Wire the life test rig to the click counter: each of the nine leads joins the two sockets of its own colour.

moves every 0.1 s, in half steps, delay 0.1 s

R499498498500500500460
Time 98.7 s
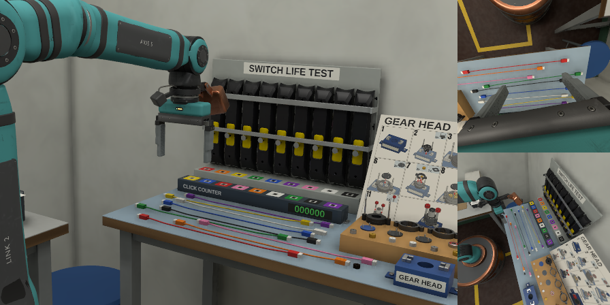C512 R480569557500600500409500541110

R511496517500502500460
R528492548500504500460
R553488587500508500460
R569486617500512500464
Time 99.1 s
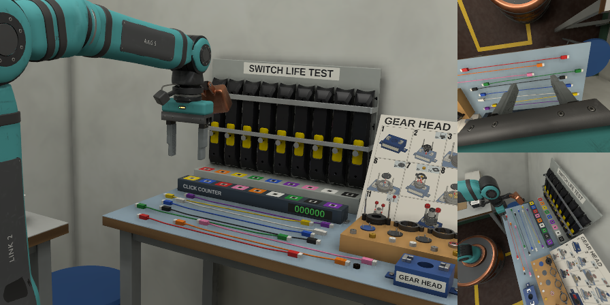C512 R483568562500600500409500542055

R577484629500514500500
R577482629500512500500
R560486602502510499500
R536490560
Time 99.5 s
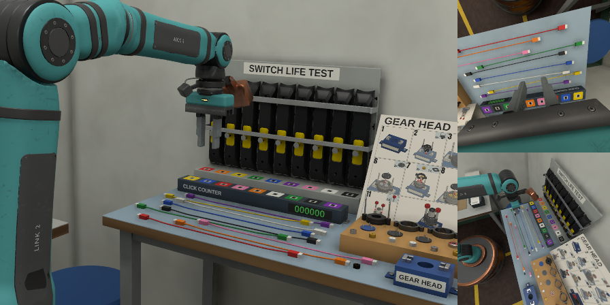C512 R495566583500600500412500548030

hold
hold
hold
hold
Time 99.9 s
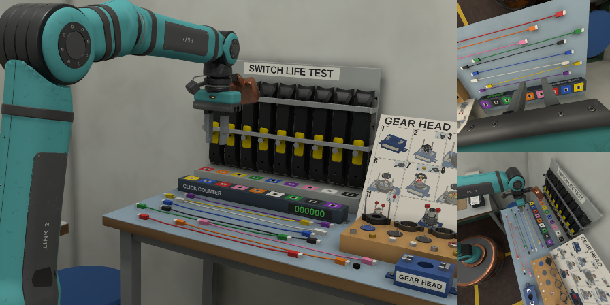C512 R498565588500600500413500550030

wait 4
R498496497
hold
hold
hold
R497498499498502501494
R489508509493518504500
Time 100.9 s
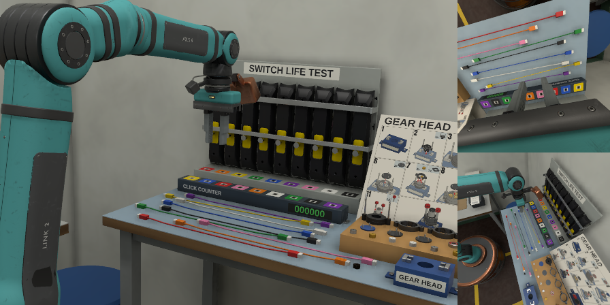C512 R498565588500600500413500550030

R481520522489540509500
R469536536484562515500
R461546546481580519500
R457550551480588525500
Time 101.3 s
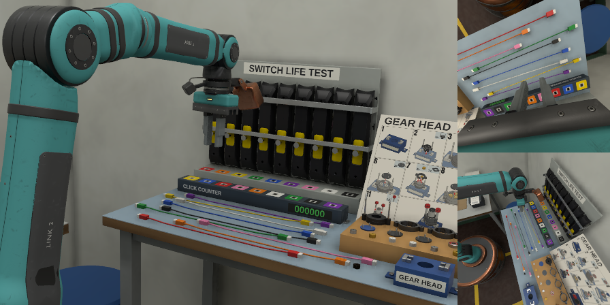C512 R495568591496600496424499565024

R453552553482592528500
R453552553487592532500
R452552552490594533500
R452552552495594534500
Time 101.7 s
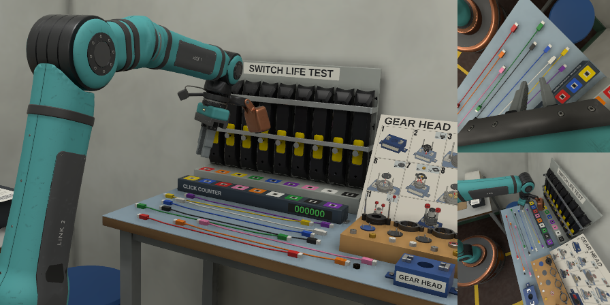C512 R489576598480598491459500591024

R453552553500594533500
R454554555504592533500
R453556553508586531500
R456562542508564523500
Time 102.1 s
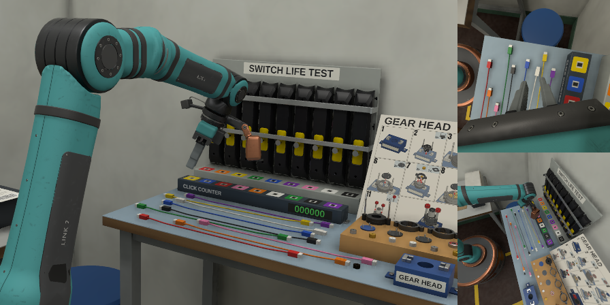C512 R480586608459591508519500598024

R459562533506538513500
R471546518
R484524508503506501500
hold
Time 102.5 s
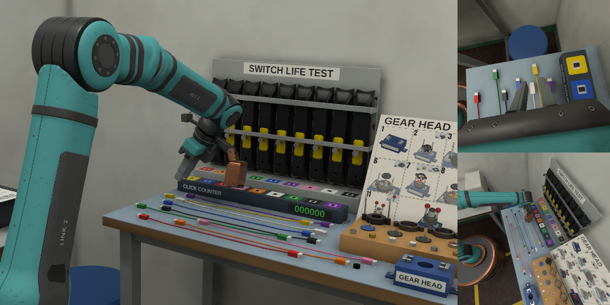C512 R473597615454586523546501589024

hold
hold
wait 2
R489522509500500500495
R478544518
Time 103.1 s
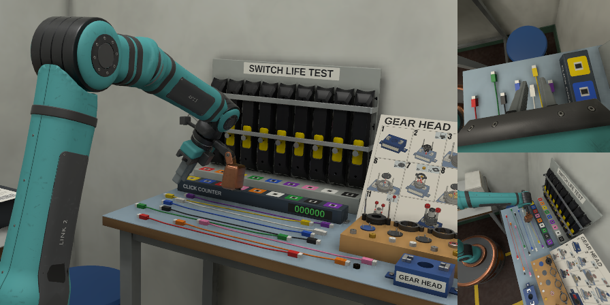C512 R473598615454586524547500588024

R470562524
R470560519
R475546513
R479534508
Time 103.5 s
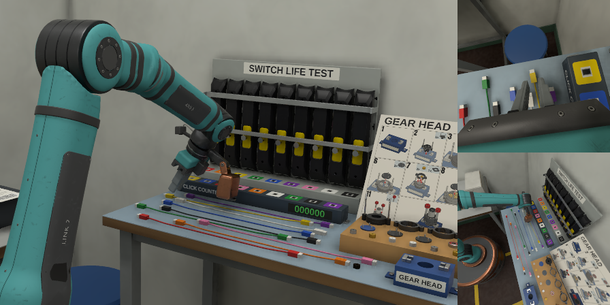C512 R469605618454586524547500588019

R487520506
hold
R497504499500500500481
hold
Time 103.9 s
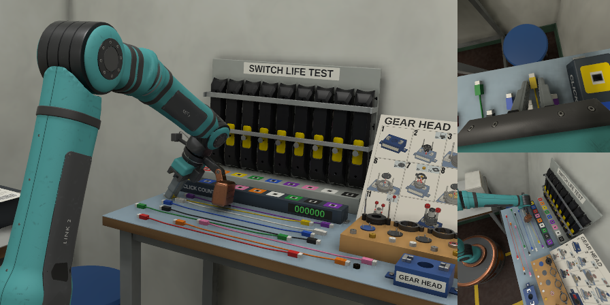C512 R467610619454586524547500588019

hold
hold
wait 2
R498482501498500497500
R499460503495500492500
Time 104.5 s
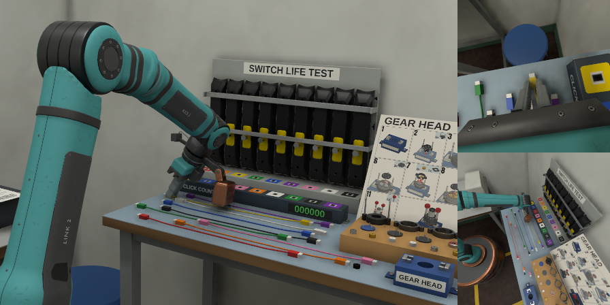C512 R467610619454586524547500588012

R505442511487502475500
R515436519477502456500
R519436530466502439500
R524438534461502430500
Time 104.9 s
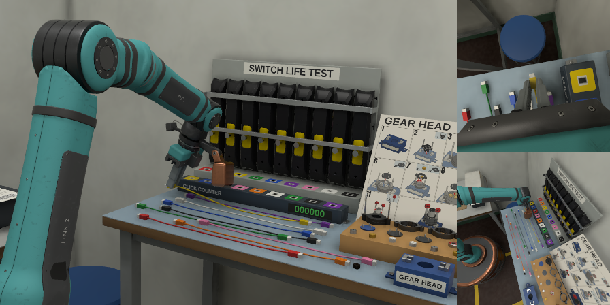C512 R468602622469594516547500588012

R525442536460502426500
R525446536459502424500
R525452536459502424500
R525460536456502424500
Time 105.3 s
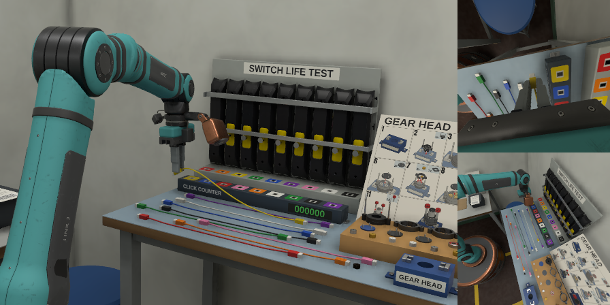C512 R472593627509599494548501588012

R527470535456502424500
R527476535456502424500
R526482533456502424500
R526488533458502427500
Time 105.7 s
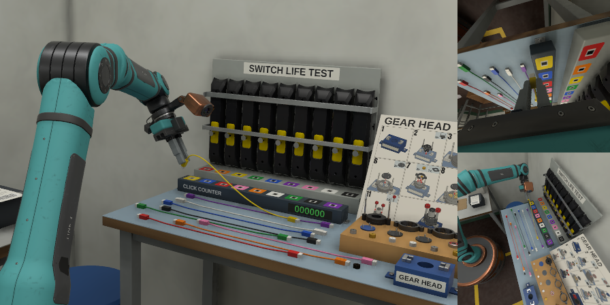C512 R476589634549582472549500587012

R520508528463502438500
R517528520473502453500
R511540510483502473500
R507542503491500486500
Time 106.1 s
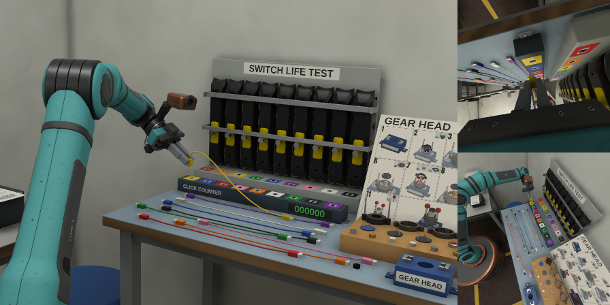C512 R479590638571557459550500586012

R503530498
hold
hold
hold
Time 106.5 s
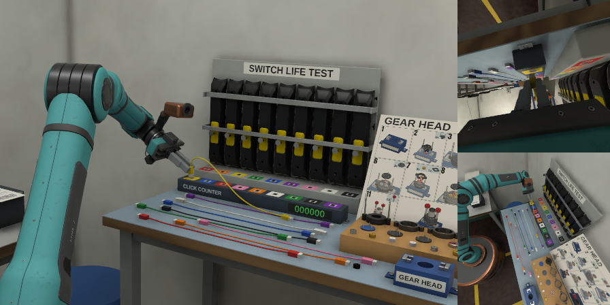C512 R479596639574551457550500586012

hold
hold
hold
hold
hold
R503496498
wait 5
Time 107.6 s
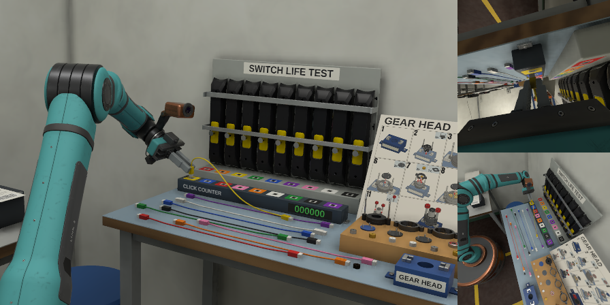C512 R480596639574551457550500586012

R499498498
R499502498
R499508498
R502510499500502500500
R502510499
R501508497
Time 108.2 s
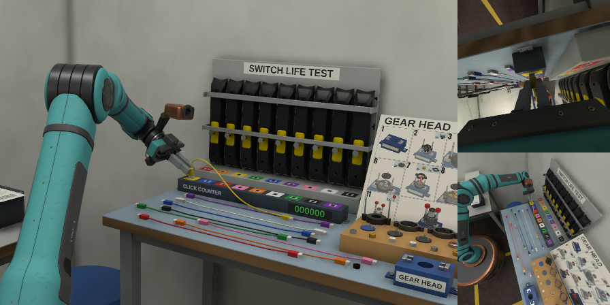C512 R480597639574551456551500586012

R501510497501500502500
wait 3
R501504497
R501498497
R502496496
R504496495
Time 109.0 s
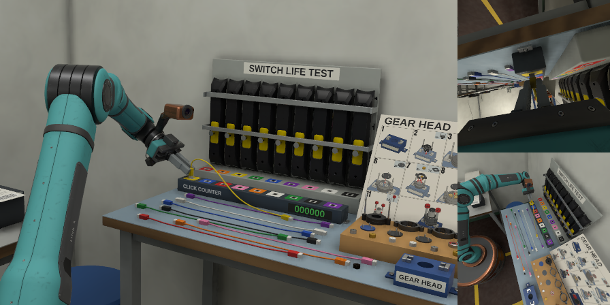C512 R480597639574551456551500586011

hold
R504498495
R502502496
R501504497
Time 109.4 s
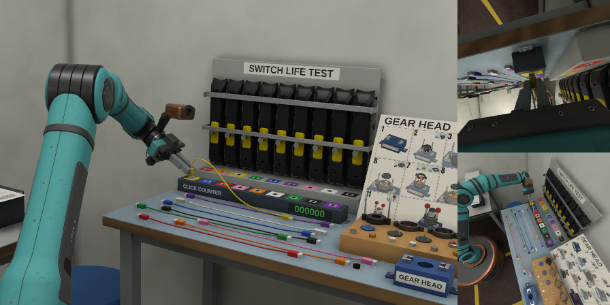C512 R480597639574552456551500586011

R501508497
R501510497
hold
hold
hold
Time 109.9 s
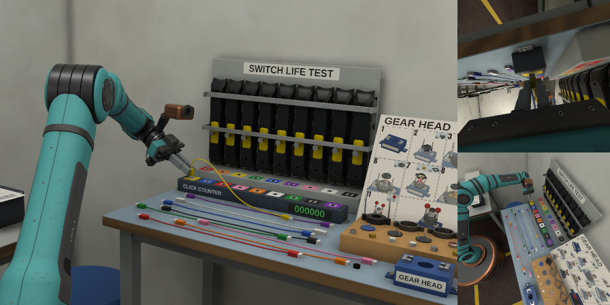C512 R480597639574550456551500586011

R503504498
R501498497
R499496498
R496496500
R494498502
hold
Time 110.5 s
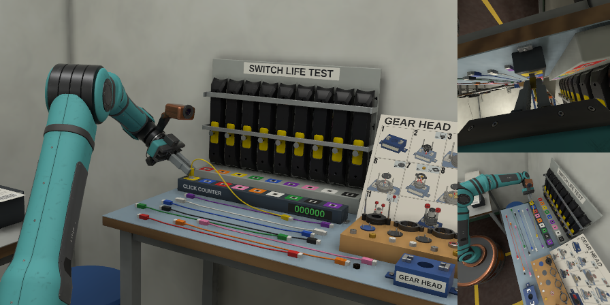C512 R480597639574551456551500586011

R497502499
R497504499
R497508499
R497510499
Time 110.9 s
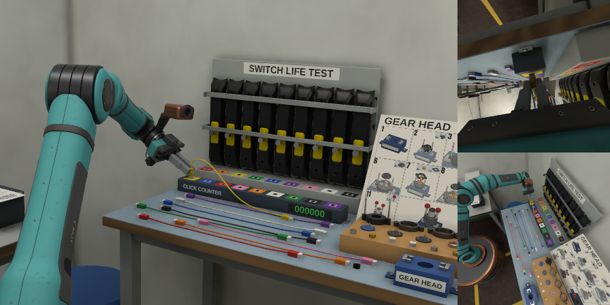C512 R479597639574551456551500586011

hold
hold
hold
R499504498
R499498498
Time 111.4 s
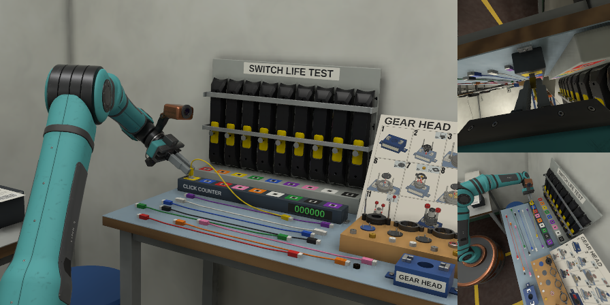C512 R479597639575550456551500586011

R504496495
R507496493
R507498493
R507500493
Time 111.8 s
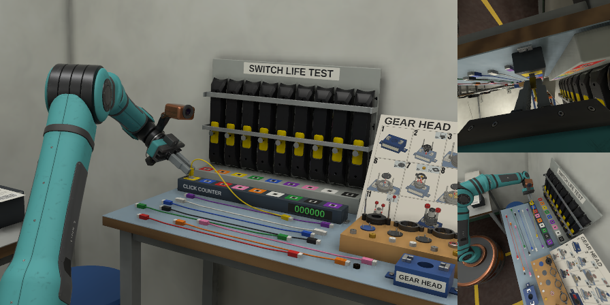C512 R480597639574551456551500586011

R504502495
R502504496
R502508496
R502510496
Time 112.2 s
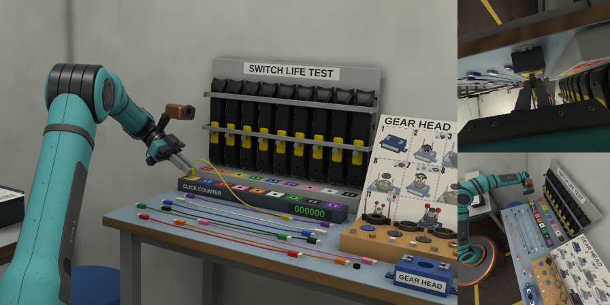C512 R480597639574551457551500586011

hold
hold
hold
R504514495
R503520493
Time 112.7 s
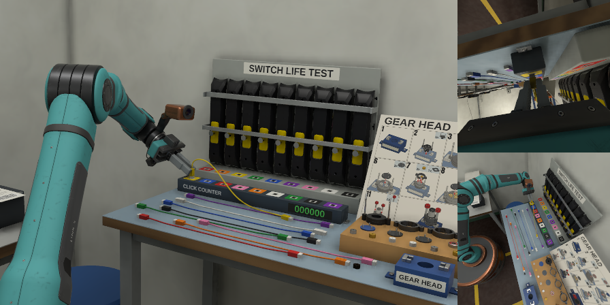C512 R480597639574551457550500586011

R503522493
R503522493
R503518493
hold
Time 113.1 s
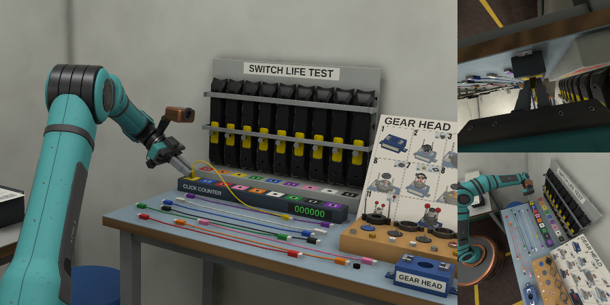C512 R480599639575551457550499586011

R503512493
R503508493
R503506493
hold
hold
R503504493
R503500493
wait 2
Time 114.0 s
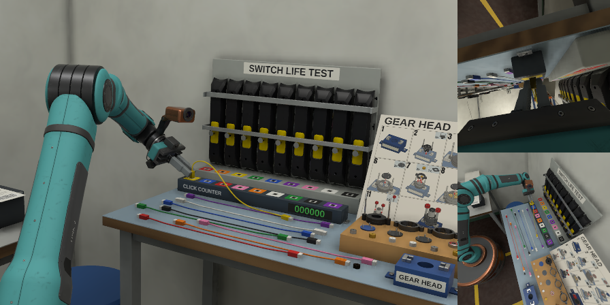C512 R480599639574551457550500586011

R501496497500500500500
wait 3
R501496497500500500514
hold
hold
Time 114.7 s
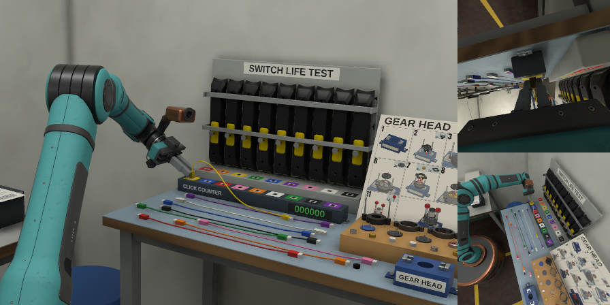C512 R480599639574551457550500586011

hold
hold
R502498496506486513500
R503498493514468529500
R503496493517442539500
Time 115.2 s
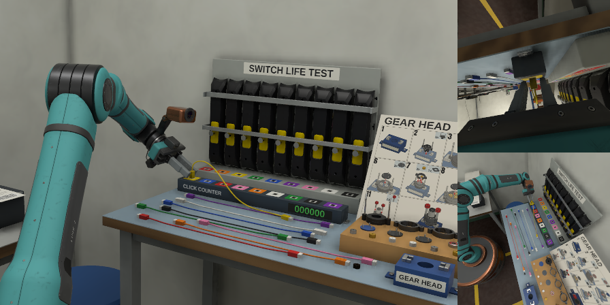C512 R480599639574554460547501588025

R501494494515420538500
R500496500508404531500
R498496501504394521500
R497496502501390509500
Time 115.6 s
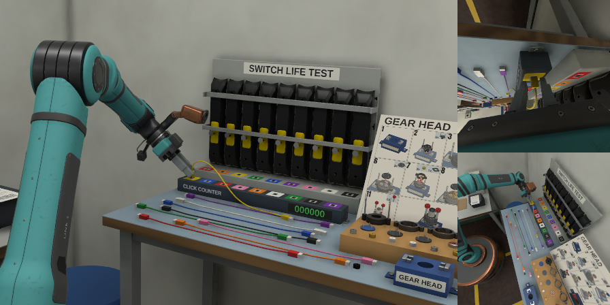C512 R481599639570571495505501600025

R497498502503388498500
R498500501507388489500
R498500501514390484500
R497500499516402485500
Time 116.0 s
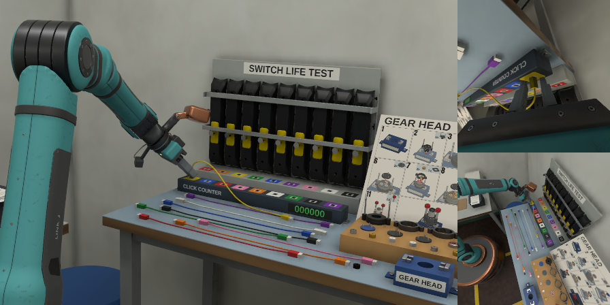C512 R481599639560570538446501584025

R496500498516418488500
R498498497514444491500
R498498497508470495474
hold
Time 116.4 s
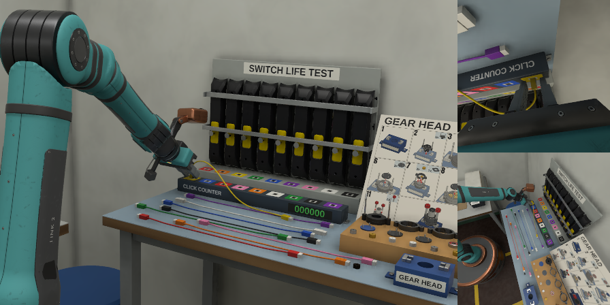C512 R481599639542562566415501553025

hold
hold
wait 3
R502480499
R506460498
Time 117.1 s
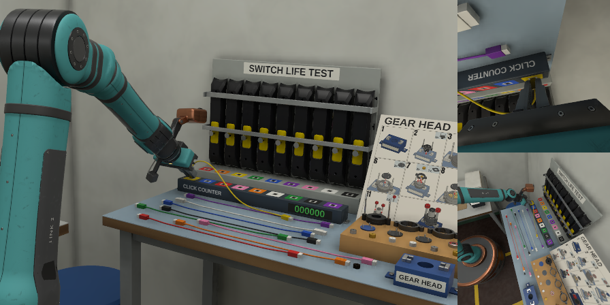C512 R480599639540561568414500551009

R529436501
R559416503
R594426507
R618446510
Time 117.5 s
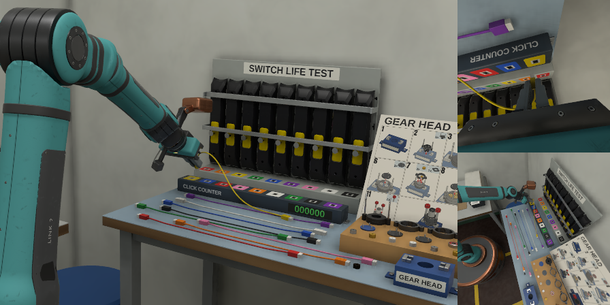C512 R486590640540561568414500551009

R632474511
R633502513
R611526522
R582536529
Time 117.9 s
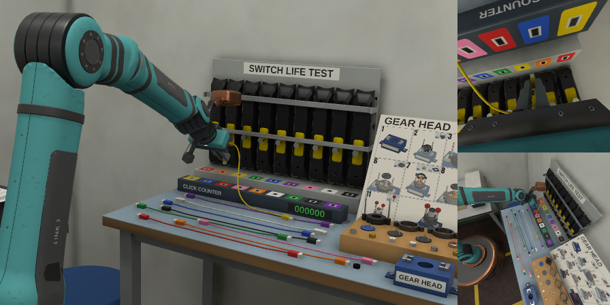C512 R507587642540562568414500551009

R546538528
R525534520
R508522509
hold
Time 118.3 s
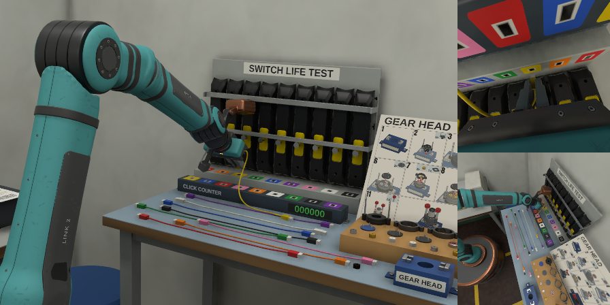C512 R515593647540561568414500551009

hold
R499498498
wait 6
R497498499
hold
hold
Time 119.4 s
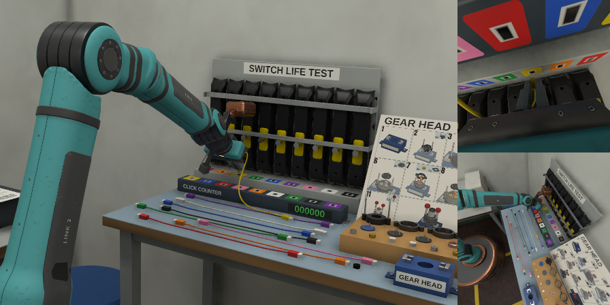C512 R515594647540561568414500551009

hold
R500496500500498500500
R500496504
R500498504
R499502503
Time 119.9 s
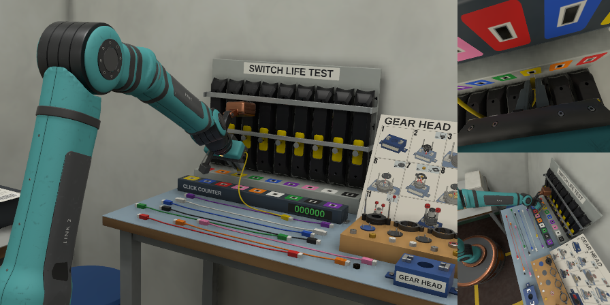C512 R515594648540561568414500550009

R499504498
R499508498
R499512498
R499514498
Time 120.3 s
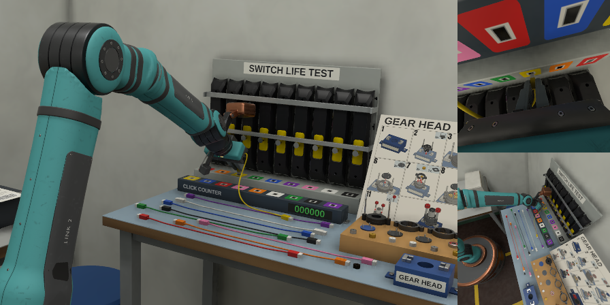C512 R515595648540561568414500550009

R499520498
R499526498
hold
hold
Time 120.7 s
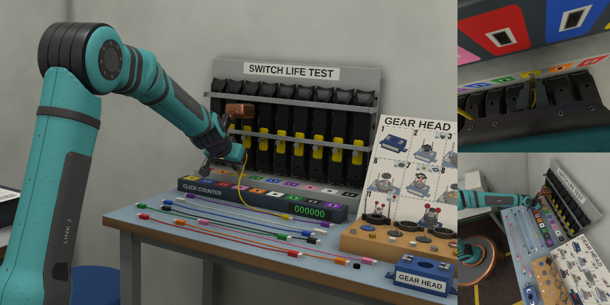C512 R515595648541559570413500550009

R500520500
R500514500
R500512500
hold
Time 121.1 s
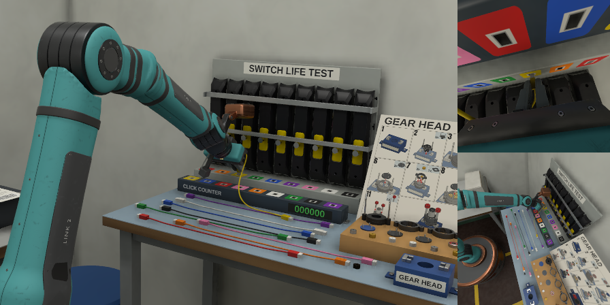C512 R515596648540559570413500550008

hold
hold
R500518500
R500524500
R500530500
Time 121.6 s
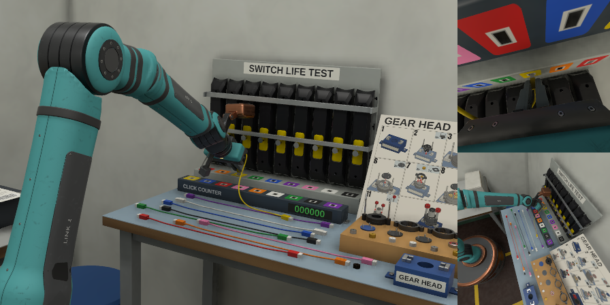C512 R515595648540560569413500550008

R500534500
R500536500
R500534500
R500528500
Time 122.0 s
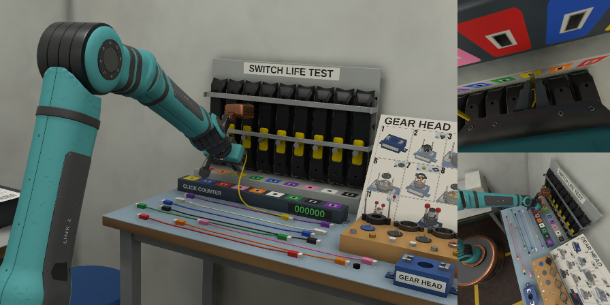C512 R515596648541558571413500550009

R500522500
hold
R500520500
hold
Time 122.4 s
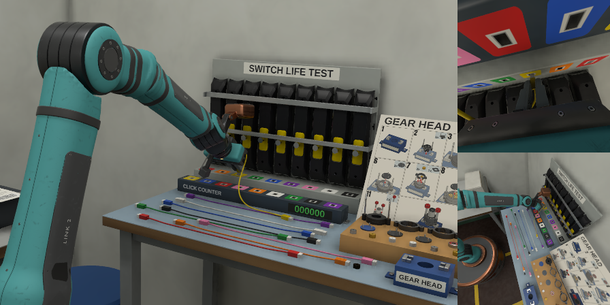C512 R515596648540559570413500550008

hold
R500526500
R500532500
R500538500
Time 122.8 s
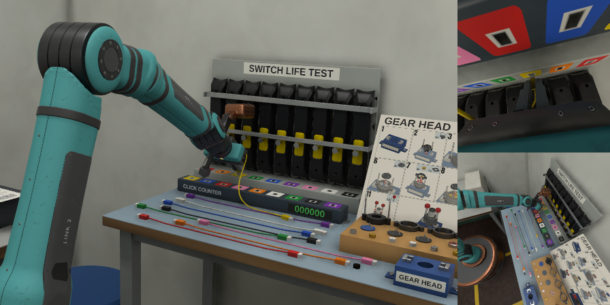C512 R515596648540559570413500550008

R500544500
hold
hold
R500538500
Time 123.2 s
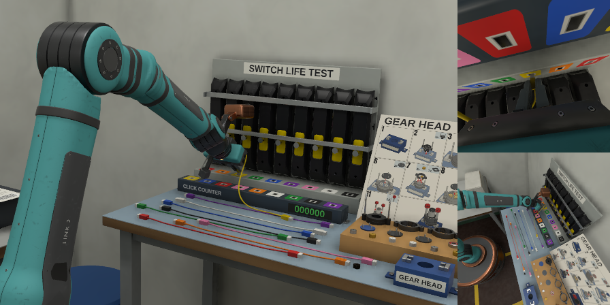C512 R515596648541557571413500550009

R501530502
hold
hold
hold
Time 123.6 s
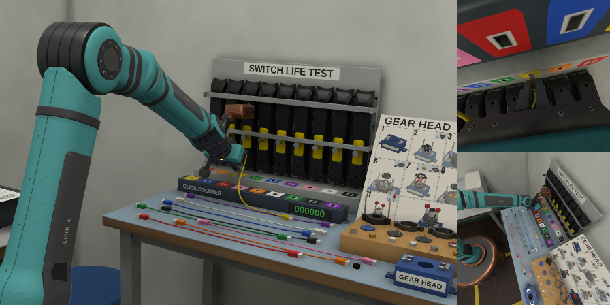C512 R515596648541558571413500550009

hold
R500512500
R500496500
R500492500
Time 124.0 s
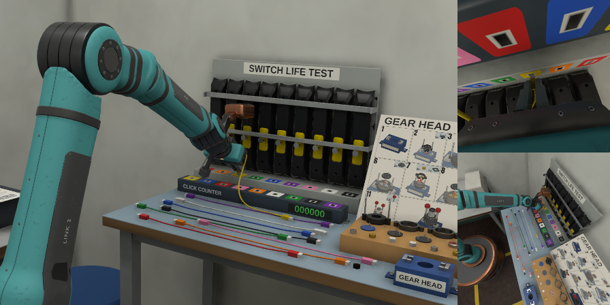C512 R515596648540559570413500550008

hold
hold
hold
hold
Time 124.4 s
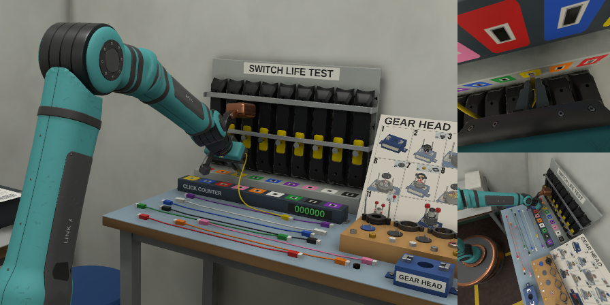C512 R515595648540562568414500550008

hold
hold
R499480498
R496466498498504501500
R490466492496518505500
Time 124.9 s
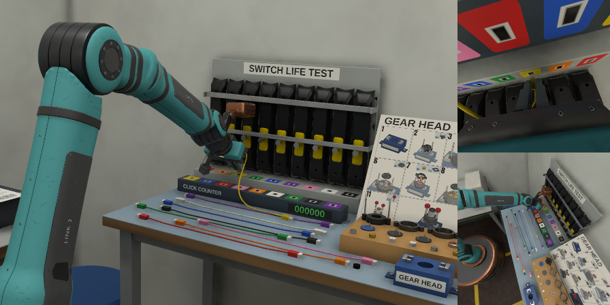C512 R515595648540561568414500550008

R483478487494532506500
R476490484492544505500
R469498477489562509500
R458504472487580513500
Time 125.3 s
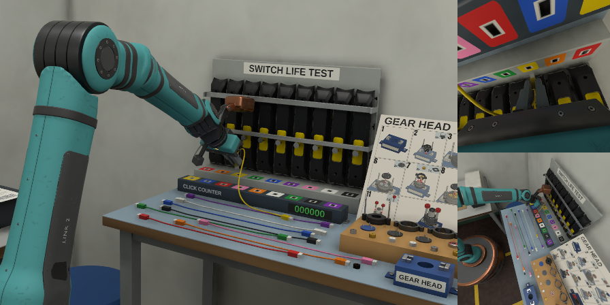C512 R513591647545564562419499559008

R451506464487594517500
R445510462487600520500
R444510460488600526500
R441512459492600531500
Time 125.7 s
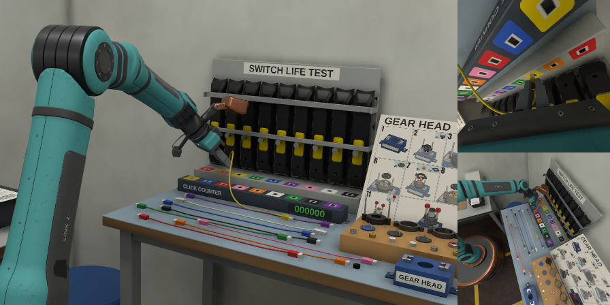C512 R506592642562573529459499591008

R440514458497594540500
R437514457501590547500
R437514457508582554500
R437514457514574560500
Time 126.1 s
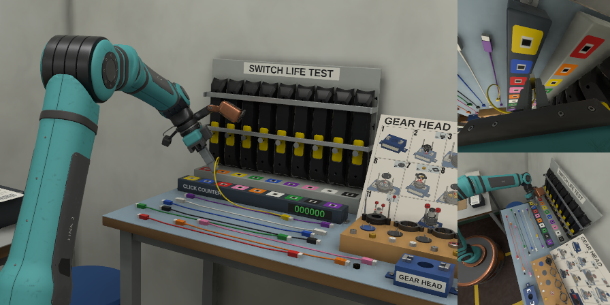C512 R496595635552585495513498599009

R440514458524564563500
R441514459532554565500
R444512460539546565500
R442510461543540565500
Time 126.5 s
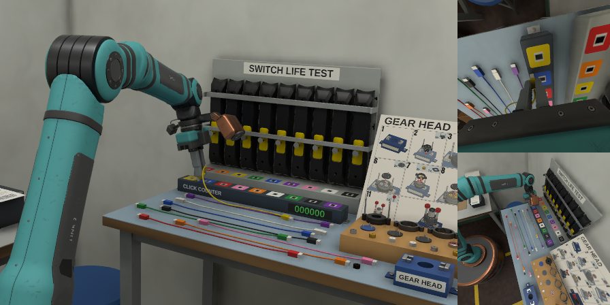C512 R486598628518598491550499587009

R445512462549536562500
R446510463552534559500
R450508466552530552500
R457506470547526544500
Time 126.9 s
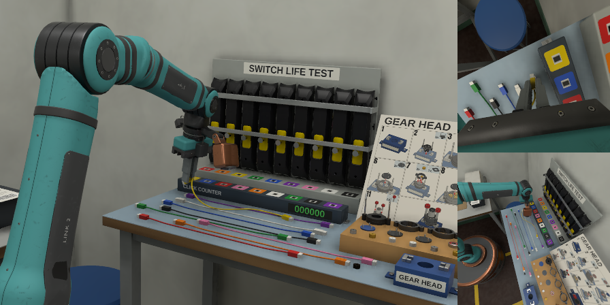C512 R478600623487598512566500575009

R472504478534520531500
hold
hold
hold
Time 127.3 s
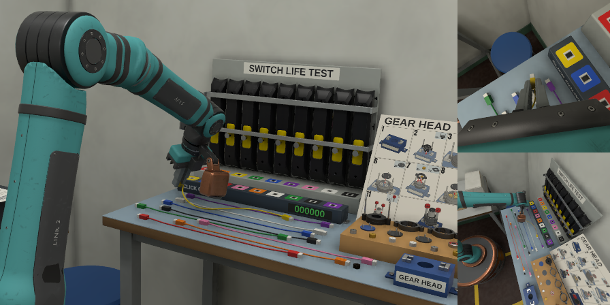C512 R472601618468587538577500564009

hold
R499496498502500499500
hold
hold
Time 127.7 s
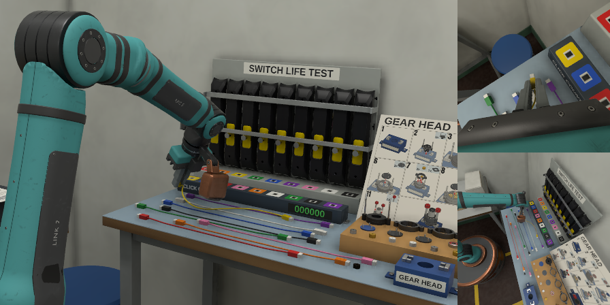C512 R472601618467586539577500564009

hold
R498516497
R497532495
R498542494
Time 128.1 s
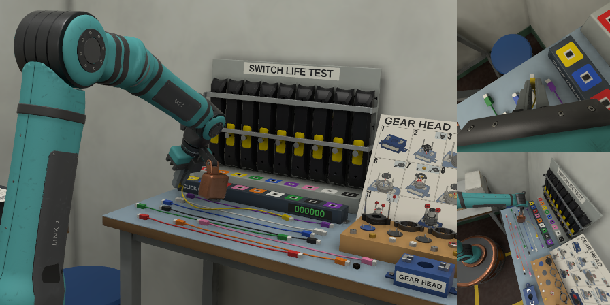C512 R471602618468586540577500564009

R500536496
R501522497
R499510498500500500515
hold
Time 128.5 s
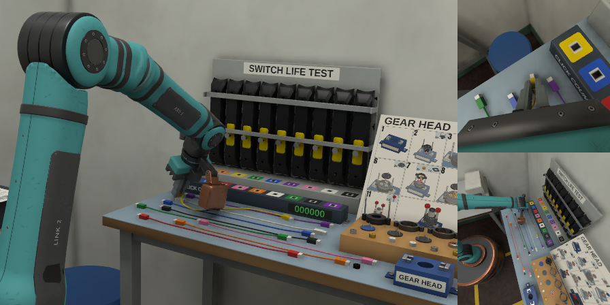C512 R471608617467586540577500564009

hold
hold
hold
hold
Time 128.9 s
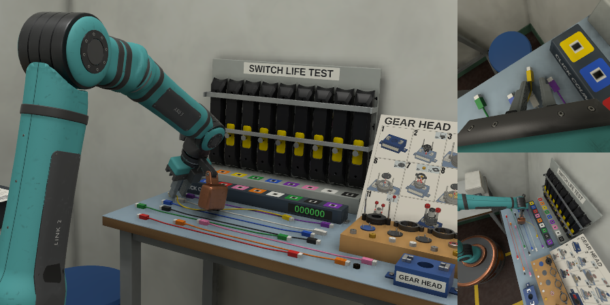C512 R471609617467586540577500564024

R499478498
R499460498496500498503
R497452499483500487500
R497458499467500474500
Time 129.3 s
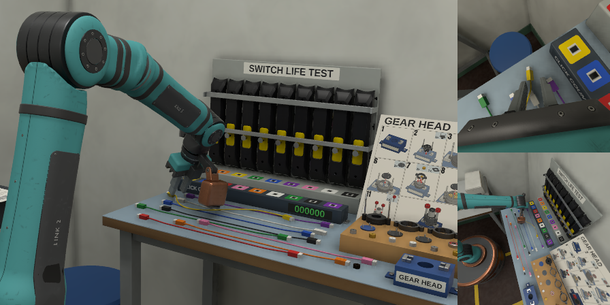C512 R471605617468587539577500564027

R497468502452500462500
R498476504445500454500
R499482503441500452500
R499484503441500452500
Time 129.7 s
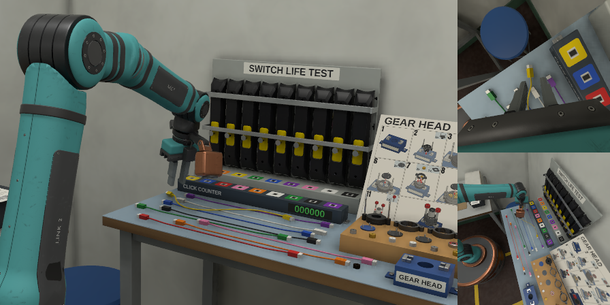C512 R471600618487598514577500564027

R498486501449500457500
R498488501458500463500
R500492500473500477500
hold
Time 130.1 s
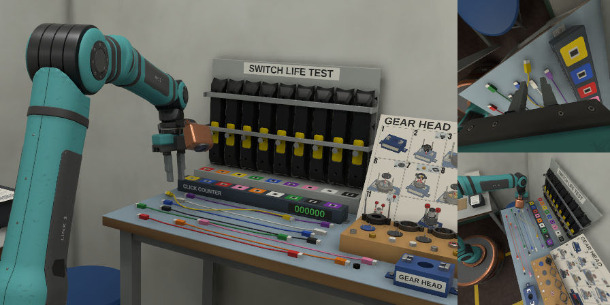C512 R470598618512598487577500564027

hold
R501498497
hold
hold
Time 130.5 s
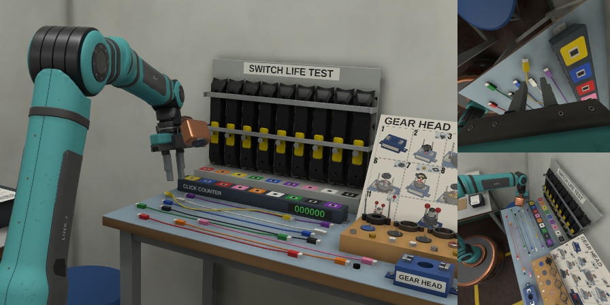C512 R471598618515597483577500564027

hold
hold
hold
R495502496510508520495
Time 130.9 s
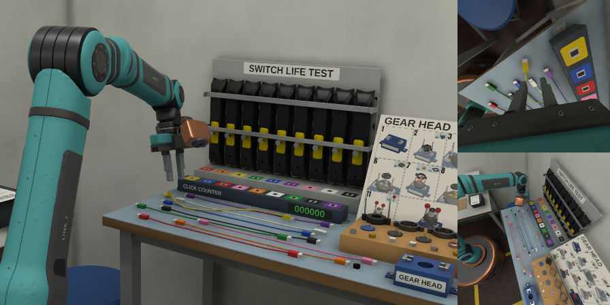C512 R470598619514597483577500564027

R491506494523516540500
R489508490534522557500
R487508491540526563500
R487510494542530563500
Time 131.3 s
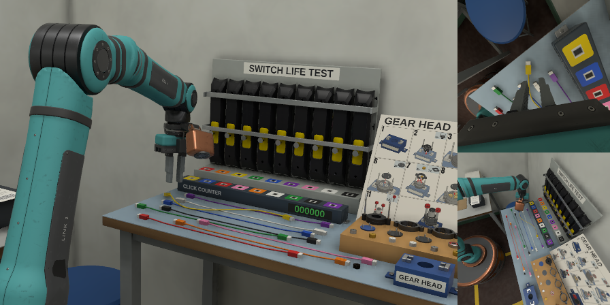C512 R469600618497600492580508559022

R486512497542532559500
R486526504535526544500
R488538510523518526500
R490542514
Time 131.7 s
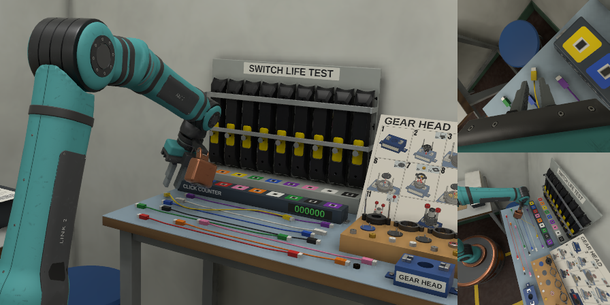C512 R467603618463591519584524548022

R491534513
R494520506501500502500
R497506502500500500478
hold
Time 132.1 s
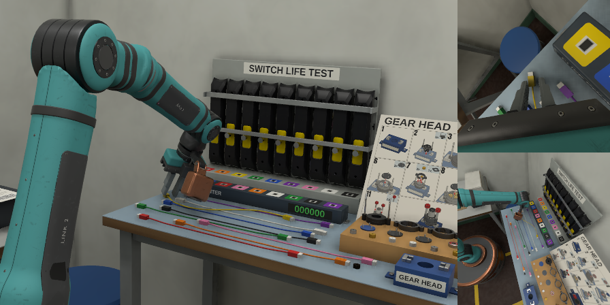C512 R465609620461589523585525547022

hold
hold
R499500498
hold
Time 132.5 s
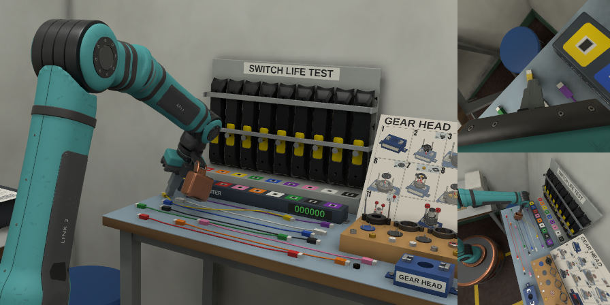C512 R465609620461589522585525547000

hold
R499500498500500500522
hold
hold
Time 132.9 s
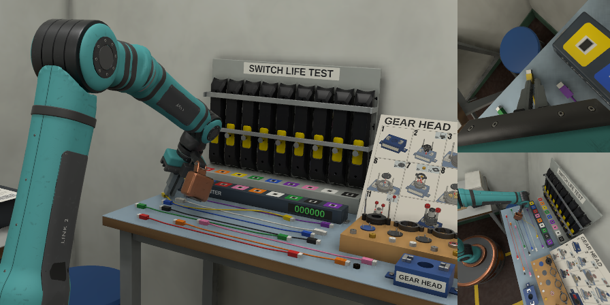C512 R465609620461589522585525547016

hold
R499494498506500494500
R499488498510500482500
R499482498517500470500
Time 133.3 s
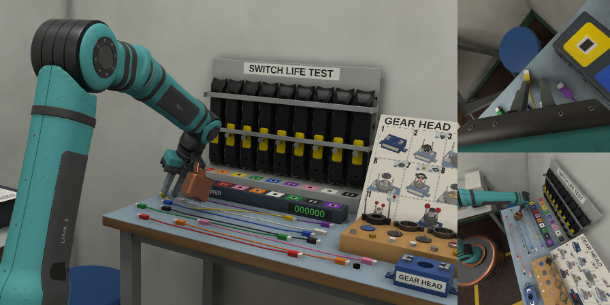C512 R465609620463590523585523547022

R499478498520500464500
R499482498517500468500
hold
R502494499505500490500
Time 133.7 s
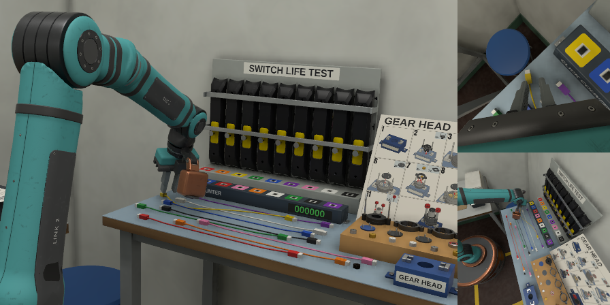C512 R465606620479592533587503548022

hold
R499496498
hold
hold
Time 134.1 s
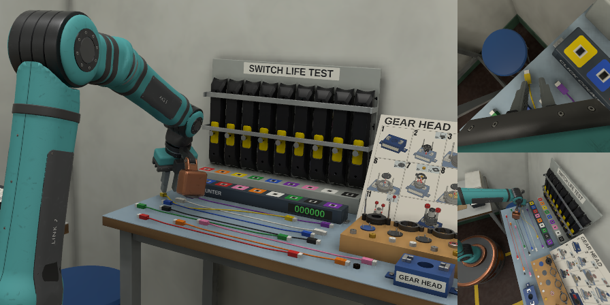C512 R465606620481592534587500549022

hold
R487506499511502507497
R477512498523504514500
R475520502525504513500
R483520503517504508500
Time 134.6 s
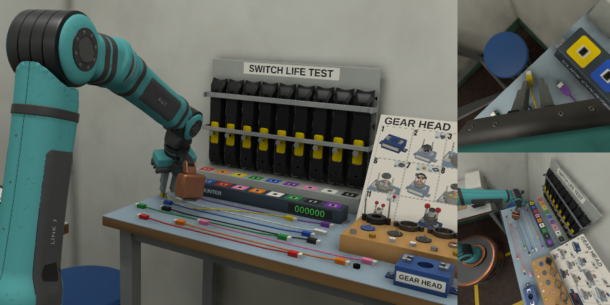C512 R464607620479590538588500548019

R492516505509502504500
hold
hold
hold
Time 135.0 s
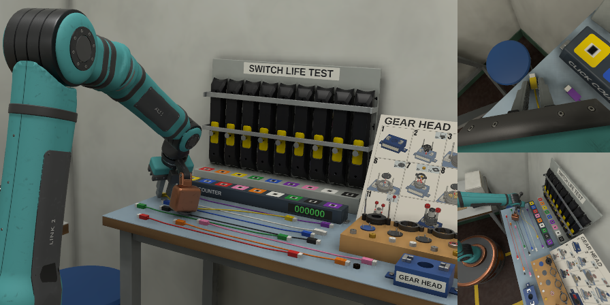C512 R462610621476586545589500547019

hold
R499498498500500500481
hold
hold
hold
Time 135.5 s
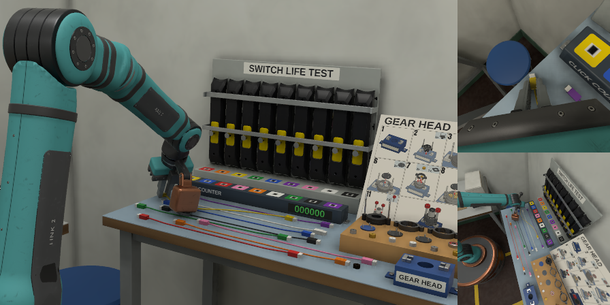C512 R461610621476586546589500547012

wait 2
R500478500
R501460502494498499500
R507444507479492490500
R517442515463484479500
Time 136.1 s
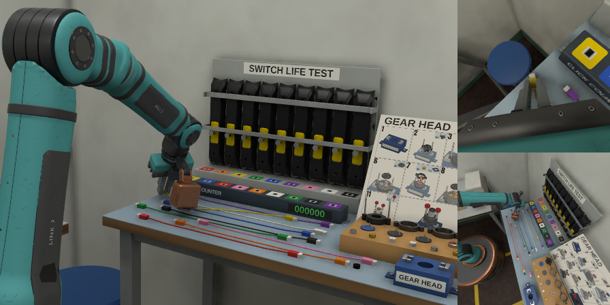C512 R461607621476586544588500547011

R527444523449478468500
R532446527440476462500
R533446529438476459500
R532448527438474454500
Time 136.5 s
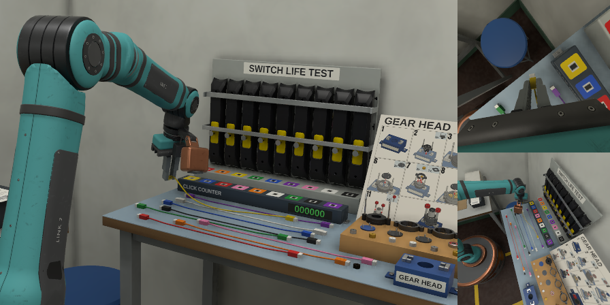C512 R465598625489598516582500557011

R532454527441474452500
R532460527442474449500
R533468529444474445500
R533474529446474444500
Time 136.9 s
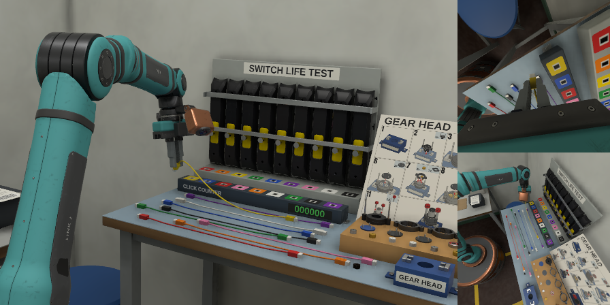C512 R471591630516597483572500569011

R533480529447472443500
R532486527449472442500
R532490527451472438500
R530496526456474438500
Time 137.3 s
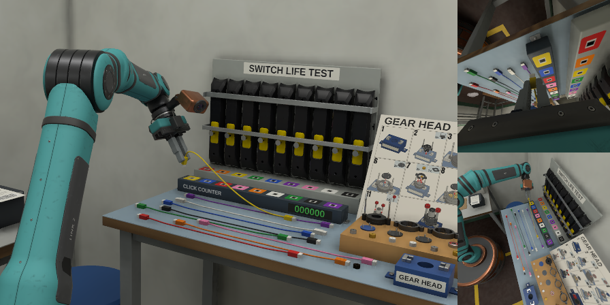C512 R476588635549578462561500579012

R524514523466480450500
R517532515476486466500
R510544508487492480500
R506542501
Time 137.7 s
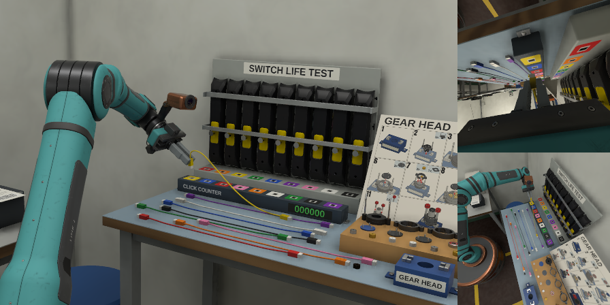C512 R479591638572554456552500586012

R503528498
hold
hold
hold
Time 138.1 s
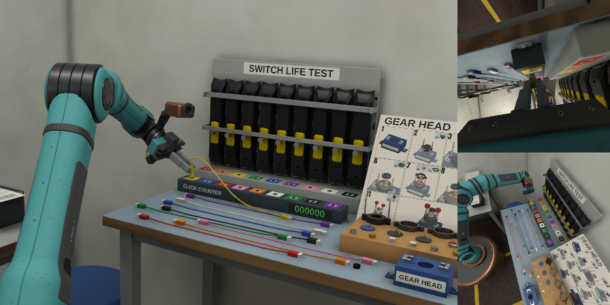C512 R480595639574551457551500586011

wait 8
R502498499
R502500499
R502506499
R502508499
R502512499
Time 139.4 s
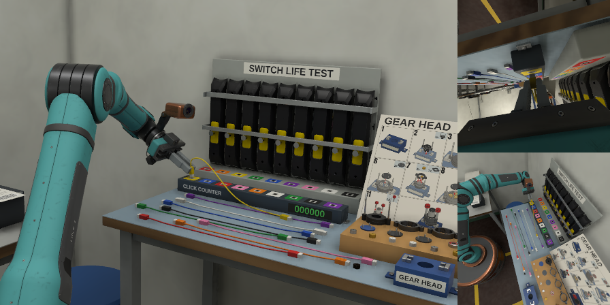C512 R480596639574551457551500586011

R501512497
R501514497
R501518497
R502522496499500503500
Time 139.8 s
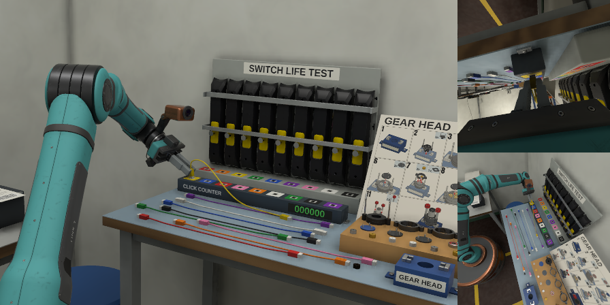C512 R480598639575551457550499586012

R502520496
hold
R502514496
R502510496
R502508496
hold
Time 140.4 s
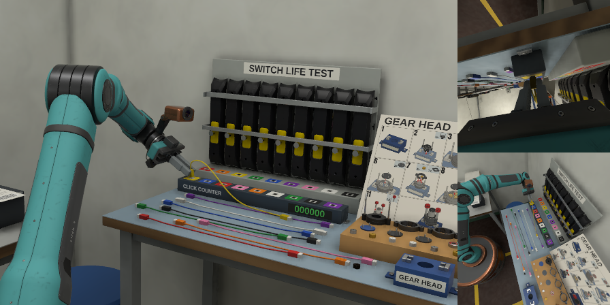C512 R480598639575550457550500586011

hold
R502512496
R502516496
R502522496
R502526496
R502528496
hold
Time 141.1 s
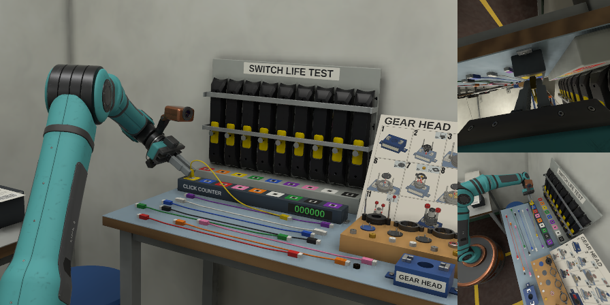C512 R480598639575550457550499586012

R502522496
R502518496
hold
hold
R502504496
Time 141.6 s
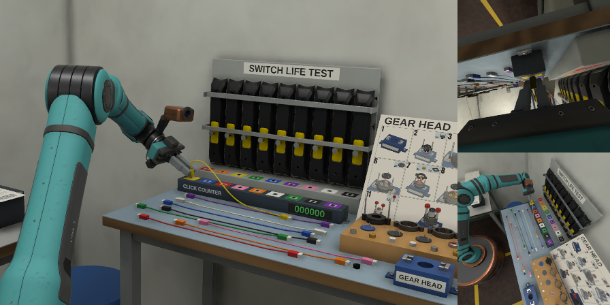C512 R480598639575550457550500586011

R502494496
R502492496
hold
hold
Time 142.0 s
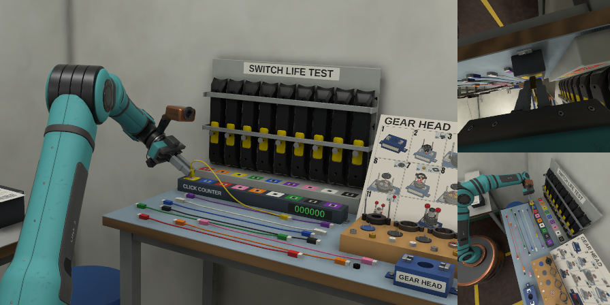C512 R480598639574552457550501586011

hold
hold
R501496497500500500500
hold
hold
hold
R501498497500500500500
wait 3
R501498497500500500514
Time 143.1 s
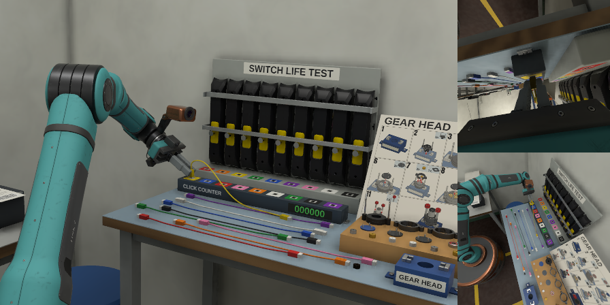C512 R480598639573553457550500586011

hold
hold
hold
R501496497501496502500
R502492496507480515500
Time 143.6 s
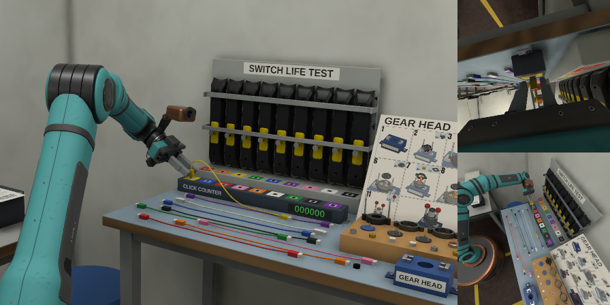C512 R480598639573553457550500586025

R502488496514460529500
R502486496515434538500
R501490497512416537500
R500494500507400529500
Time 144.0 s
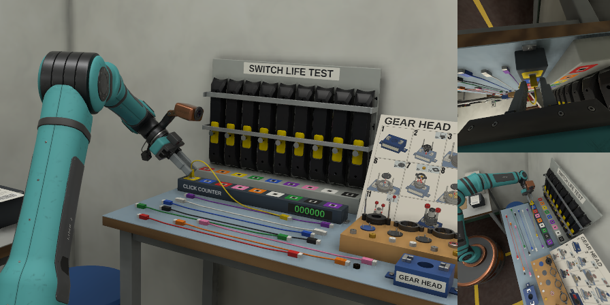C512 R481597639572566478528501596025

R500496500503392517500
R500498500503390505500
R500498500506390494500
R500500500510390486500
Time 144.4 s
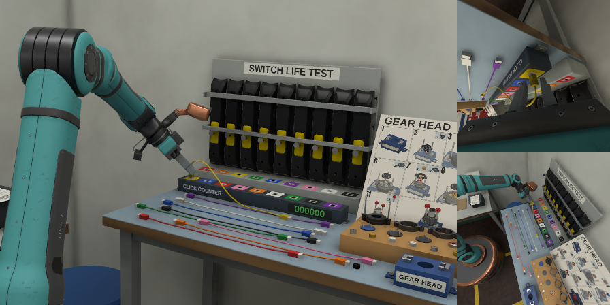C512 R481597639566573520469501595025

R499500498514394484500
R498500497516406485500
R498500497516424488500
R499500498512452493500
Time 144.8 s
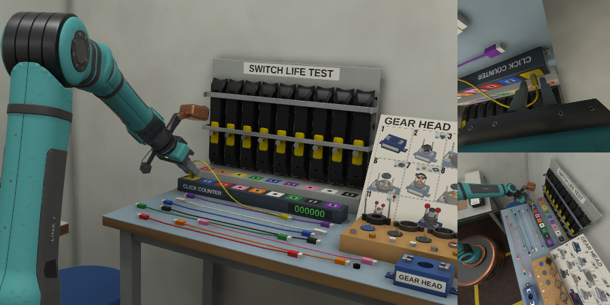C512 R481597639548565559423500563025

R499498498507476496474
hold
hold
hold
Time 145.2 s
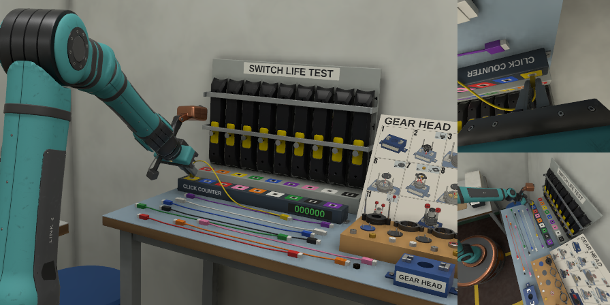C512 R481598640540561568414500551009

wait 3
R501496497
R501480497498500501500
R506462498
R531438500
R559422503
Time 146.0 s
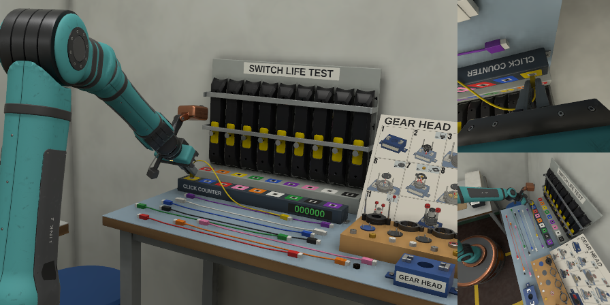C512 R481596640540562567414500551009

R594434507502500499500
R618452510
R632480511
R632504514502500499500
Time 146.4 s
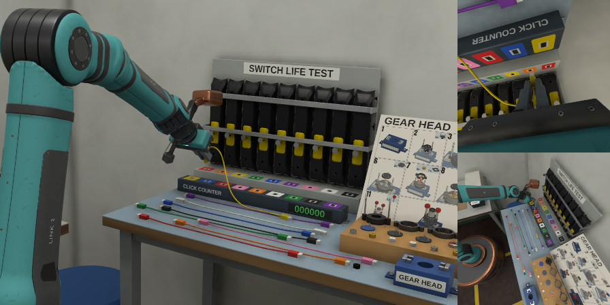C512 R493586641540562568414500551009

R608526521
R578536529
R546538528
R523534521
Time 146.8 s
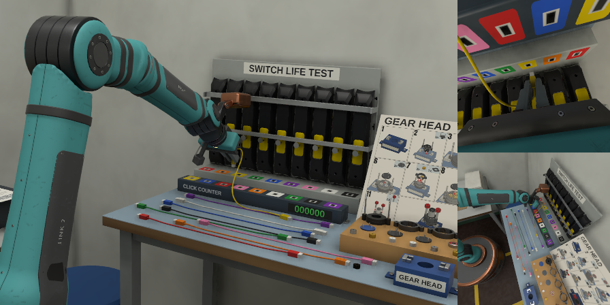C512 R512588645540562568414500550009

R509520511
R502508503
hold
hold
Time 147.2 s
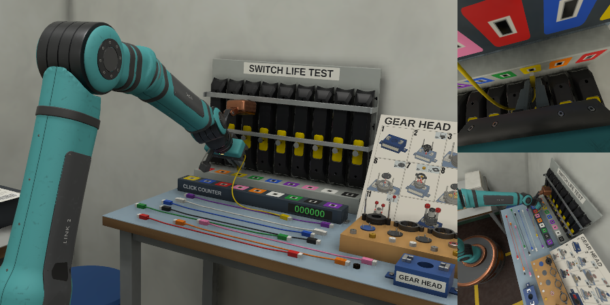C512 R515593648540561568414500551009

hold
R499498498
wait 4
R497498499
hold
hold
hold
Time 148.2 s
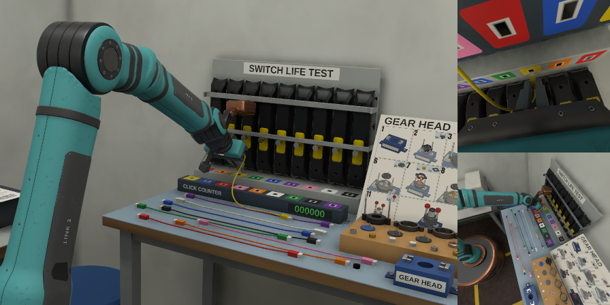C512 R515593648540561568414500551009

R499502498
R500506500
R500510500
R500512500
R499512498
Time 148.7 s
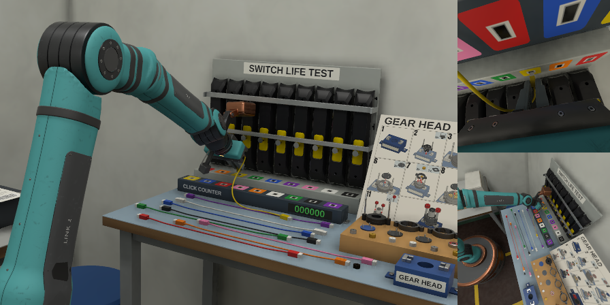C512 R515595648540561568414500551009

R499518498
R499524498
R500528500
R498522501
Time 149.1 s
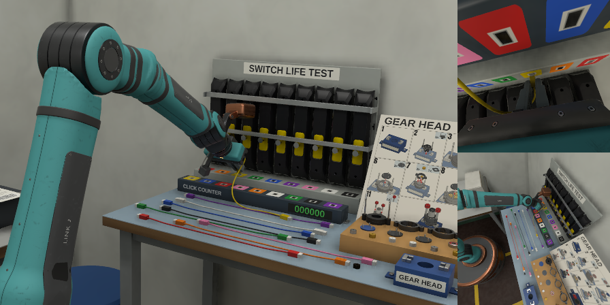C512 R515596648541560569414500551009

hold
R498510501
R498504501
R500502500
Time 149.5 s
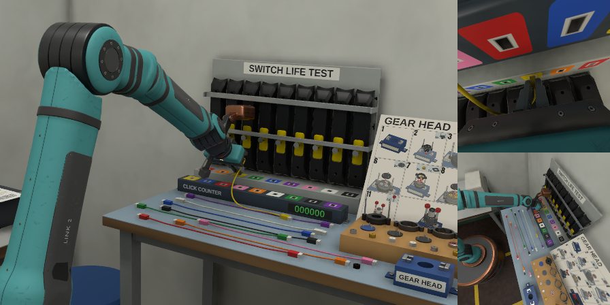C512 R515597648541560569414500551009

hold
hold
hold
R499496498500500500500
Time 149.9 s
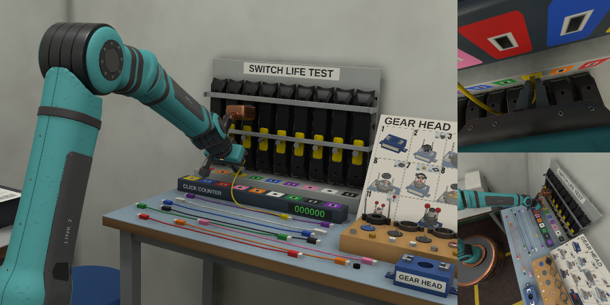C512 R515597648540561568414500551009

hold
hold
hold
R499496498500500500517
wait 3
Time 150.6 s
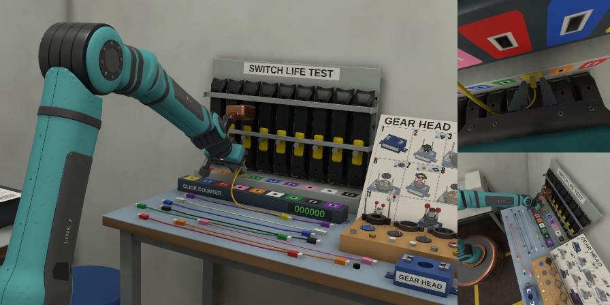C512 R515597648540561568414500551026

hold
R493486488
R485472476
R481448451497496502500
R483432428490494506500
R497444405480488510500
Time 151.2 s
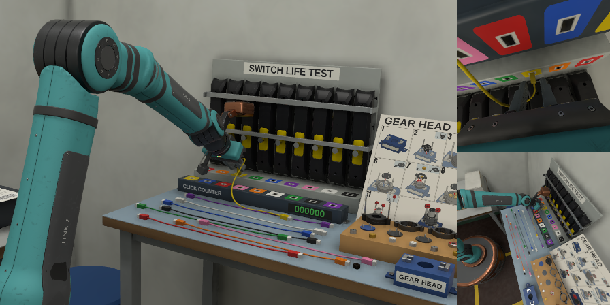C512 R514594646540561568414500551026

R510472389470480517500
R523498379462474519500
R532510368456466521500
R540514358451458519500
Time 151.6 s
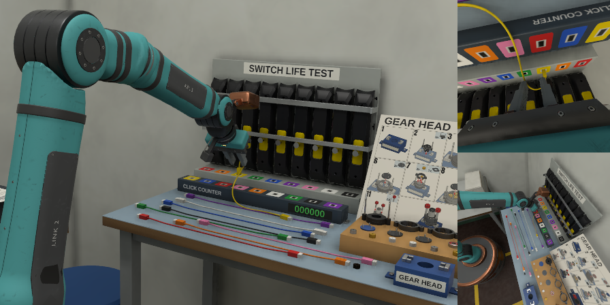C512 R515587628529573561409501542026

R553516353450444515500
R564518355452430509500
R576518366458416505500
R583520381462404500500
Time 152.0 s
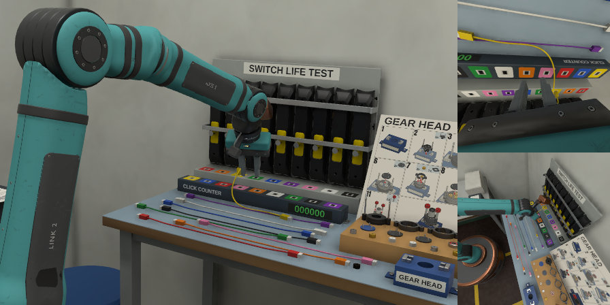C512 R523590605508589544401501515026

R590520396469396496500
R587524409475398494500
R571530429482416495500
R551534449488440496500
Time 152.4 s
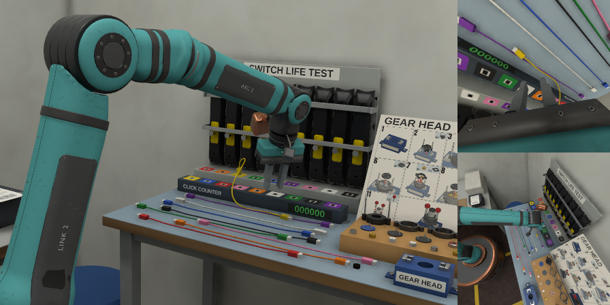C512 R537593587490596526409501459026

R530526472493466497500
R513514487
hold
hold
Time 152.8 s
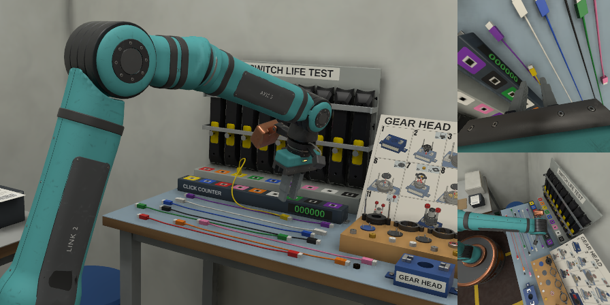C512 R544598581485597518423500436026

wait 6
R497498499
hold
hold
R494500502484490486500
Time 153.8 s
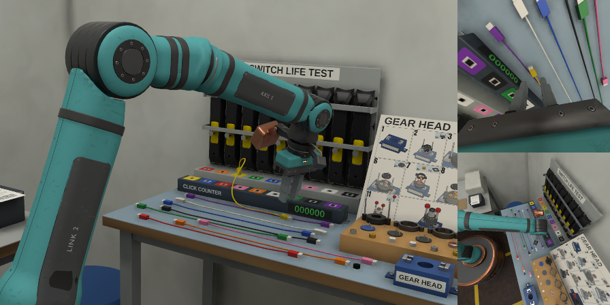C512 R544599581485597518423500436026

R489504505471478473500
R484506508458470460500
R484508508457468454500
R485506507457466451500
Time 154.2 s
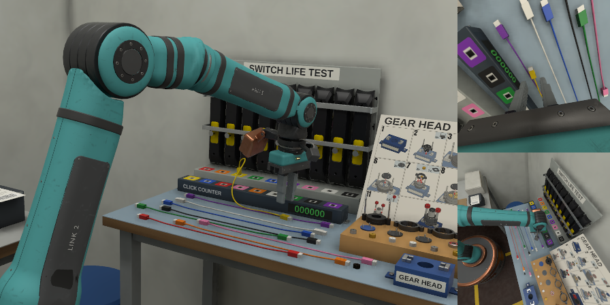C512 R543600582499600501431500428026

R487506506459466450500
R487508506462466448500
R489512505465468449500
R497524499476474458500
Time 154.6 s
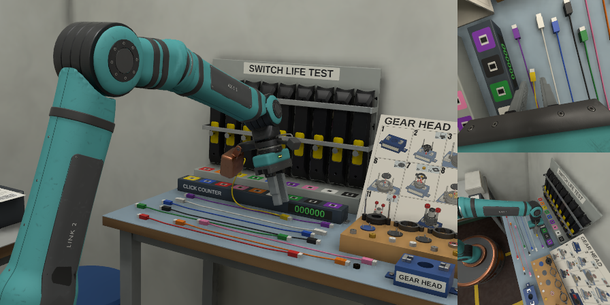C512 R541602583529594481446500416026

R508536495485482472500
R517540489493490485500
R515532490
R510518494
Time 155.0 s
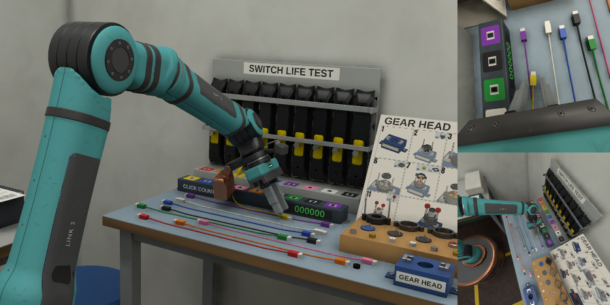C512 R542608582546586477455500411026

R504508495500500500474
hold
R499498498
hold
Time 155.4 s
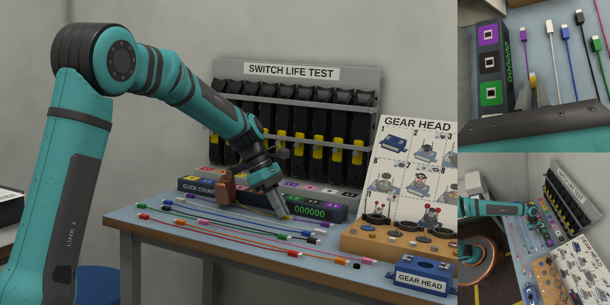C512 R543609582546586477455500411011

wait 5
R501498497
hold
hold
hold
R497478502501500502500
R488456510504500507500
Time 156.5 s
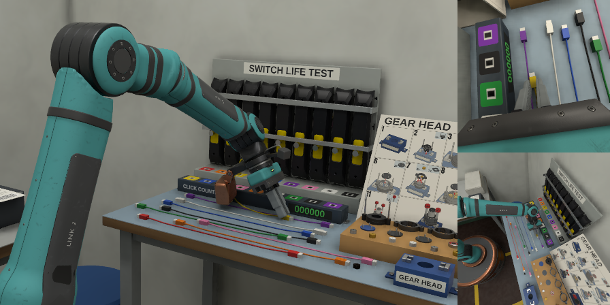C512 R543609582546586477455500411011

R460440535513502525500
R431438563522502543500
R405442586531502561500
R391444600537502569500
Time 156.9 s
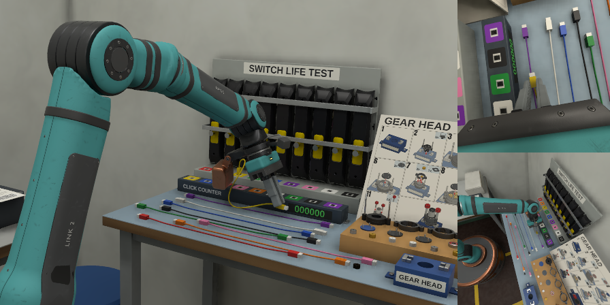C512 R538602586536591482455500411011

R385446606540504574500
R383448610541504576500
R381454611544504576500
R381460611545504578500
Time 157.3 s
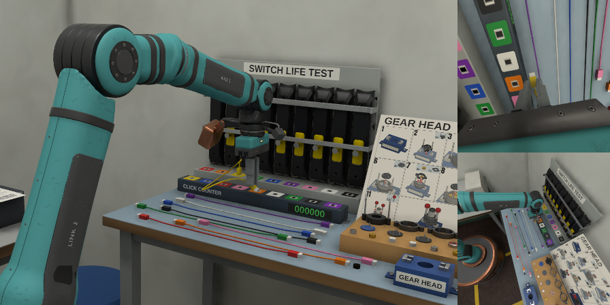C512 R520594603498600501453500412011

R381470611545504578500
R381476611545504578500
R381482611546504577500
R383488607544504574500
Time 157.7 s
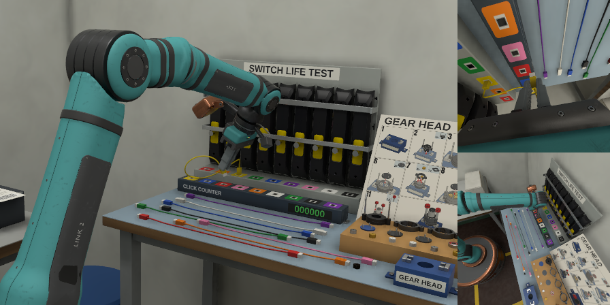C512 R500588621456587524451500413011

R403506590538504564500
R427526568528502548500
R456542539519502530500
R477542519
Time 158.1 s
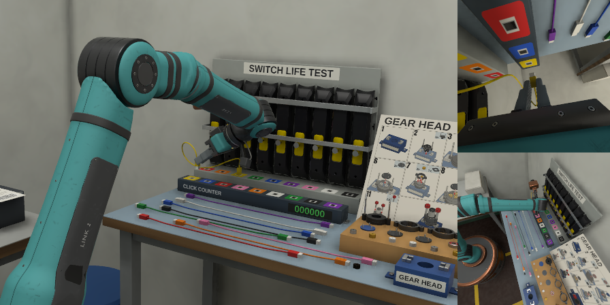C512 R484589636430558541450500413011

R492530505
hold
R499504498
hold
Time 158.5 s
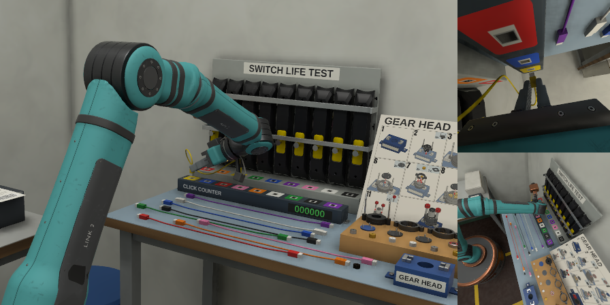C512 R481595639426551543449500414011

hold
hold
hold
R499502498
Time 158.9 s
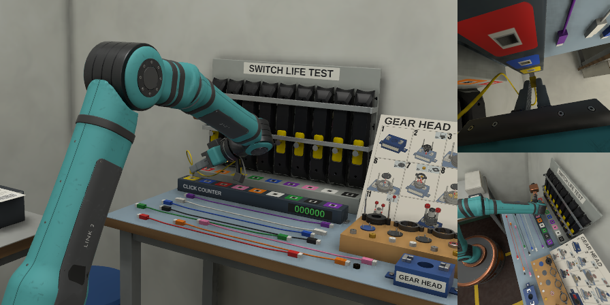C512 R481595639426552543449500414011

R499508498
R498512501
R498512501
R498512501
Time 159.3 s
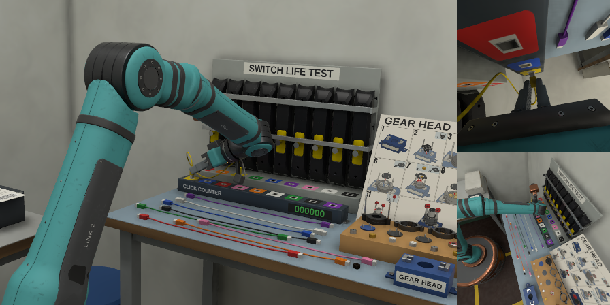C512 R481596639426552543449500414011

R499516498
R499520498
R499524498
R499520498496500498500
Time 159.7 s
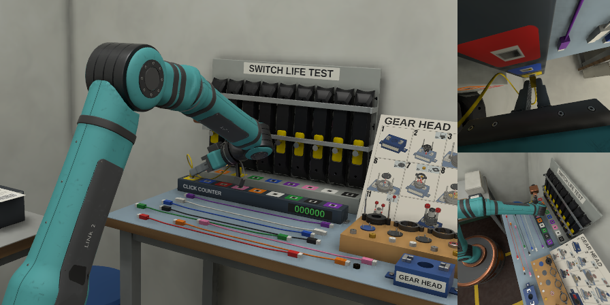C512 R481598639426551544449501414011

hold
R497508499
R497504499
hold
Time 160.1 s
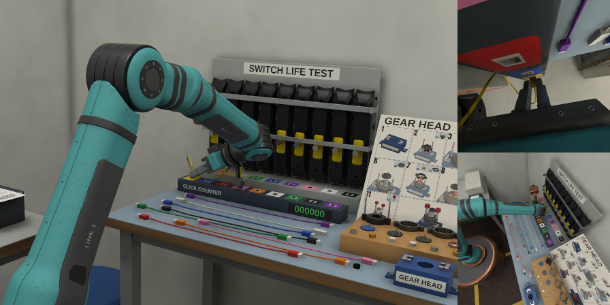C512 R481598639426551544449500414011

hold
R499498498500500500500
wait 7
R499496498500500500512
hold
hold
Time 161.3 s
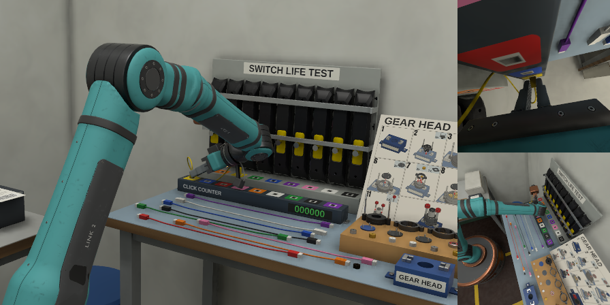C512 R481598639426551544449500414013

hold
hold
R506492494499500498500
R519480485
R533452477
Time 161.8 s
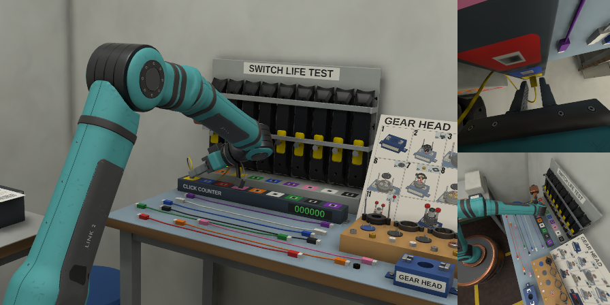C512 R482598638426551543449500414023

R546420471498500497500
R549390464496500493500
R547372463493498485500
R557390447486498474500
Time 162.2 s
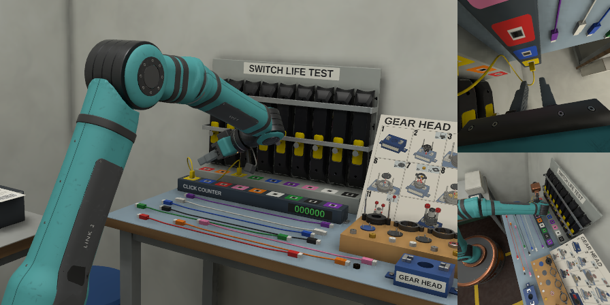C512 R489585634427554543449500414023

R577430430475496457500
R597474410467496445500
R608504401464496440500
R613520398464496435500
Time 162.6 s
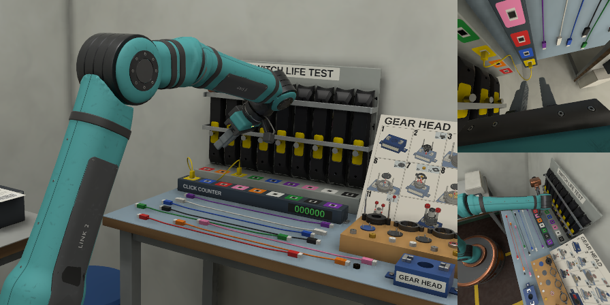C512 R502574623442574533451500413023

R614524397464496435500
R616526396463496434500
R614528397463496434500
R614530397463496434500
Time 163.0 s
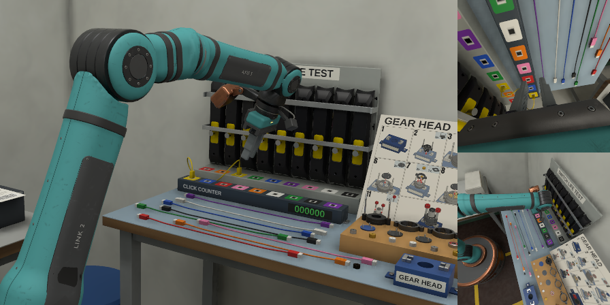C512 R521579606472595515453500412023

R612530396464494433500
R612532396464494433500
R613532398464494433500
R613534398465496434500
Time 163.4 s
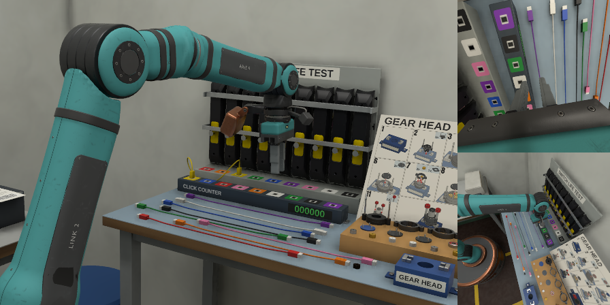C512 R540584589509599495455500411023

R611536399468496435500
R597544415473496446500
R576556437482496464500
R549552464
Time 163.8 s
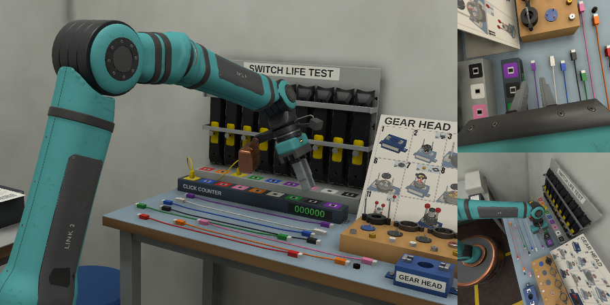C512 R559590574542589480457500410023

R524536482
hold
hold
hold
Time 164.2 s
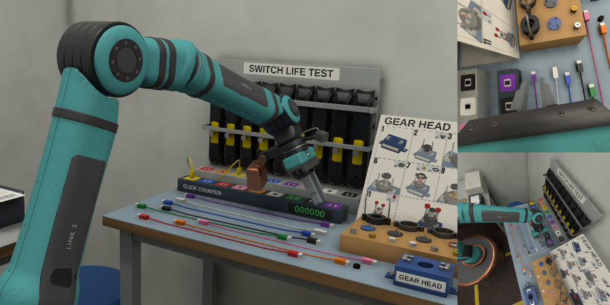C512 R563596571546586478458500409023

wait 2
R497524502499498498500
R500550504499496498500
R507566500499494498500
R517564494
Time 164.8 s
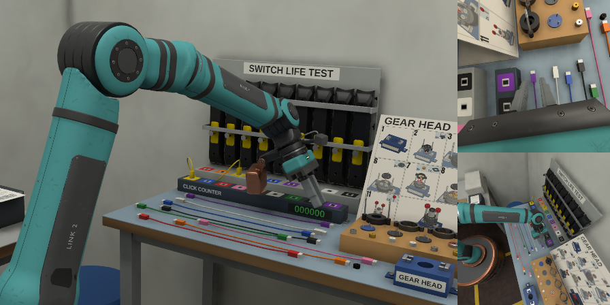C512 R563600571547586478458500409023

R520548490
R517534489
R510518494
hold
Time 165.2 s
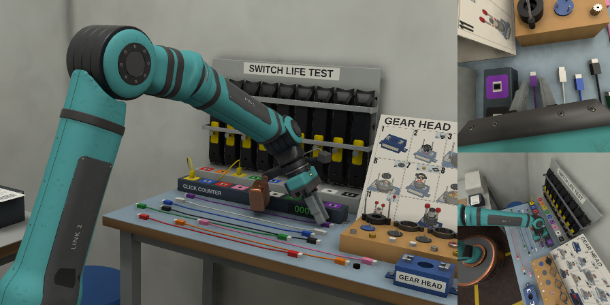C512 R567609571548585479460500408023

hold
R499500498500500500476
hold
hold
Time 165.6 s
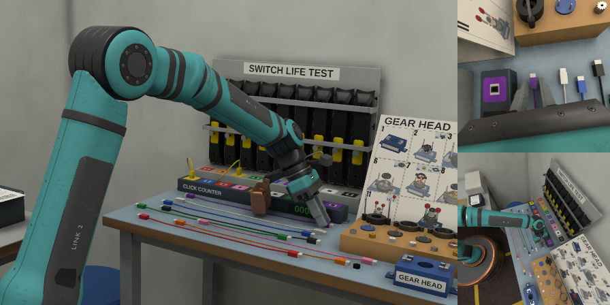C512 R567610570548585479460500408014

hold
hold
hold
R498478497501504502500
R496458493502510503500
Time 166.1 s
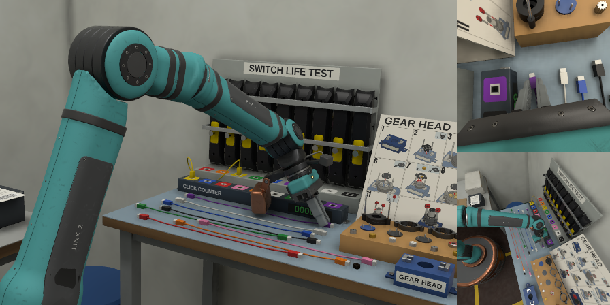C512 R567610570548585479460500408012

R487448480509532514500
R476452466515556524500
R468460454524576530500
R465464449529588531500
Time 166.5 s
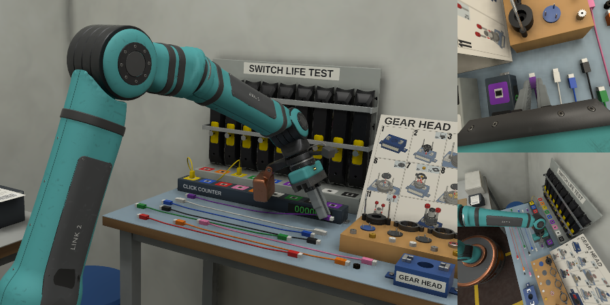C512 R566604568539589476447501415012

R463464445534592528500
R463464445537592524500
R463464445541592519500
R464466447542592514500
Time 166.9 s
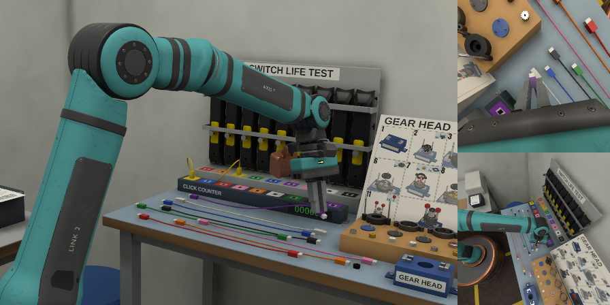C512 R560598559512597481412501452012

R468466454545592507500
R474468462546592502500
R482472476546592494500
R490474488545592488500
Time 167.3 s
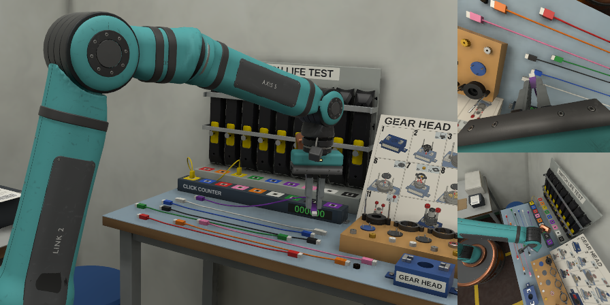C512 R556594552501600500400501497012

R498478504540592482500
R505478516538592478500
R514482529535590473500
R519484538532586468500
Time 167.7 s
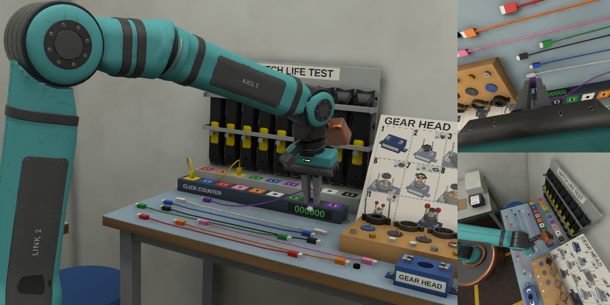C512 R555590551516596523416500555012

R524488546526580467500
R526490552519572467500
R529492557515568467500
R529494557510566467500
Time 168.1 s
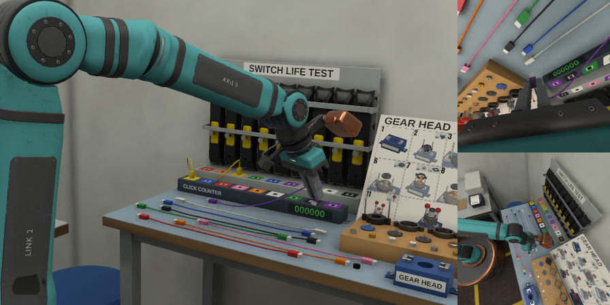C512 R559588557543587524451500587012

R531492556508566469500
R532492558507566467500
R536494565503574463500
R539494570498580459500
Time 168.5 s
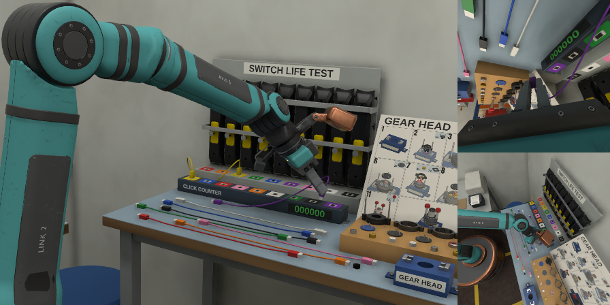C512 R563588566561578511482501598012

R542492573494584457500
R539496570490580459500
R530512555490564469500
R519532538491546478500
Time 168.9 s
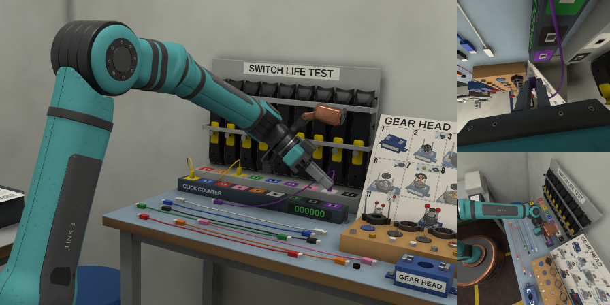C512 R570587577575563479526500597012

R511542517
R504540507497512495500
R500528500
hold
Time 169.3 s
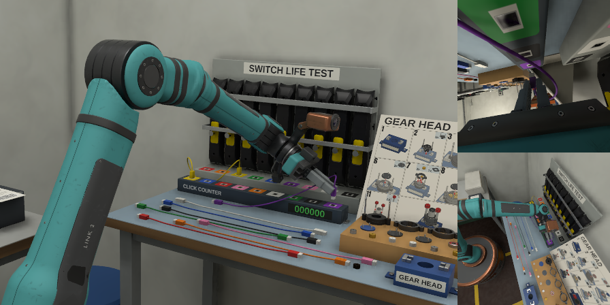C512 R573593584574552458550500587012

hold
hold
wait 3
R498496501500502500500
R499496503
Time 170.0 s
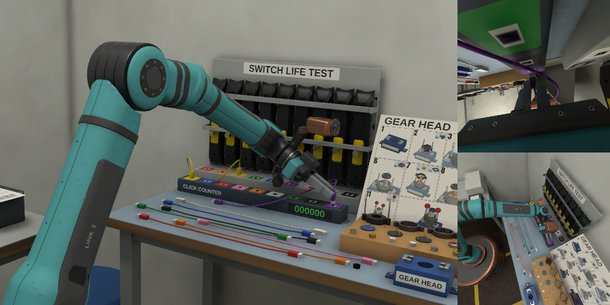C512 R573595584574552457550500586012

R499500503
R498506501
R497510499
R497512499
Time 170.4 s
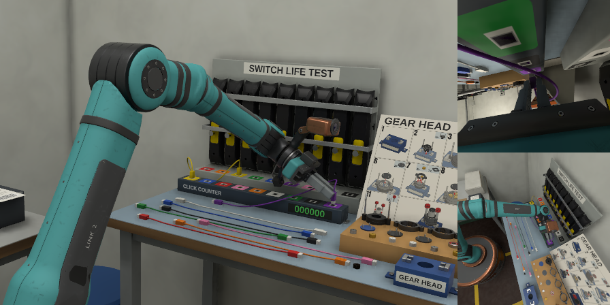C512 R574595584573552456551500586012

R499512498
R499514498
R499518498
R499524498
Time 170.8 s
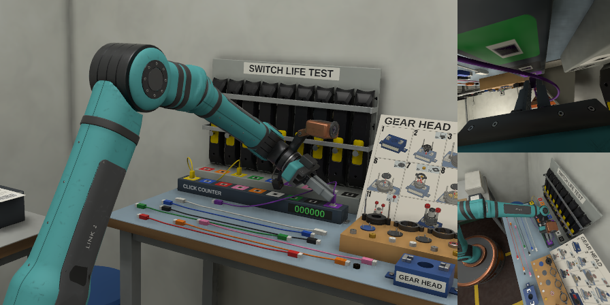C512 R574597584574551456551500586012

hold
hold
R499506498
R499502498
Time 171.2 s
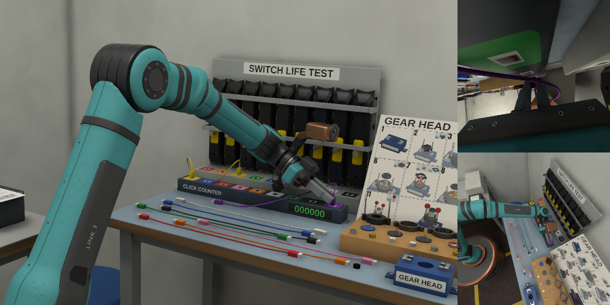C512 R574599584574551457551500586012

hold
hold
R499496498500500500500
hold
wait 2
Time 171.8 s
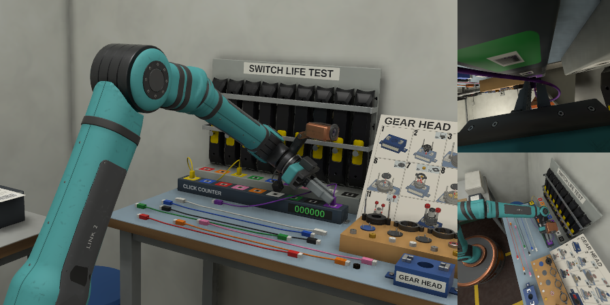C512 R574599584574551456551500586011

R497496499500500500514
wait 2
R499498498
R499498498501498502500
R499498498507486512500
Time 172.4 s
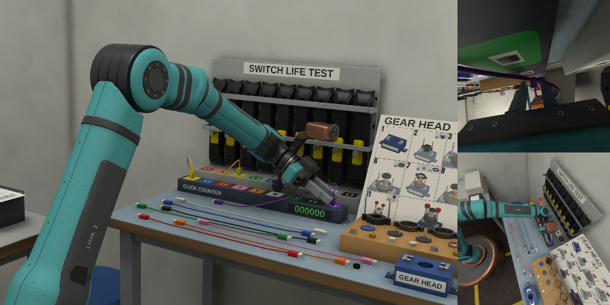C512 R574599584574552456551500586025

R499496498515466528500
R499494498516440537500
R499492498512420537500
R498492501507404529500
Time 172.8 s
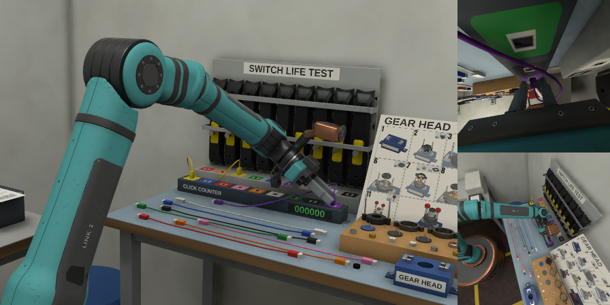C512 R574599584572562470537501593025

R498492501504398521500
R498492501504404510500
R498494501504414500500
R498498501506424494500
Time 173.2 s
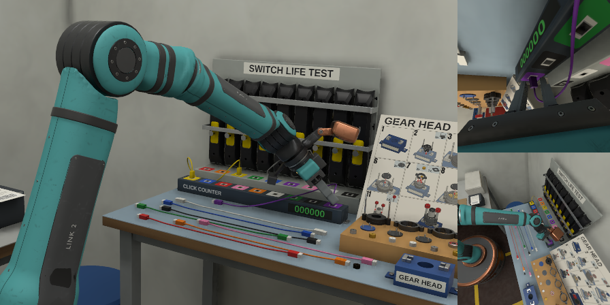C512 R574598584567573510484501599025

R497498499506432491500
R497496499506440491500
R499496498506450491500
R500496500506458491500
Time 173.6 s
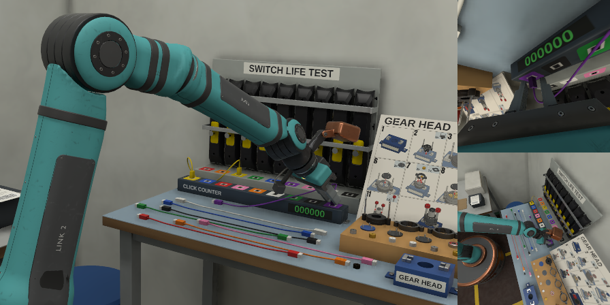C512 R574599585561571535450500586025

R501498497506466491500
R499496498507470493500
R499496498506472494500
R498496501507472496500
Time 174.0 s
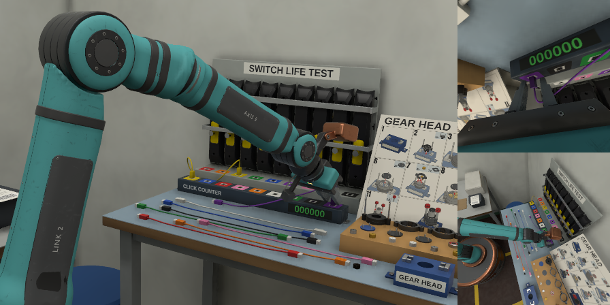C512 R574599585553567553429500571025

R498498501507470496500
R497498499507468496500
R497498499507470496500
hold
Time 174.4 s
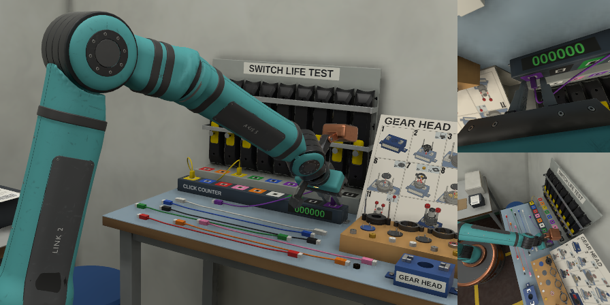C512 R574599585546564561420500560025

R498496501503490498474
hold
hold
hold
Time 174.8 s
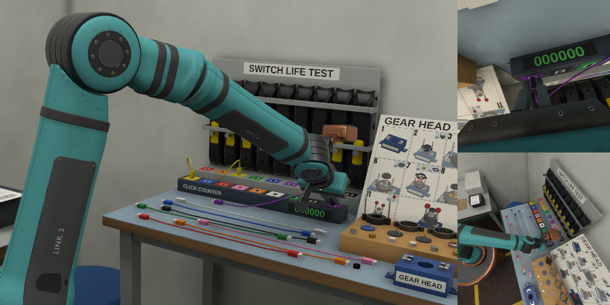C512 R574599585540562568414500551009

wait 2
R498474501
R493452507
R472440539
R447442576
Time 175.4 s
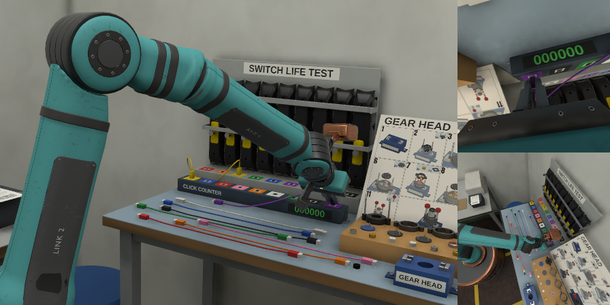C512 R574597585539563567414500551009

R426462611
R415472627
R408478634
R409484633
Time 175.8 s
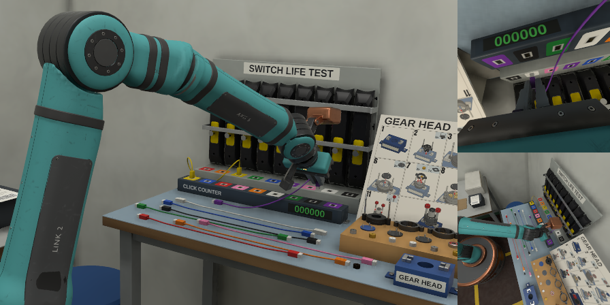C512 R566590597540562567414500551009

R431498622
R459514604
R485528573
R497530544
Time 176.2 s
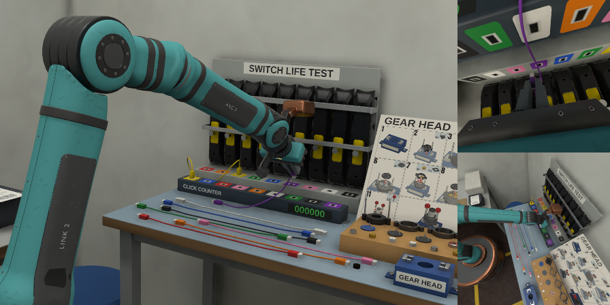C512 R552589620540562567414500551009

R500522519
hold
R500502500
hold
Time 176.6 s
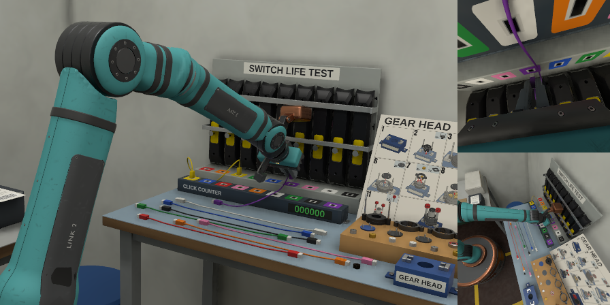C512 R552593626540562568414500551009

hold
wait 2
R499502498
R500508500
R500512500
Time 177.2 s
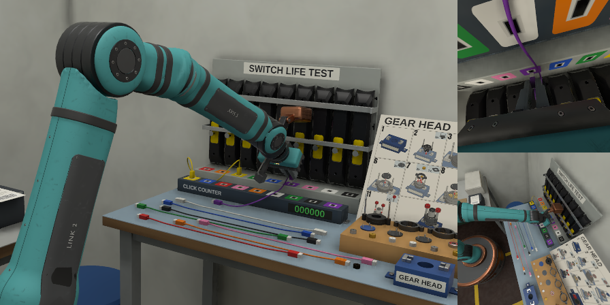C512 R552594626540562568414500551009

R499512498
R499512498
R499516498
R499522498
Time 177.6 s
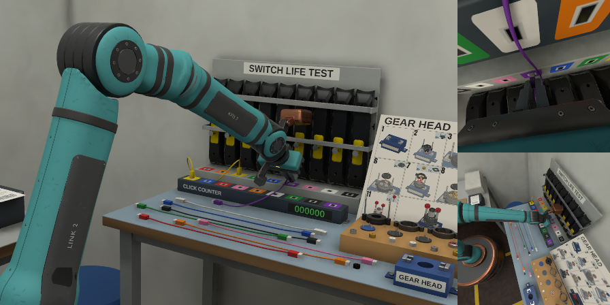C512 R552596626540561568414500551009

R500524500
R500520500
hold
R500510500497500502500
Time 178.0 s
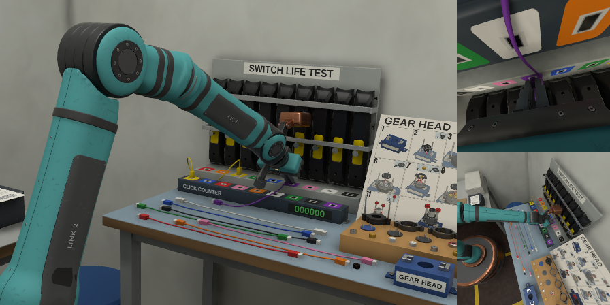C512 R552597626540561569414500551009

R500504500
R500502500
hold
hold
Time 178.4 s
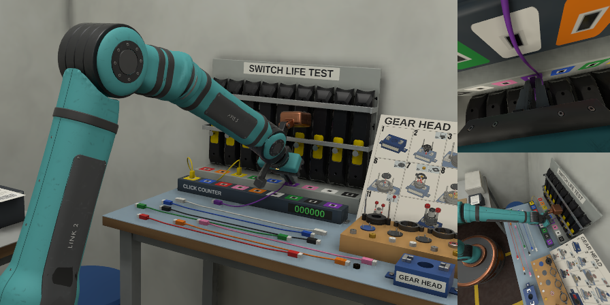C512 R552597626540562568414500551009

hold
R499496498500500500500
hold
hold
hold
R499496498500500500517
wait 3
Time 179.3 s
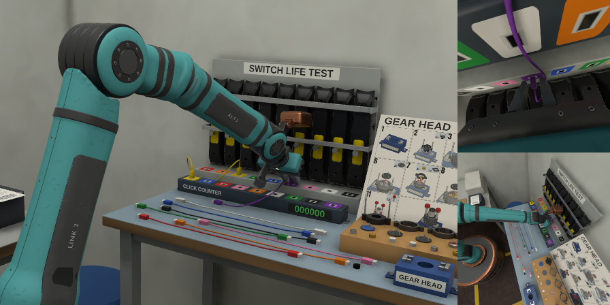C512 R552597626540562568414500551025

R496492493
R489480483
R478462469498502501500
R462438455493504504500
R442434447486510509500
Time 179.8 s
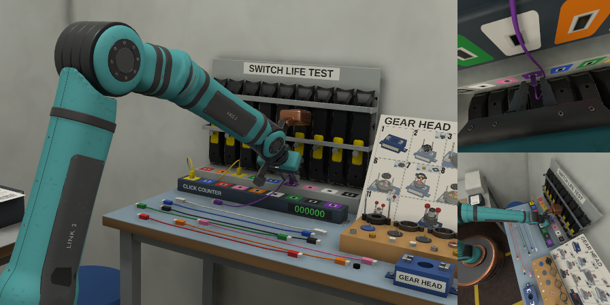C512 R551595624540562568414500551026

R422454445476518515500
R406484446467526523500
R395508446460536530500
R380514446457546537500
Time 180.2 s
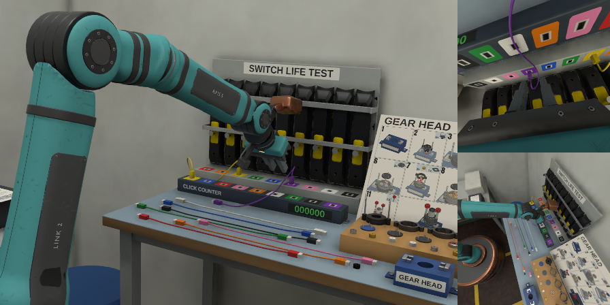C512 R540587615540572557418499557026

R376518451459560540500
R377518462466574540500
R389518478476588537500
R404518494484596531500
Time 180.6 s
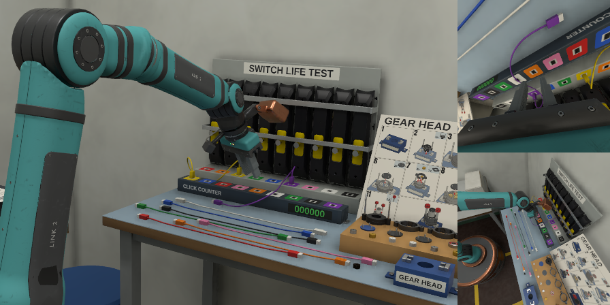C512 R521590607535589528440499580026

R417518508490602525500
R423518513495602522500
R434524516497592518500
R448532512500572514500
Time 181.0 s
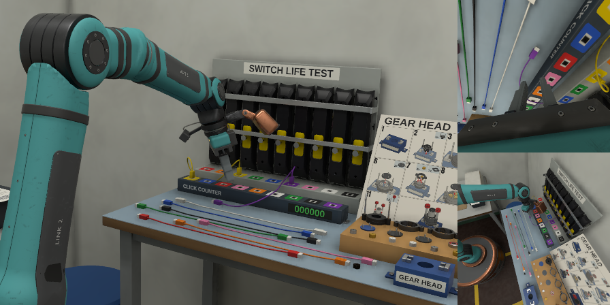C512 R506593607529596503492499600026

R468532506499546510500
R483522503
hold
hold
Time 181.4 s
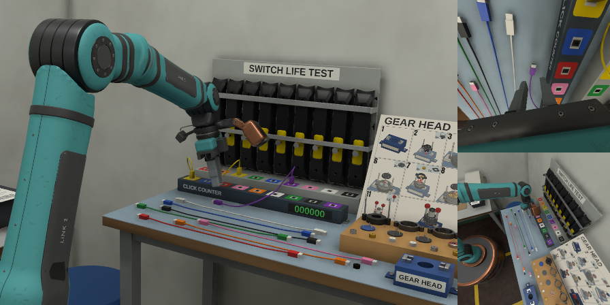C512 R500598609523597495525500597026

hold
hold
hold
R504502495506510517493
R507506493512520537500
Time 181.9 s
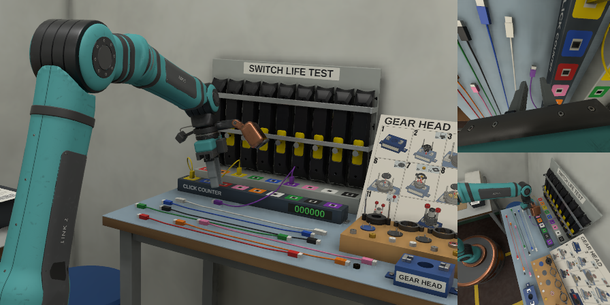C512 R499599609522597494525500597026

R512510490519528552500
R512512490523530559500
R512512490528530558500
R512510490529530557500
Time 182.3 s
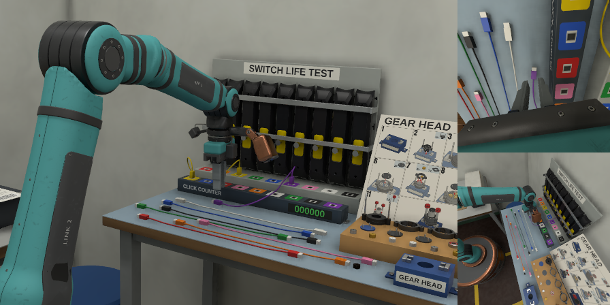C512 R501600608498600501537500593019

R512510490531530556500
R509514492532530553500
R499528498526524541500
R488538507519516526500
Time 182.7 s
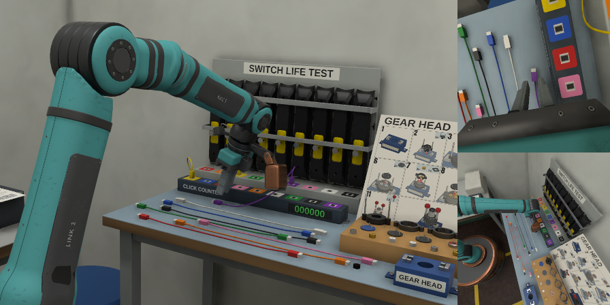C512 R503603606467592520553500585019

R481540512510508512500
R481532512
R488518507
R494508502500500500481
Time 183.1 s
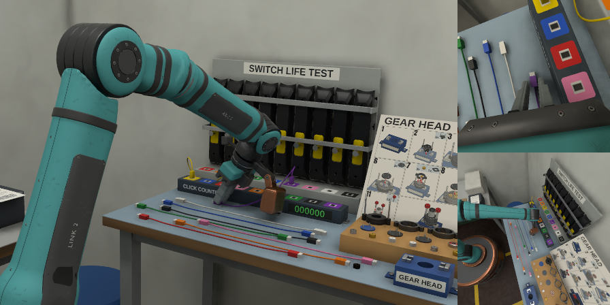C512 R501609608458586530559500581019

hold
hold
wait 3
R501480497499500498500
R509458492496500493500
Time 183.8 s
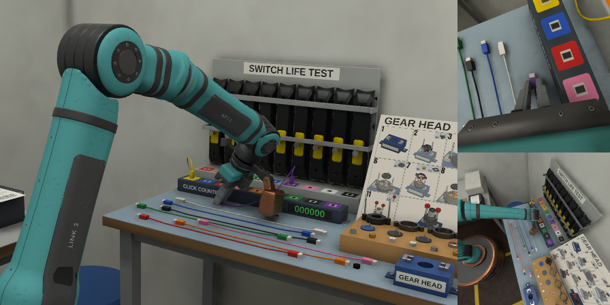C512 R501610608458586531559500581012

R536440470483498477500
R567434448469496458500
R593436429459496443500
R609438422453496433500
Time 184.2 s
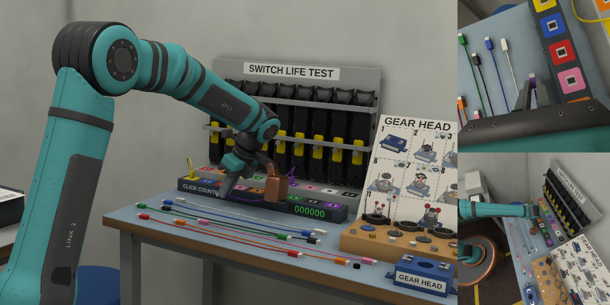C512 R504604606464589526559500581011

R619440422451494430500
R625444428450494428500
R632452440450494428500
R639460450451496427500
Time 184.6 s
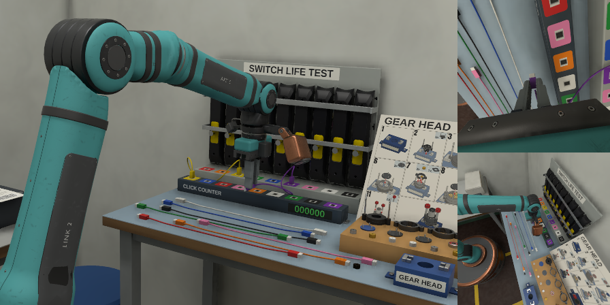C512 R524594593503600498556500583011

R645470460451496427500
R652476470452494424500
R657484479452494424500
R654490485454494427500
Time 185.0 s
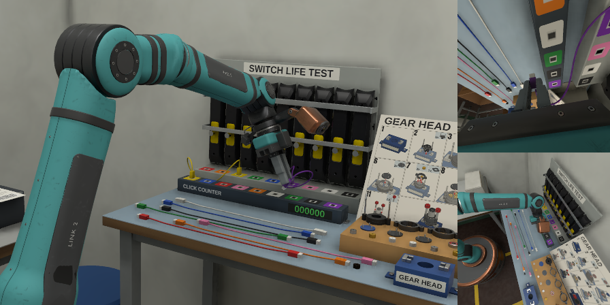C512 R548588586542586473554500584011

R630508489461494439500
R599528492470496453500
R558540494483496470500
R527542497492498484500
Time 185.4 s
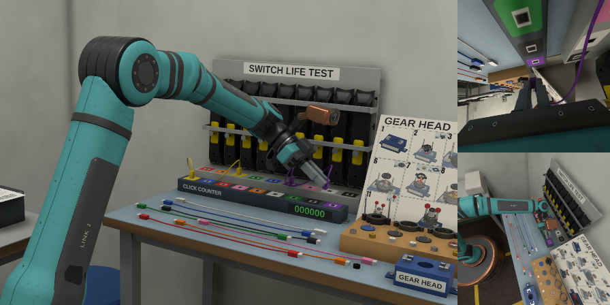C512 R570589584570558458551501586012

R507530500
hold
hold
hold
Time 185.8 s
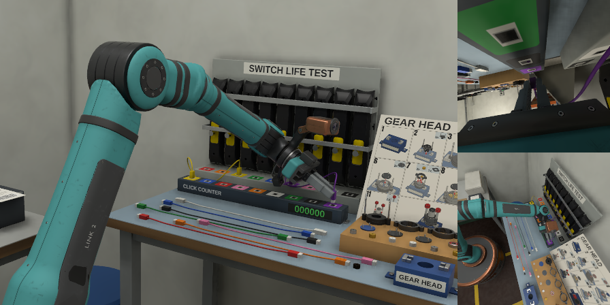C512 R574595584574552457550500586011

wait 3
R499502498
R499506498
R500508500
R498508501
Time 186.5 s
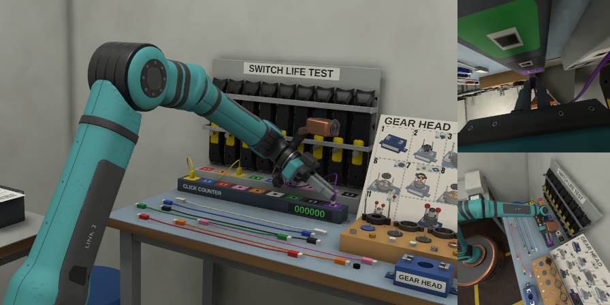C512 R574596584574552457550500586011

R497506499
R497506499
hold
hold
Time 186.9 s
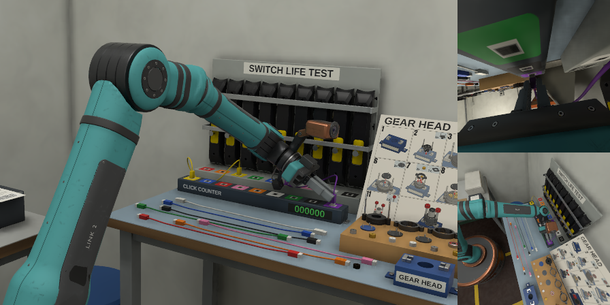C512 R574597584574551457550500586011

R499504498
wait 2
R499508498
R499512498
R499518498
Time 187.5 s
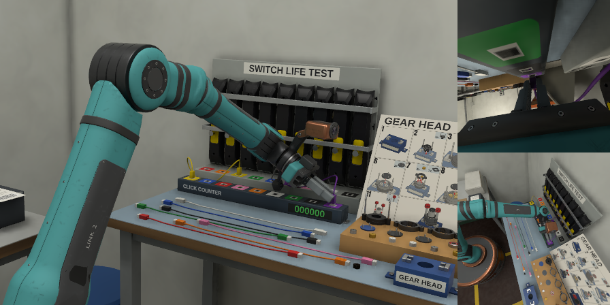C512 R574598584574551457550500586011

R499520498
R499518498
hold
R499508498
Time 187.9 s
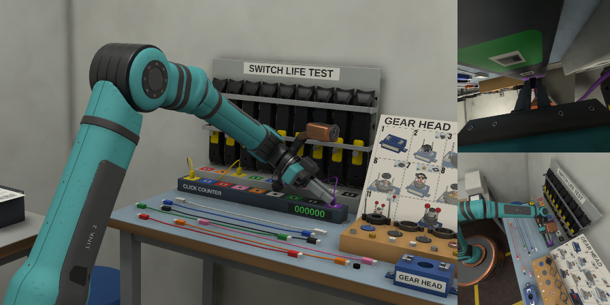C512 R574599584574552458550499587012

R498502497
hold
hold
R499496498501500502500
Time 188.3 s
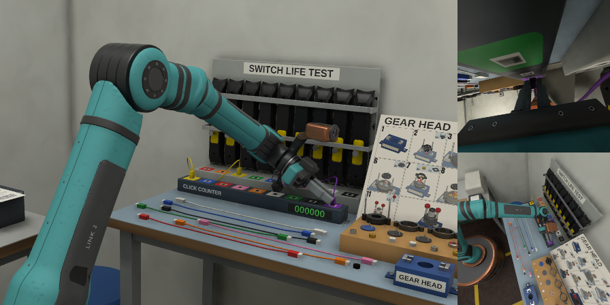C512 R574599584574552458550500587012

R499496498500500500500
hold
hold
R497496499500500500512
hold
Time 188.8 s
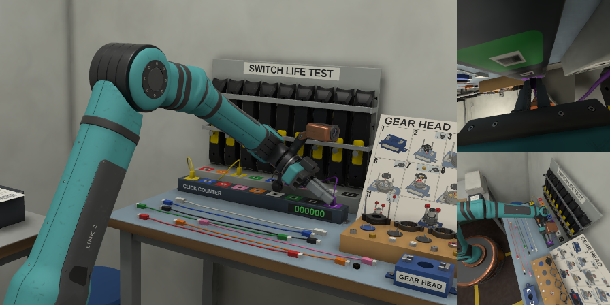C512 R574599584574552458550500587011

hold
hold
hold
R489488505499502498500
R474474512
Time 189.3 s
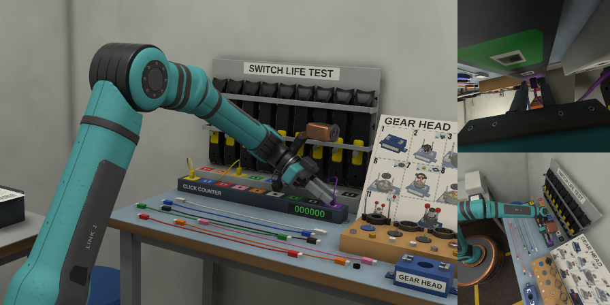C512 R573599584574552458550500587023

R461444520502500503500
R453412523506496510500
R461392517512490523500
R474390507519484538500
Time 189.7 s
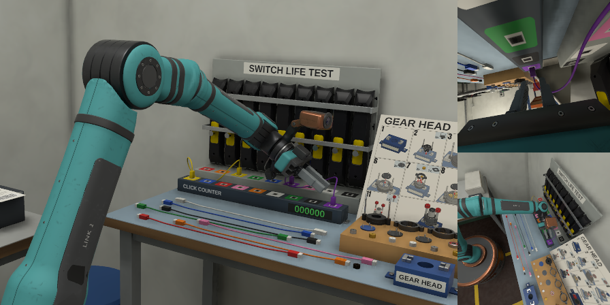C512 R568590587573555459549500587023

R485402495524470549500
R490418488524454556500
R487448480519436556500
R483478477514422552500
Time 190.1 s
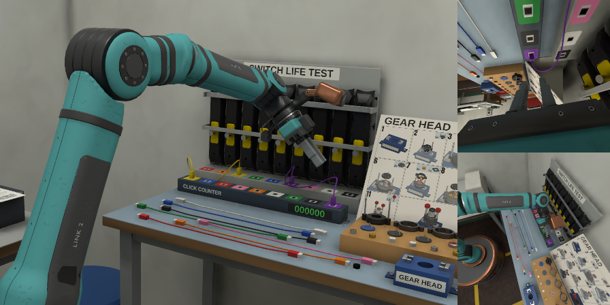C512 R565575587560577478533502594023

R482500476508414550500
R483510473503410546500
R483514473496408545500
R483514473490408544500
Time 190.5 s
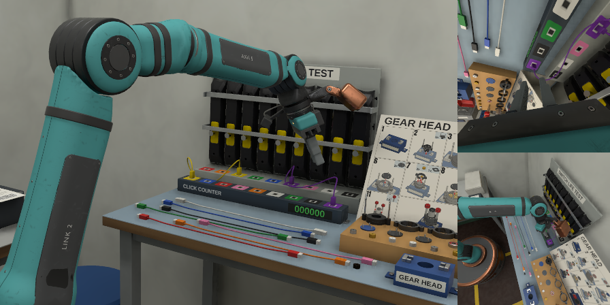C512 R563575583538592505485502599023

R483516473483408544500
R481516474478406540500
R480518472473406536500
R480516472470404531500
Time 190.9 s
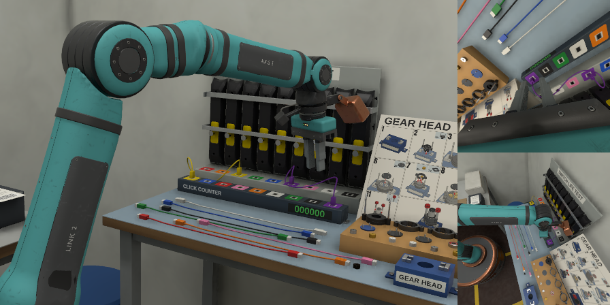C512 R560577579514599508442501581023

R482518471467404526500
R482518471463404521500
R481520470464402514500
R479518471463402509500
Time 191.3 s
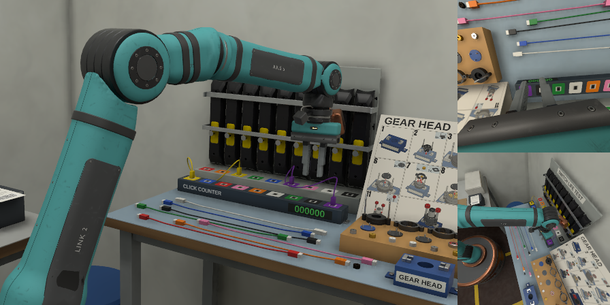C512 R557581574498599490405501532023

R480518468463400502500
R481520470466400498500
R481522470467398493500
R481520470469398489500
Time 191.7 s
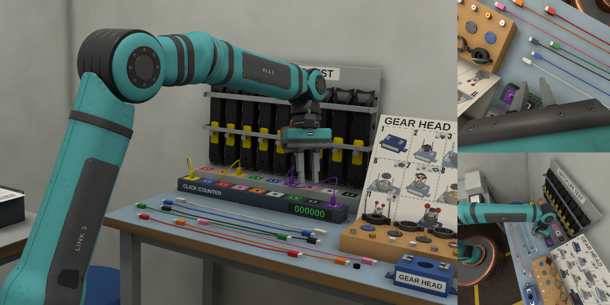C512 R555585569508595471403501475023

R481520470473398484500
R481522470475400480500
R493536471482420483500
R508552471488446489500
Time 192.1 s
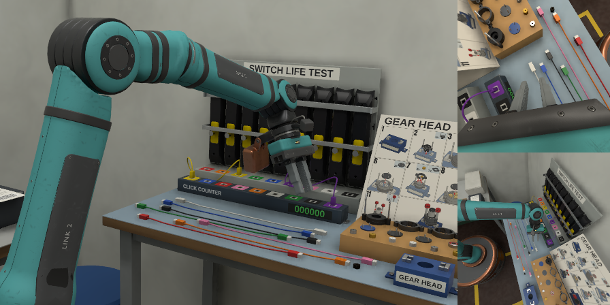C512 R552589564535588469433501426023

R515548479494474494500
R513530487
hold
hold
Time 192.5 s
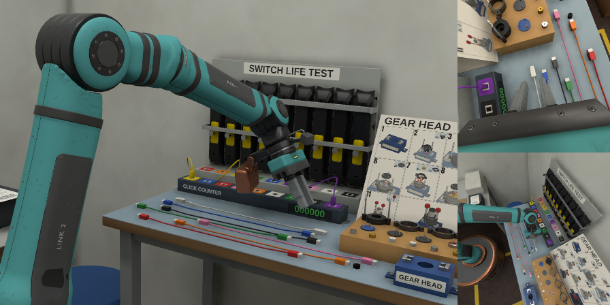C512 R554596561544586472447500415023

hold
R497498499
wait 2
R509524492500498500495
R520548487
R529566482
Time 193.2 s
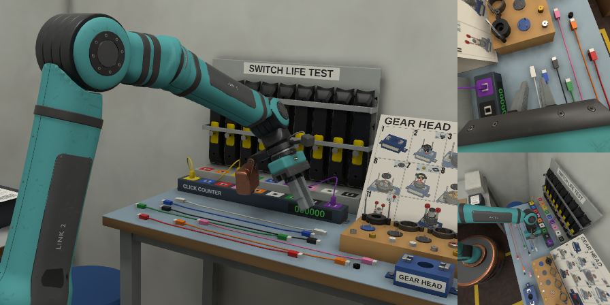C512 R554597561544586472447500415022

R530562481
R524550482
R518536487
R509520492
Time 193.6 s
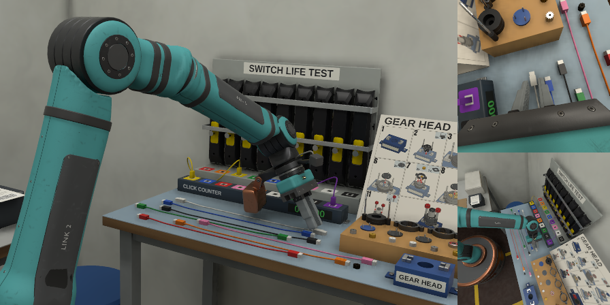C512 R560608558544586473447499415018

hold
hold
R499500498500500500481
hold
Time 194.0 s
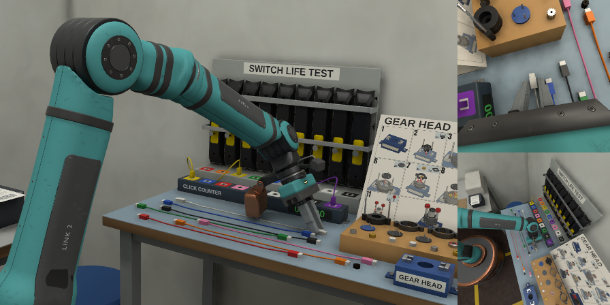C512 R561610557544586473448500415019

hold
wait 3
R497478499500500500500
R494456506502500503500
R483428532511502517500
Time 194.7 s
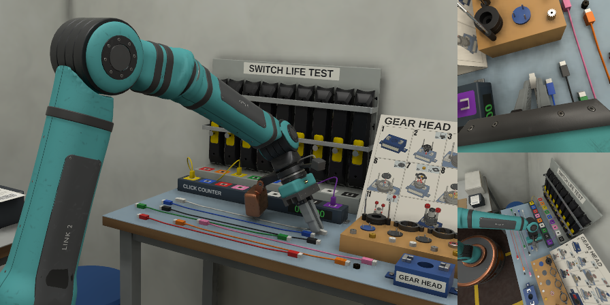C512 R561610557544586473448500415012

R470410561521504529500
R459402588530506543500
R451398602535506551500
R448402609540506560500
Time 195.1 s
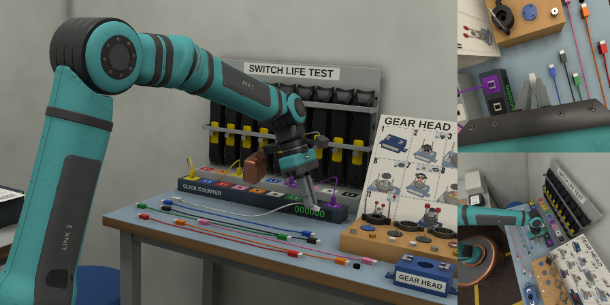C512 R556595567528594482446500416011

R448408609545506564500
R450420605547506567500
R453434598550506568500
R456442594551506569500
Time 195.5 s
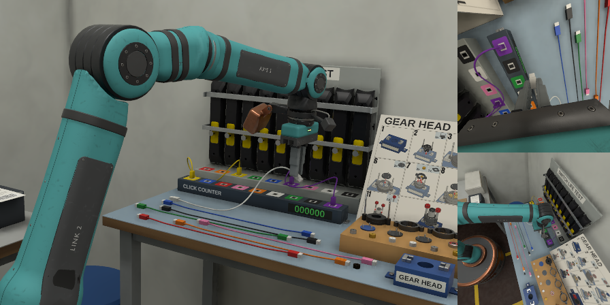C512 R548581585492600505442500418011

R459452588553506568500
R460472580553504568500
R467502568553504568500
R476540548551504565500
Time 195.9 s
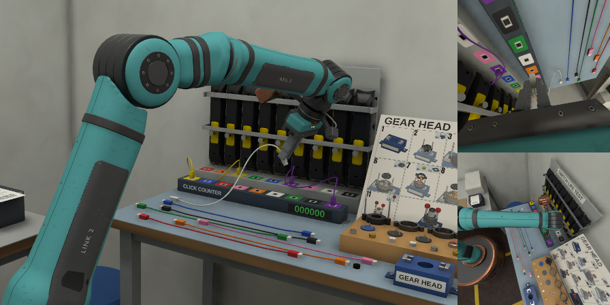C512 R541575599456584533440500420011

R486570530546502558500
R492586517535500544500
R495588508523494528500
R495574503511488514500
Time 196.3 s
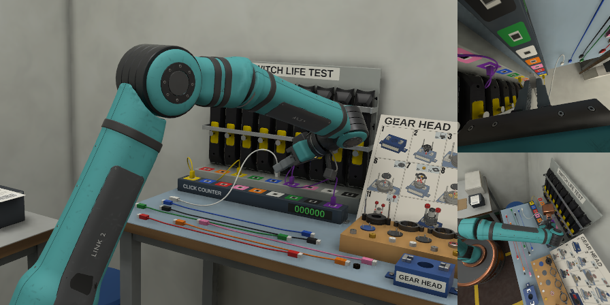C512 R539586604434556550440500420011

R496554500504484507500
R497530499501486502500
hold
hold
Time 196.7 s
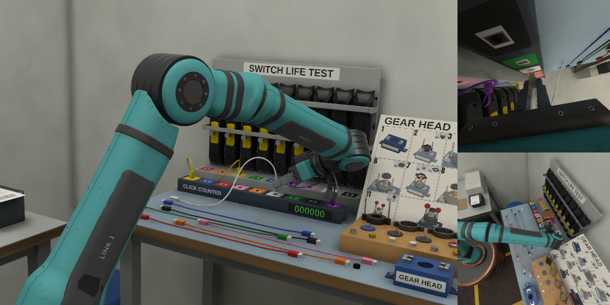C512 R539595605428552546446500416011

hold
R497498499
hold
hold
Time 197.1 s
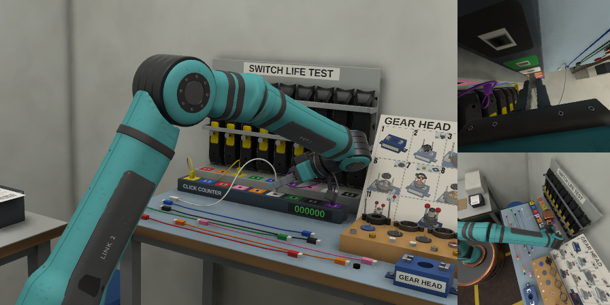C512 R539595605428552546447500415011

hold
hold
R497502499
R500506500
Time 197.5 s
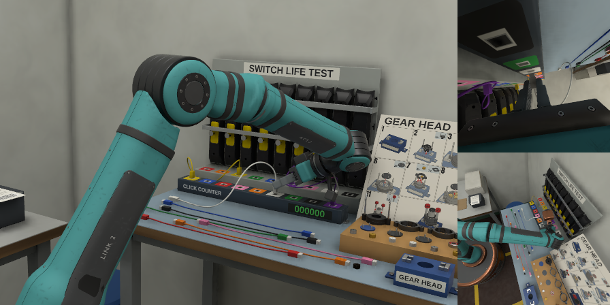C512 R539595605428552546447500415011

R500510500
R500512500
R497512499
R497516499
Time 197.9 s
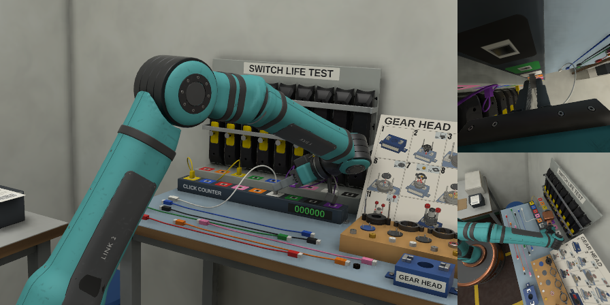C512 R539597605428552546447500415011

R497520499
R497520499
R497516499
R497512499
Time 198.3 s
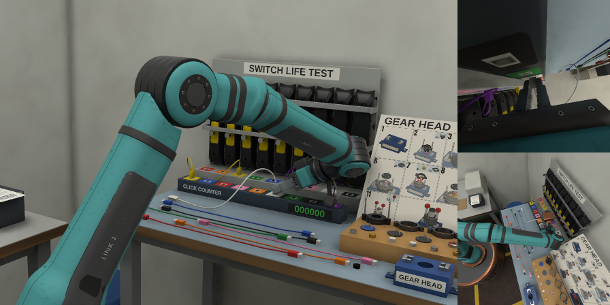C512 R539599605428552546447501415011

R497508499498500501500
R497504499
R497502499
hold
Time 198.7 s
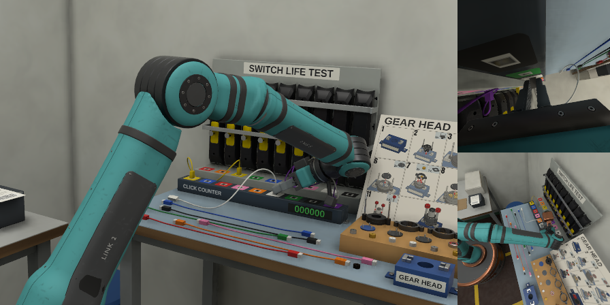C512 R539599605428552546446500416011

hold
R497496499500500500500
hold
hold
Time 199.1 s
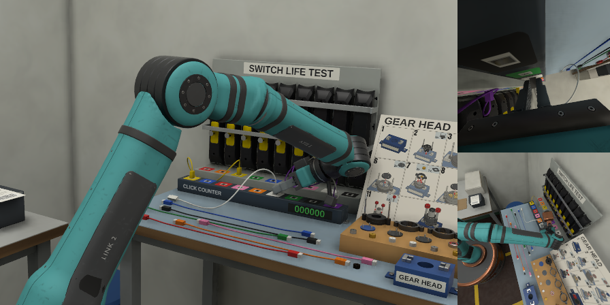C512 R539599605428552546446500416011

hold
R497496499500500500514
hold
hold
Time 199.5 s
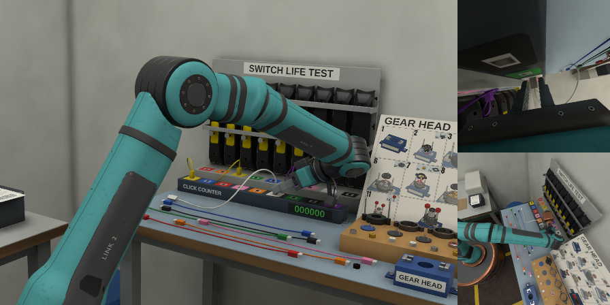C512 R539599605428552546446500416026

hold
R499498498497502495500
R497498499487506480500
R497496499476518466500
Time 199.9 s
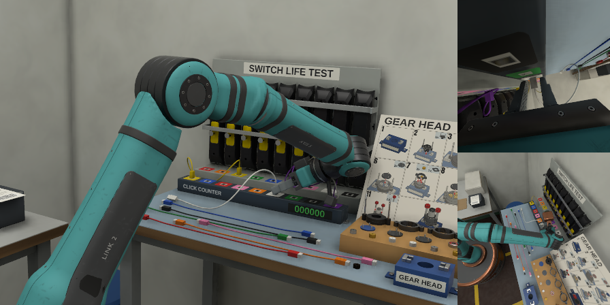C512 R539599605428552546446500416025

R496492500473546465500
R497490499476578473500
R502492499483602485500
R502494499489612490500
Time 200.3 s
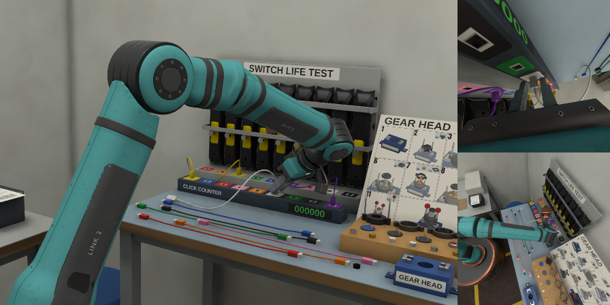C512 R538599605453570553425499434025

R502496499498616497500
R499498498506616498500
R501498497518616498500
R499498498521610496500
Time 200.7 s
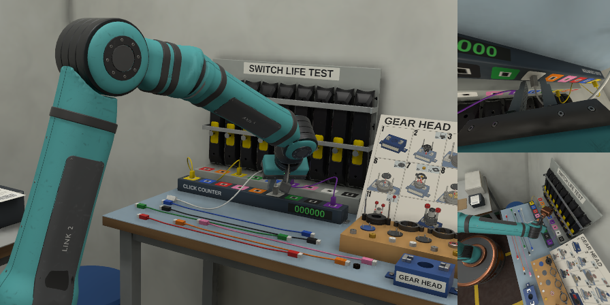C512 R539598606494572569400499493025

R500500496520592494500
R500500496516572492500
R499500498514552491500
hold
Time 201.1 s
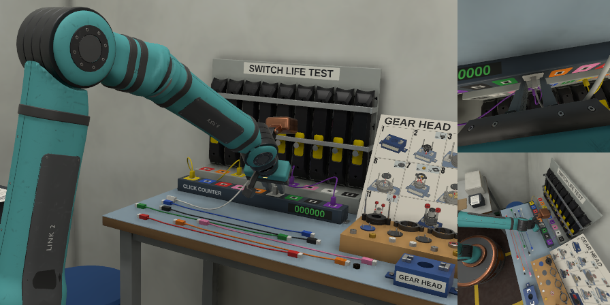C512 R539599605532565569409500542025

R498496501505514497474
hold
hold
hold
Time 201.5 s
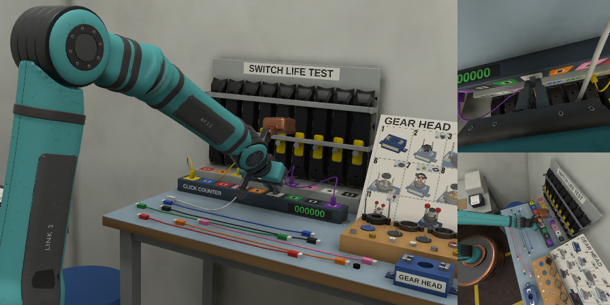C512 R539599605540562568414500550009

R499498498
hold
hold
R497478495
R491456486
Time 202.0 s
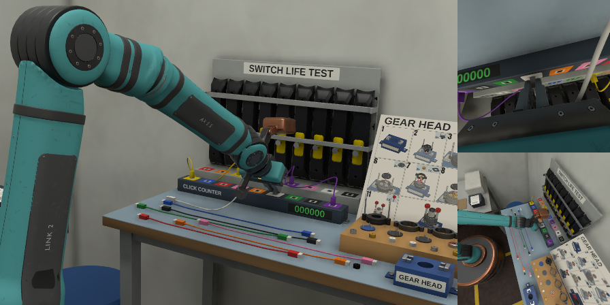C512 R539599605540562568414500550008

R474440455498500501500
R455430425495500503500
R459416429481500512500
R483400454469500518500
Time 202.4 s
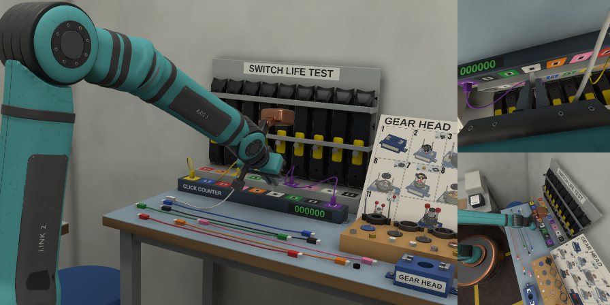C512 R536591600539563567414500550008

R528394485463502521500
R569404501465502520500
R608434514476502515500
R636464520488500507500
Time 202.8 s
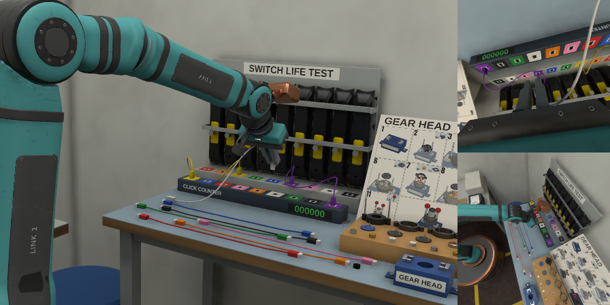C512 R538576595532577555414500551008

R648494525500500500500
R649518529509500492500
R623552541525500484500
R592582548537500476500
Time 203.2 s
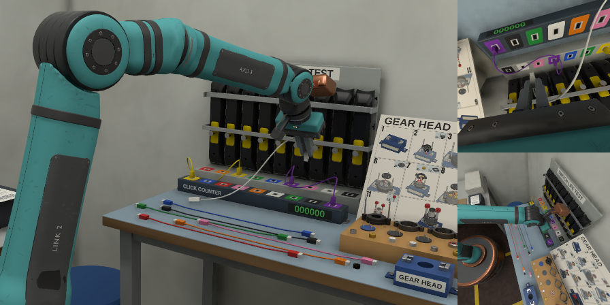C512 R561573599530580552414500551009

R564594552537500476500
R547588548529502479500
R532570539
R518552529
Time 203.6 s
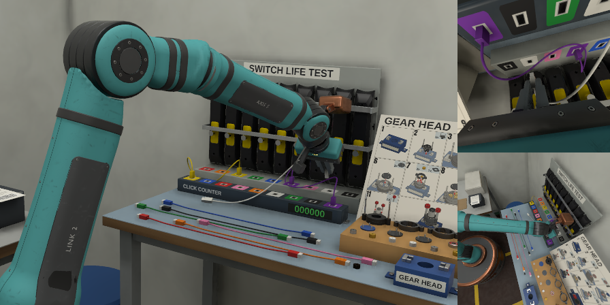C512 R574586608538565566413500550009

R507528515503500498500
hold
R498502501
hold
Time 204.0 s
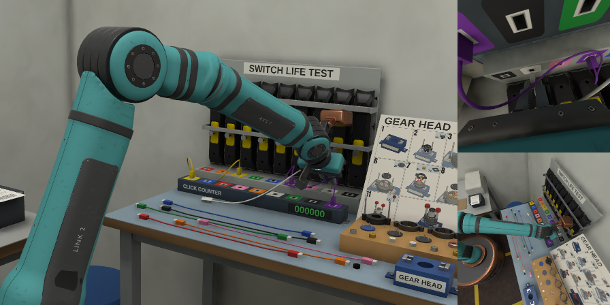C512 R577593612540562568414500551008

hold
hold
hold
hold
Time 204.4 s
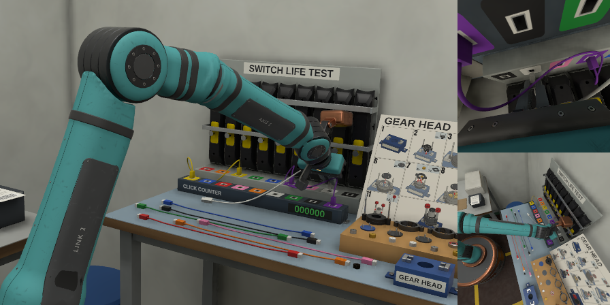C512 R577594612540562568414500550008

hold
R497496499
hold
hold
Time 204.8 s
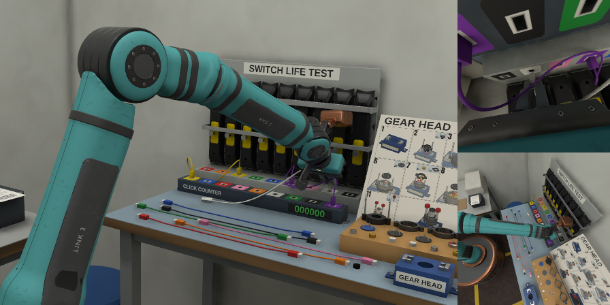C512 R577594612540562568414500550008

R496500500
R496504500
R497508499
R497510499
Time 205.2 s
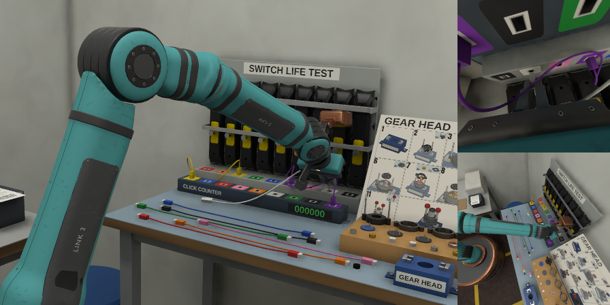C512 R577594612540562568414500550008

R499512498
R497514499
R497520499
R497524499
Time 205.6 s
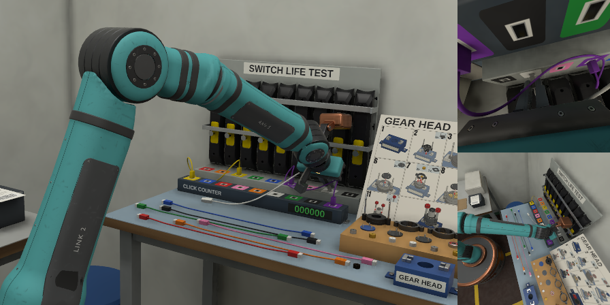C512 R577596612540561568414500550008

hold
hold
R497506499
R497500499
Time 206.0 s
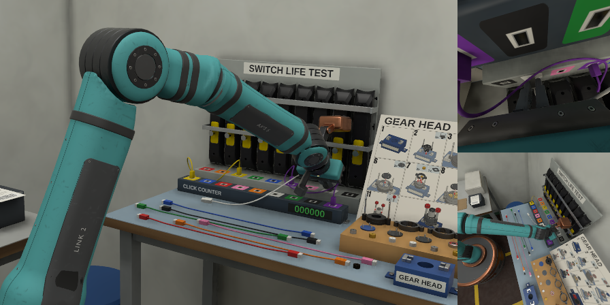C512 R577597612540561568414500551008

R497498499
hold
hold
hold
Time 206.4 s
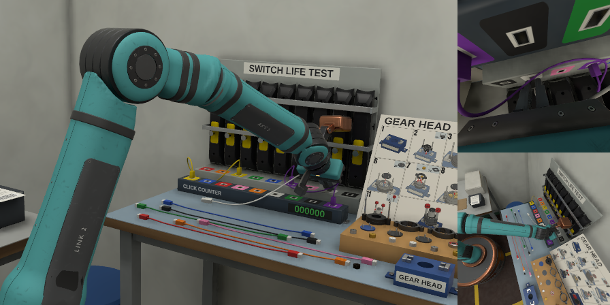C512 R577597612540562568414500551008

R497498499500500500517
hold
hold
hold
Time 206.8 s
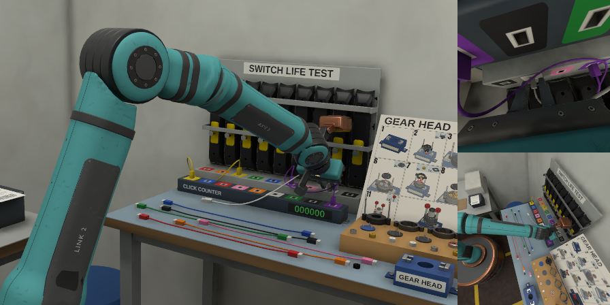C512 R577597612540562568414500551026

hold
R491482489
R482466476
R464436461497502502500
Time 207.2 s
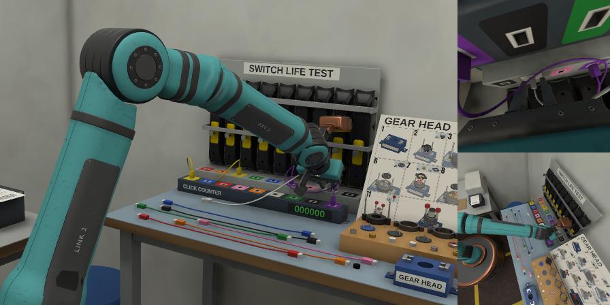C512 R576597612540562568414500551025

R442412454490502506500
R413408460480504513500
R388418469468508520500
R368432475459510526500
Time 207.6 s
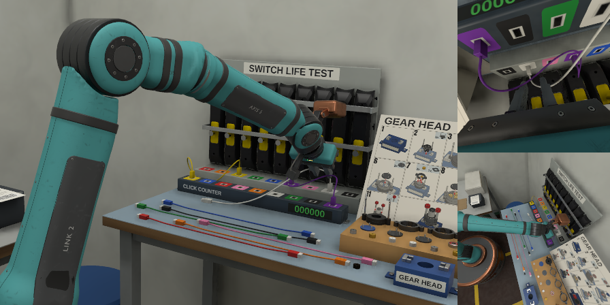C512 R568585605538566565414500551025

R357438477453514530500
R348446480454520532500
R340458487457530532500
R338482498464544532500
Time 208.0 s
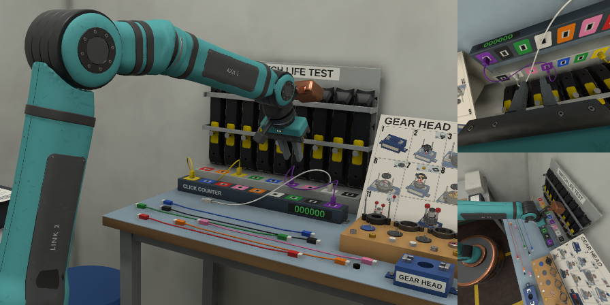C512 R546575601531584544418500557025

R338508510470562531500
R344540523478578526500
R353566534487590520500
R361584543492598514500
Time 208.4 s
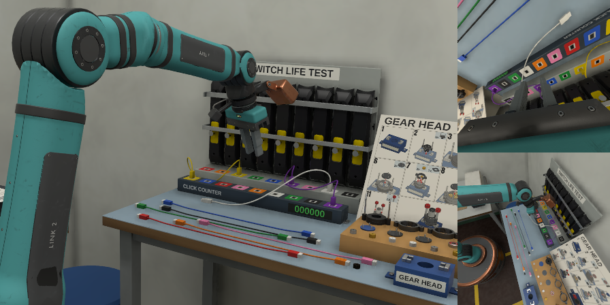C512 R520575602525595519440500580025

R368596546498604511500
R388596540498594508500
R413590531499574506500
R446566520499546503500
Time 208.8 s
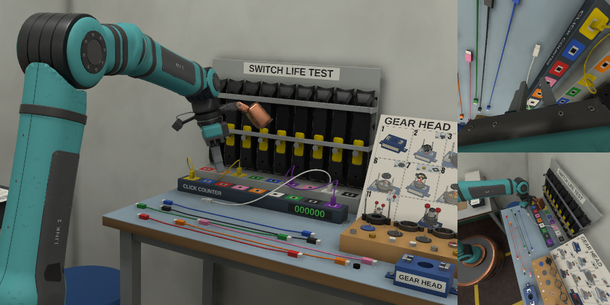C512 R499590609524597502492500600025

R472538508
R488516500499508503500
hold
hold
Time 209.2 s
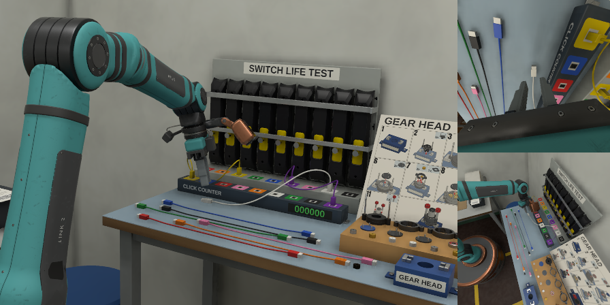C512 R492598611523597497512500599025

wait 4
R502498499
R503498498
hold
hold
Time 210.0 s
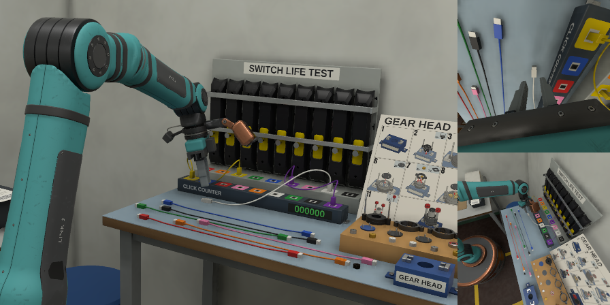C512 R492599611522597497512500599025

hold
R499498498501502502497
R505500497505510518500
R510504494509520537500
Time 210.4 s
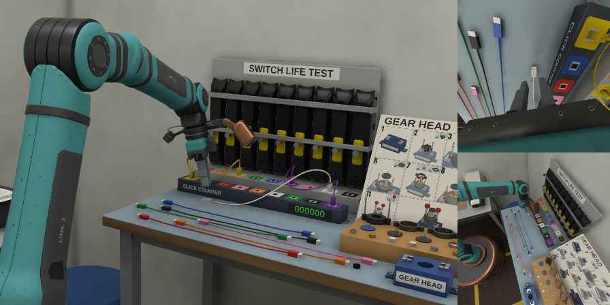C512 R492599611522598497513500599022

R515506493512528552500
R516506492516532559500
R516506492520532561500
R516506492521532560500
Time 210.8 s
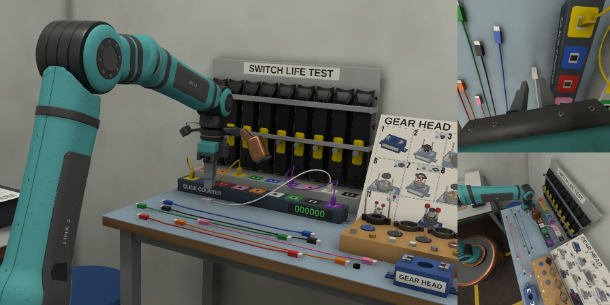C512 R494600610493600502528500596022

R516508492523532559500
R515510493525532555500
R503524498521526544500
R490536504517518530500
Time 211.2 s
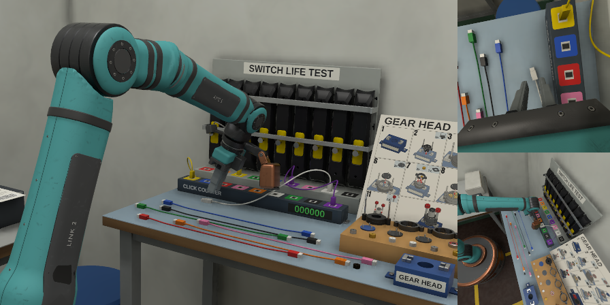C512 R497602609463591519545500589022

R482540509
R482534509504504507500
R487518506
R492508503500500500477
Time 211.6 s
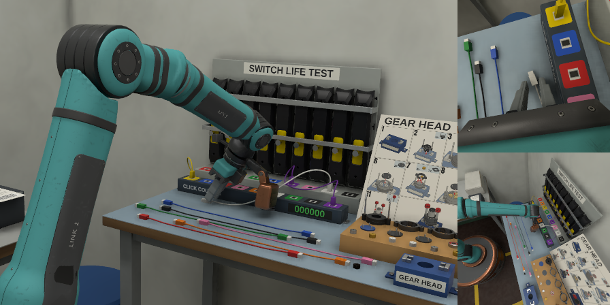C512 R495608610455586526550500587022

hold
hold
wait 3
R501478497499500498500
R507454493496500493500
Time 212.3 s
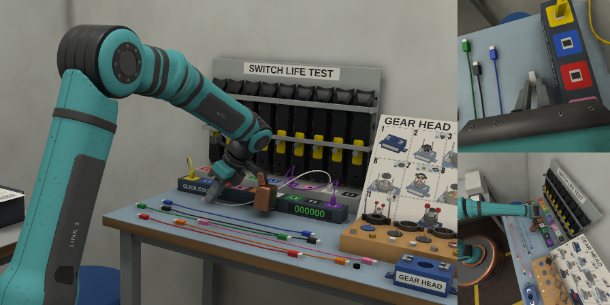C512 R494609611455586526550500587011

R531430474487500475500
R554420454475500457500
R574418441464500440500
R586424441459502431500
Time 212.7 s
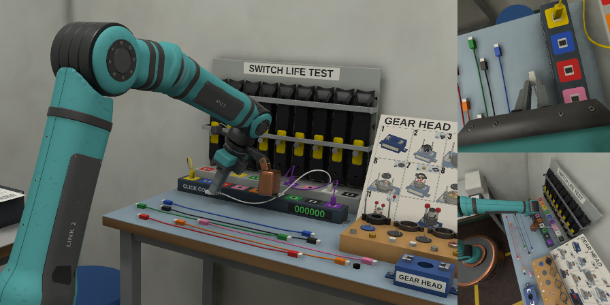C512 R498601607465591520550500587011

R588436456456502426500
R587450473455500425500
R585466491455500425500
R581478505455500425500
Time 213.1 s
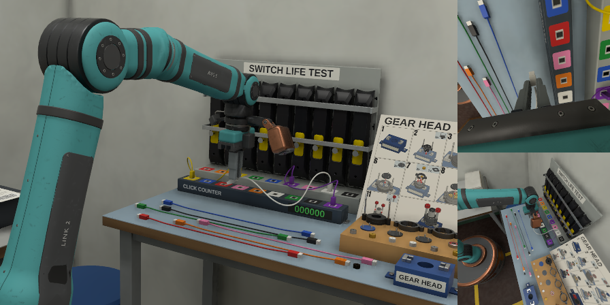C512 R513590600504600498551500586011

R579484512456500424500
R576488516456500424500
R577488517455500425500
R575492517456500426500
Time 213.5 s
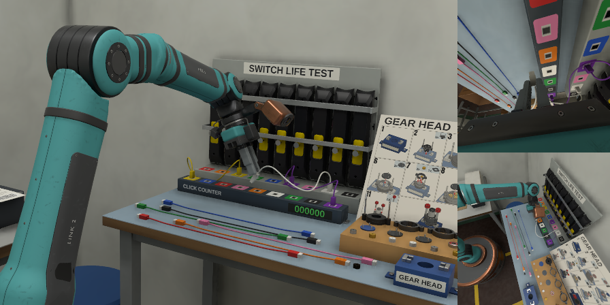C512 R526587601544586474551500586011

R563510514463500438500
R547528511472498452500
R528542506482498471500
R513544501
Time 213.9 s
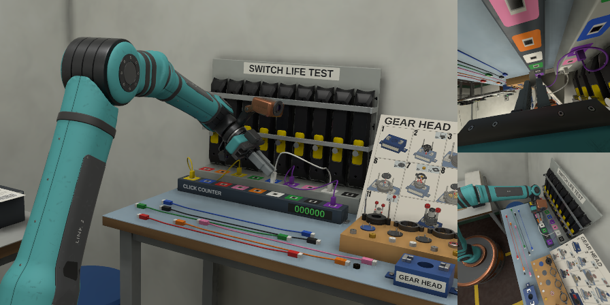C512 R537588604570558458551500586011

R504530500497500495500
hold
hold
hold
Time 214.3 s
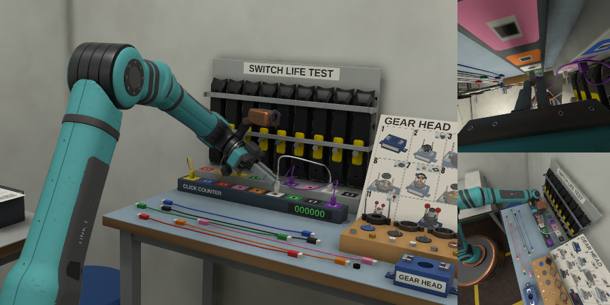C512 R539594604574551456550500586011

hold
hold
hold
hold
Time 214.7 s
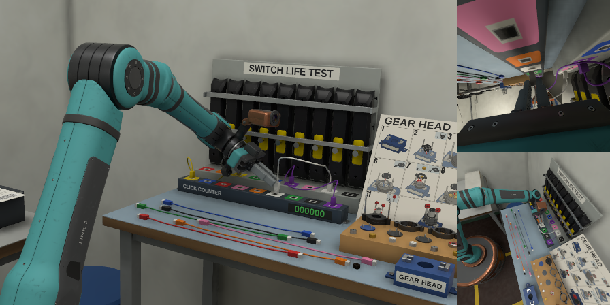C512 R539594604574551456551500586011

R500498500501500502500
R500502500
R500506500
R500508500
R499508498
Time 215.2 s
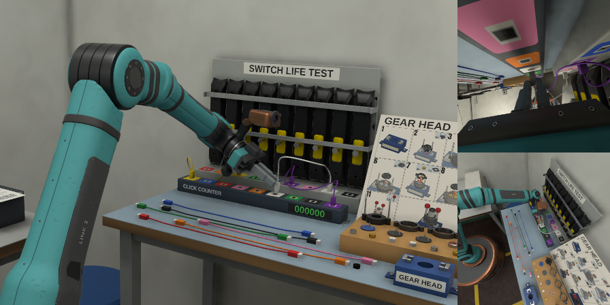C512 R539595605574552457551500586011

R499508498
R499508498
hold
hold
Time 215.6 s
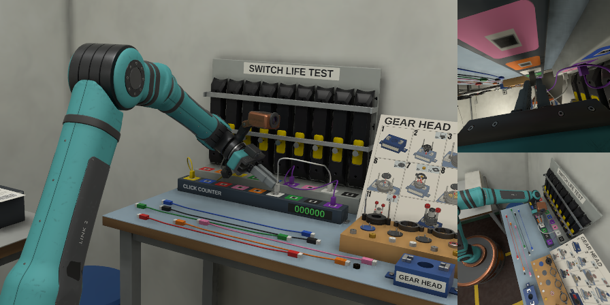C512 R539596605574551457550500586011

hold
R501502497
R501496497
R502494496
hold
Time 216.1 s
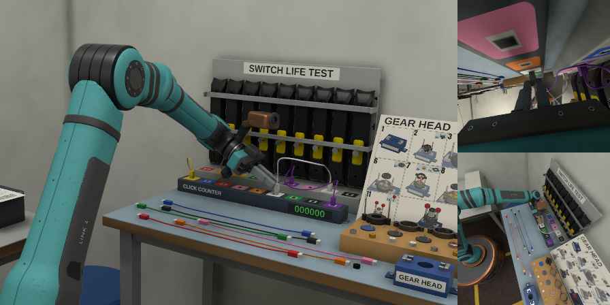C512 R539596605574551456551500586011

R502496496
hold
R501502497
R501504497
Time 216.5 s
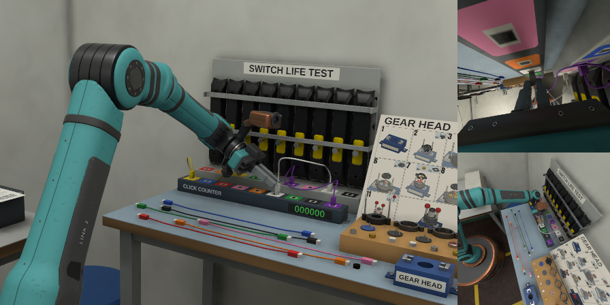C512 R539595605574552457551500586011

R499506498
R499508498
hold
hold
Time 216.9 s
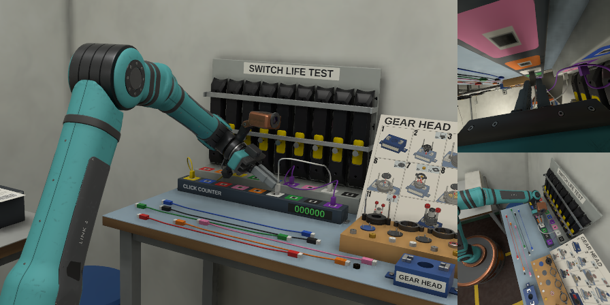C512 R539596604574551457550500586011

hold
R501502497
R501496497
R497494499
R494494502
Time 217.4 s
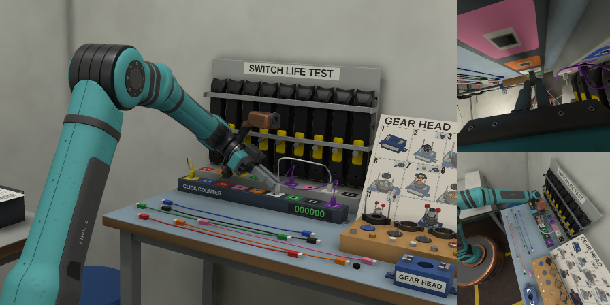C512 R539596605574551457551500586011

R492496503
hold
R497502499
R499504498
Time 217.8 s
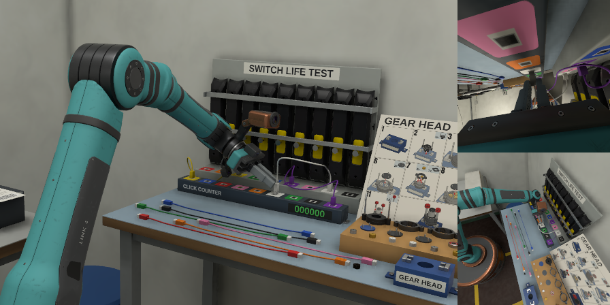C512 R538595605574552457551500586011

R499506498
R499508498
hold
hold
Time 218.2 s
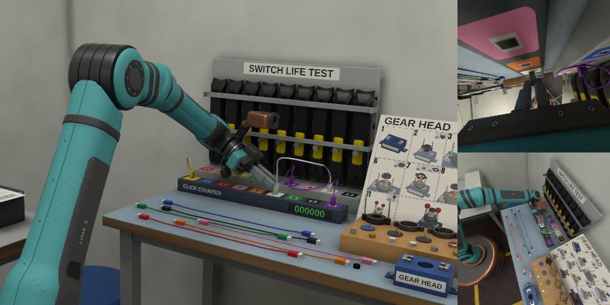C512 R538596605574551457551500586011

hold
R501502497
R501496497
R506494494
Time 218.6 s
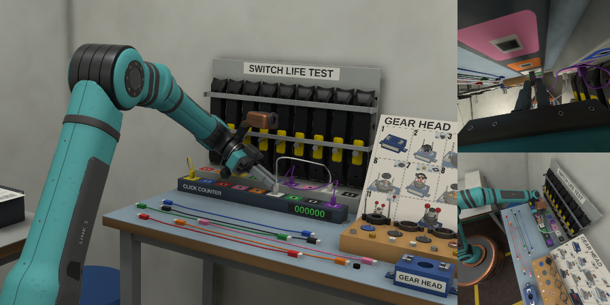C512 R538596605574551456551500586011

R511494491
R511496491
hold
R502502496
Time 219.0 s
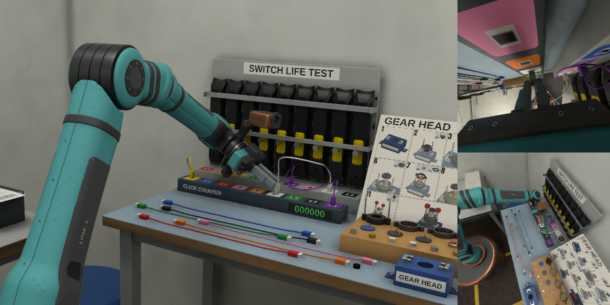C512 R539595605573552457550500586011

R499504498
R499506498
R499508498
hold
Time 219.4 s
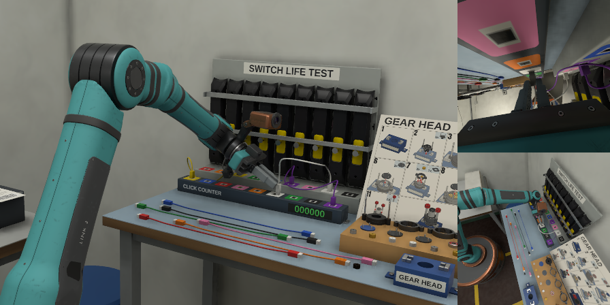C512 R540596604574551457551500586011

hold
hold
R501502497
R499496498
R492494503
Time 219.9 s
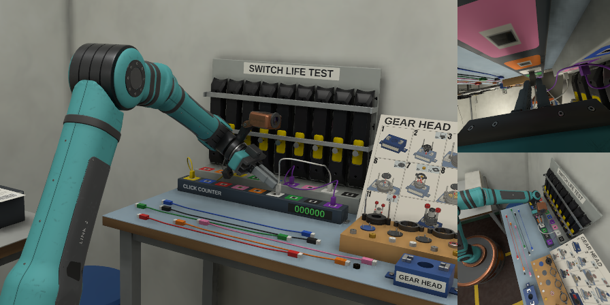C512 R539596604574551456551500586011

R487494506
R487496506
R492498503
R496502500
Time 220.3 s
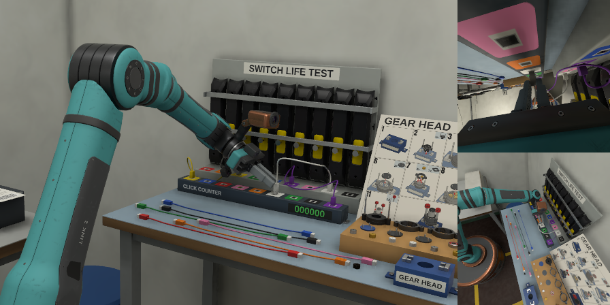C512 R538595605574552457551500586011

R497506499
R499508498
R499508498
hold
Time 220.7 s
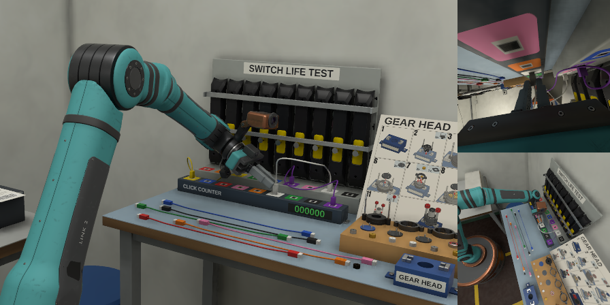C512 R538596605574551457550500586011

hold
hold
R499512498
R499516498
R499522498
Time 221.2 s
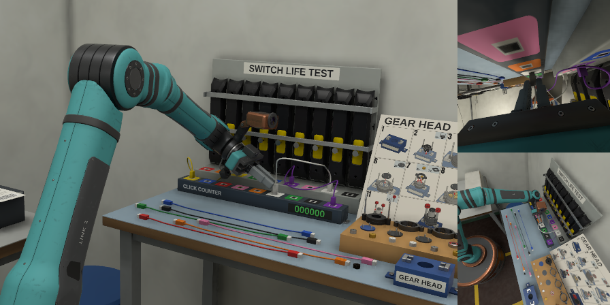C512 R538596605575551457550500586011

R501524497
hold
hold
R501510497
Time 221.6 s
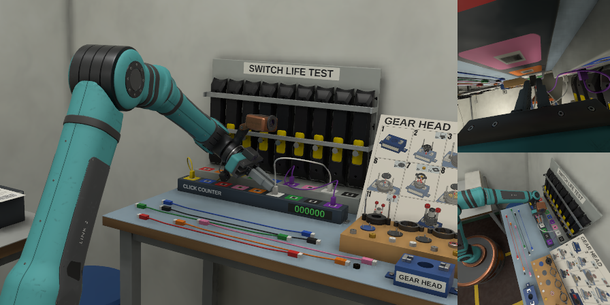C512 R537598605575550456550500586011

R501506497
R501504497
hold
hold
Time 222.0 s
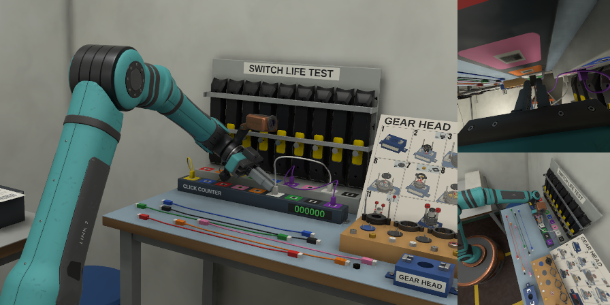C512 R538598605574551456551500586011

R501508497
R501512497
R501516497
R501520497
hold
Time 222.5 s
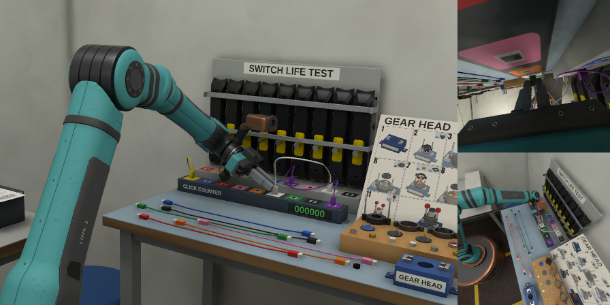C512 R538598605574551456550500586011

hold
R501516497
R501510497
hold
hold
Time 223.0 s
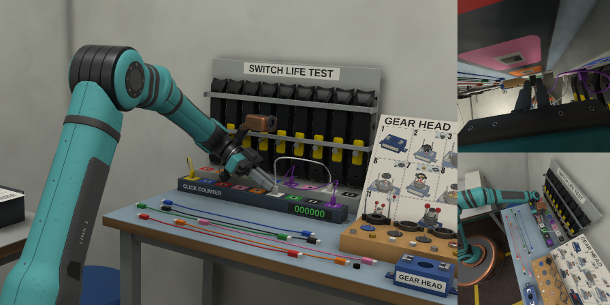C512 R538598605575550456551500586011

hold
R501506497
R501502497
R501500497
hold
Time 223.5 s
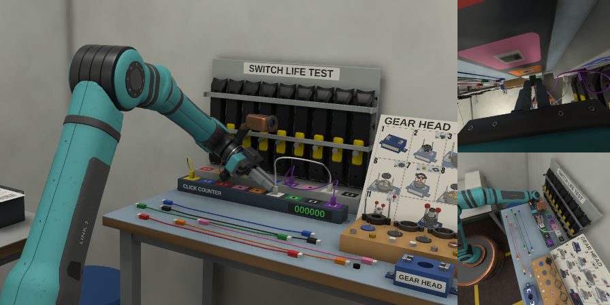C512 R538598605574551456551500586011

hold
R499496498500500500500
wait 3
R499496498500500500512
hold
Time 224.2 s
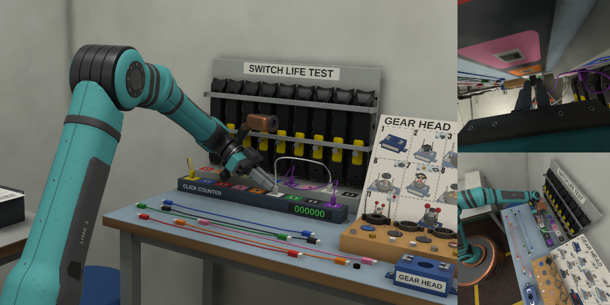C512 R538598605574551456551500586011

hold
hold
R494494502
R482480509
R467460516504500502500
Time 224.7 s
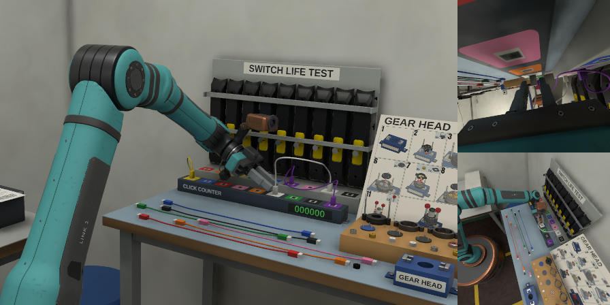C512 R537597605574551456551501586023

R455430522509500511500
R451414519516500525500
R457414511528500544500
R457434499536500560500
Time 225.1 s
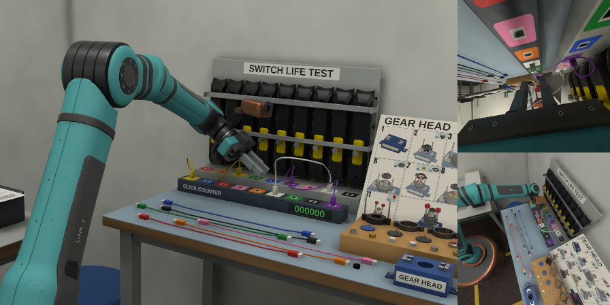C512 R530587609569559459551500586023

R444458490541500569500
R427482485543500572500
R411500483546500573500
R402510479546500573500
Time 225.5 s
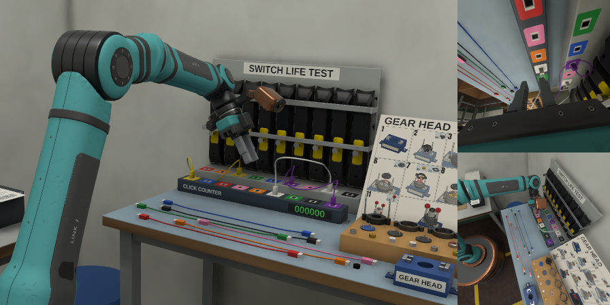C512 R521581608540588476551500586023

R396516478547500574500
R388520476545498575500
R377526474545498575500
R365532470544498574500
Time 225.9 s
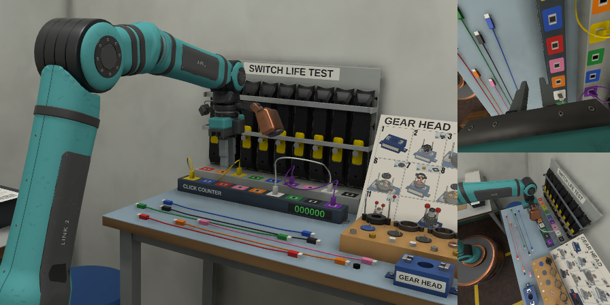C512 R504584604500600500550500587023

R355538469543500572500
R360546473535500563500
R387558486525500543500
R422560500513500525500
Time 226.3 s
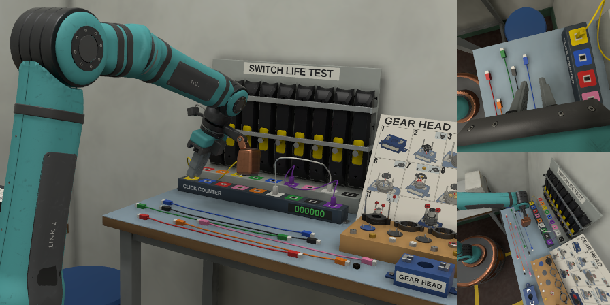C512 R481590599462590522550499587023

R457544503
hold
hold
R498500497
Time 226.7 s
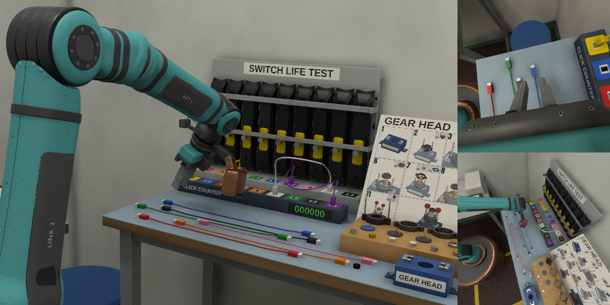C512 R474597600456586526550500587023

hold
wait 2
R488522507501500502496
R477544517
R469560522
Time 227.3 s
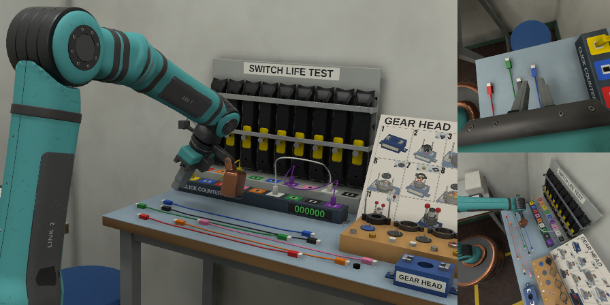C512 R473599600455586526550500587019

R468560520500502500500
R471548514
R479534508
R489520505
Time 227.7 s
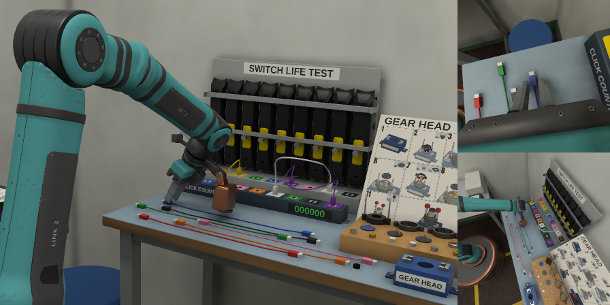C512 R468609604455586526550500586019

hold
hold
R497502499500500500480
hold
hold
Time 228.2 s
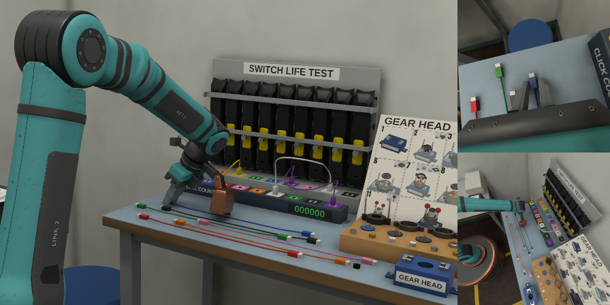C512 R467610604455586526550500586019

R497502499
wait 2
R497480499499500498500
R501456502496500493500
R511430507485500476500
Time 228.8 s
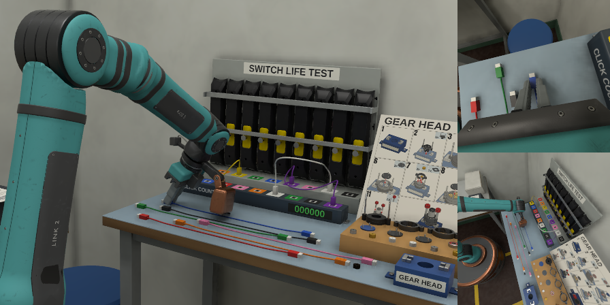C512 R467609604456586526550500586012

R522416512475500457500
R533414522464500440500
R537418529459500431500
R542432537457500428500
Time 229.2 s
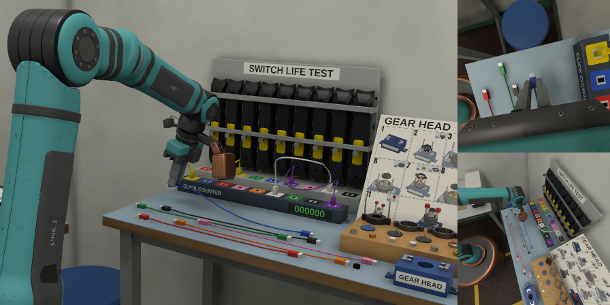C512 R471596607478597513550500586012

R546448547457500425500
R549466554457500425500
R550480561456500424500
R551488562455500425500
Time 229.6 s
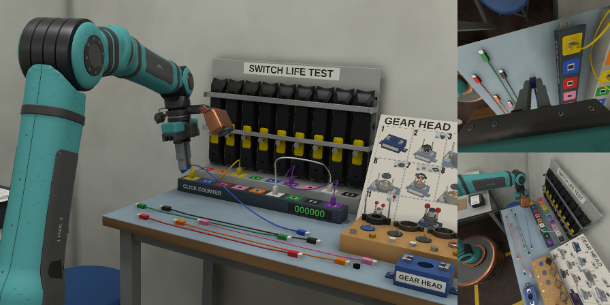C512 R478589614519597489550500586012

R552492564455500425500
R552492564455500425500
R551496562456500426500
R543512553463500438500
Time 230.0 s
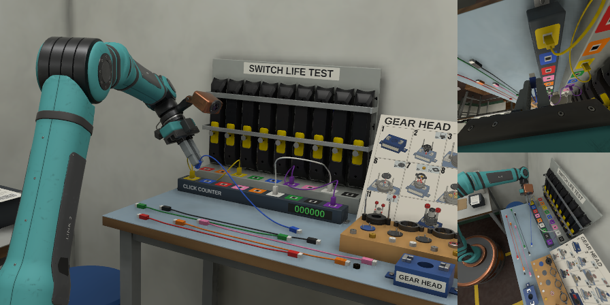C512 R487587625557575467551500586012

R532530539473500453500
R520542520485500472500
R511544507491500486500
R504530500
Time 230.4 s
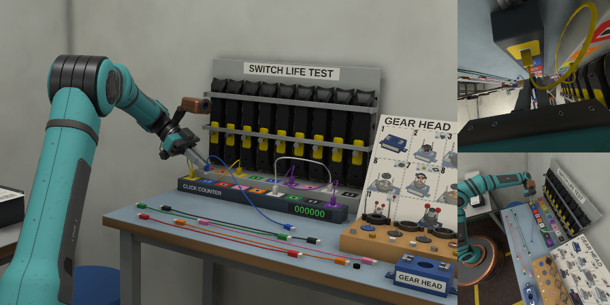C512 R491591632573554457551500586012

hold
hold
hold
hold
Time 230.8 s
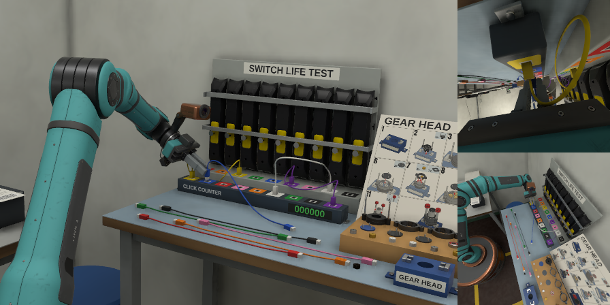C512 R492595632574551456551500586012

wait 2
R502498499
R503498501
R503502501
R502506499
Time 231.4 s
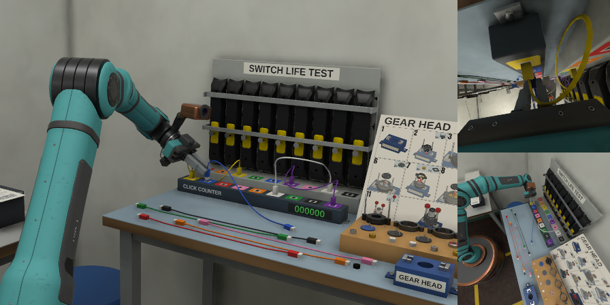C512 R492595632574552456551500586012

R501508497
R501508497
R501506497
R501506497
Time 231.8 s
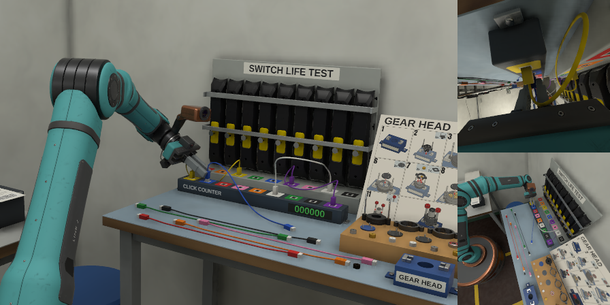C512 R492597632574551456551500586012

hold
hold
hold
R502510499
R502514499
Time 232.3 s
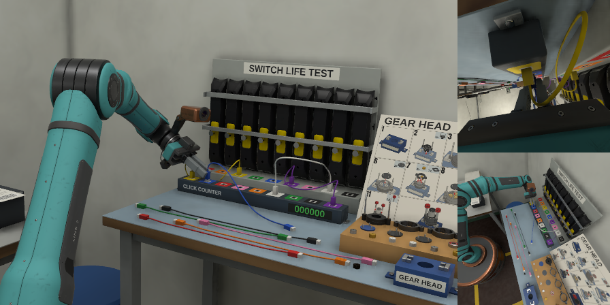C512 R492597632574551456551500586012

R501520497
R501522497
hold
hold
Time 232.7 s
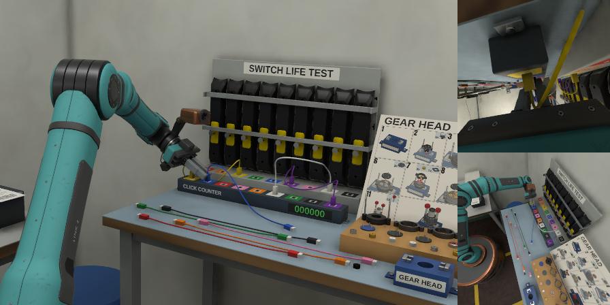C512 R492599632574551456551500586012

R501510497
R501504497
hold
R501504497502500503500
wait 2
R501496497500500500500
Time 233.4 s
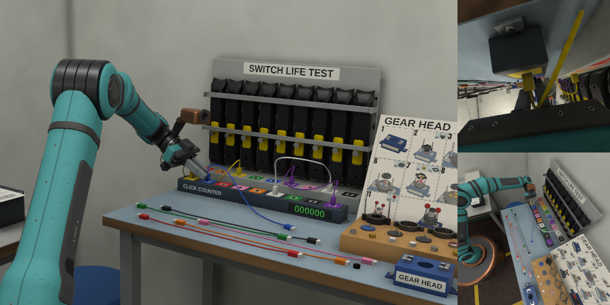C512 R492599632574551456551500586012

hold
hold
hold
R501496497500500500514
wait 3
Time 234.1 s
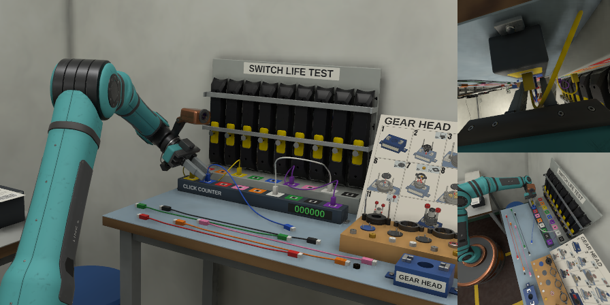C512 R492599632574551456551500586026

R501498497504492507500
R501500497512476523500
R501498497515454535500
R501494497516430540500
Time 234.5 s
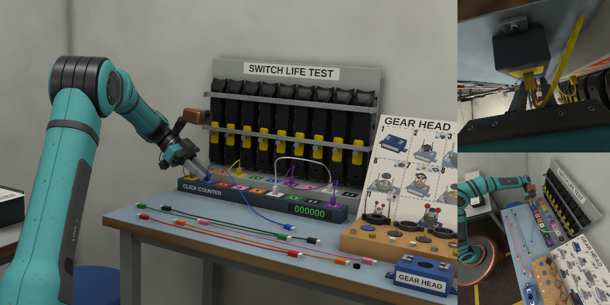C512 R492599632573557463545501590026

R500492500511410536500
R500492500504398526500
R500494500502392515500
R500496500502390503500
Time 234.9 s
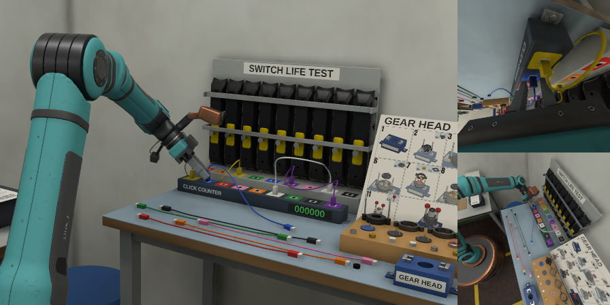C512 R492598632570571496504501600026

R500498500506390494500
R500498500510390486500
R499500498515396483500
R499500498516410485500
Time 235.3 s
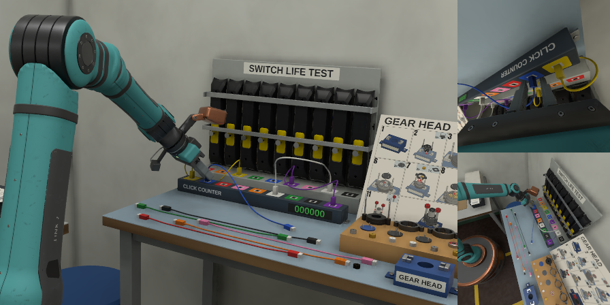C512 R493599633558569543439501580026

R498500497516430488500
R499500498510458494500
R499500498505480497474
hold
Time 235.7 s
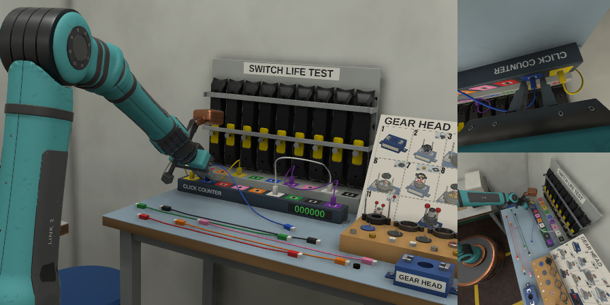C512 R492599633541562567415500552026

hold
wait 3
R497476495
R493456488
R474440455
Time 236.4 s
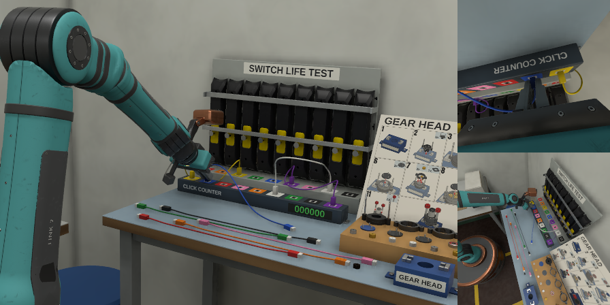C512 R492599633540562567414501551009

R454434420497500502500
R453432411488500507500
R464426428478500514500
R482418445471500518500
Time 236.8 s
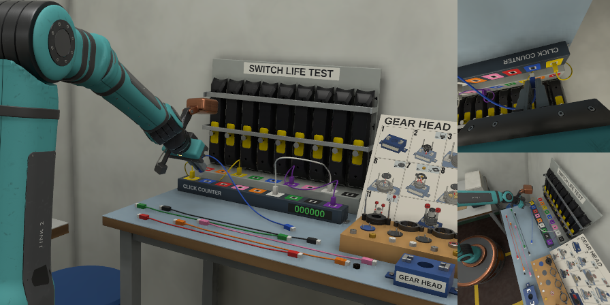C512 R488590625540563567414500551009

R515412457468498520500
R552412467470498519500
R599436485478498514500
R631464502
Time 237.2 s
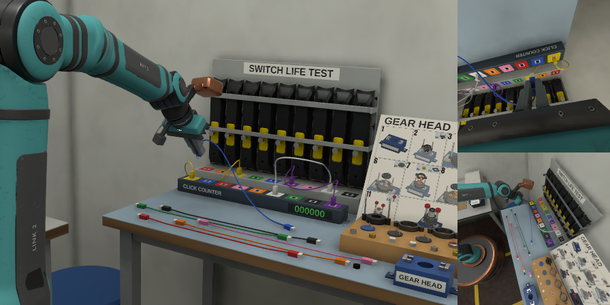C512 R488576615532577554414500551008

R653486514
R659498520
R657510524507502496500
R648528532515502490500
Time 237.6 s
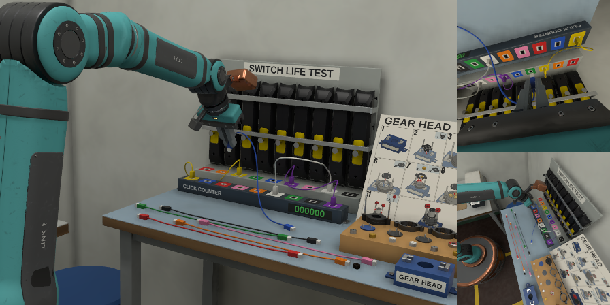C512 R511571617529581550413500550008

R622560543529500482500
R595584556537500476500
R568594559535500478500
R548584557527502483500
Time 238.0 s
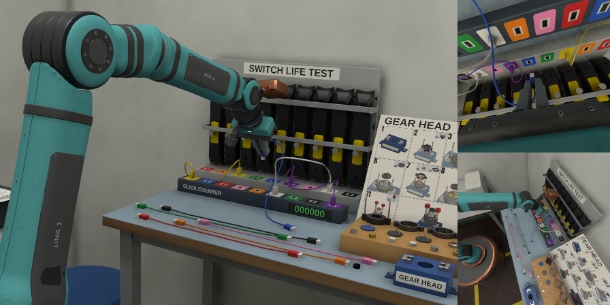C512 R533580624534572560414500550008

R530566543
R517546530
R506526513503500498500
hold
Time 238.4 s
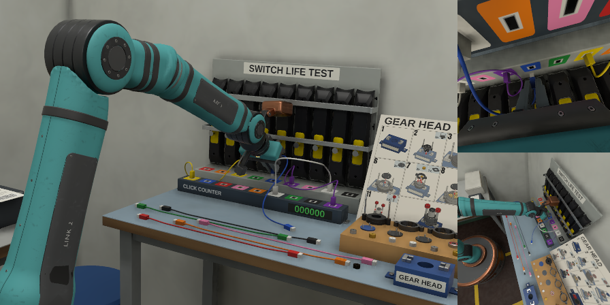C512 R540592633540562567414500551008

hold
hold
hold
hold
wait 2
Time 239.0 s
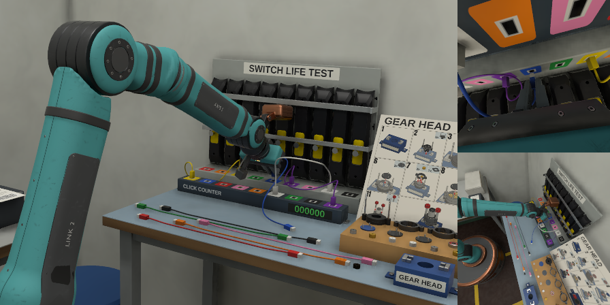C512 R540594633540562568414500551008

R500498500
R498502501
R498508501
R497510499
R499512498
R499512498
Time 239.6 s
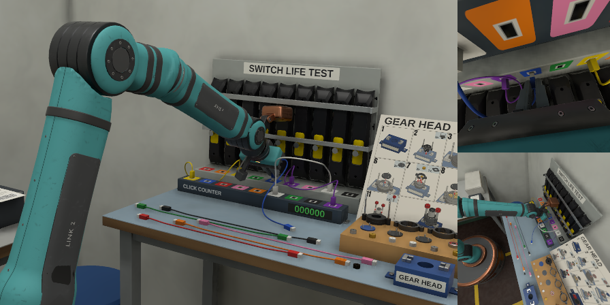C512 R540595634540562568414500551008

R499516498
R500522500
R500526500
hold
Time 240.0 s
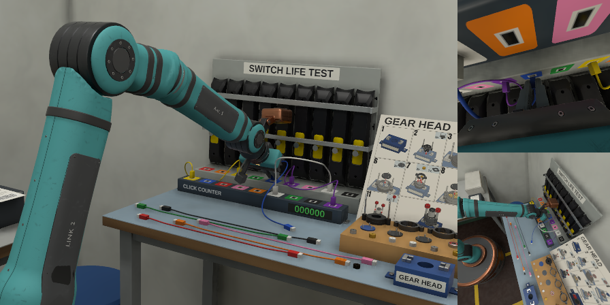C512 R540597633540561568414500551008

hold
R500510500497498502500
R500504500
R500502500
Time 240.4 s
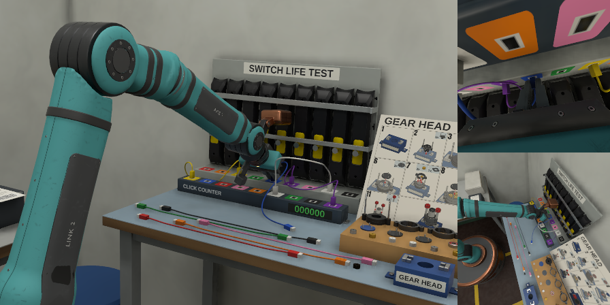C512 R540597633541561569414500551008

hold
hold
R499496498500500500500
hold
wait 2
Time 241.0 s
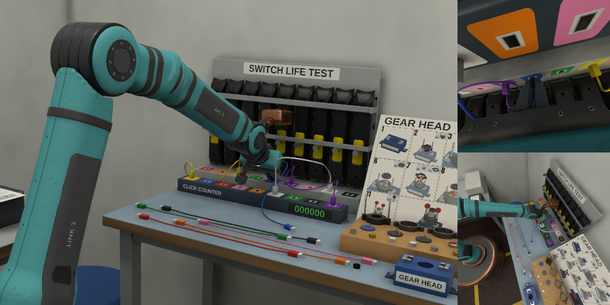C512 R540597633539562568413500550008

R499496498500500500517
hold
hold
hold
R498496497
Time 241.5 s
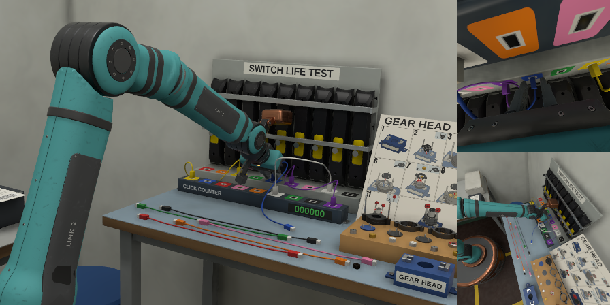C512 R540597633539562568413500550025

R493486488
R485472476
R479442456497496502500
R478414436492492503500
R487400409484480508500
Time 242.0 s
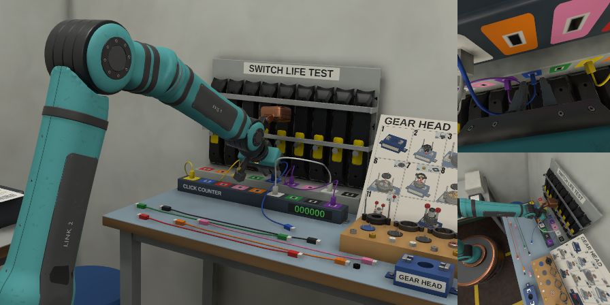C512 R539595631539562568413500550025

R498404385474464512500
R508416367466452514500
R513428357462444515500
R513456349455442512500
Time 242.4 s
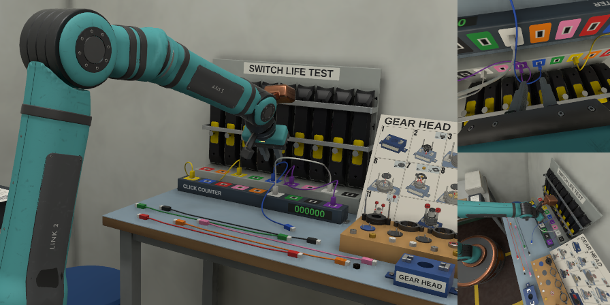C512 R538579613525572564407501535025

R516488346453440508500
R516530350454442506500
R518564356456446502500
R516588364460450500500
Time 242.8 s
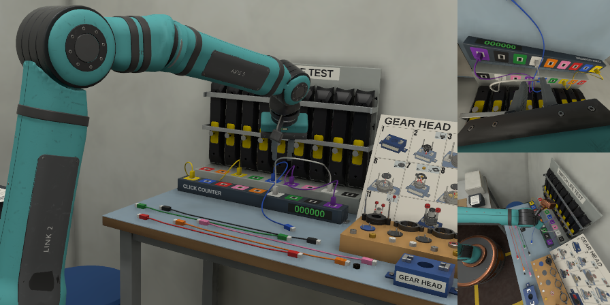C512 R541575589502587549400501503025

R514600373460452497500
R511600394466460495500
R508590419473470496500
R505562445483482496500
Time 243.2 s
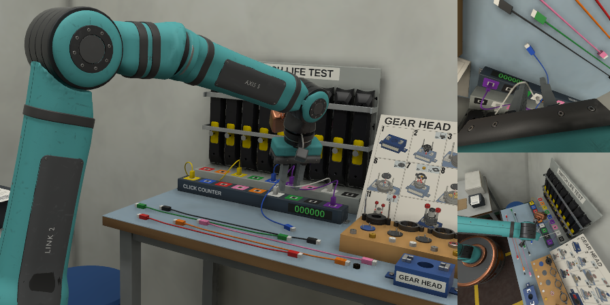C512 R543590569493595529403501475026

R503530460
hold
hold
hold
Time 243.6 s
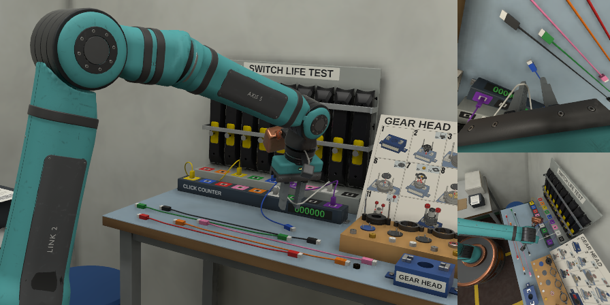C512 R543598565492597524406501465027

hold
hold
hold
hold
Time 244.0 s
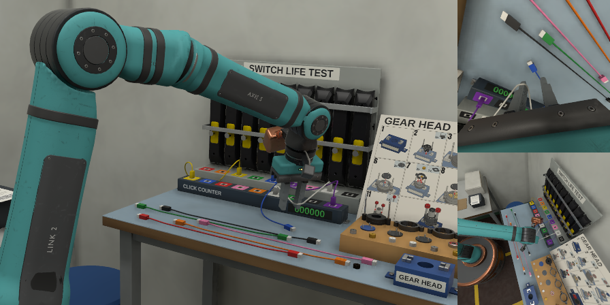C512 R544598565492597524406501465027

hold
hold
hold
R502498489510512505500
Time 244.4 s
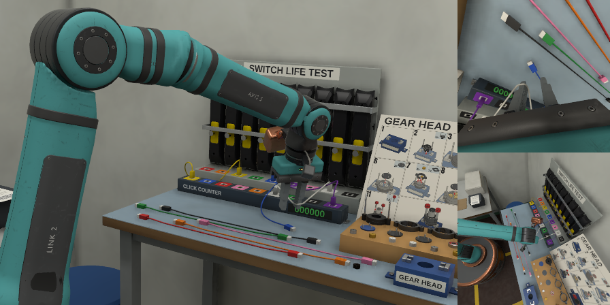C512 R544598565492597524406501465027

R502498499529518512500
R502498506546522516500
R501498509553522516500
R501496509554522513500
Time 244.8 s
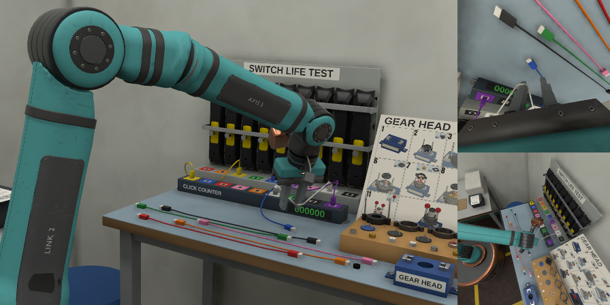C512 R544598566489592538404500470026

R501496509555522512500
R500496504554522511500
R499498503553522509500
R498498501552520507500
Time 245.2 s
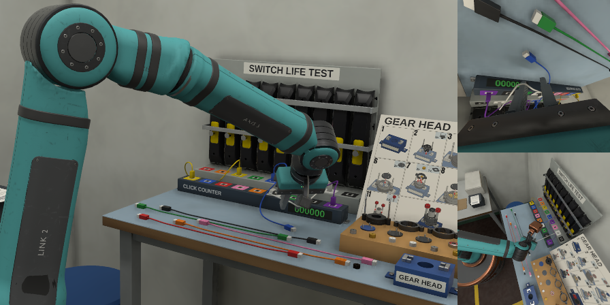C512 R544598568487574566402500481026

R498498497548518505500
R500492486535514504500
R502486473
R501480464
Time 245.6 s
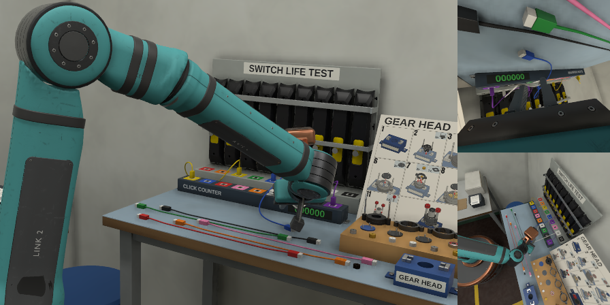C512 R544598568492553585400500490026

R499478461
R498478456
R499476453
R497476450
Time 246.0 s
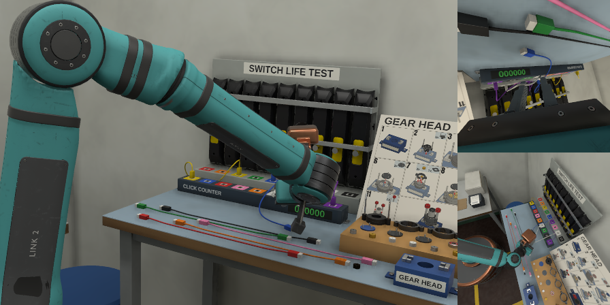C512 R545595564492549587400501491027

R496476448
R494482454
hold
hold
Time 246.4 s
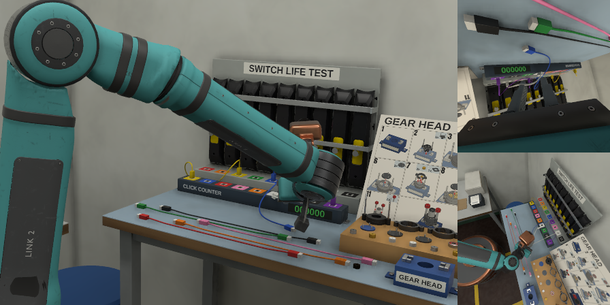C512 R546592560492548587401501490028

R492494472495506503507
hold
R493496474494506502500
hold
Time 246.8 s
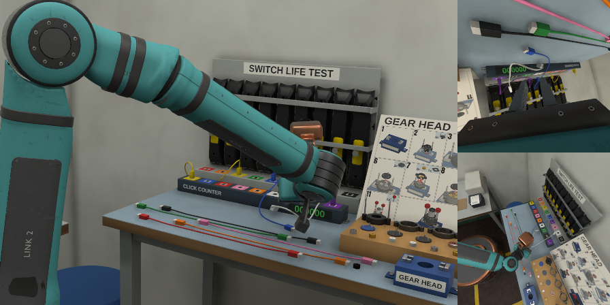C512 R545592559492548587400501490025

R502504506
hold
hold
hold
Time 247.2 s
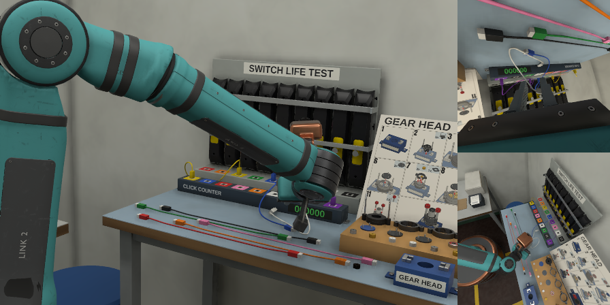C512 R545591556493550586400500492025

hold
hold
hold
hold
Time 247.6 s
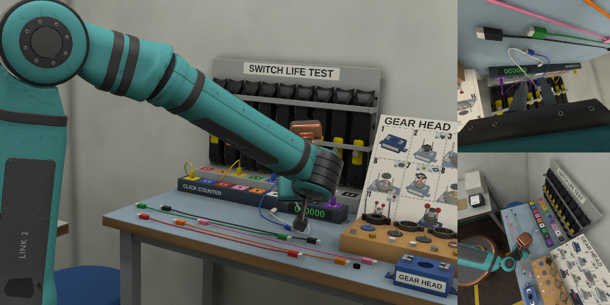C512 R545591556494550586400500492025

hold
R496498500
hold
hold
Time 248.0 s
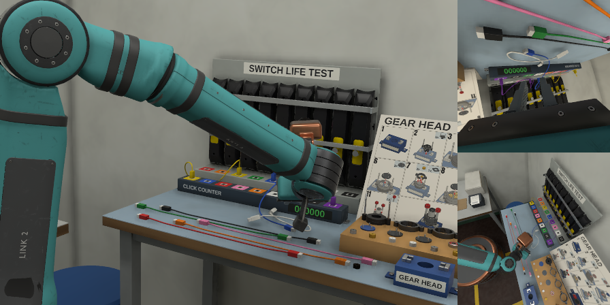C512 R545591557494550586400500492025

hold
hold
hold
hold
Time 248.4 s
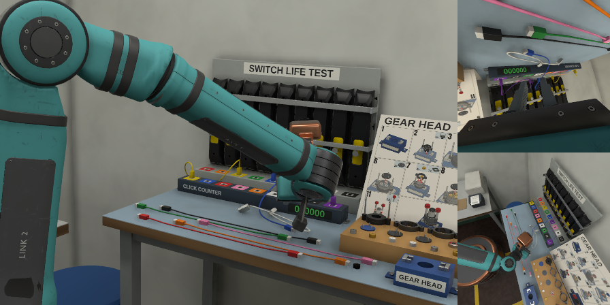C512 R545591557494550586400500492025

R489498509483502499500
R480500520464506499500
R467502533442512499500
R461504539431516499500
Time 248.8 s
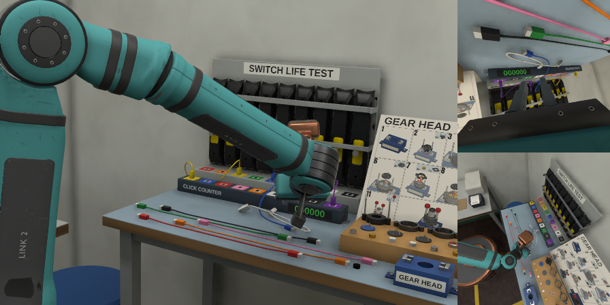C512 R544592557494554584400500493025

R457502544423520499500
R456502547423524502500
R458502546425534505500
R458504546430546509500
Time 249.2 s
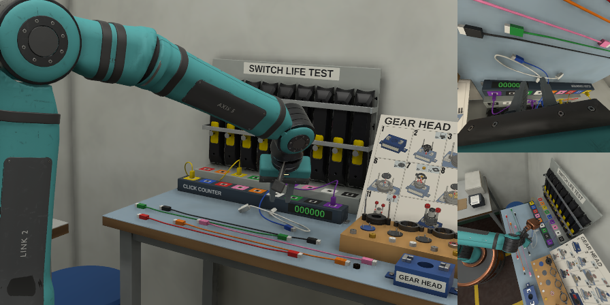C512 R537593565501585553400499503025

R458504546439562512500
R458502546450578515500
R460502542464592514500
R464502540477602512500
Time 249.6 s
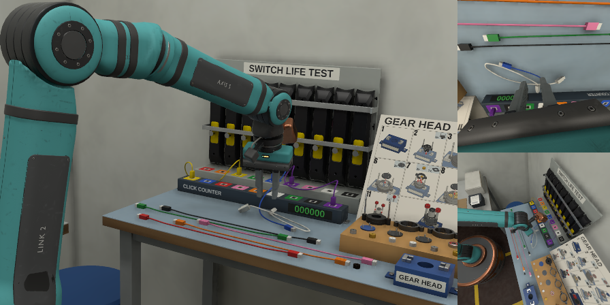C512 R530594573505598517406499534025

R466504536486608509500
R467504533494610506500
R468504532496610505500
R468502532499610506500
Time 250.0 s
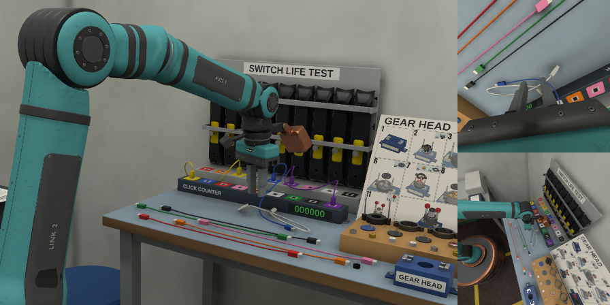C512 R524595579504600503442500581025

R470502531499610506500
R470504531500608507500
R472504527499596506500
R477502524500582504500
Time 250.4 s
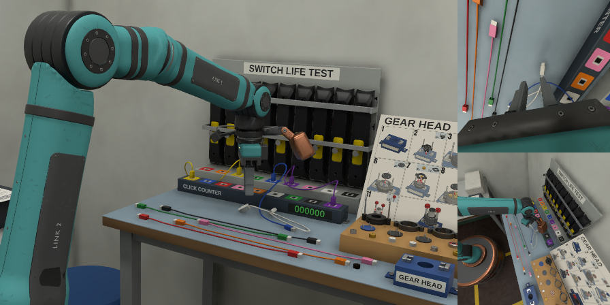C512 R519596585502600500501500600025

R485500514501554502500
R491498508501528502500
hold
hold
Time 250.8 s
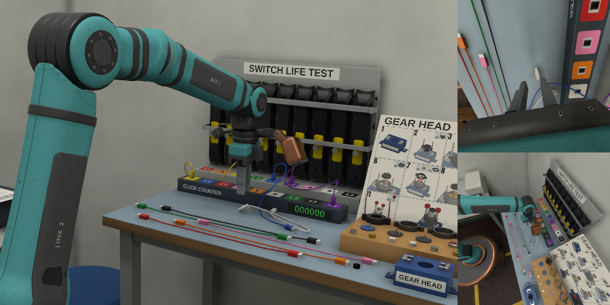C512 R516597588501600500537500593025

hold
hold
hold
R507514500533480496495
R514530503561464492500
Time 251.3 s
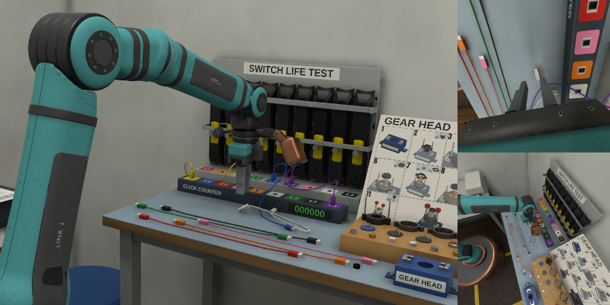C512 R516597588500600500538500593022

R517542504560460493500
R513546506538470497500
R509546511516482499500
R504538510
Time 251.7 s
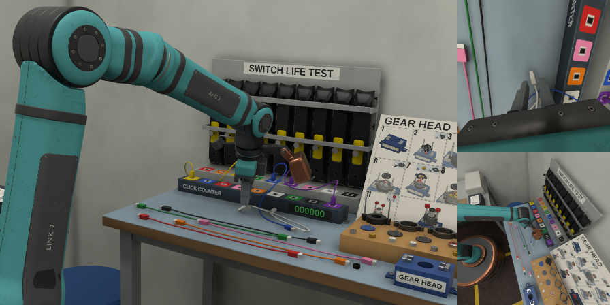C512 R519604589499596528518473594020

R500520504
R498508501502500499479
hold
R497498499
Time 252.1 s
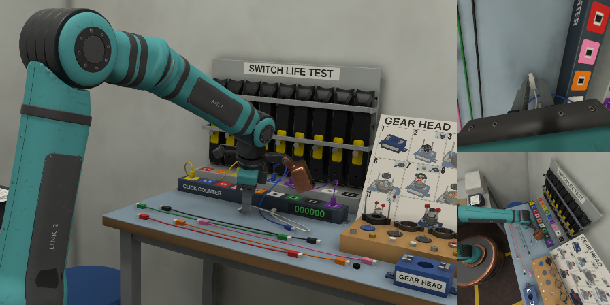C512 R519608590498595530516471594019

hold
hold
hold
hold
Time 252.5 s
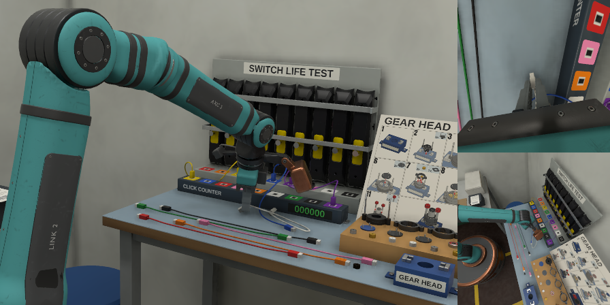C512 R519608590498595530516471594009

R500476496496498500500
R504454488490494499500
R520428480483480492500
R541414472479462482500
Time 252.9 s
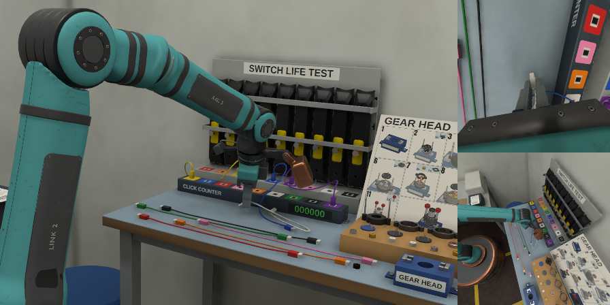C512 R519605590498596528515473595009

R565416464476442470500
R582424462479428459500
R592434465484422449500
R597440474492420443500
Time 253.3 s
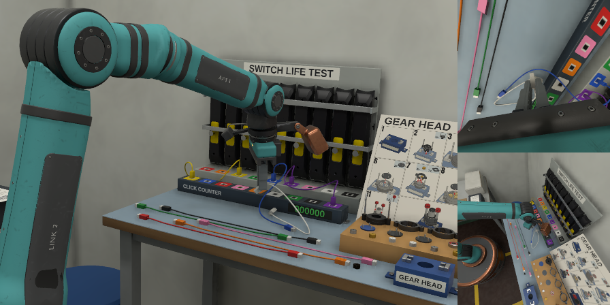C512 R530591584508598516479486597009

R600446489504424438500
R601452507515428438500
R604460526532434442500
R602466542542440447500
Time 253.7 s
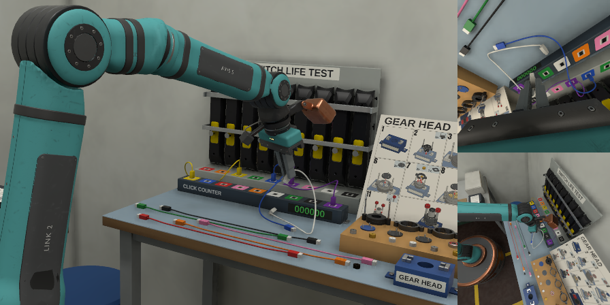C512 R545583583528593524441497581009

R598478554547450454500
R591488565545462462500
R584504577541474467500
R578524586536482475500
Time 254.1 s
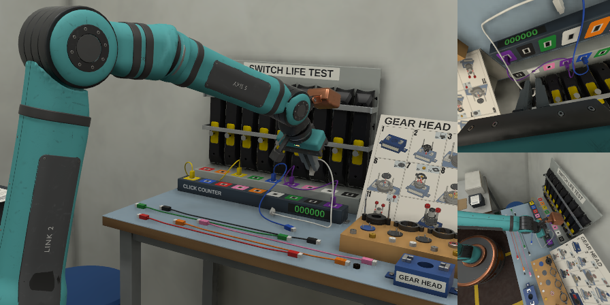C512 R561579591538574555418499558009

R569542586529488479500
R555562576
R541568561
R526556545500500500500
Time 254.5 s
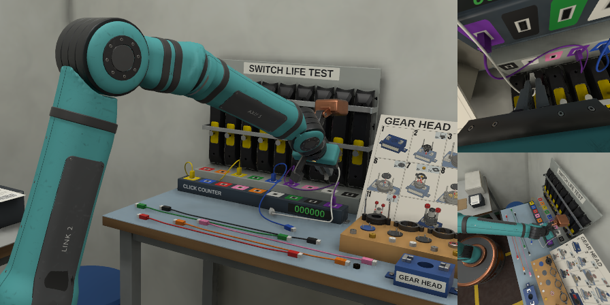C512 R573587607541558570414500550009

R517538530495500503500
R508518516
hold
hold
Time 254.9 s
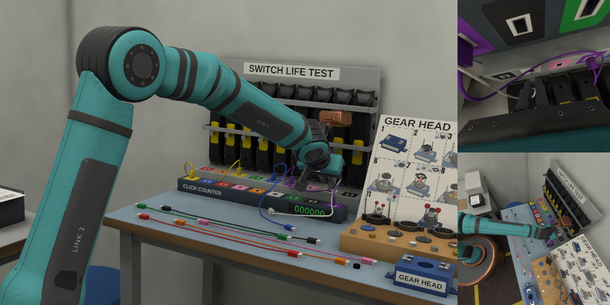C512 R577594612540560569413500550009

hold
hold
hold
hold
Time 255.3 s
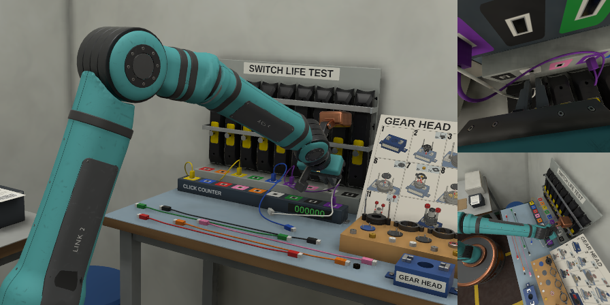C512 R577594612540560569413500550009

hold
hold
hold
hold
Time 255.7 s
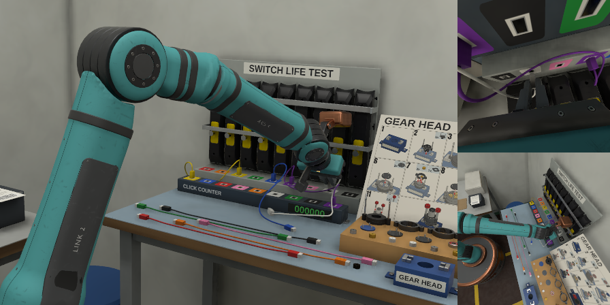C512 R577594612540560569413500550009

hold
R497500499
R497504499502502499500
R497508499
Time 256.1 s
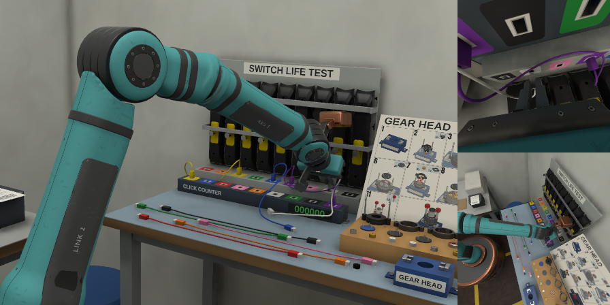C512 R577594612540560569414500550009

R497510499
R497514499500500500500
R497516499
R499522498
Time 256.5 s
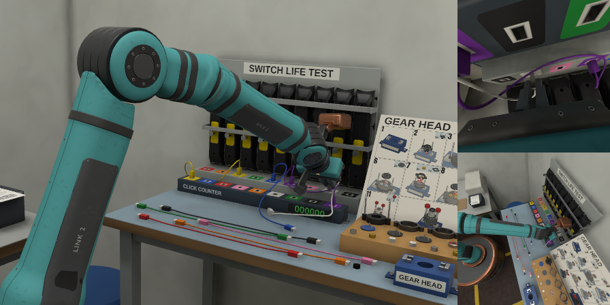C512 R577595612541559569414500551009

R498526501
R498520501
R498514501
R498508501
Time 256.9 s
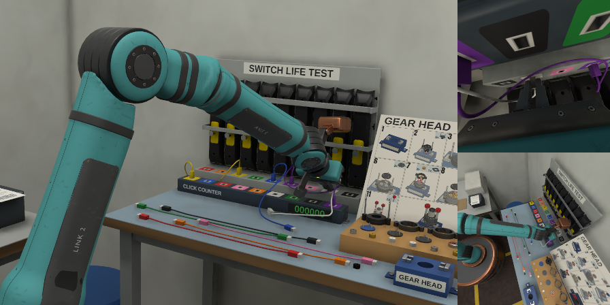C512 R577597612542559570414500551009

R498502501
hold
hold
hold
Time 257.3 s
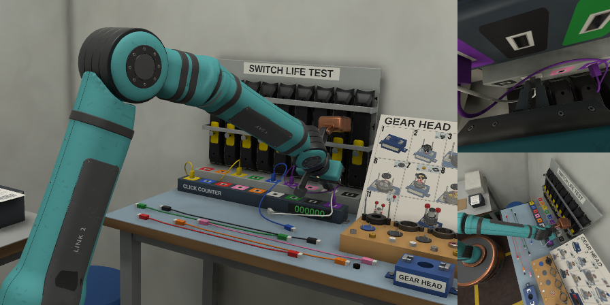C512 R577597612541559569414500551009

R497496499500500500500
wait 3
R497496499500500500517
hold
hold
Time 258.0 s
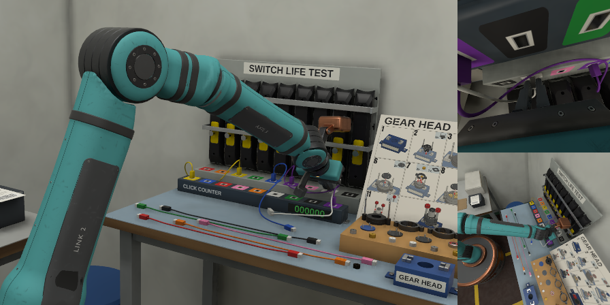C512 R577597612541560569414500551021

hold
R498496497
R493486488
R485470476
R474436462500496500500
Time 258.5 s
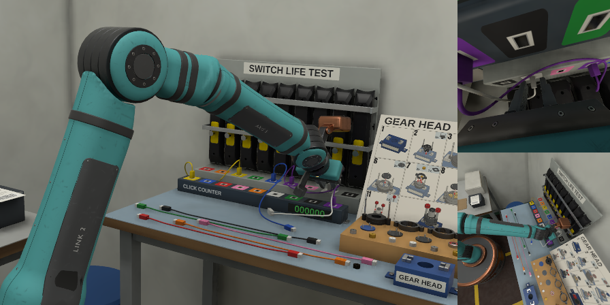C512 R576597611541560569414500551026

R465404449498490501500
R459378439498478501500
R455368429497462502500
R446386416484444505500
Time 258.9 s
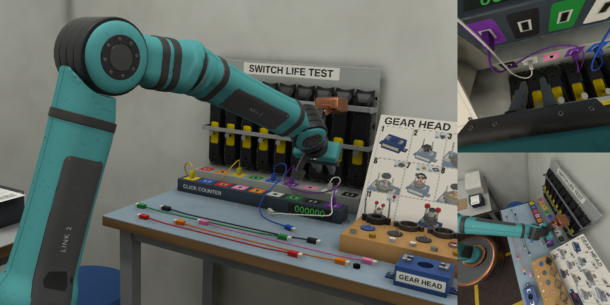C512 R571581603536560571411500545026

R432414401471430507500
R420454385456422509500
R415488377445420506500
R417532380440428503500
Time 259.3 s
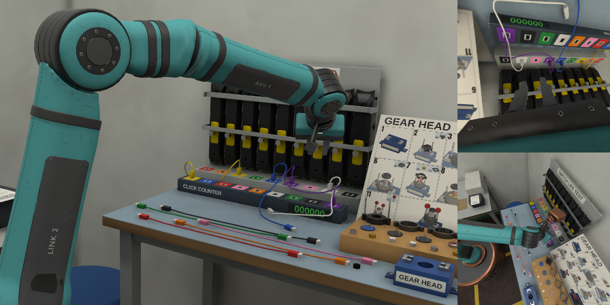C512 R562569589511570571401502514026

R425570389438440496500
R437606408444456493500
R448628426448470493500
R460628445457480492500
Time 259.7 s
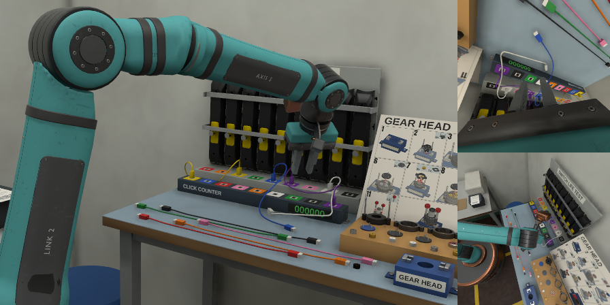C512 R549580569491591541403501475026

R469614455464486492500
R479574471477492493500
R488538484
hold
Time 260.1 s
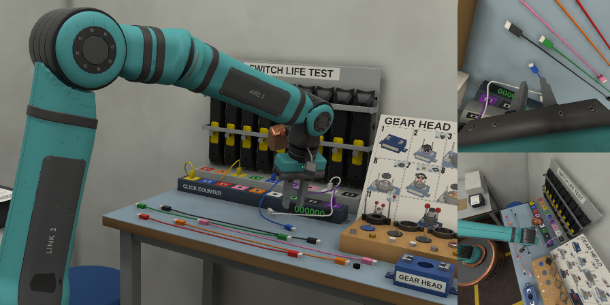C512 R545598562493597522405500467026

hold
hold
hold
hold
R496502500481490493494
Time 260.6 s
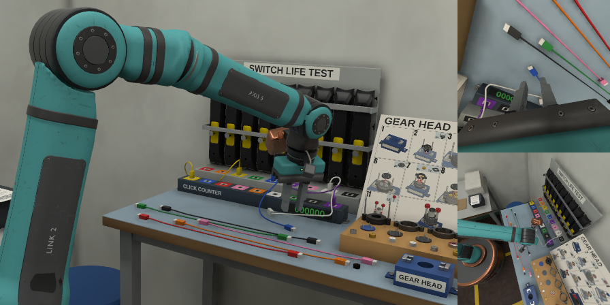C512 R545599562493597521405500467026

R494506502463480486500
R492510505448472478500
R490510506443470474500
R490510506443470470500
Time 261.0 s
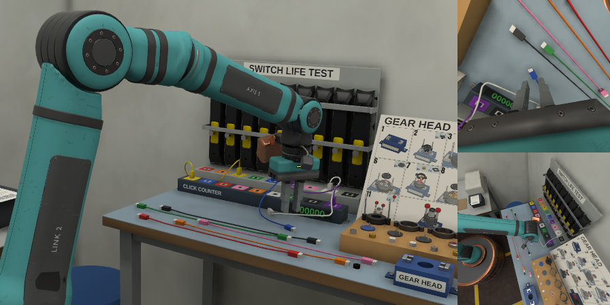C512 R544600562500600501410500457020

R492508505444470467500
R492510505445470466500
R492514503450472466500
R497526499461478472500
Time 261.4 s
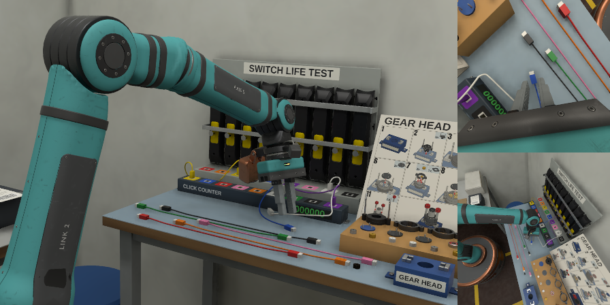C512 R543602563520594472418500442020

R502538496475486480500
R507542493
R507536493
R504520495
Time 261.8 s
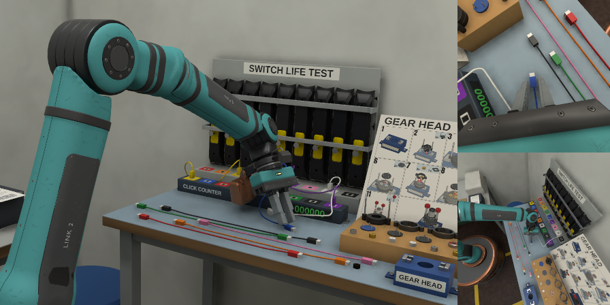C512 R543608563533586461423500436020

R501508497500500500480
hold
hold
hold
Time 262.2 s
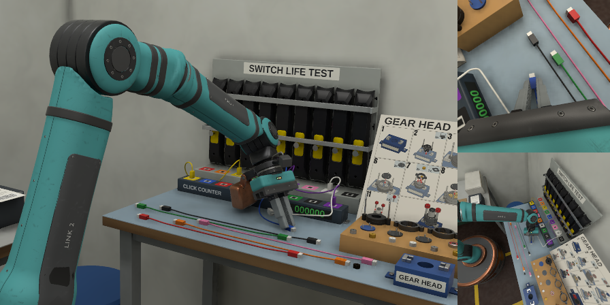C512 R544610562533586461423500436012

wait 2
R498482501501498502500
R490462506505498504500
R464444525520494516500
R436438548534492528500
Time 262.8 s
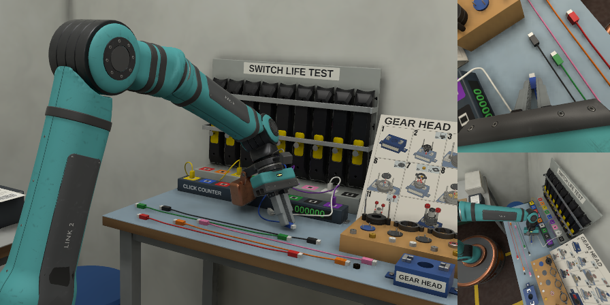C512 R543607563532587462424500435012

R412438570547486541500
R399440583553484549500
R394442594556484555500
R392446599558484558500
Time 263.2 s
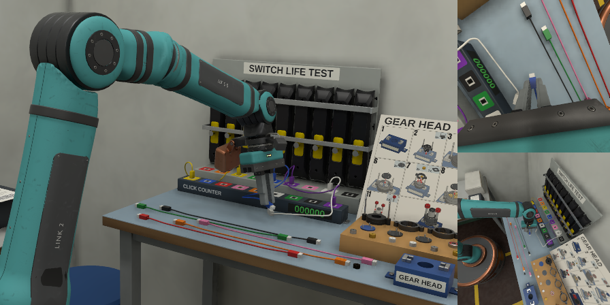C512 R529598574513598487429500429012

R398452607556484559500
R403458616555484560500
R411466625553484561500
R419474630550484561500
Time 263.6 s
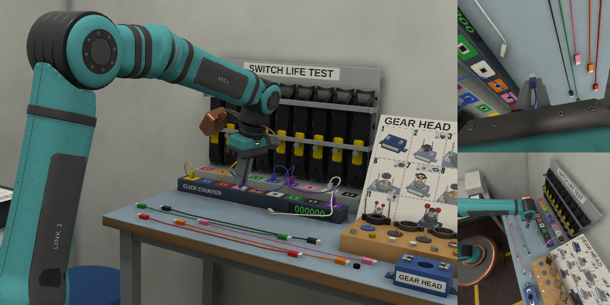C512 R512590591480597516436500423012

R428480636547484560500
R431488638546484561500
R433490642543484560500
R437496637540486560500
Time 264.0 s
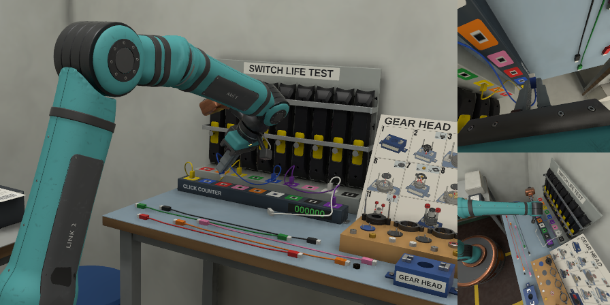C512 R500588613448577535444500417012

R450512612533488548500
R465532579524492534500
R479542542515496519500
R490542518
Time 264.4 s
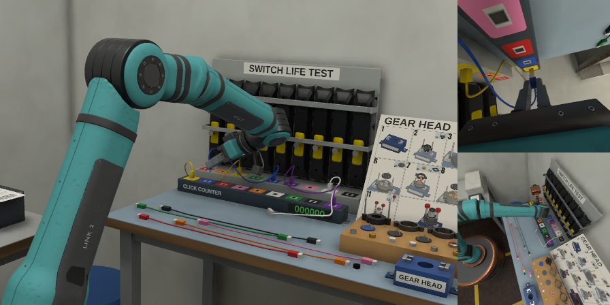C512 R492590631428555543449500414012

R496528505502500503500
hold
R497504499
hold
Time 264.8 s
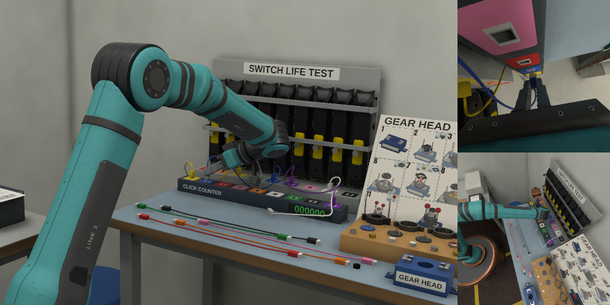C512 R492595632426552543449500414012

hold
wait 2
R501498497
hold
R502502499
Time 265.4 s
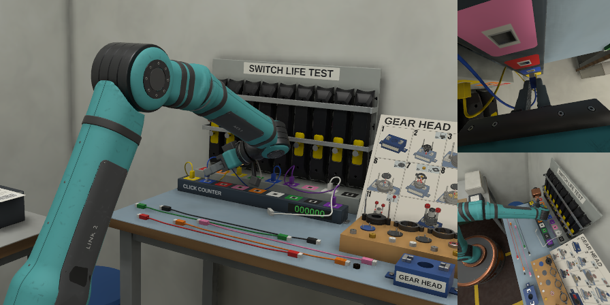C512 R492595632426552543449500414012

R500506500
R500510500
R499512498
R499514498
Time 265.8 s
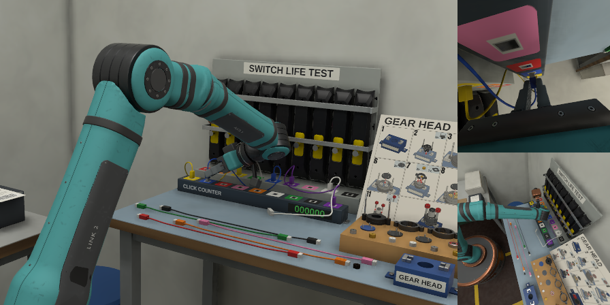C512 R492596632426552543449500414012

R497516499
R497520499
R497524499
hold
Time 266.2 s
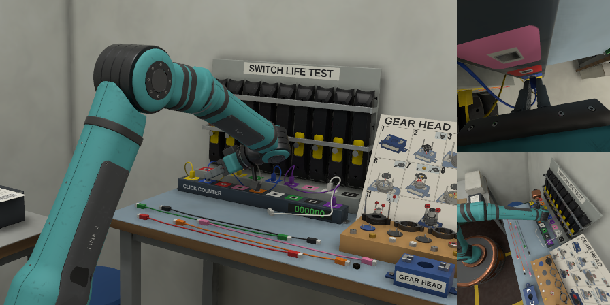C512 R492598632426551544449500414012

hold
R497510499
R497504499
hold
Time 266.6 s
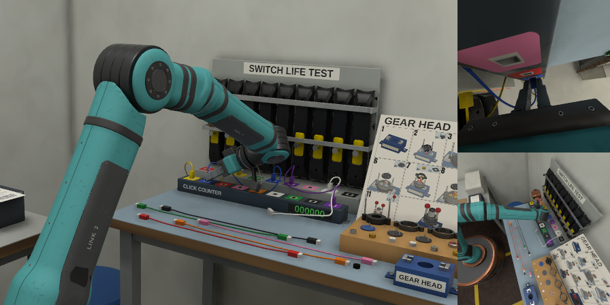C512 R492599632427552544449500414012

hold
hold
R499498498
hold
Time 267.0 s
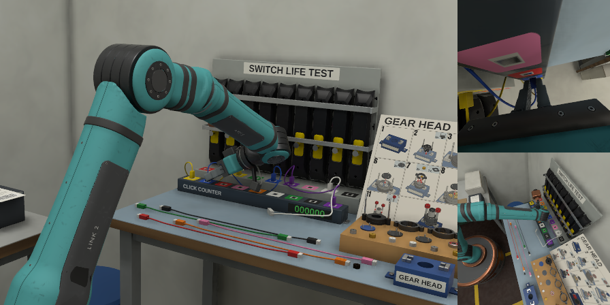C512 R492599632426552544449500414012

hold
hold
R499498498500500500514
hold
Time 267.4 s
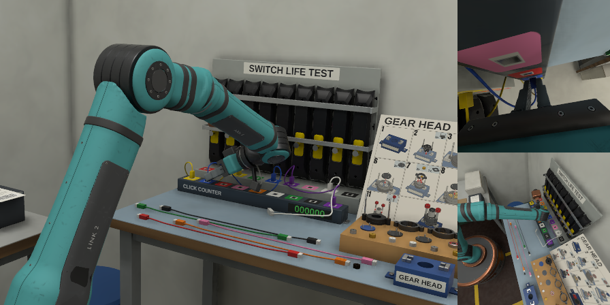C512 R492599632426552543449500414012

hold
R497496499
hold
R509486492
R523474483
R536442475497500495500
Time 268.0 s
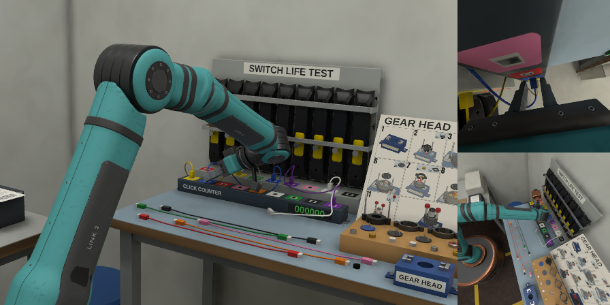C512 R492599632426552543449500414026

R543414470493500488500
R536394475485500472500
R523390481476500458500
R517392482467510448500
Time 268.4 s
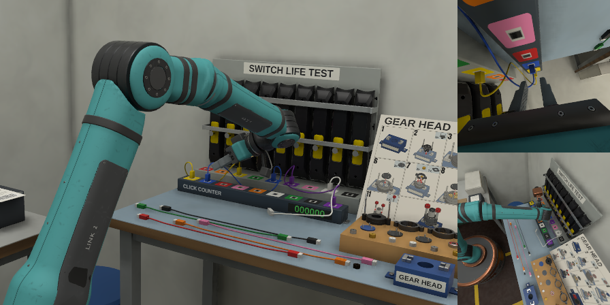C512 R498590629428555542449500414026

R520398475462524444500
R534416460462550451500
R547442444465574460500
R560468431471594473500
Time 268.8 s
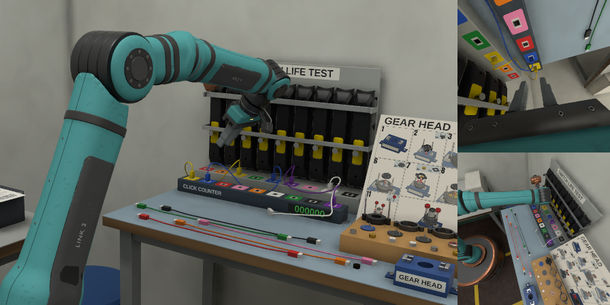C512 R503571624454583533440499420026

R566484425477604482500
R566496425481608488500
R563504427481610493500
R557510433483612496500
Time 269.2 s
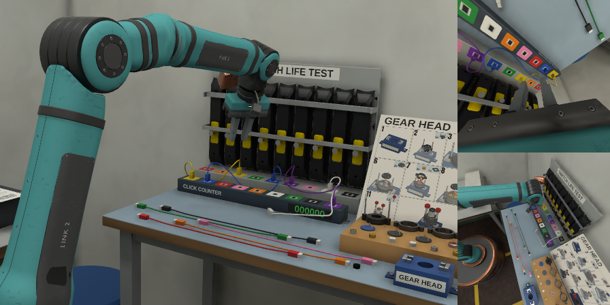C512 R513567613485592536407499464026

R553516438483612499500
R547522447486614500500
R541530453488614503500
R534538460492614503500
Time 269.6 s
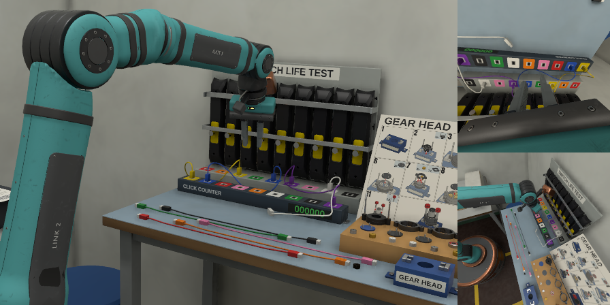C512 R522569604505595530402499519026

R528544466495614503500
R522552472495614503500
R517556478497614502500
R513558480497614502500
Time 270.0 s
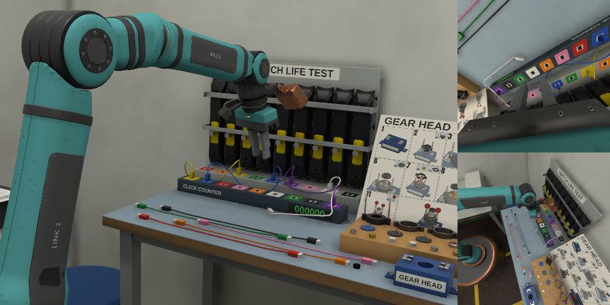C512 R528576597520597516440499580026

R512558481498614501500
R513556480498614501500
R514558481498614501500
R514556481498614501500
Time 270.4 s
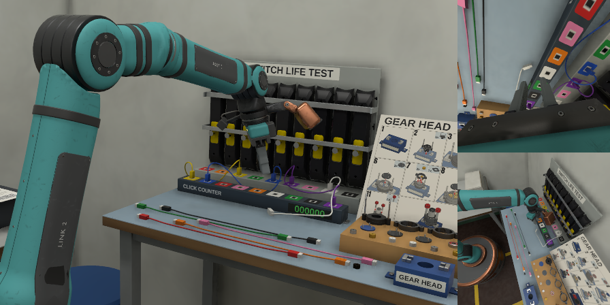C512 R531586594524597500501499600026

R514554481501612502500
R513548483501602502500
R511540484500586500500
R507526489498558501500
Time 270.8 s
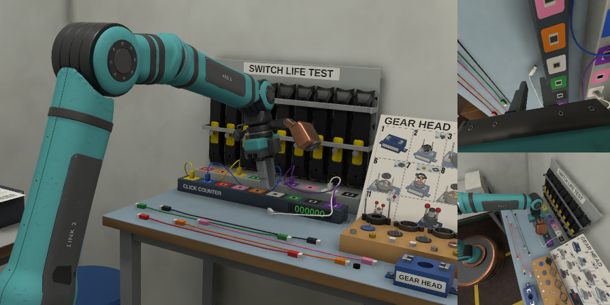C512 R533595591518597487561499580026

R501512494500532500500
R499502498
hold
hold
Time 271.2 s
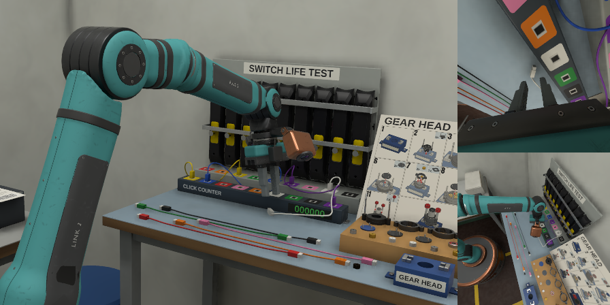C512 R535599590514597482579499561026

hold
hold
R500502493515510512491
R501506490533520522500
R504510483547528529500
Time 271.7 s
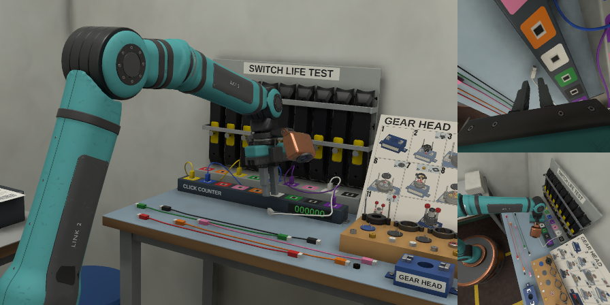C512 R534599590511598486581500559016

R504510483554530530500
R504510483557532530500
R504510483558532527500
R505512485558530525500
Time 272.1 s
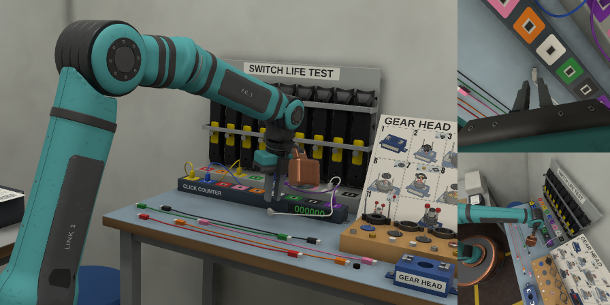C512 R535601588493599515590500544017

R502514489556530521500
R500526500545524514500
R495538510531518508500
R495542518
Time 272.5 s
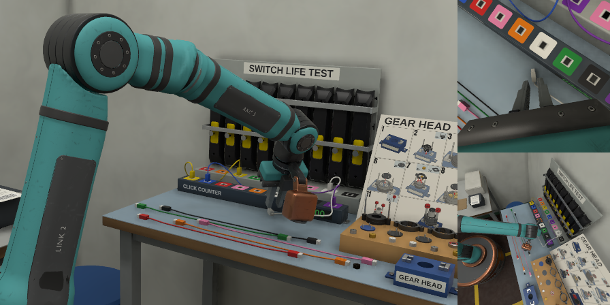C512 R536604586486589543595500530017

R494534516
R495518510503500501500
R496506505500500500483
hold
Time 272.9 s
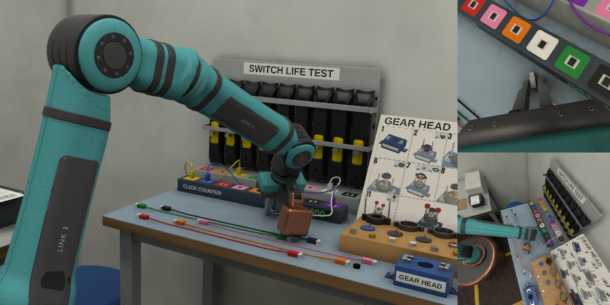C512 R535610589486586550596500527017

R498502501500500500500
hold
hold
hold
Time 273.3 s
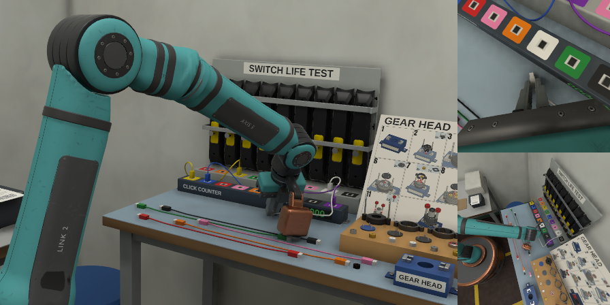C512 R535610589486586550596500526009

R498480501499498498500
R497458502496490498500
R496438505487466494500
R496430505477440491500
R495430508471418485500
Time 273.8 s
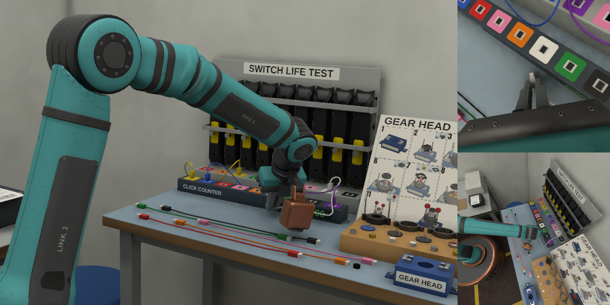C512 R535605589485587547595499532009

R495430508470408479500
R494430506471404473500
R494432506472404468500
R495438508476406463500
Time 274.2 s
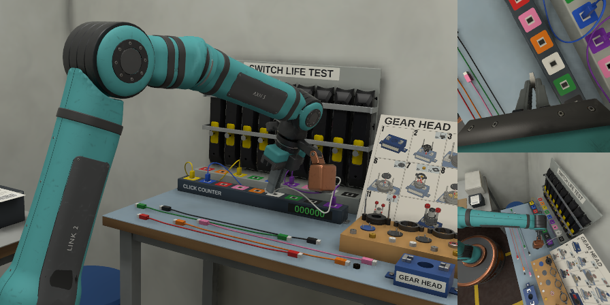C512 R535594591478595522568499573009

R495442510480408458500
R495446508486410455500
R495450508491410452500
R495456508498412449500
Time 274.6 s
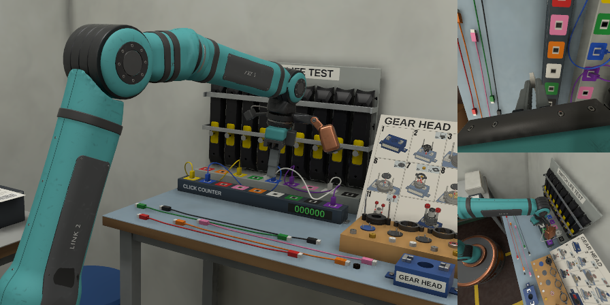C512 R534585592494600502520499598009

R495460508506414446500
R496464509512416445500
R496464509521416447500
R498466508527418450500
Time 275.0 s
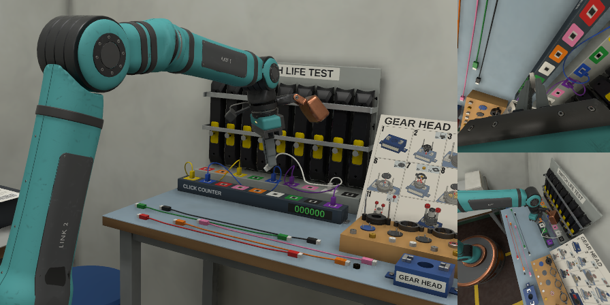C512 R534578594522597507470500595009

R498470508534418453500
R501484513539424457500
R507502522544432458500
R514526529547450463500
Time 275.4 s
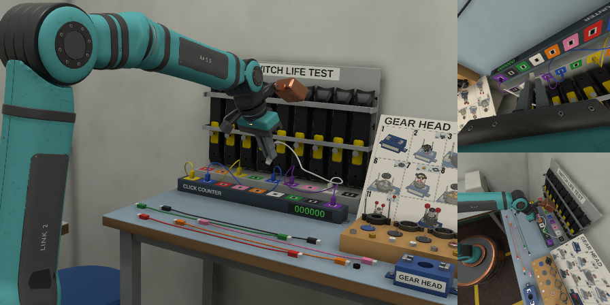C512 R534574596537585537429500571009

R520546535545466467500
R522550531539480475500
R519546526530490481500
R515540516522494486500
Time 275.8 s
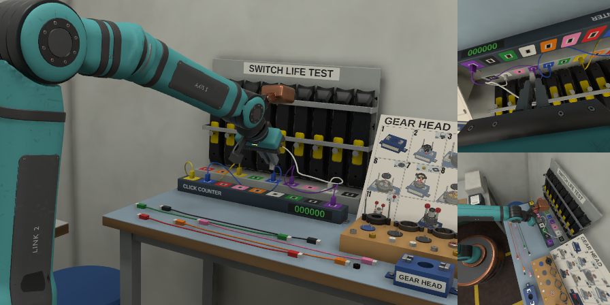C512 R536579601539567563414500552009

R509540511515496490500
R507542507512496493500
R504542507508498495500
R505538504507498496500
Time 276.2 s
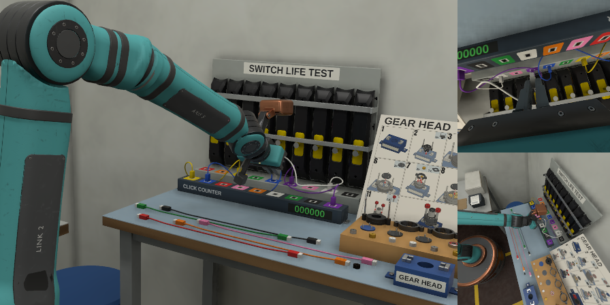C512 R538587604540555573412500548009

R501538502
R500532500
hold
hold
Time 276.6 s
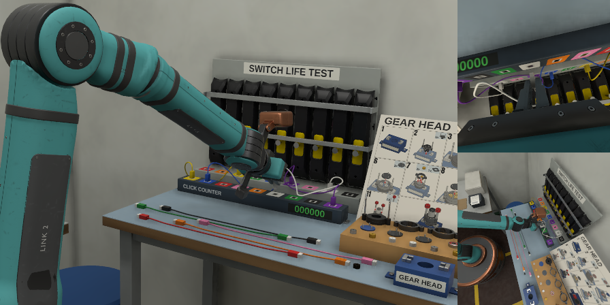C512 R539594605541552575412500547009

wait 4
R499498498
hold
hold
hold
R498502501
R498508501
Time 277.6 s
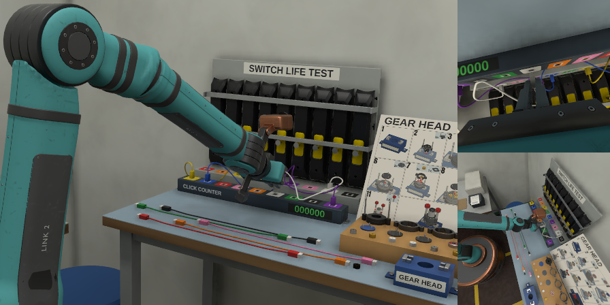C512 R539595605541552575412500547009

R500512500
R499512498502502499500
R499512498
R499516498
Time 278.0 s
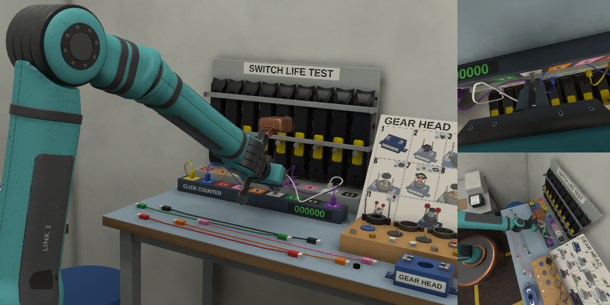C512 R539597605541552575412500547009

R499522498
R500526500
R500526500497500502500
hold
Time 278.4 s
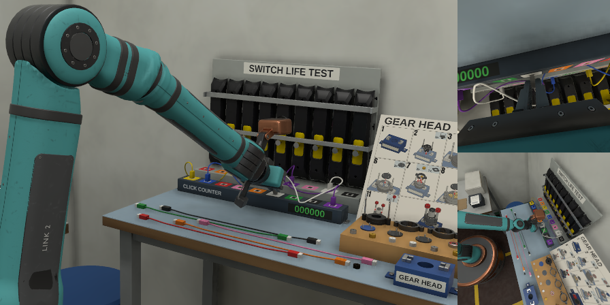C512 R539598605542550576412500548009

R500512500
R500506500
R500504500
hold
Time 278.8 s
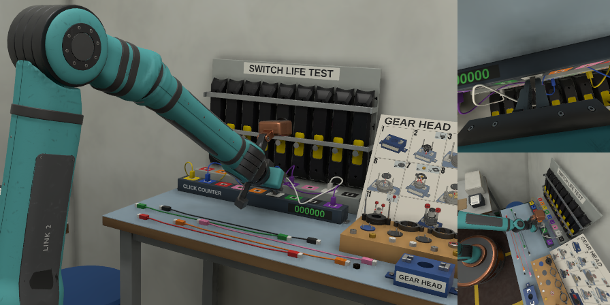C512 R539599605541550576412500548009

hold
hold
hold
R500502500
R500500500
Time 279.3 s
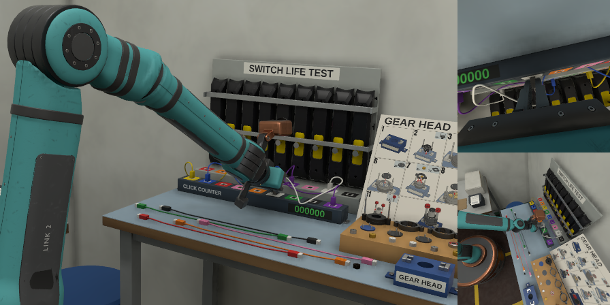C512 R539599605541551576412500548009

hold
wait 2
R499498498500500500500
hold
hold
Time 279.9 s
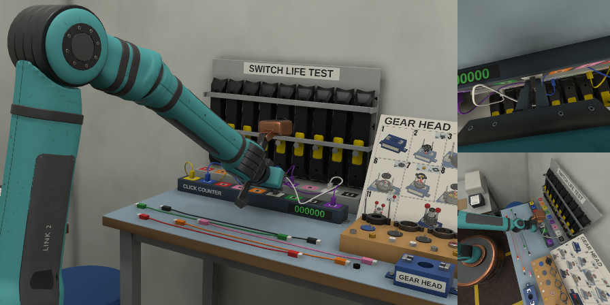C512 R539599605541551575412500548009

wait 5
R499496498500500500515
hold
hold
R497498499
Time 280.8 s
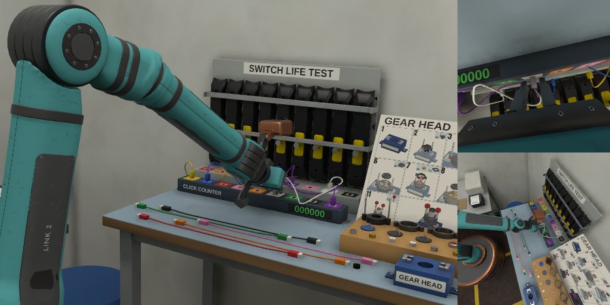C512 R539599605541551575412500548024

hold
R493492493498500501500
R489482483497500502500
R485472476495500503500
R485470476493500504500
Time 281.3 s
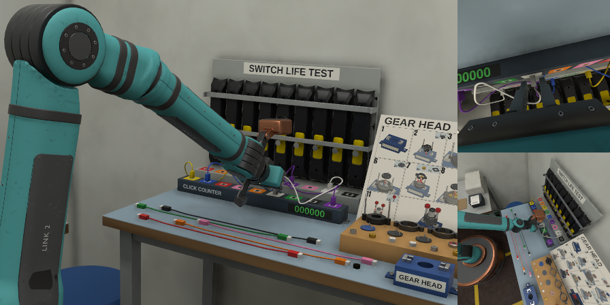C512 R538597604541552575412500548024

R488472481490500504500
R489470483489500505500
R491466482485500507500
R489462479485500510500
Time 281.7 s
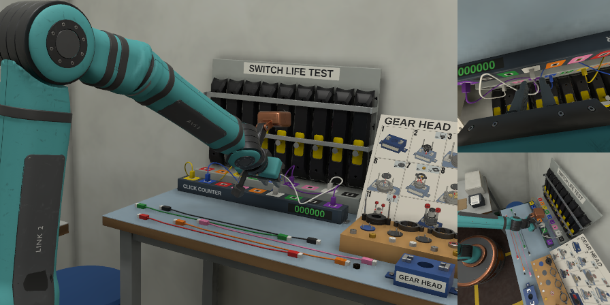C512 R536593601539557572412500547024

R491460475479498511500
R494458468466488517500
R499464458452474521500
R507480441443456522500
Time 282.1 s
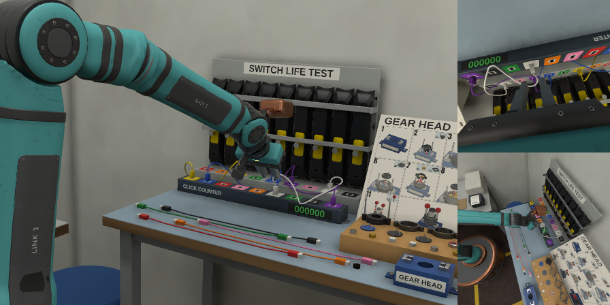C512 R535586597532570564410500544024

R512494429441442519500
R513504420440432514500
R513506420440430510500
R512508419439428505500
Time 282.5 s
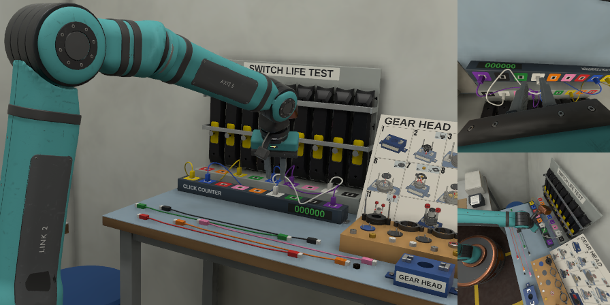C512 R537586586507590543401502513024

R512508419441428500500
R511510420441428493500
R512508421441428485500
R512508421442430480500
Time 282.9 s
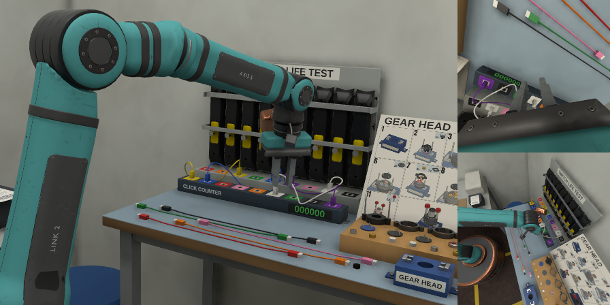C512 R540587572498599511404502473024

R512510421445430473500
R512510421447428469500
R512510421451428464500
R512510421455428460500
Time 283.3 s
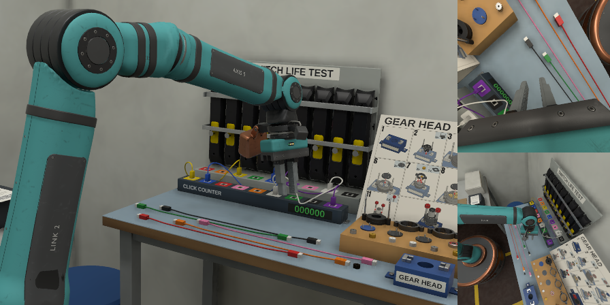C512 R542589559516597483422501437024

R515518427463434460500
R521536439476452470500
R525548458487470482500
R520540475
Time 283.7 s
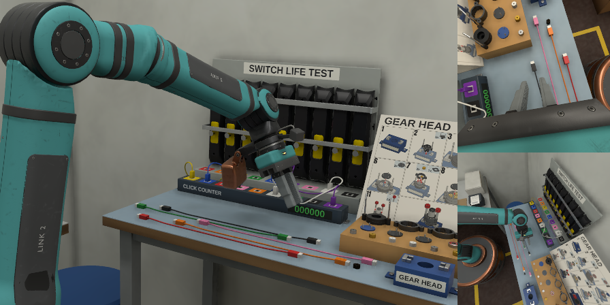C512 R545592549541588474446500416024

hold
hold
hold
hold
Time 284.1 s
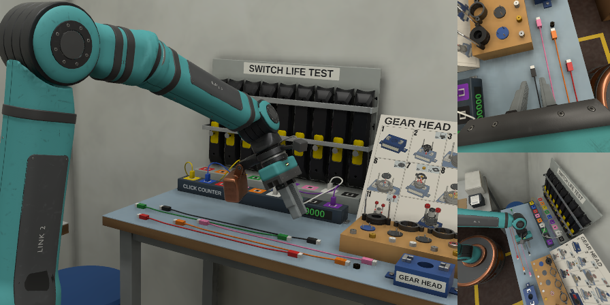C512 R548597546545586475451500413024

R498498501
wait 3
R510522494499502498495
R522544486
R530562481
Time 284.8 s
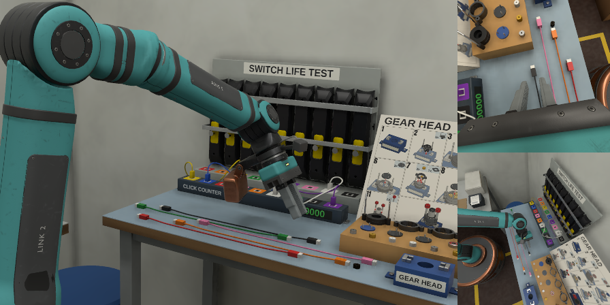C512 R548598546545586475451500413018

R530560481
R524548482
R519534488
R509518492
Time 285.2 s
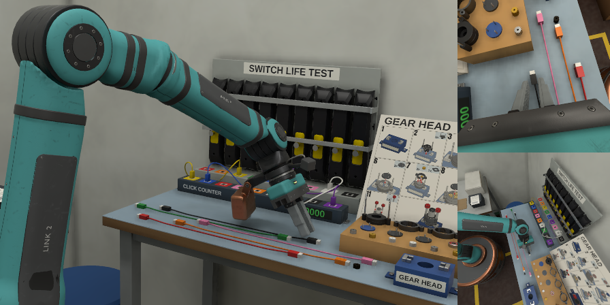C512 R553608543545585474450500413019

hold
hold
R499500498500500500481
hold
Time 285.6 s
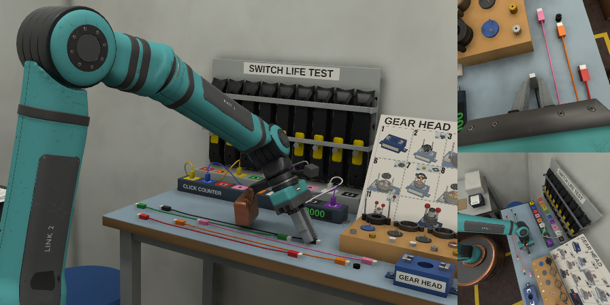C512 R555610543545585474451500413019

hold
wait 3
R499478498500502500500
R499452503501510502500
R501416516505534504500
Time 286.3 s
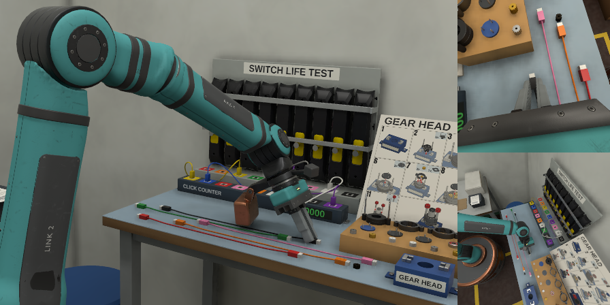C512 R555610543545585474450500413012

R503392531506562506500
R506376546508586509500
R508372554512598511500
R506382555519604512500
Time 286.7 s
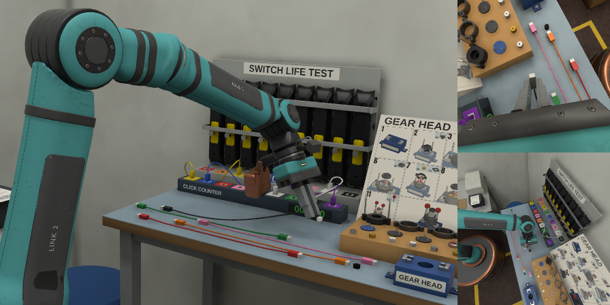C512 R555597546537587468433501426012

R506400555525606510500
R505428553530604507500
R505454553538600504500
R506476551542598499500
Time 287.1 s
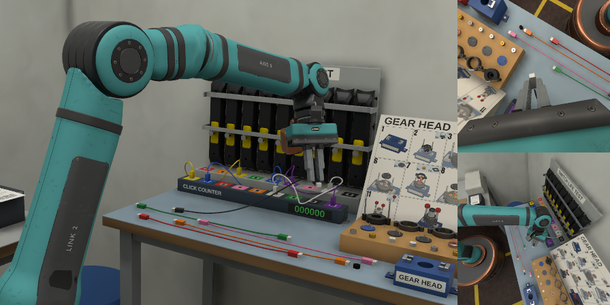C512 R557578556507594466402501483012

R505486549545596493500
R505494549545594486500
R505496549543594478500
R506496551541594472500
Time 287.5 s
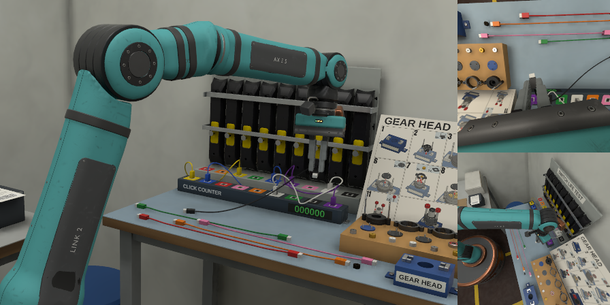C512 R558575564496599489407501538012

R506496551536594468500
R506496551532594461500
R505498549525594458500
R503498550520592454500
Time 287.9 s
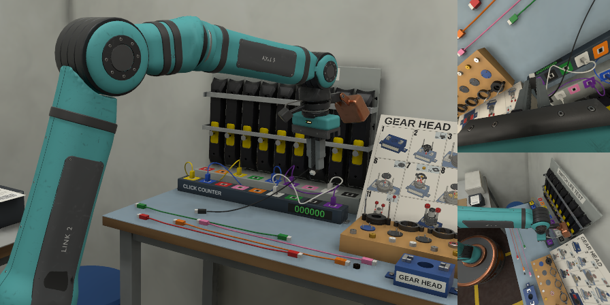C512 R559575573513599508440501580012

R504496552515592453500
R504498552509592451500
R506500551501592450500
R505508549495588447500
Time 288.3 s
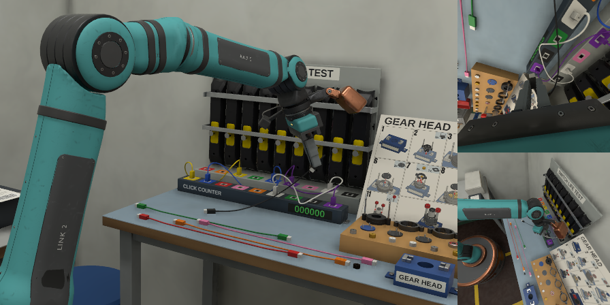C512 R560575580538592505484501599012

R505518544487580442500
R504540536480566439500
R502558525475548438500
R501574516477532448500
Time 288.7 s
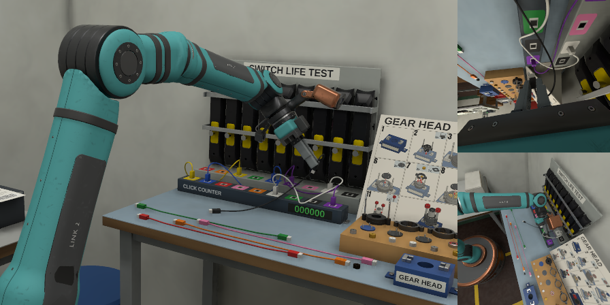C512 R562578588562574475537501593012

R498578508481518462500
R499570503489510479500
R497556499
R499534498
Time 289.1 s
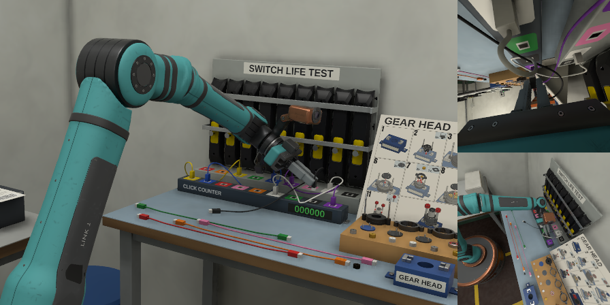C512 R562591591574553458550500587012

hold
hold
hold
hold
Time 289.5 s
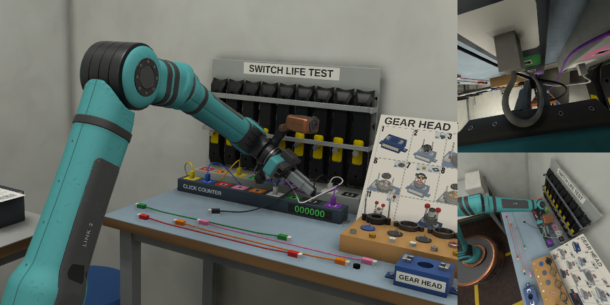C512 R562595591574552457551500586012

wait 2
R498498501
hold
R498502501
R497506499
R497508499
R497508499
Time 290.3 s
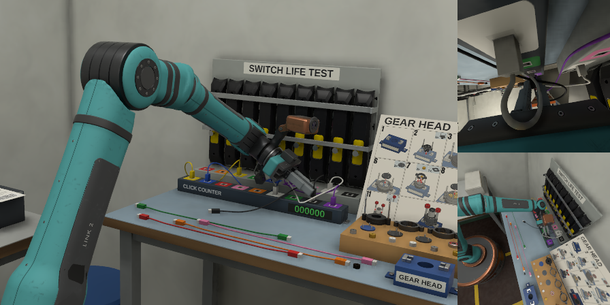C512 R562596591574552457551500586012

R499508498
R499506498
R499506498
hold
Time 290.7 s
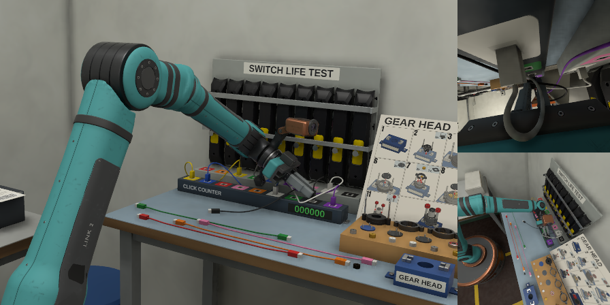C512 R562597591574551457551500586012

hold
R499510498
R499514498
R499520498
R499524498
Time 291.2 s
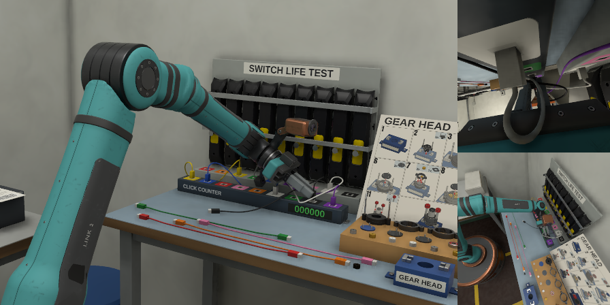C512 R562598591575551457550499586012

hold
hold
R497508499
R497504499
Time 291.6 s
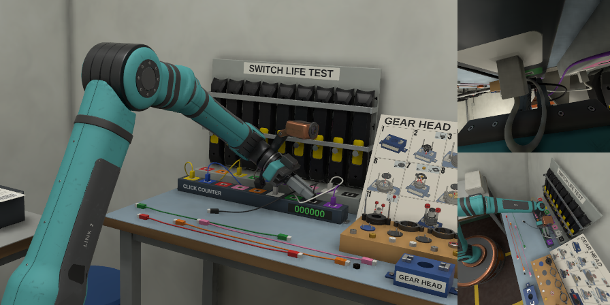C512 R562599591574552458550499587012

hold
hold
hold
hold
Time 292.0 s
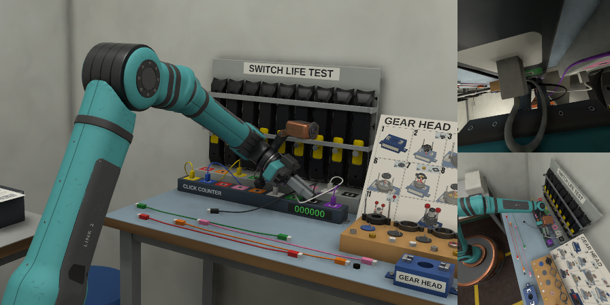C512 R562599591574552457550499587012

R499498498500500500500
hold
hold
hold
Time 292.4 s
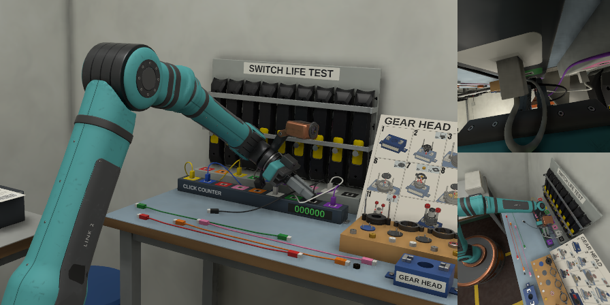C512 R562599591574552457550499587012

R499496498
hold
hold
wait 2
R499496498500500500514
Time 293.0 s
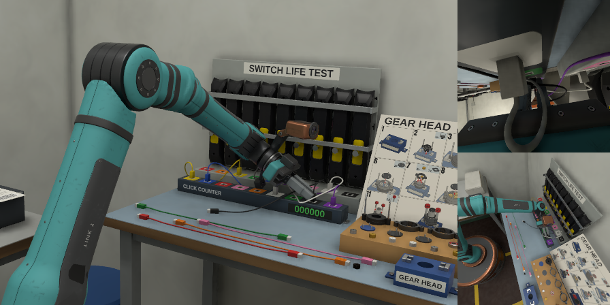C512 R562599591574552457550500587012

hold
hold
hold
R497498499504490510500
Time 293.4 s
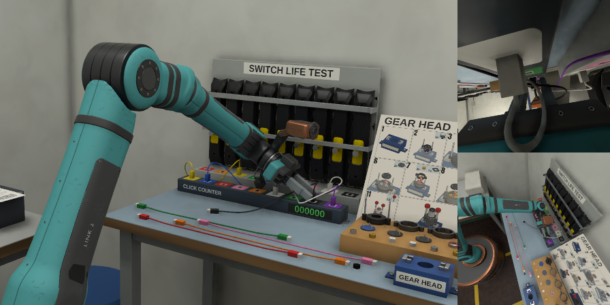C512 R562599591574552457550500587026

R497498499511474524500
R499494498515450535500
R499492498515426538500
R500492500510408531500
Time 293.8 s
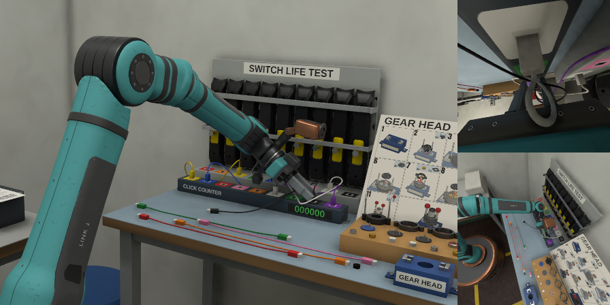C512 R562599591572564472535501594026

R498492501505396523500
R498494501502396511500
R498494501503402501500
R498496501506410494500
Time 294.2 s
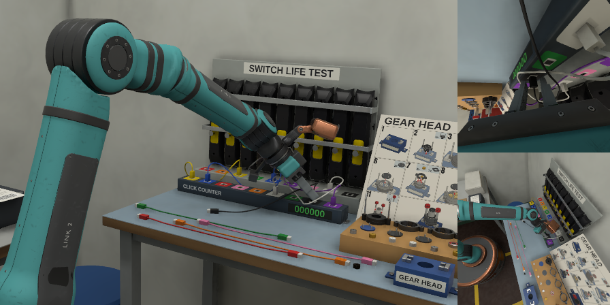C512 R562599591567573513480501598026

R498496501506422491500
R499496498507436489500
R499496498508448490500
R499496498508460490500
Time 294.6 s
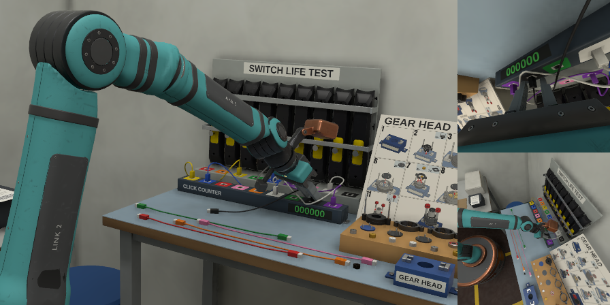C512 R562599592558570543440500580025

R499498498507468493500
R500498500506472494500
R500498500504474495500
R499498498505474497500
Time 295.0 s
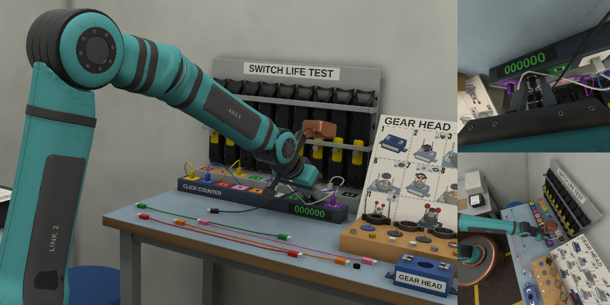C512 R562599592551566555426500567025

R497498499507472496500
R497498499507470496500
R500496500507474496500
hold
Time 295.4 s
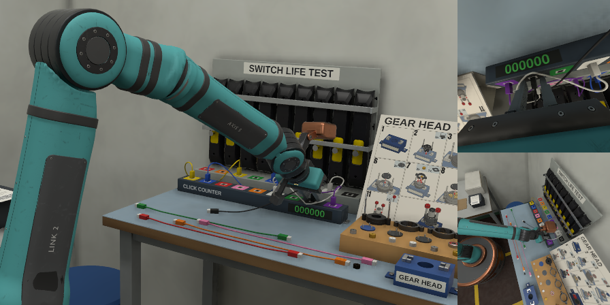C512 R562599591543563565417500555025

R498496501503492498474
hold
hold
hold
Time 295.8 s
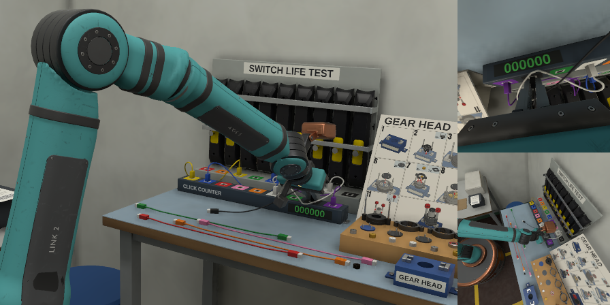C512 R562599592540562568414500551009

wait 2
R499476498
R499452498
R500410500
R504376500
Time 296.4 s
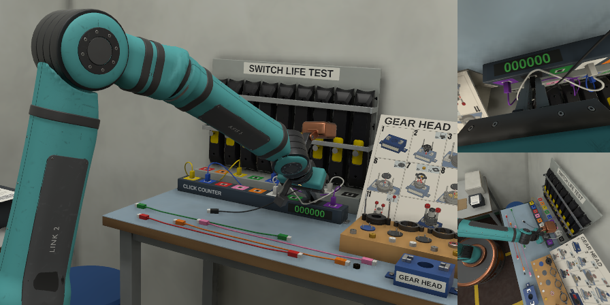C512 R562598592539563567414500551009

R522368498
R548378498502500499500
R583422500505500497500
R609476507
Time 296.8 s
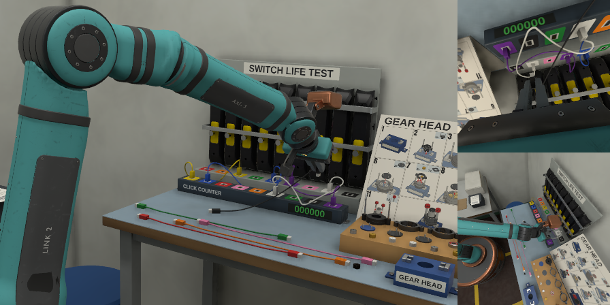C512 R566577592540562568414500551009

R606542525505500497500
R586584545
R558598553
R538588552
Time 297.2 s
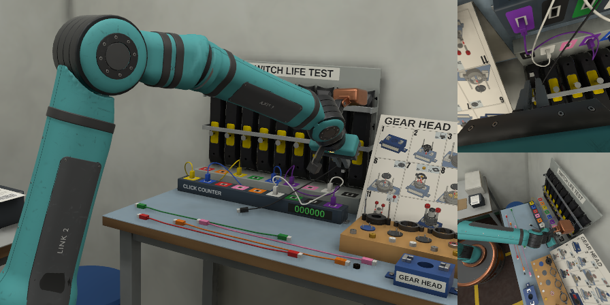C512 R583580595540560570414500550009

R526566541497500499500
R519544530495500503500
R512524519
hold
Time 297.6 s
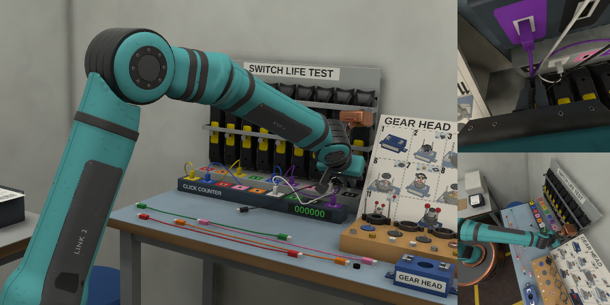C512 R588593603540560569414500550009

hold
hold
R497496499
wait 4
R497496499
R496496500
hold
hold
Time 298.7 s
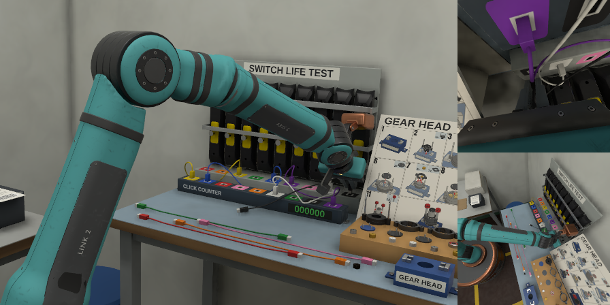C512 R589594604540561568414500550009

hold
R497500499
R497504499
R499508498
R499510498
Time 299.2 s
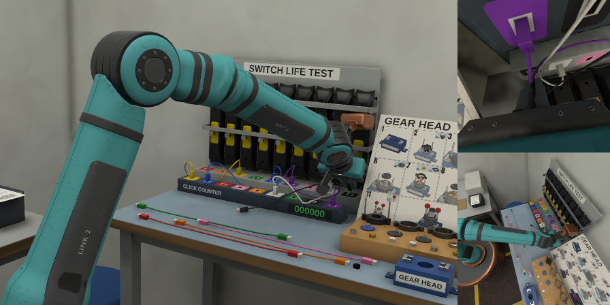C512 R589594605540561568414500550009

R499512498
R497514499
R497520499497500499500
R497524499
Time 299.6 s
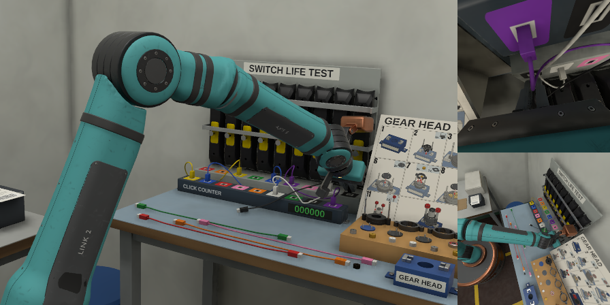C512 R589596604540561569414500551009

R497522499497500502500
hold
R497508499
R497502499
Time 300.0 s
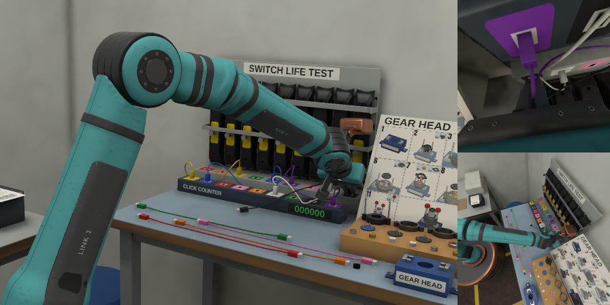C512 R589597604541561568414501551009

R497500499
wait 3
R497496499500500500500
hold
hold
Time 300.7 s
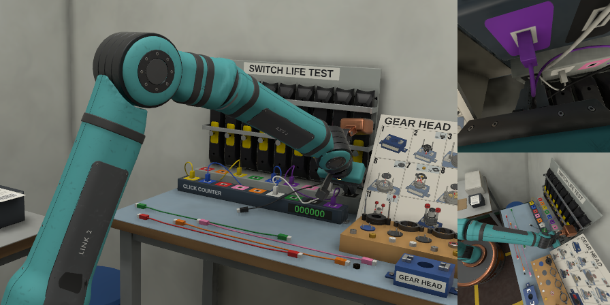C512 R589597605540562568414500551009

hold
R497496499500500500517
hold
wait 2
R494492494
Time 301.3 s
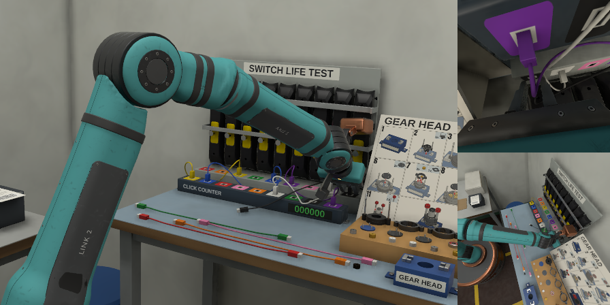C512 R589597605540562568414500551025

R488480484
R480458472
R472428459498500501500
R464402451493500504500
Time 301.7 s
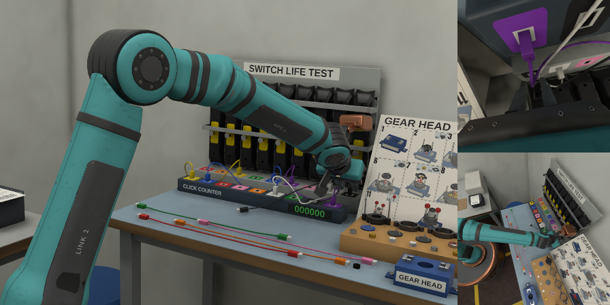C512 R588595603540562568414500551026

R456380450485502510500
R442378454475506516500
R420392463468516520500
R393418473464530525500
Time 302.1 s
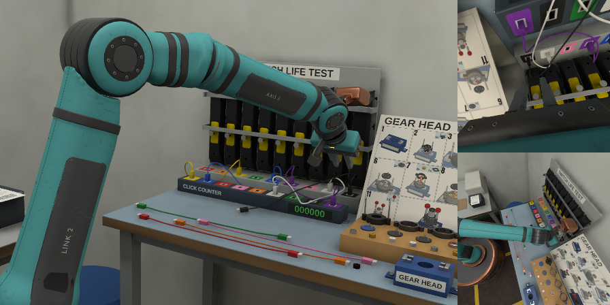C512 R580575594537570561414499552026

R372450489465544527500
R360474499468552528500
R352492506470558528500
R349504508473560529500
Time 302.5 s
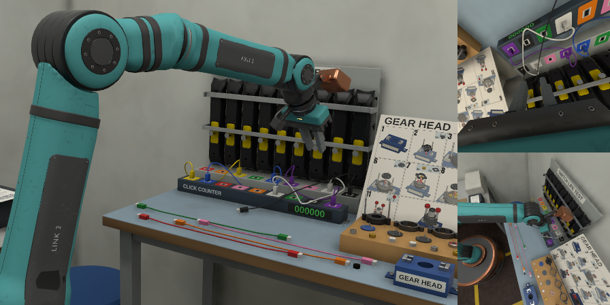C512 R562568592536584541426499568026

R349522508477564531500
R358544507482564531500
R370572504487566527500
R385596502492566521500
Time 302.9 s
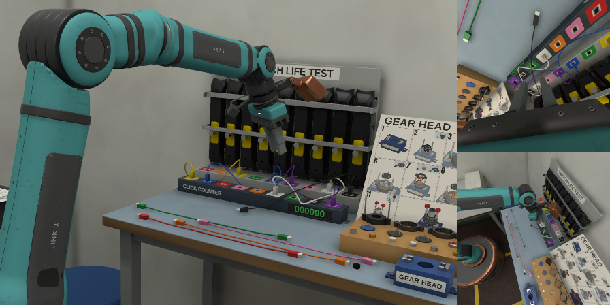C512 R536572593531594514459500591026

R399614498496564517500
R417618496497558514500
R438608496499544510500
R460584497500530507500
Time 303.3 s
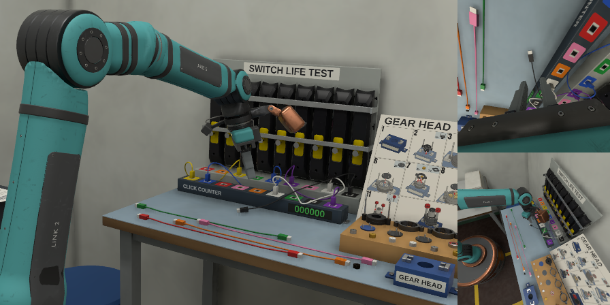C512 R520590593525597502493500600026

R479550497
hold
R496504498
hold
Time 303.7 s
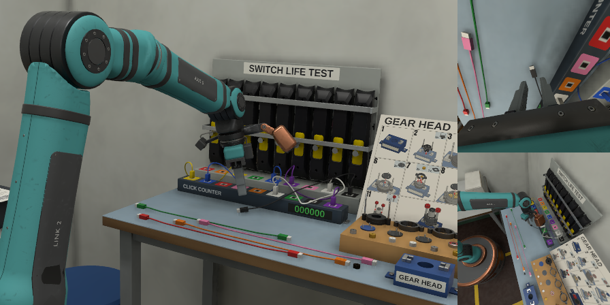C512 R516598592523597500503500600026

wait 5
R502498499
hold
hold
hold
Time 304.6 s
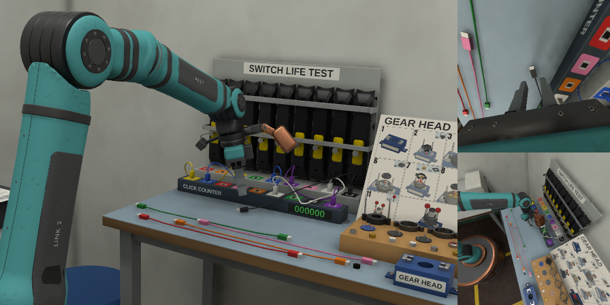C512 R517599592522597500503500600026

R503502498500498519493
R509506499500496538500
R514510500501494554500
R514512500503494560500
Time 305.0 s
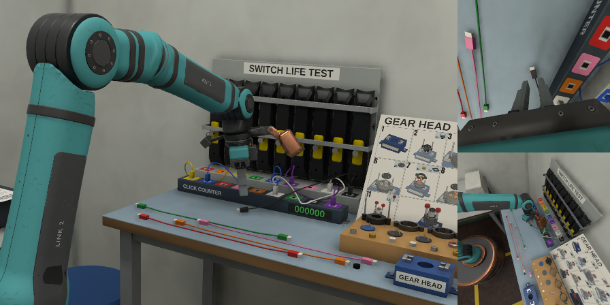C512 R517599592511599500502500600019

R514512500501494561500
R512516500501494558500
R503530501501494547500
R493542500500496531500
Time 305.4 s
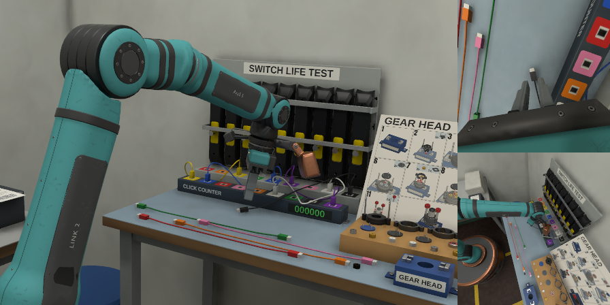C512 R520602593477597499498500600019

R487542499
R487534499
R490520499
R494510499500500500481
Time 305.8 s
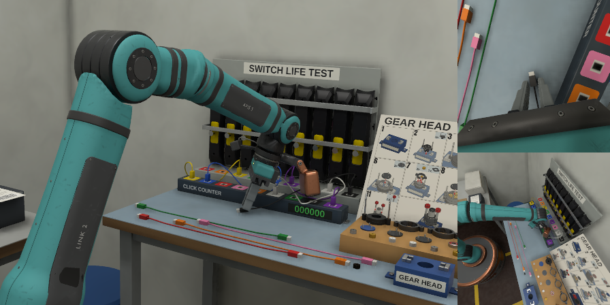C512 R518609593468595499497500600019

hold
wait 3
R499498498500500500500
hold
hold
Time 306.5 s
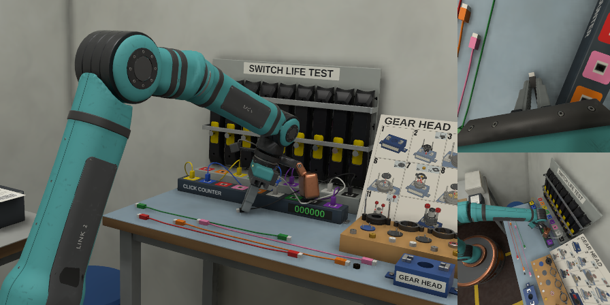C512 R518610593467594499497500600012

R499476498
R503452498500502493500
R522416498499510477500
R543392497499516461500
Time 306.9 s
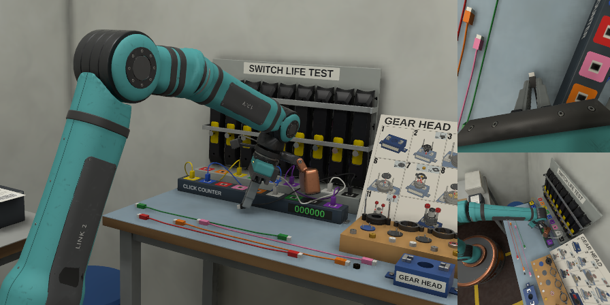C512 R519606593469595499497500600012

R561372495498522444500
R569364494494526435500
R577368494492528427500
R582382495488530425500
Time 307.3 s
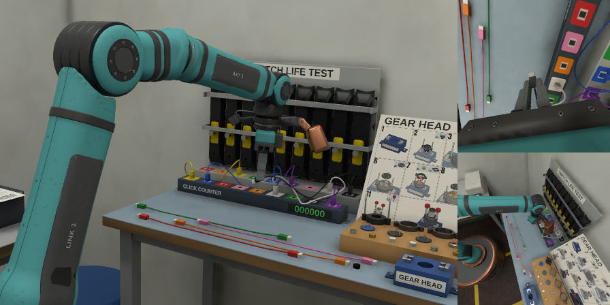C512 R527589592493600500508500600012

R587414495484532423500
R589450495480532420500
R591494494476532421500
R589530495471532421500
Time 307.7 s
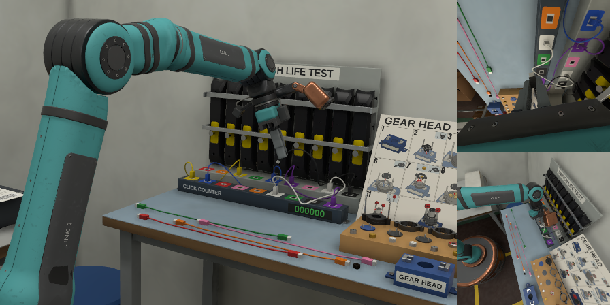C512 R543573591540591488528501596011

R589558495469532425500
R585574496467530429500
R568580495472524442500
R546582497479516459500
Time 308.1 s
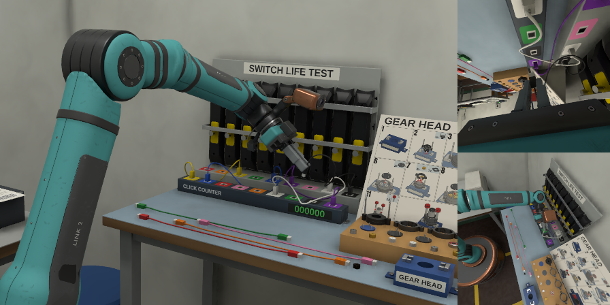C512 R558582591568564465546500589011

R524570497488508477500
R510556496
R503534498
R499516498
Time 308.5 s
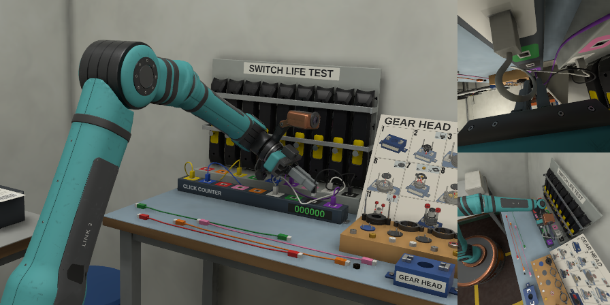C512 R562593590574551457550500587011

hold
hold
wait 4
R498498501500502500500
R497502502
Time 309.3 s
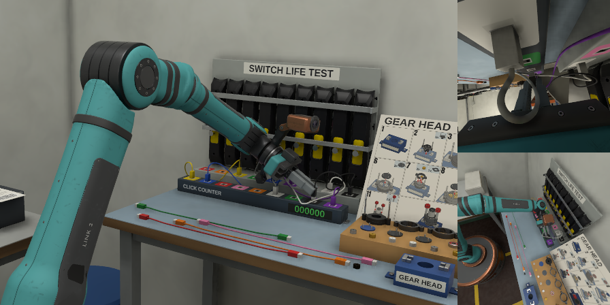C512 R562595590574551457550500586011

R497506502
R497510499
R499512498
R499514498
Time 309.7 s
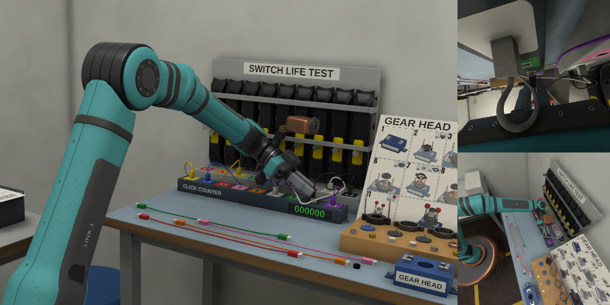C512 R562596591574551456551500586011

R499516498
R499520498501500502500
R499526498
hold
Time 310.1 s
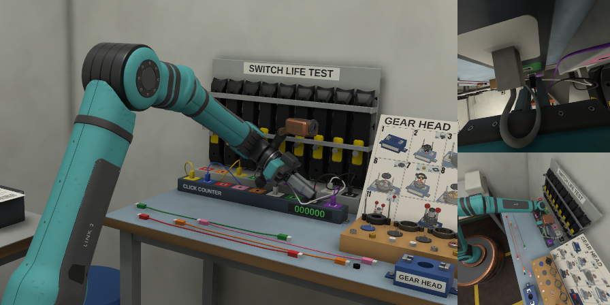C512 R562598591575550456551499586011

hold
R499508498
R499504498
hold
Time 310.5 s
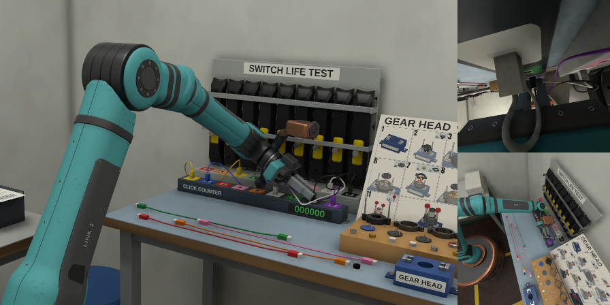C512 R562598591574551457550499586012

hold
hold
R499496498500500500500
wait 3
R499496498500500500512
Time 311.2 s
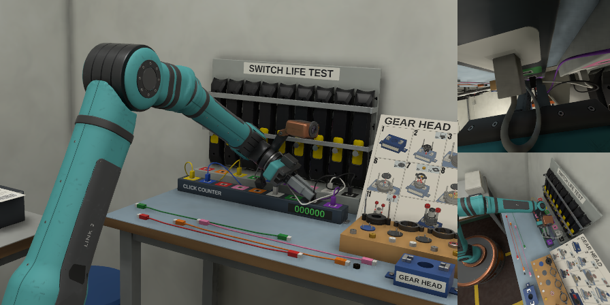C512 R562598591574551456551500586011

hold
hold
hold
R492494503
R480482510501500502500
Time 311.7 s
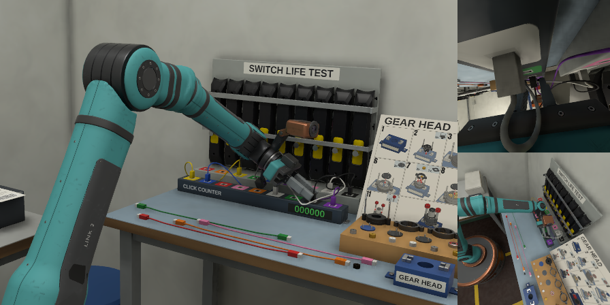C512 R562598591574551456551500586023

R462462515
R444430512502500503500
R425408498504500507500
R406404472510498515500
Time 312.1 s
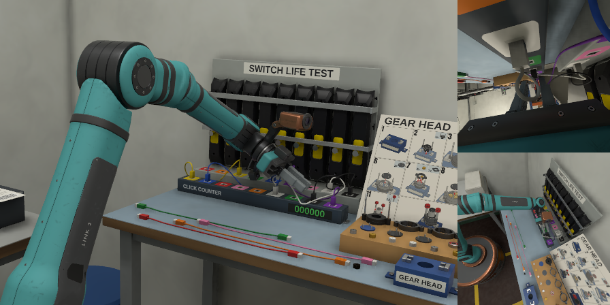C512 R558594593574552456551500586023

R387422456518498529500
R366456464527496547500
R349486482536496560500
R341508499538496568500
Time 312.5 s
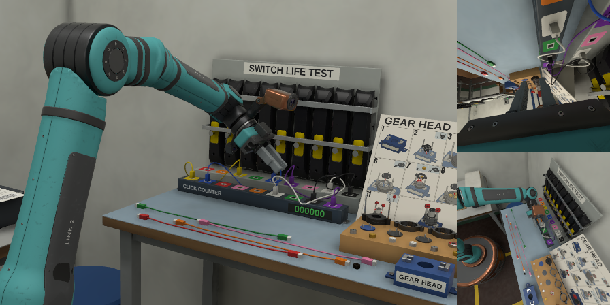C512 R537580587563568464549500587023

R337516504541496571500
R336518507540494574500
R336518507541494576500
R336520507541494576500
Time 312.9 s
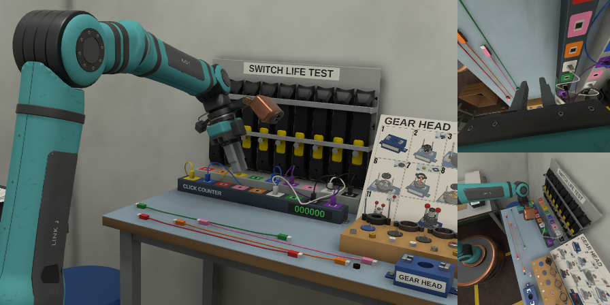C512 R511583587531593483547500588023

R337522508541496576500
R337522508539496577500
R337522508539496577500
R338524510538496575500
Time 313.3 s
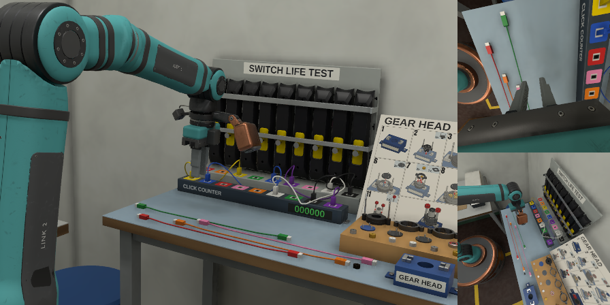C512 R484587588490599505544500590023

R353532510533496567500
R384546515524496549500
R420552513514498529500
R456540509
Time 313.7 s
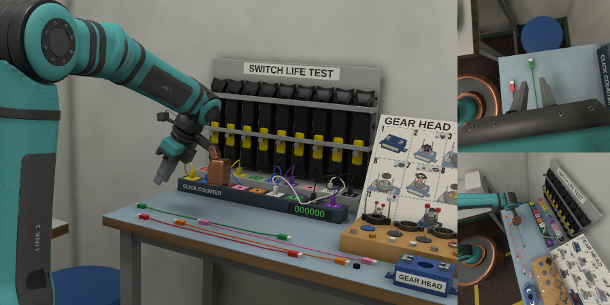C512 R461593590456588520542500591023

hold
hold
hold
hold
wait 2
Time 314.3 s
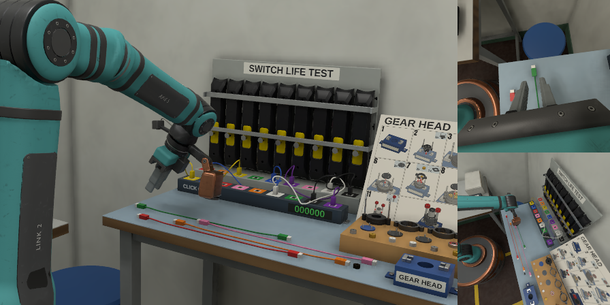C512 R458597591453586521542500591023

R488522507500506500497
R477544512500512500500
R469560518
R467560516
R474548514
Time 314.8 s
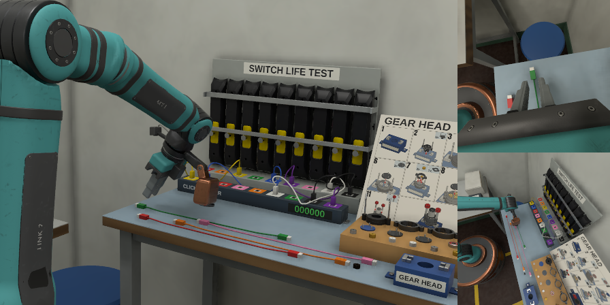C512 R455603593454586523546500589020

R479536508
R486520504
hold
hold
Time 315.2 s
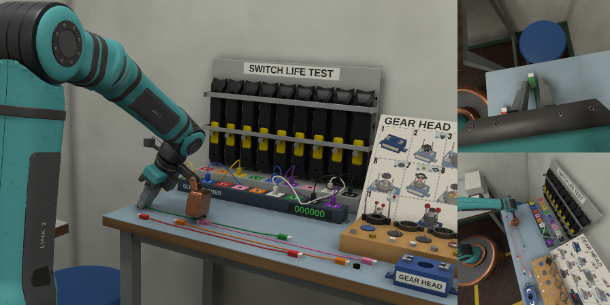C512 R451610595454586524546500589020

hold
R499500498500500500479
hold
hold
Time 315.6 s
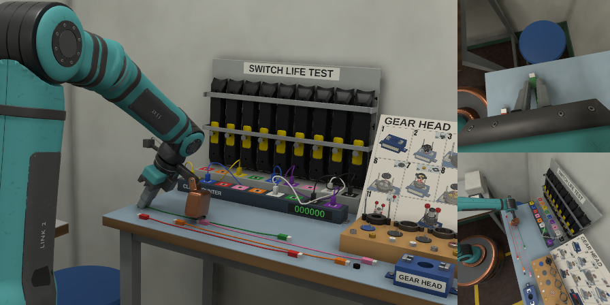C512 R451610595454586524547500589012

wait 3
R502478499499500498500
R511456502496502493500
R539440513486504474500
R573436525476506454500
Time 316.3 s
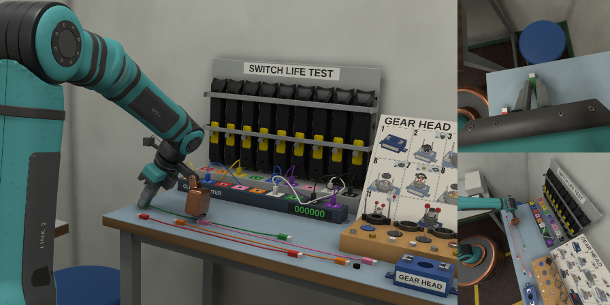C512 R452608595455586523547500588011

R601438536466506439500
R616438540459508431500
R621440542456510426500
R624446542455510425500
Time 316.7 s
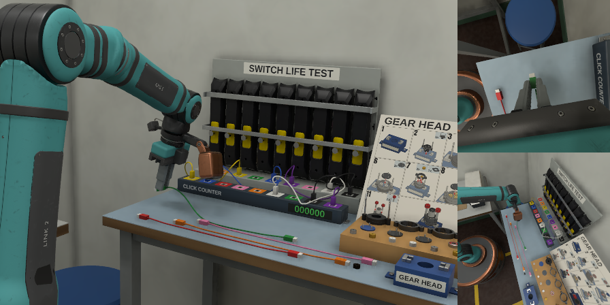C512 R463599599478597512549500587012

R625454544455510425500
R625462544453510426500
R624472542451510427500
R624478542450508428500
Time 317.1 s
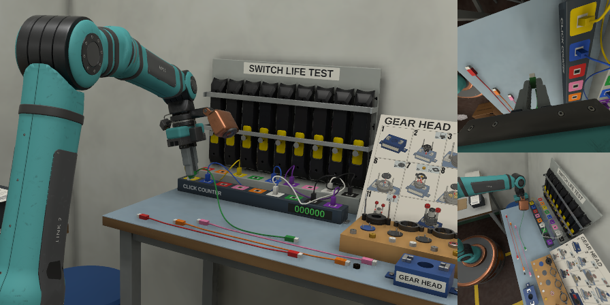C512 R485590607524596484555500584012

R624484542450508428500
R620490540451508430500
R600512531458504441500
R574532524468500457500
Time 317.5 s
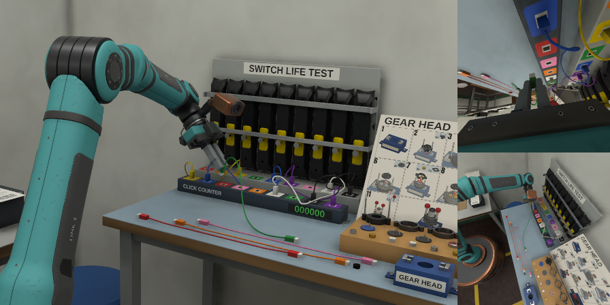C512 R505587615557571458559500581012

R542542511481490474500
R521540503491484486500
R506526498
R501514497500492500500
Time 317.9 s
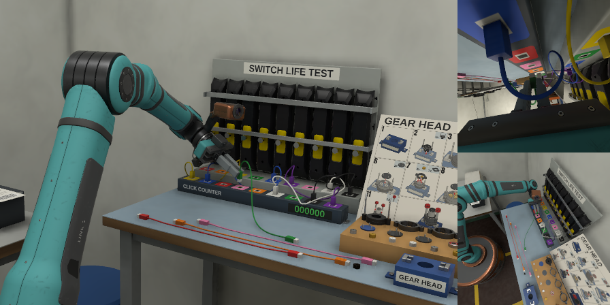C512 R515593618571552452556500583012

hold
hold
hold
hold
hold
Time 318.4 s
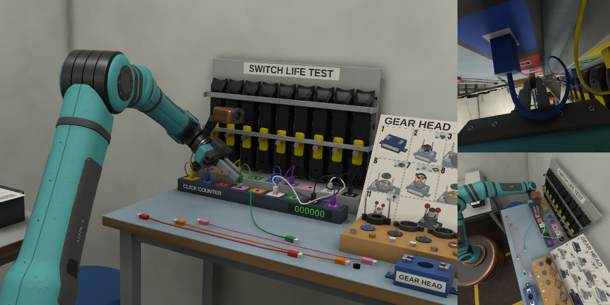C512 R515595618572552454553500585012

hold
hold
R502498496
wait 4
R500496500
R501498502
R501502502
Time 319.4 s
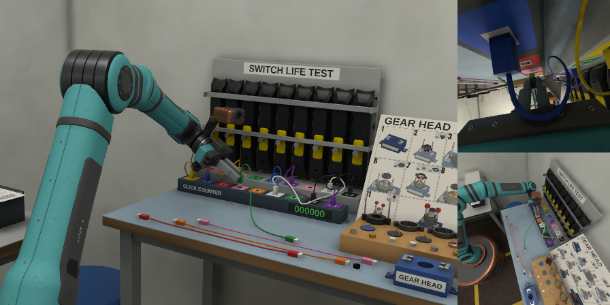C512 R515595618572552454553500585012

R500506500
R501508497
R501508497
R501508497
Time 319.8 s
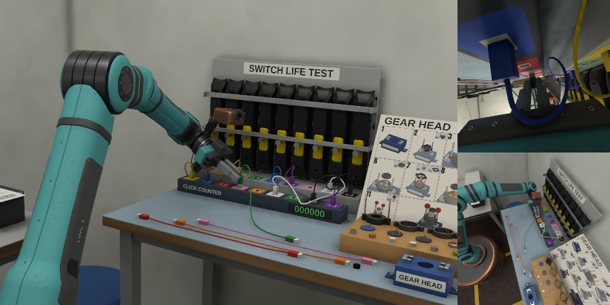C512 R515596618572552454553500585012

R500506500
hold
hold
R501504497
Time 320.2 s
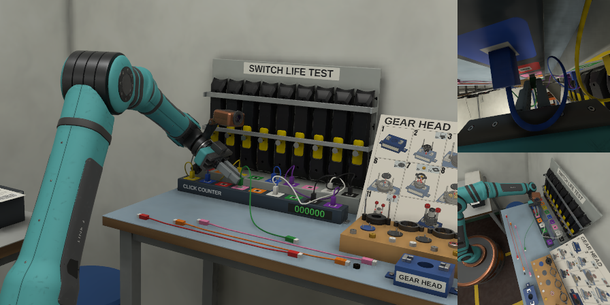C512 R515597618573551454553500585012

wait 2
R501506497
R501512497
R501518497
R501520497
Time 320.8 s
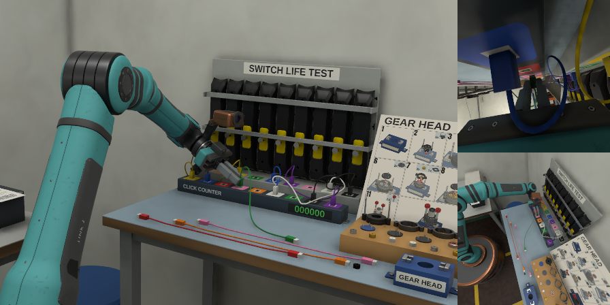C512 R515598618573551454553500585012

R501516497
hold
R501508497
R501504497
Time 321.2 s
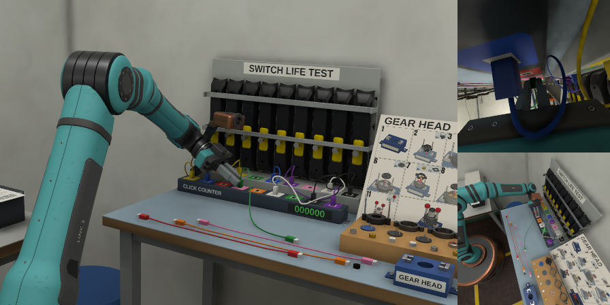C512 R515599619573552455553499585012

R501502497
hold
hold
R501496497501500502500
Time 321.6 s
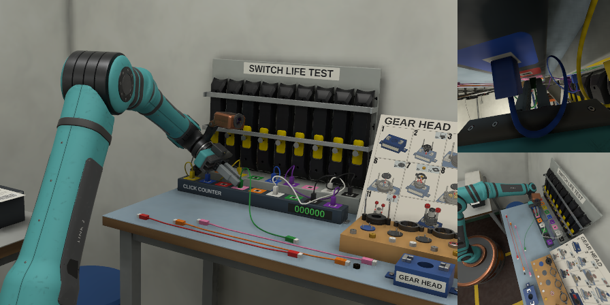C512 R515599619573552455553500585012

hold
hold
hold
R499498498500500500514
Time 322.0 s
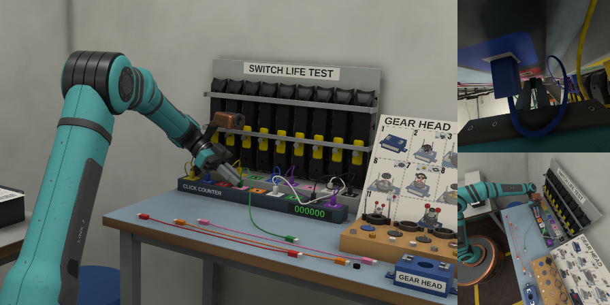C512 R515599619572552455553500585012

hold
hold
hold
R501496497502498503500
R501496497511496517500
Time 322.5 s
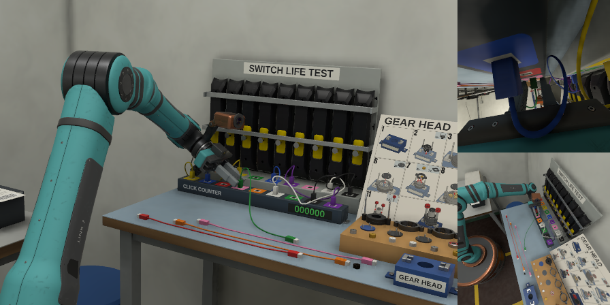C512 R515599619572552455553500585026

R502494496519488530500
R503492498518464536500
R503492498515436531500
R500494500508414523500
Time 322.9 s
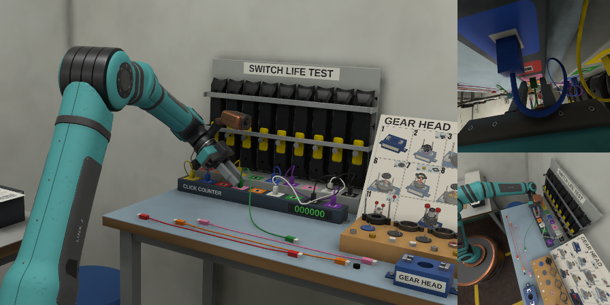C512 R516599618567564464547501588026

R499494498505402516500
R499494498503398508500
R500496500502396503500
R498498501504396495500
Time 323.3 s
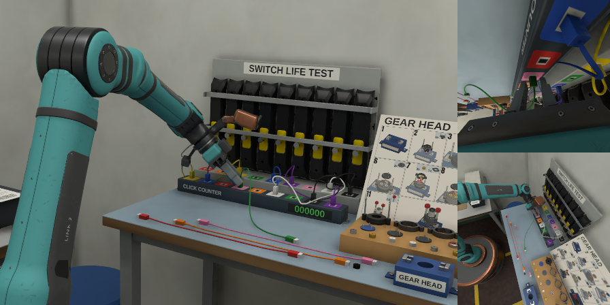C512 R516598619569573495506501600026

R498498501507398489500
R499498498510406486500
R499500498512414485500
R499500498511426488500
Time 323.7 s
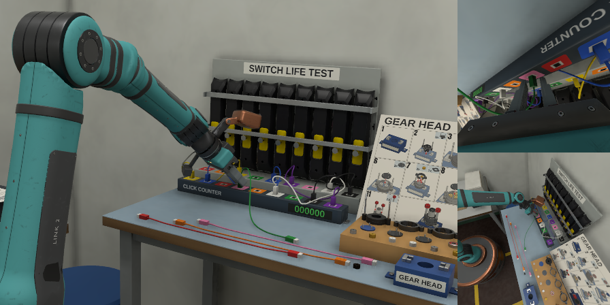C512 R516598619560570539445501583026

R499500498511442491500
R499498498510458494500
R499498498508470495500
R500498500507480496500
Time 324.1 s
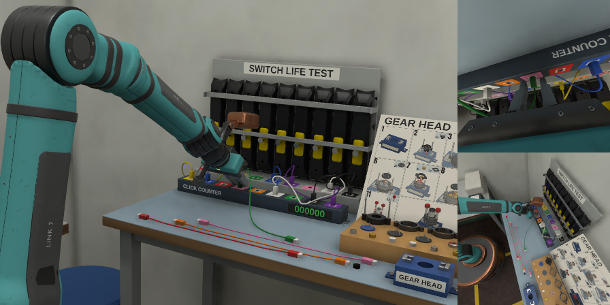C512 R516599619546565561420500560026

R499496498503488498474
hold
hold
hold
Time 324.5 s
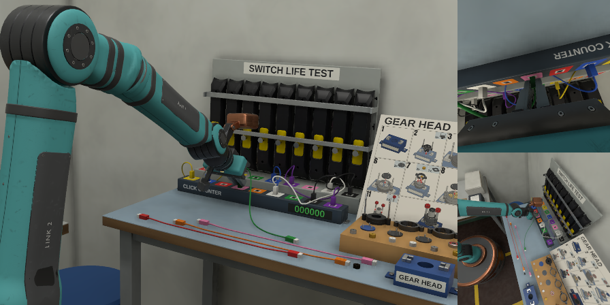C512 R516599619540562568414500550009

R501498497
hold
hold
R501480497
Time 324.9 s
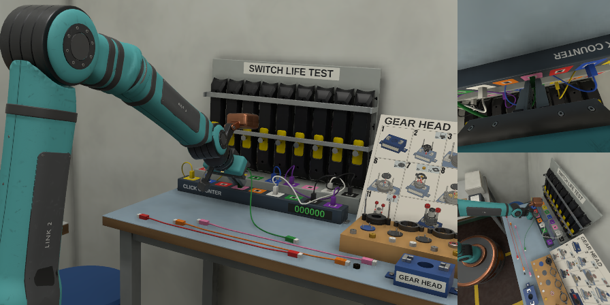C512 R516599619539562568413500550009

R504460502
R514436522502502499500
R528422548505502497500
R543442579507500496500
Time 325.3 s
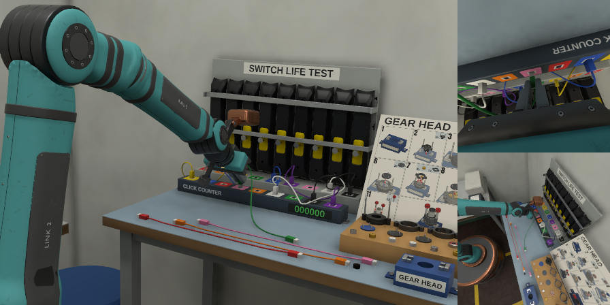C512 R516594620539562568414500550009

R551466596
R547500586
R539526565
R527536542500500500500
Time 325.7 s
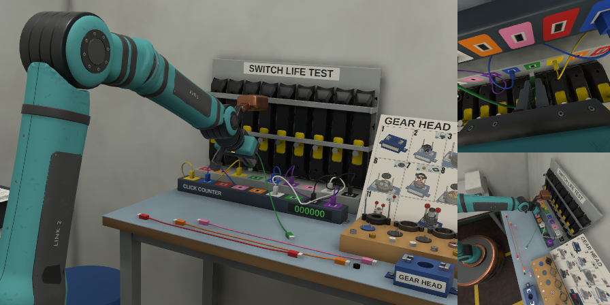C512 R524588634540560569414500550009

R518532529497500502500
R508520516495500503500
hold
hold
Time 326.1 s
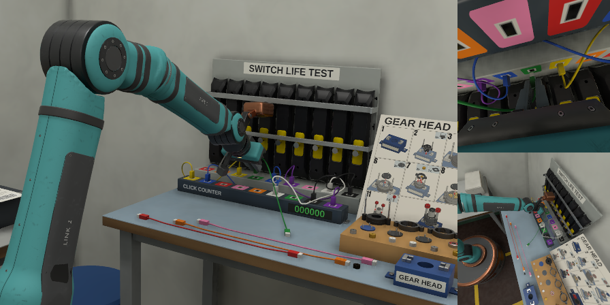C512 R528594640540561568414500550009

hold
hold
R500498500
hold
hold
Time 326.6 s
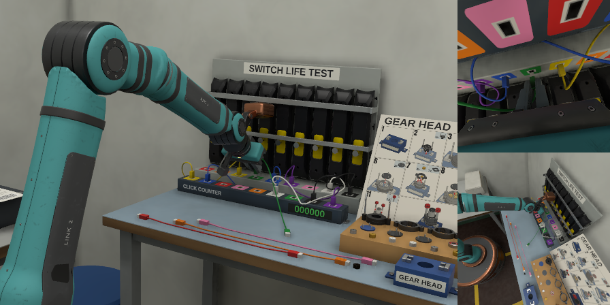C512 R528594641540562568414500550009

hold
R499500498
R499504498
R499508498
R499510498
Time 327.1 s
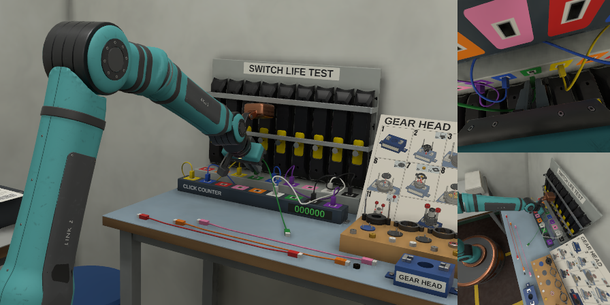C512 R528595641540562568414500550009

R499512498
R499514498
R499520498
R499524498
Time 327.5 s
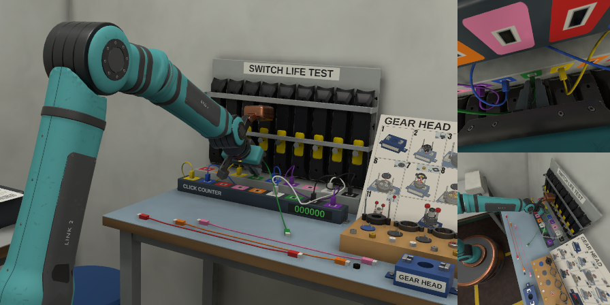C512 R528596641540561568414500550009

hold
hold
R499508498
R499502498
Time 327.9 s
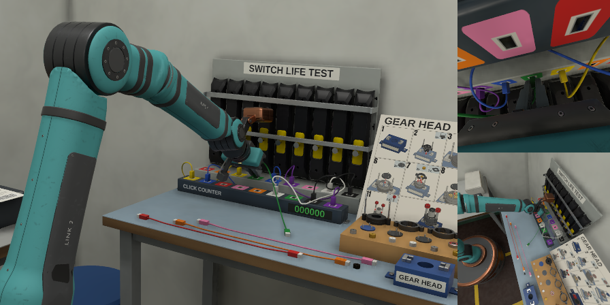C512 R527597641540561569414500550008

hold
hold
hold
R499496498500500500500
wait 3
R499496498500500500517
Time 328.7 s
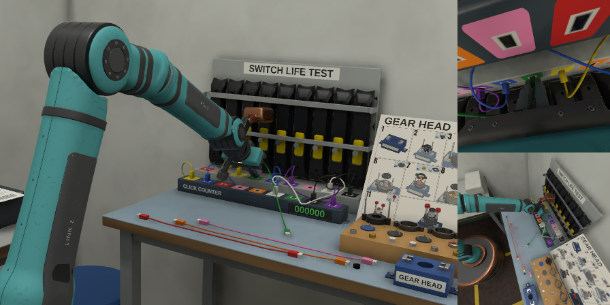C512 R528597641540561568414500550008

hold
hold
hold
R496492493
R490478480
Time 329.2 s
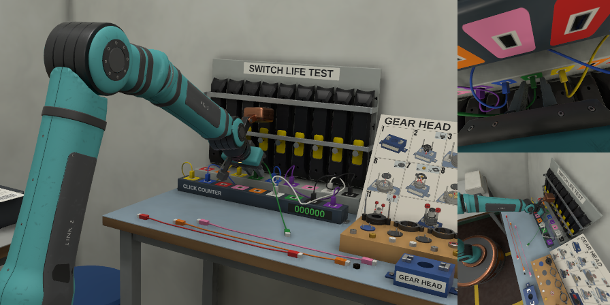C512 R528597641540561568414500550025

R481454467
R473420451
R470390438498500501500
R472372426495496503500
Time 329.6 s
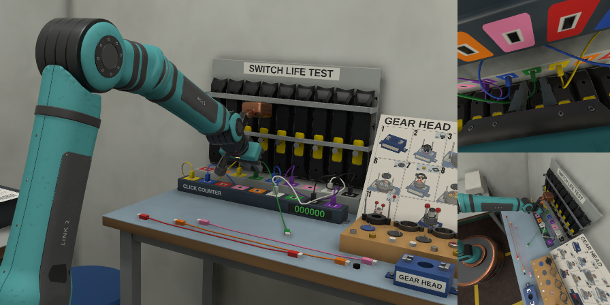C512 R525591636540561568414500550025

R483374409489492505500
R499400387480484510500
R518432368474476514500
R534464353467468516500
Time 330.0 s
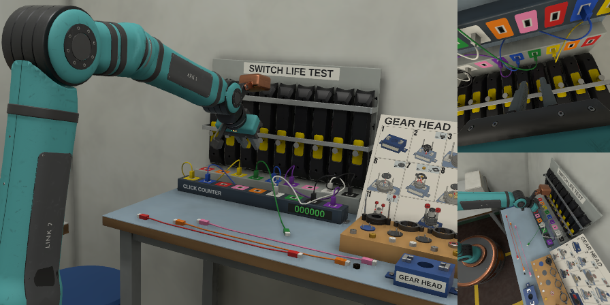C512 R522574625537565567412501548025

R542484346463466516500
R547494342460464516500
R547504342459464514500
R548518344459466510500
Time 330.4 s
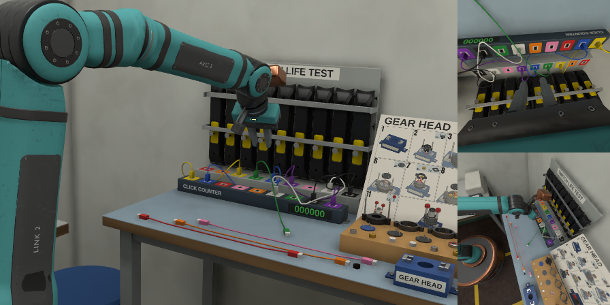C512 R529567598518580557405500530025

R544540349460468509500
R540566358461470506500
R534592370465474505500
R528612383469476503500
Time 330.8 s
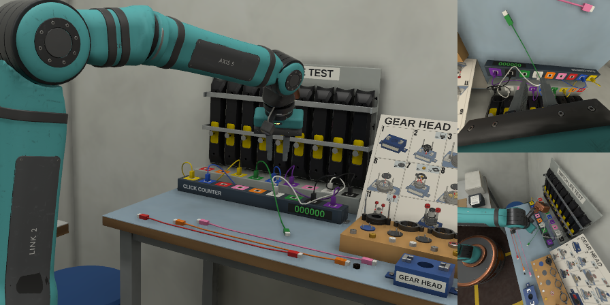C512 R537572574505592540401500511025

R521620399473480503500
R516614424478486500500
R510592449486492500500
R503556472
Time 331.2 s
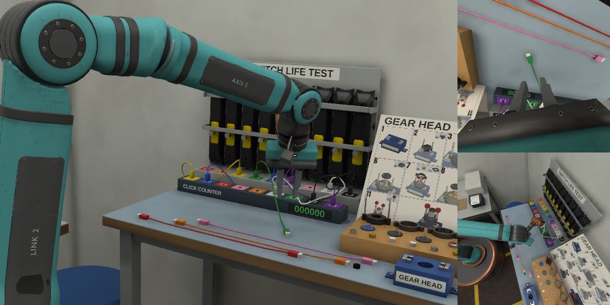C512 R541589558499596527400500500025

hold
hold
hold
hold
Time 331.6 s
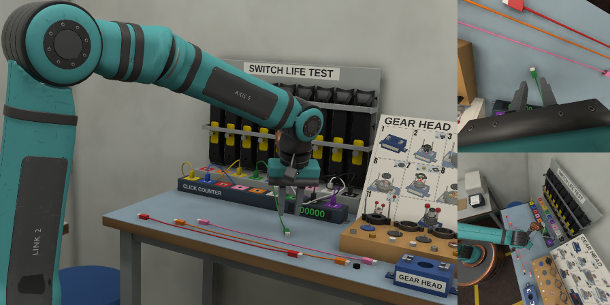C512 R542598553499597523400500497025

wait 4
R497496502
hold
hold
R497498499
hold
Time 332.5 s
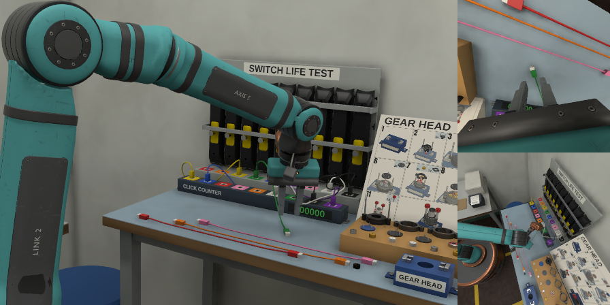C512 R542598553499597523400500497025

hold
R496502500480486498503
R495504503460472497500
R494508506444462493500
R496510505436460489500
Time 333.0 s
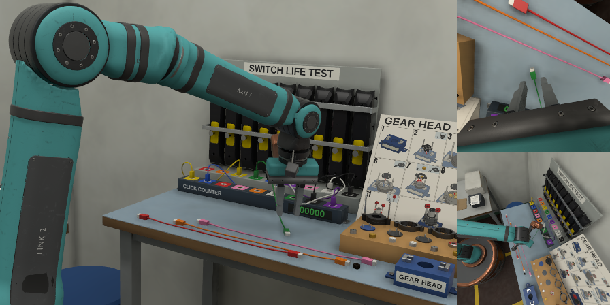C512 R542599554499599510401500488028

R493508504435458484500
R494508506436458481500
R494508506439460479500
R496514505443462477500
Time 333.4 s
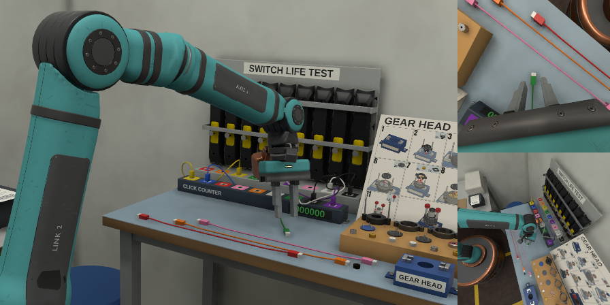C512 R541601555510596475406500465028

R498528504458472482500
R500542504473482487500
R502542503
R501536502
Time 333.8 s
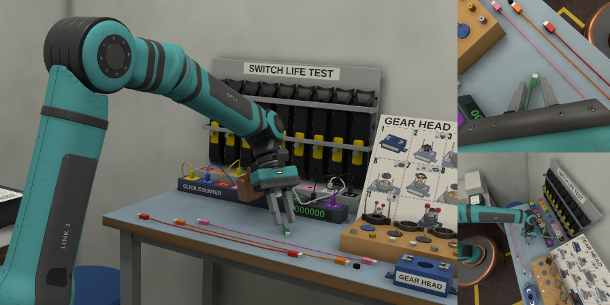C512 R541606556525586456413500450028

R500522500
R500510500500498500471
hold
hold
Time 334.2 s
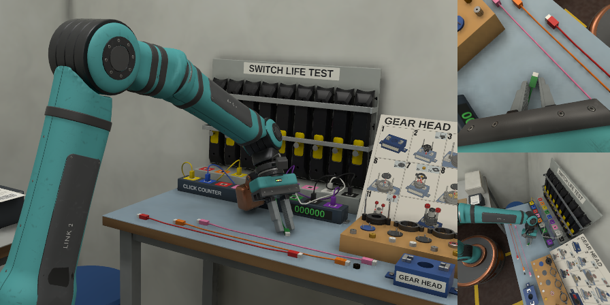C512 R541610556526586455414500450012

hold
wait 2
R497478499503502501500
R499452503506508501500
R502414511513524506500
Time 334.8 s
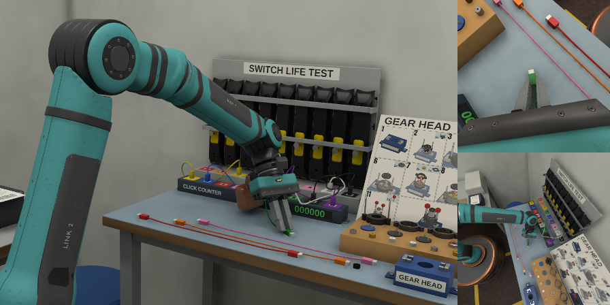C512 R541610556526585455414500449011

R505384523525544510500
R510364534535562511500
R511354540542574511500
R511358543548580508500
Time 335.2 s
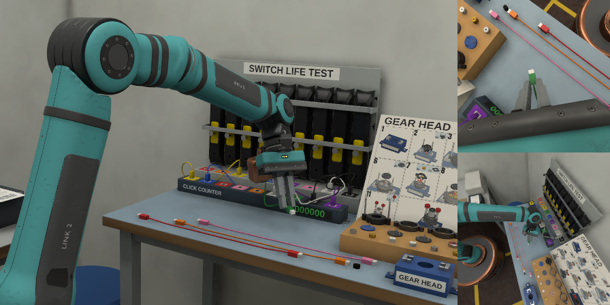C512 R542597558516590460407501463011

R510372546552584503500
R511400547553586495500
R510428550552588488500
R512456549549588481500
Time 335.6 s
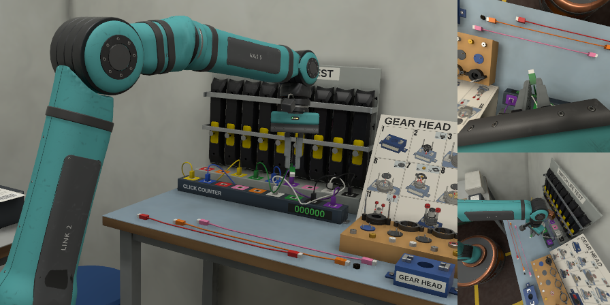C512 R544574566499598483400501508011

R512476549548588474500
R510490550546588468500
R510496550543588463500
R510498550535588459500
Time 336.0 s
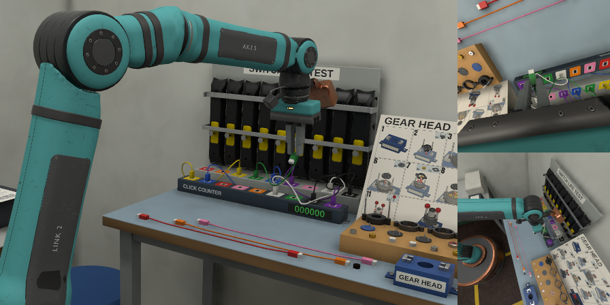C512 R546567574507599509417501556011

R511498547529586456500
R509500548522584453500
R509500548518582450500
R509500548512582448500
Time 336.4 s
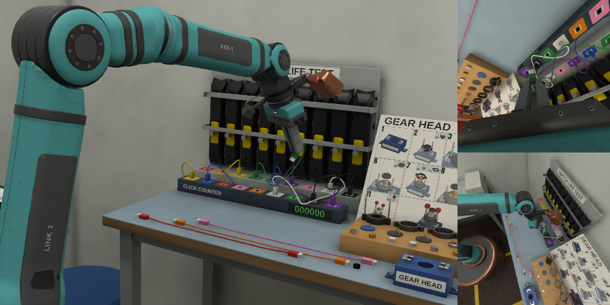C512 R549567583540590516461501592011

R510498550505584445500
R512502552498584444500
R513506551492586446500
R511538543487576454500
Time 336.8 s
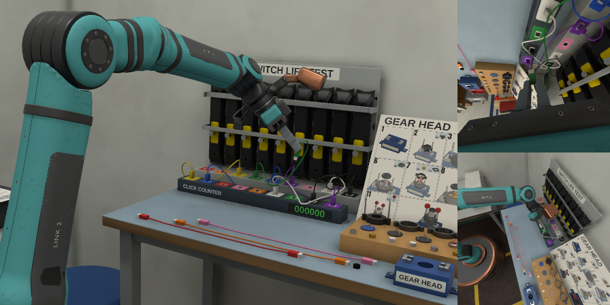C512 R550568590565576499502500600011

R508580535485564462500
R503608524488544474500
R501616513492528484500
R500596504
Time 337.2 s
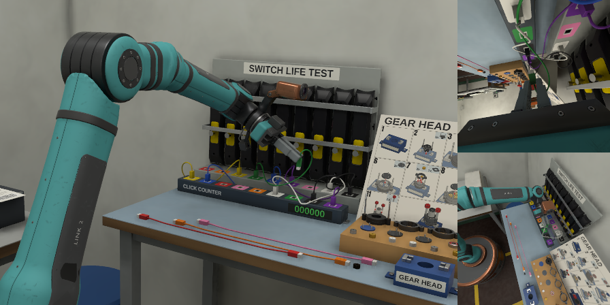C512 R553578598575555463545500589011

R499572498498506497500
R499544498
R499522498
hold
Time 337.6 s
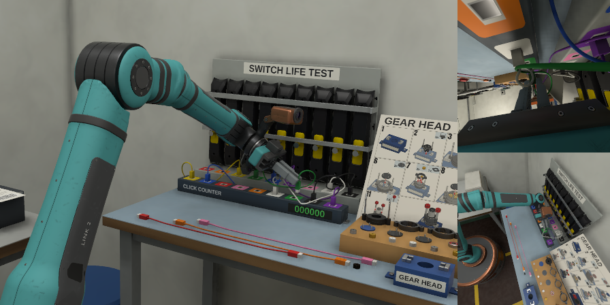C512 R553591599574552457550500587011

hold
hold
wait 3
R488498496
R480498494500502500500
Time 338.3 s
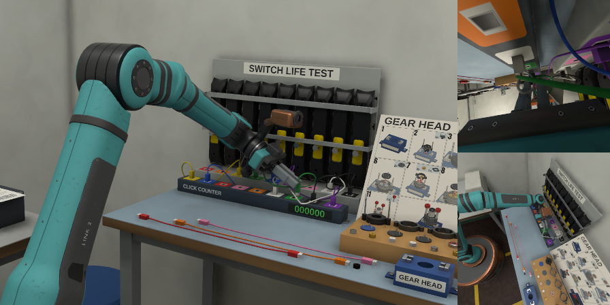C512 R553593599574552457550500586011

R481502496
R489506498
R496508498
R499508498
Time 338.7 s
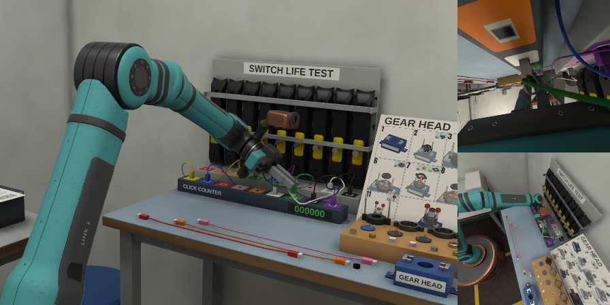C512 R550594598574552456551500586011

R499508498
R499506498
R499506498
hold
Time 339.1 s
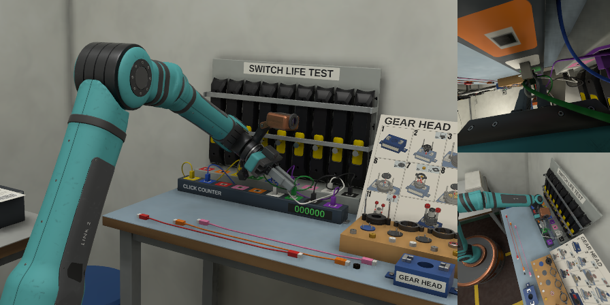C512 R550595598574551456551500586011

hold
R501510497
R499514498
R499520498
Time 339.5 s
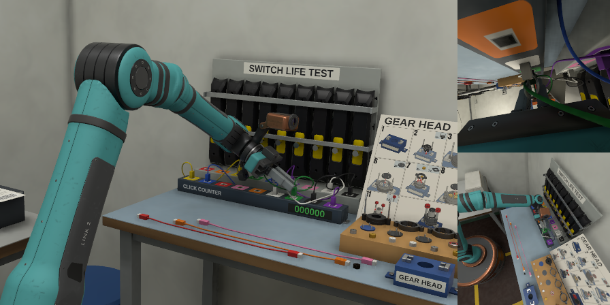C512 R550595598574551456551500586011

R499522498
R499522498
hold
R499508498
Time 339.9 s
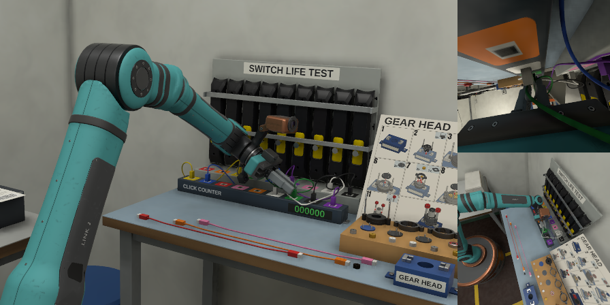C512 R550597598574550456551500586011

R499504498
R499502498
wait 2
R499496498500500500500
hold
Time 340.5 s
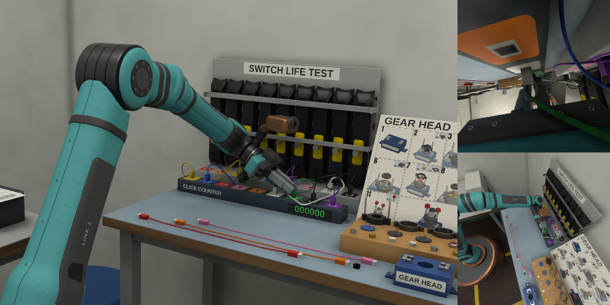C512 R550597598574551456551500586011

hold
hold
R499496498500500500512
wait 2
R499498498
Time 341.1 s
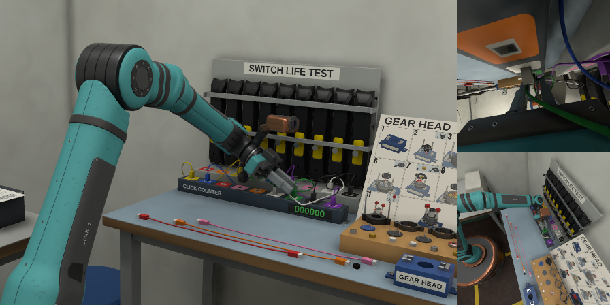C512 R550597598574551456551500586023

R492496503
R480488510501500502500
R462470522
R442442532502498503500
R438420532505496508500
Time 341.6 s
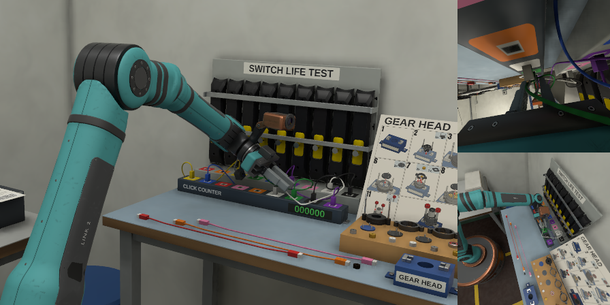C512 R547594600573552456551500586023

R453404520513490520500
R477404498520484535500
R496410479526474548500
R510428463524462553500
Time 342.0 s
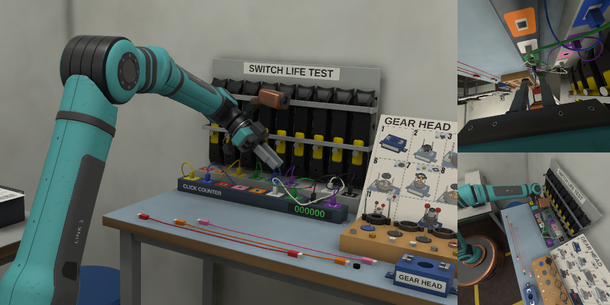C512 R540582603570561462547501588023

R518452446519446552500
R524476433515430550500
R527496424510420546500
R529504418505414544500
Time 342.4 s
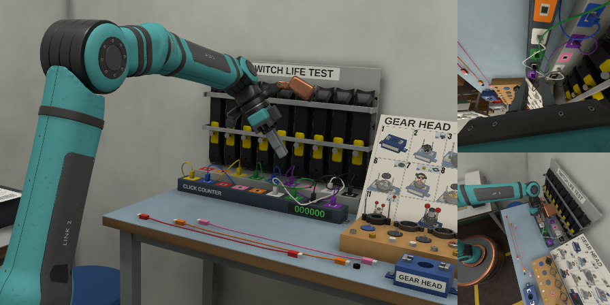C512 R543573594552585490516502599023

R529510415499412543500
R530512412493410542500
R531512414488410541500
R530514412482410540500
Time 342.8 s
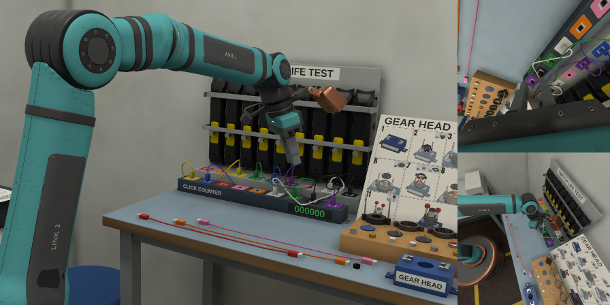C512 R548575581529595509466501594023

R531514414476410537500
R530514412474408533500
R530514410470408528500
R529516408467406523500
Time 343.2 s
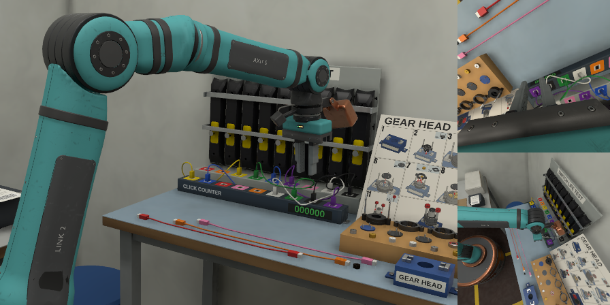C512 R554578566504600504424501564023

R529516408464406518500
R531518407463404512500
R531520407464404506500
R533520406465402501500
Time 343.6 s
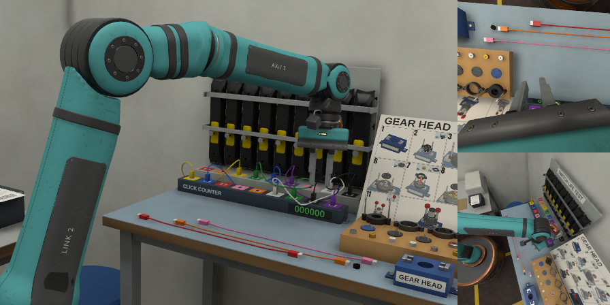C512 R559581551498599485401500515023

R532520404466402495500
R533520403469402492500
R533520403470400486500
R534520405473400484500
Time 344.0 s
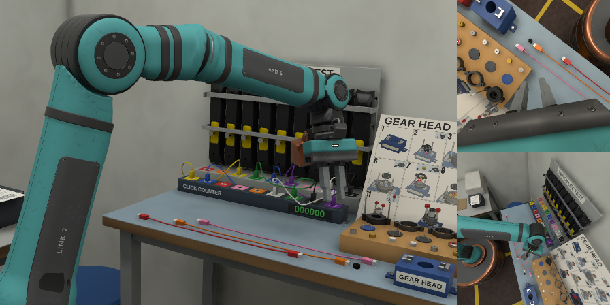C512 R565585536513594470408500460023

R534522405475400480500
R534530412480412480500
R536544430488438484500
R530550455494464490500
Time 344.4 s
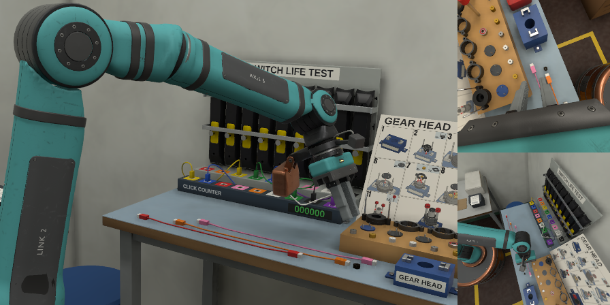C512 R572590520539588472442500419023

R521538477
R509518492
hold
hold
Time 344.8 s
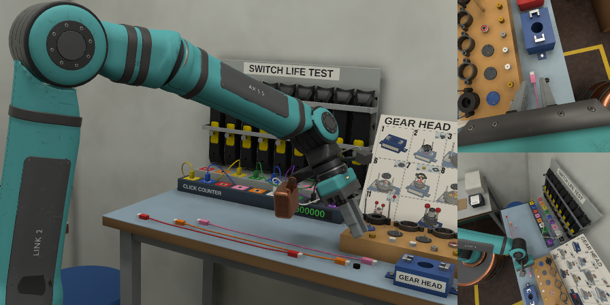C512 R576596517545586475451500413023

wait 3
R498524504500500500496
R500548507499502498500
R509566504
R518564495
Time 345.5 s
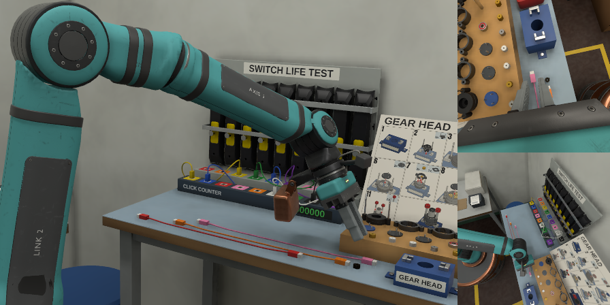C512 R576599517545586475451500413019

R520550490
R516536488
hold
hold
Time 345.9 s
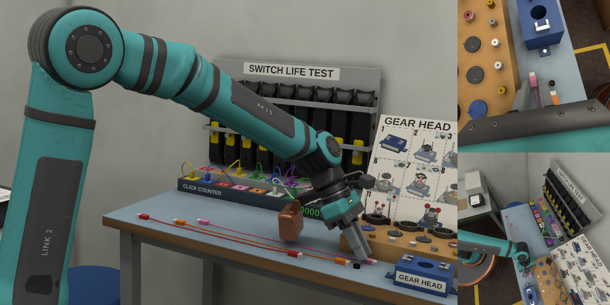C512 R579609516545585474450500413019

hold
R499500498500500500480
hold
hold
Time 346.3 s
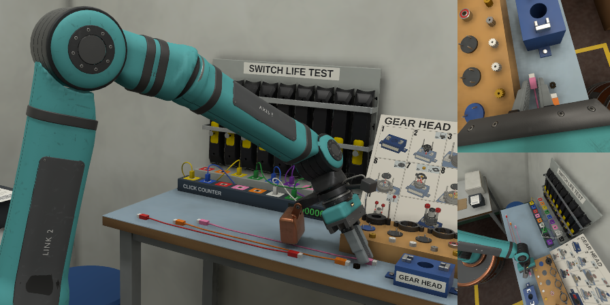C512 R579610516545585474450500413012

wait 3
R494478499501500502500
R485458502503500505500
R450444515511502517500
R409444529520504532500
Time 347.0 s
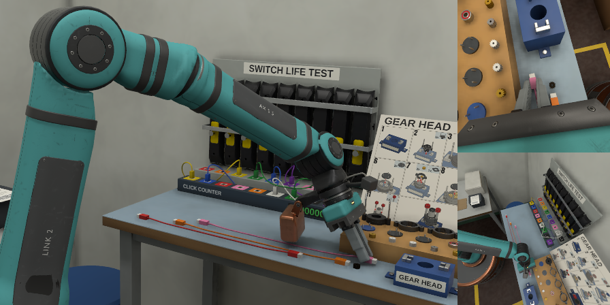C512 R579608516544586474450500413011

R376448540528504544500
R360450548532504551500
R354452554534504554500
R353454560535506556500
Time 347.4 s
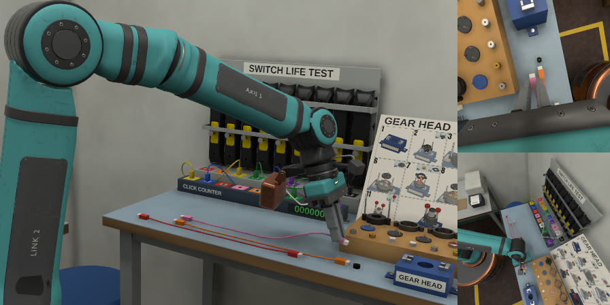C512 R562599521525596485448500415011

R359456573536506557500
R369458588536506557500
R386464608537504555500
R402468626536504553500
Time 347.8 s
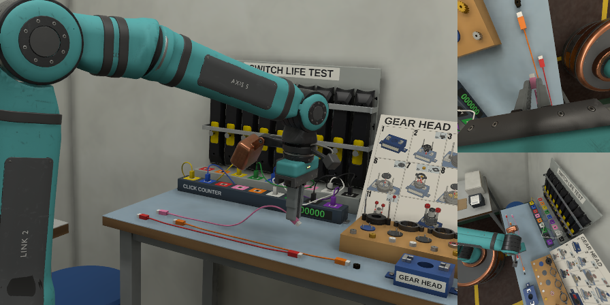C512 R539593532494600504445500416011

R422476639536504549500
R443482650531504545500
R459488656530504540500
R469492660528504537500
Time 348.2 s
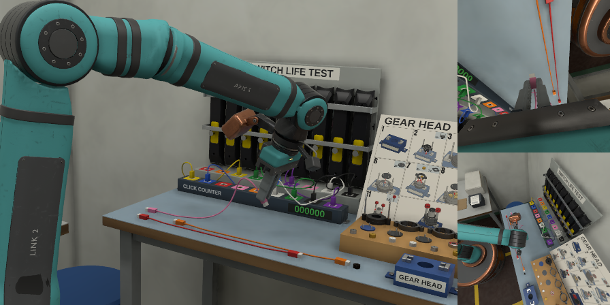C512 R525588554467592522443500418012

R474494661528504537500
R477494661527504535500
R478496663527504535500
R478496663527504535500
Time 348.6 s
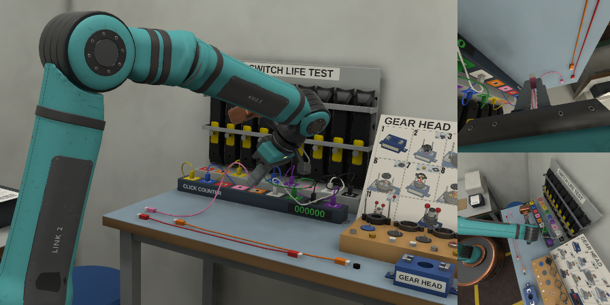C512 R521587580450579536442500419012

R478496663527504535500
R478498656526504533500
R482516628523502528500
R486536594517498520500
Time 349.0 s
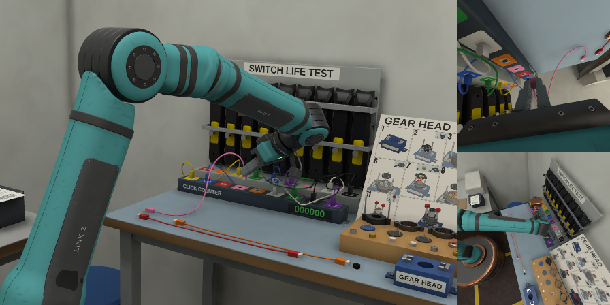C512 R517587606437562546441499420012

R491544553510490512500
R494542525506484506500
R498528508
R498512501500492500500
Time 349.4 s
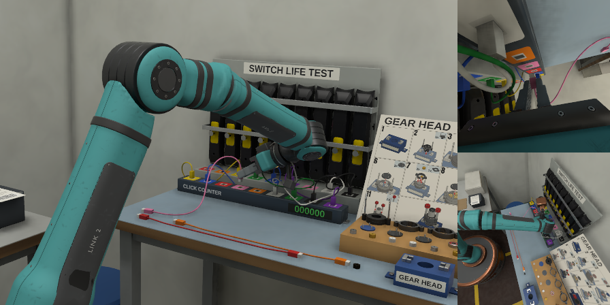C512 R515593618429552548444500417012

hold
hold
R497498499
hold
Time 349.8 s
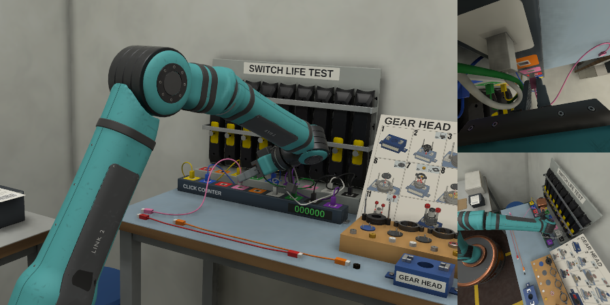C512 R515595618428552545447500415012

hold
R497502499
R499508498
R499510498
R499508498
R497506499
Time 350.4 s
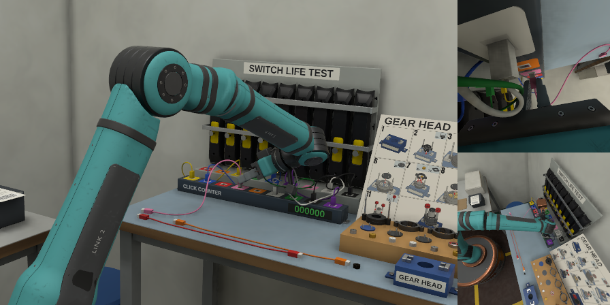C512 R515597618428552545447500415012

R497506499
hold
hold
hold
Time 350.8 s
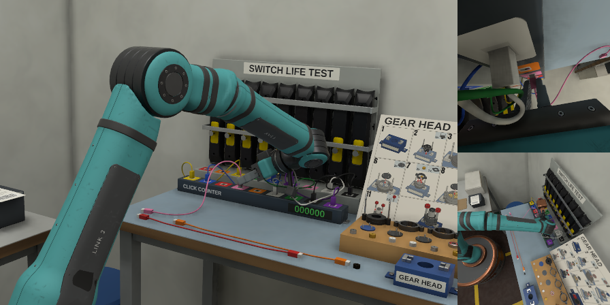C512 R515597618428552546447500415012

R497510499
R497514499
R497520499
R499524498
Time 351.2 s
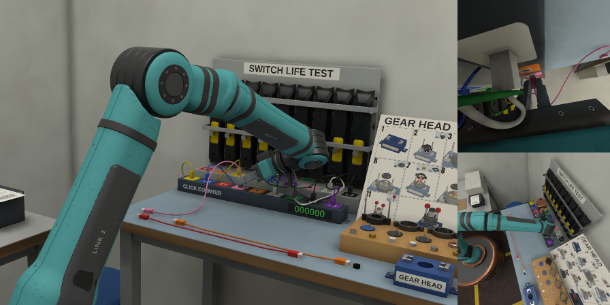C512 R515598618427551546447500415012

R499522498
hold
R499510498
R497504499
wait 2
R499504498
hold
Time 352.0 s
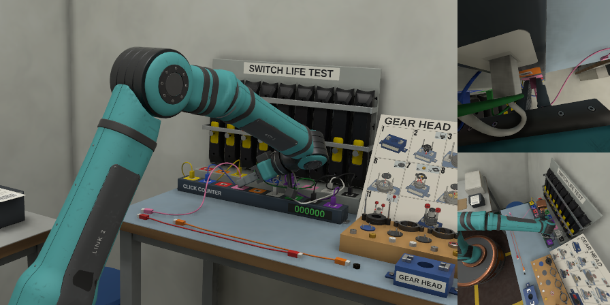C512 R515599619428553545447500415012

hold
R497498499500500500500
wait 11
R497498499500500500514
hold
hold
R497496499
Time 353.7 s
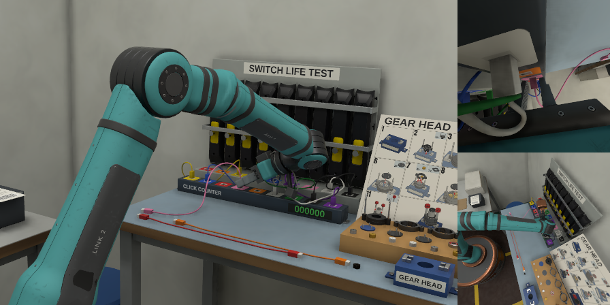C512 R515599619428553545447500415025

R497496499499500498500
R497496499491506486500
R499494498479514471500
R497492499474542467500
R499492498476574473500
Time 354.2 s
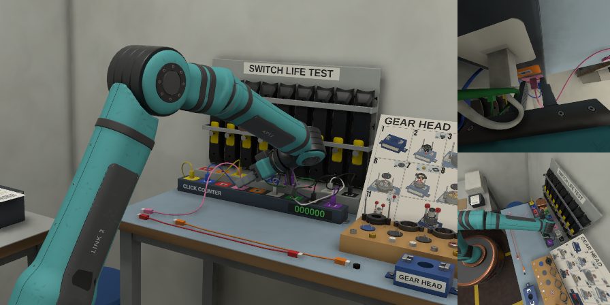C512 R515599619433559544444499417025

R500492500482598483500
R499492498489612490500
R500496500497616495500
R502498499506616498500
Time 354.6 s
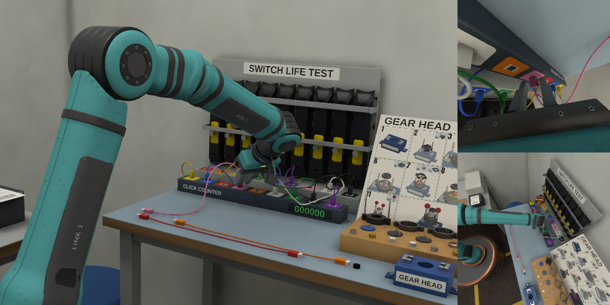C512 R515598619466573559413499451026

R501498497512602500500
R501498497515584498500
R501498497514572496500
R499500498514562496500
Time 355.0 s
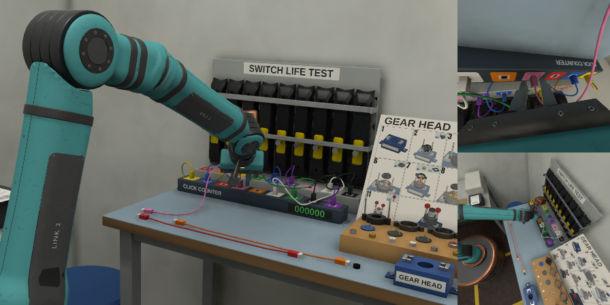C512 R516598619505570571400499508026

R497498499513550494500
R499498498511538495500
R500498500508530495500
R500498500507524496500
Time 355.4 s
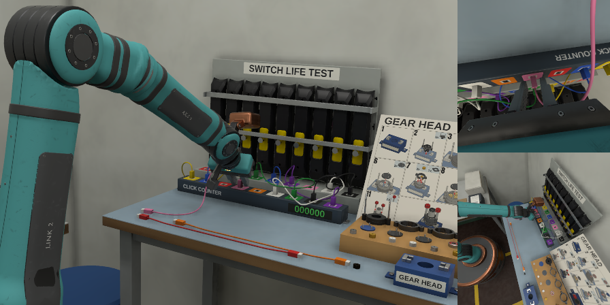C512 R516599619529565570408500538026

R498498501505520497500
R499498498503514498500
R499498498502508499474
R499498498502504499500
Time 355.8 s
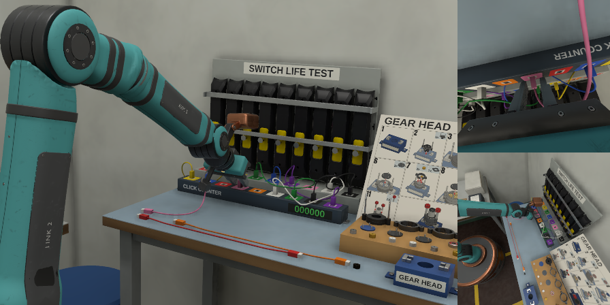C512 R516599619539562568413500549026

hold
hold
hold
hold
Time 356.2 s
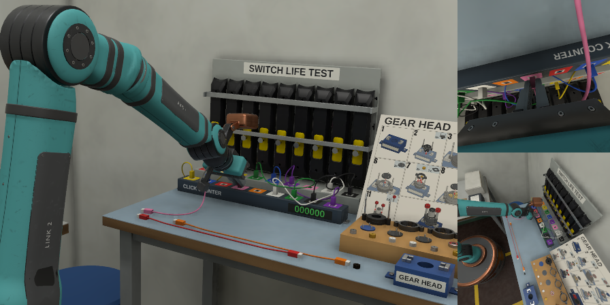C512 R516599619540561568414500551009

R499476498
R499450498
R502408499
R507370496
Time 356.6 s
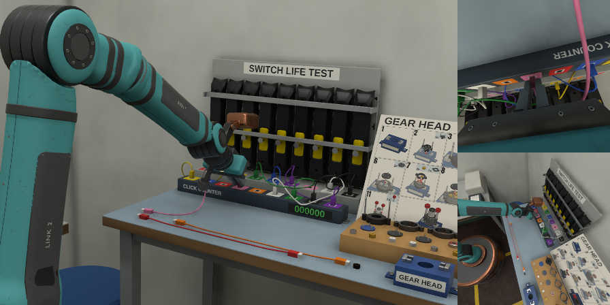C512 R516598619540563567414500551009

R522362491
R541364486
R576392473502500499500
R609428459503500498500
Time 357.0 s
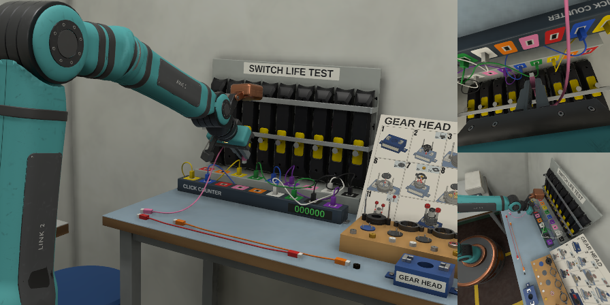C512 R519576618540562568414500551009

R636466449
R647488447505500497500
R643514457
R633542470
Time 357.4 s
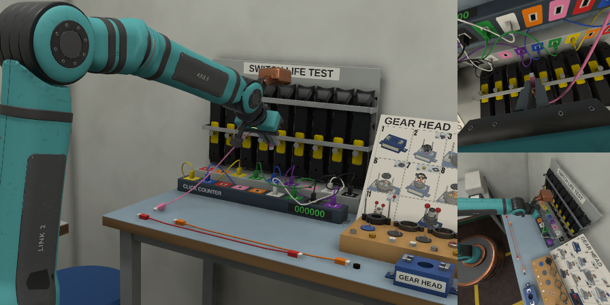C512 R538568612540560569414500550009

R607580501503502498500
R580606525
R553612542
R538598545499500498500
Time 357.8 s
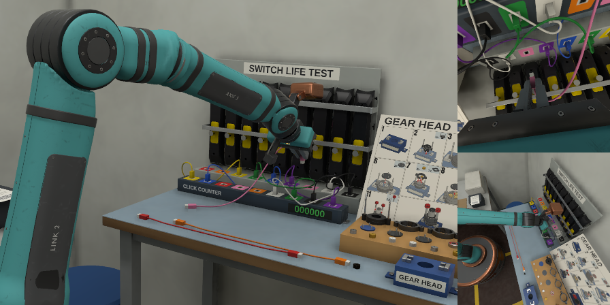C512 R558578611541559570414500550009

R526570541496500500500
R519546533493500504500
R510524520495500503500
hold
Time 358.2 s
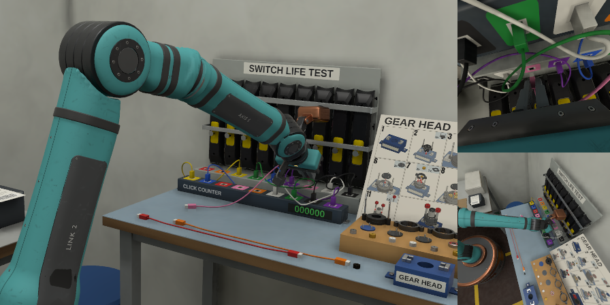C512 R564592618541560569414500551009

hold
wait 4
R498498501
R498502501
R498506501
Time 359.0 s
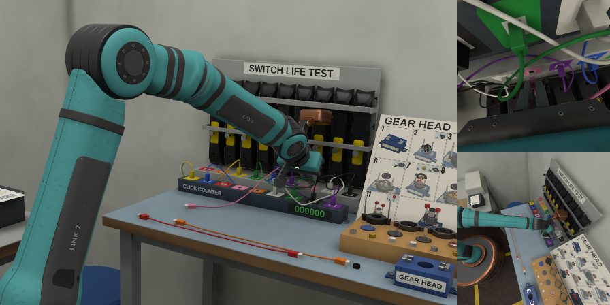C512 R564594619540561568414500551009

R497510499
R499512498
R499516498
R500522500
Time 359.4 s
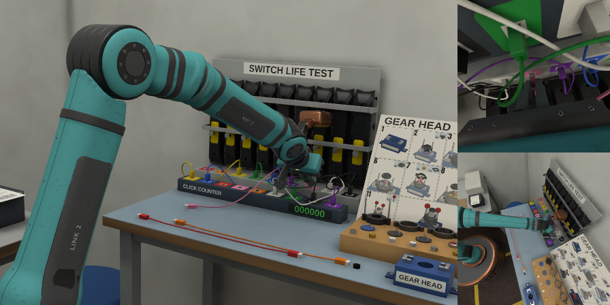C512 R564595619540561568414500551009

R500526500
R500524500
R500520500497500502500
R498508501
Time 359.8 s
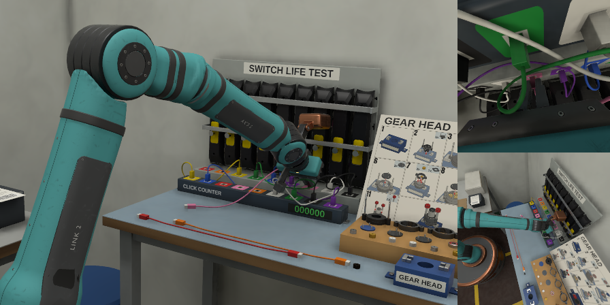C512 R564597619540560569414500551009

R498502501
hold
hold
R500500500
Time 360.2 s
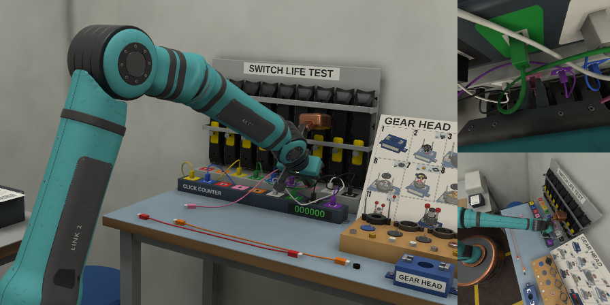C512 R564597619540561568414500551009

hold
hold
R497496499
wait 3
R497496499502500499517
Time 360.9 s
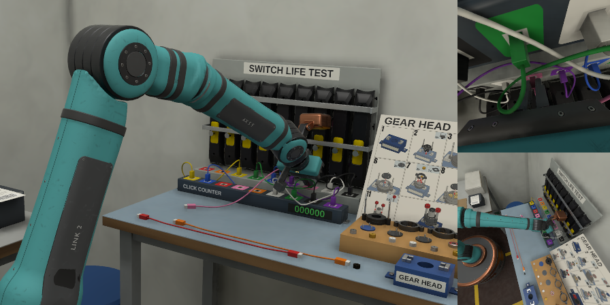C512 R564597619540562568414500551009

hold
hold
hold
R496492493
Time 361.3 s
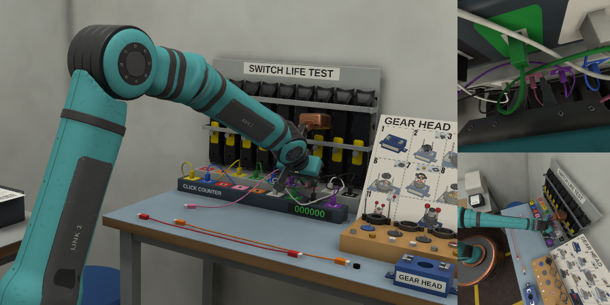C512 R564597619540561568414500551026

R489478483
R480454468498500501500
R467420452495500503500
R451394438488500507500
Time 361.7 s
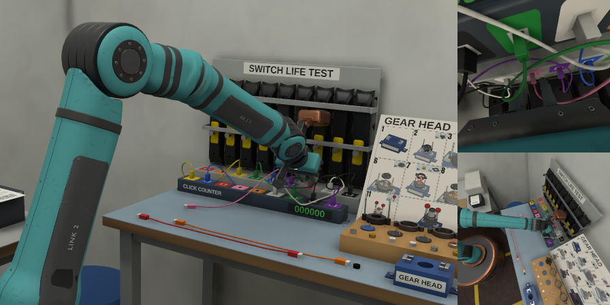C512 R563595617540561568414500551026

R433384431478502514500
R409400432468506520500
R382438445461514525500
R361480460459522526500
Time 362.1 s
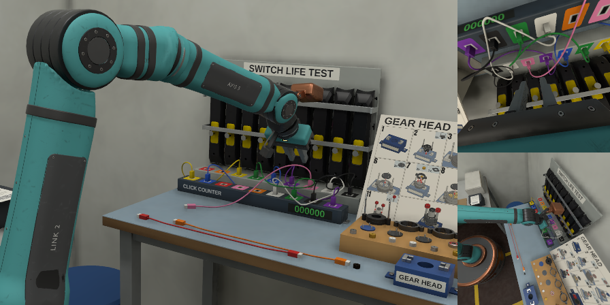C512 R551576605535573559414499552026

R346512474462528526500
R340532483465532527500
R338542487469538526500
R339550489474544526500
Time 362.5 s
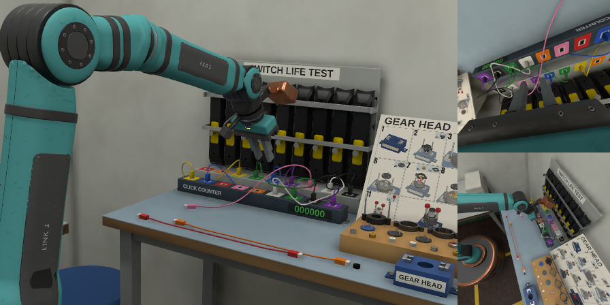C512 R527578601531588537424499565026

R340554490477554524500
R342558489482560523500
R343562491487566520500
R354564491490564518500
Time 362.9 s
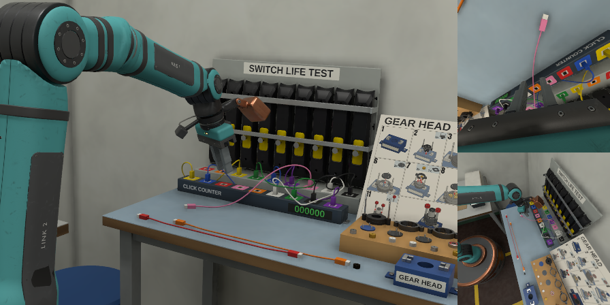C512 R501587598527595517447500585026

R383566494494554516500
R417560496496538512500
R453540497
R477520498
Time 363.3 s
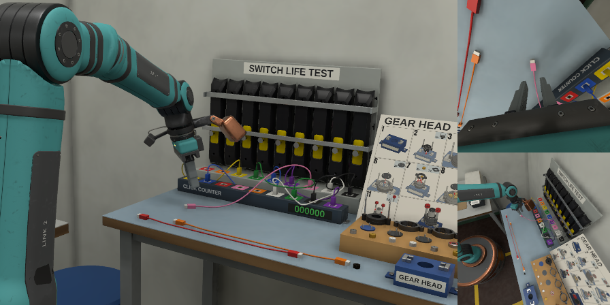C512 R483597597523597506474500597026

R492504498499502503500
R497500499
hold
hold
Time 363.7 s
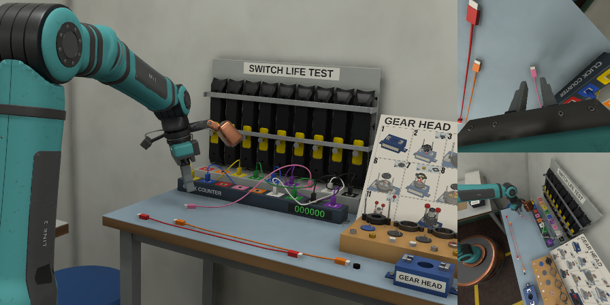C512 R482598597522597505476500597026

hold
hold
hold
R501498497
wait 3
R506502498497510518500
R511506498493520538500
R518510498492528555500
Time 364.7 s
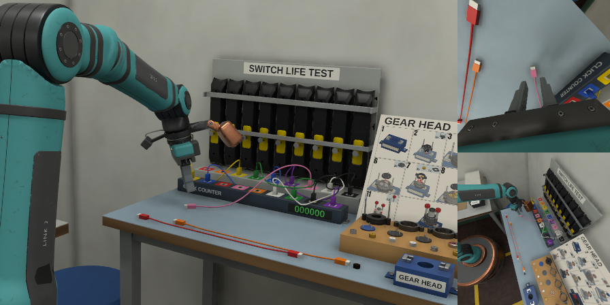C512 R482599597520598505477500597026

R518512498492530562500
R518510498496530564500
R518510498497530563500
R518512498502532563500
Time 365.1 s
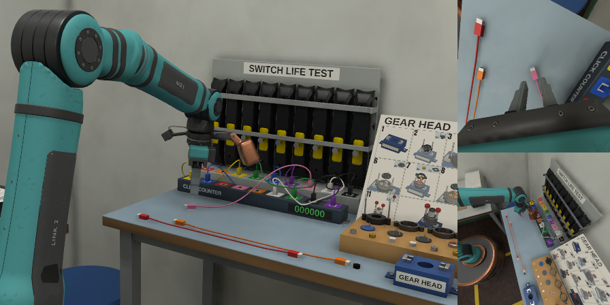C512 R485601597488599499493500600026

R513514499503530560500
R503526501504524547500
R488538503504516533500
R481540503502508518500
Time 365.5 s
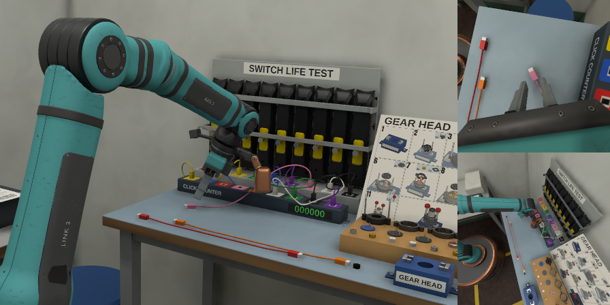C512 R487603597458591504509500600026

R479532501
R486520500
R493510500500500500474
hold
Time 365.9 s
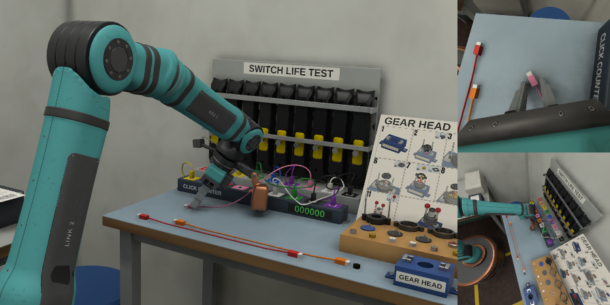C512 R484610598449586507514500599026

hold
hold
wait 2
R497482499499500498500
R499462498498502494500
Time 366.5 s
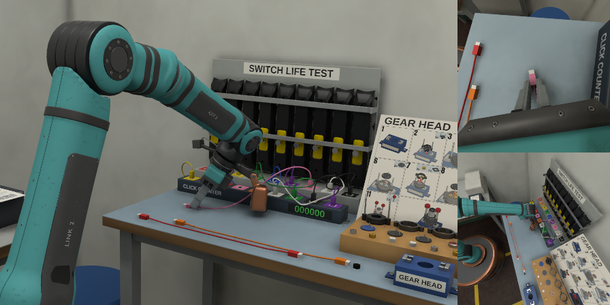C512 R484610598449586507514500599011

R507444500497508476500
R518438498494514457500
R525440498488520439500
R531442500484522430500
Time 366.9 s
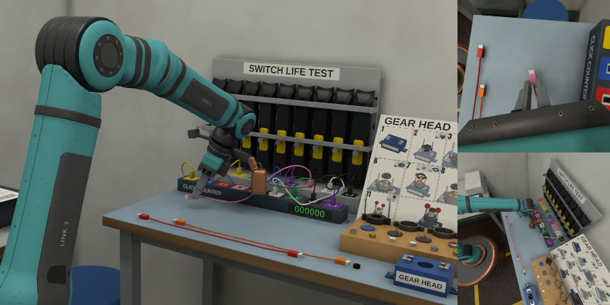C512 R486602598462592507519500598011

R534444505480524427500
R537448510477524427500
R544452517476524428500
R549458526473524427500
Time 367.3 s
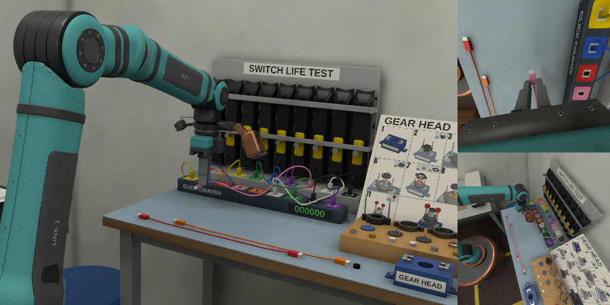C512 R491595598497600500530501595011

R555464534469524429500
R560470542467526429500
R565476551463526431500
R568480559462524432500
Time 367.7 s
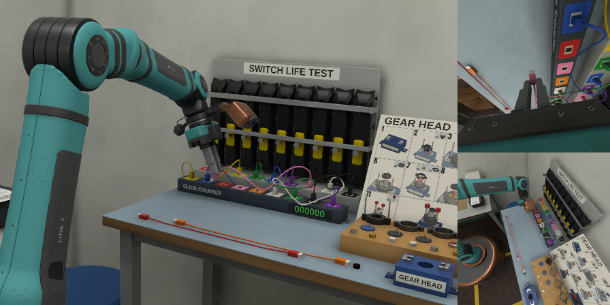C512 R501588604539590479545501589011

R570484562460524433500
R569490560459522436500
R554512548465516449500
R538534533476506466500
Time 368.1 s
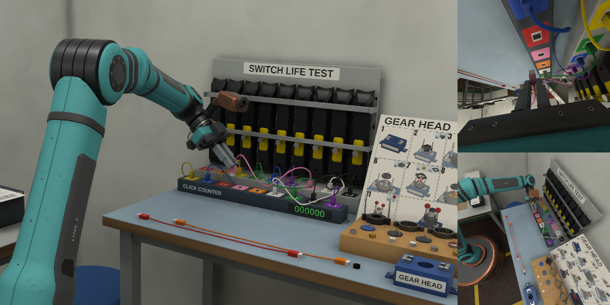C512 R512586615564563456557500582011

R521542515487494482500
R509538504495486492500
R503524498
R501514497500492500500
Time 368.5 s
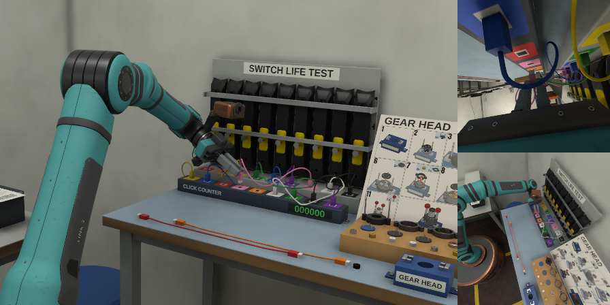C512 R515592618572551453555500584011

R500504500
hold
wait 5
R502496496
hold
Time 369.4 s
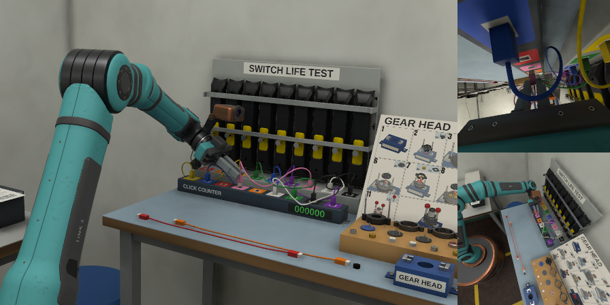C512 R515594618573552455553500585011

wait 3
R500498500
hold
R500502500
R499506498
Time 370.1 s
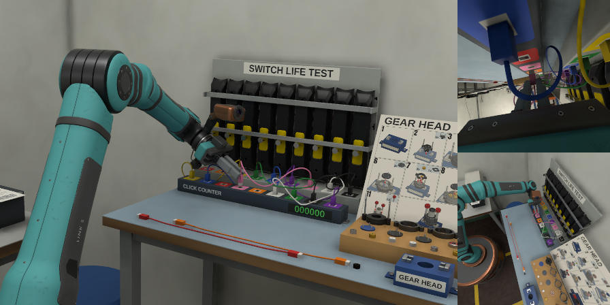C512 R515593618573552455553500585011

R501508497
R501508497
R501508497
R499508498
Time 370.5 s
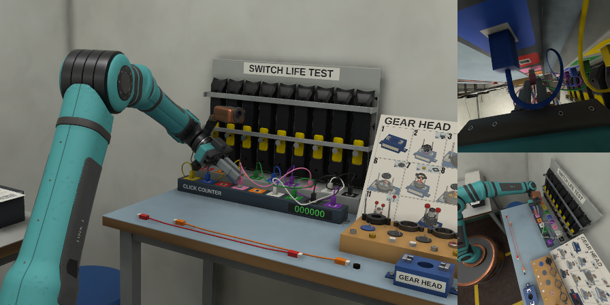C512 R515595618573552455553500585011

hold
hold
R501504497
hold
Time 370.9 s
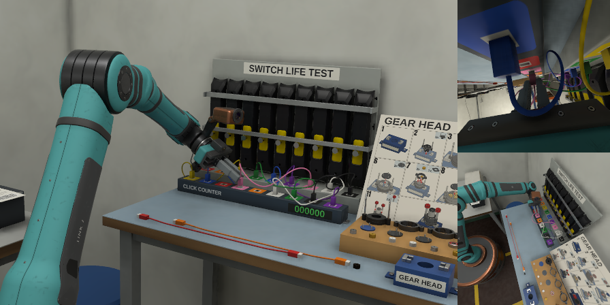C512 R515596618573551455553500585011

hold
R501506497
R501512497
R501518497
R501520497
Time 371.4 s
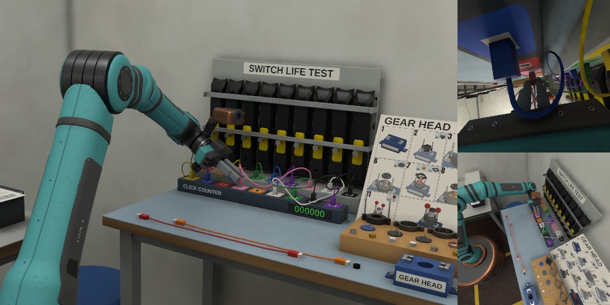C512 R515596618573551455553500585011

R501518497
R501512497
R501508497
R501504497
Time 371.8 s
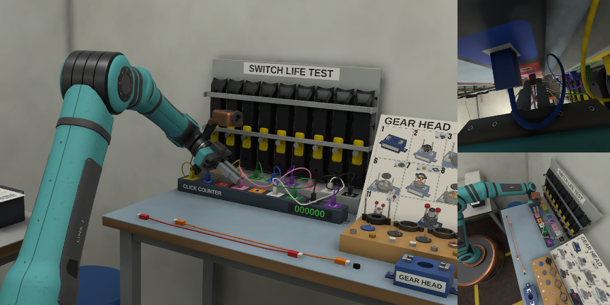C512 R515597618574550455553499585011

R501502497
hold
hold
R501498497500500500500
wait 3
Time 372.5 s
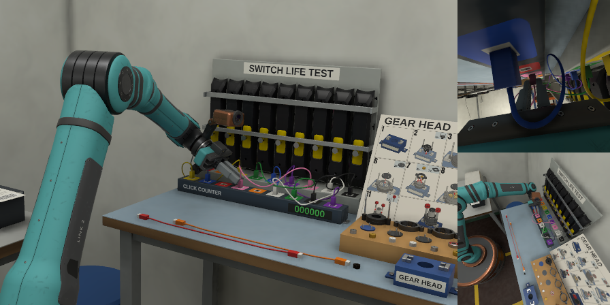C512 R515597618573551454553500585011

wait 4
R501498497500500500512
hold
hold
hold
R497492499
R489480505501502502500
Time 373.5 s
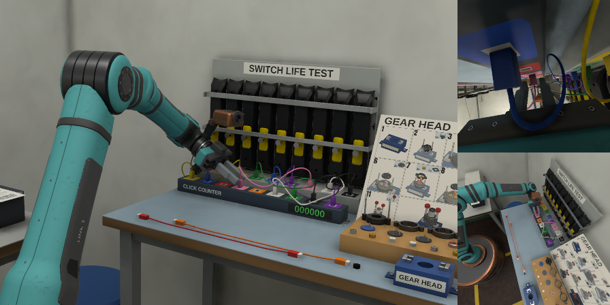C512 R515597618573551454553500585023

R480458510502500503500
R478426509506498510500
R481402503512492519500
R494400487520484532500
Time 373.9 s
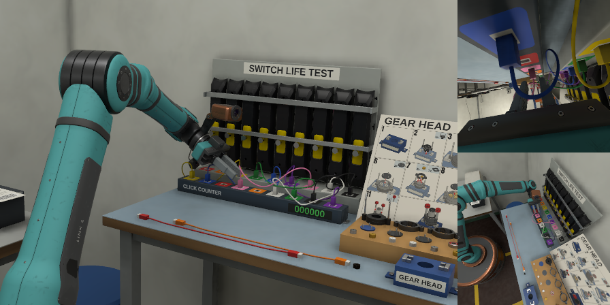C512 R513592620572552455553500585023

R508414471524474546500
R519438452525458555500
R528456435523444554500
R532474420518430550500
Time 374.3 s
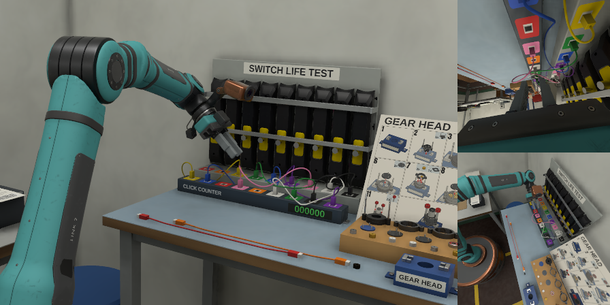C512 R513578617562572470541501591023

R536486411513422546500
R539494404505416544500
R541496401499414543500
R540496399493412542500
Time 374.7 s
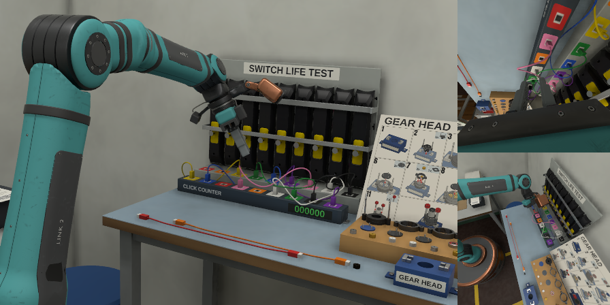C512 R518575605547588496506501600023

R542496398489410542500
R542496398484408541500
R544498394478406540500
R544498394471404537500
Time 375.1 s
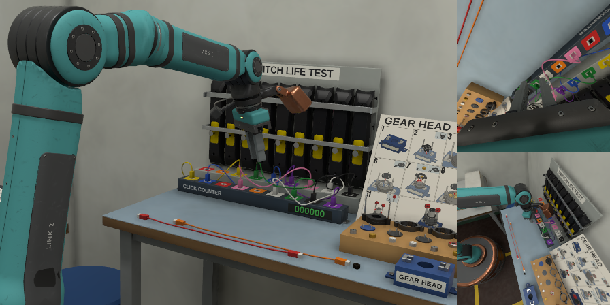C512 R526575587519598509451501587023

R543498392467404533500
R543496392461404527500
R543496392456406521500
R543498392455406514500
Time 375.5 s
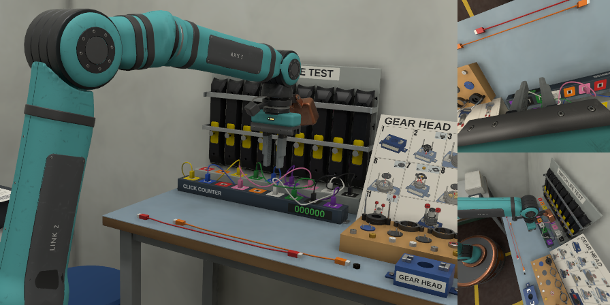C512 R534575569498600496413500549023

R542502391453404508500
R544510387455402500500
R545520384459398495500
R547534380466394491500
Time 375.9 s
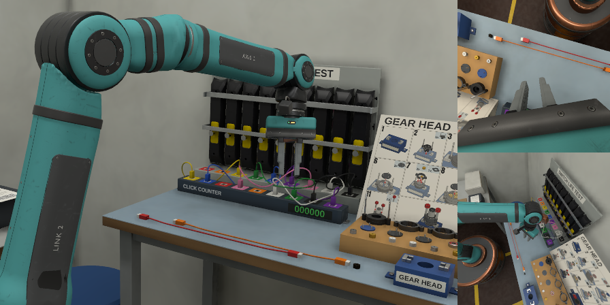C512 R542576552502595470400500496023

R549548379472392489500
R552560377480390487500
R552570380484392486500
R549574402490416488500
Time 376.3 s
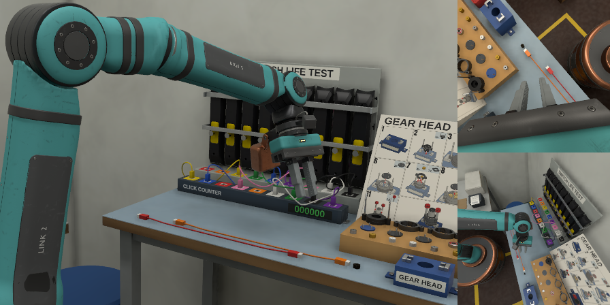C512 R551584532527589464420500440023

R542574431495448492500
R530556465497476495500
hold
R504508495
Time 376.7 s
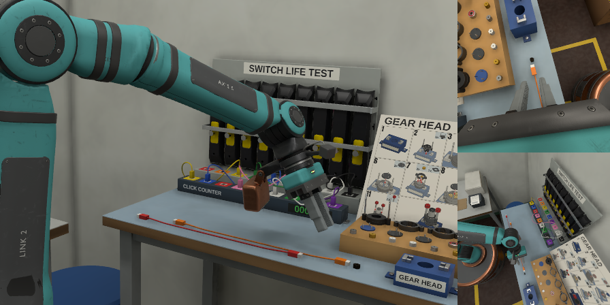C512 R558596519543586473448500415023

hold
hold
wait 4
R496498500
hold
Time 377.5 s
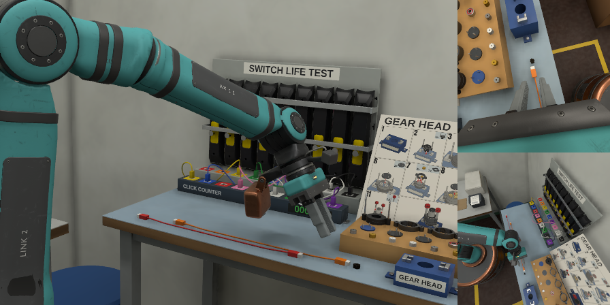C512 R559597518544586473449500414023

hold
hold
R506520491500496500497
R516544485500494500500
R524560482
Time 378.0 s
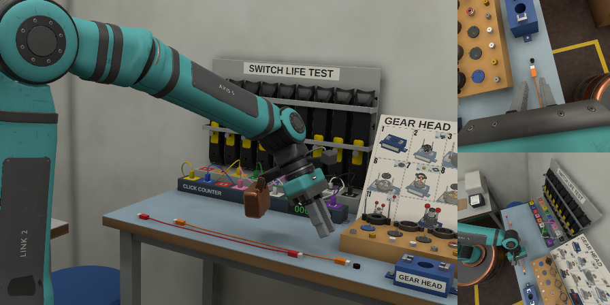C512 R559598518544586474449500414023

R527558483
R523546483
R516534488
R509518492
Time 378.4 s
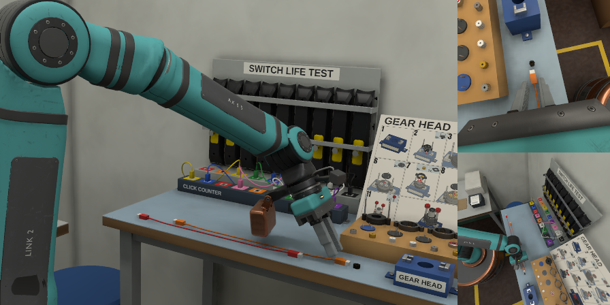C512 R564608515545586474451500413020

hold
hold
R499498498502500499479
hold
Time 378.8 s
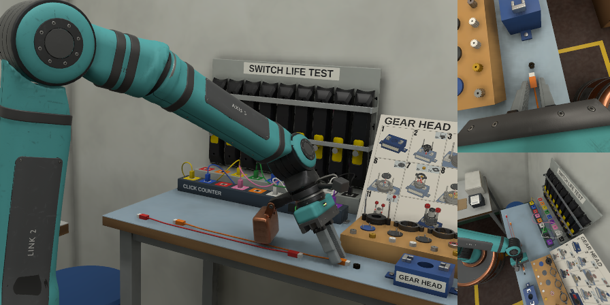C512 R565610515545586475451500413020

hold
hold
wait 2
R497478502
R495458510502500503500
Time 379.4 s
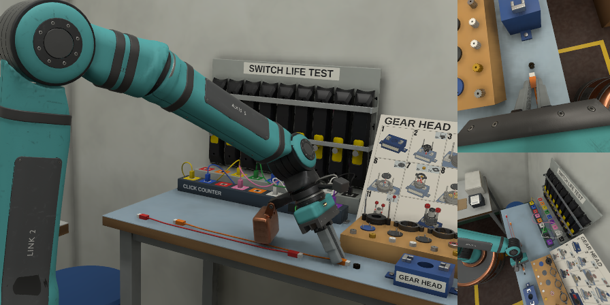C512 R565610515545586475451500413011

R482440542508502516500
R469434574518504531500
R457434608525504543500
R452434625531504549500
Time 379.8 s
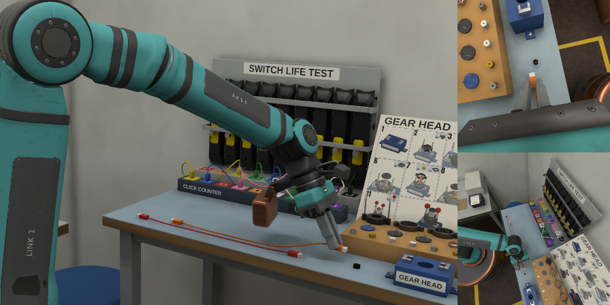C512 R563603520538590478450500413011

R447436633533504552500
R446436636534506554500
R446438639534506554500
R444440640537506555500
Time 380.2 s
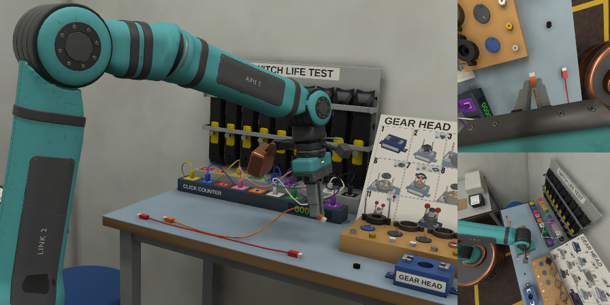C512 R556594538515599491448500415011

R445444641537504555500
R445448641538504556500
R443452642538506556500
R443456642540506555500
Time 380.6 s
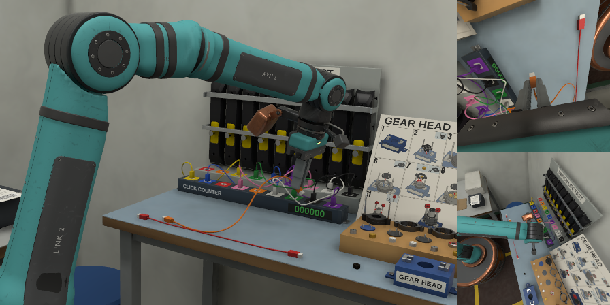C512 R546583563480597513445500416011

R442456643540506555500
R443460645541506554500
R443466645541506554500
R444478640541506554500
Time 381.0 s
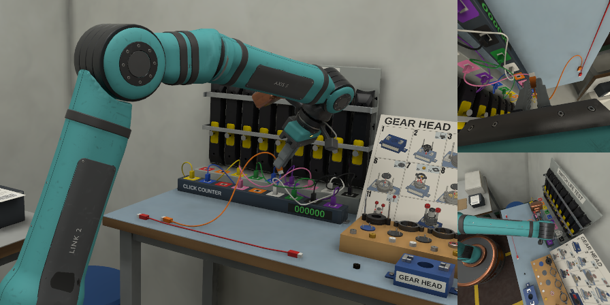C512 R537576587453582533442500418011

R453522620536506546500
R463570595528504537500
R475600561518502524500
R485602533511496514500
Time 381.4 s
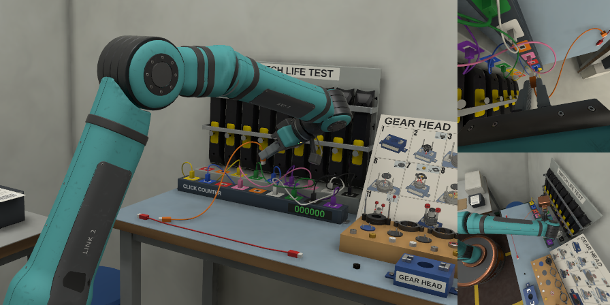C512 R528578607435558549440500420011

R493580511504490507500
R497556502501484502500
R497532499500486500500
R497514499
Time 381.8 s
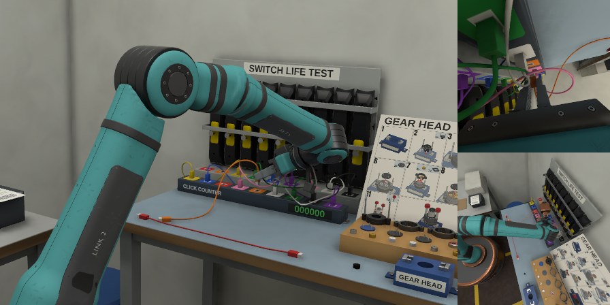C512 R527593611429551548444500417011

hold
hold
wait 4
R500498500
R500502500
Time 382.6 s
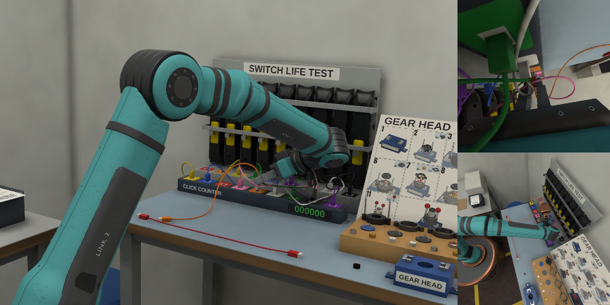C512 R527595611427551546447500415011

R500506500
R497508499
R497508499
R497508499
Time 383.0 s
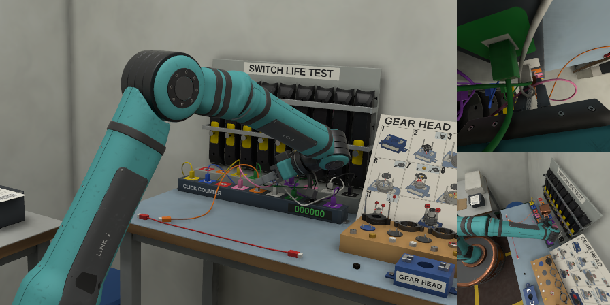C512 R527596612427551546447500415011

R499506498
R499506498
R499504498499500498500
hold
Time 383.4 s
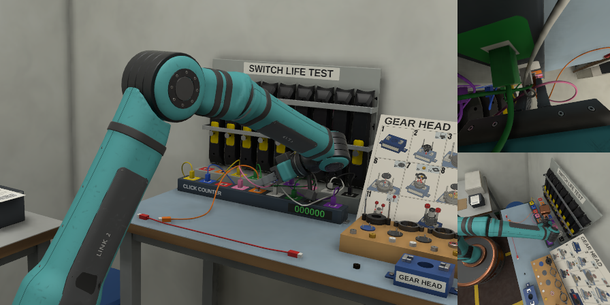C512 R527597612427551546447500415011

hold
R497510499
R497514499
R499520498
R499522498
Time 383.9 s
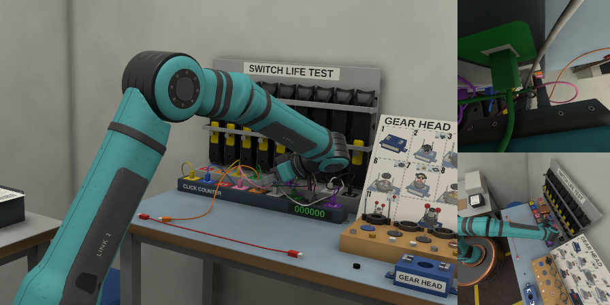C512 R527597612427551546447500415011

R499522498
R499516498
R499510498
R499504498
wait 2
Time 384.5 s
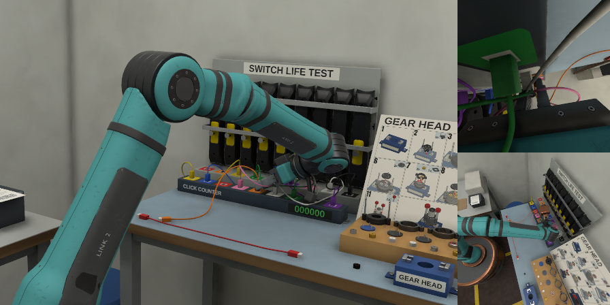C512 R527598612428552546447500415011

R499496498500500500500
hold
hold
hold
R497496499
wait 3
R499496498500500500514
hold
hold
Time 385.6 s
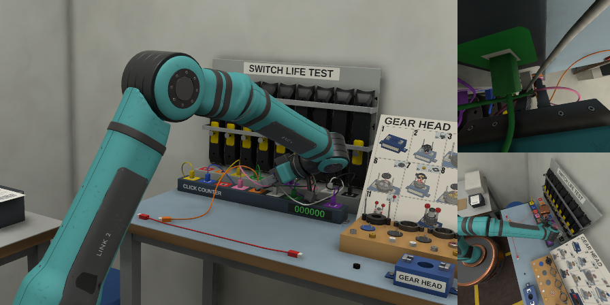C512 R527598612428552546447500415011

hold
hold
R497498499493504488500
R497500499480510472500
R497496499473532465500
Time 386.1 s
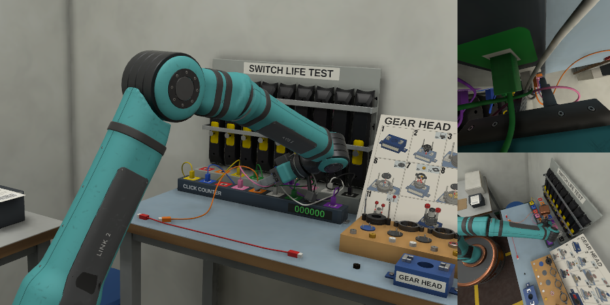C512 R527599612429553545446500416025

R498494501474564469500
R500492500480592480500
R499494498485608488500
R499496498494616494500
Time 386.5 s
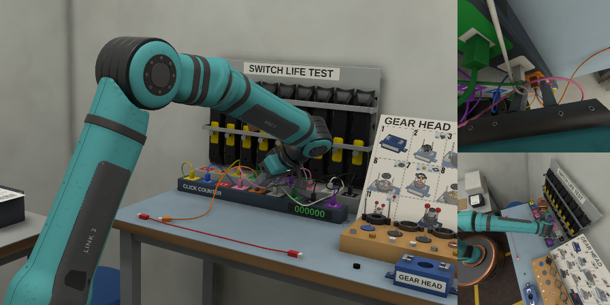C512 R527599612448569550430499429025

R500498500503618498500
R502496499511612498500
R501498497517602497500
R501498497518590495500
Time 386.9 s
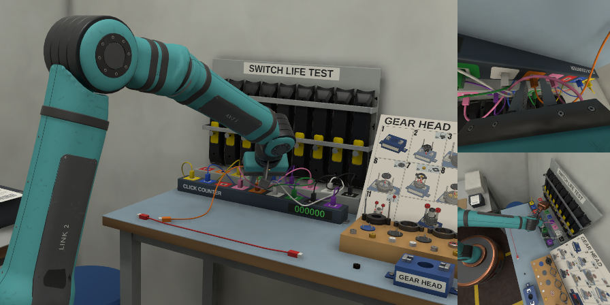C512 R527598613495572569400500493025

R500500496517576494500
R499500498516560495500
R499498498513544494500
R497498499510532494500
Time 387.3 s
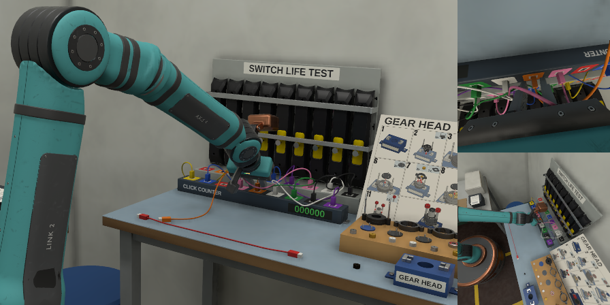C512 R528599612526566570406500534025

hold
R497496499503508498474
hold
hold
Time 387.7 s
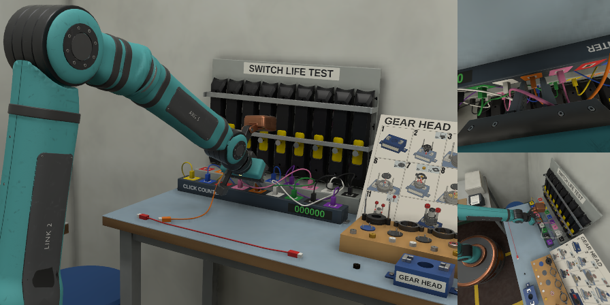C512 R527599612540561568413500550025

R499498498
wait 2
R498476497
R496450493
R486412478
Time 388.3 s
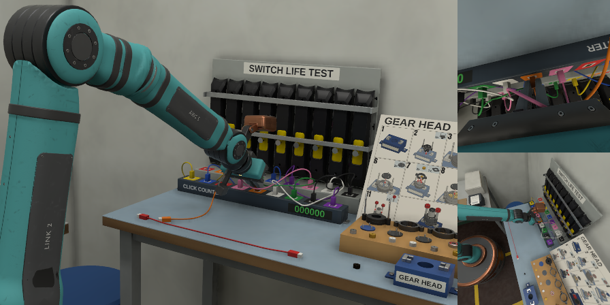C512 R527599612540562568414500550009

R472380468
R457384499
R444400550502500499500
R432422598
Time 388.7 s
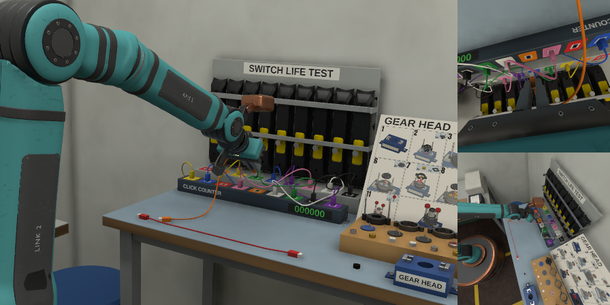C512 R524583609540561568414500550009

R423444622503500498500
R419480630
R419518630503500498500
R421554626504500500500
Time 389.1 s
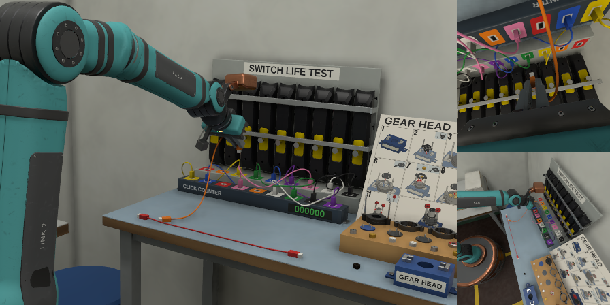C512 R512573627540561568414501551009

R431574619504500500500
R459586599
R488584579
R508570554498498501500
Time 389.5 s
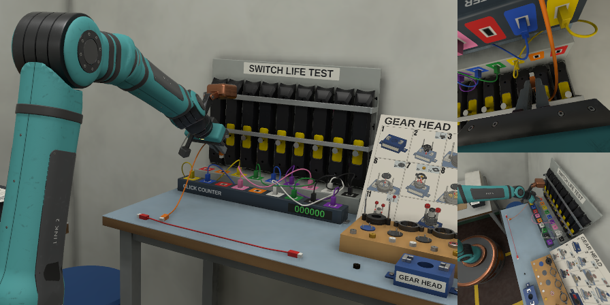C512 R501583647541559569414500551009

R516548537495500503500
R513526520
hold
hold
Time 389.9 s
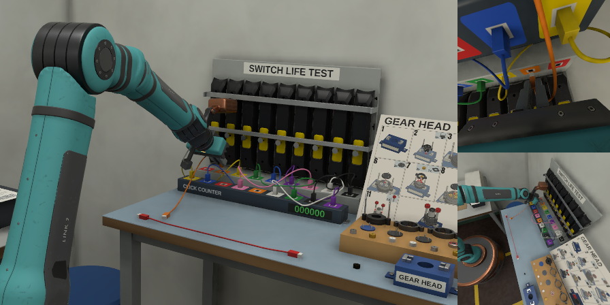C512 R502594655540561568414500551009

hold
hold
hold
hold
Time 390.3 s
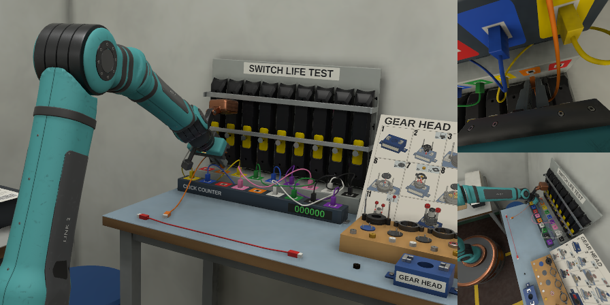C512 R502594655540561568414500551009

hold
hold
R502496496
hold
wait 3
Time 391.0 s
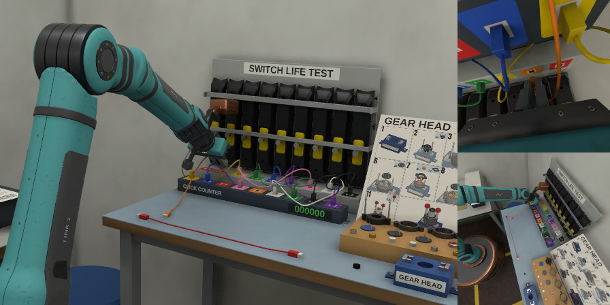C512 R503594655540561568414500551009

R502498499
hold
R502500499
R502502499
R499506498
R499506498
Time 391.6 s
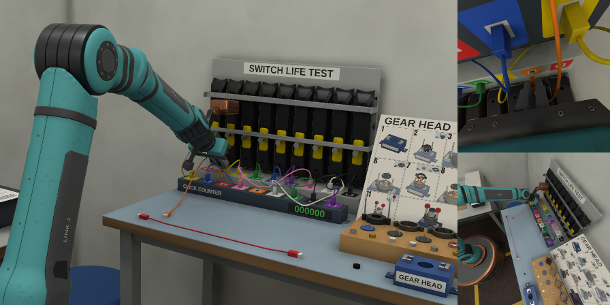C512 R503594655540561568414500551009

R499506498
R499506498
hold
hold
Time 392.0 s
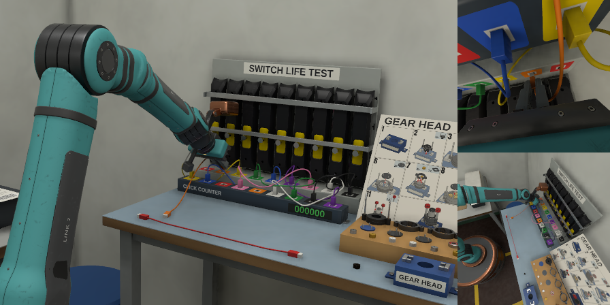C512 R503595655540561568414500551009

R502506499
hold
hold
R502510499498500501500
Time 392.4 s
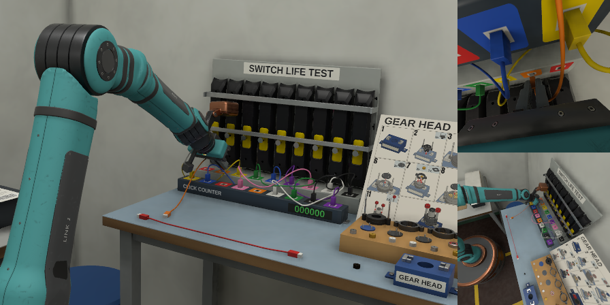C512 R503595655540561569414500551009

R502514499
R502522499
R502528499
hold
hold
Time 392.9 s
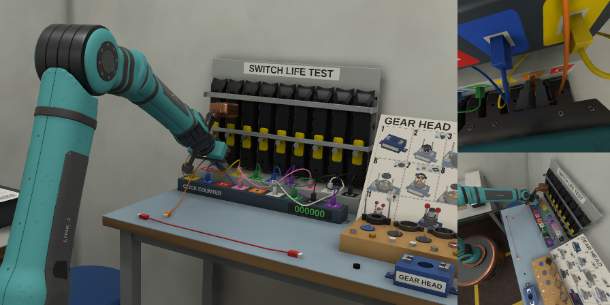C512 R503596655540561569414500550009

R502510499
R503502498
hold
hold
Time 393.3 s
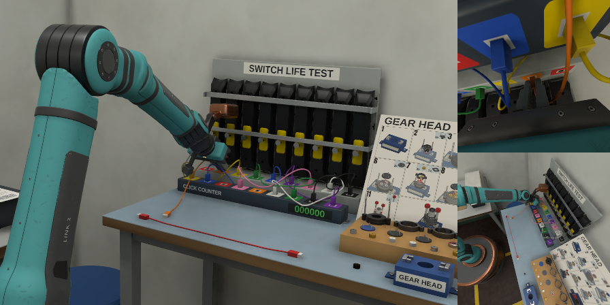C512 R503597655540561569414500550009

hold
hold
R501496497500500500500
hold
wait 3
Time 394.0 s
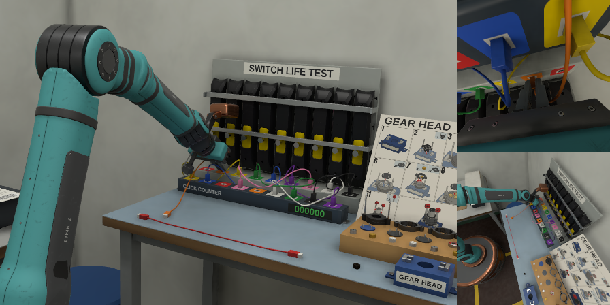C512 R503597655539561569413499550009

R501496497
hold
hold
R501496497500500500517
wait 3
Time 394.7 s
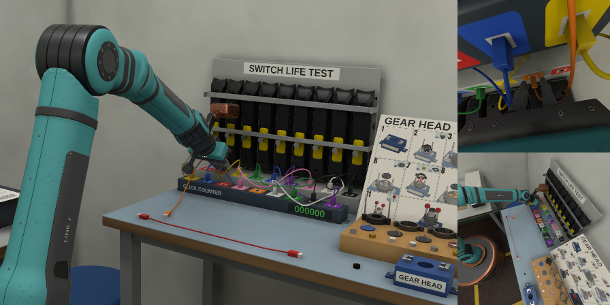C512 R503597655539561569413499550026

R497494495
R492482484
R482462469499500498500
R471430447497500499500
R459410429496500500500
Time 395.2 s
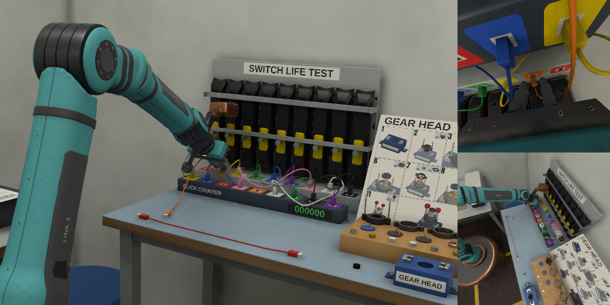C512 R502595653539561568414500550026

R448414400490500506500
R440438379481500512500
R437476363471500518500
R436508354465500522500
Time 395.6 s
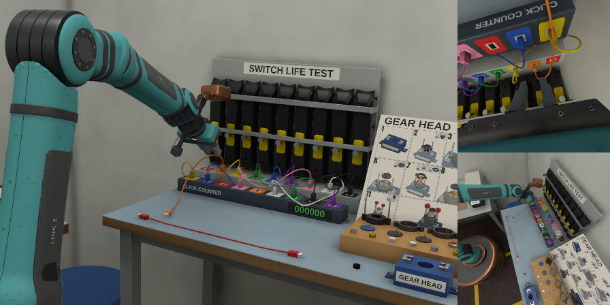C512 R496583641539564566414500550026

R436528351459500526500
R435538349458500527500
R435544352458500524500
R435548352460500523500
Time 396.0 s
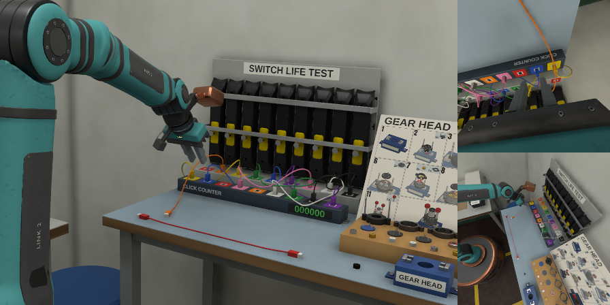C512 R485585615529582550414500550026

R436554354462500522500
R438554357463500524500
R444550374468500520500
R456540397475500516500
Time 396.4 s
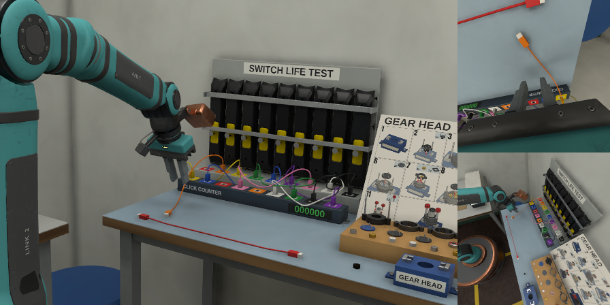C512 R476592594520592533414500550026

R473526434482500509500
hold
R495504489
hold
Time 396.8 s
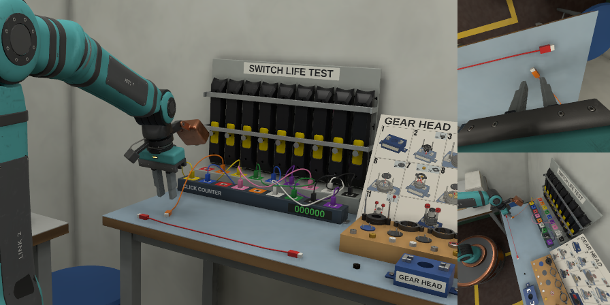C512 R469598578512597520413500550026

hold
hold
hold
R499502503482486509497
R499504506464472518497
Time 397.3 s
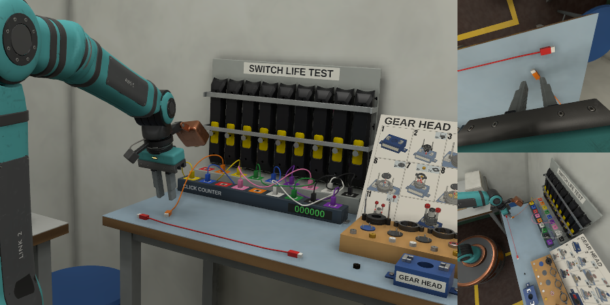C512 R469599577512597519414500550026

R500510512448460523500
R499510513442454525500
R498508511438452522500
R498508511438452518500
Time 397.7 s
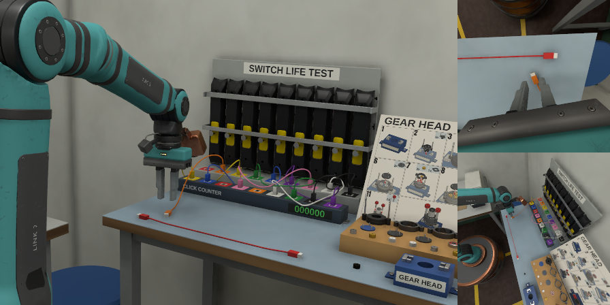C512 R469600579499600492405501530023

R499508510436454512500
R499512510439458508500
R501526509453466504500
R503542505468478501500
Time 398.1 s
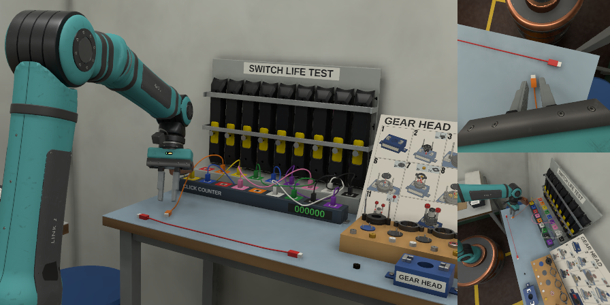C512 R469603581499591458400500504023

R506544501
R504536500
R503522498
R502510499500500500477
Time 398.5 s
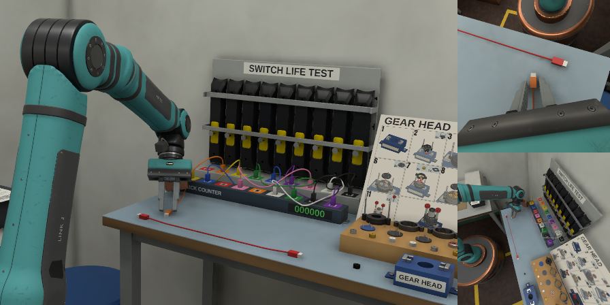C512 R469609582502586449400500497023

hold
hold
hold
R501500497
hold
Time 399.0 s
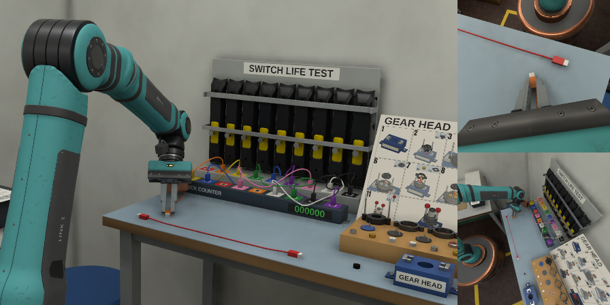C512 R469610582502586448400500497012

hold
R502478499
R507452500506498501500
R523416509517490501500
R540388518533482503500
R558370527545474504500
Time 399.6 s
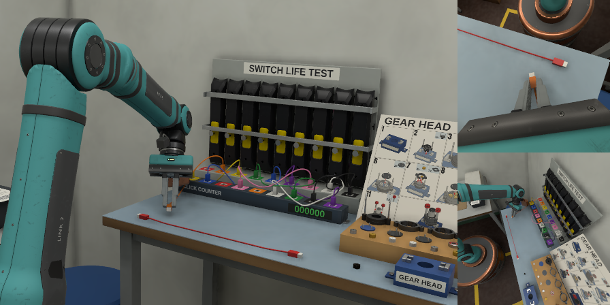C512 R470604583502587451400500495012

R572366532556470507500
R584380539564464511500
R593400543571460514500
R600432546574458519500
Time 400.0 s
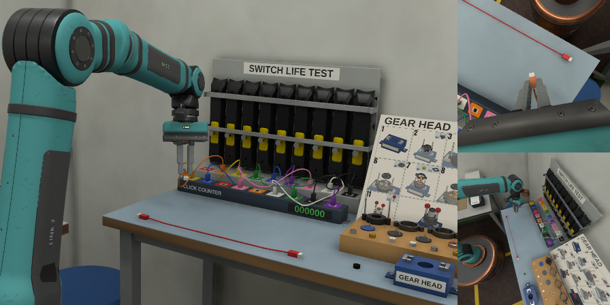C512 R481584588503598478402499479012

R602462549575458526500
R602482549574458531500
R603494551572458535500
R602498549567458538500
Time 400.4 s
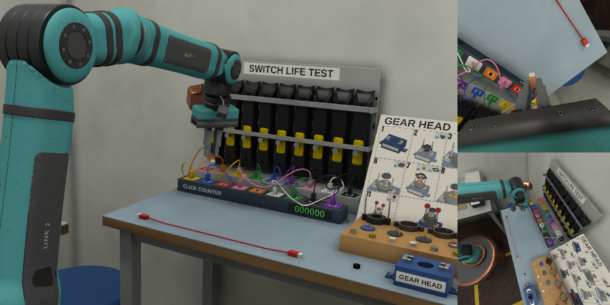C512 R497575596489598519411499455012

R601498547565460542500
R597498545559460545500
R593502543556462547500
R582528540547466544500
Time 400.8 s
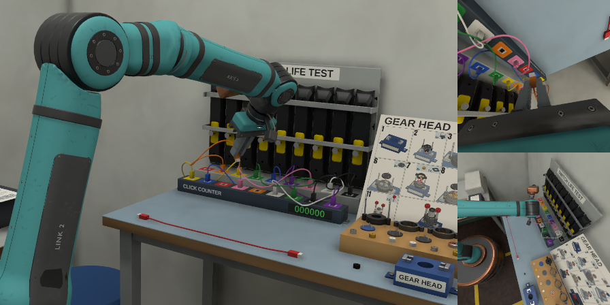C512 R513575605460579546424499435011

R568558533539470539500
R546586523525476529500
R525598513515480519500
R508584505505482508500
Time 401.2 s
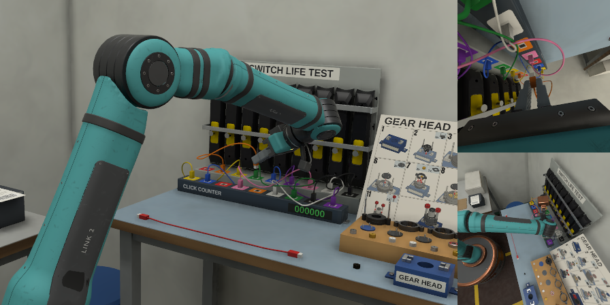C512 R525580610437558552436500423011

R500562500502480503500
R497532499
R497514499
hold
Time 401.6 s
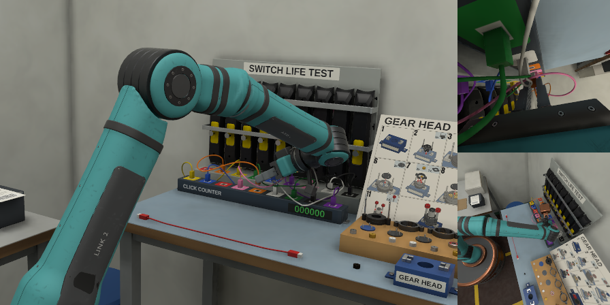C512 R527594611428551547446500416011

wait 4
R497498499
hold
R496498500
R494498502
hold
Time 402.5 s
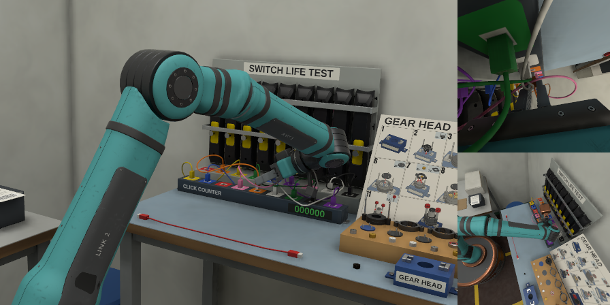C512 R527595611428551546446500416011

hold
hold
R501498497499498498500
hold
R502502499
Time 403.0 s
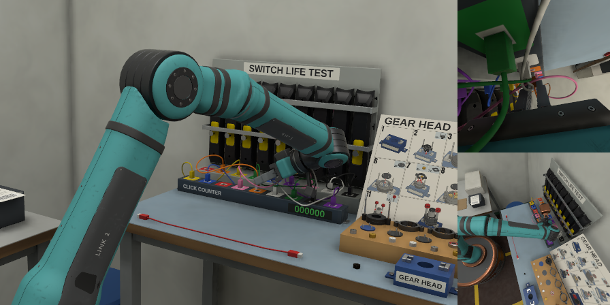C512 R527595612428552546447500415011

R500506500
R499508498
R499508498
R497506499
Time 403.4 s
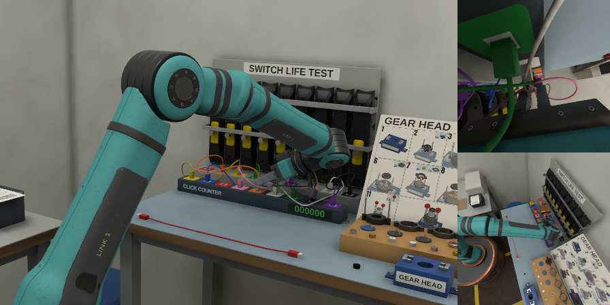C512 R527596612427552545447500415011

R497506499
hold
hold
hold
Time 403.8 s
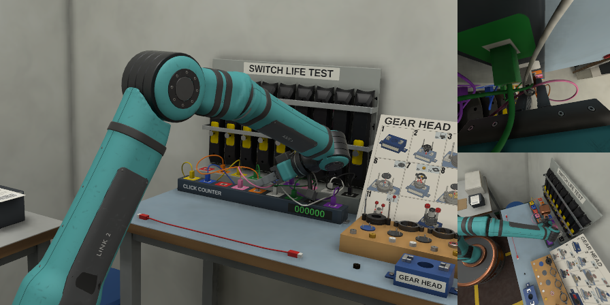C512 R527597612427551545447500415011

R499510498
R499514498
R499520498
R499520498
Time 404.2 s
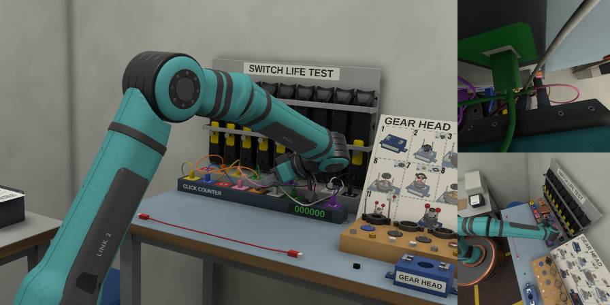C512 R527598612427551545447500415011

R499516498
hold
R499510498
R499504498
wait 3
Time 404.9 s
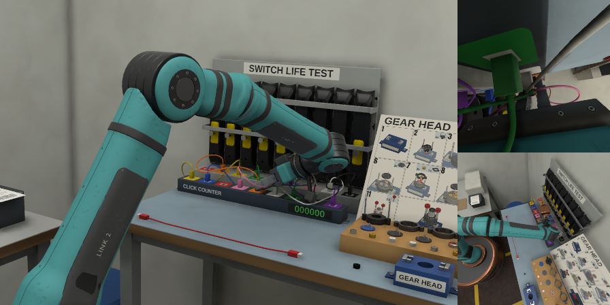C512 R527599612427552545447500415011

R499496498
hold
hold
hold
R497496499
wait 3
R499496498500500500512
hold
hold
R497498499
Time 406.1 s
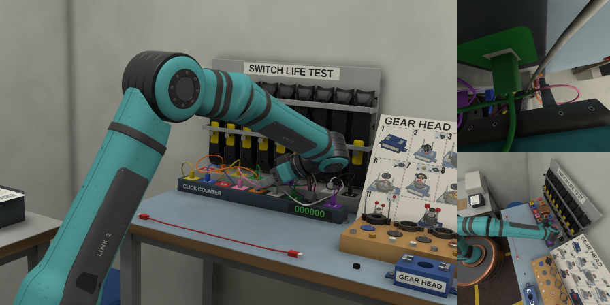C512 R527598612428552545447500415023

R499494498
R509482492
R518462484
R520430471
R509406454497500495500
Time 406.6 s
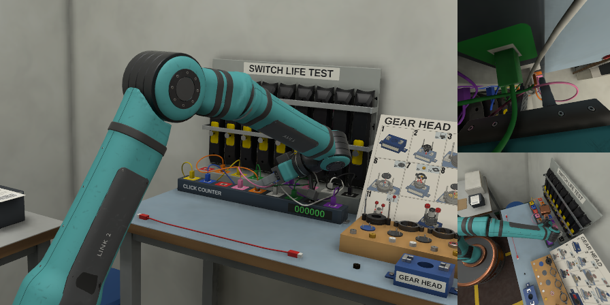C512 R528597611428552545447500415023

R488404422491500486500
R475420393484500475500
R475454371473500458500
R488484365465500444500
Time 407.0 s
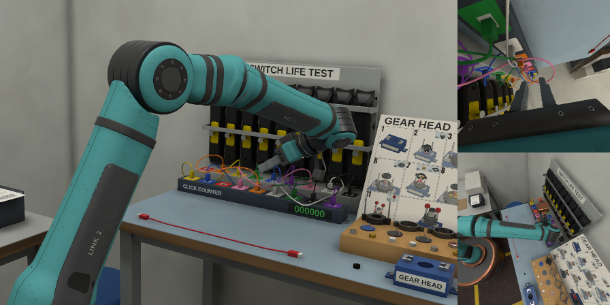C512 R529582600431558543447500415023

R499504363458498434500
R504514365456498431500
R507516365455498429500
R508518367454498427500
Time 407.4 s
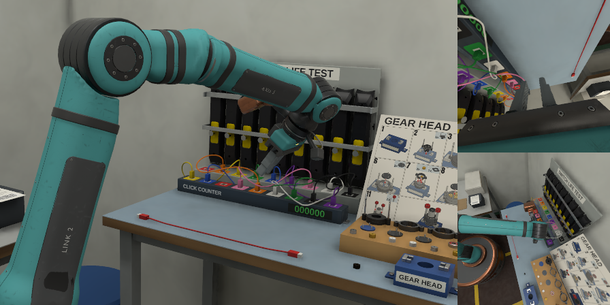C512 R528581578455585528447500415023

R508520367454498427500
R508520367454498427500
R510522366455498429500
R508524367455498429500
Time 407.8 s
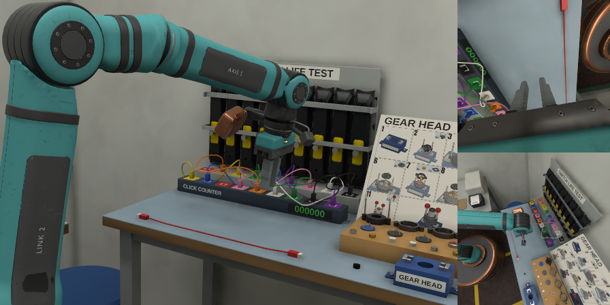C512 R530585556493600504448500415023

R509528369455500429500
R512532377458498434500
R519544403469498451500
R525552435481498470500
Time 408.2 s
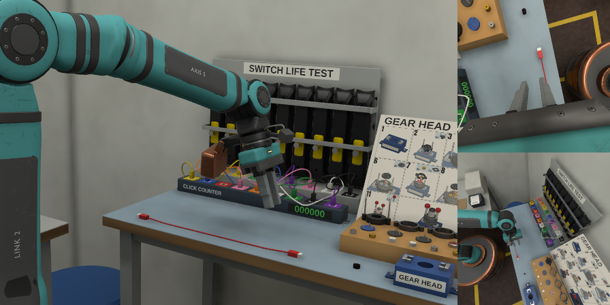C512 R532590534532593481448500414023

R521544466
hold
hold
hold
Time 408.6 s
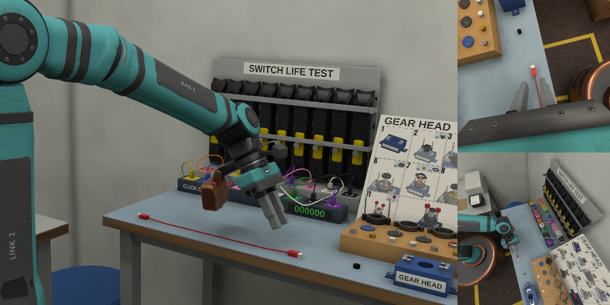C512 R535597526544586474449500414023

R499498498
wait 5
R499498498
hold
hold
R511522491500500500497
R521544484500498500500
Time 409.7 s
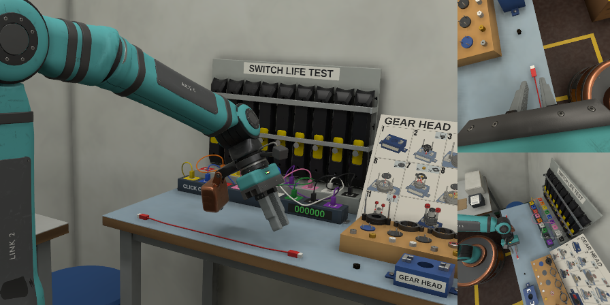C512 R535597526544586473449500414023

R530560481
R529560482
R523548483
R516534488
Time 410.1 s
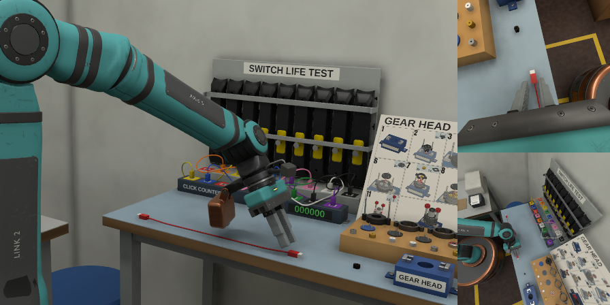C512 R540607523544586474449499414020

R509518492
hold
R501500497
hold
R499500498500500500479
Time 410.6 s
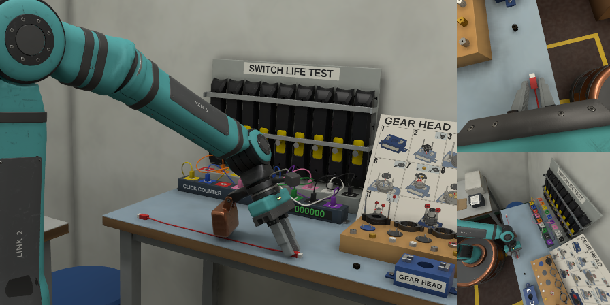C512 R542610522544586474450500414020

hold
hold
hold
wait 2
R499478498500500500500
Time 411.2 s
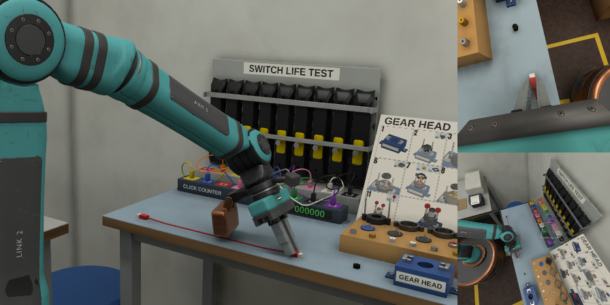C512 R542610522544586474450500414011

R496454505501500502500
R488418526506502510500
R478396552512502519500
R473378574517502527500
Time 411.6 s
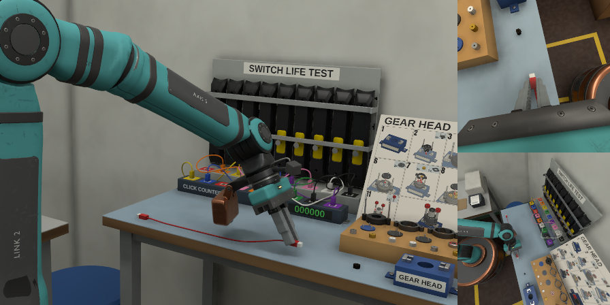C512 R542604523543587475450500414011

R467372587520502532500
R464374596522504535500
R459382607526504541500
R456398620528504544500
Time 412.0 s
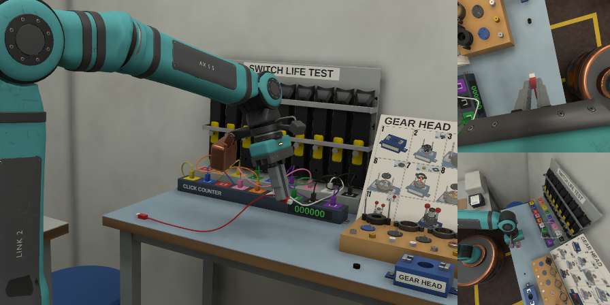C512 R536582539525596485448500415011

R450416631531504549500
R448440642535504551500
R447460647537506555500
R444478651540506555500
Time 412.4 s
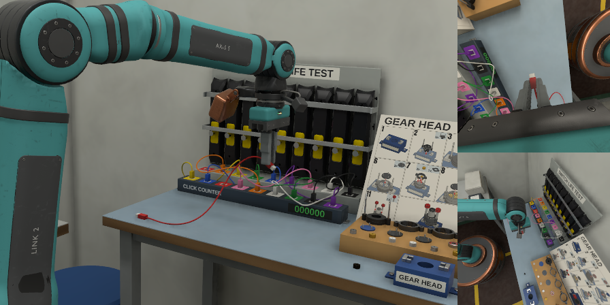C512 R528569560498600501446500416011

R444490654540506555500
R442496655541506557500
R442498655541506557500
R442498655541506557500
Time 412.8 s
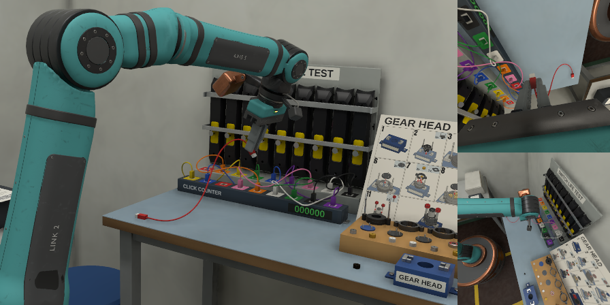C512 R519567585467592523443500418012

R442500655543506556500
R443510652541506554500
R445528644539506551500
R456568618533504541500
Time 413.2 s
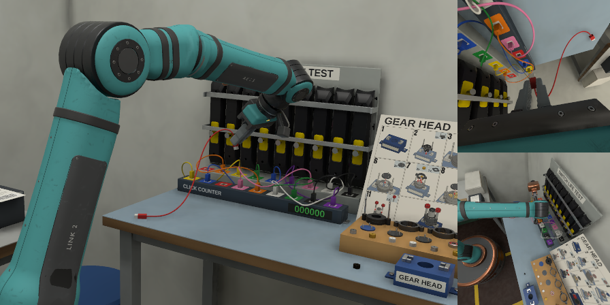C512 R509568610442570542441500419012

R467606587525504532500
R481624552515500519500
R488620526507496512500
R493592511503488505500
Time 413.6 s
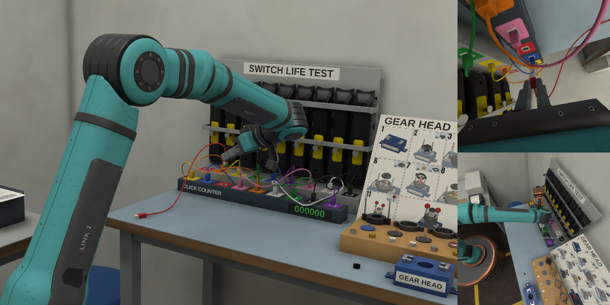C512 R504584624432553551440500420012

R495564503501484502500
R497534499500486500500
hold
hold
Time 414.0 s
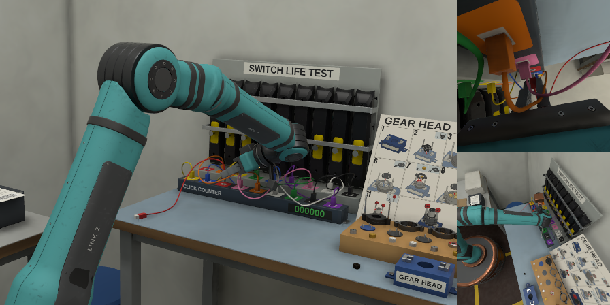C512 R504595625428551546446500416012

hold
hold
hold
R497498499
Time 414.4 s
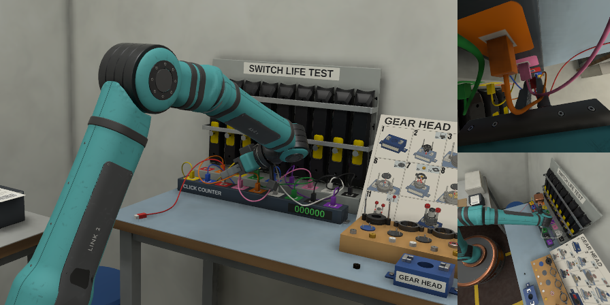C512 R504595625427552546447500415012

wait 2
R497502499
R500506500
R500510500
R500510500
R499508498
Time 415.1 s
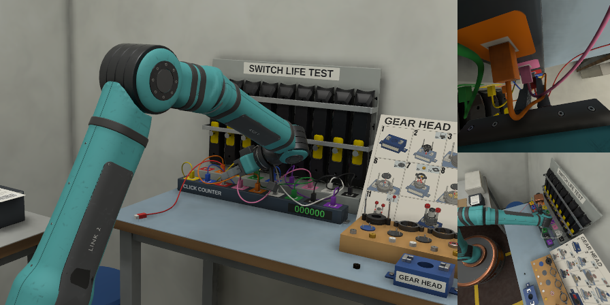C512 R504597625428552546447500415012

R497506499
R497506499
hold
R499506498
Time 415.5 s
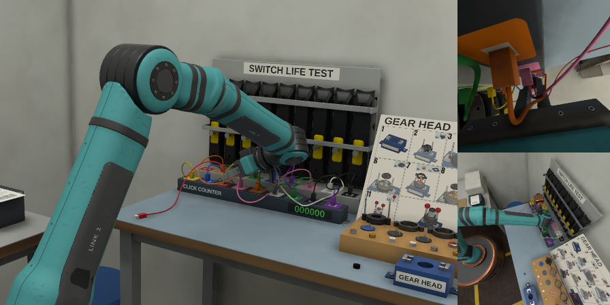C512 R504597625427551546446500416012

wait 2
R499510498
R499514498
R499520498
R499522498
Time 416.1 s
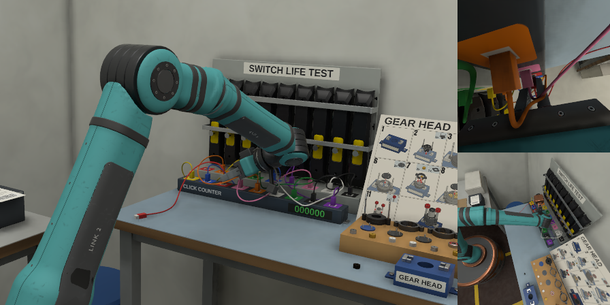C512 R504598625427551546447500415012

hold
hold
R499510498
R499504498
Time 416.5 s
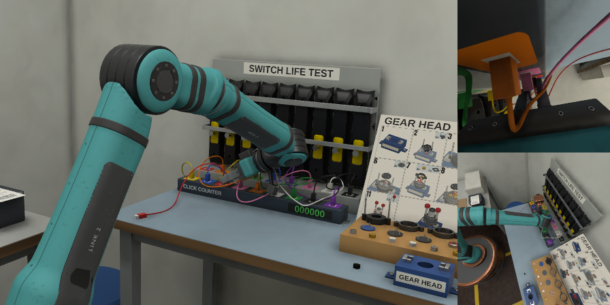C512 R504599625428552546446500416012

hold
hold
hold
hold
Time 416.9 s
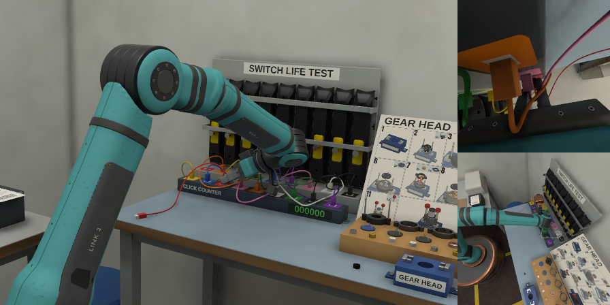C512 R504599625428552546446500416012

hold
R499498498500500500500
hold
hold
hold
R499496498500500500500
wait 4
R499496498500500500514
hold
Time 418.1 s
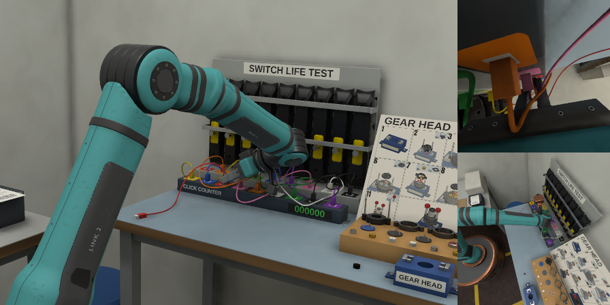C512 R504599625428552546446500416012

hold
R497498499
R497498499496498493500
R497500499486498478500
R497498499474502459500
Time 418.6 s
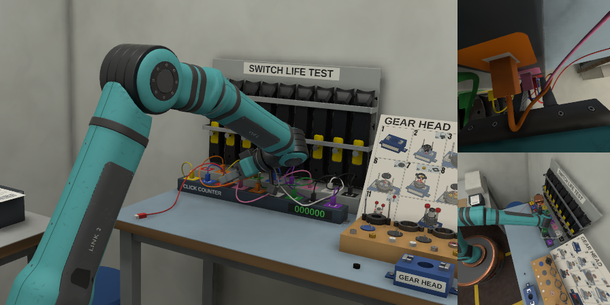C512 R504599625428553546446500416026

R497496499464510447500
R499492498461528446500
R500490500465552456500
R500490500474576469500
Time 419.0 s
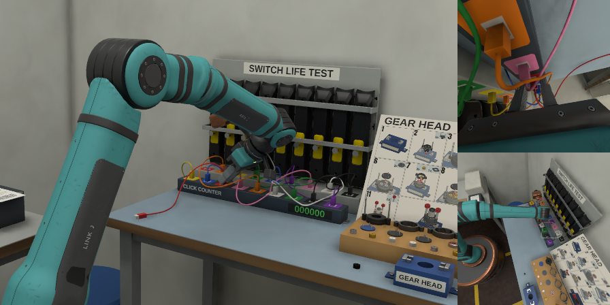C512 R504599625447576537442499418026

R500492500482592483500
R500494500493600493500
R500496500504604500500
R500496500515602502500
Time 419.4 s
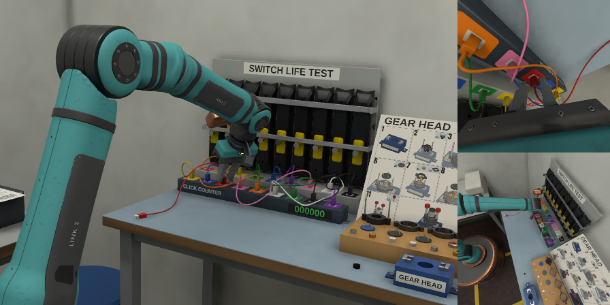C512 R504598626476587543412499453026

R499498498527598502500
R499498498534588497500
R499500498535576495500
R499500498531562492500
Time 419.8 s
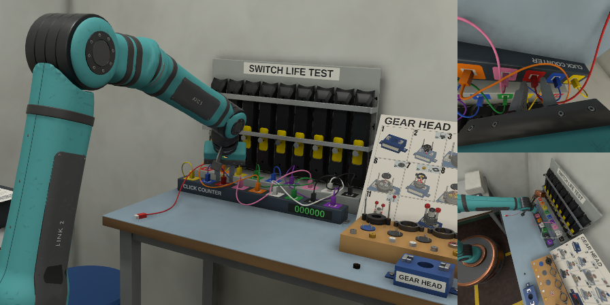C512 R504598626505581558400500508026

R499500498526548493500
R499500498521536492500
R499498498519528493500
R499498498518524491500
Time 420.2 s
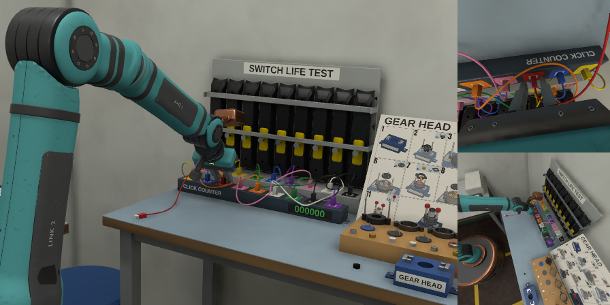C512 R504599626527571566407500538026

R499498498516520492500
R497498499512516493500
hold
R498496501503504498474
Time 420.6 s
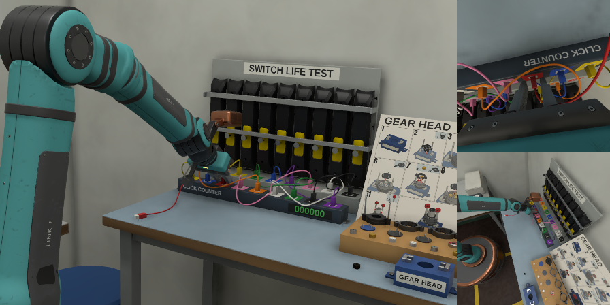C512 R504599626538563568413500549026

hold
hold
R501498497
hold
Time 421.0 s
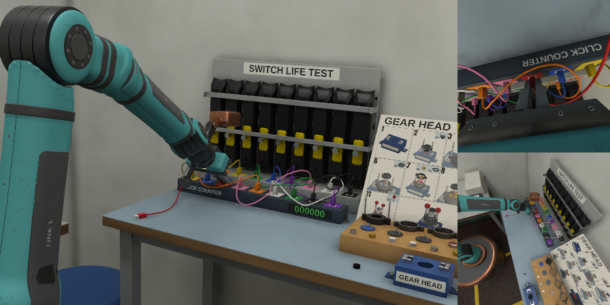C512 R504599626540562568414500550009

hold
R501476497
R499450498
R498406501
R495368503
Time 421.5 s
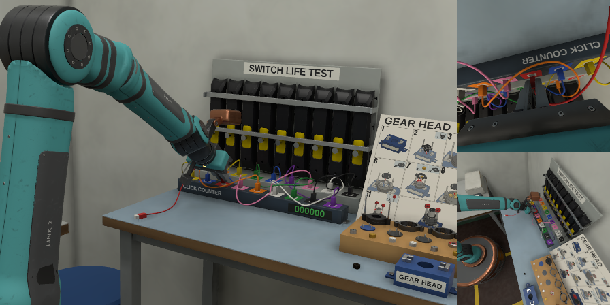C512 R504596626540563567414500551009

R484358515502500499500
R469364534502500499500
R441394564503500498500
R418434587
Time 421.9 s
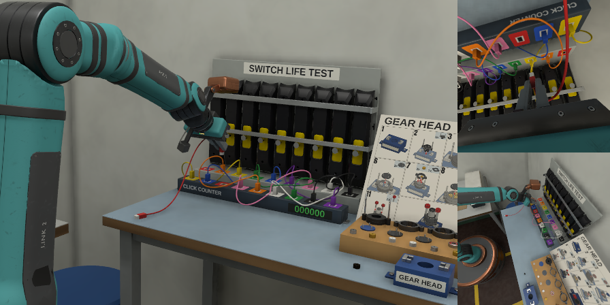C512 R501573629540562568414500551009

R409486607505500497500
R418528614
R449574603
R485604588
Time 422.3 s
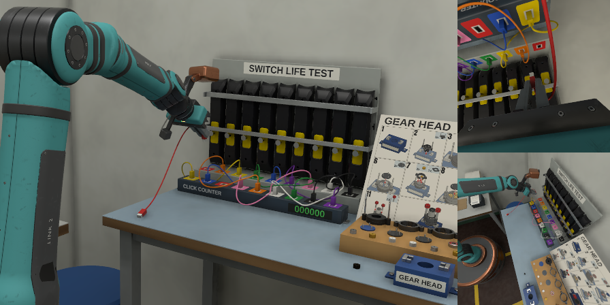C512 R487571646541560569414501551009

R513612570503498501500
R526600557
R525574543499500503500
R520548532495500503500
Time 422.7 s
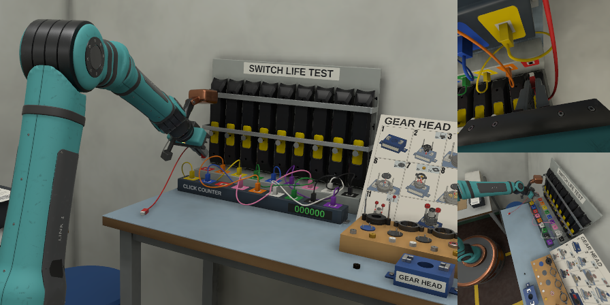C512 R488589659541559570414500550008

R513526520
R508508509497500502500
hold
R501496497
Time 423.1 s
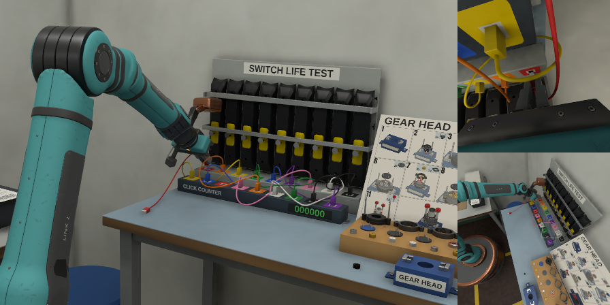C512 R490594662540561568414500551008

hold
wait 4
R501496497
R502496496
hold
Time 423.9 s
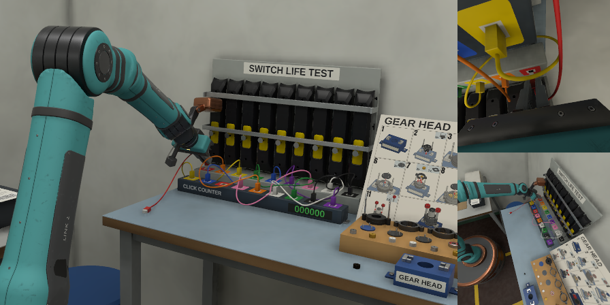C512 R490594662540562568414500551008

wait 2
R502498499
hold
R503500498
R501504497
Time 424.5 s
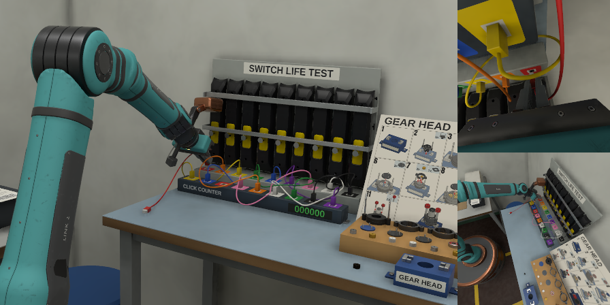C512 R491594662540562568414500551008

R501506497
R501508497
R501506497
R501506497
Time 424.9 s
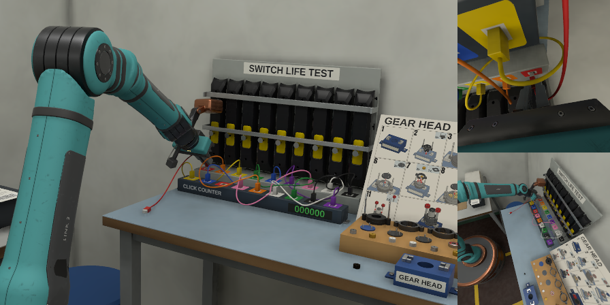C512 R491595662540562568414500551008

hold
hold
hold
R502500499
R501494497
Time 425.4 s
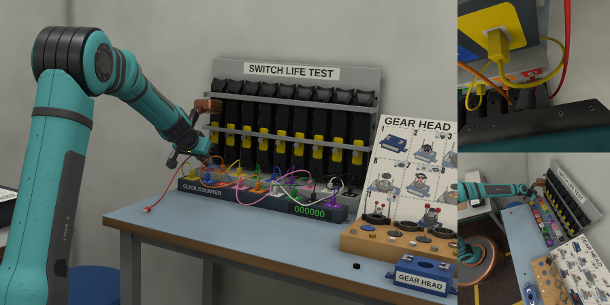C512 R491595662540561569414500551008

R500492496
hold
R498494494
R498498497
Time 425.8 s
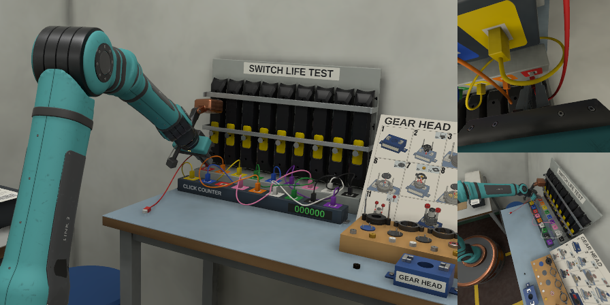C512 R491595662540562568414500551008

R499502498
R499504498
R501506497
R501506497
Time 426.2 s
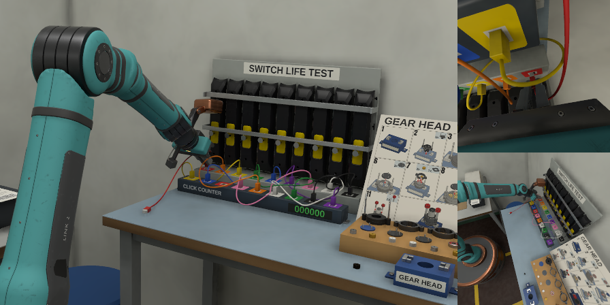C512 R491595662540562568414500551008

hold
hold
hold
R501500497
R502494499
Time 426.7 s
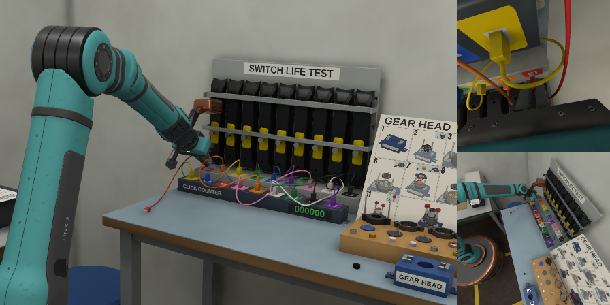C512 R491595662540561569414500551008

R503492501
R503492505
R503494505
R501500502
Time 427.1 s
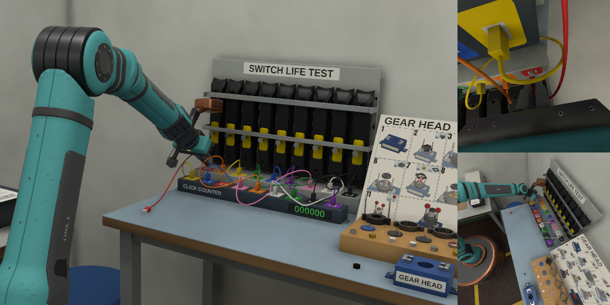C512 R491594662540562568414500551008

R502502499
R501504497
R501506497
R501508497
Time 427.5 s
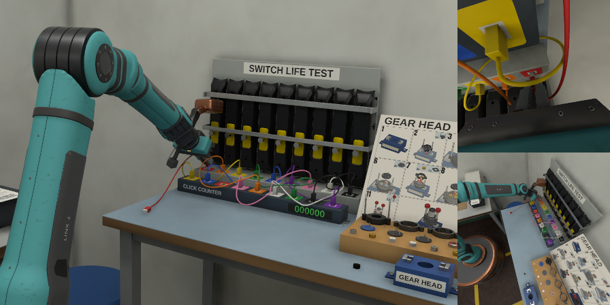C512 R491595663540562568414500551008

hold
hold
hold
R502500499
R501494497
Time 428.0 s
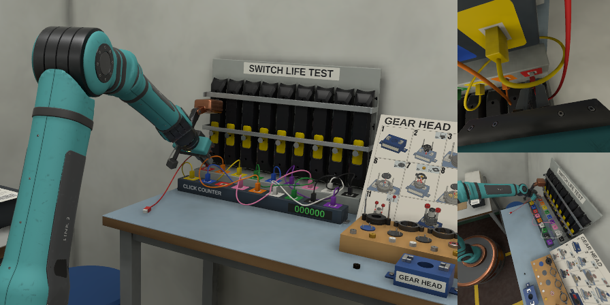C512 R491595663540561569414500551008

R497494492
R495494489
R494494487
R496496490
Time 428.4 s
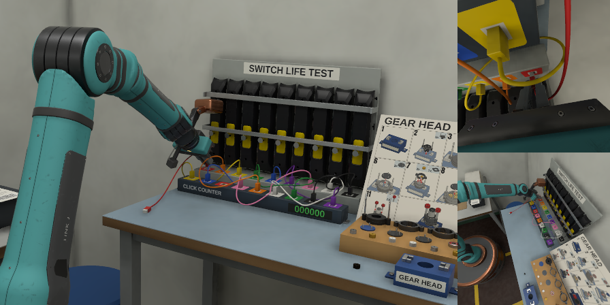C512 R491595662540562568414500551008

R498500497
R499504498
R499506498
R501508497
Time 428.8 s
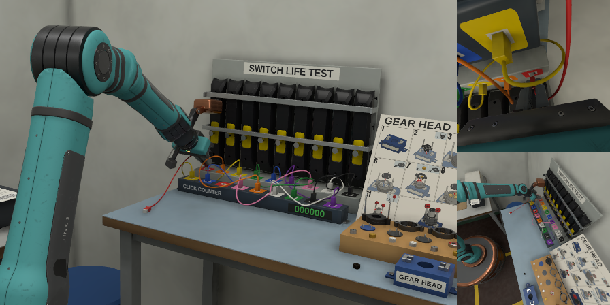C512 R491595661540562568414500551009

hold
hold
hold
R499500498
R500494500
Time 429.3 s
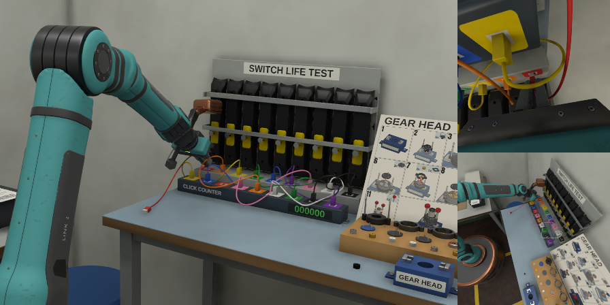C512 R491595661540561569414500551008

R503494505
R507494512
R508494509
R506498506
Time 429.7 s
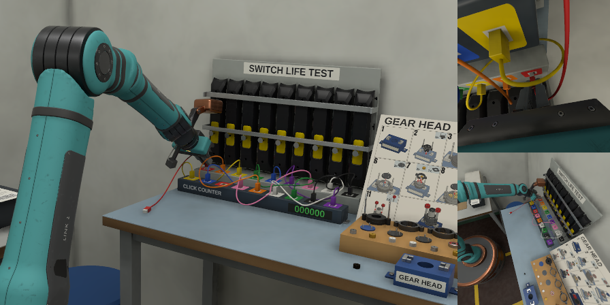C512 R491595662540562568414500551008

R503502501
R501504497
R501506497
R501508497
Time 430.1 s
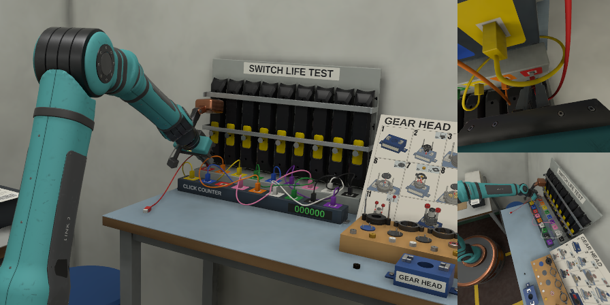C512 R492595663540561568414500551008

hold
hold
hold
R499502498
R499496498
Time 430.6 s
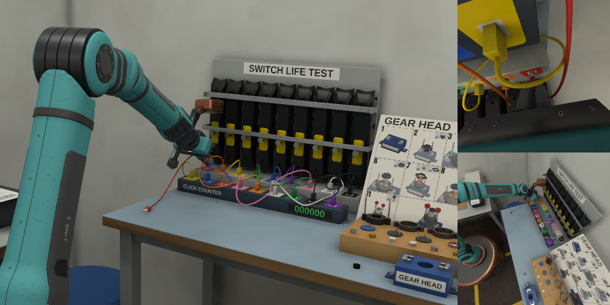C512 R492595663540561569414500551008

R498494494
R496494490
R496498490
hold
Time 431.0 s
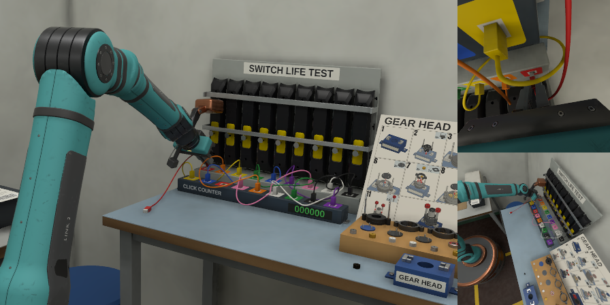C512 R491595663540562568414500551008

R498502497
hold
hold
hold
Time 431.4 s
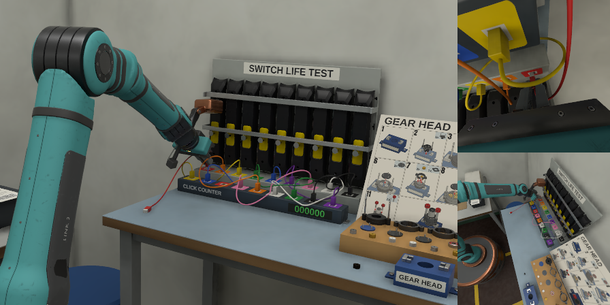C512 R491595662540561568414500551008

R499502498
hold
hold
R499504498
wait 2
R500504500
R502504499
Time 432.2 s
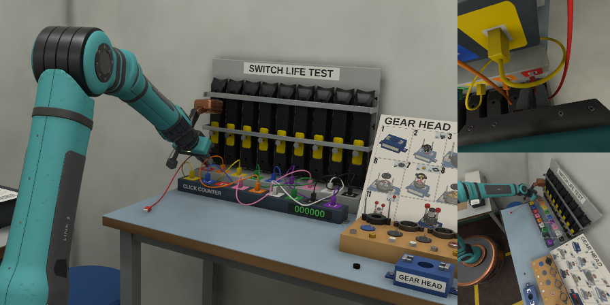C512 R491595662540561568414500551008

R501504497
R500502496
R498504497
hold
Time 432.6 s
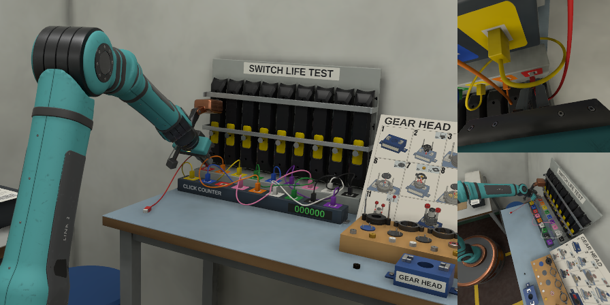C512 R491595662540561568414500551008

hold
R496502498
hold
R496504500
R498502501
hold
R499504503
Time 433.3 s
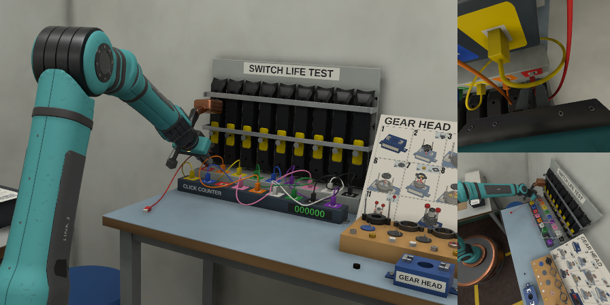C512 R491595662540561568414500551008

hold
R502504503
R504504502
hold
R504504500
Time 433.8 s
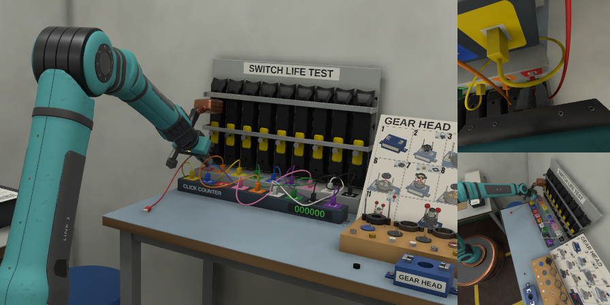C512 R491595662540561568414500551008

R505504497
hold
R507504496
R506504494
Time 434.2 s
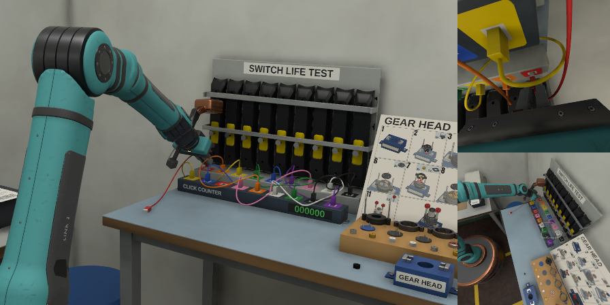C512 R491595662540561568414499550008

R505502492
R502504492
R500502493
hold
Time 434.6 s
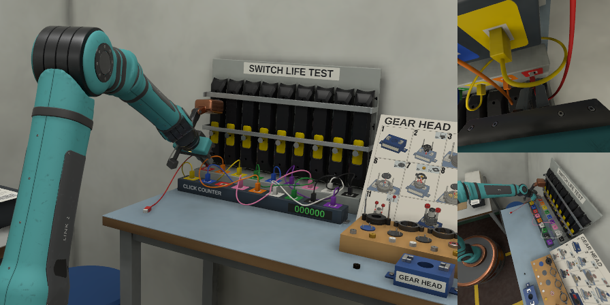C512 R491595662539561569414499550008

R498504494
R497504495
R495502496
hold
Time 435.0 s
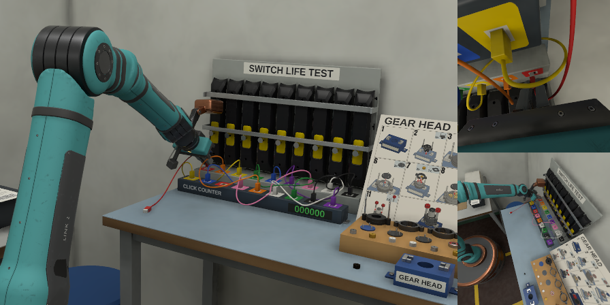C512 R491595662540561569414500550008

R494502499
R494504502
R495504503
R496504505
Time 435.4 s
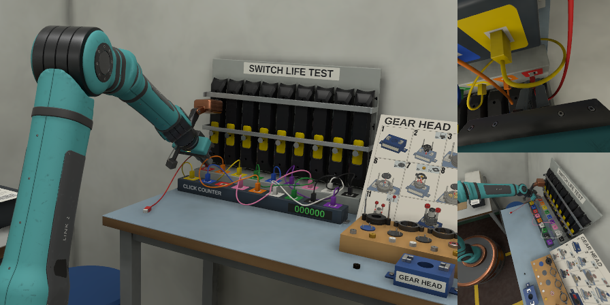C512 R491595662540561568414500551008

R495504508
hold
R499502503
R502502499
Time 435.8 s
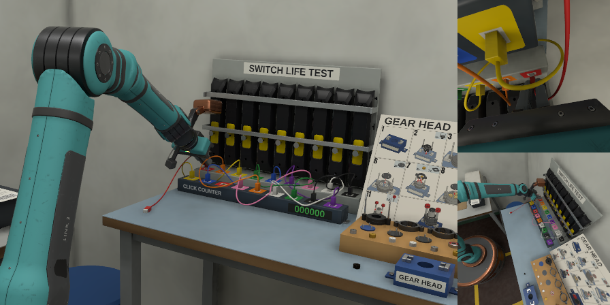C512 R491595662540562568414500551008

hold
R502504499500502500500
hold
R500506500
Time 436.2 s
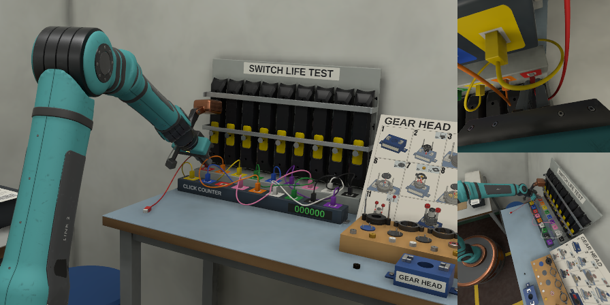C512 R491595662540561568414500551008

R499506498
R501508497
R501508497498500501500
hold
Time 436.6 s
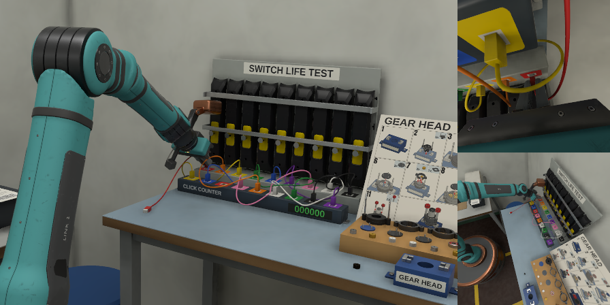C512 R491596662541561568414500552008

R502508499
R502510499498500501500
R500510500499500503500
hold
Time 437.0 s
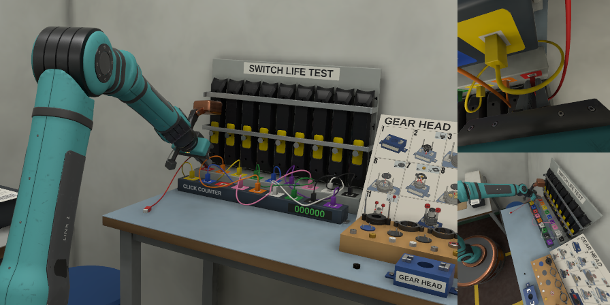C512 R491596662541561568414500551008

hold
R500508500500498500500
hold
hold
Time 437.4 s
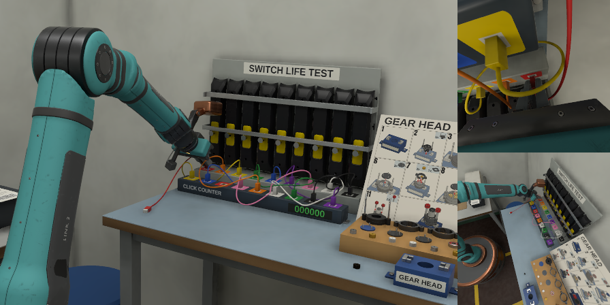C512 R491596662540561568414499551008

R500506500499500503500
R500508500
hold
R500506500500500500500
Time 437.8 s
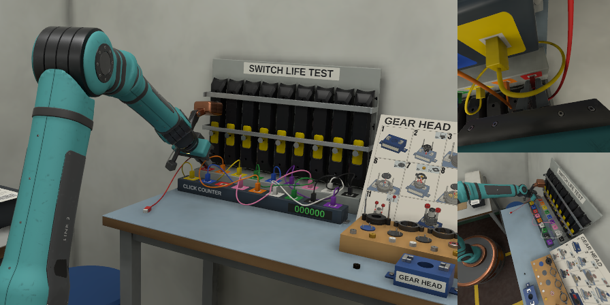C512 R491596662540561569414499551008

hold
R500504500
hold
R500502500
hold
R500504500
hold
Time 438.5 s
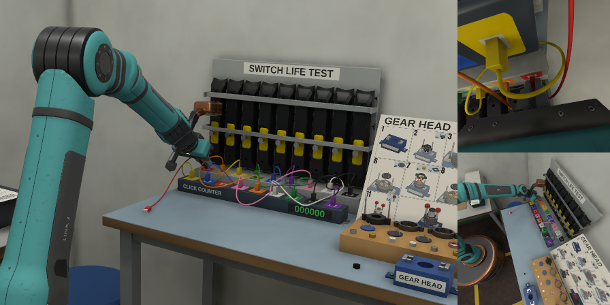C512 R491596662540561569414499551008

hold
R501506497
R499498498500500500500
hold
hold
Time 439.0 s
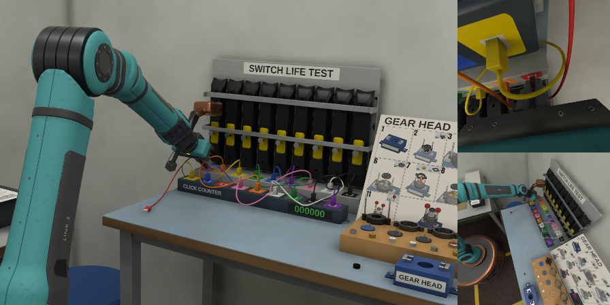C512 R491596662540560569414499551008

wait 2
R499500498498500501500
R499506498496500500500
R499512498
R499518498
R501520497
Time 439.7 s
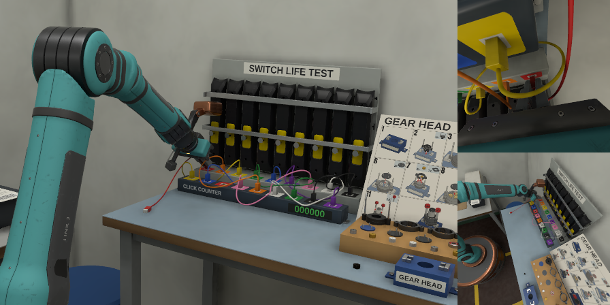C512 R491596662540561568414500551008

R501516497
R501508497
R499502498
hold
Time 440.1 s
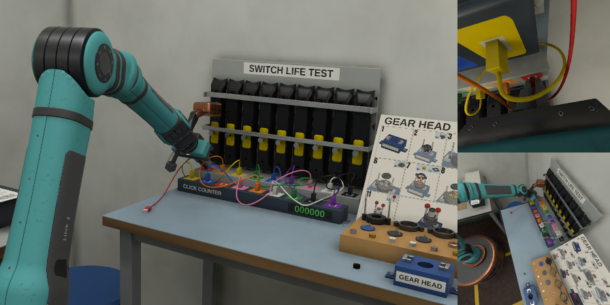C512 R491597662540561569414500551008

hold
hold
R501496497500500500500
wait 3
R499496498500500500517
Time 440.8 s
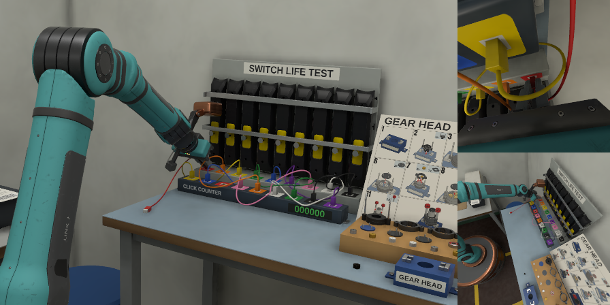C512 R491597662540561568414500551008

hold
hold
hold
R501496497
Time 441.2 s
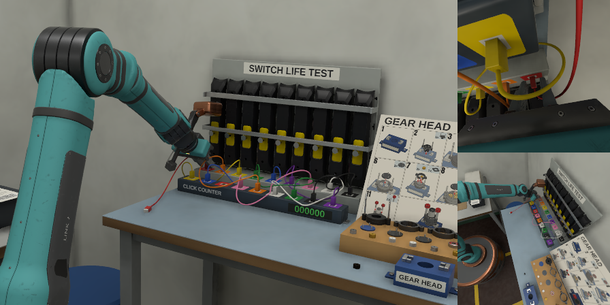C512 R490597662540561568414500551025

R494486487
R487472475
R476440458498500501500
R467412445
R457398425495498503500
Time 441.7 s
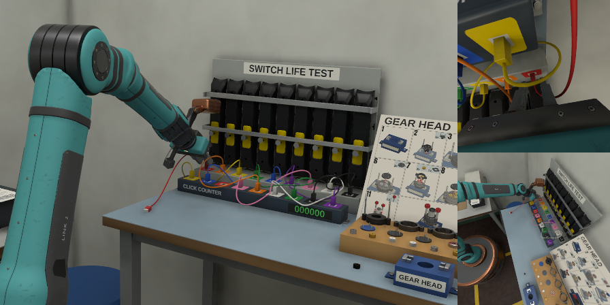C512 R489593659540561568414500551025

R450398406492498505500
R442422385481498512500
R437450371473498517500
R436476361465498522500
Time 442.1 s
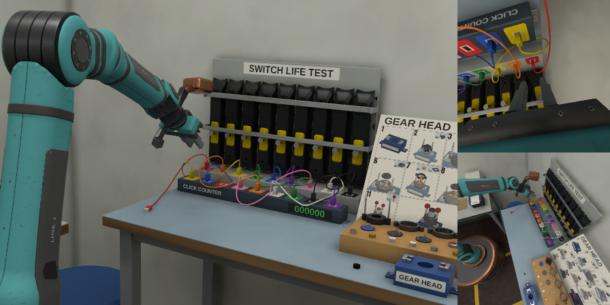C512 R481578645538566565414500550025

R433490358461498525500
R434500355458498524500
R432508356458496524500
R434530359460498523500
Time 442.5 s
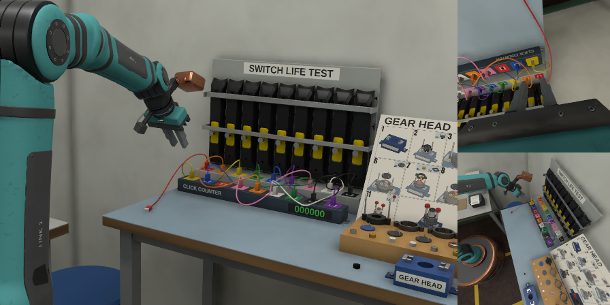C512 R471575622529581551413500550025

R439550366462498522500
R443578377465498520500
R450598392470498517500
R458600411475498513500
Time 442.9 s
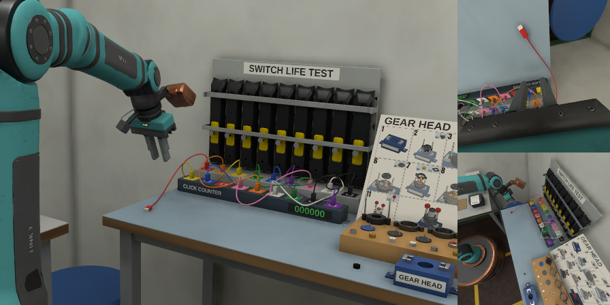C512 R462580603519592534412500548025

R466590427480500510500
R479560452488500507500
R488532474
hold
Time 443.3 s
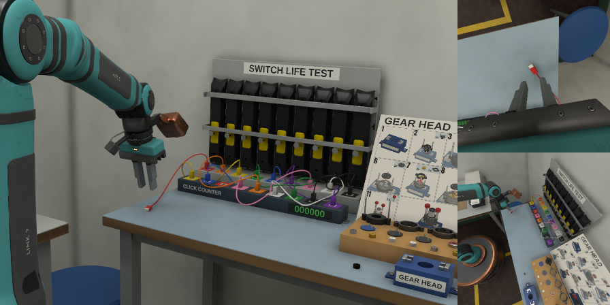C512 R455597587511597521412500548025

hold
R501498497
R501498497
hold
hold
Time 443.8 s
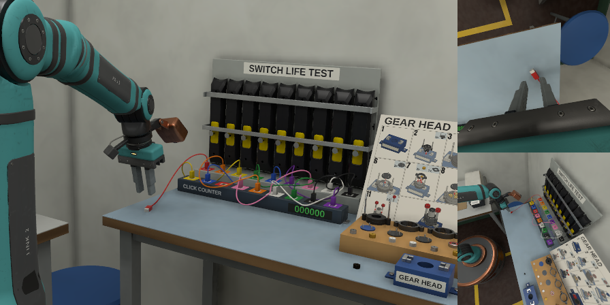C512 R455598586511597520412500548025

R500502504485490507497
R502504511471480514500
R503510517456472521500
R503510519452470521500
R503508519449468520500
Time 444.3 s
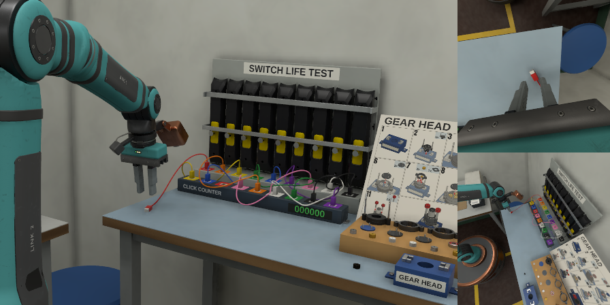C512 R455599588504600508408500540025

R503508519449468516500
R503508519448468514500
R503510517448468512500
R502514515447470510500
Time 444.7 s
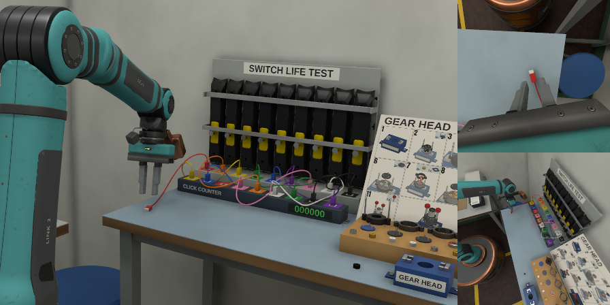C512 R455601591496598479403500522022

R504518510450472508500
R502528499463480505500
R500536486478488502500
R499534477491494501500
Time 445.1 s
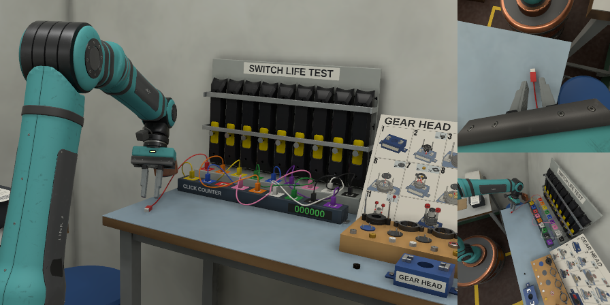C512 R456605594497588452400500506022

R499528479
R501516487
R500508493500500500477
hold
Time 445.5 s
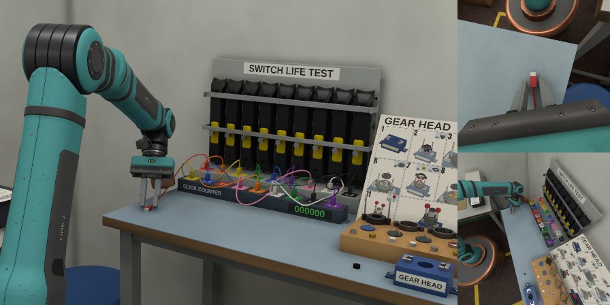C512 R456610591498585448400500503022

hold
hold
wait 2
R502478499503498501500
R508456502506492501500
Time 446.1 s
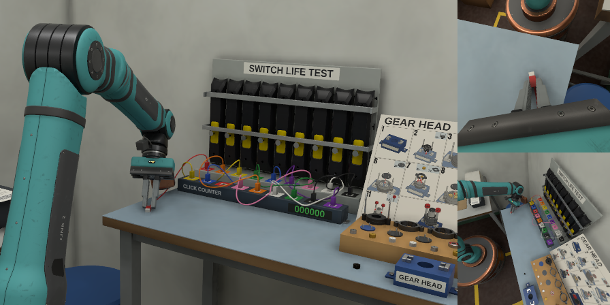C512 R456610590498585448400500503011

R530434510517468501500
R551428517533444503500
R568426525543426508500
R580428532551418513500
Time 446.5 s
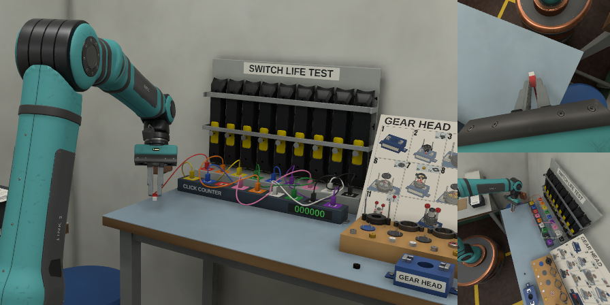C512 R461601593506591458401499484011

R584434539555422520500
R586444545560432528500
R584458554564446538500
R582470559564460545500
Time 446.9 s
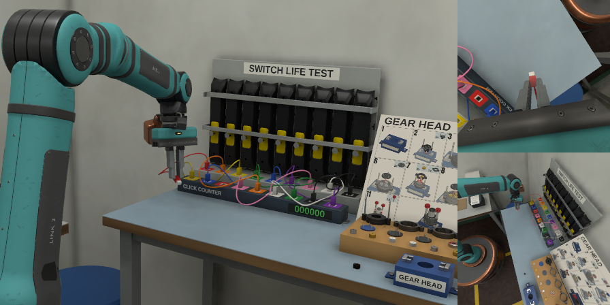C512 R472592598507599487415498447011

R580482563565470551500
R578486564563478555500
R577490565564482559500
R578490567562484560500
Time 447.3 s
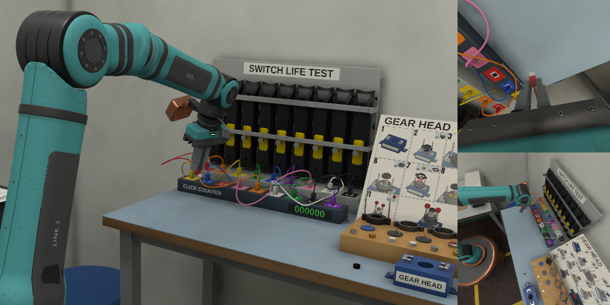C512 R487588610474593524430499429011

R578490567560486561500
R574494564556486562500
R561512551545486552500
R543532539533484541500
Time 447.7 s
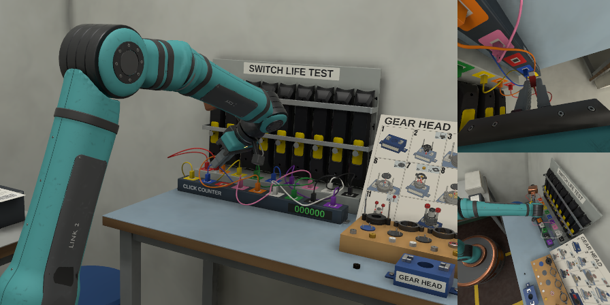C512 R498587620446571545436500424011

R523542521519482523500
R508542509509480511500
R499528503502484503500
hold
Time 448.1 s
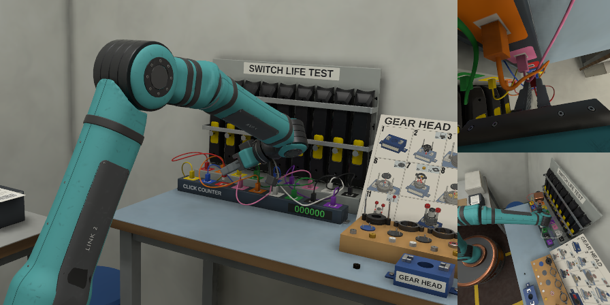C512 R504593625429552547445500417011

hold
hold
hold
hold
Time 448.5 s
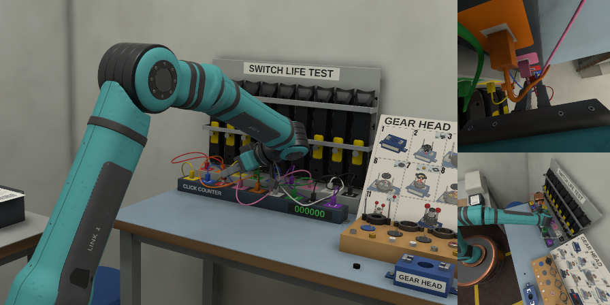C512 R504595625428552545447500415011

hold
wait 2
R496498500
hold
hold
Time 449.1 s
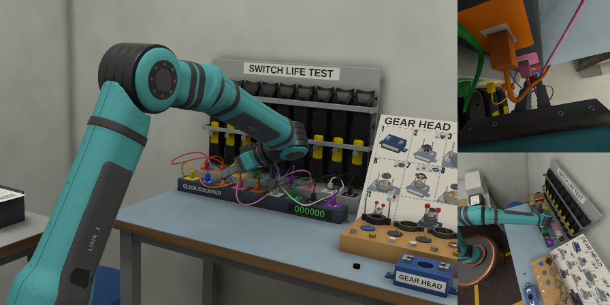C512 R504595625428552545447500415011

hold
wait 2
R500498496
R500502496
R501504497
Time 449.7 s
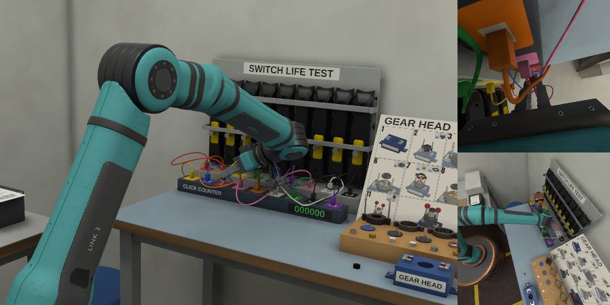C512 R504595625428552545447500415011

R499508498
R497508499
R497508499
R497506499
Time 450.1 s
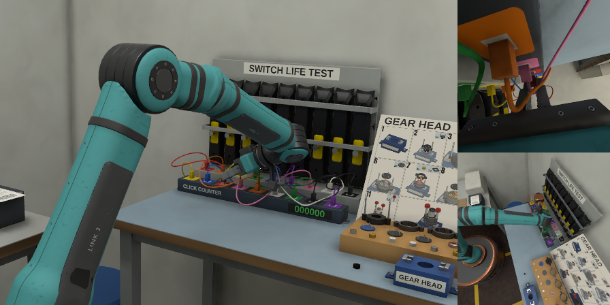C512 R504596625428552545447500415011

R497506499
R497506499500500500500
hold
hold
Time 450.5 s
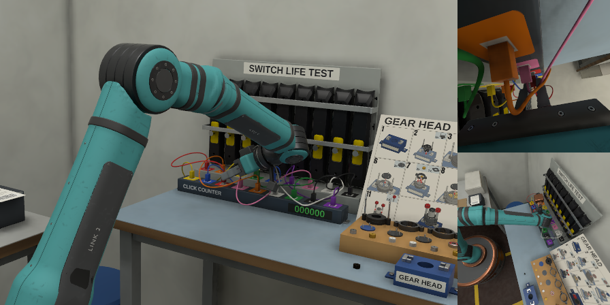C512 R504596625427552546447500415011

hold
R497510499
R497516499
R497522499
R497528499
hold
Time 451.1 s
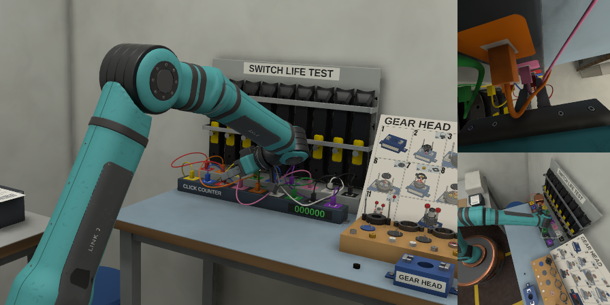C512 R504597625427550546447501415011

hold
R497508499
R497504499
hold
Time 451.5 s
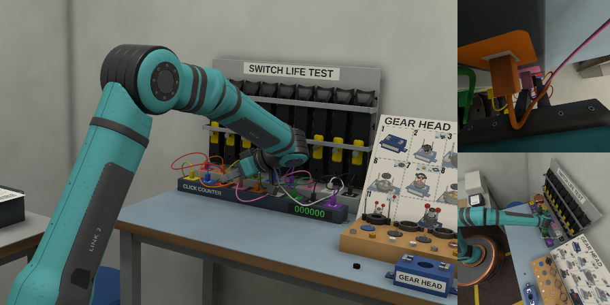C512 R504598625427551546447500415011

hold
hold
hold
R497498499500500500500
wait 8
R497496499500500500512
hold
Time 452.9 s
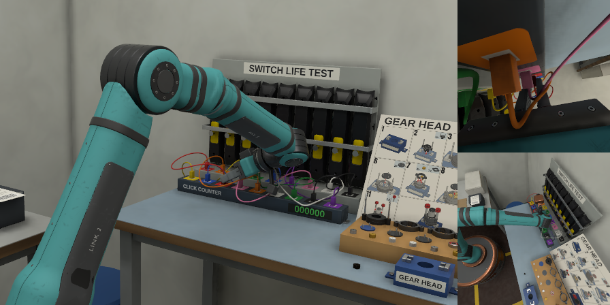C512 R504598625427551546447500415011

hold
hold
R504492495
R512480490499500498500
R518456479498504497536
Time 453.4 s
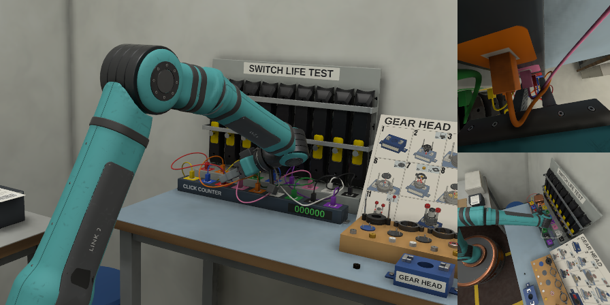C512 R504598625427551546447500416023

R517426470496510493500
R507414458493522488500
R490426443484538479500
R474448429477554474500
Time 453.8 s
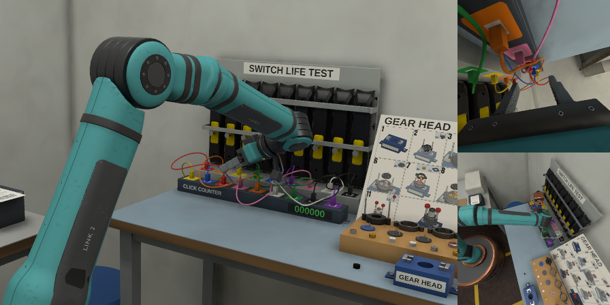C512 R507587620433555549441500420059

R465460418470566472500
R465464415467578474500
R469462418468588480500
R477460430478596488500
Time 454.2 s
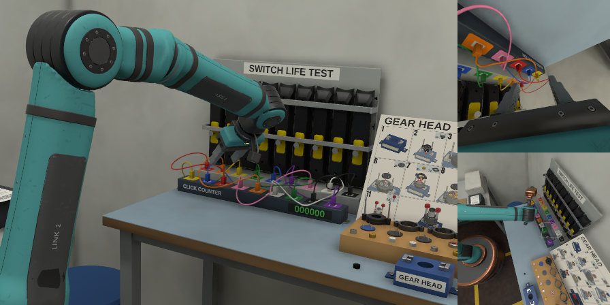C512 R502581607463573558415499448059

R486458445494602494500
R497458462508600497500
R503460475515592498500
R506468484517574497500
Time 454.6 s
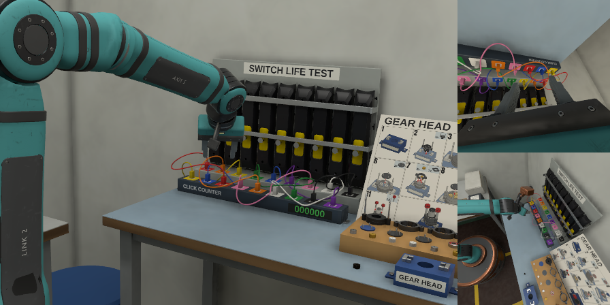C512 R500574598501576565400500502059

R504478491512546497500
hold
R499494498502508499500
hold
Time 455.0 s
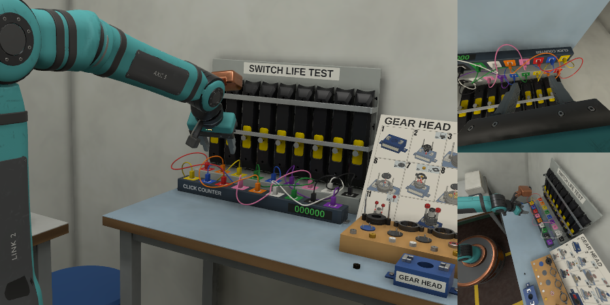C512 R501571597519572567404500528059

hold
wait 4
R501498497
hold
hold
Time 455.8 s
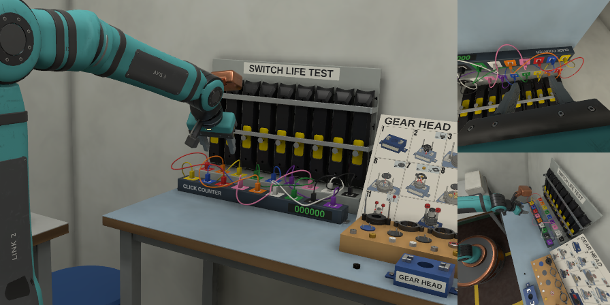C512 R501571597520572567404500529059

hold
hold
hold
hold
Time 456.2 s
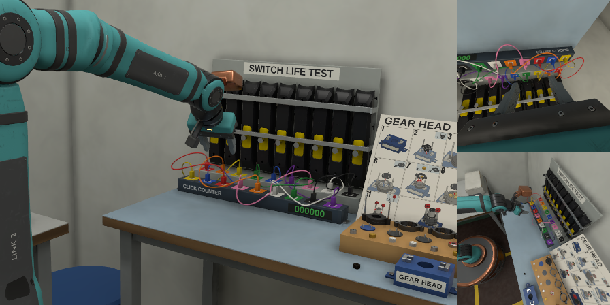C512 R501571597520572567404500529059

hold
hold
hold
hold
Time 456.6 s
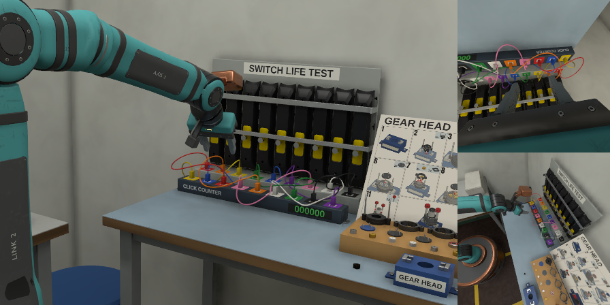C512 R501571597520572567404500529059

done
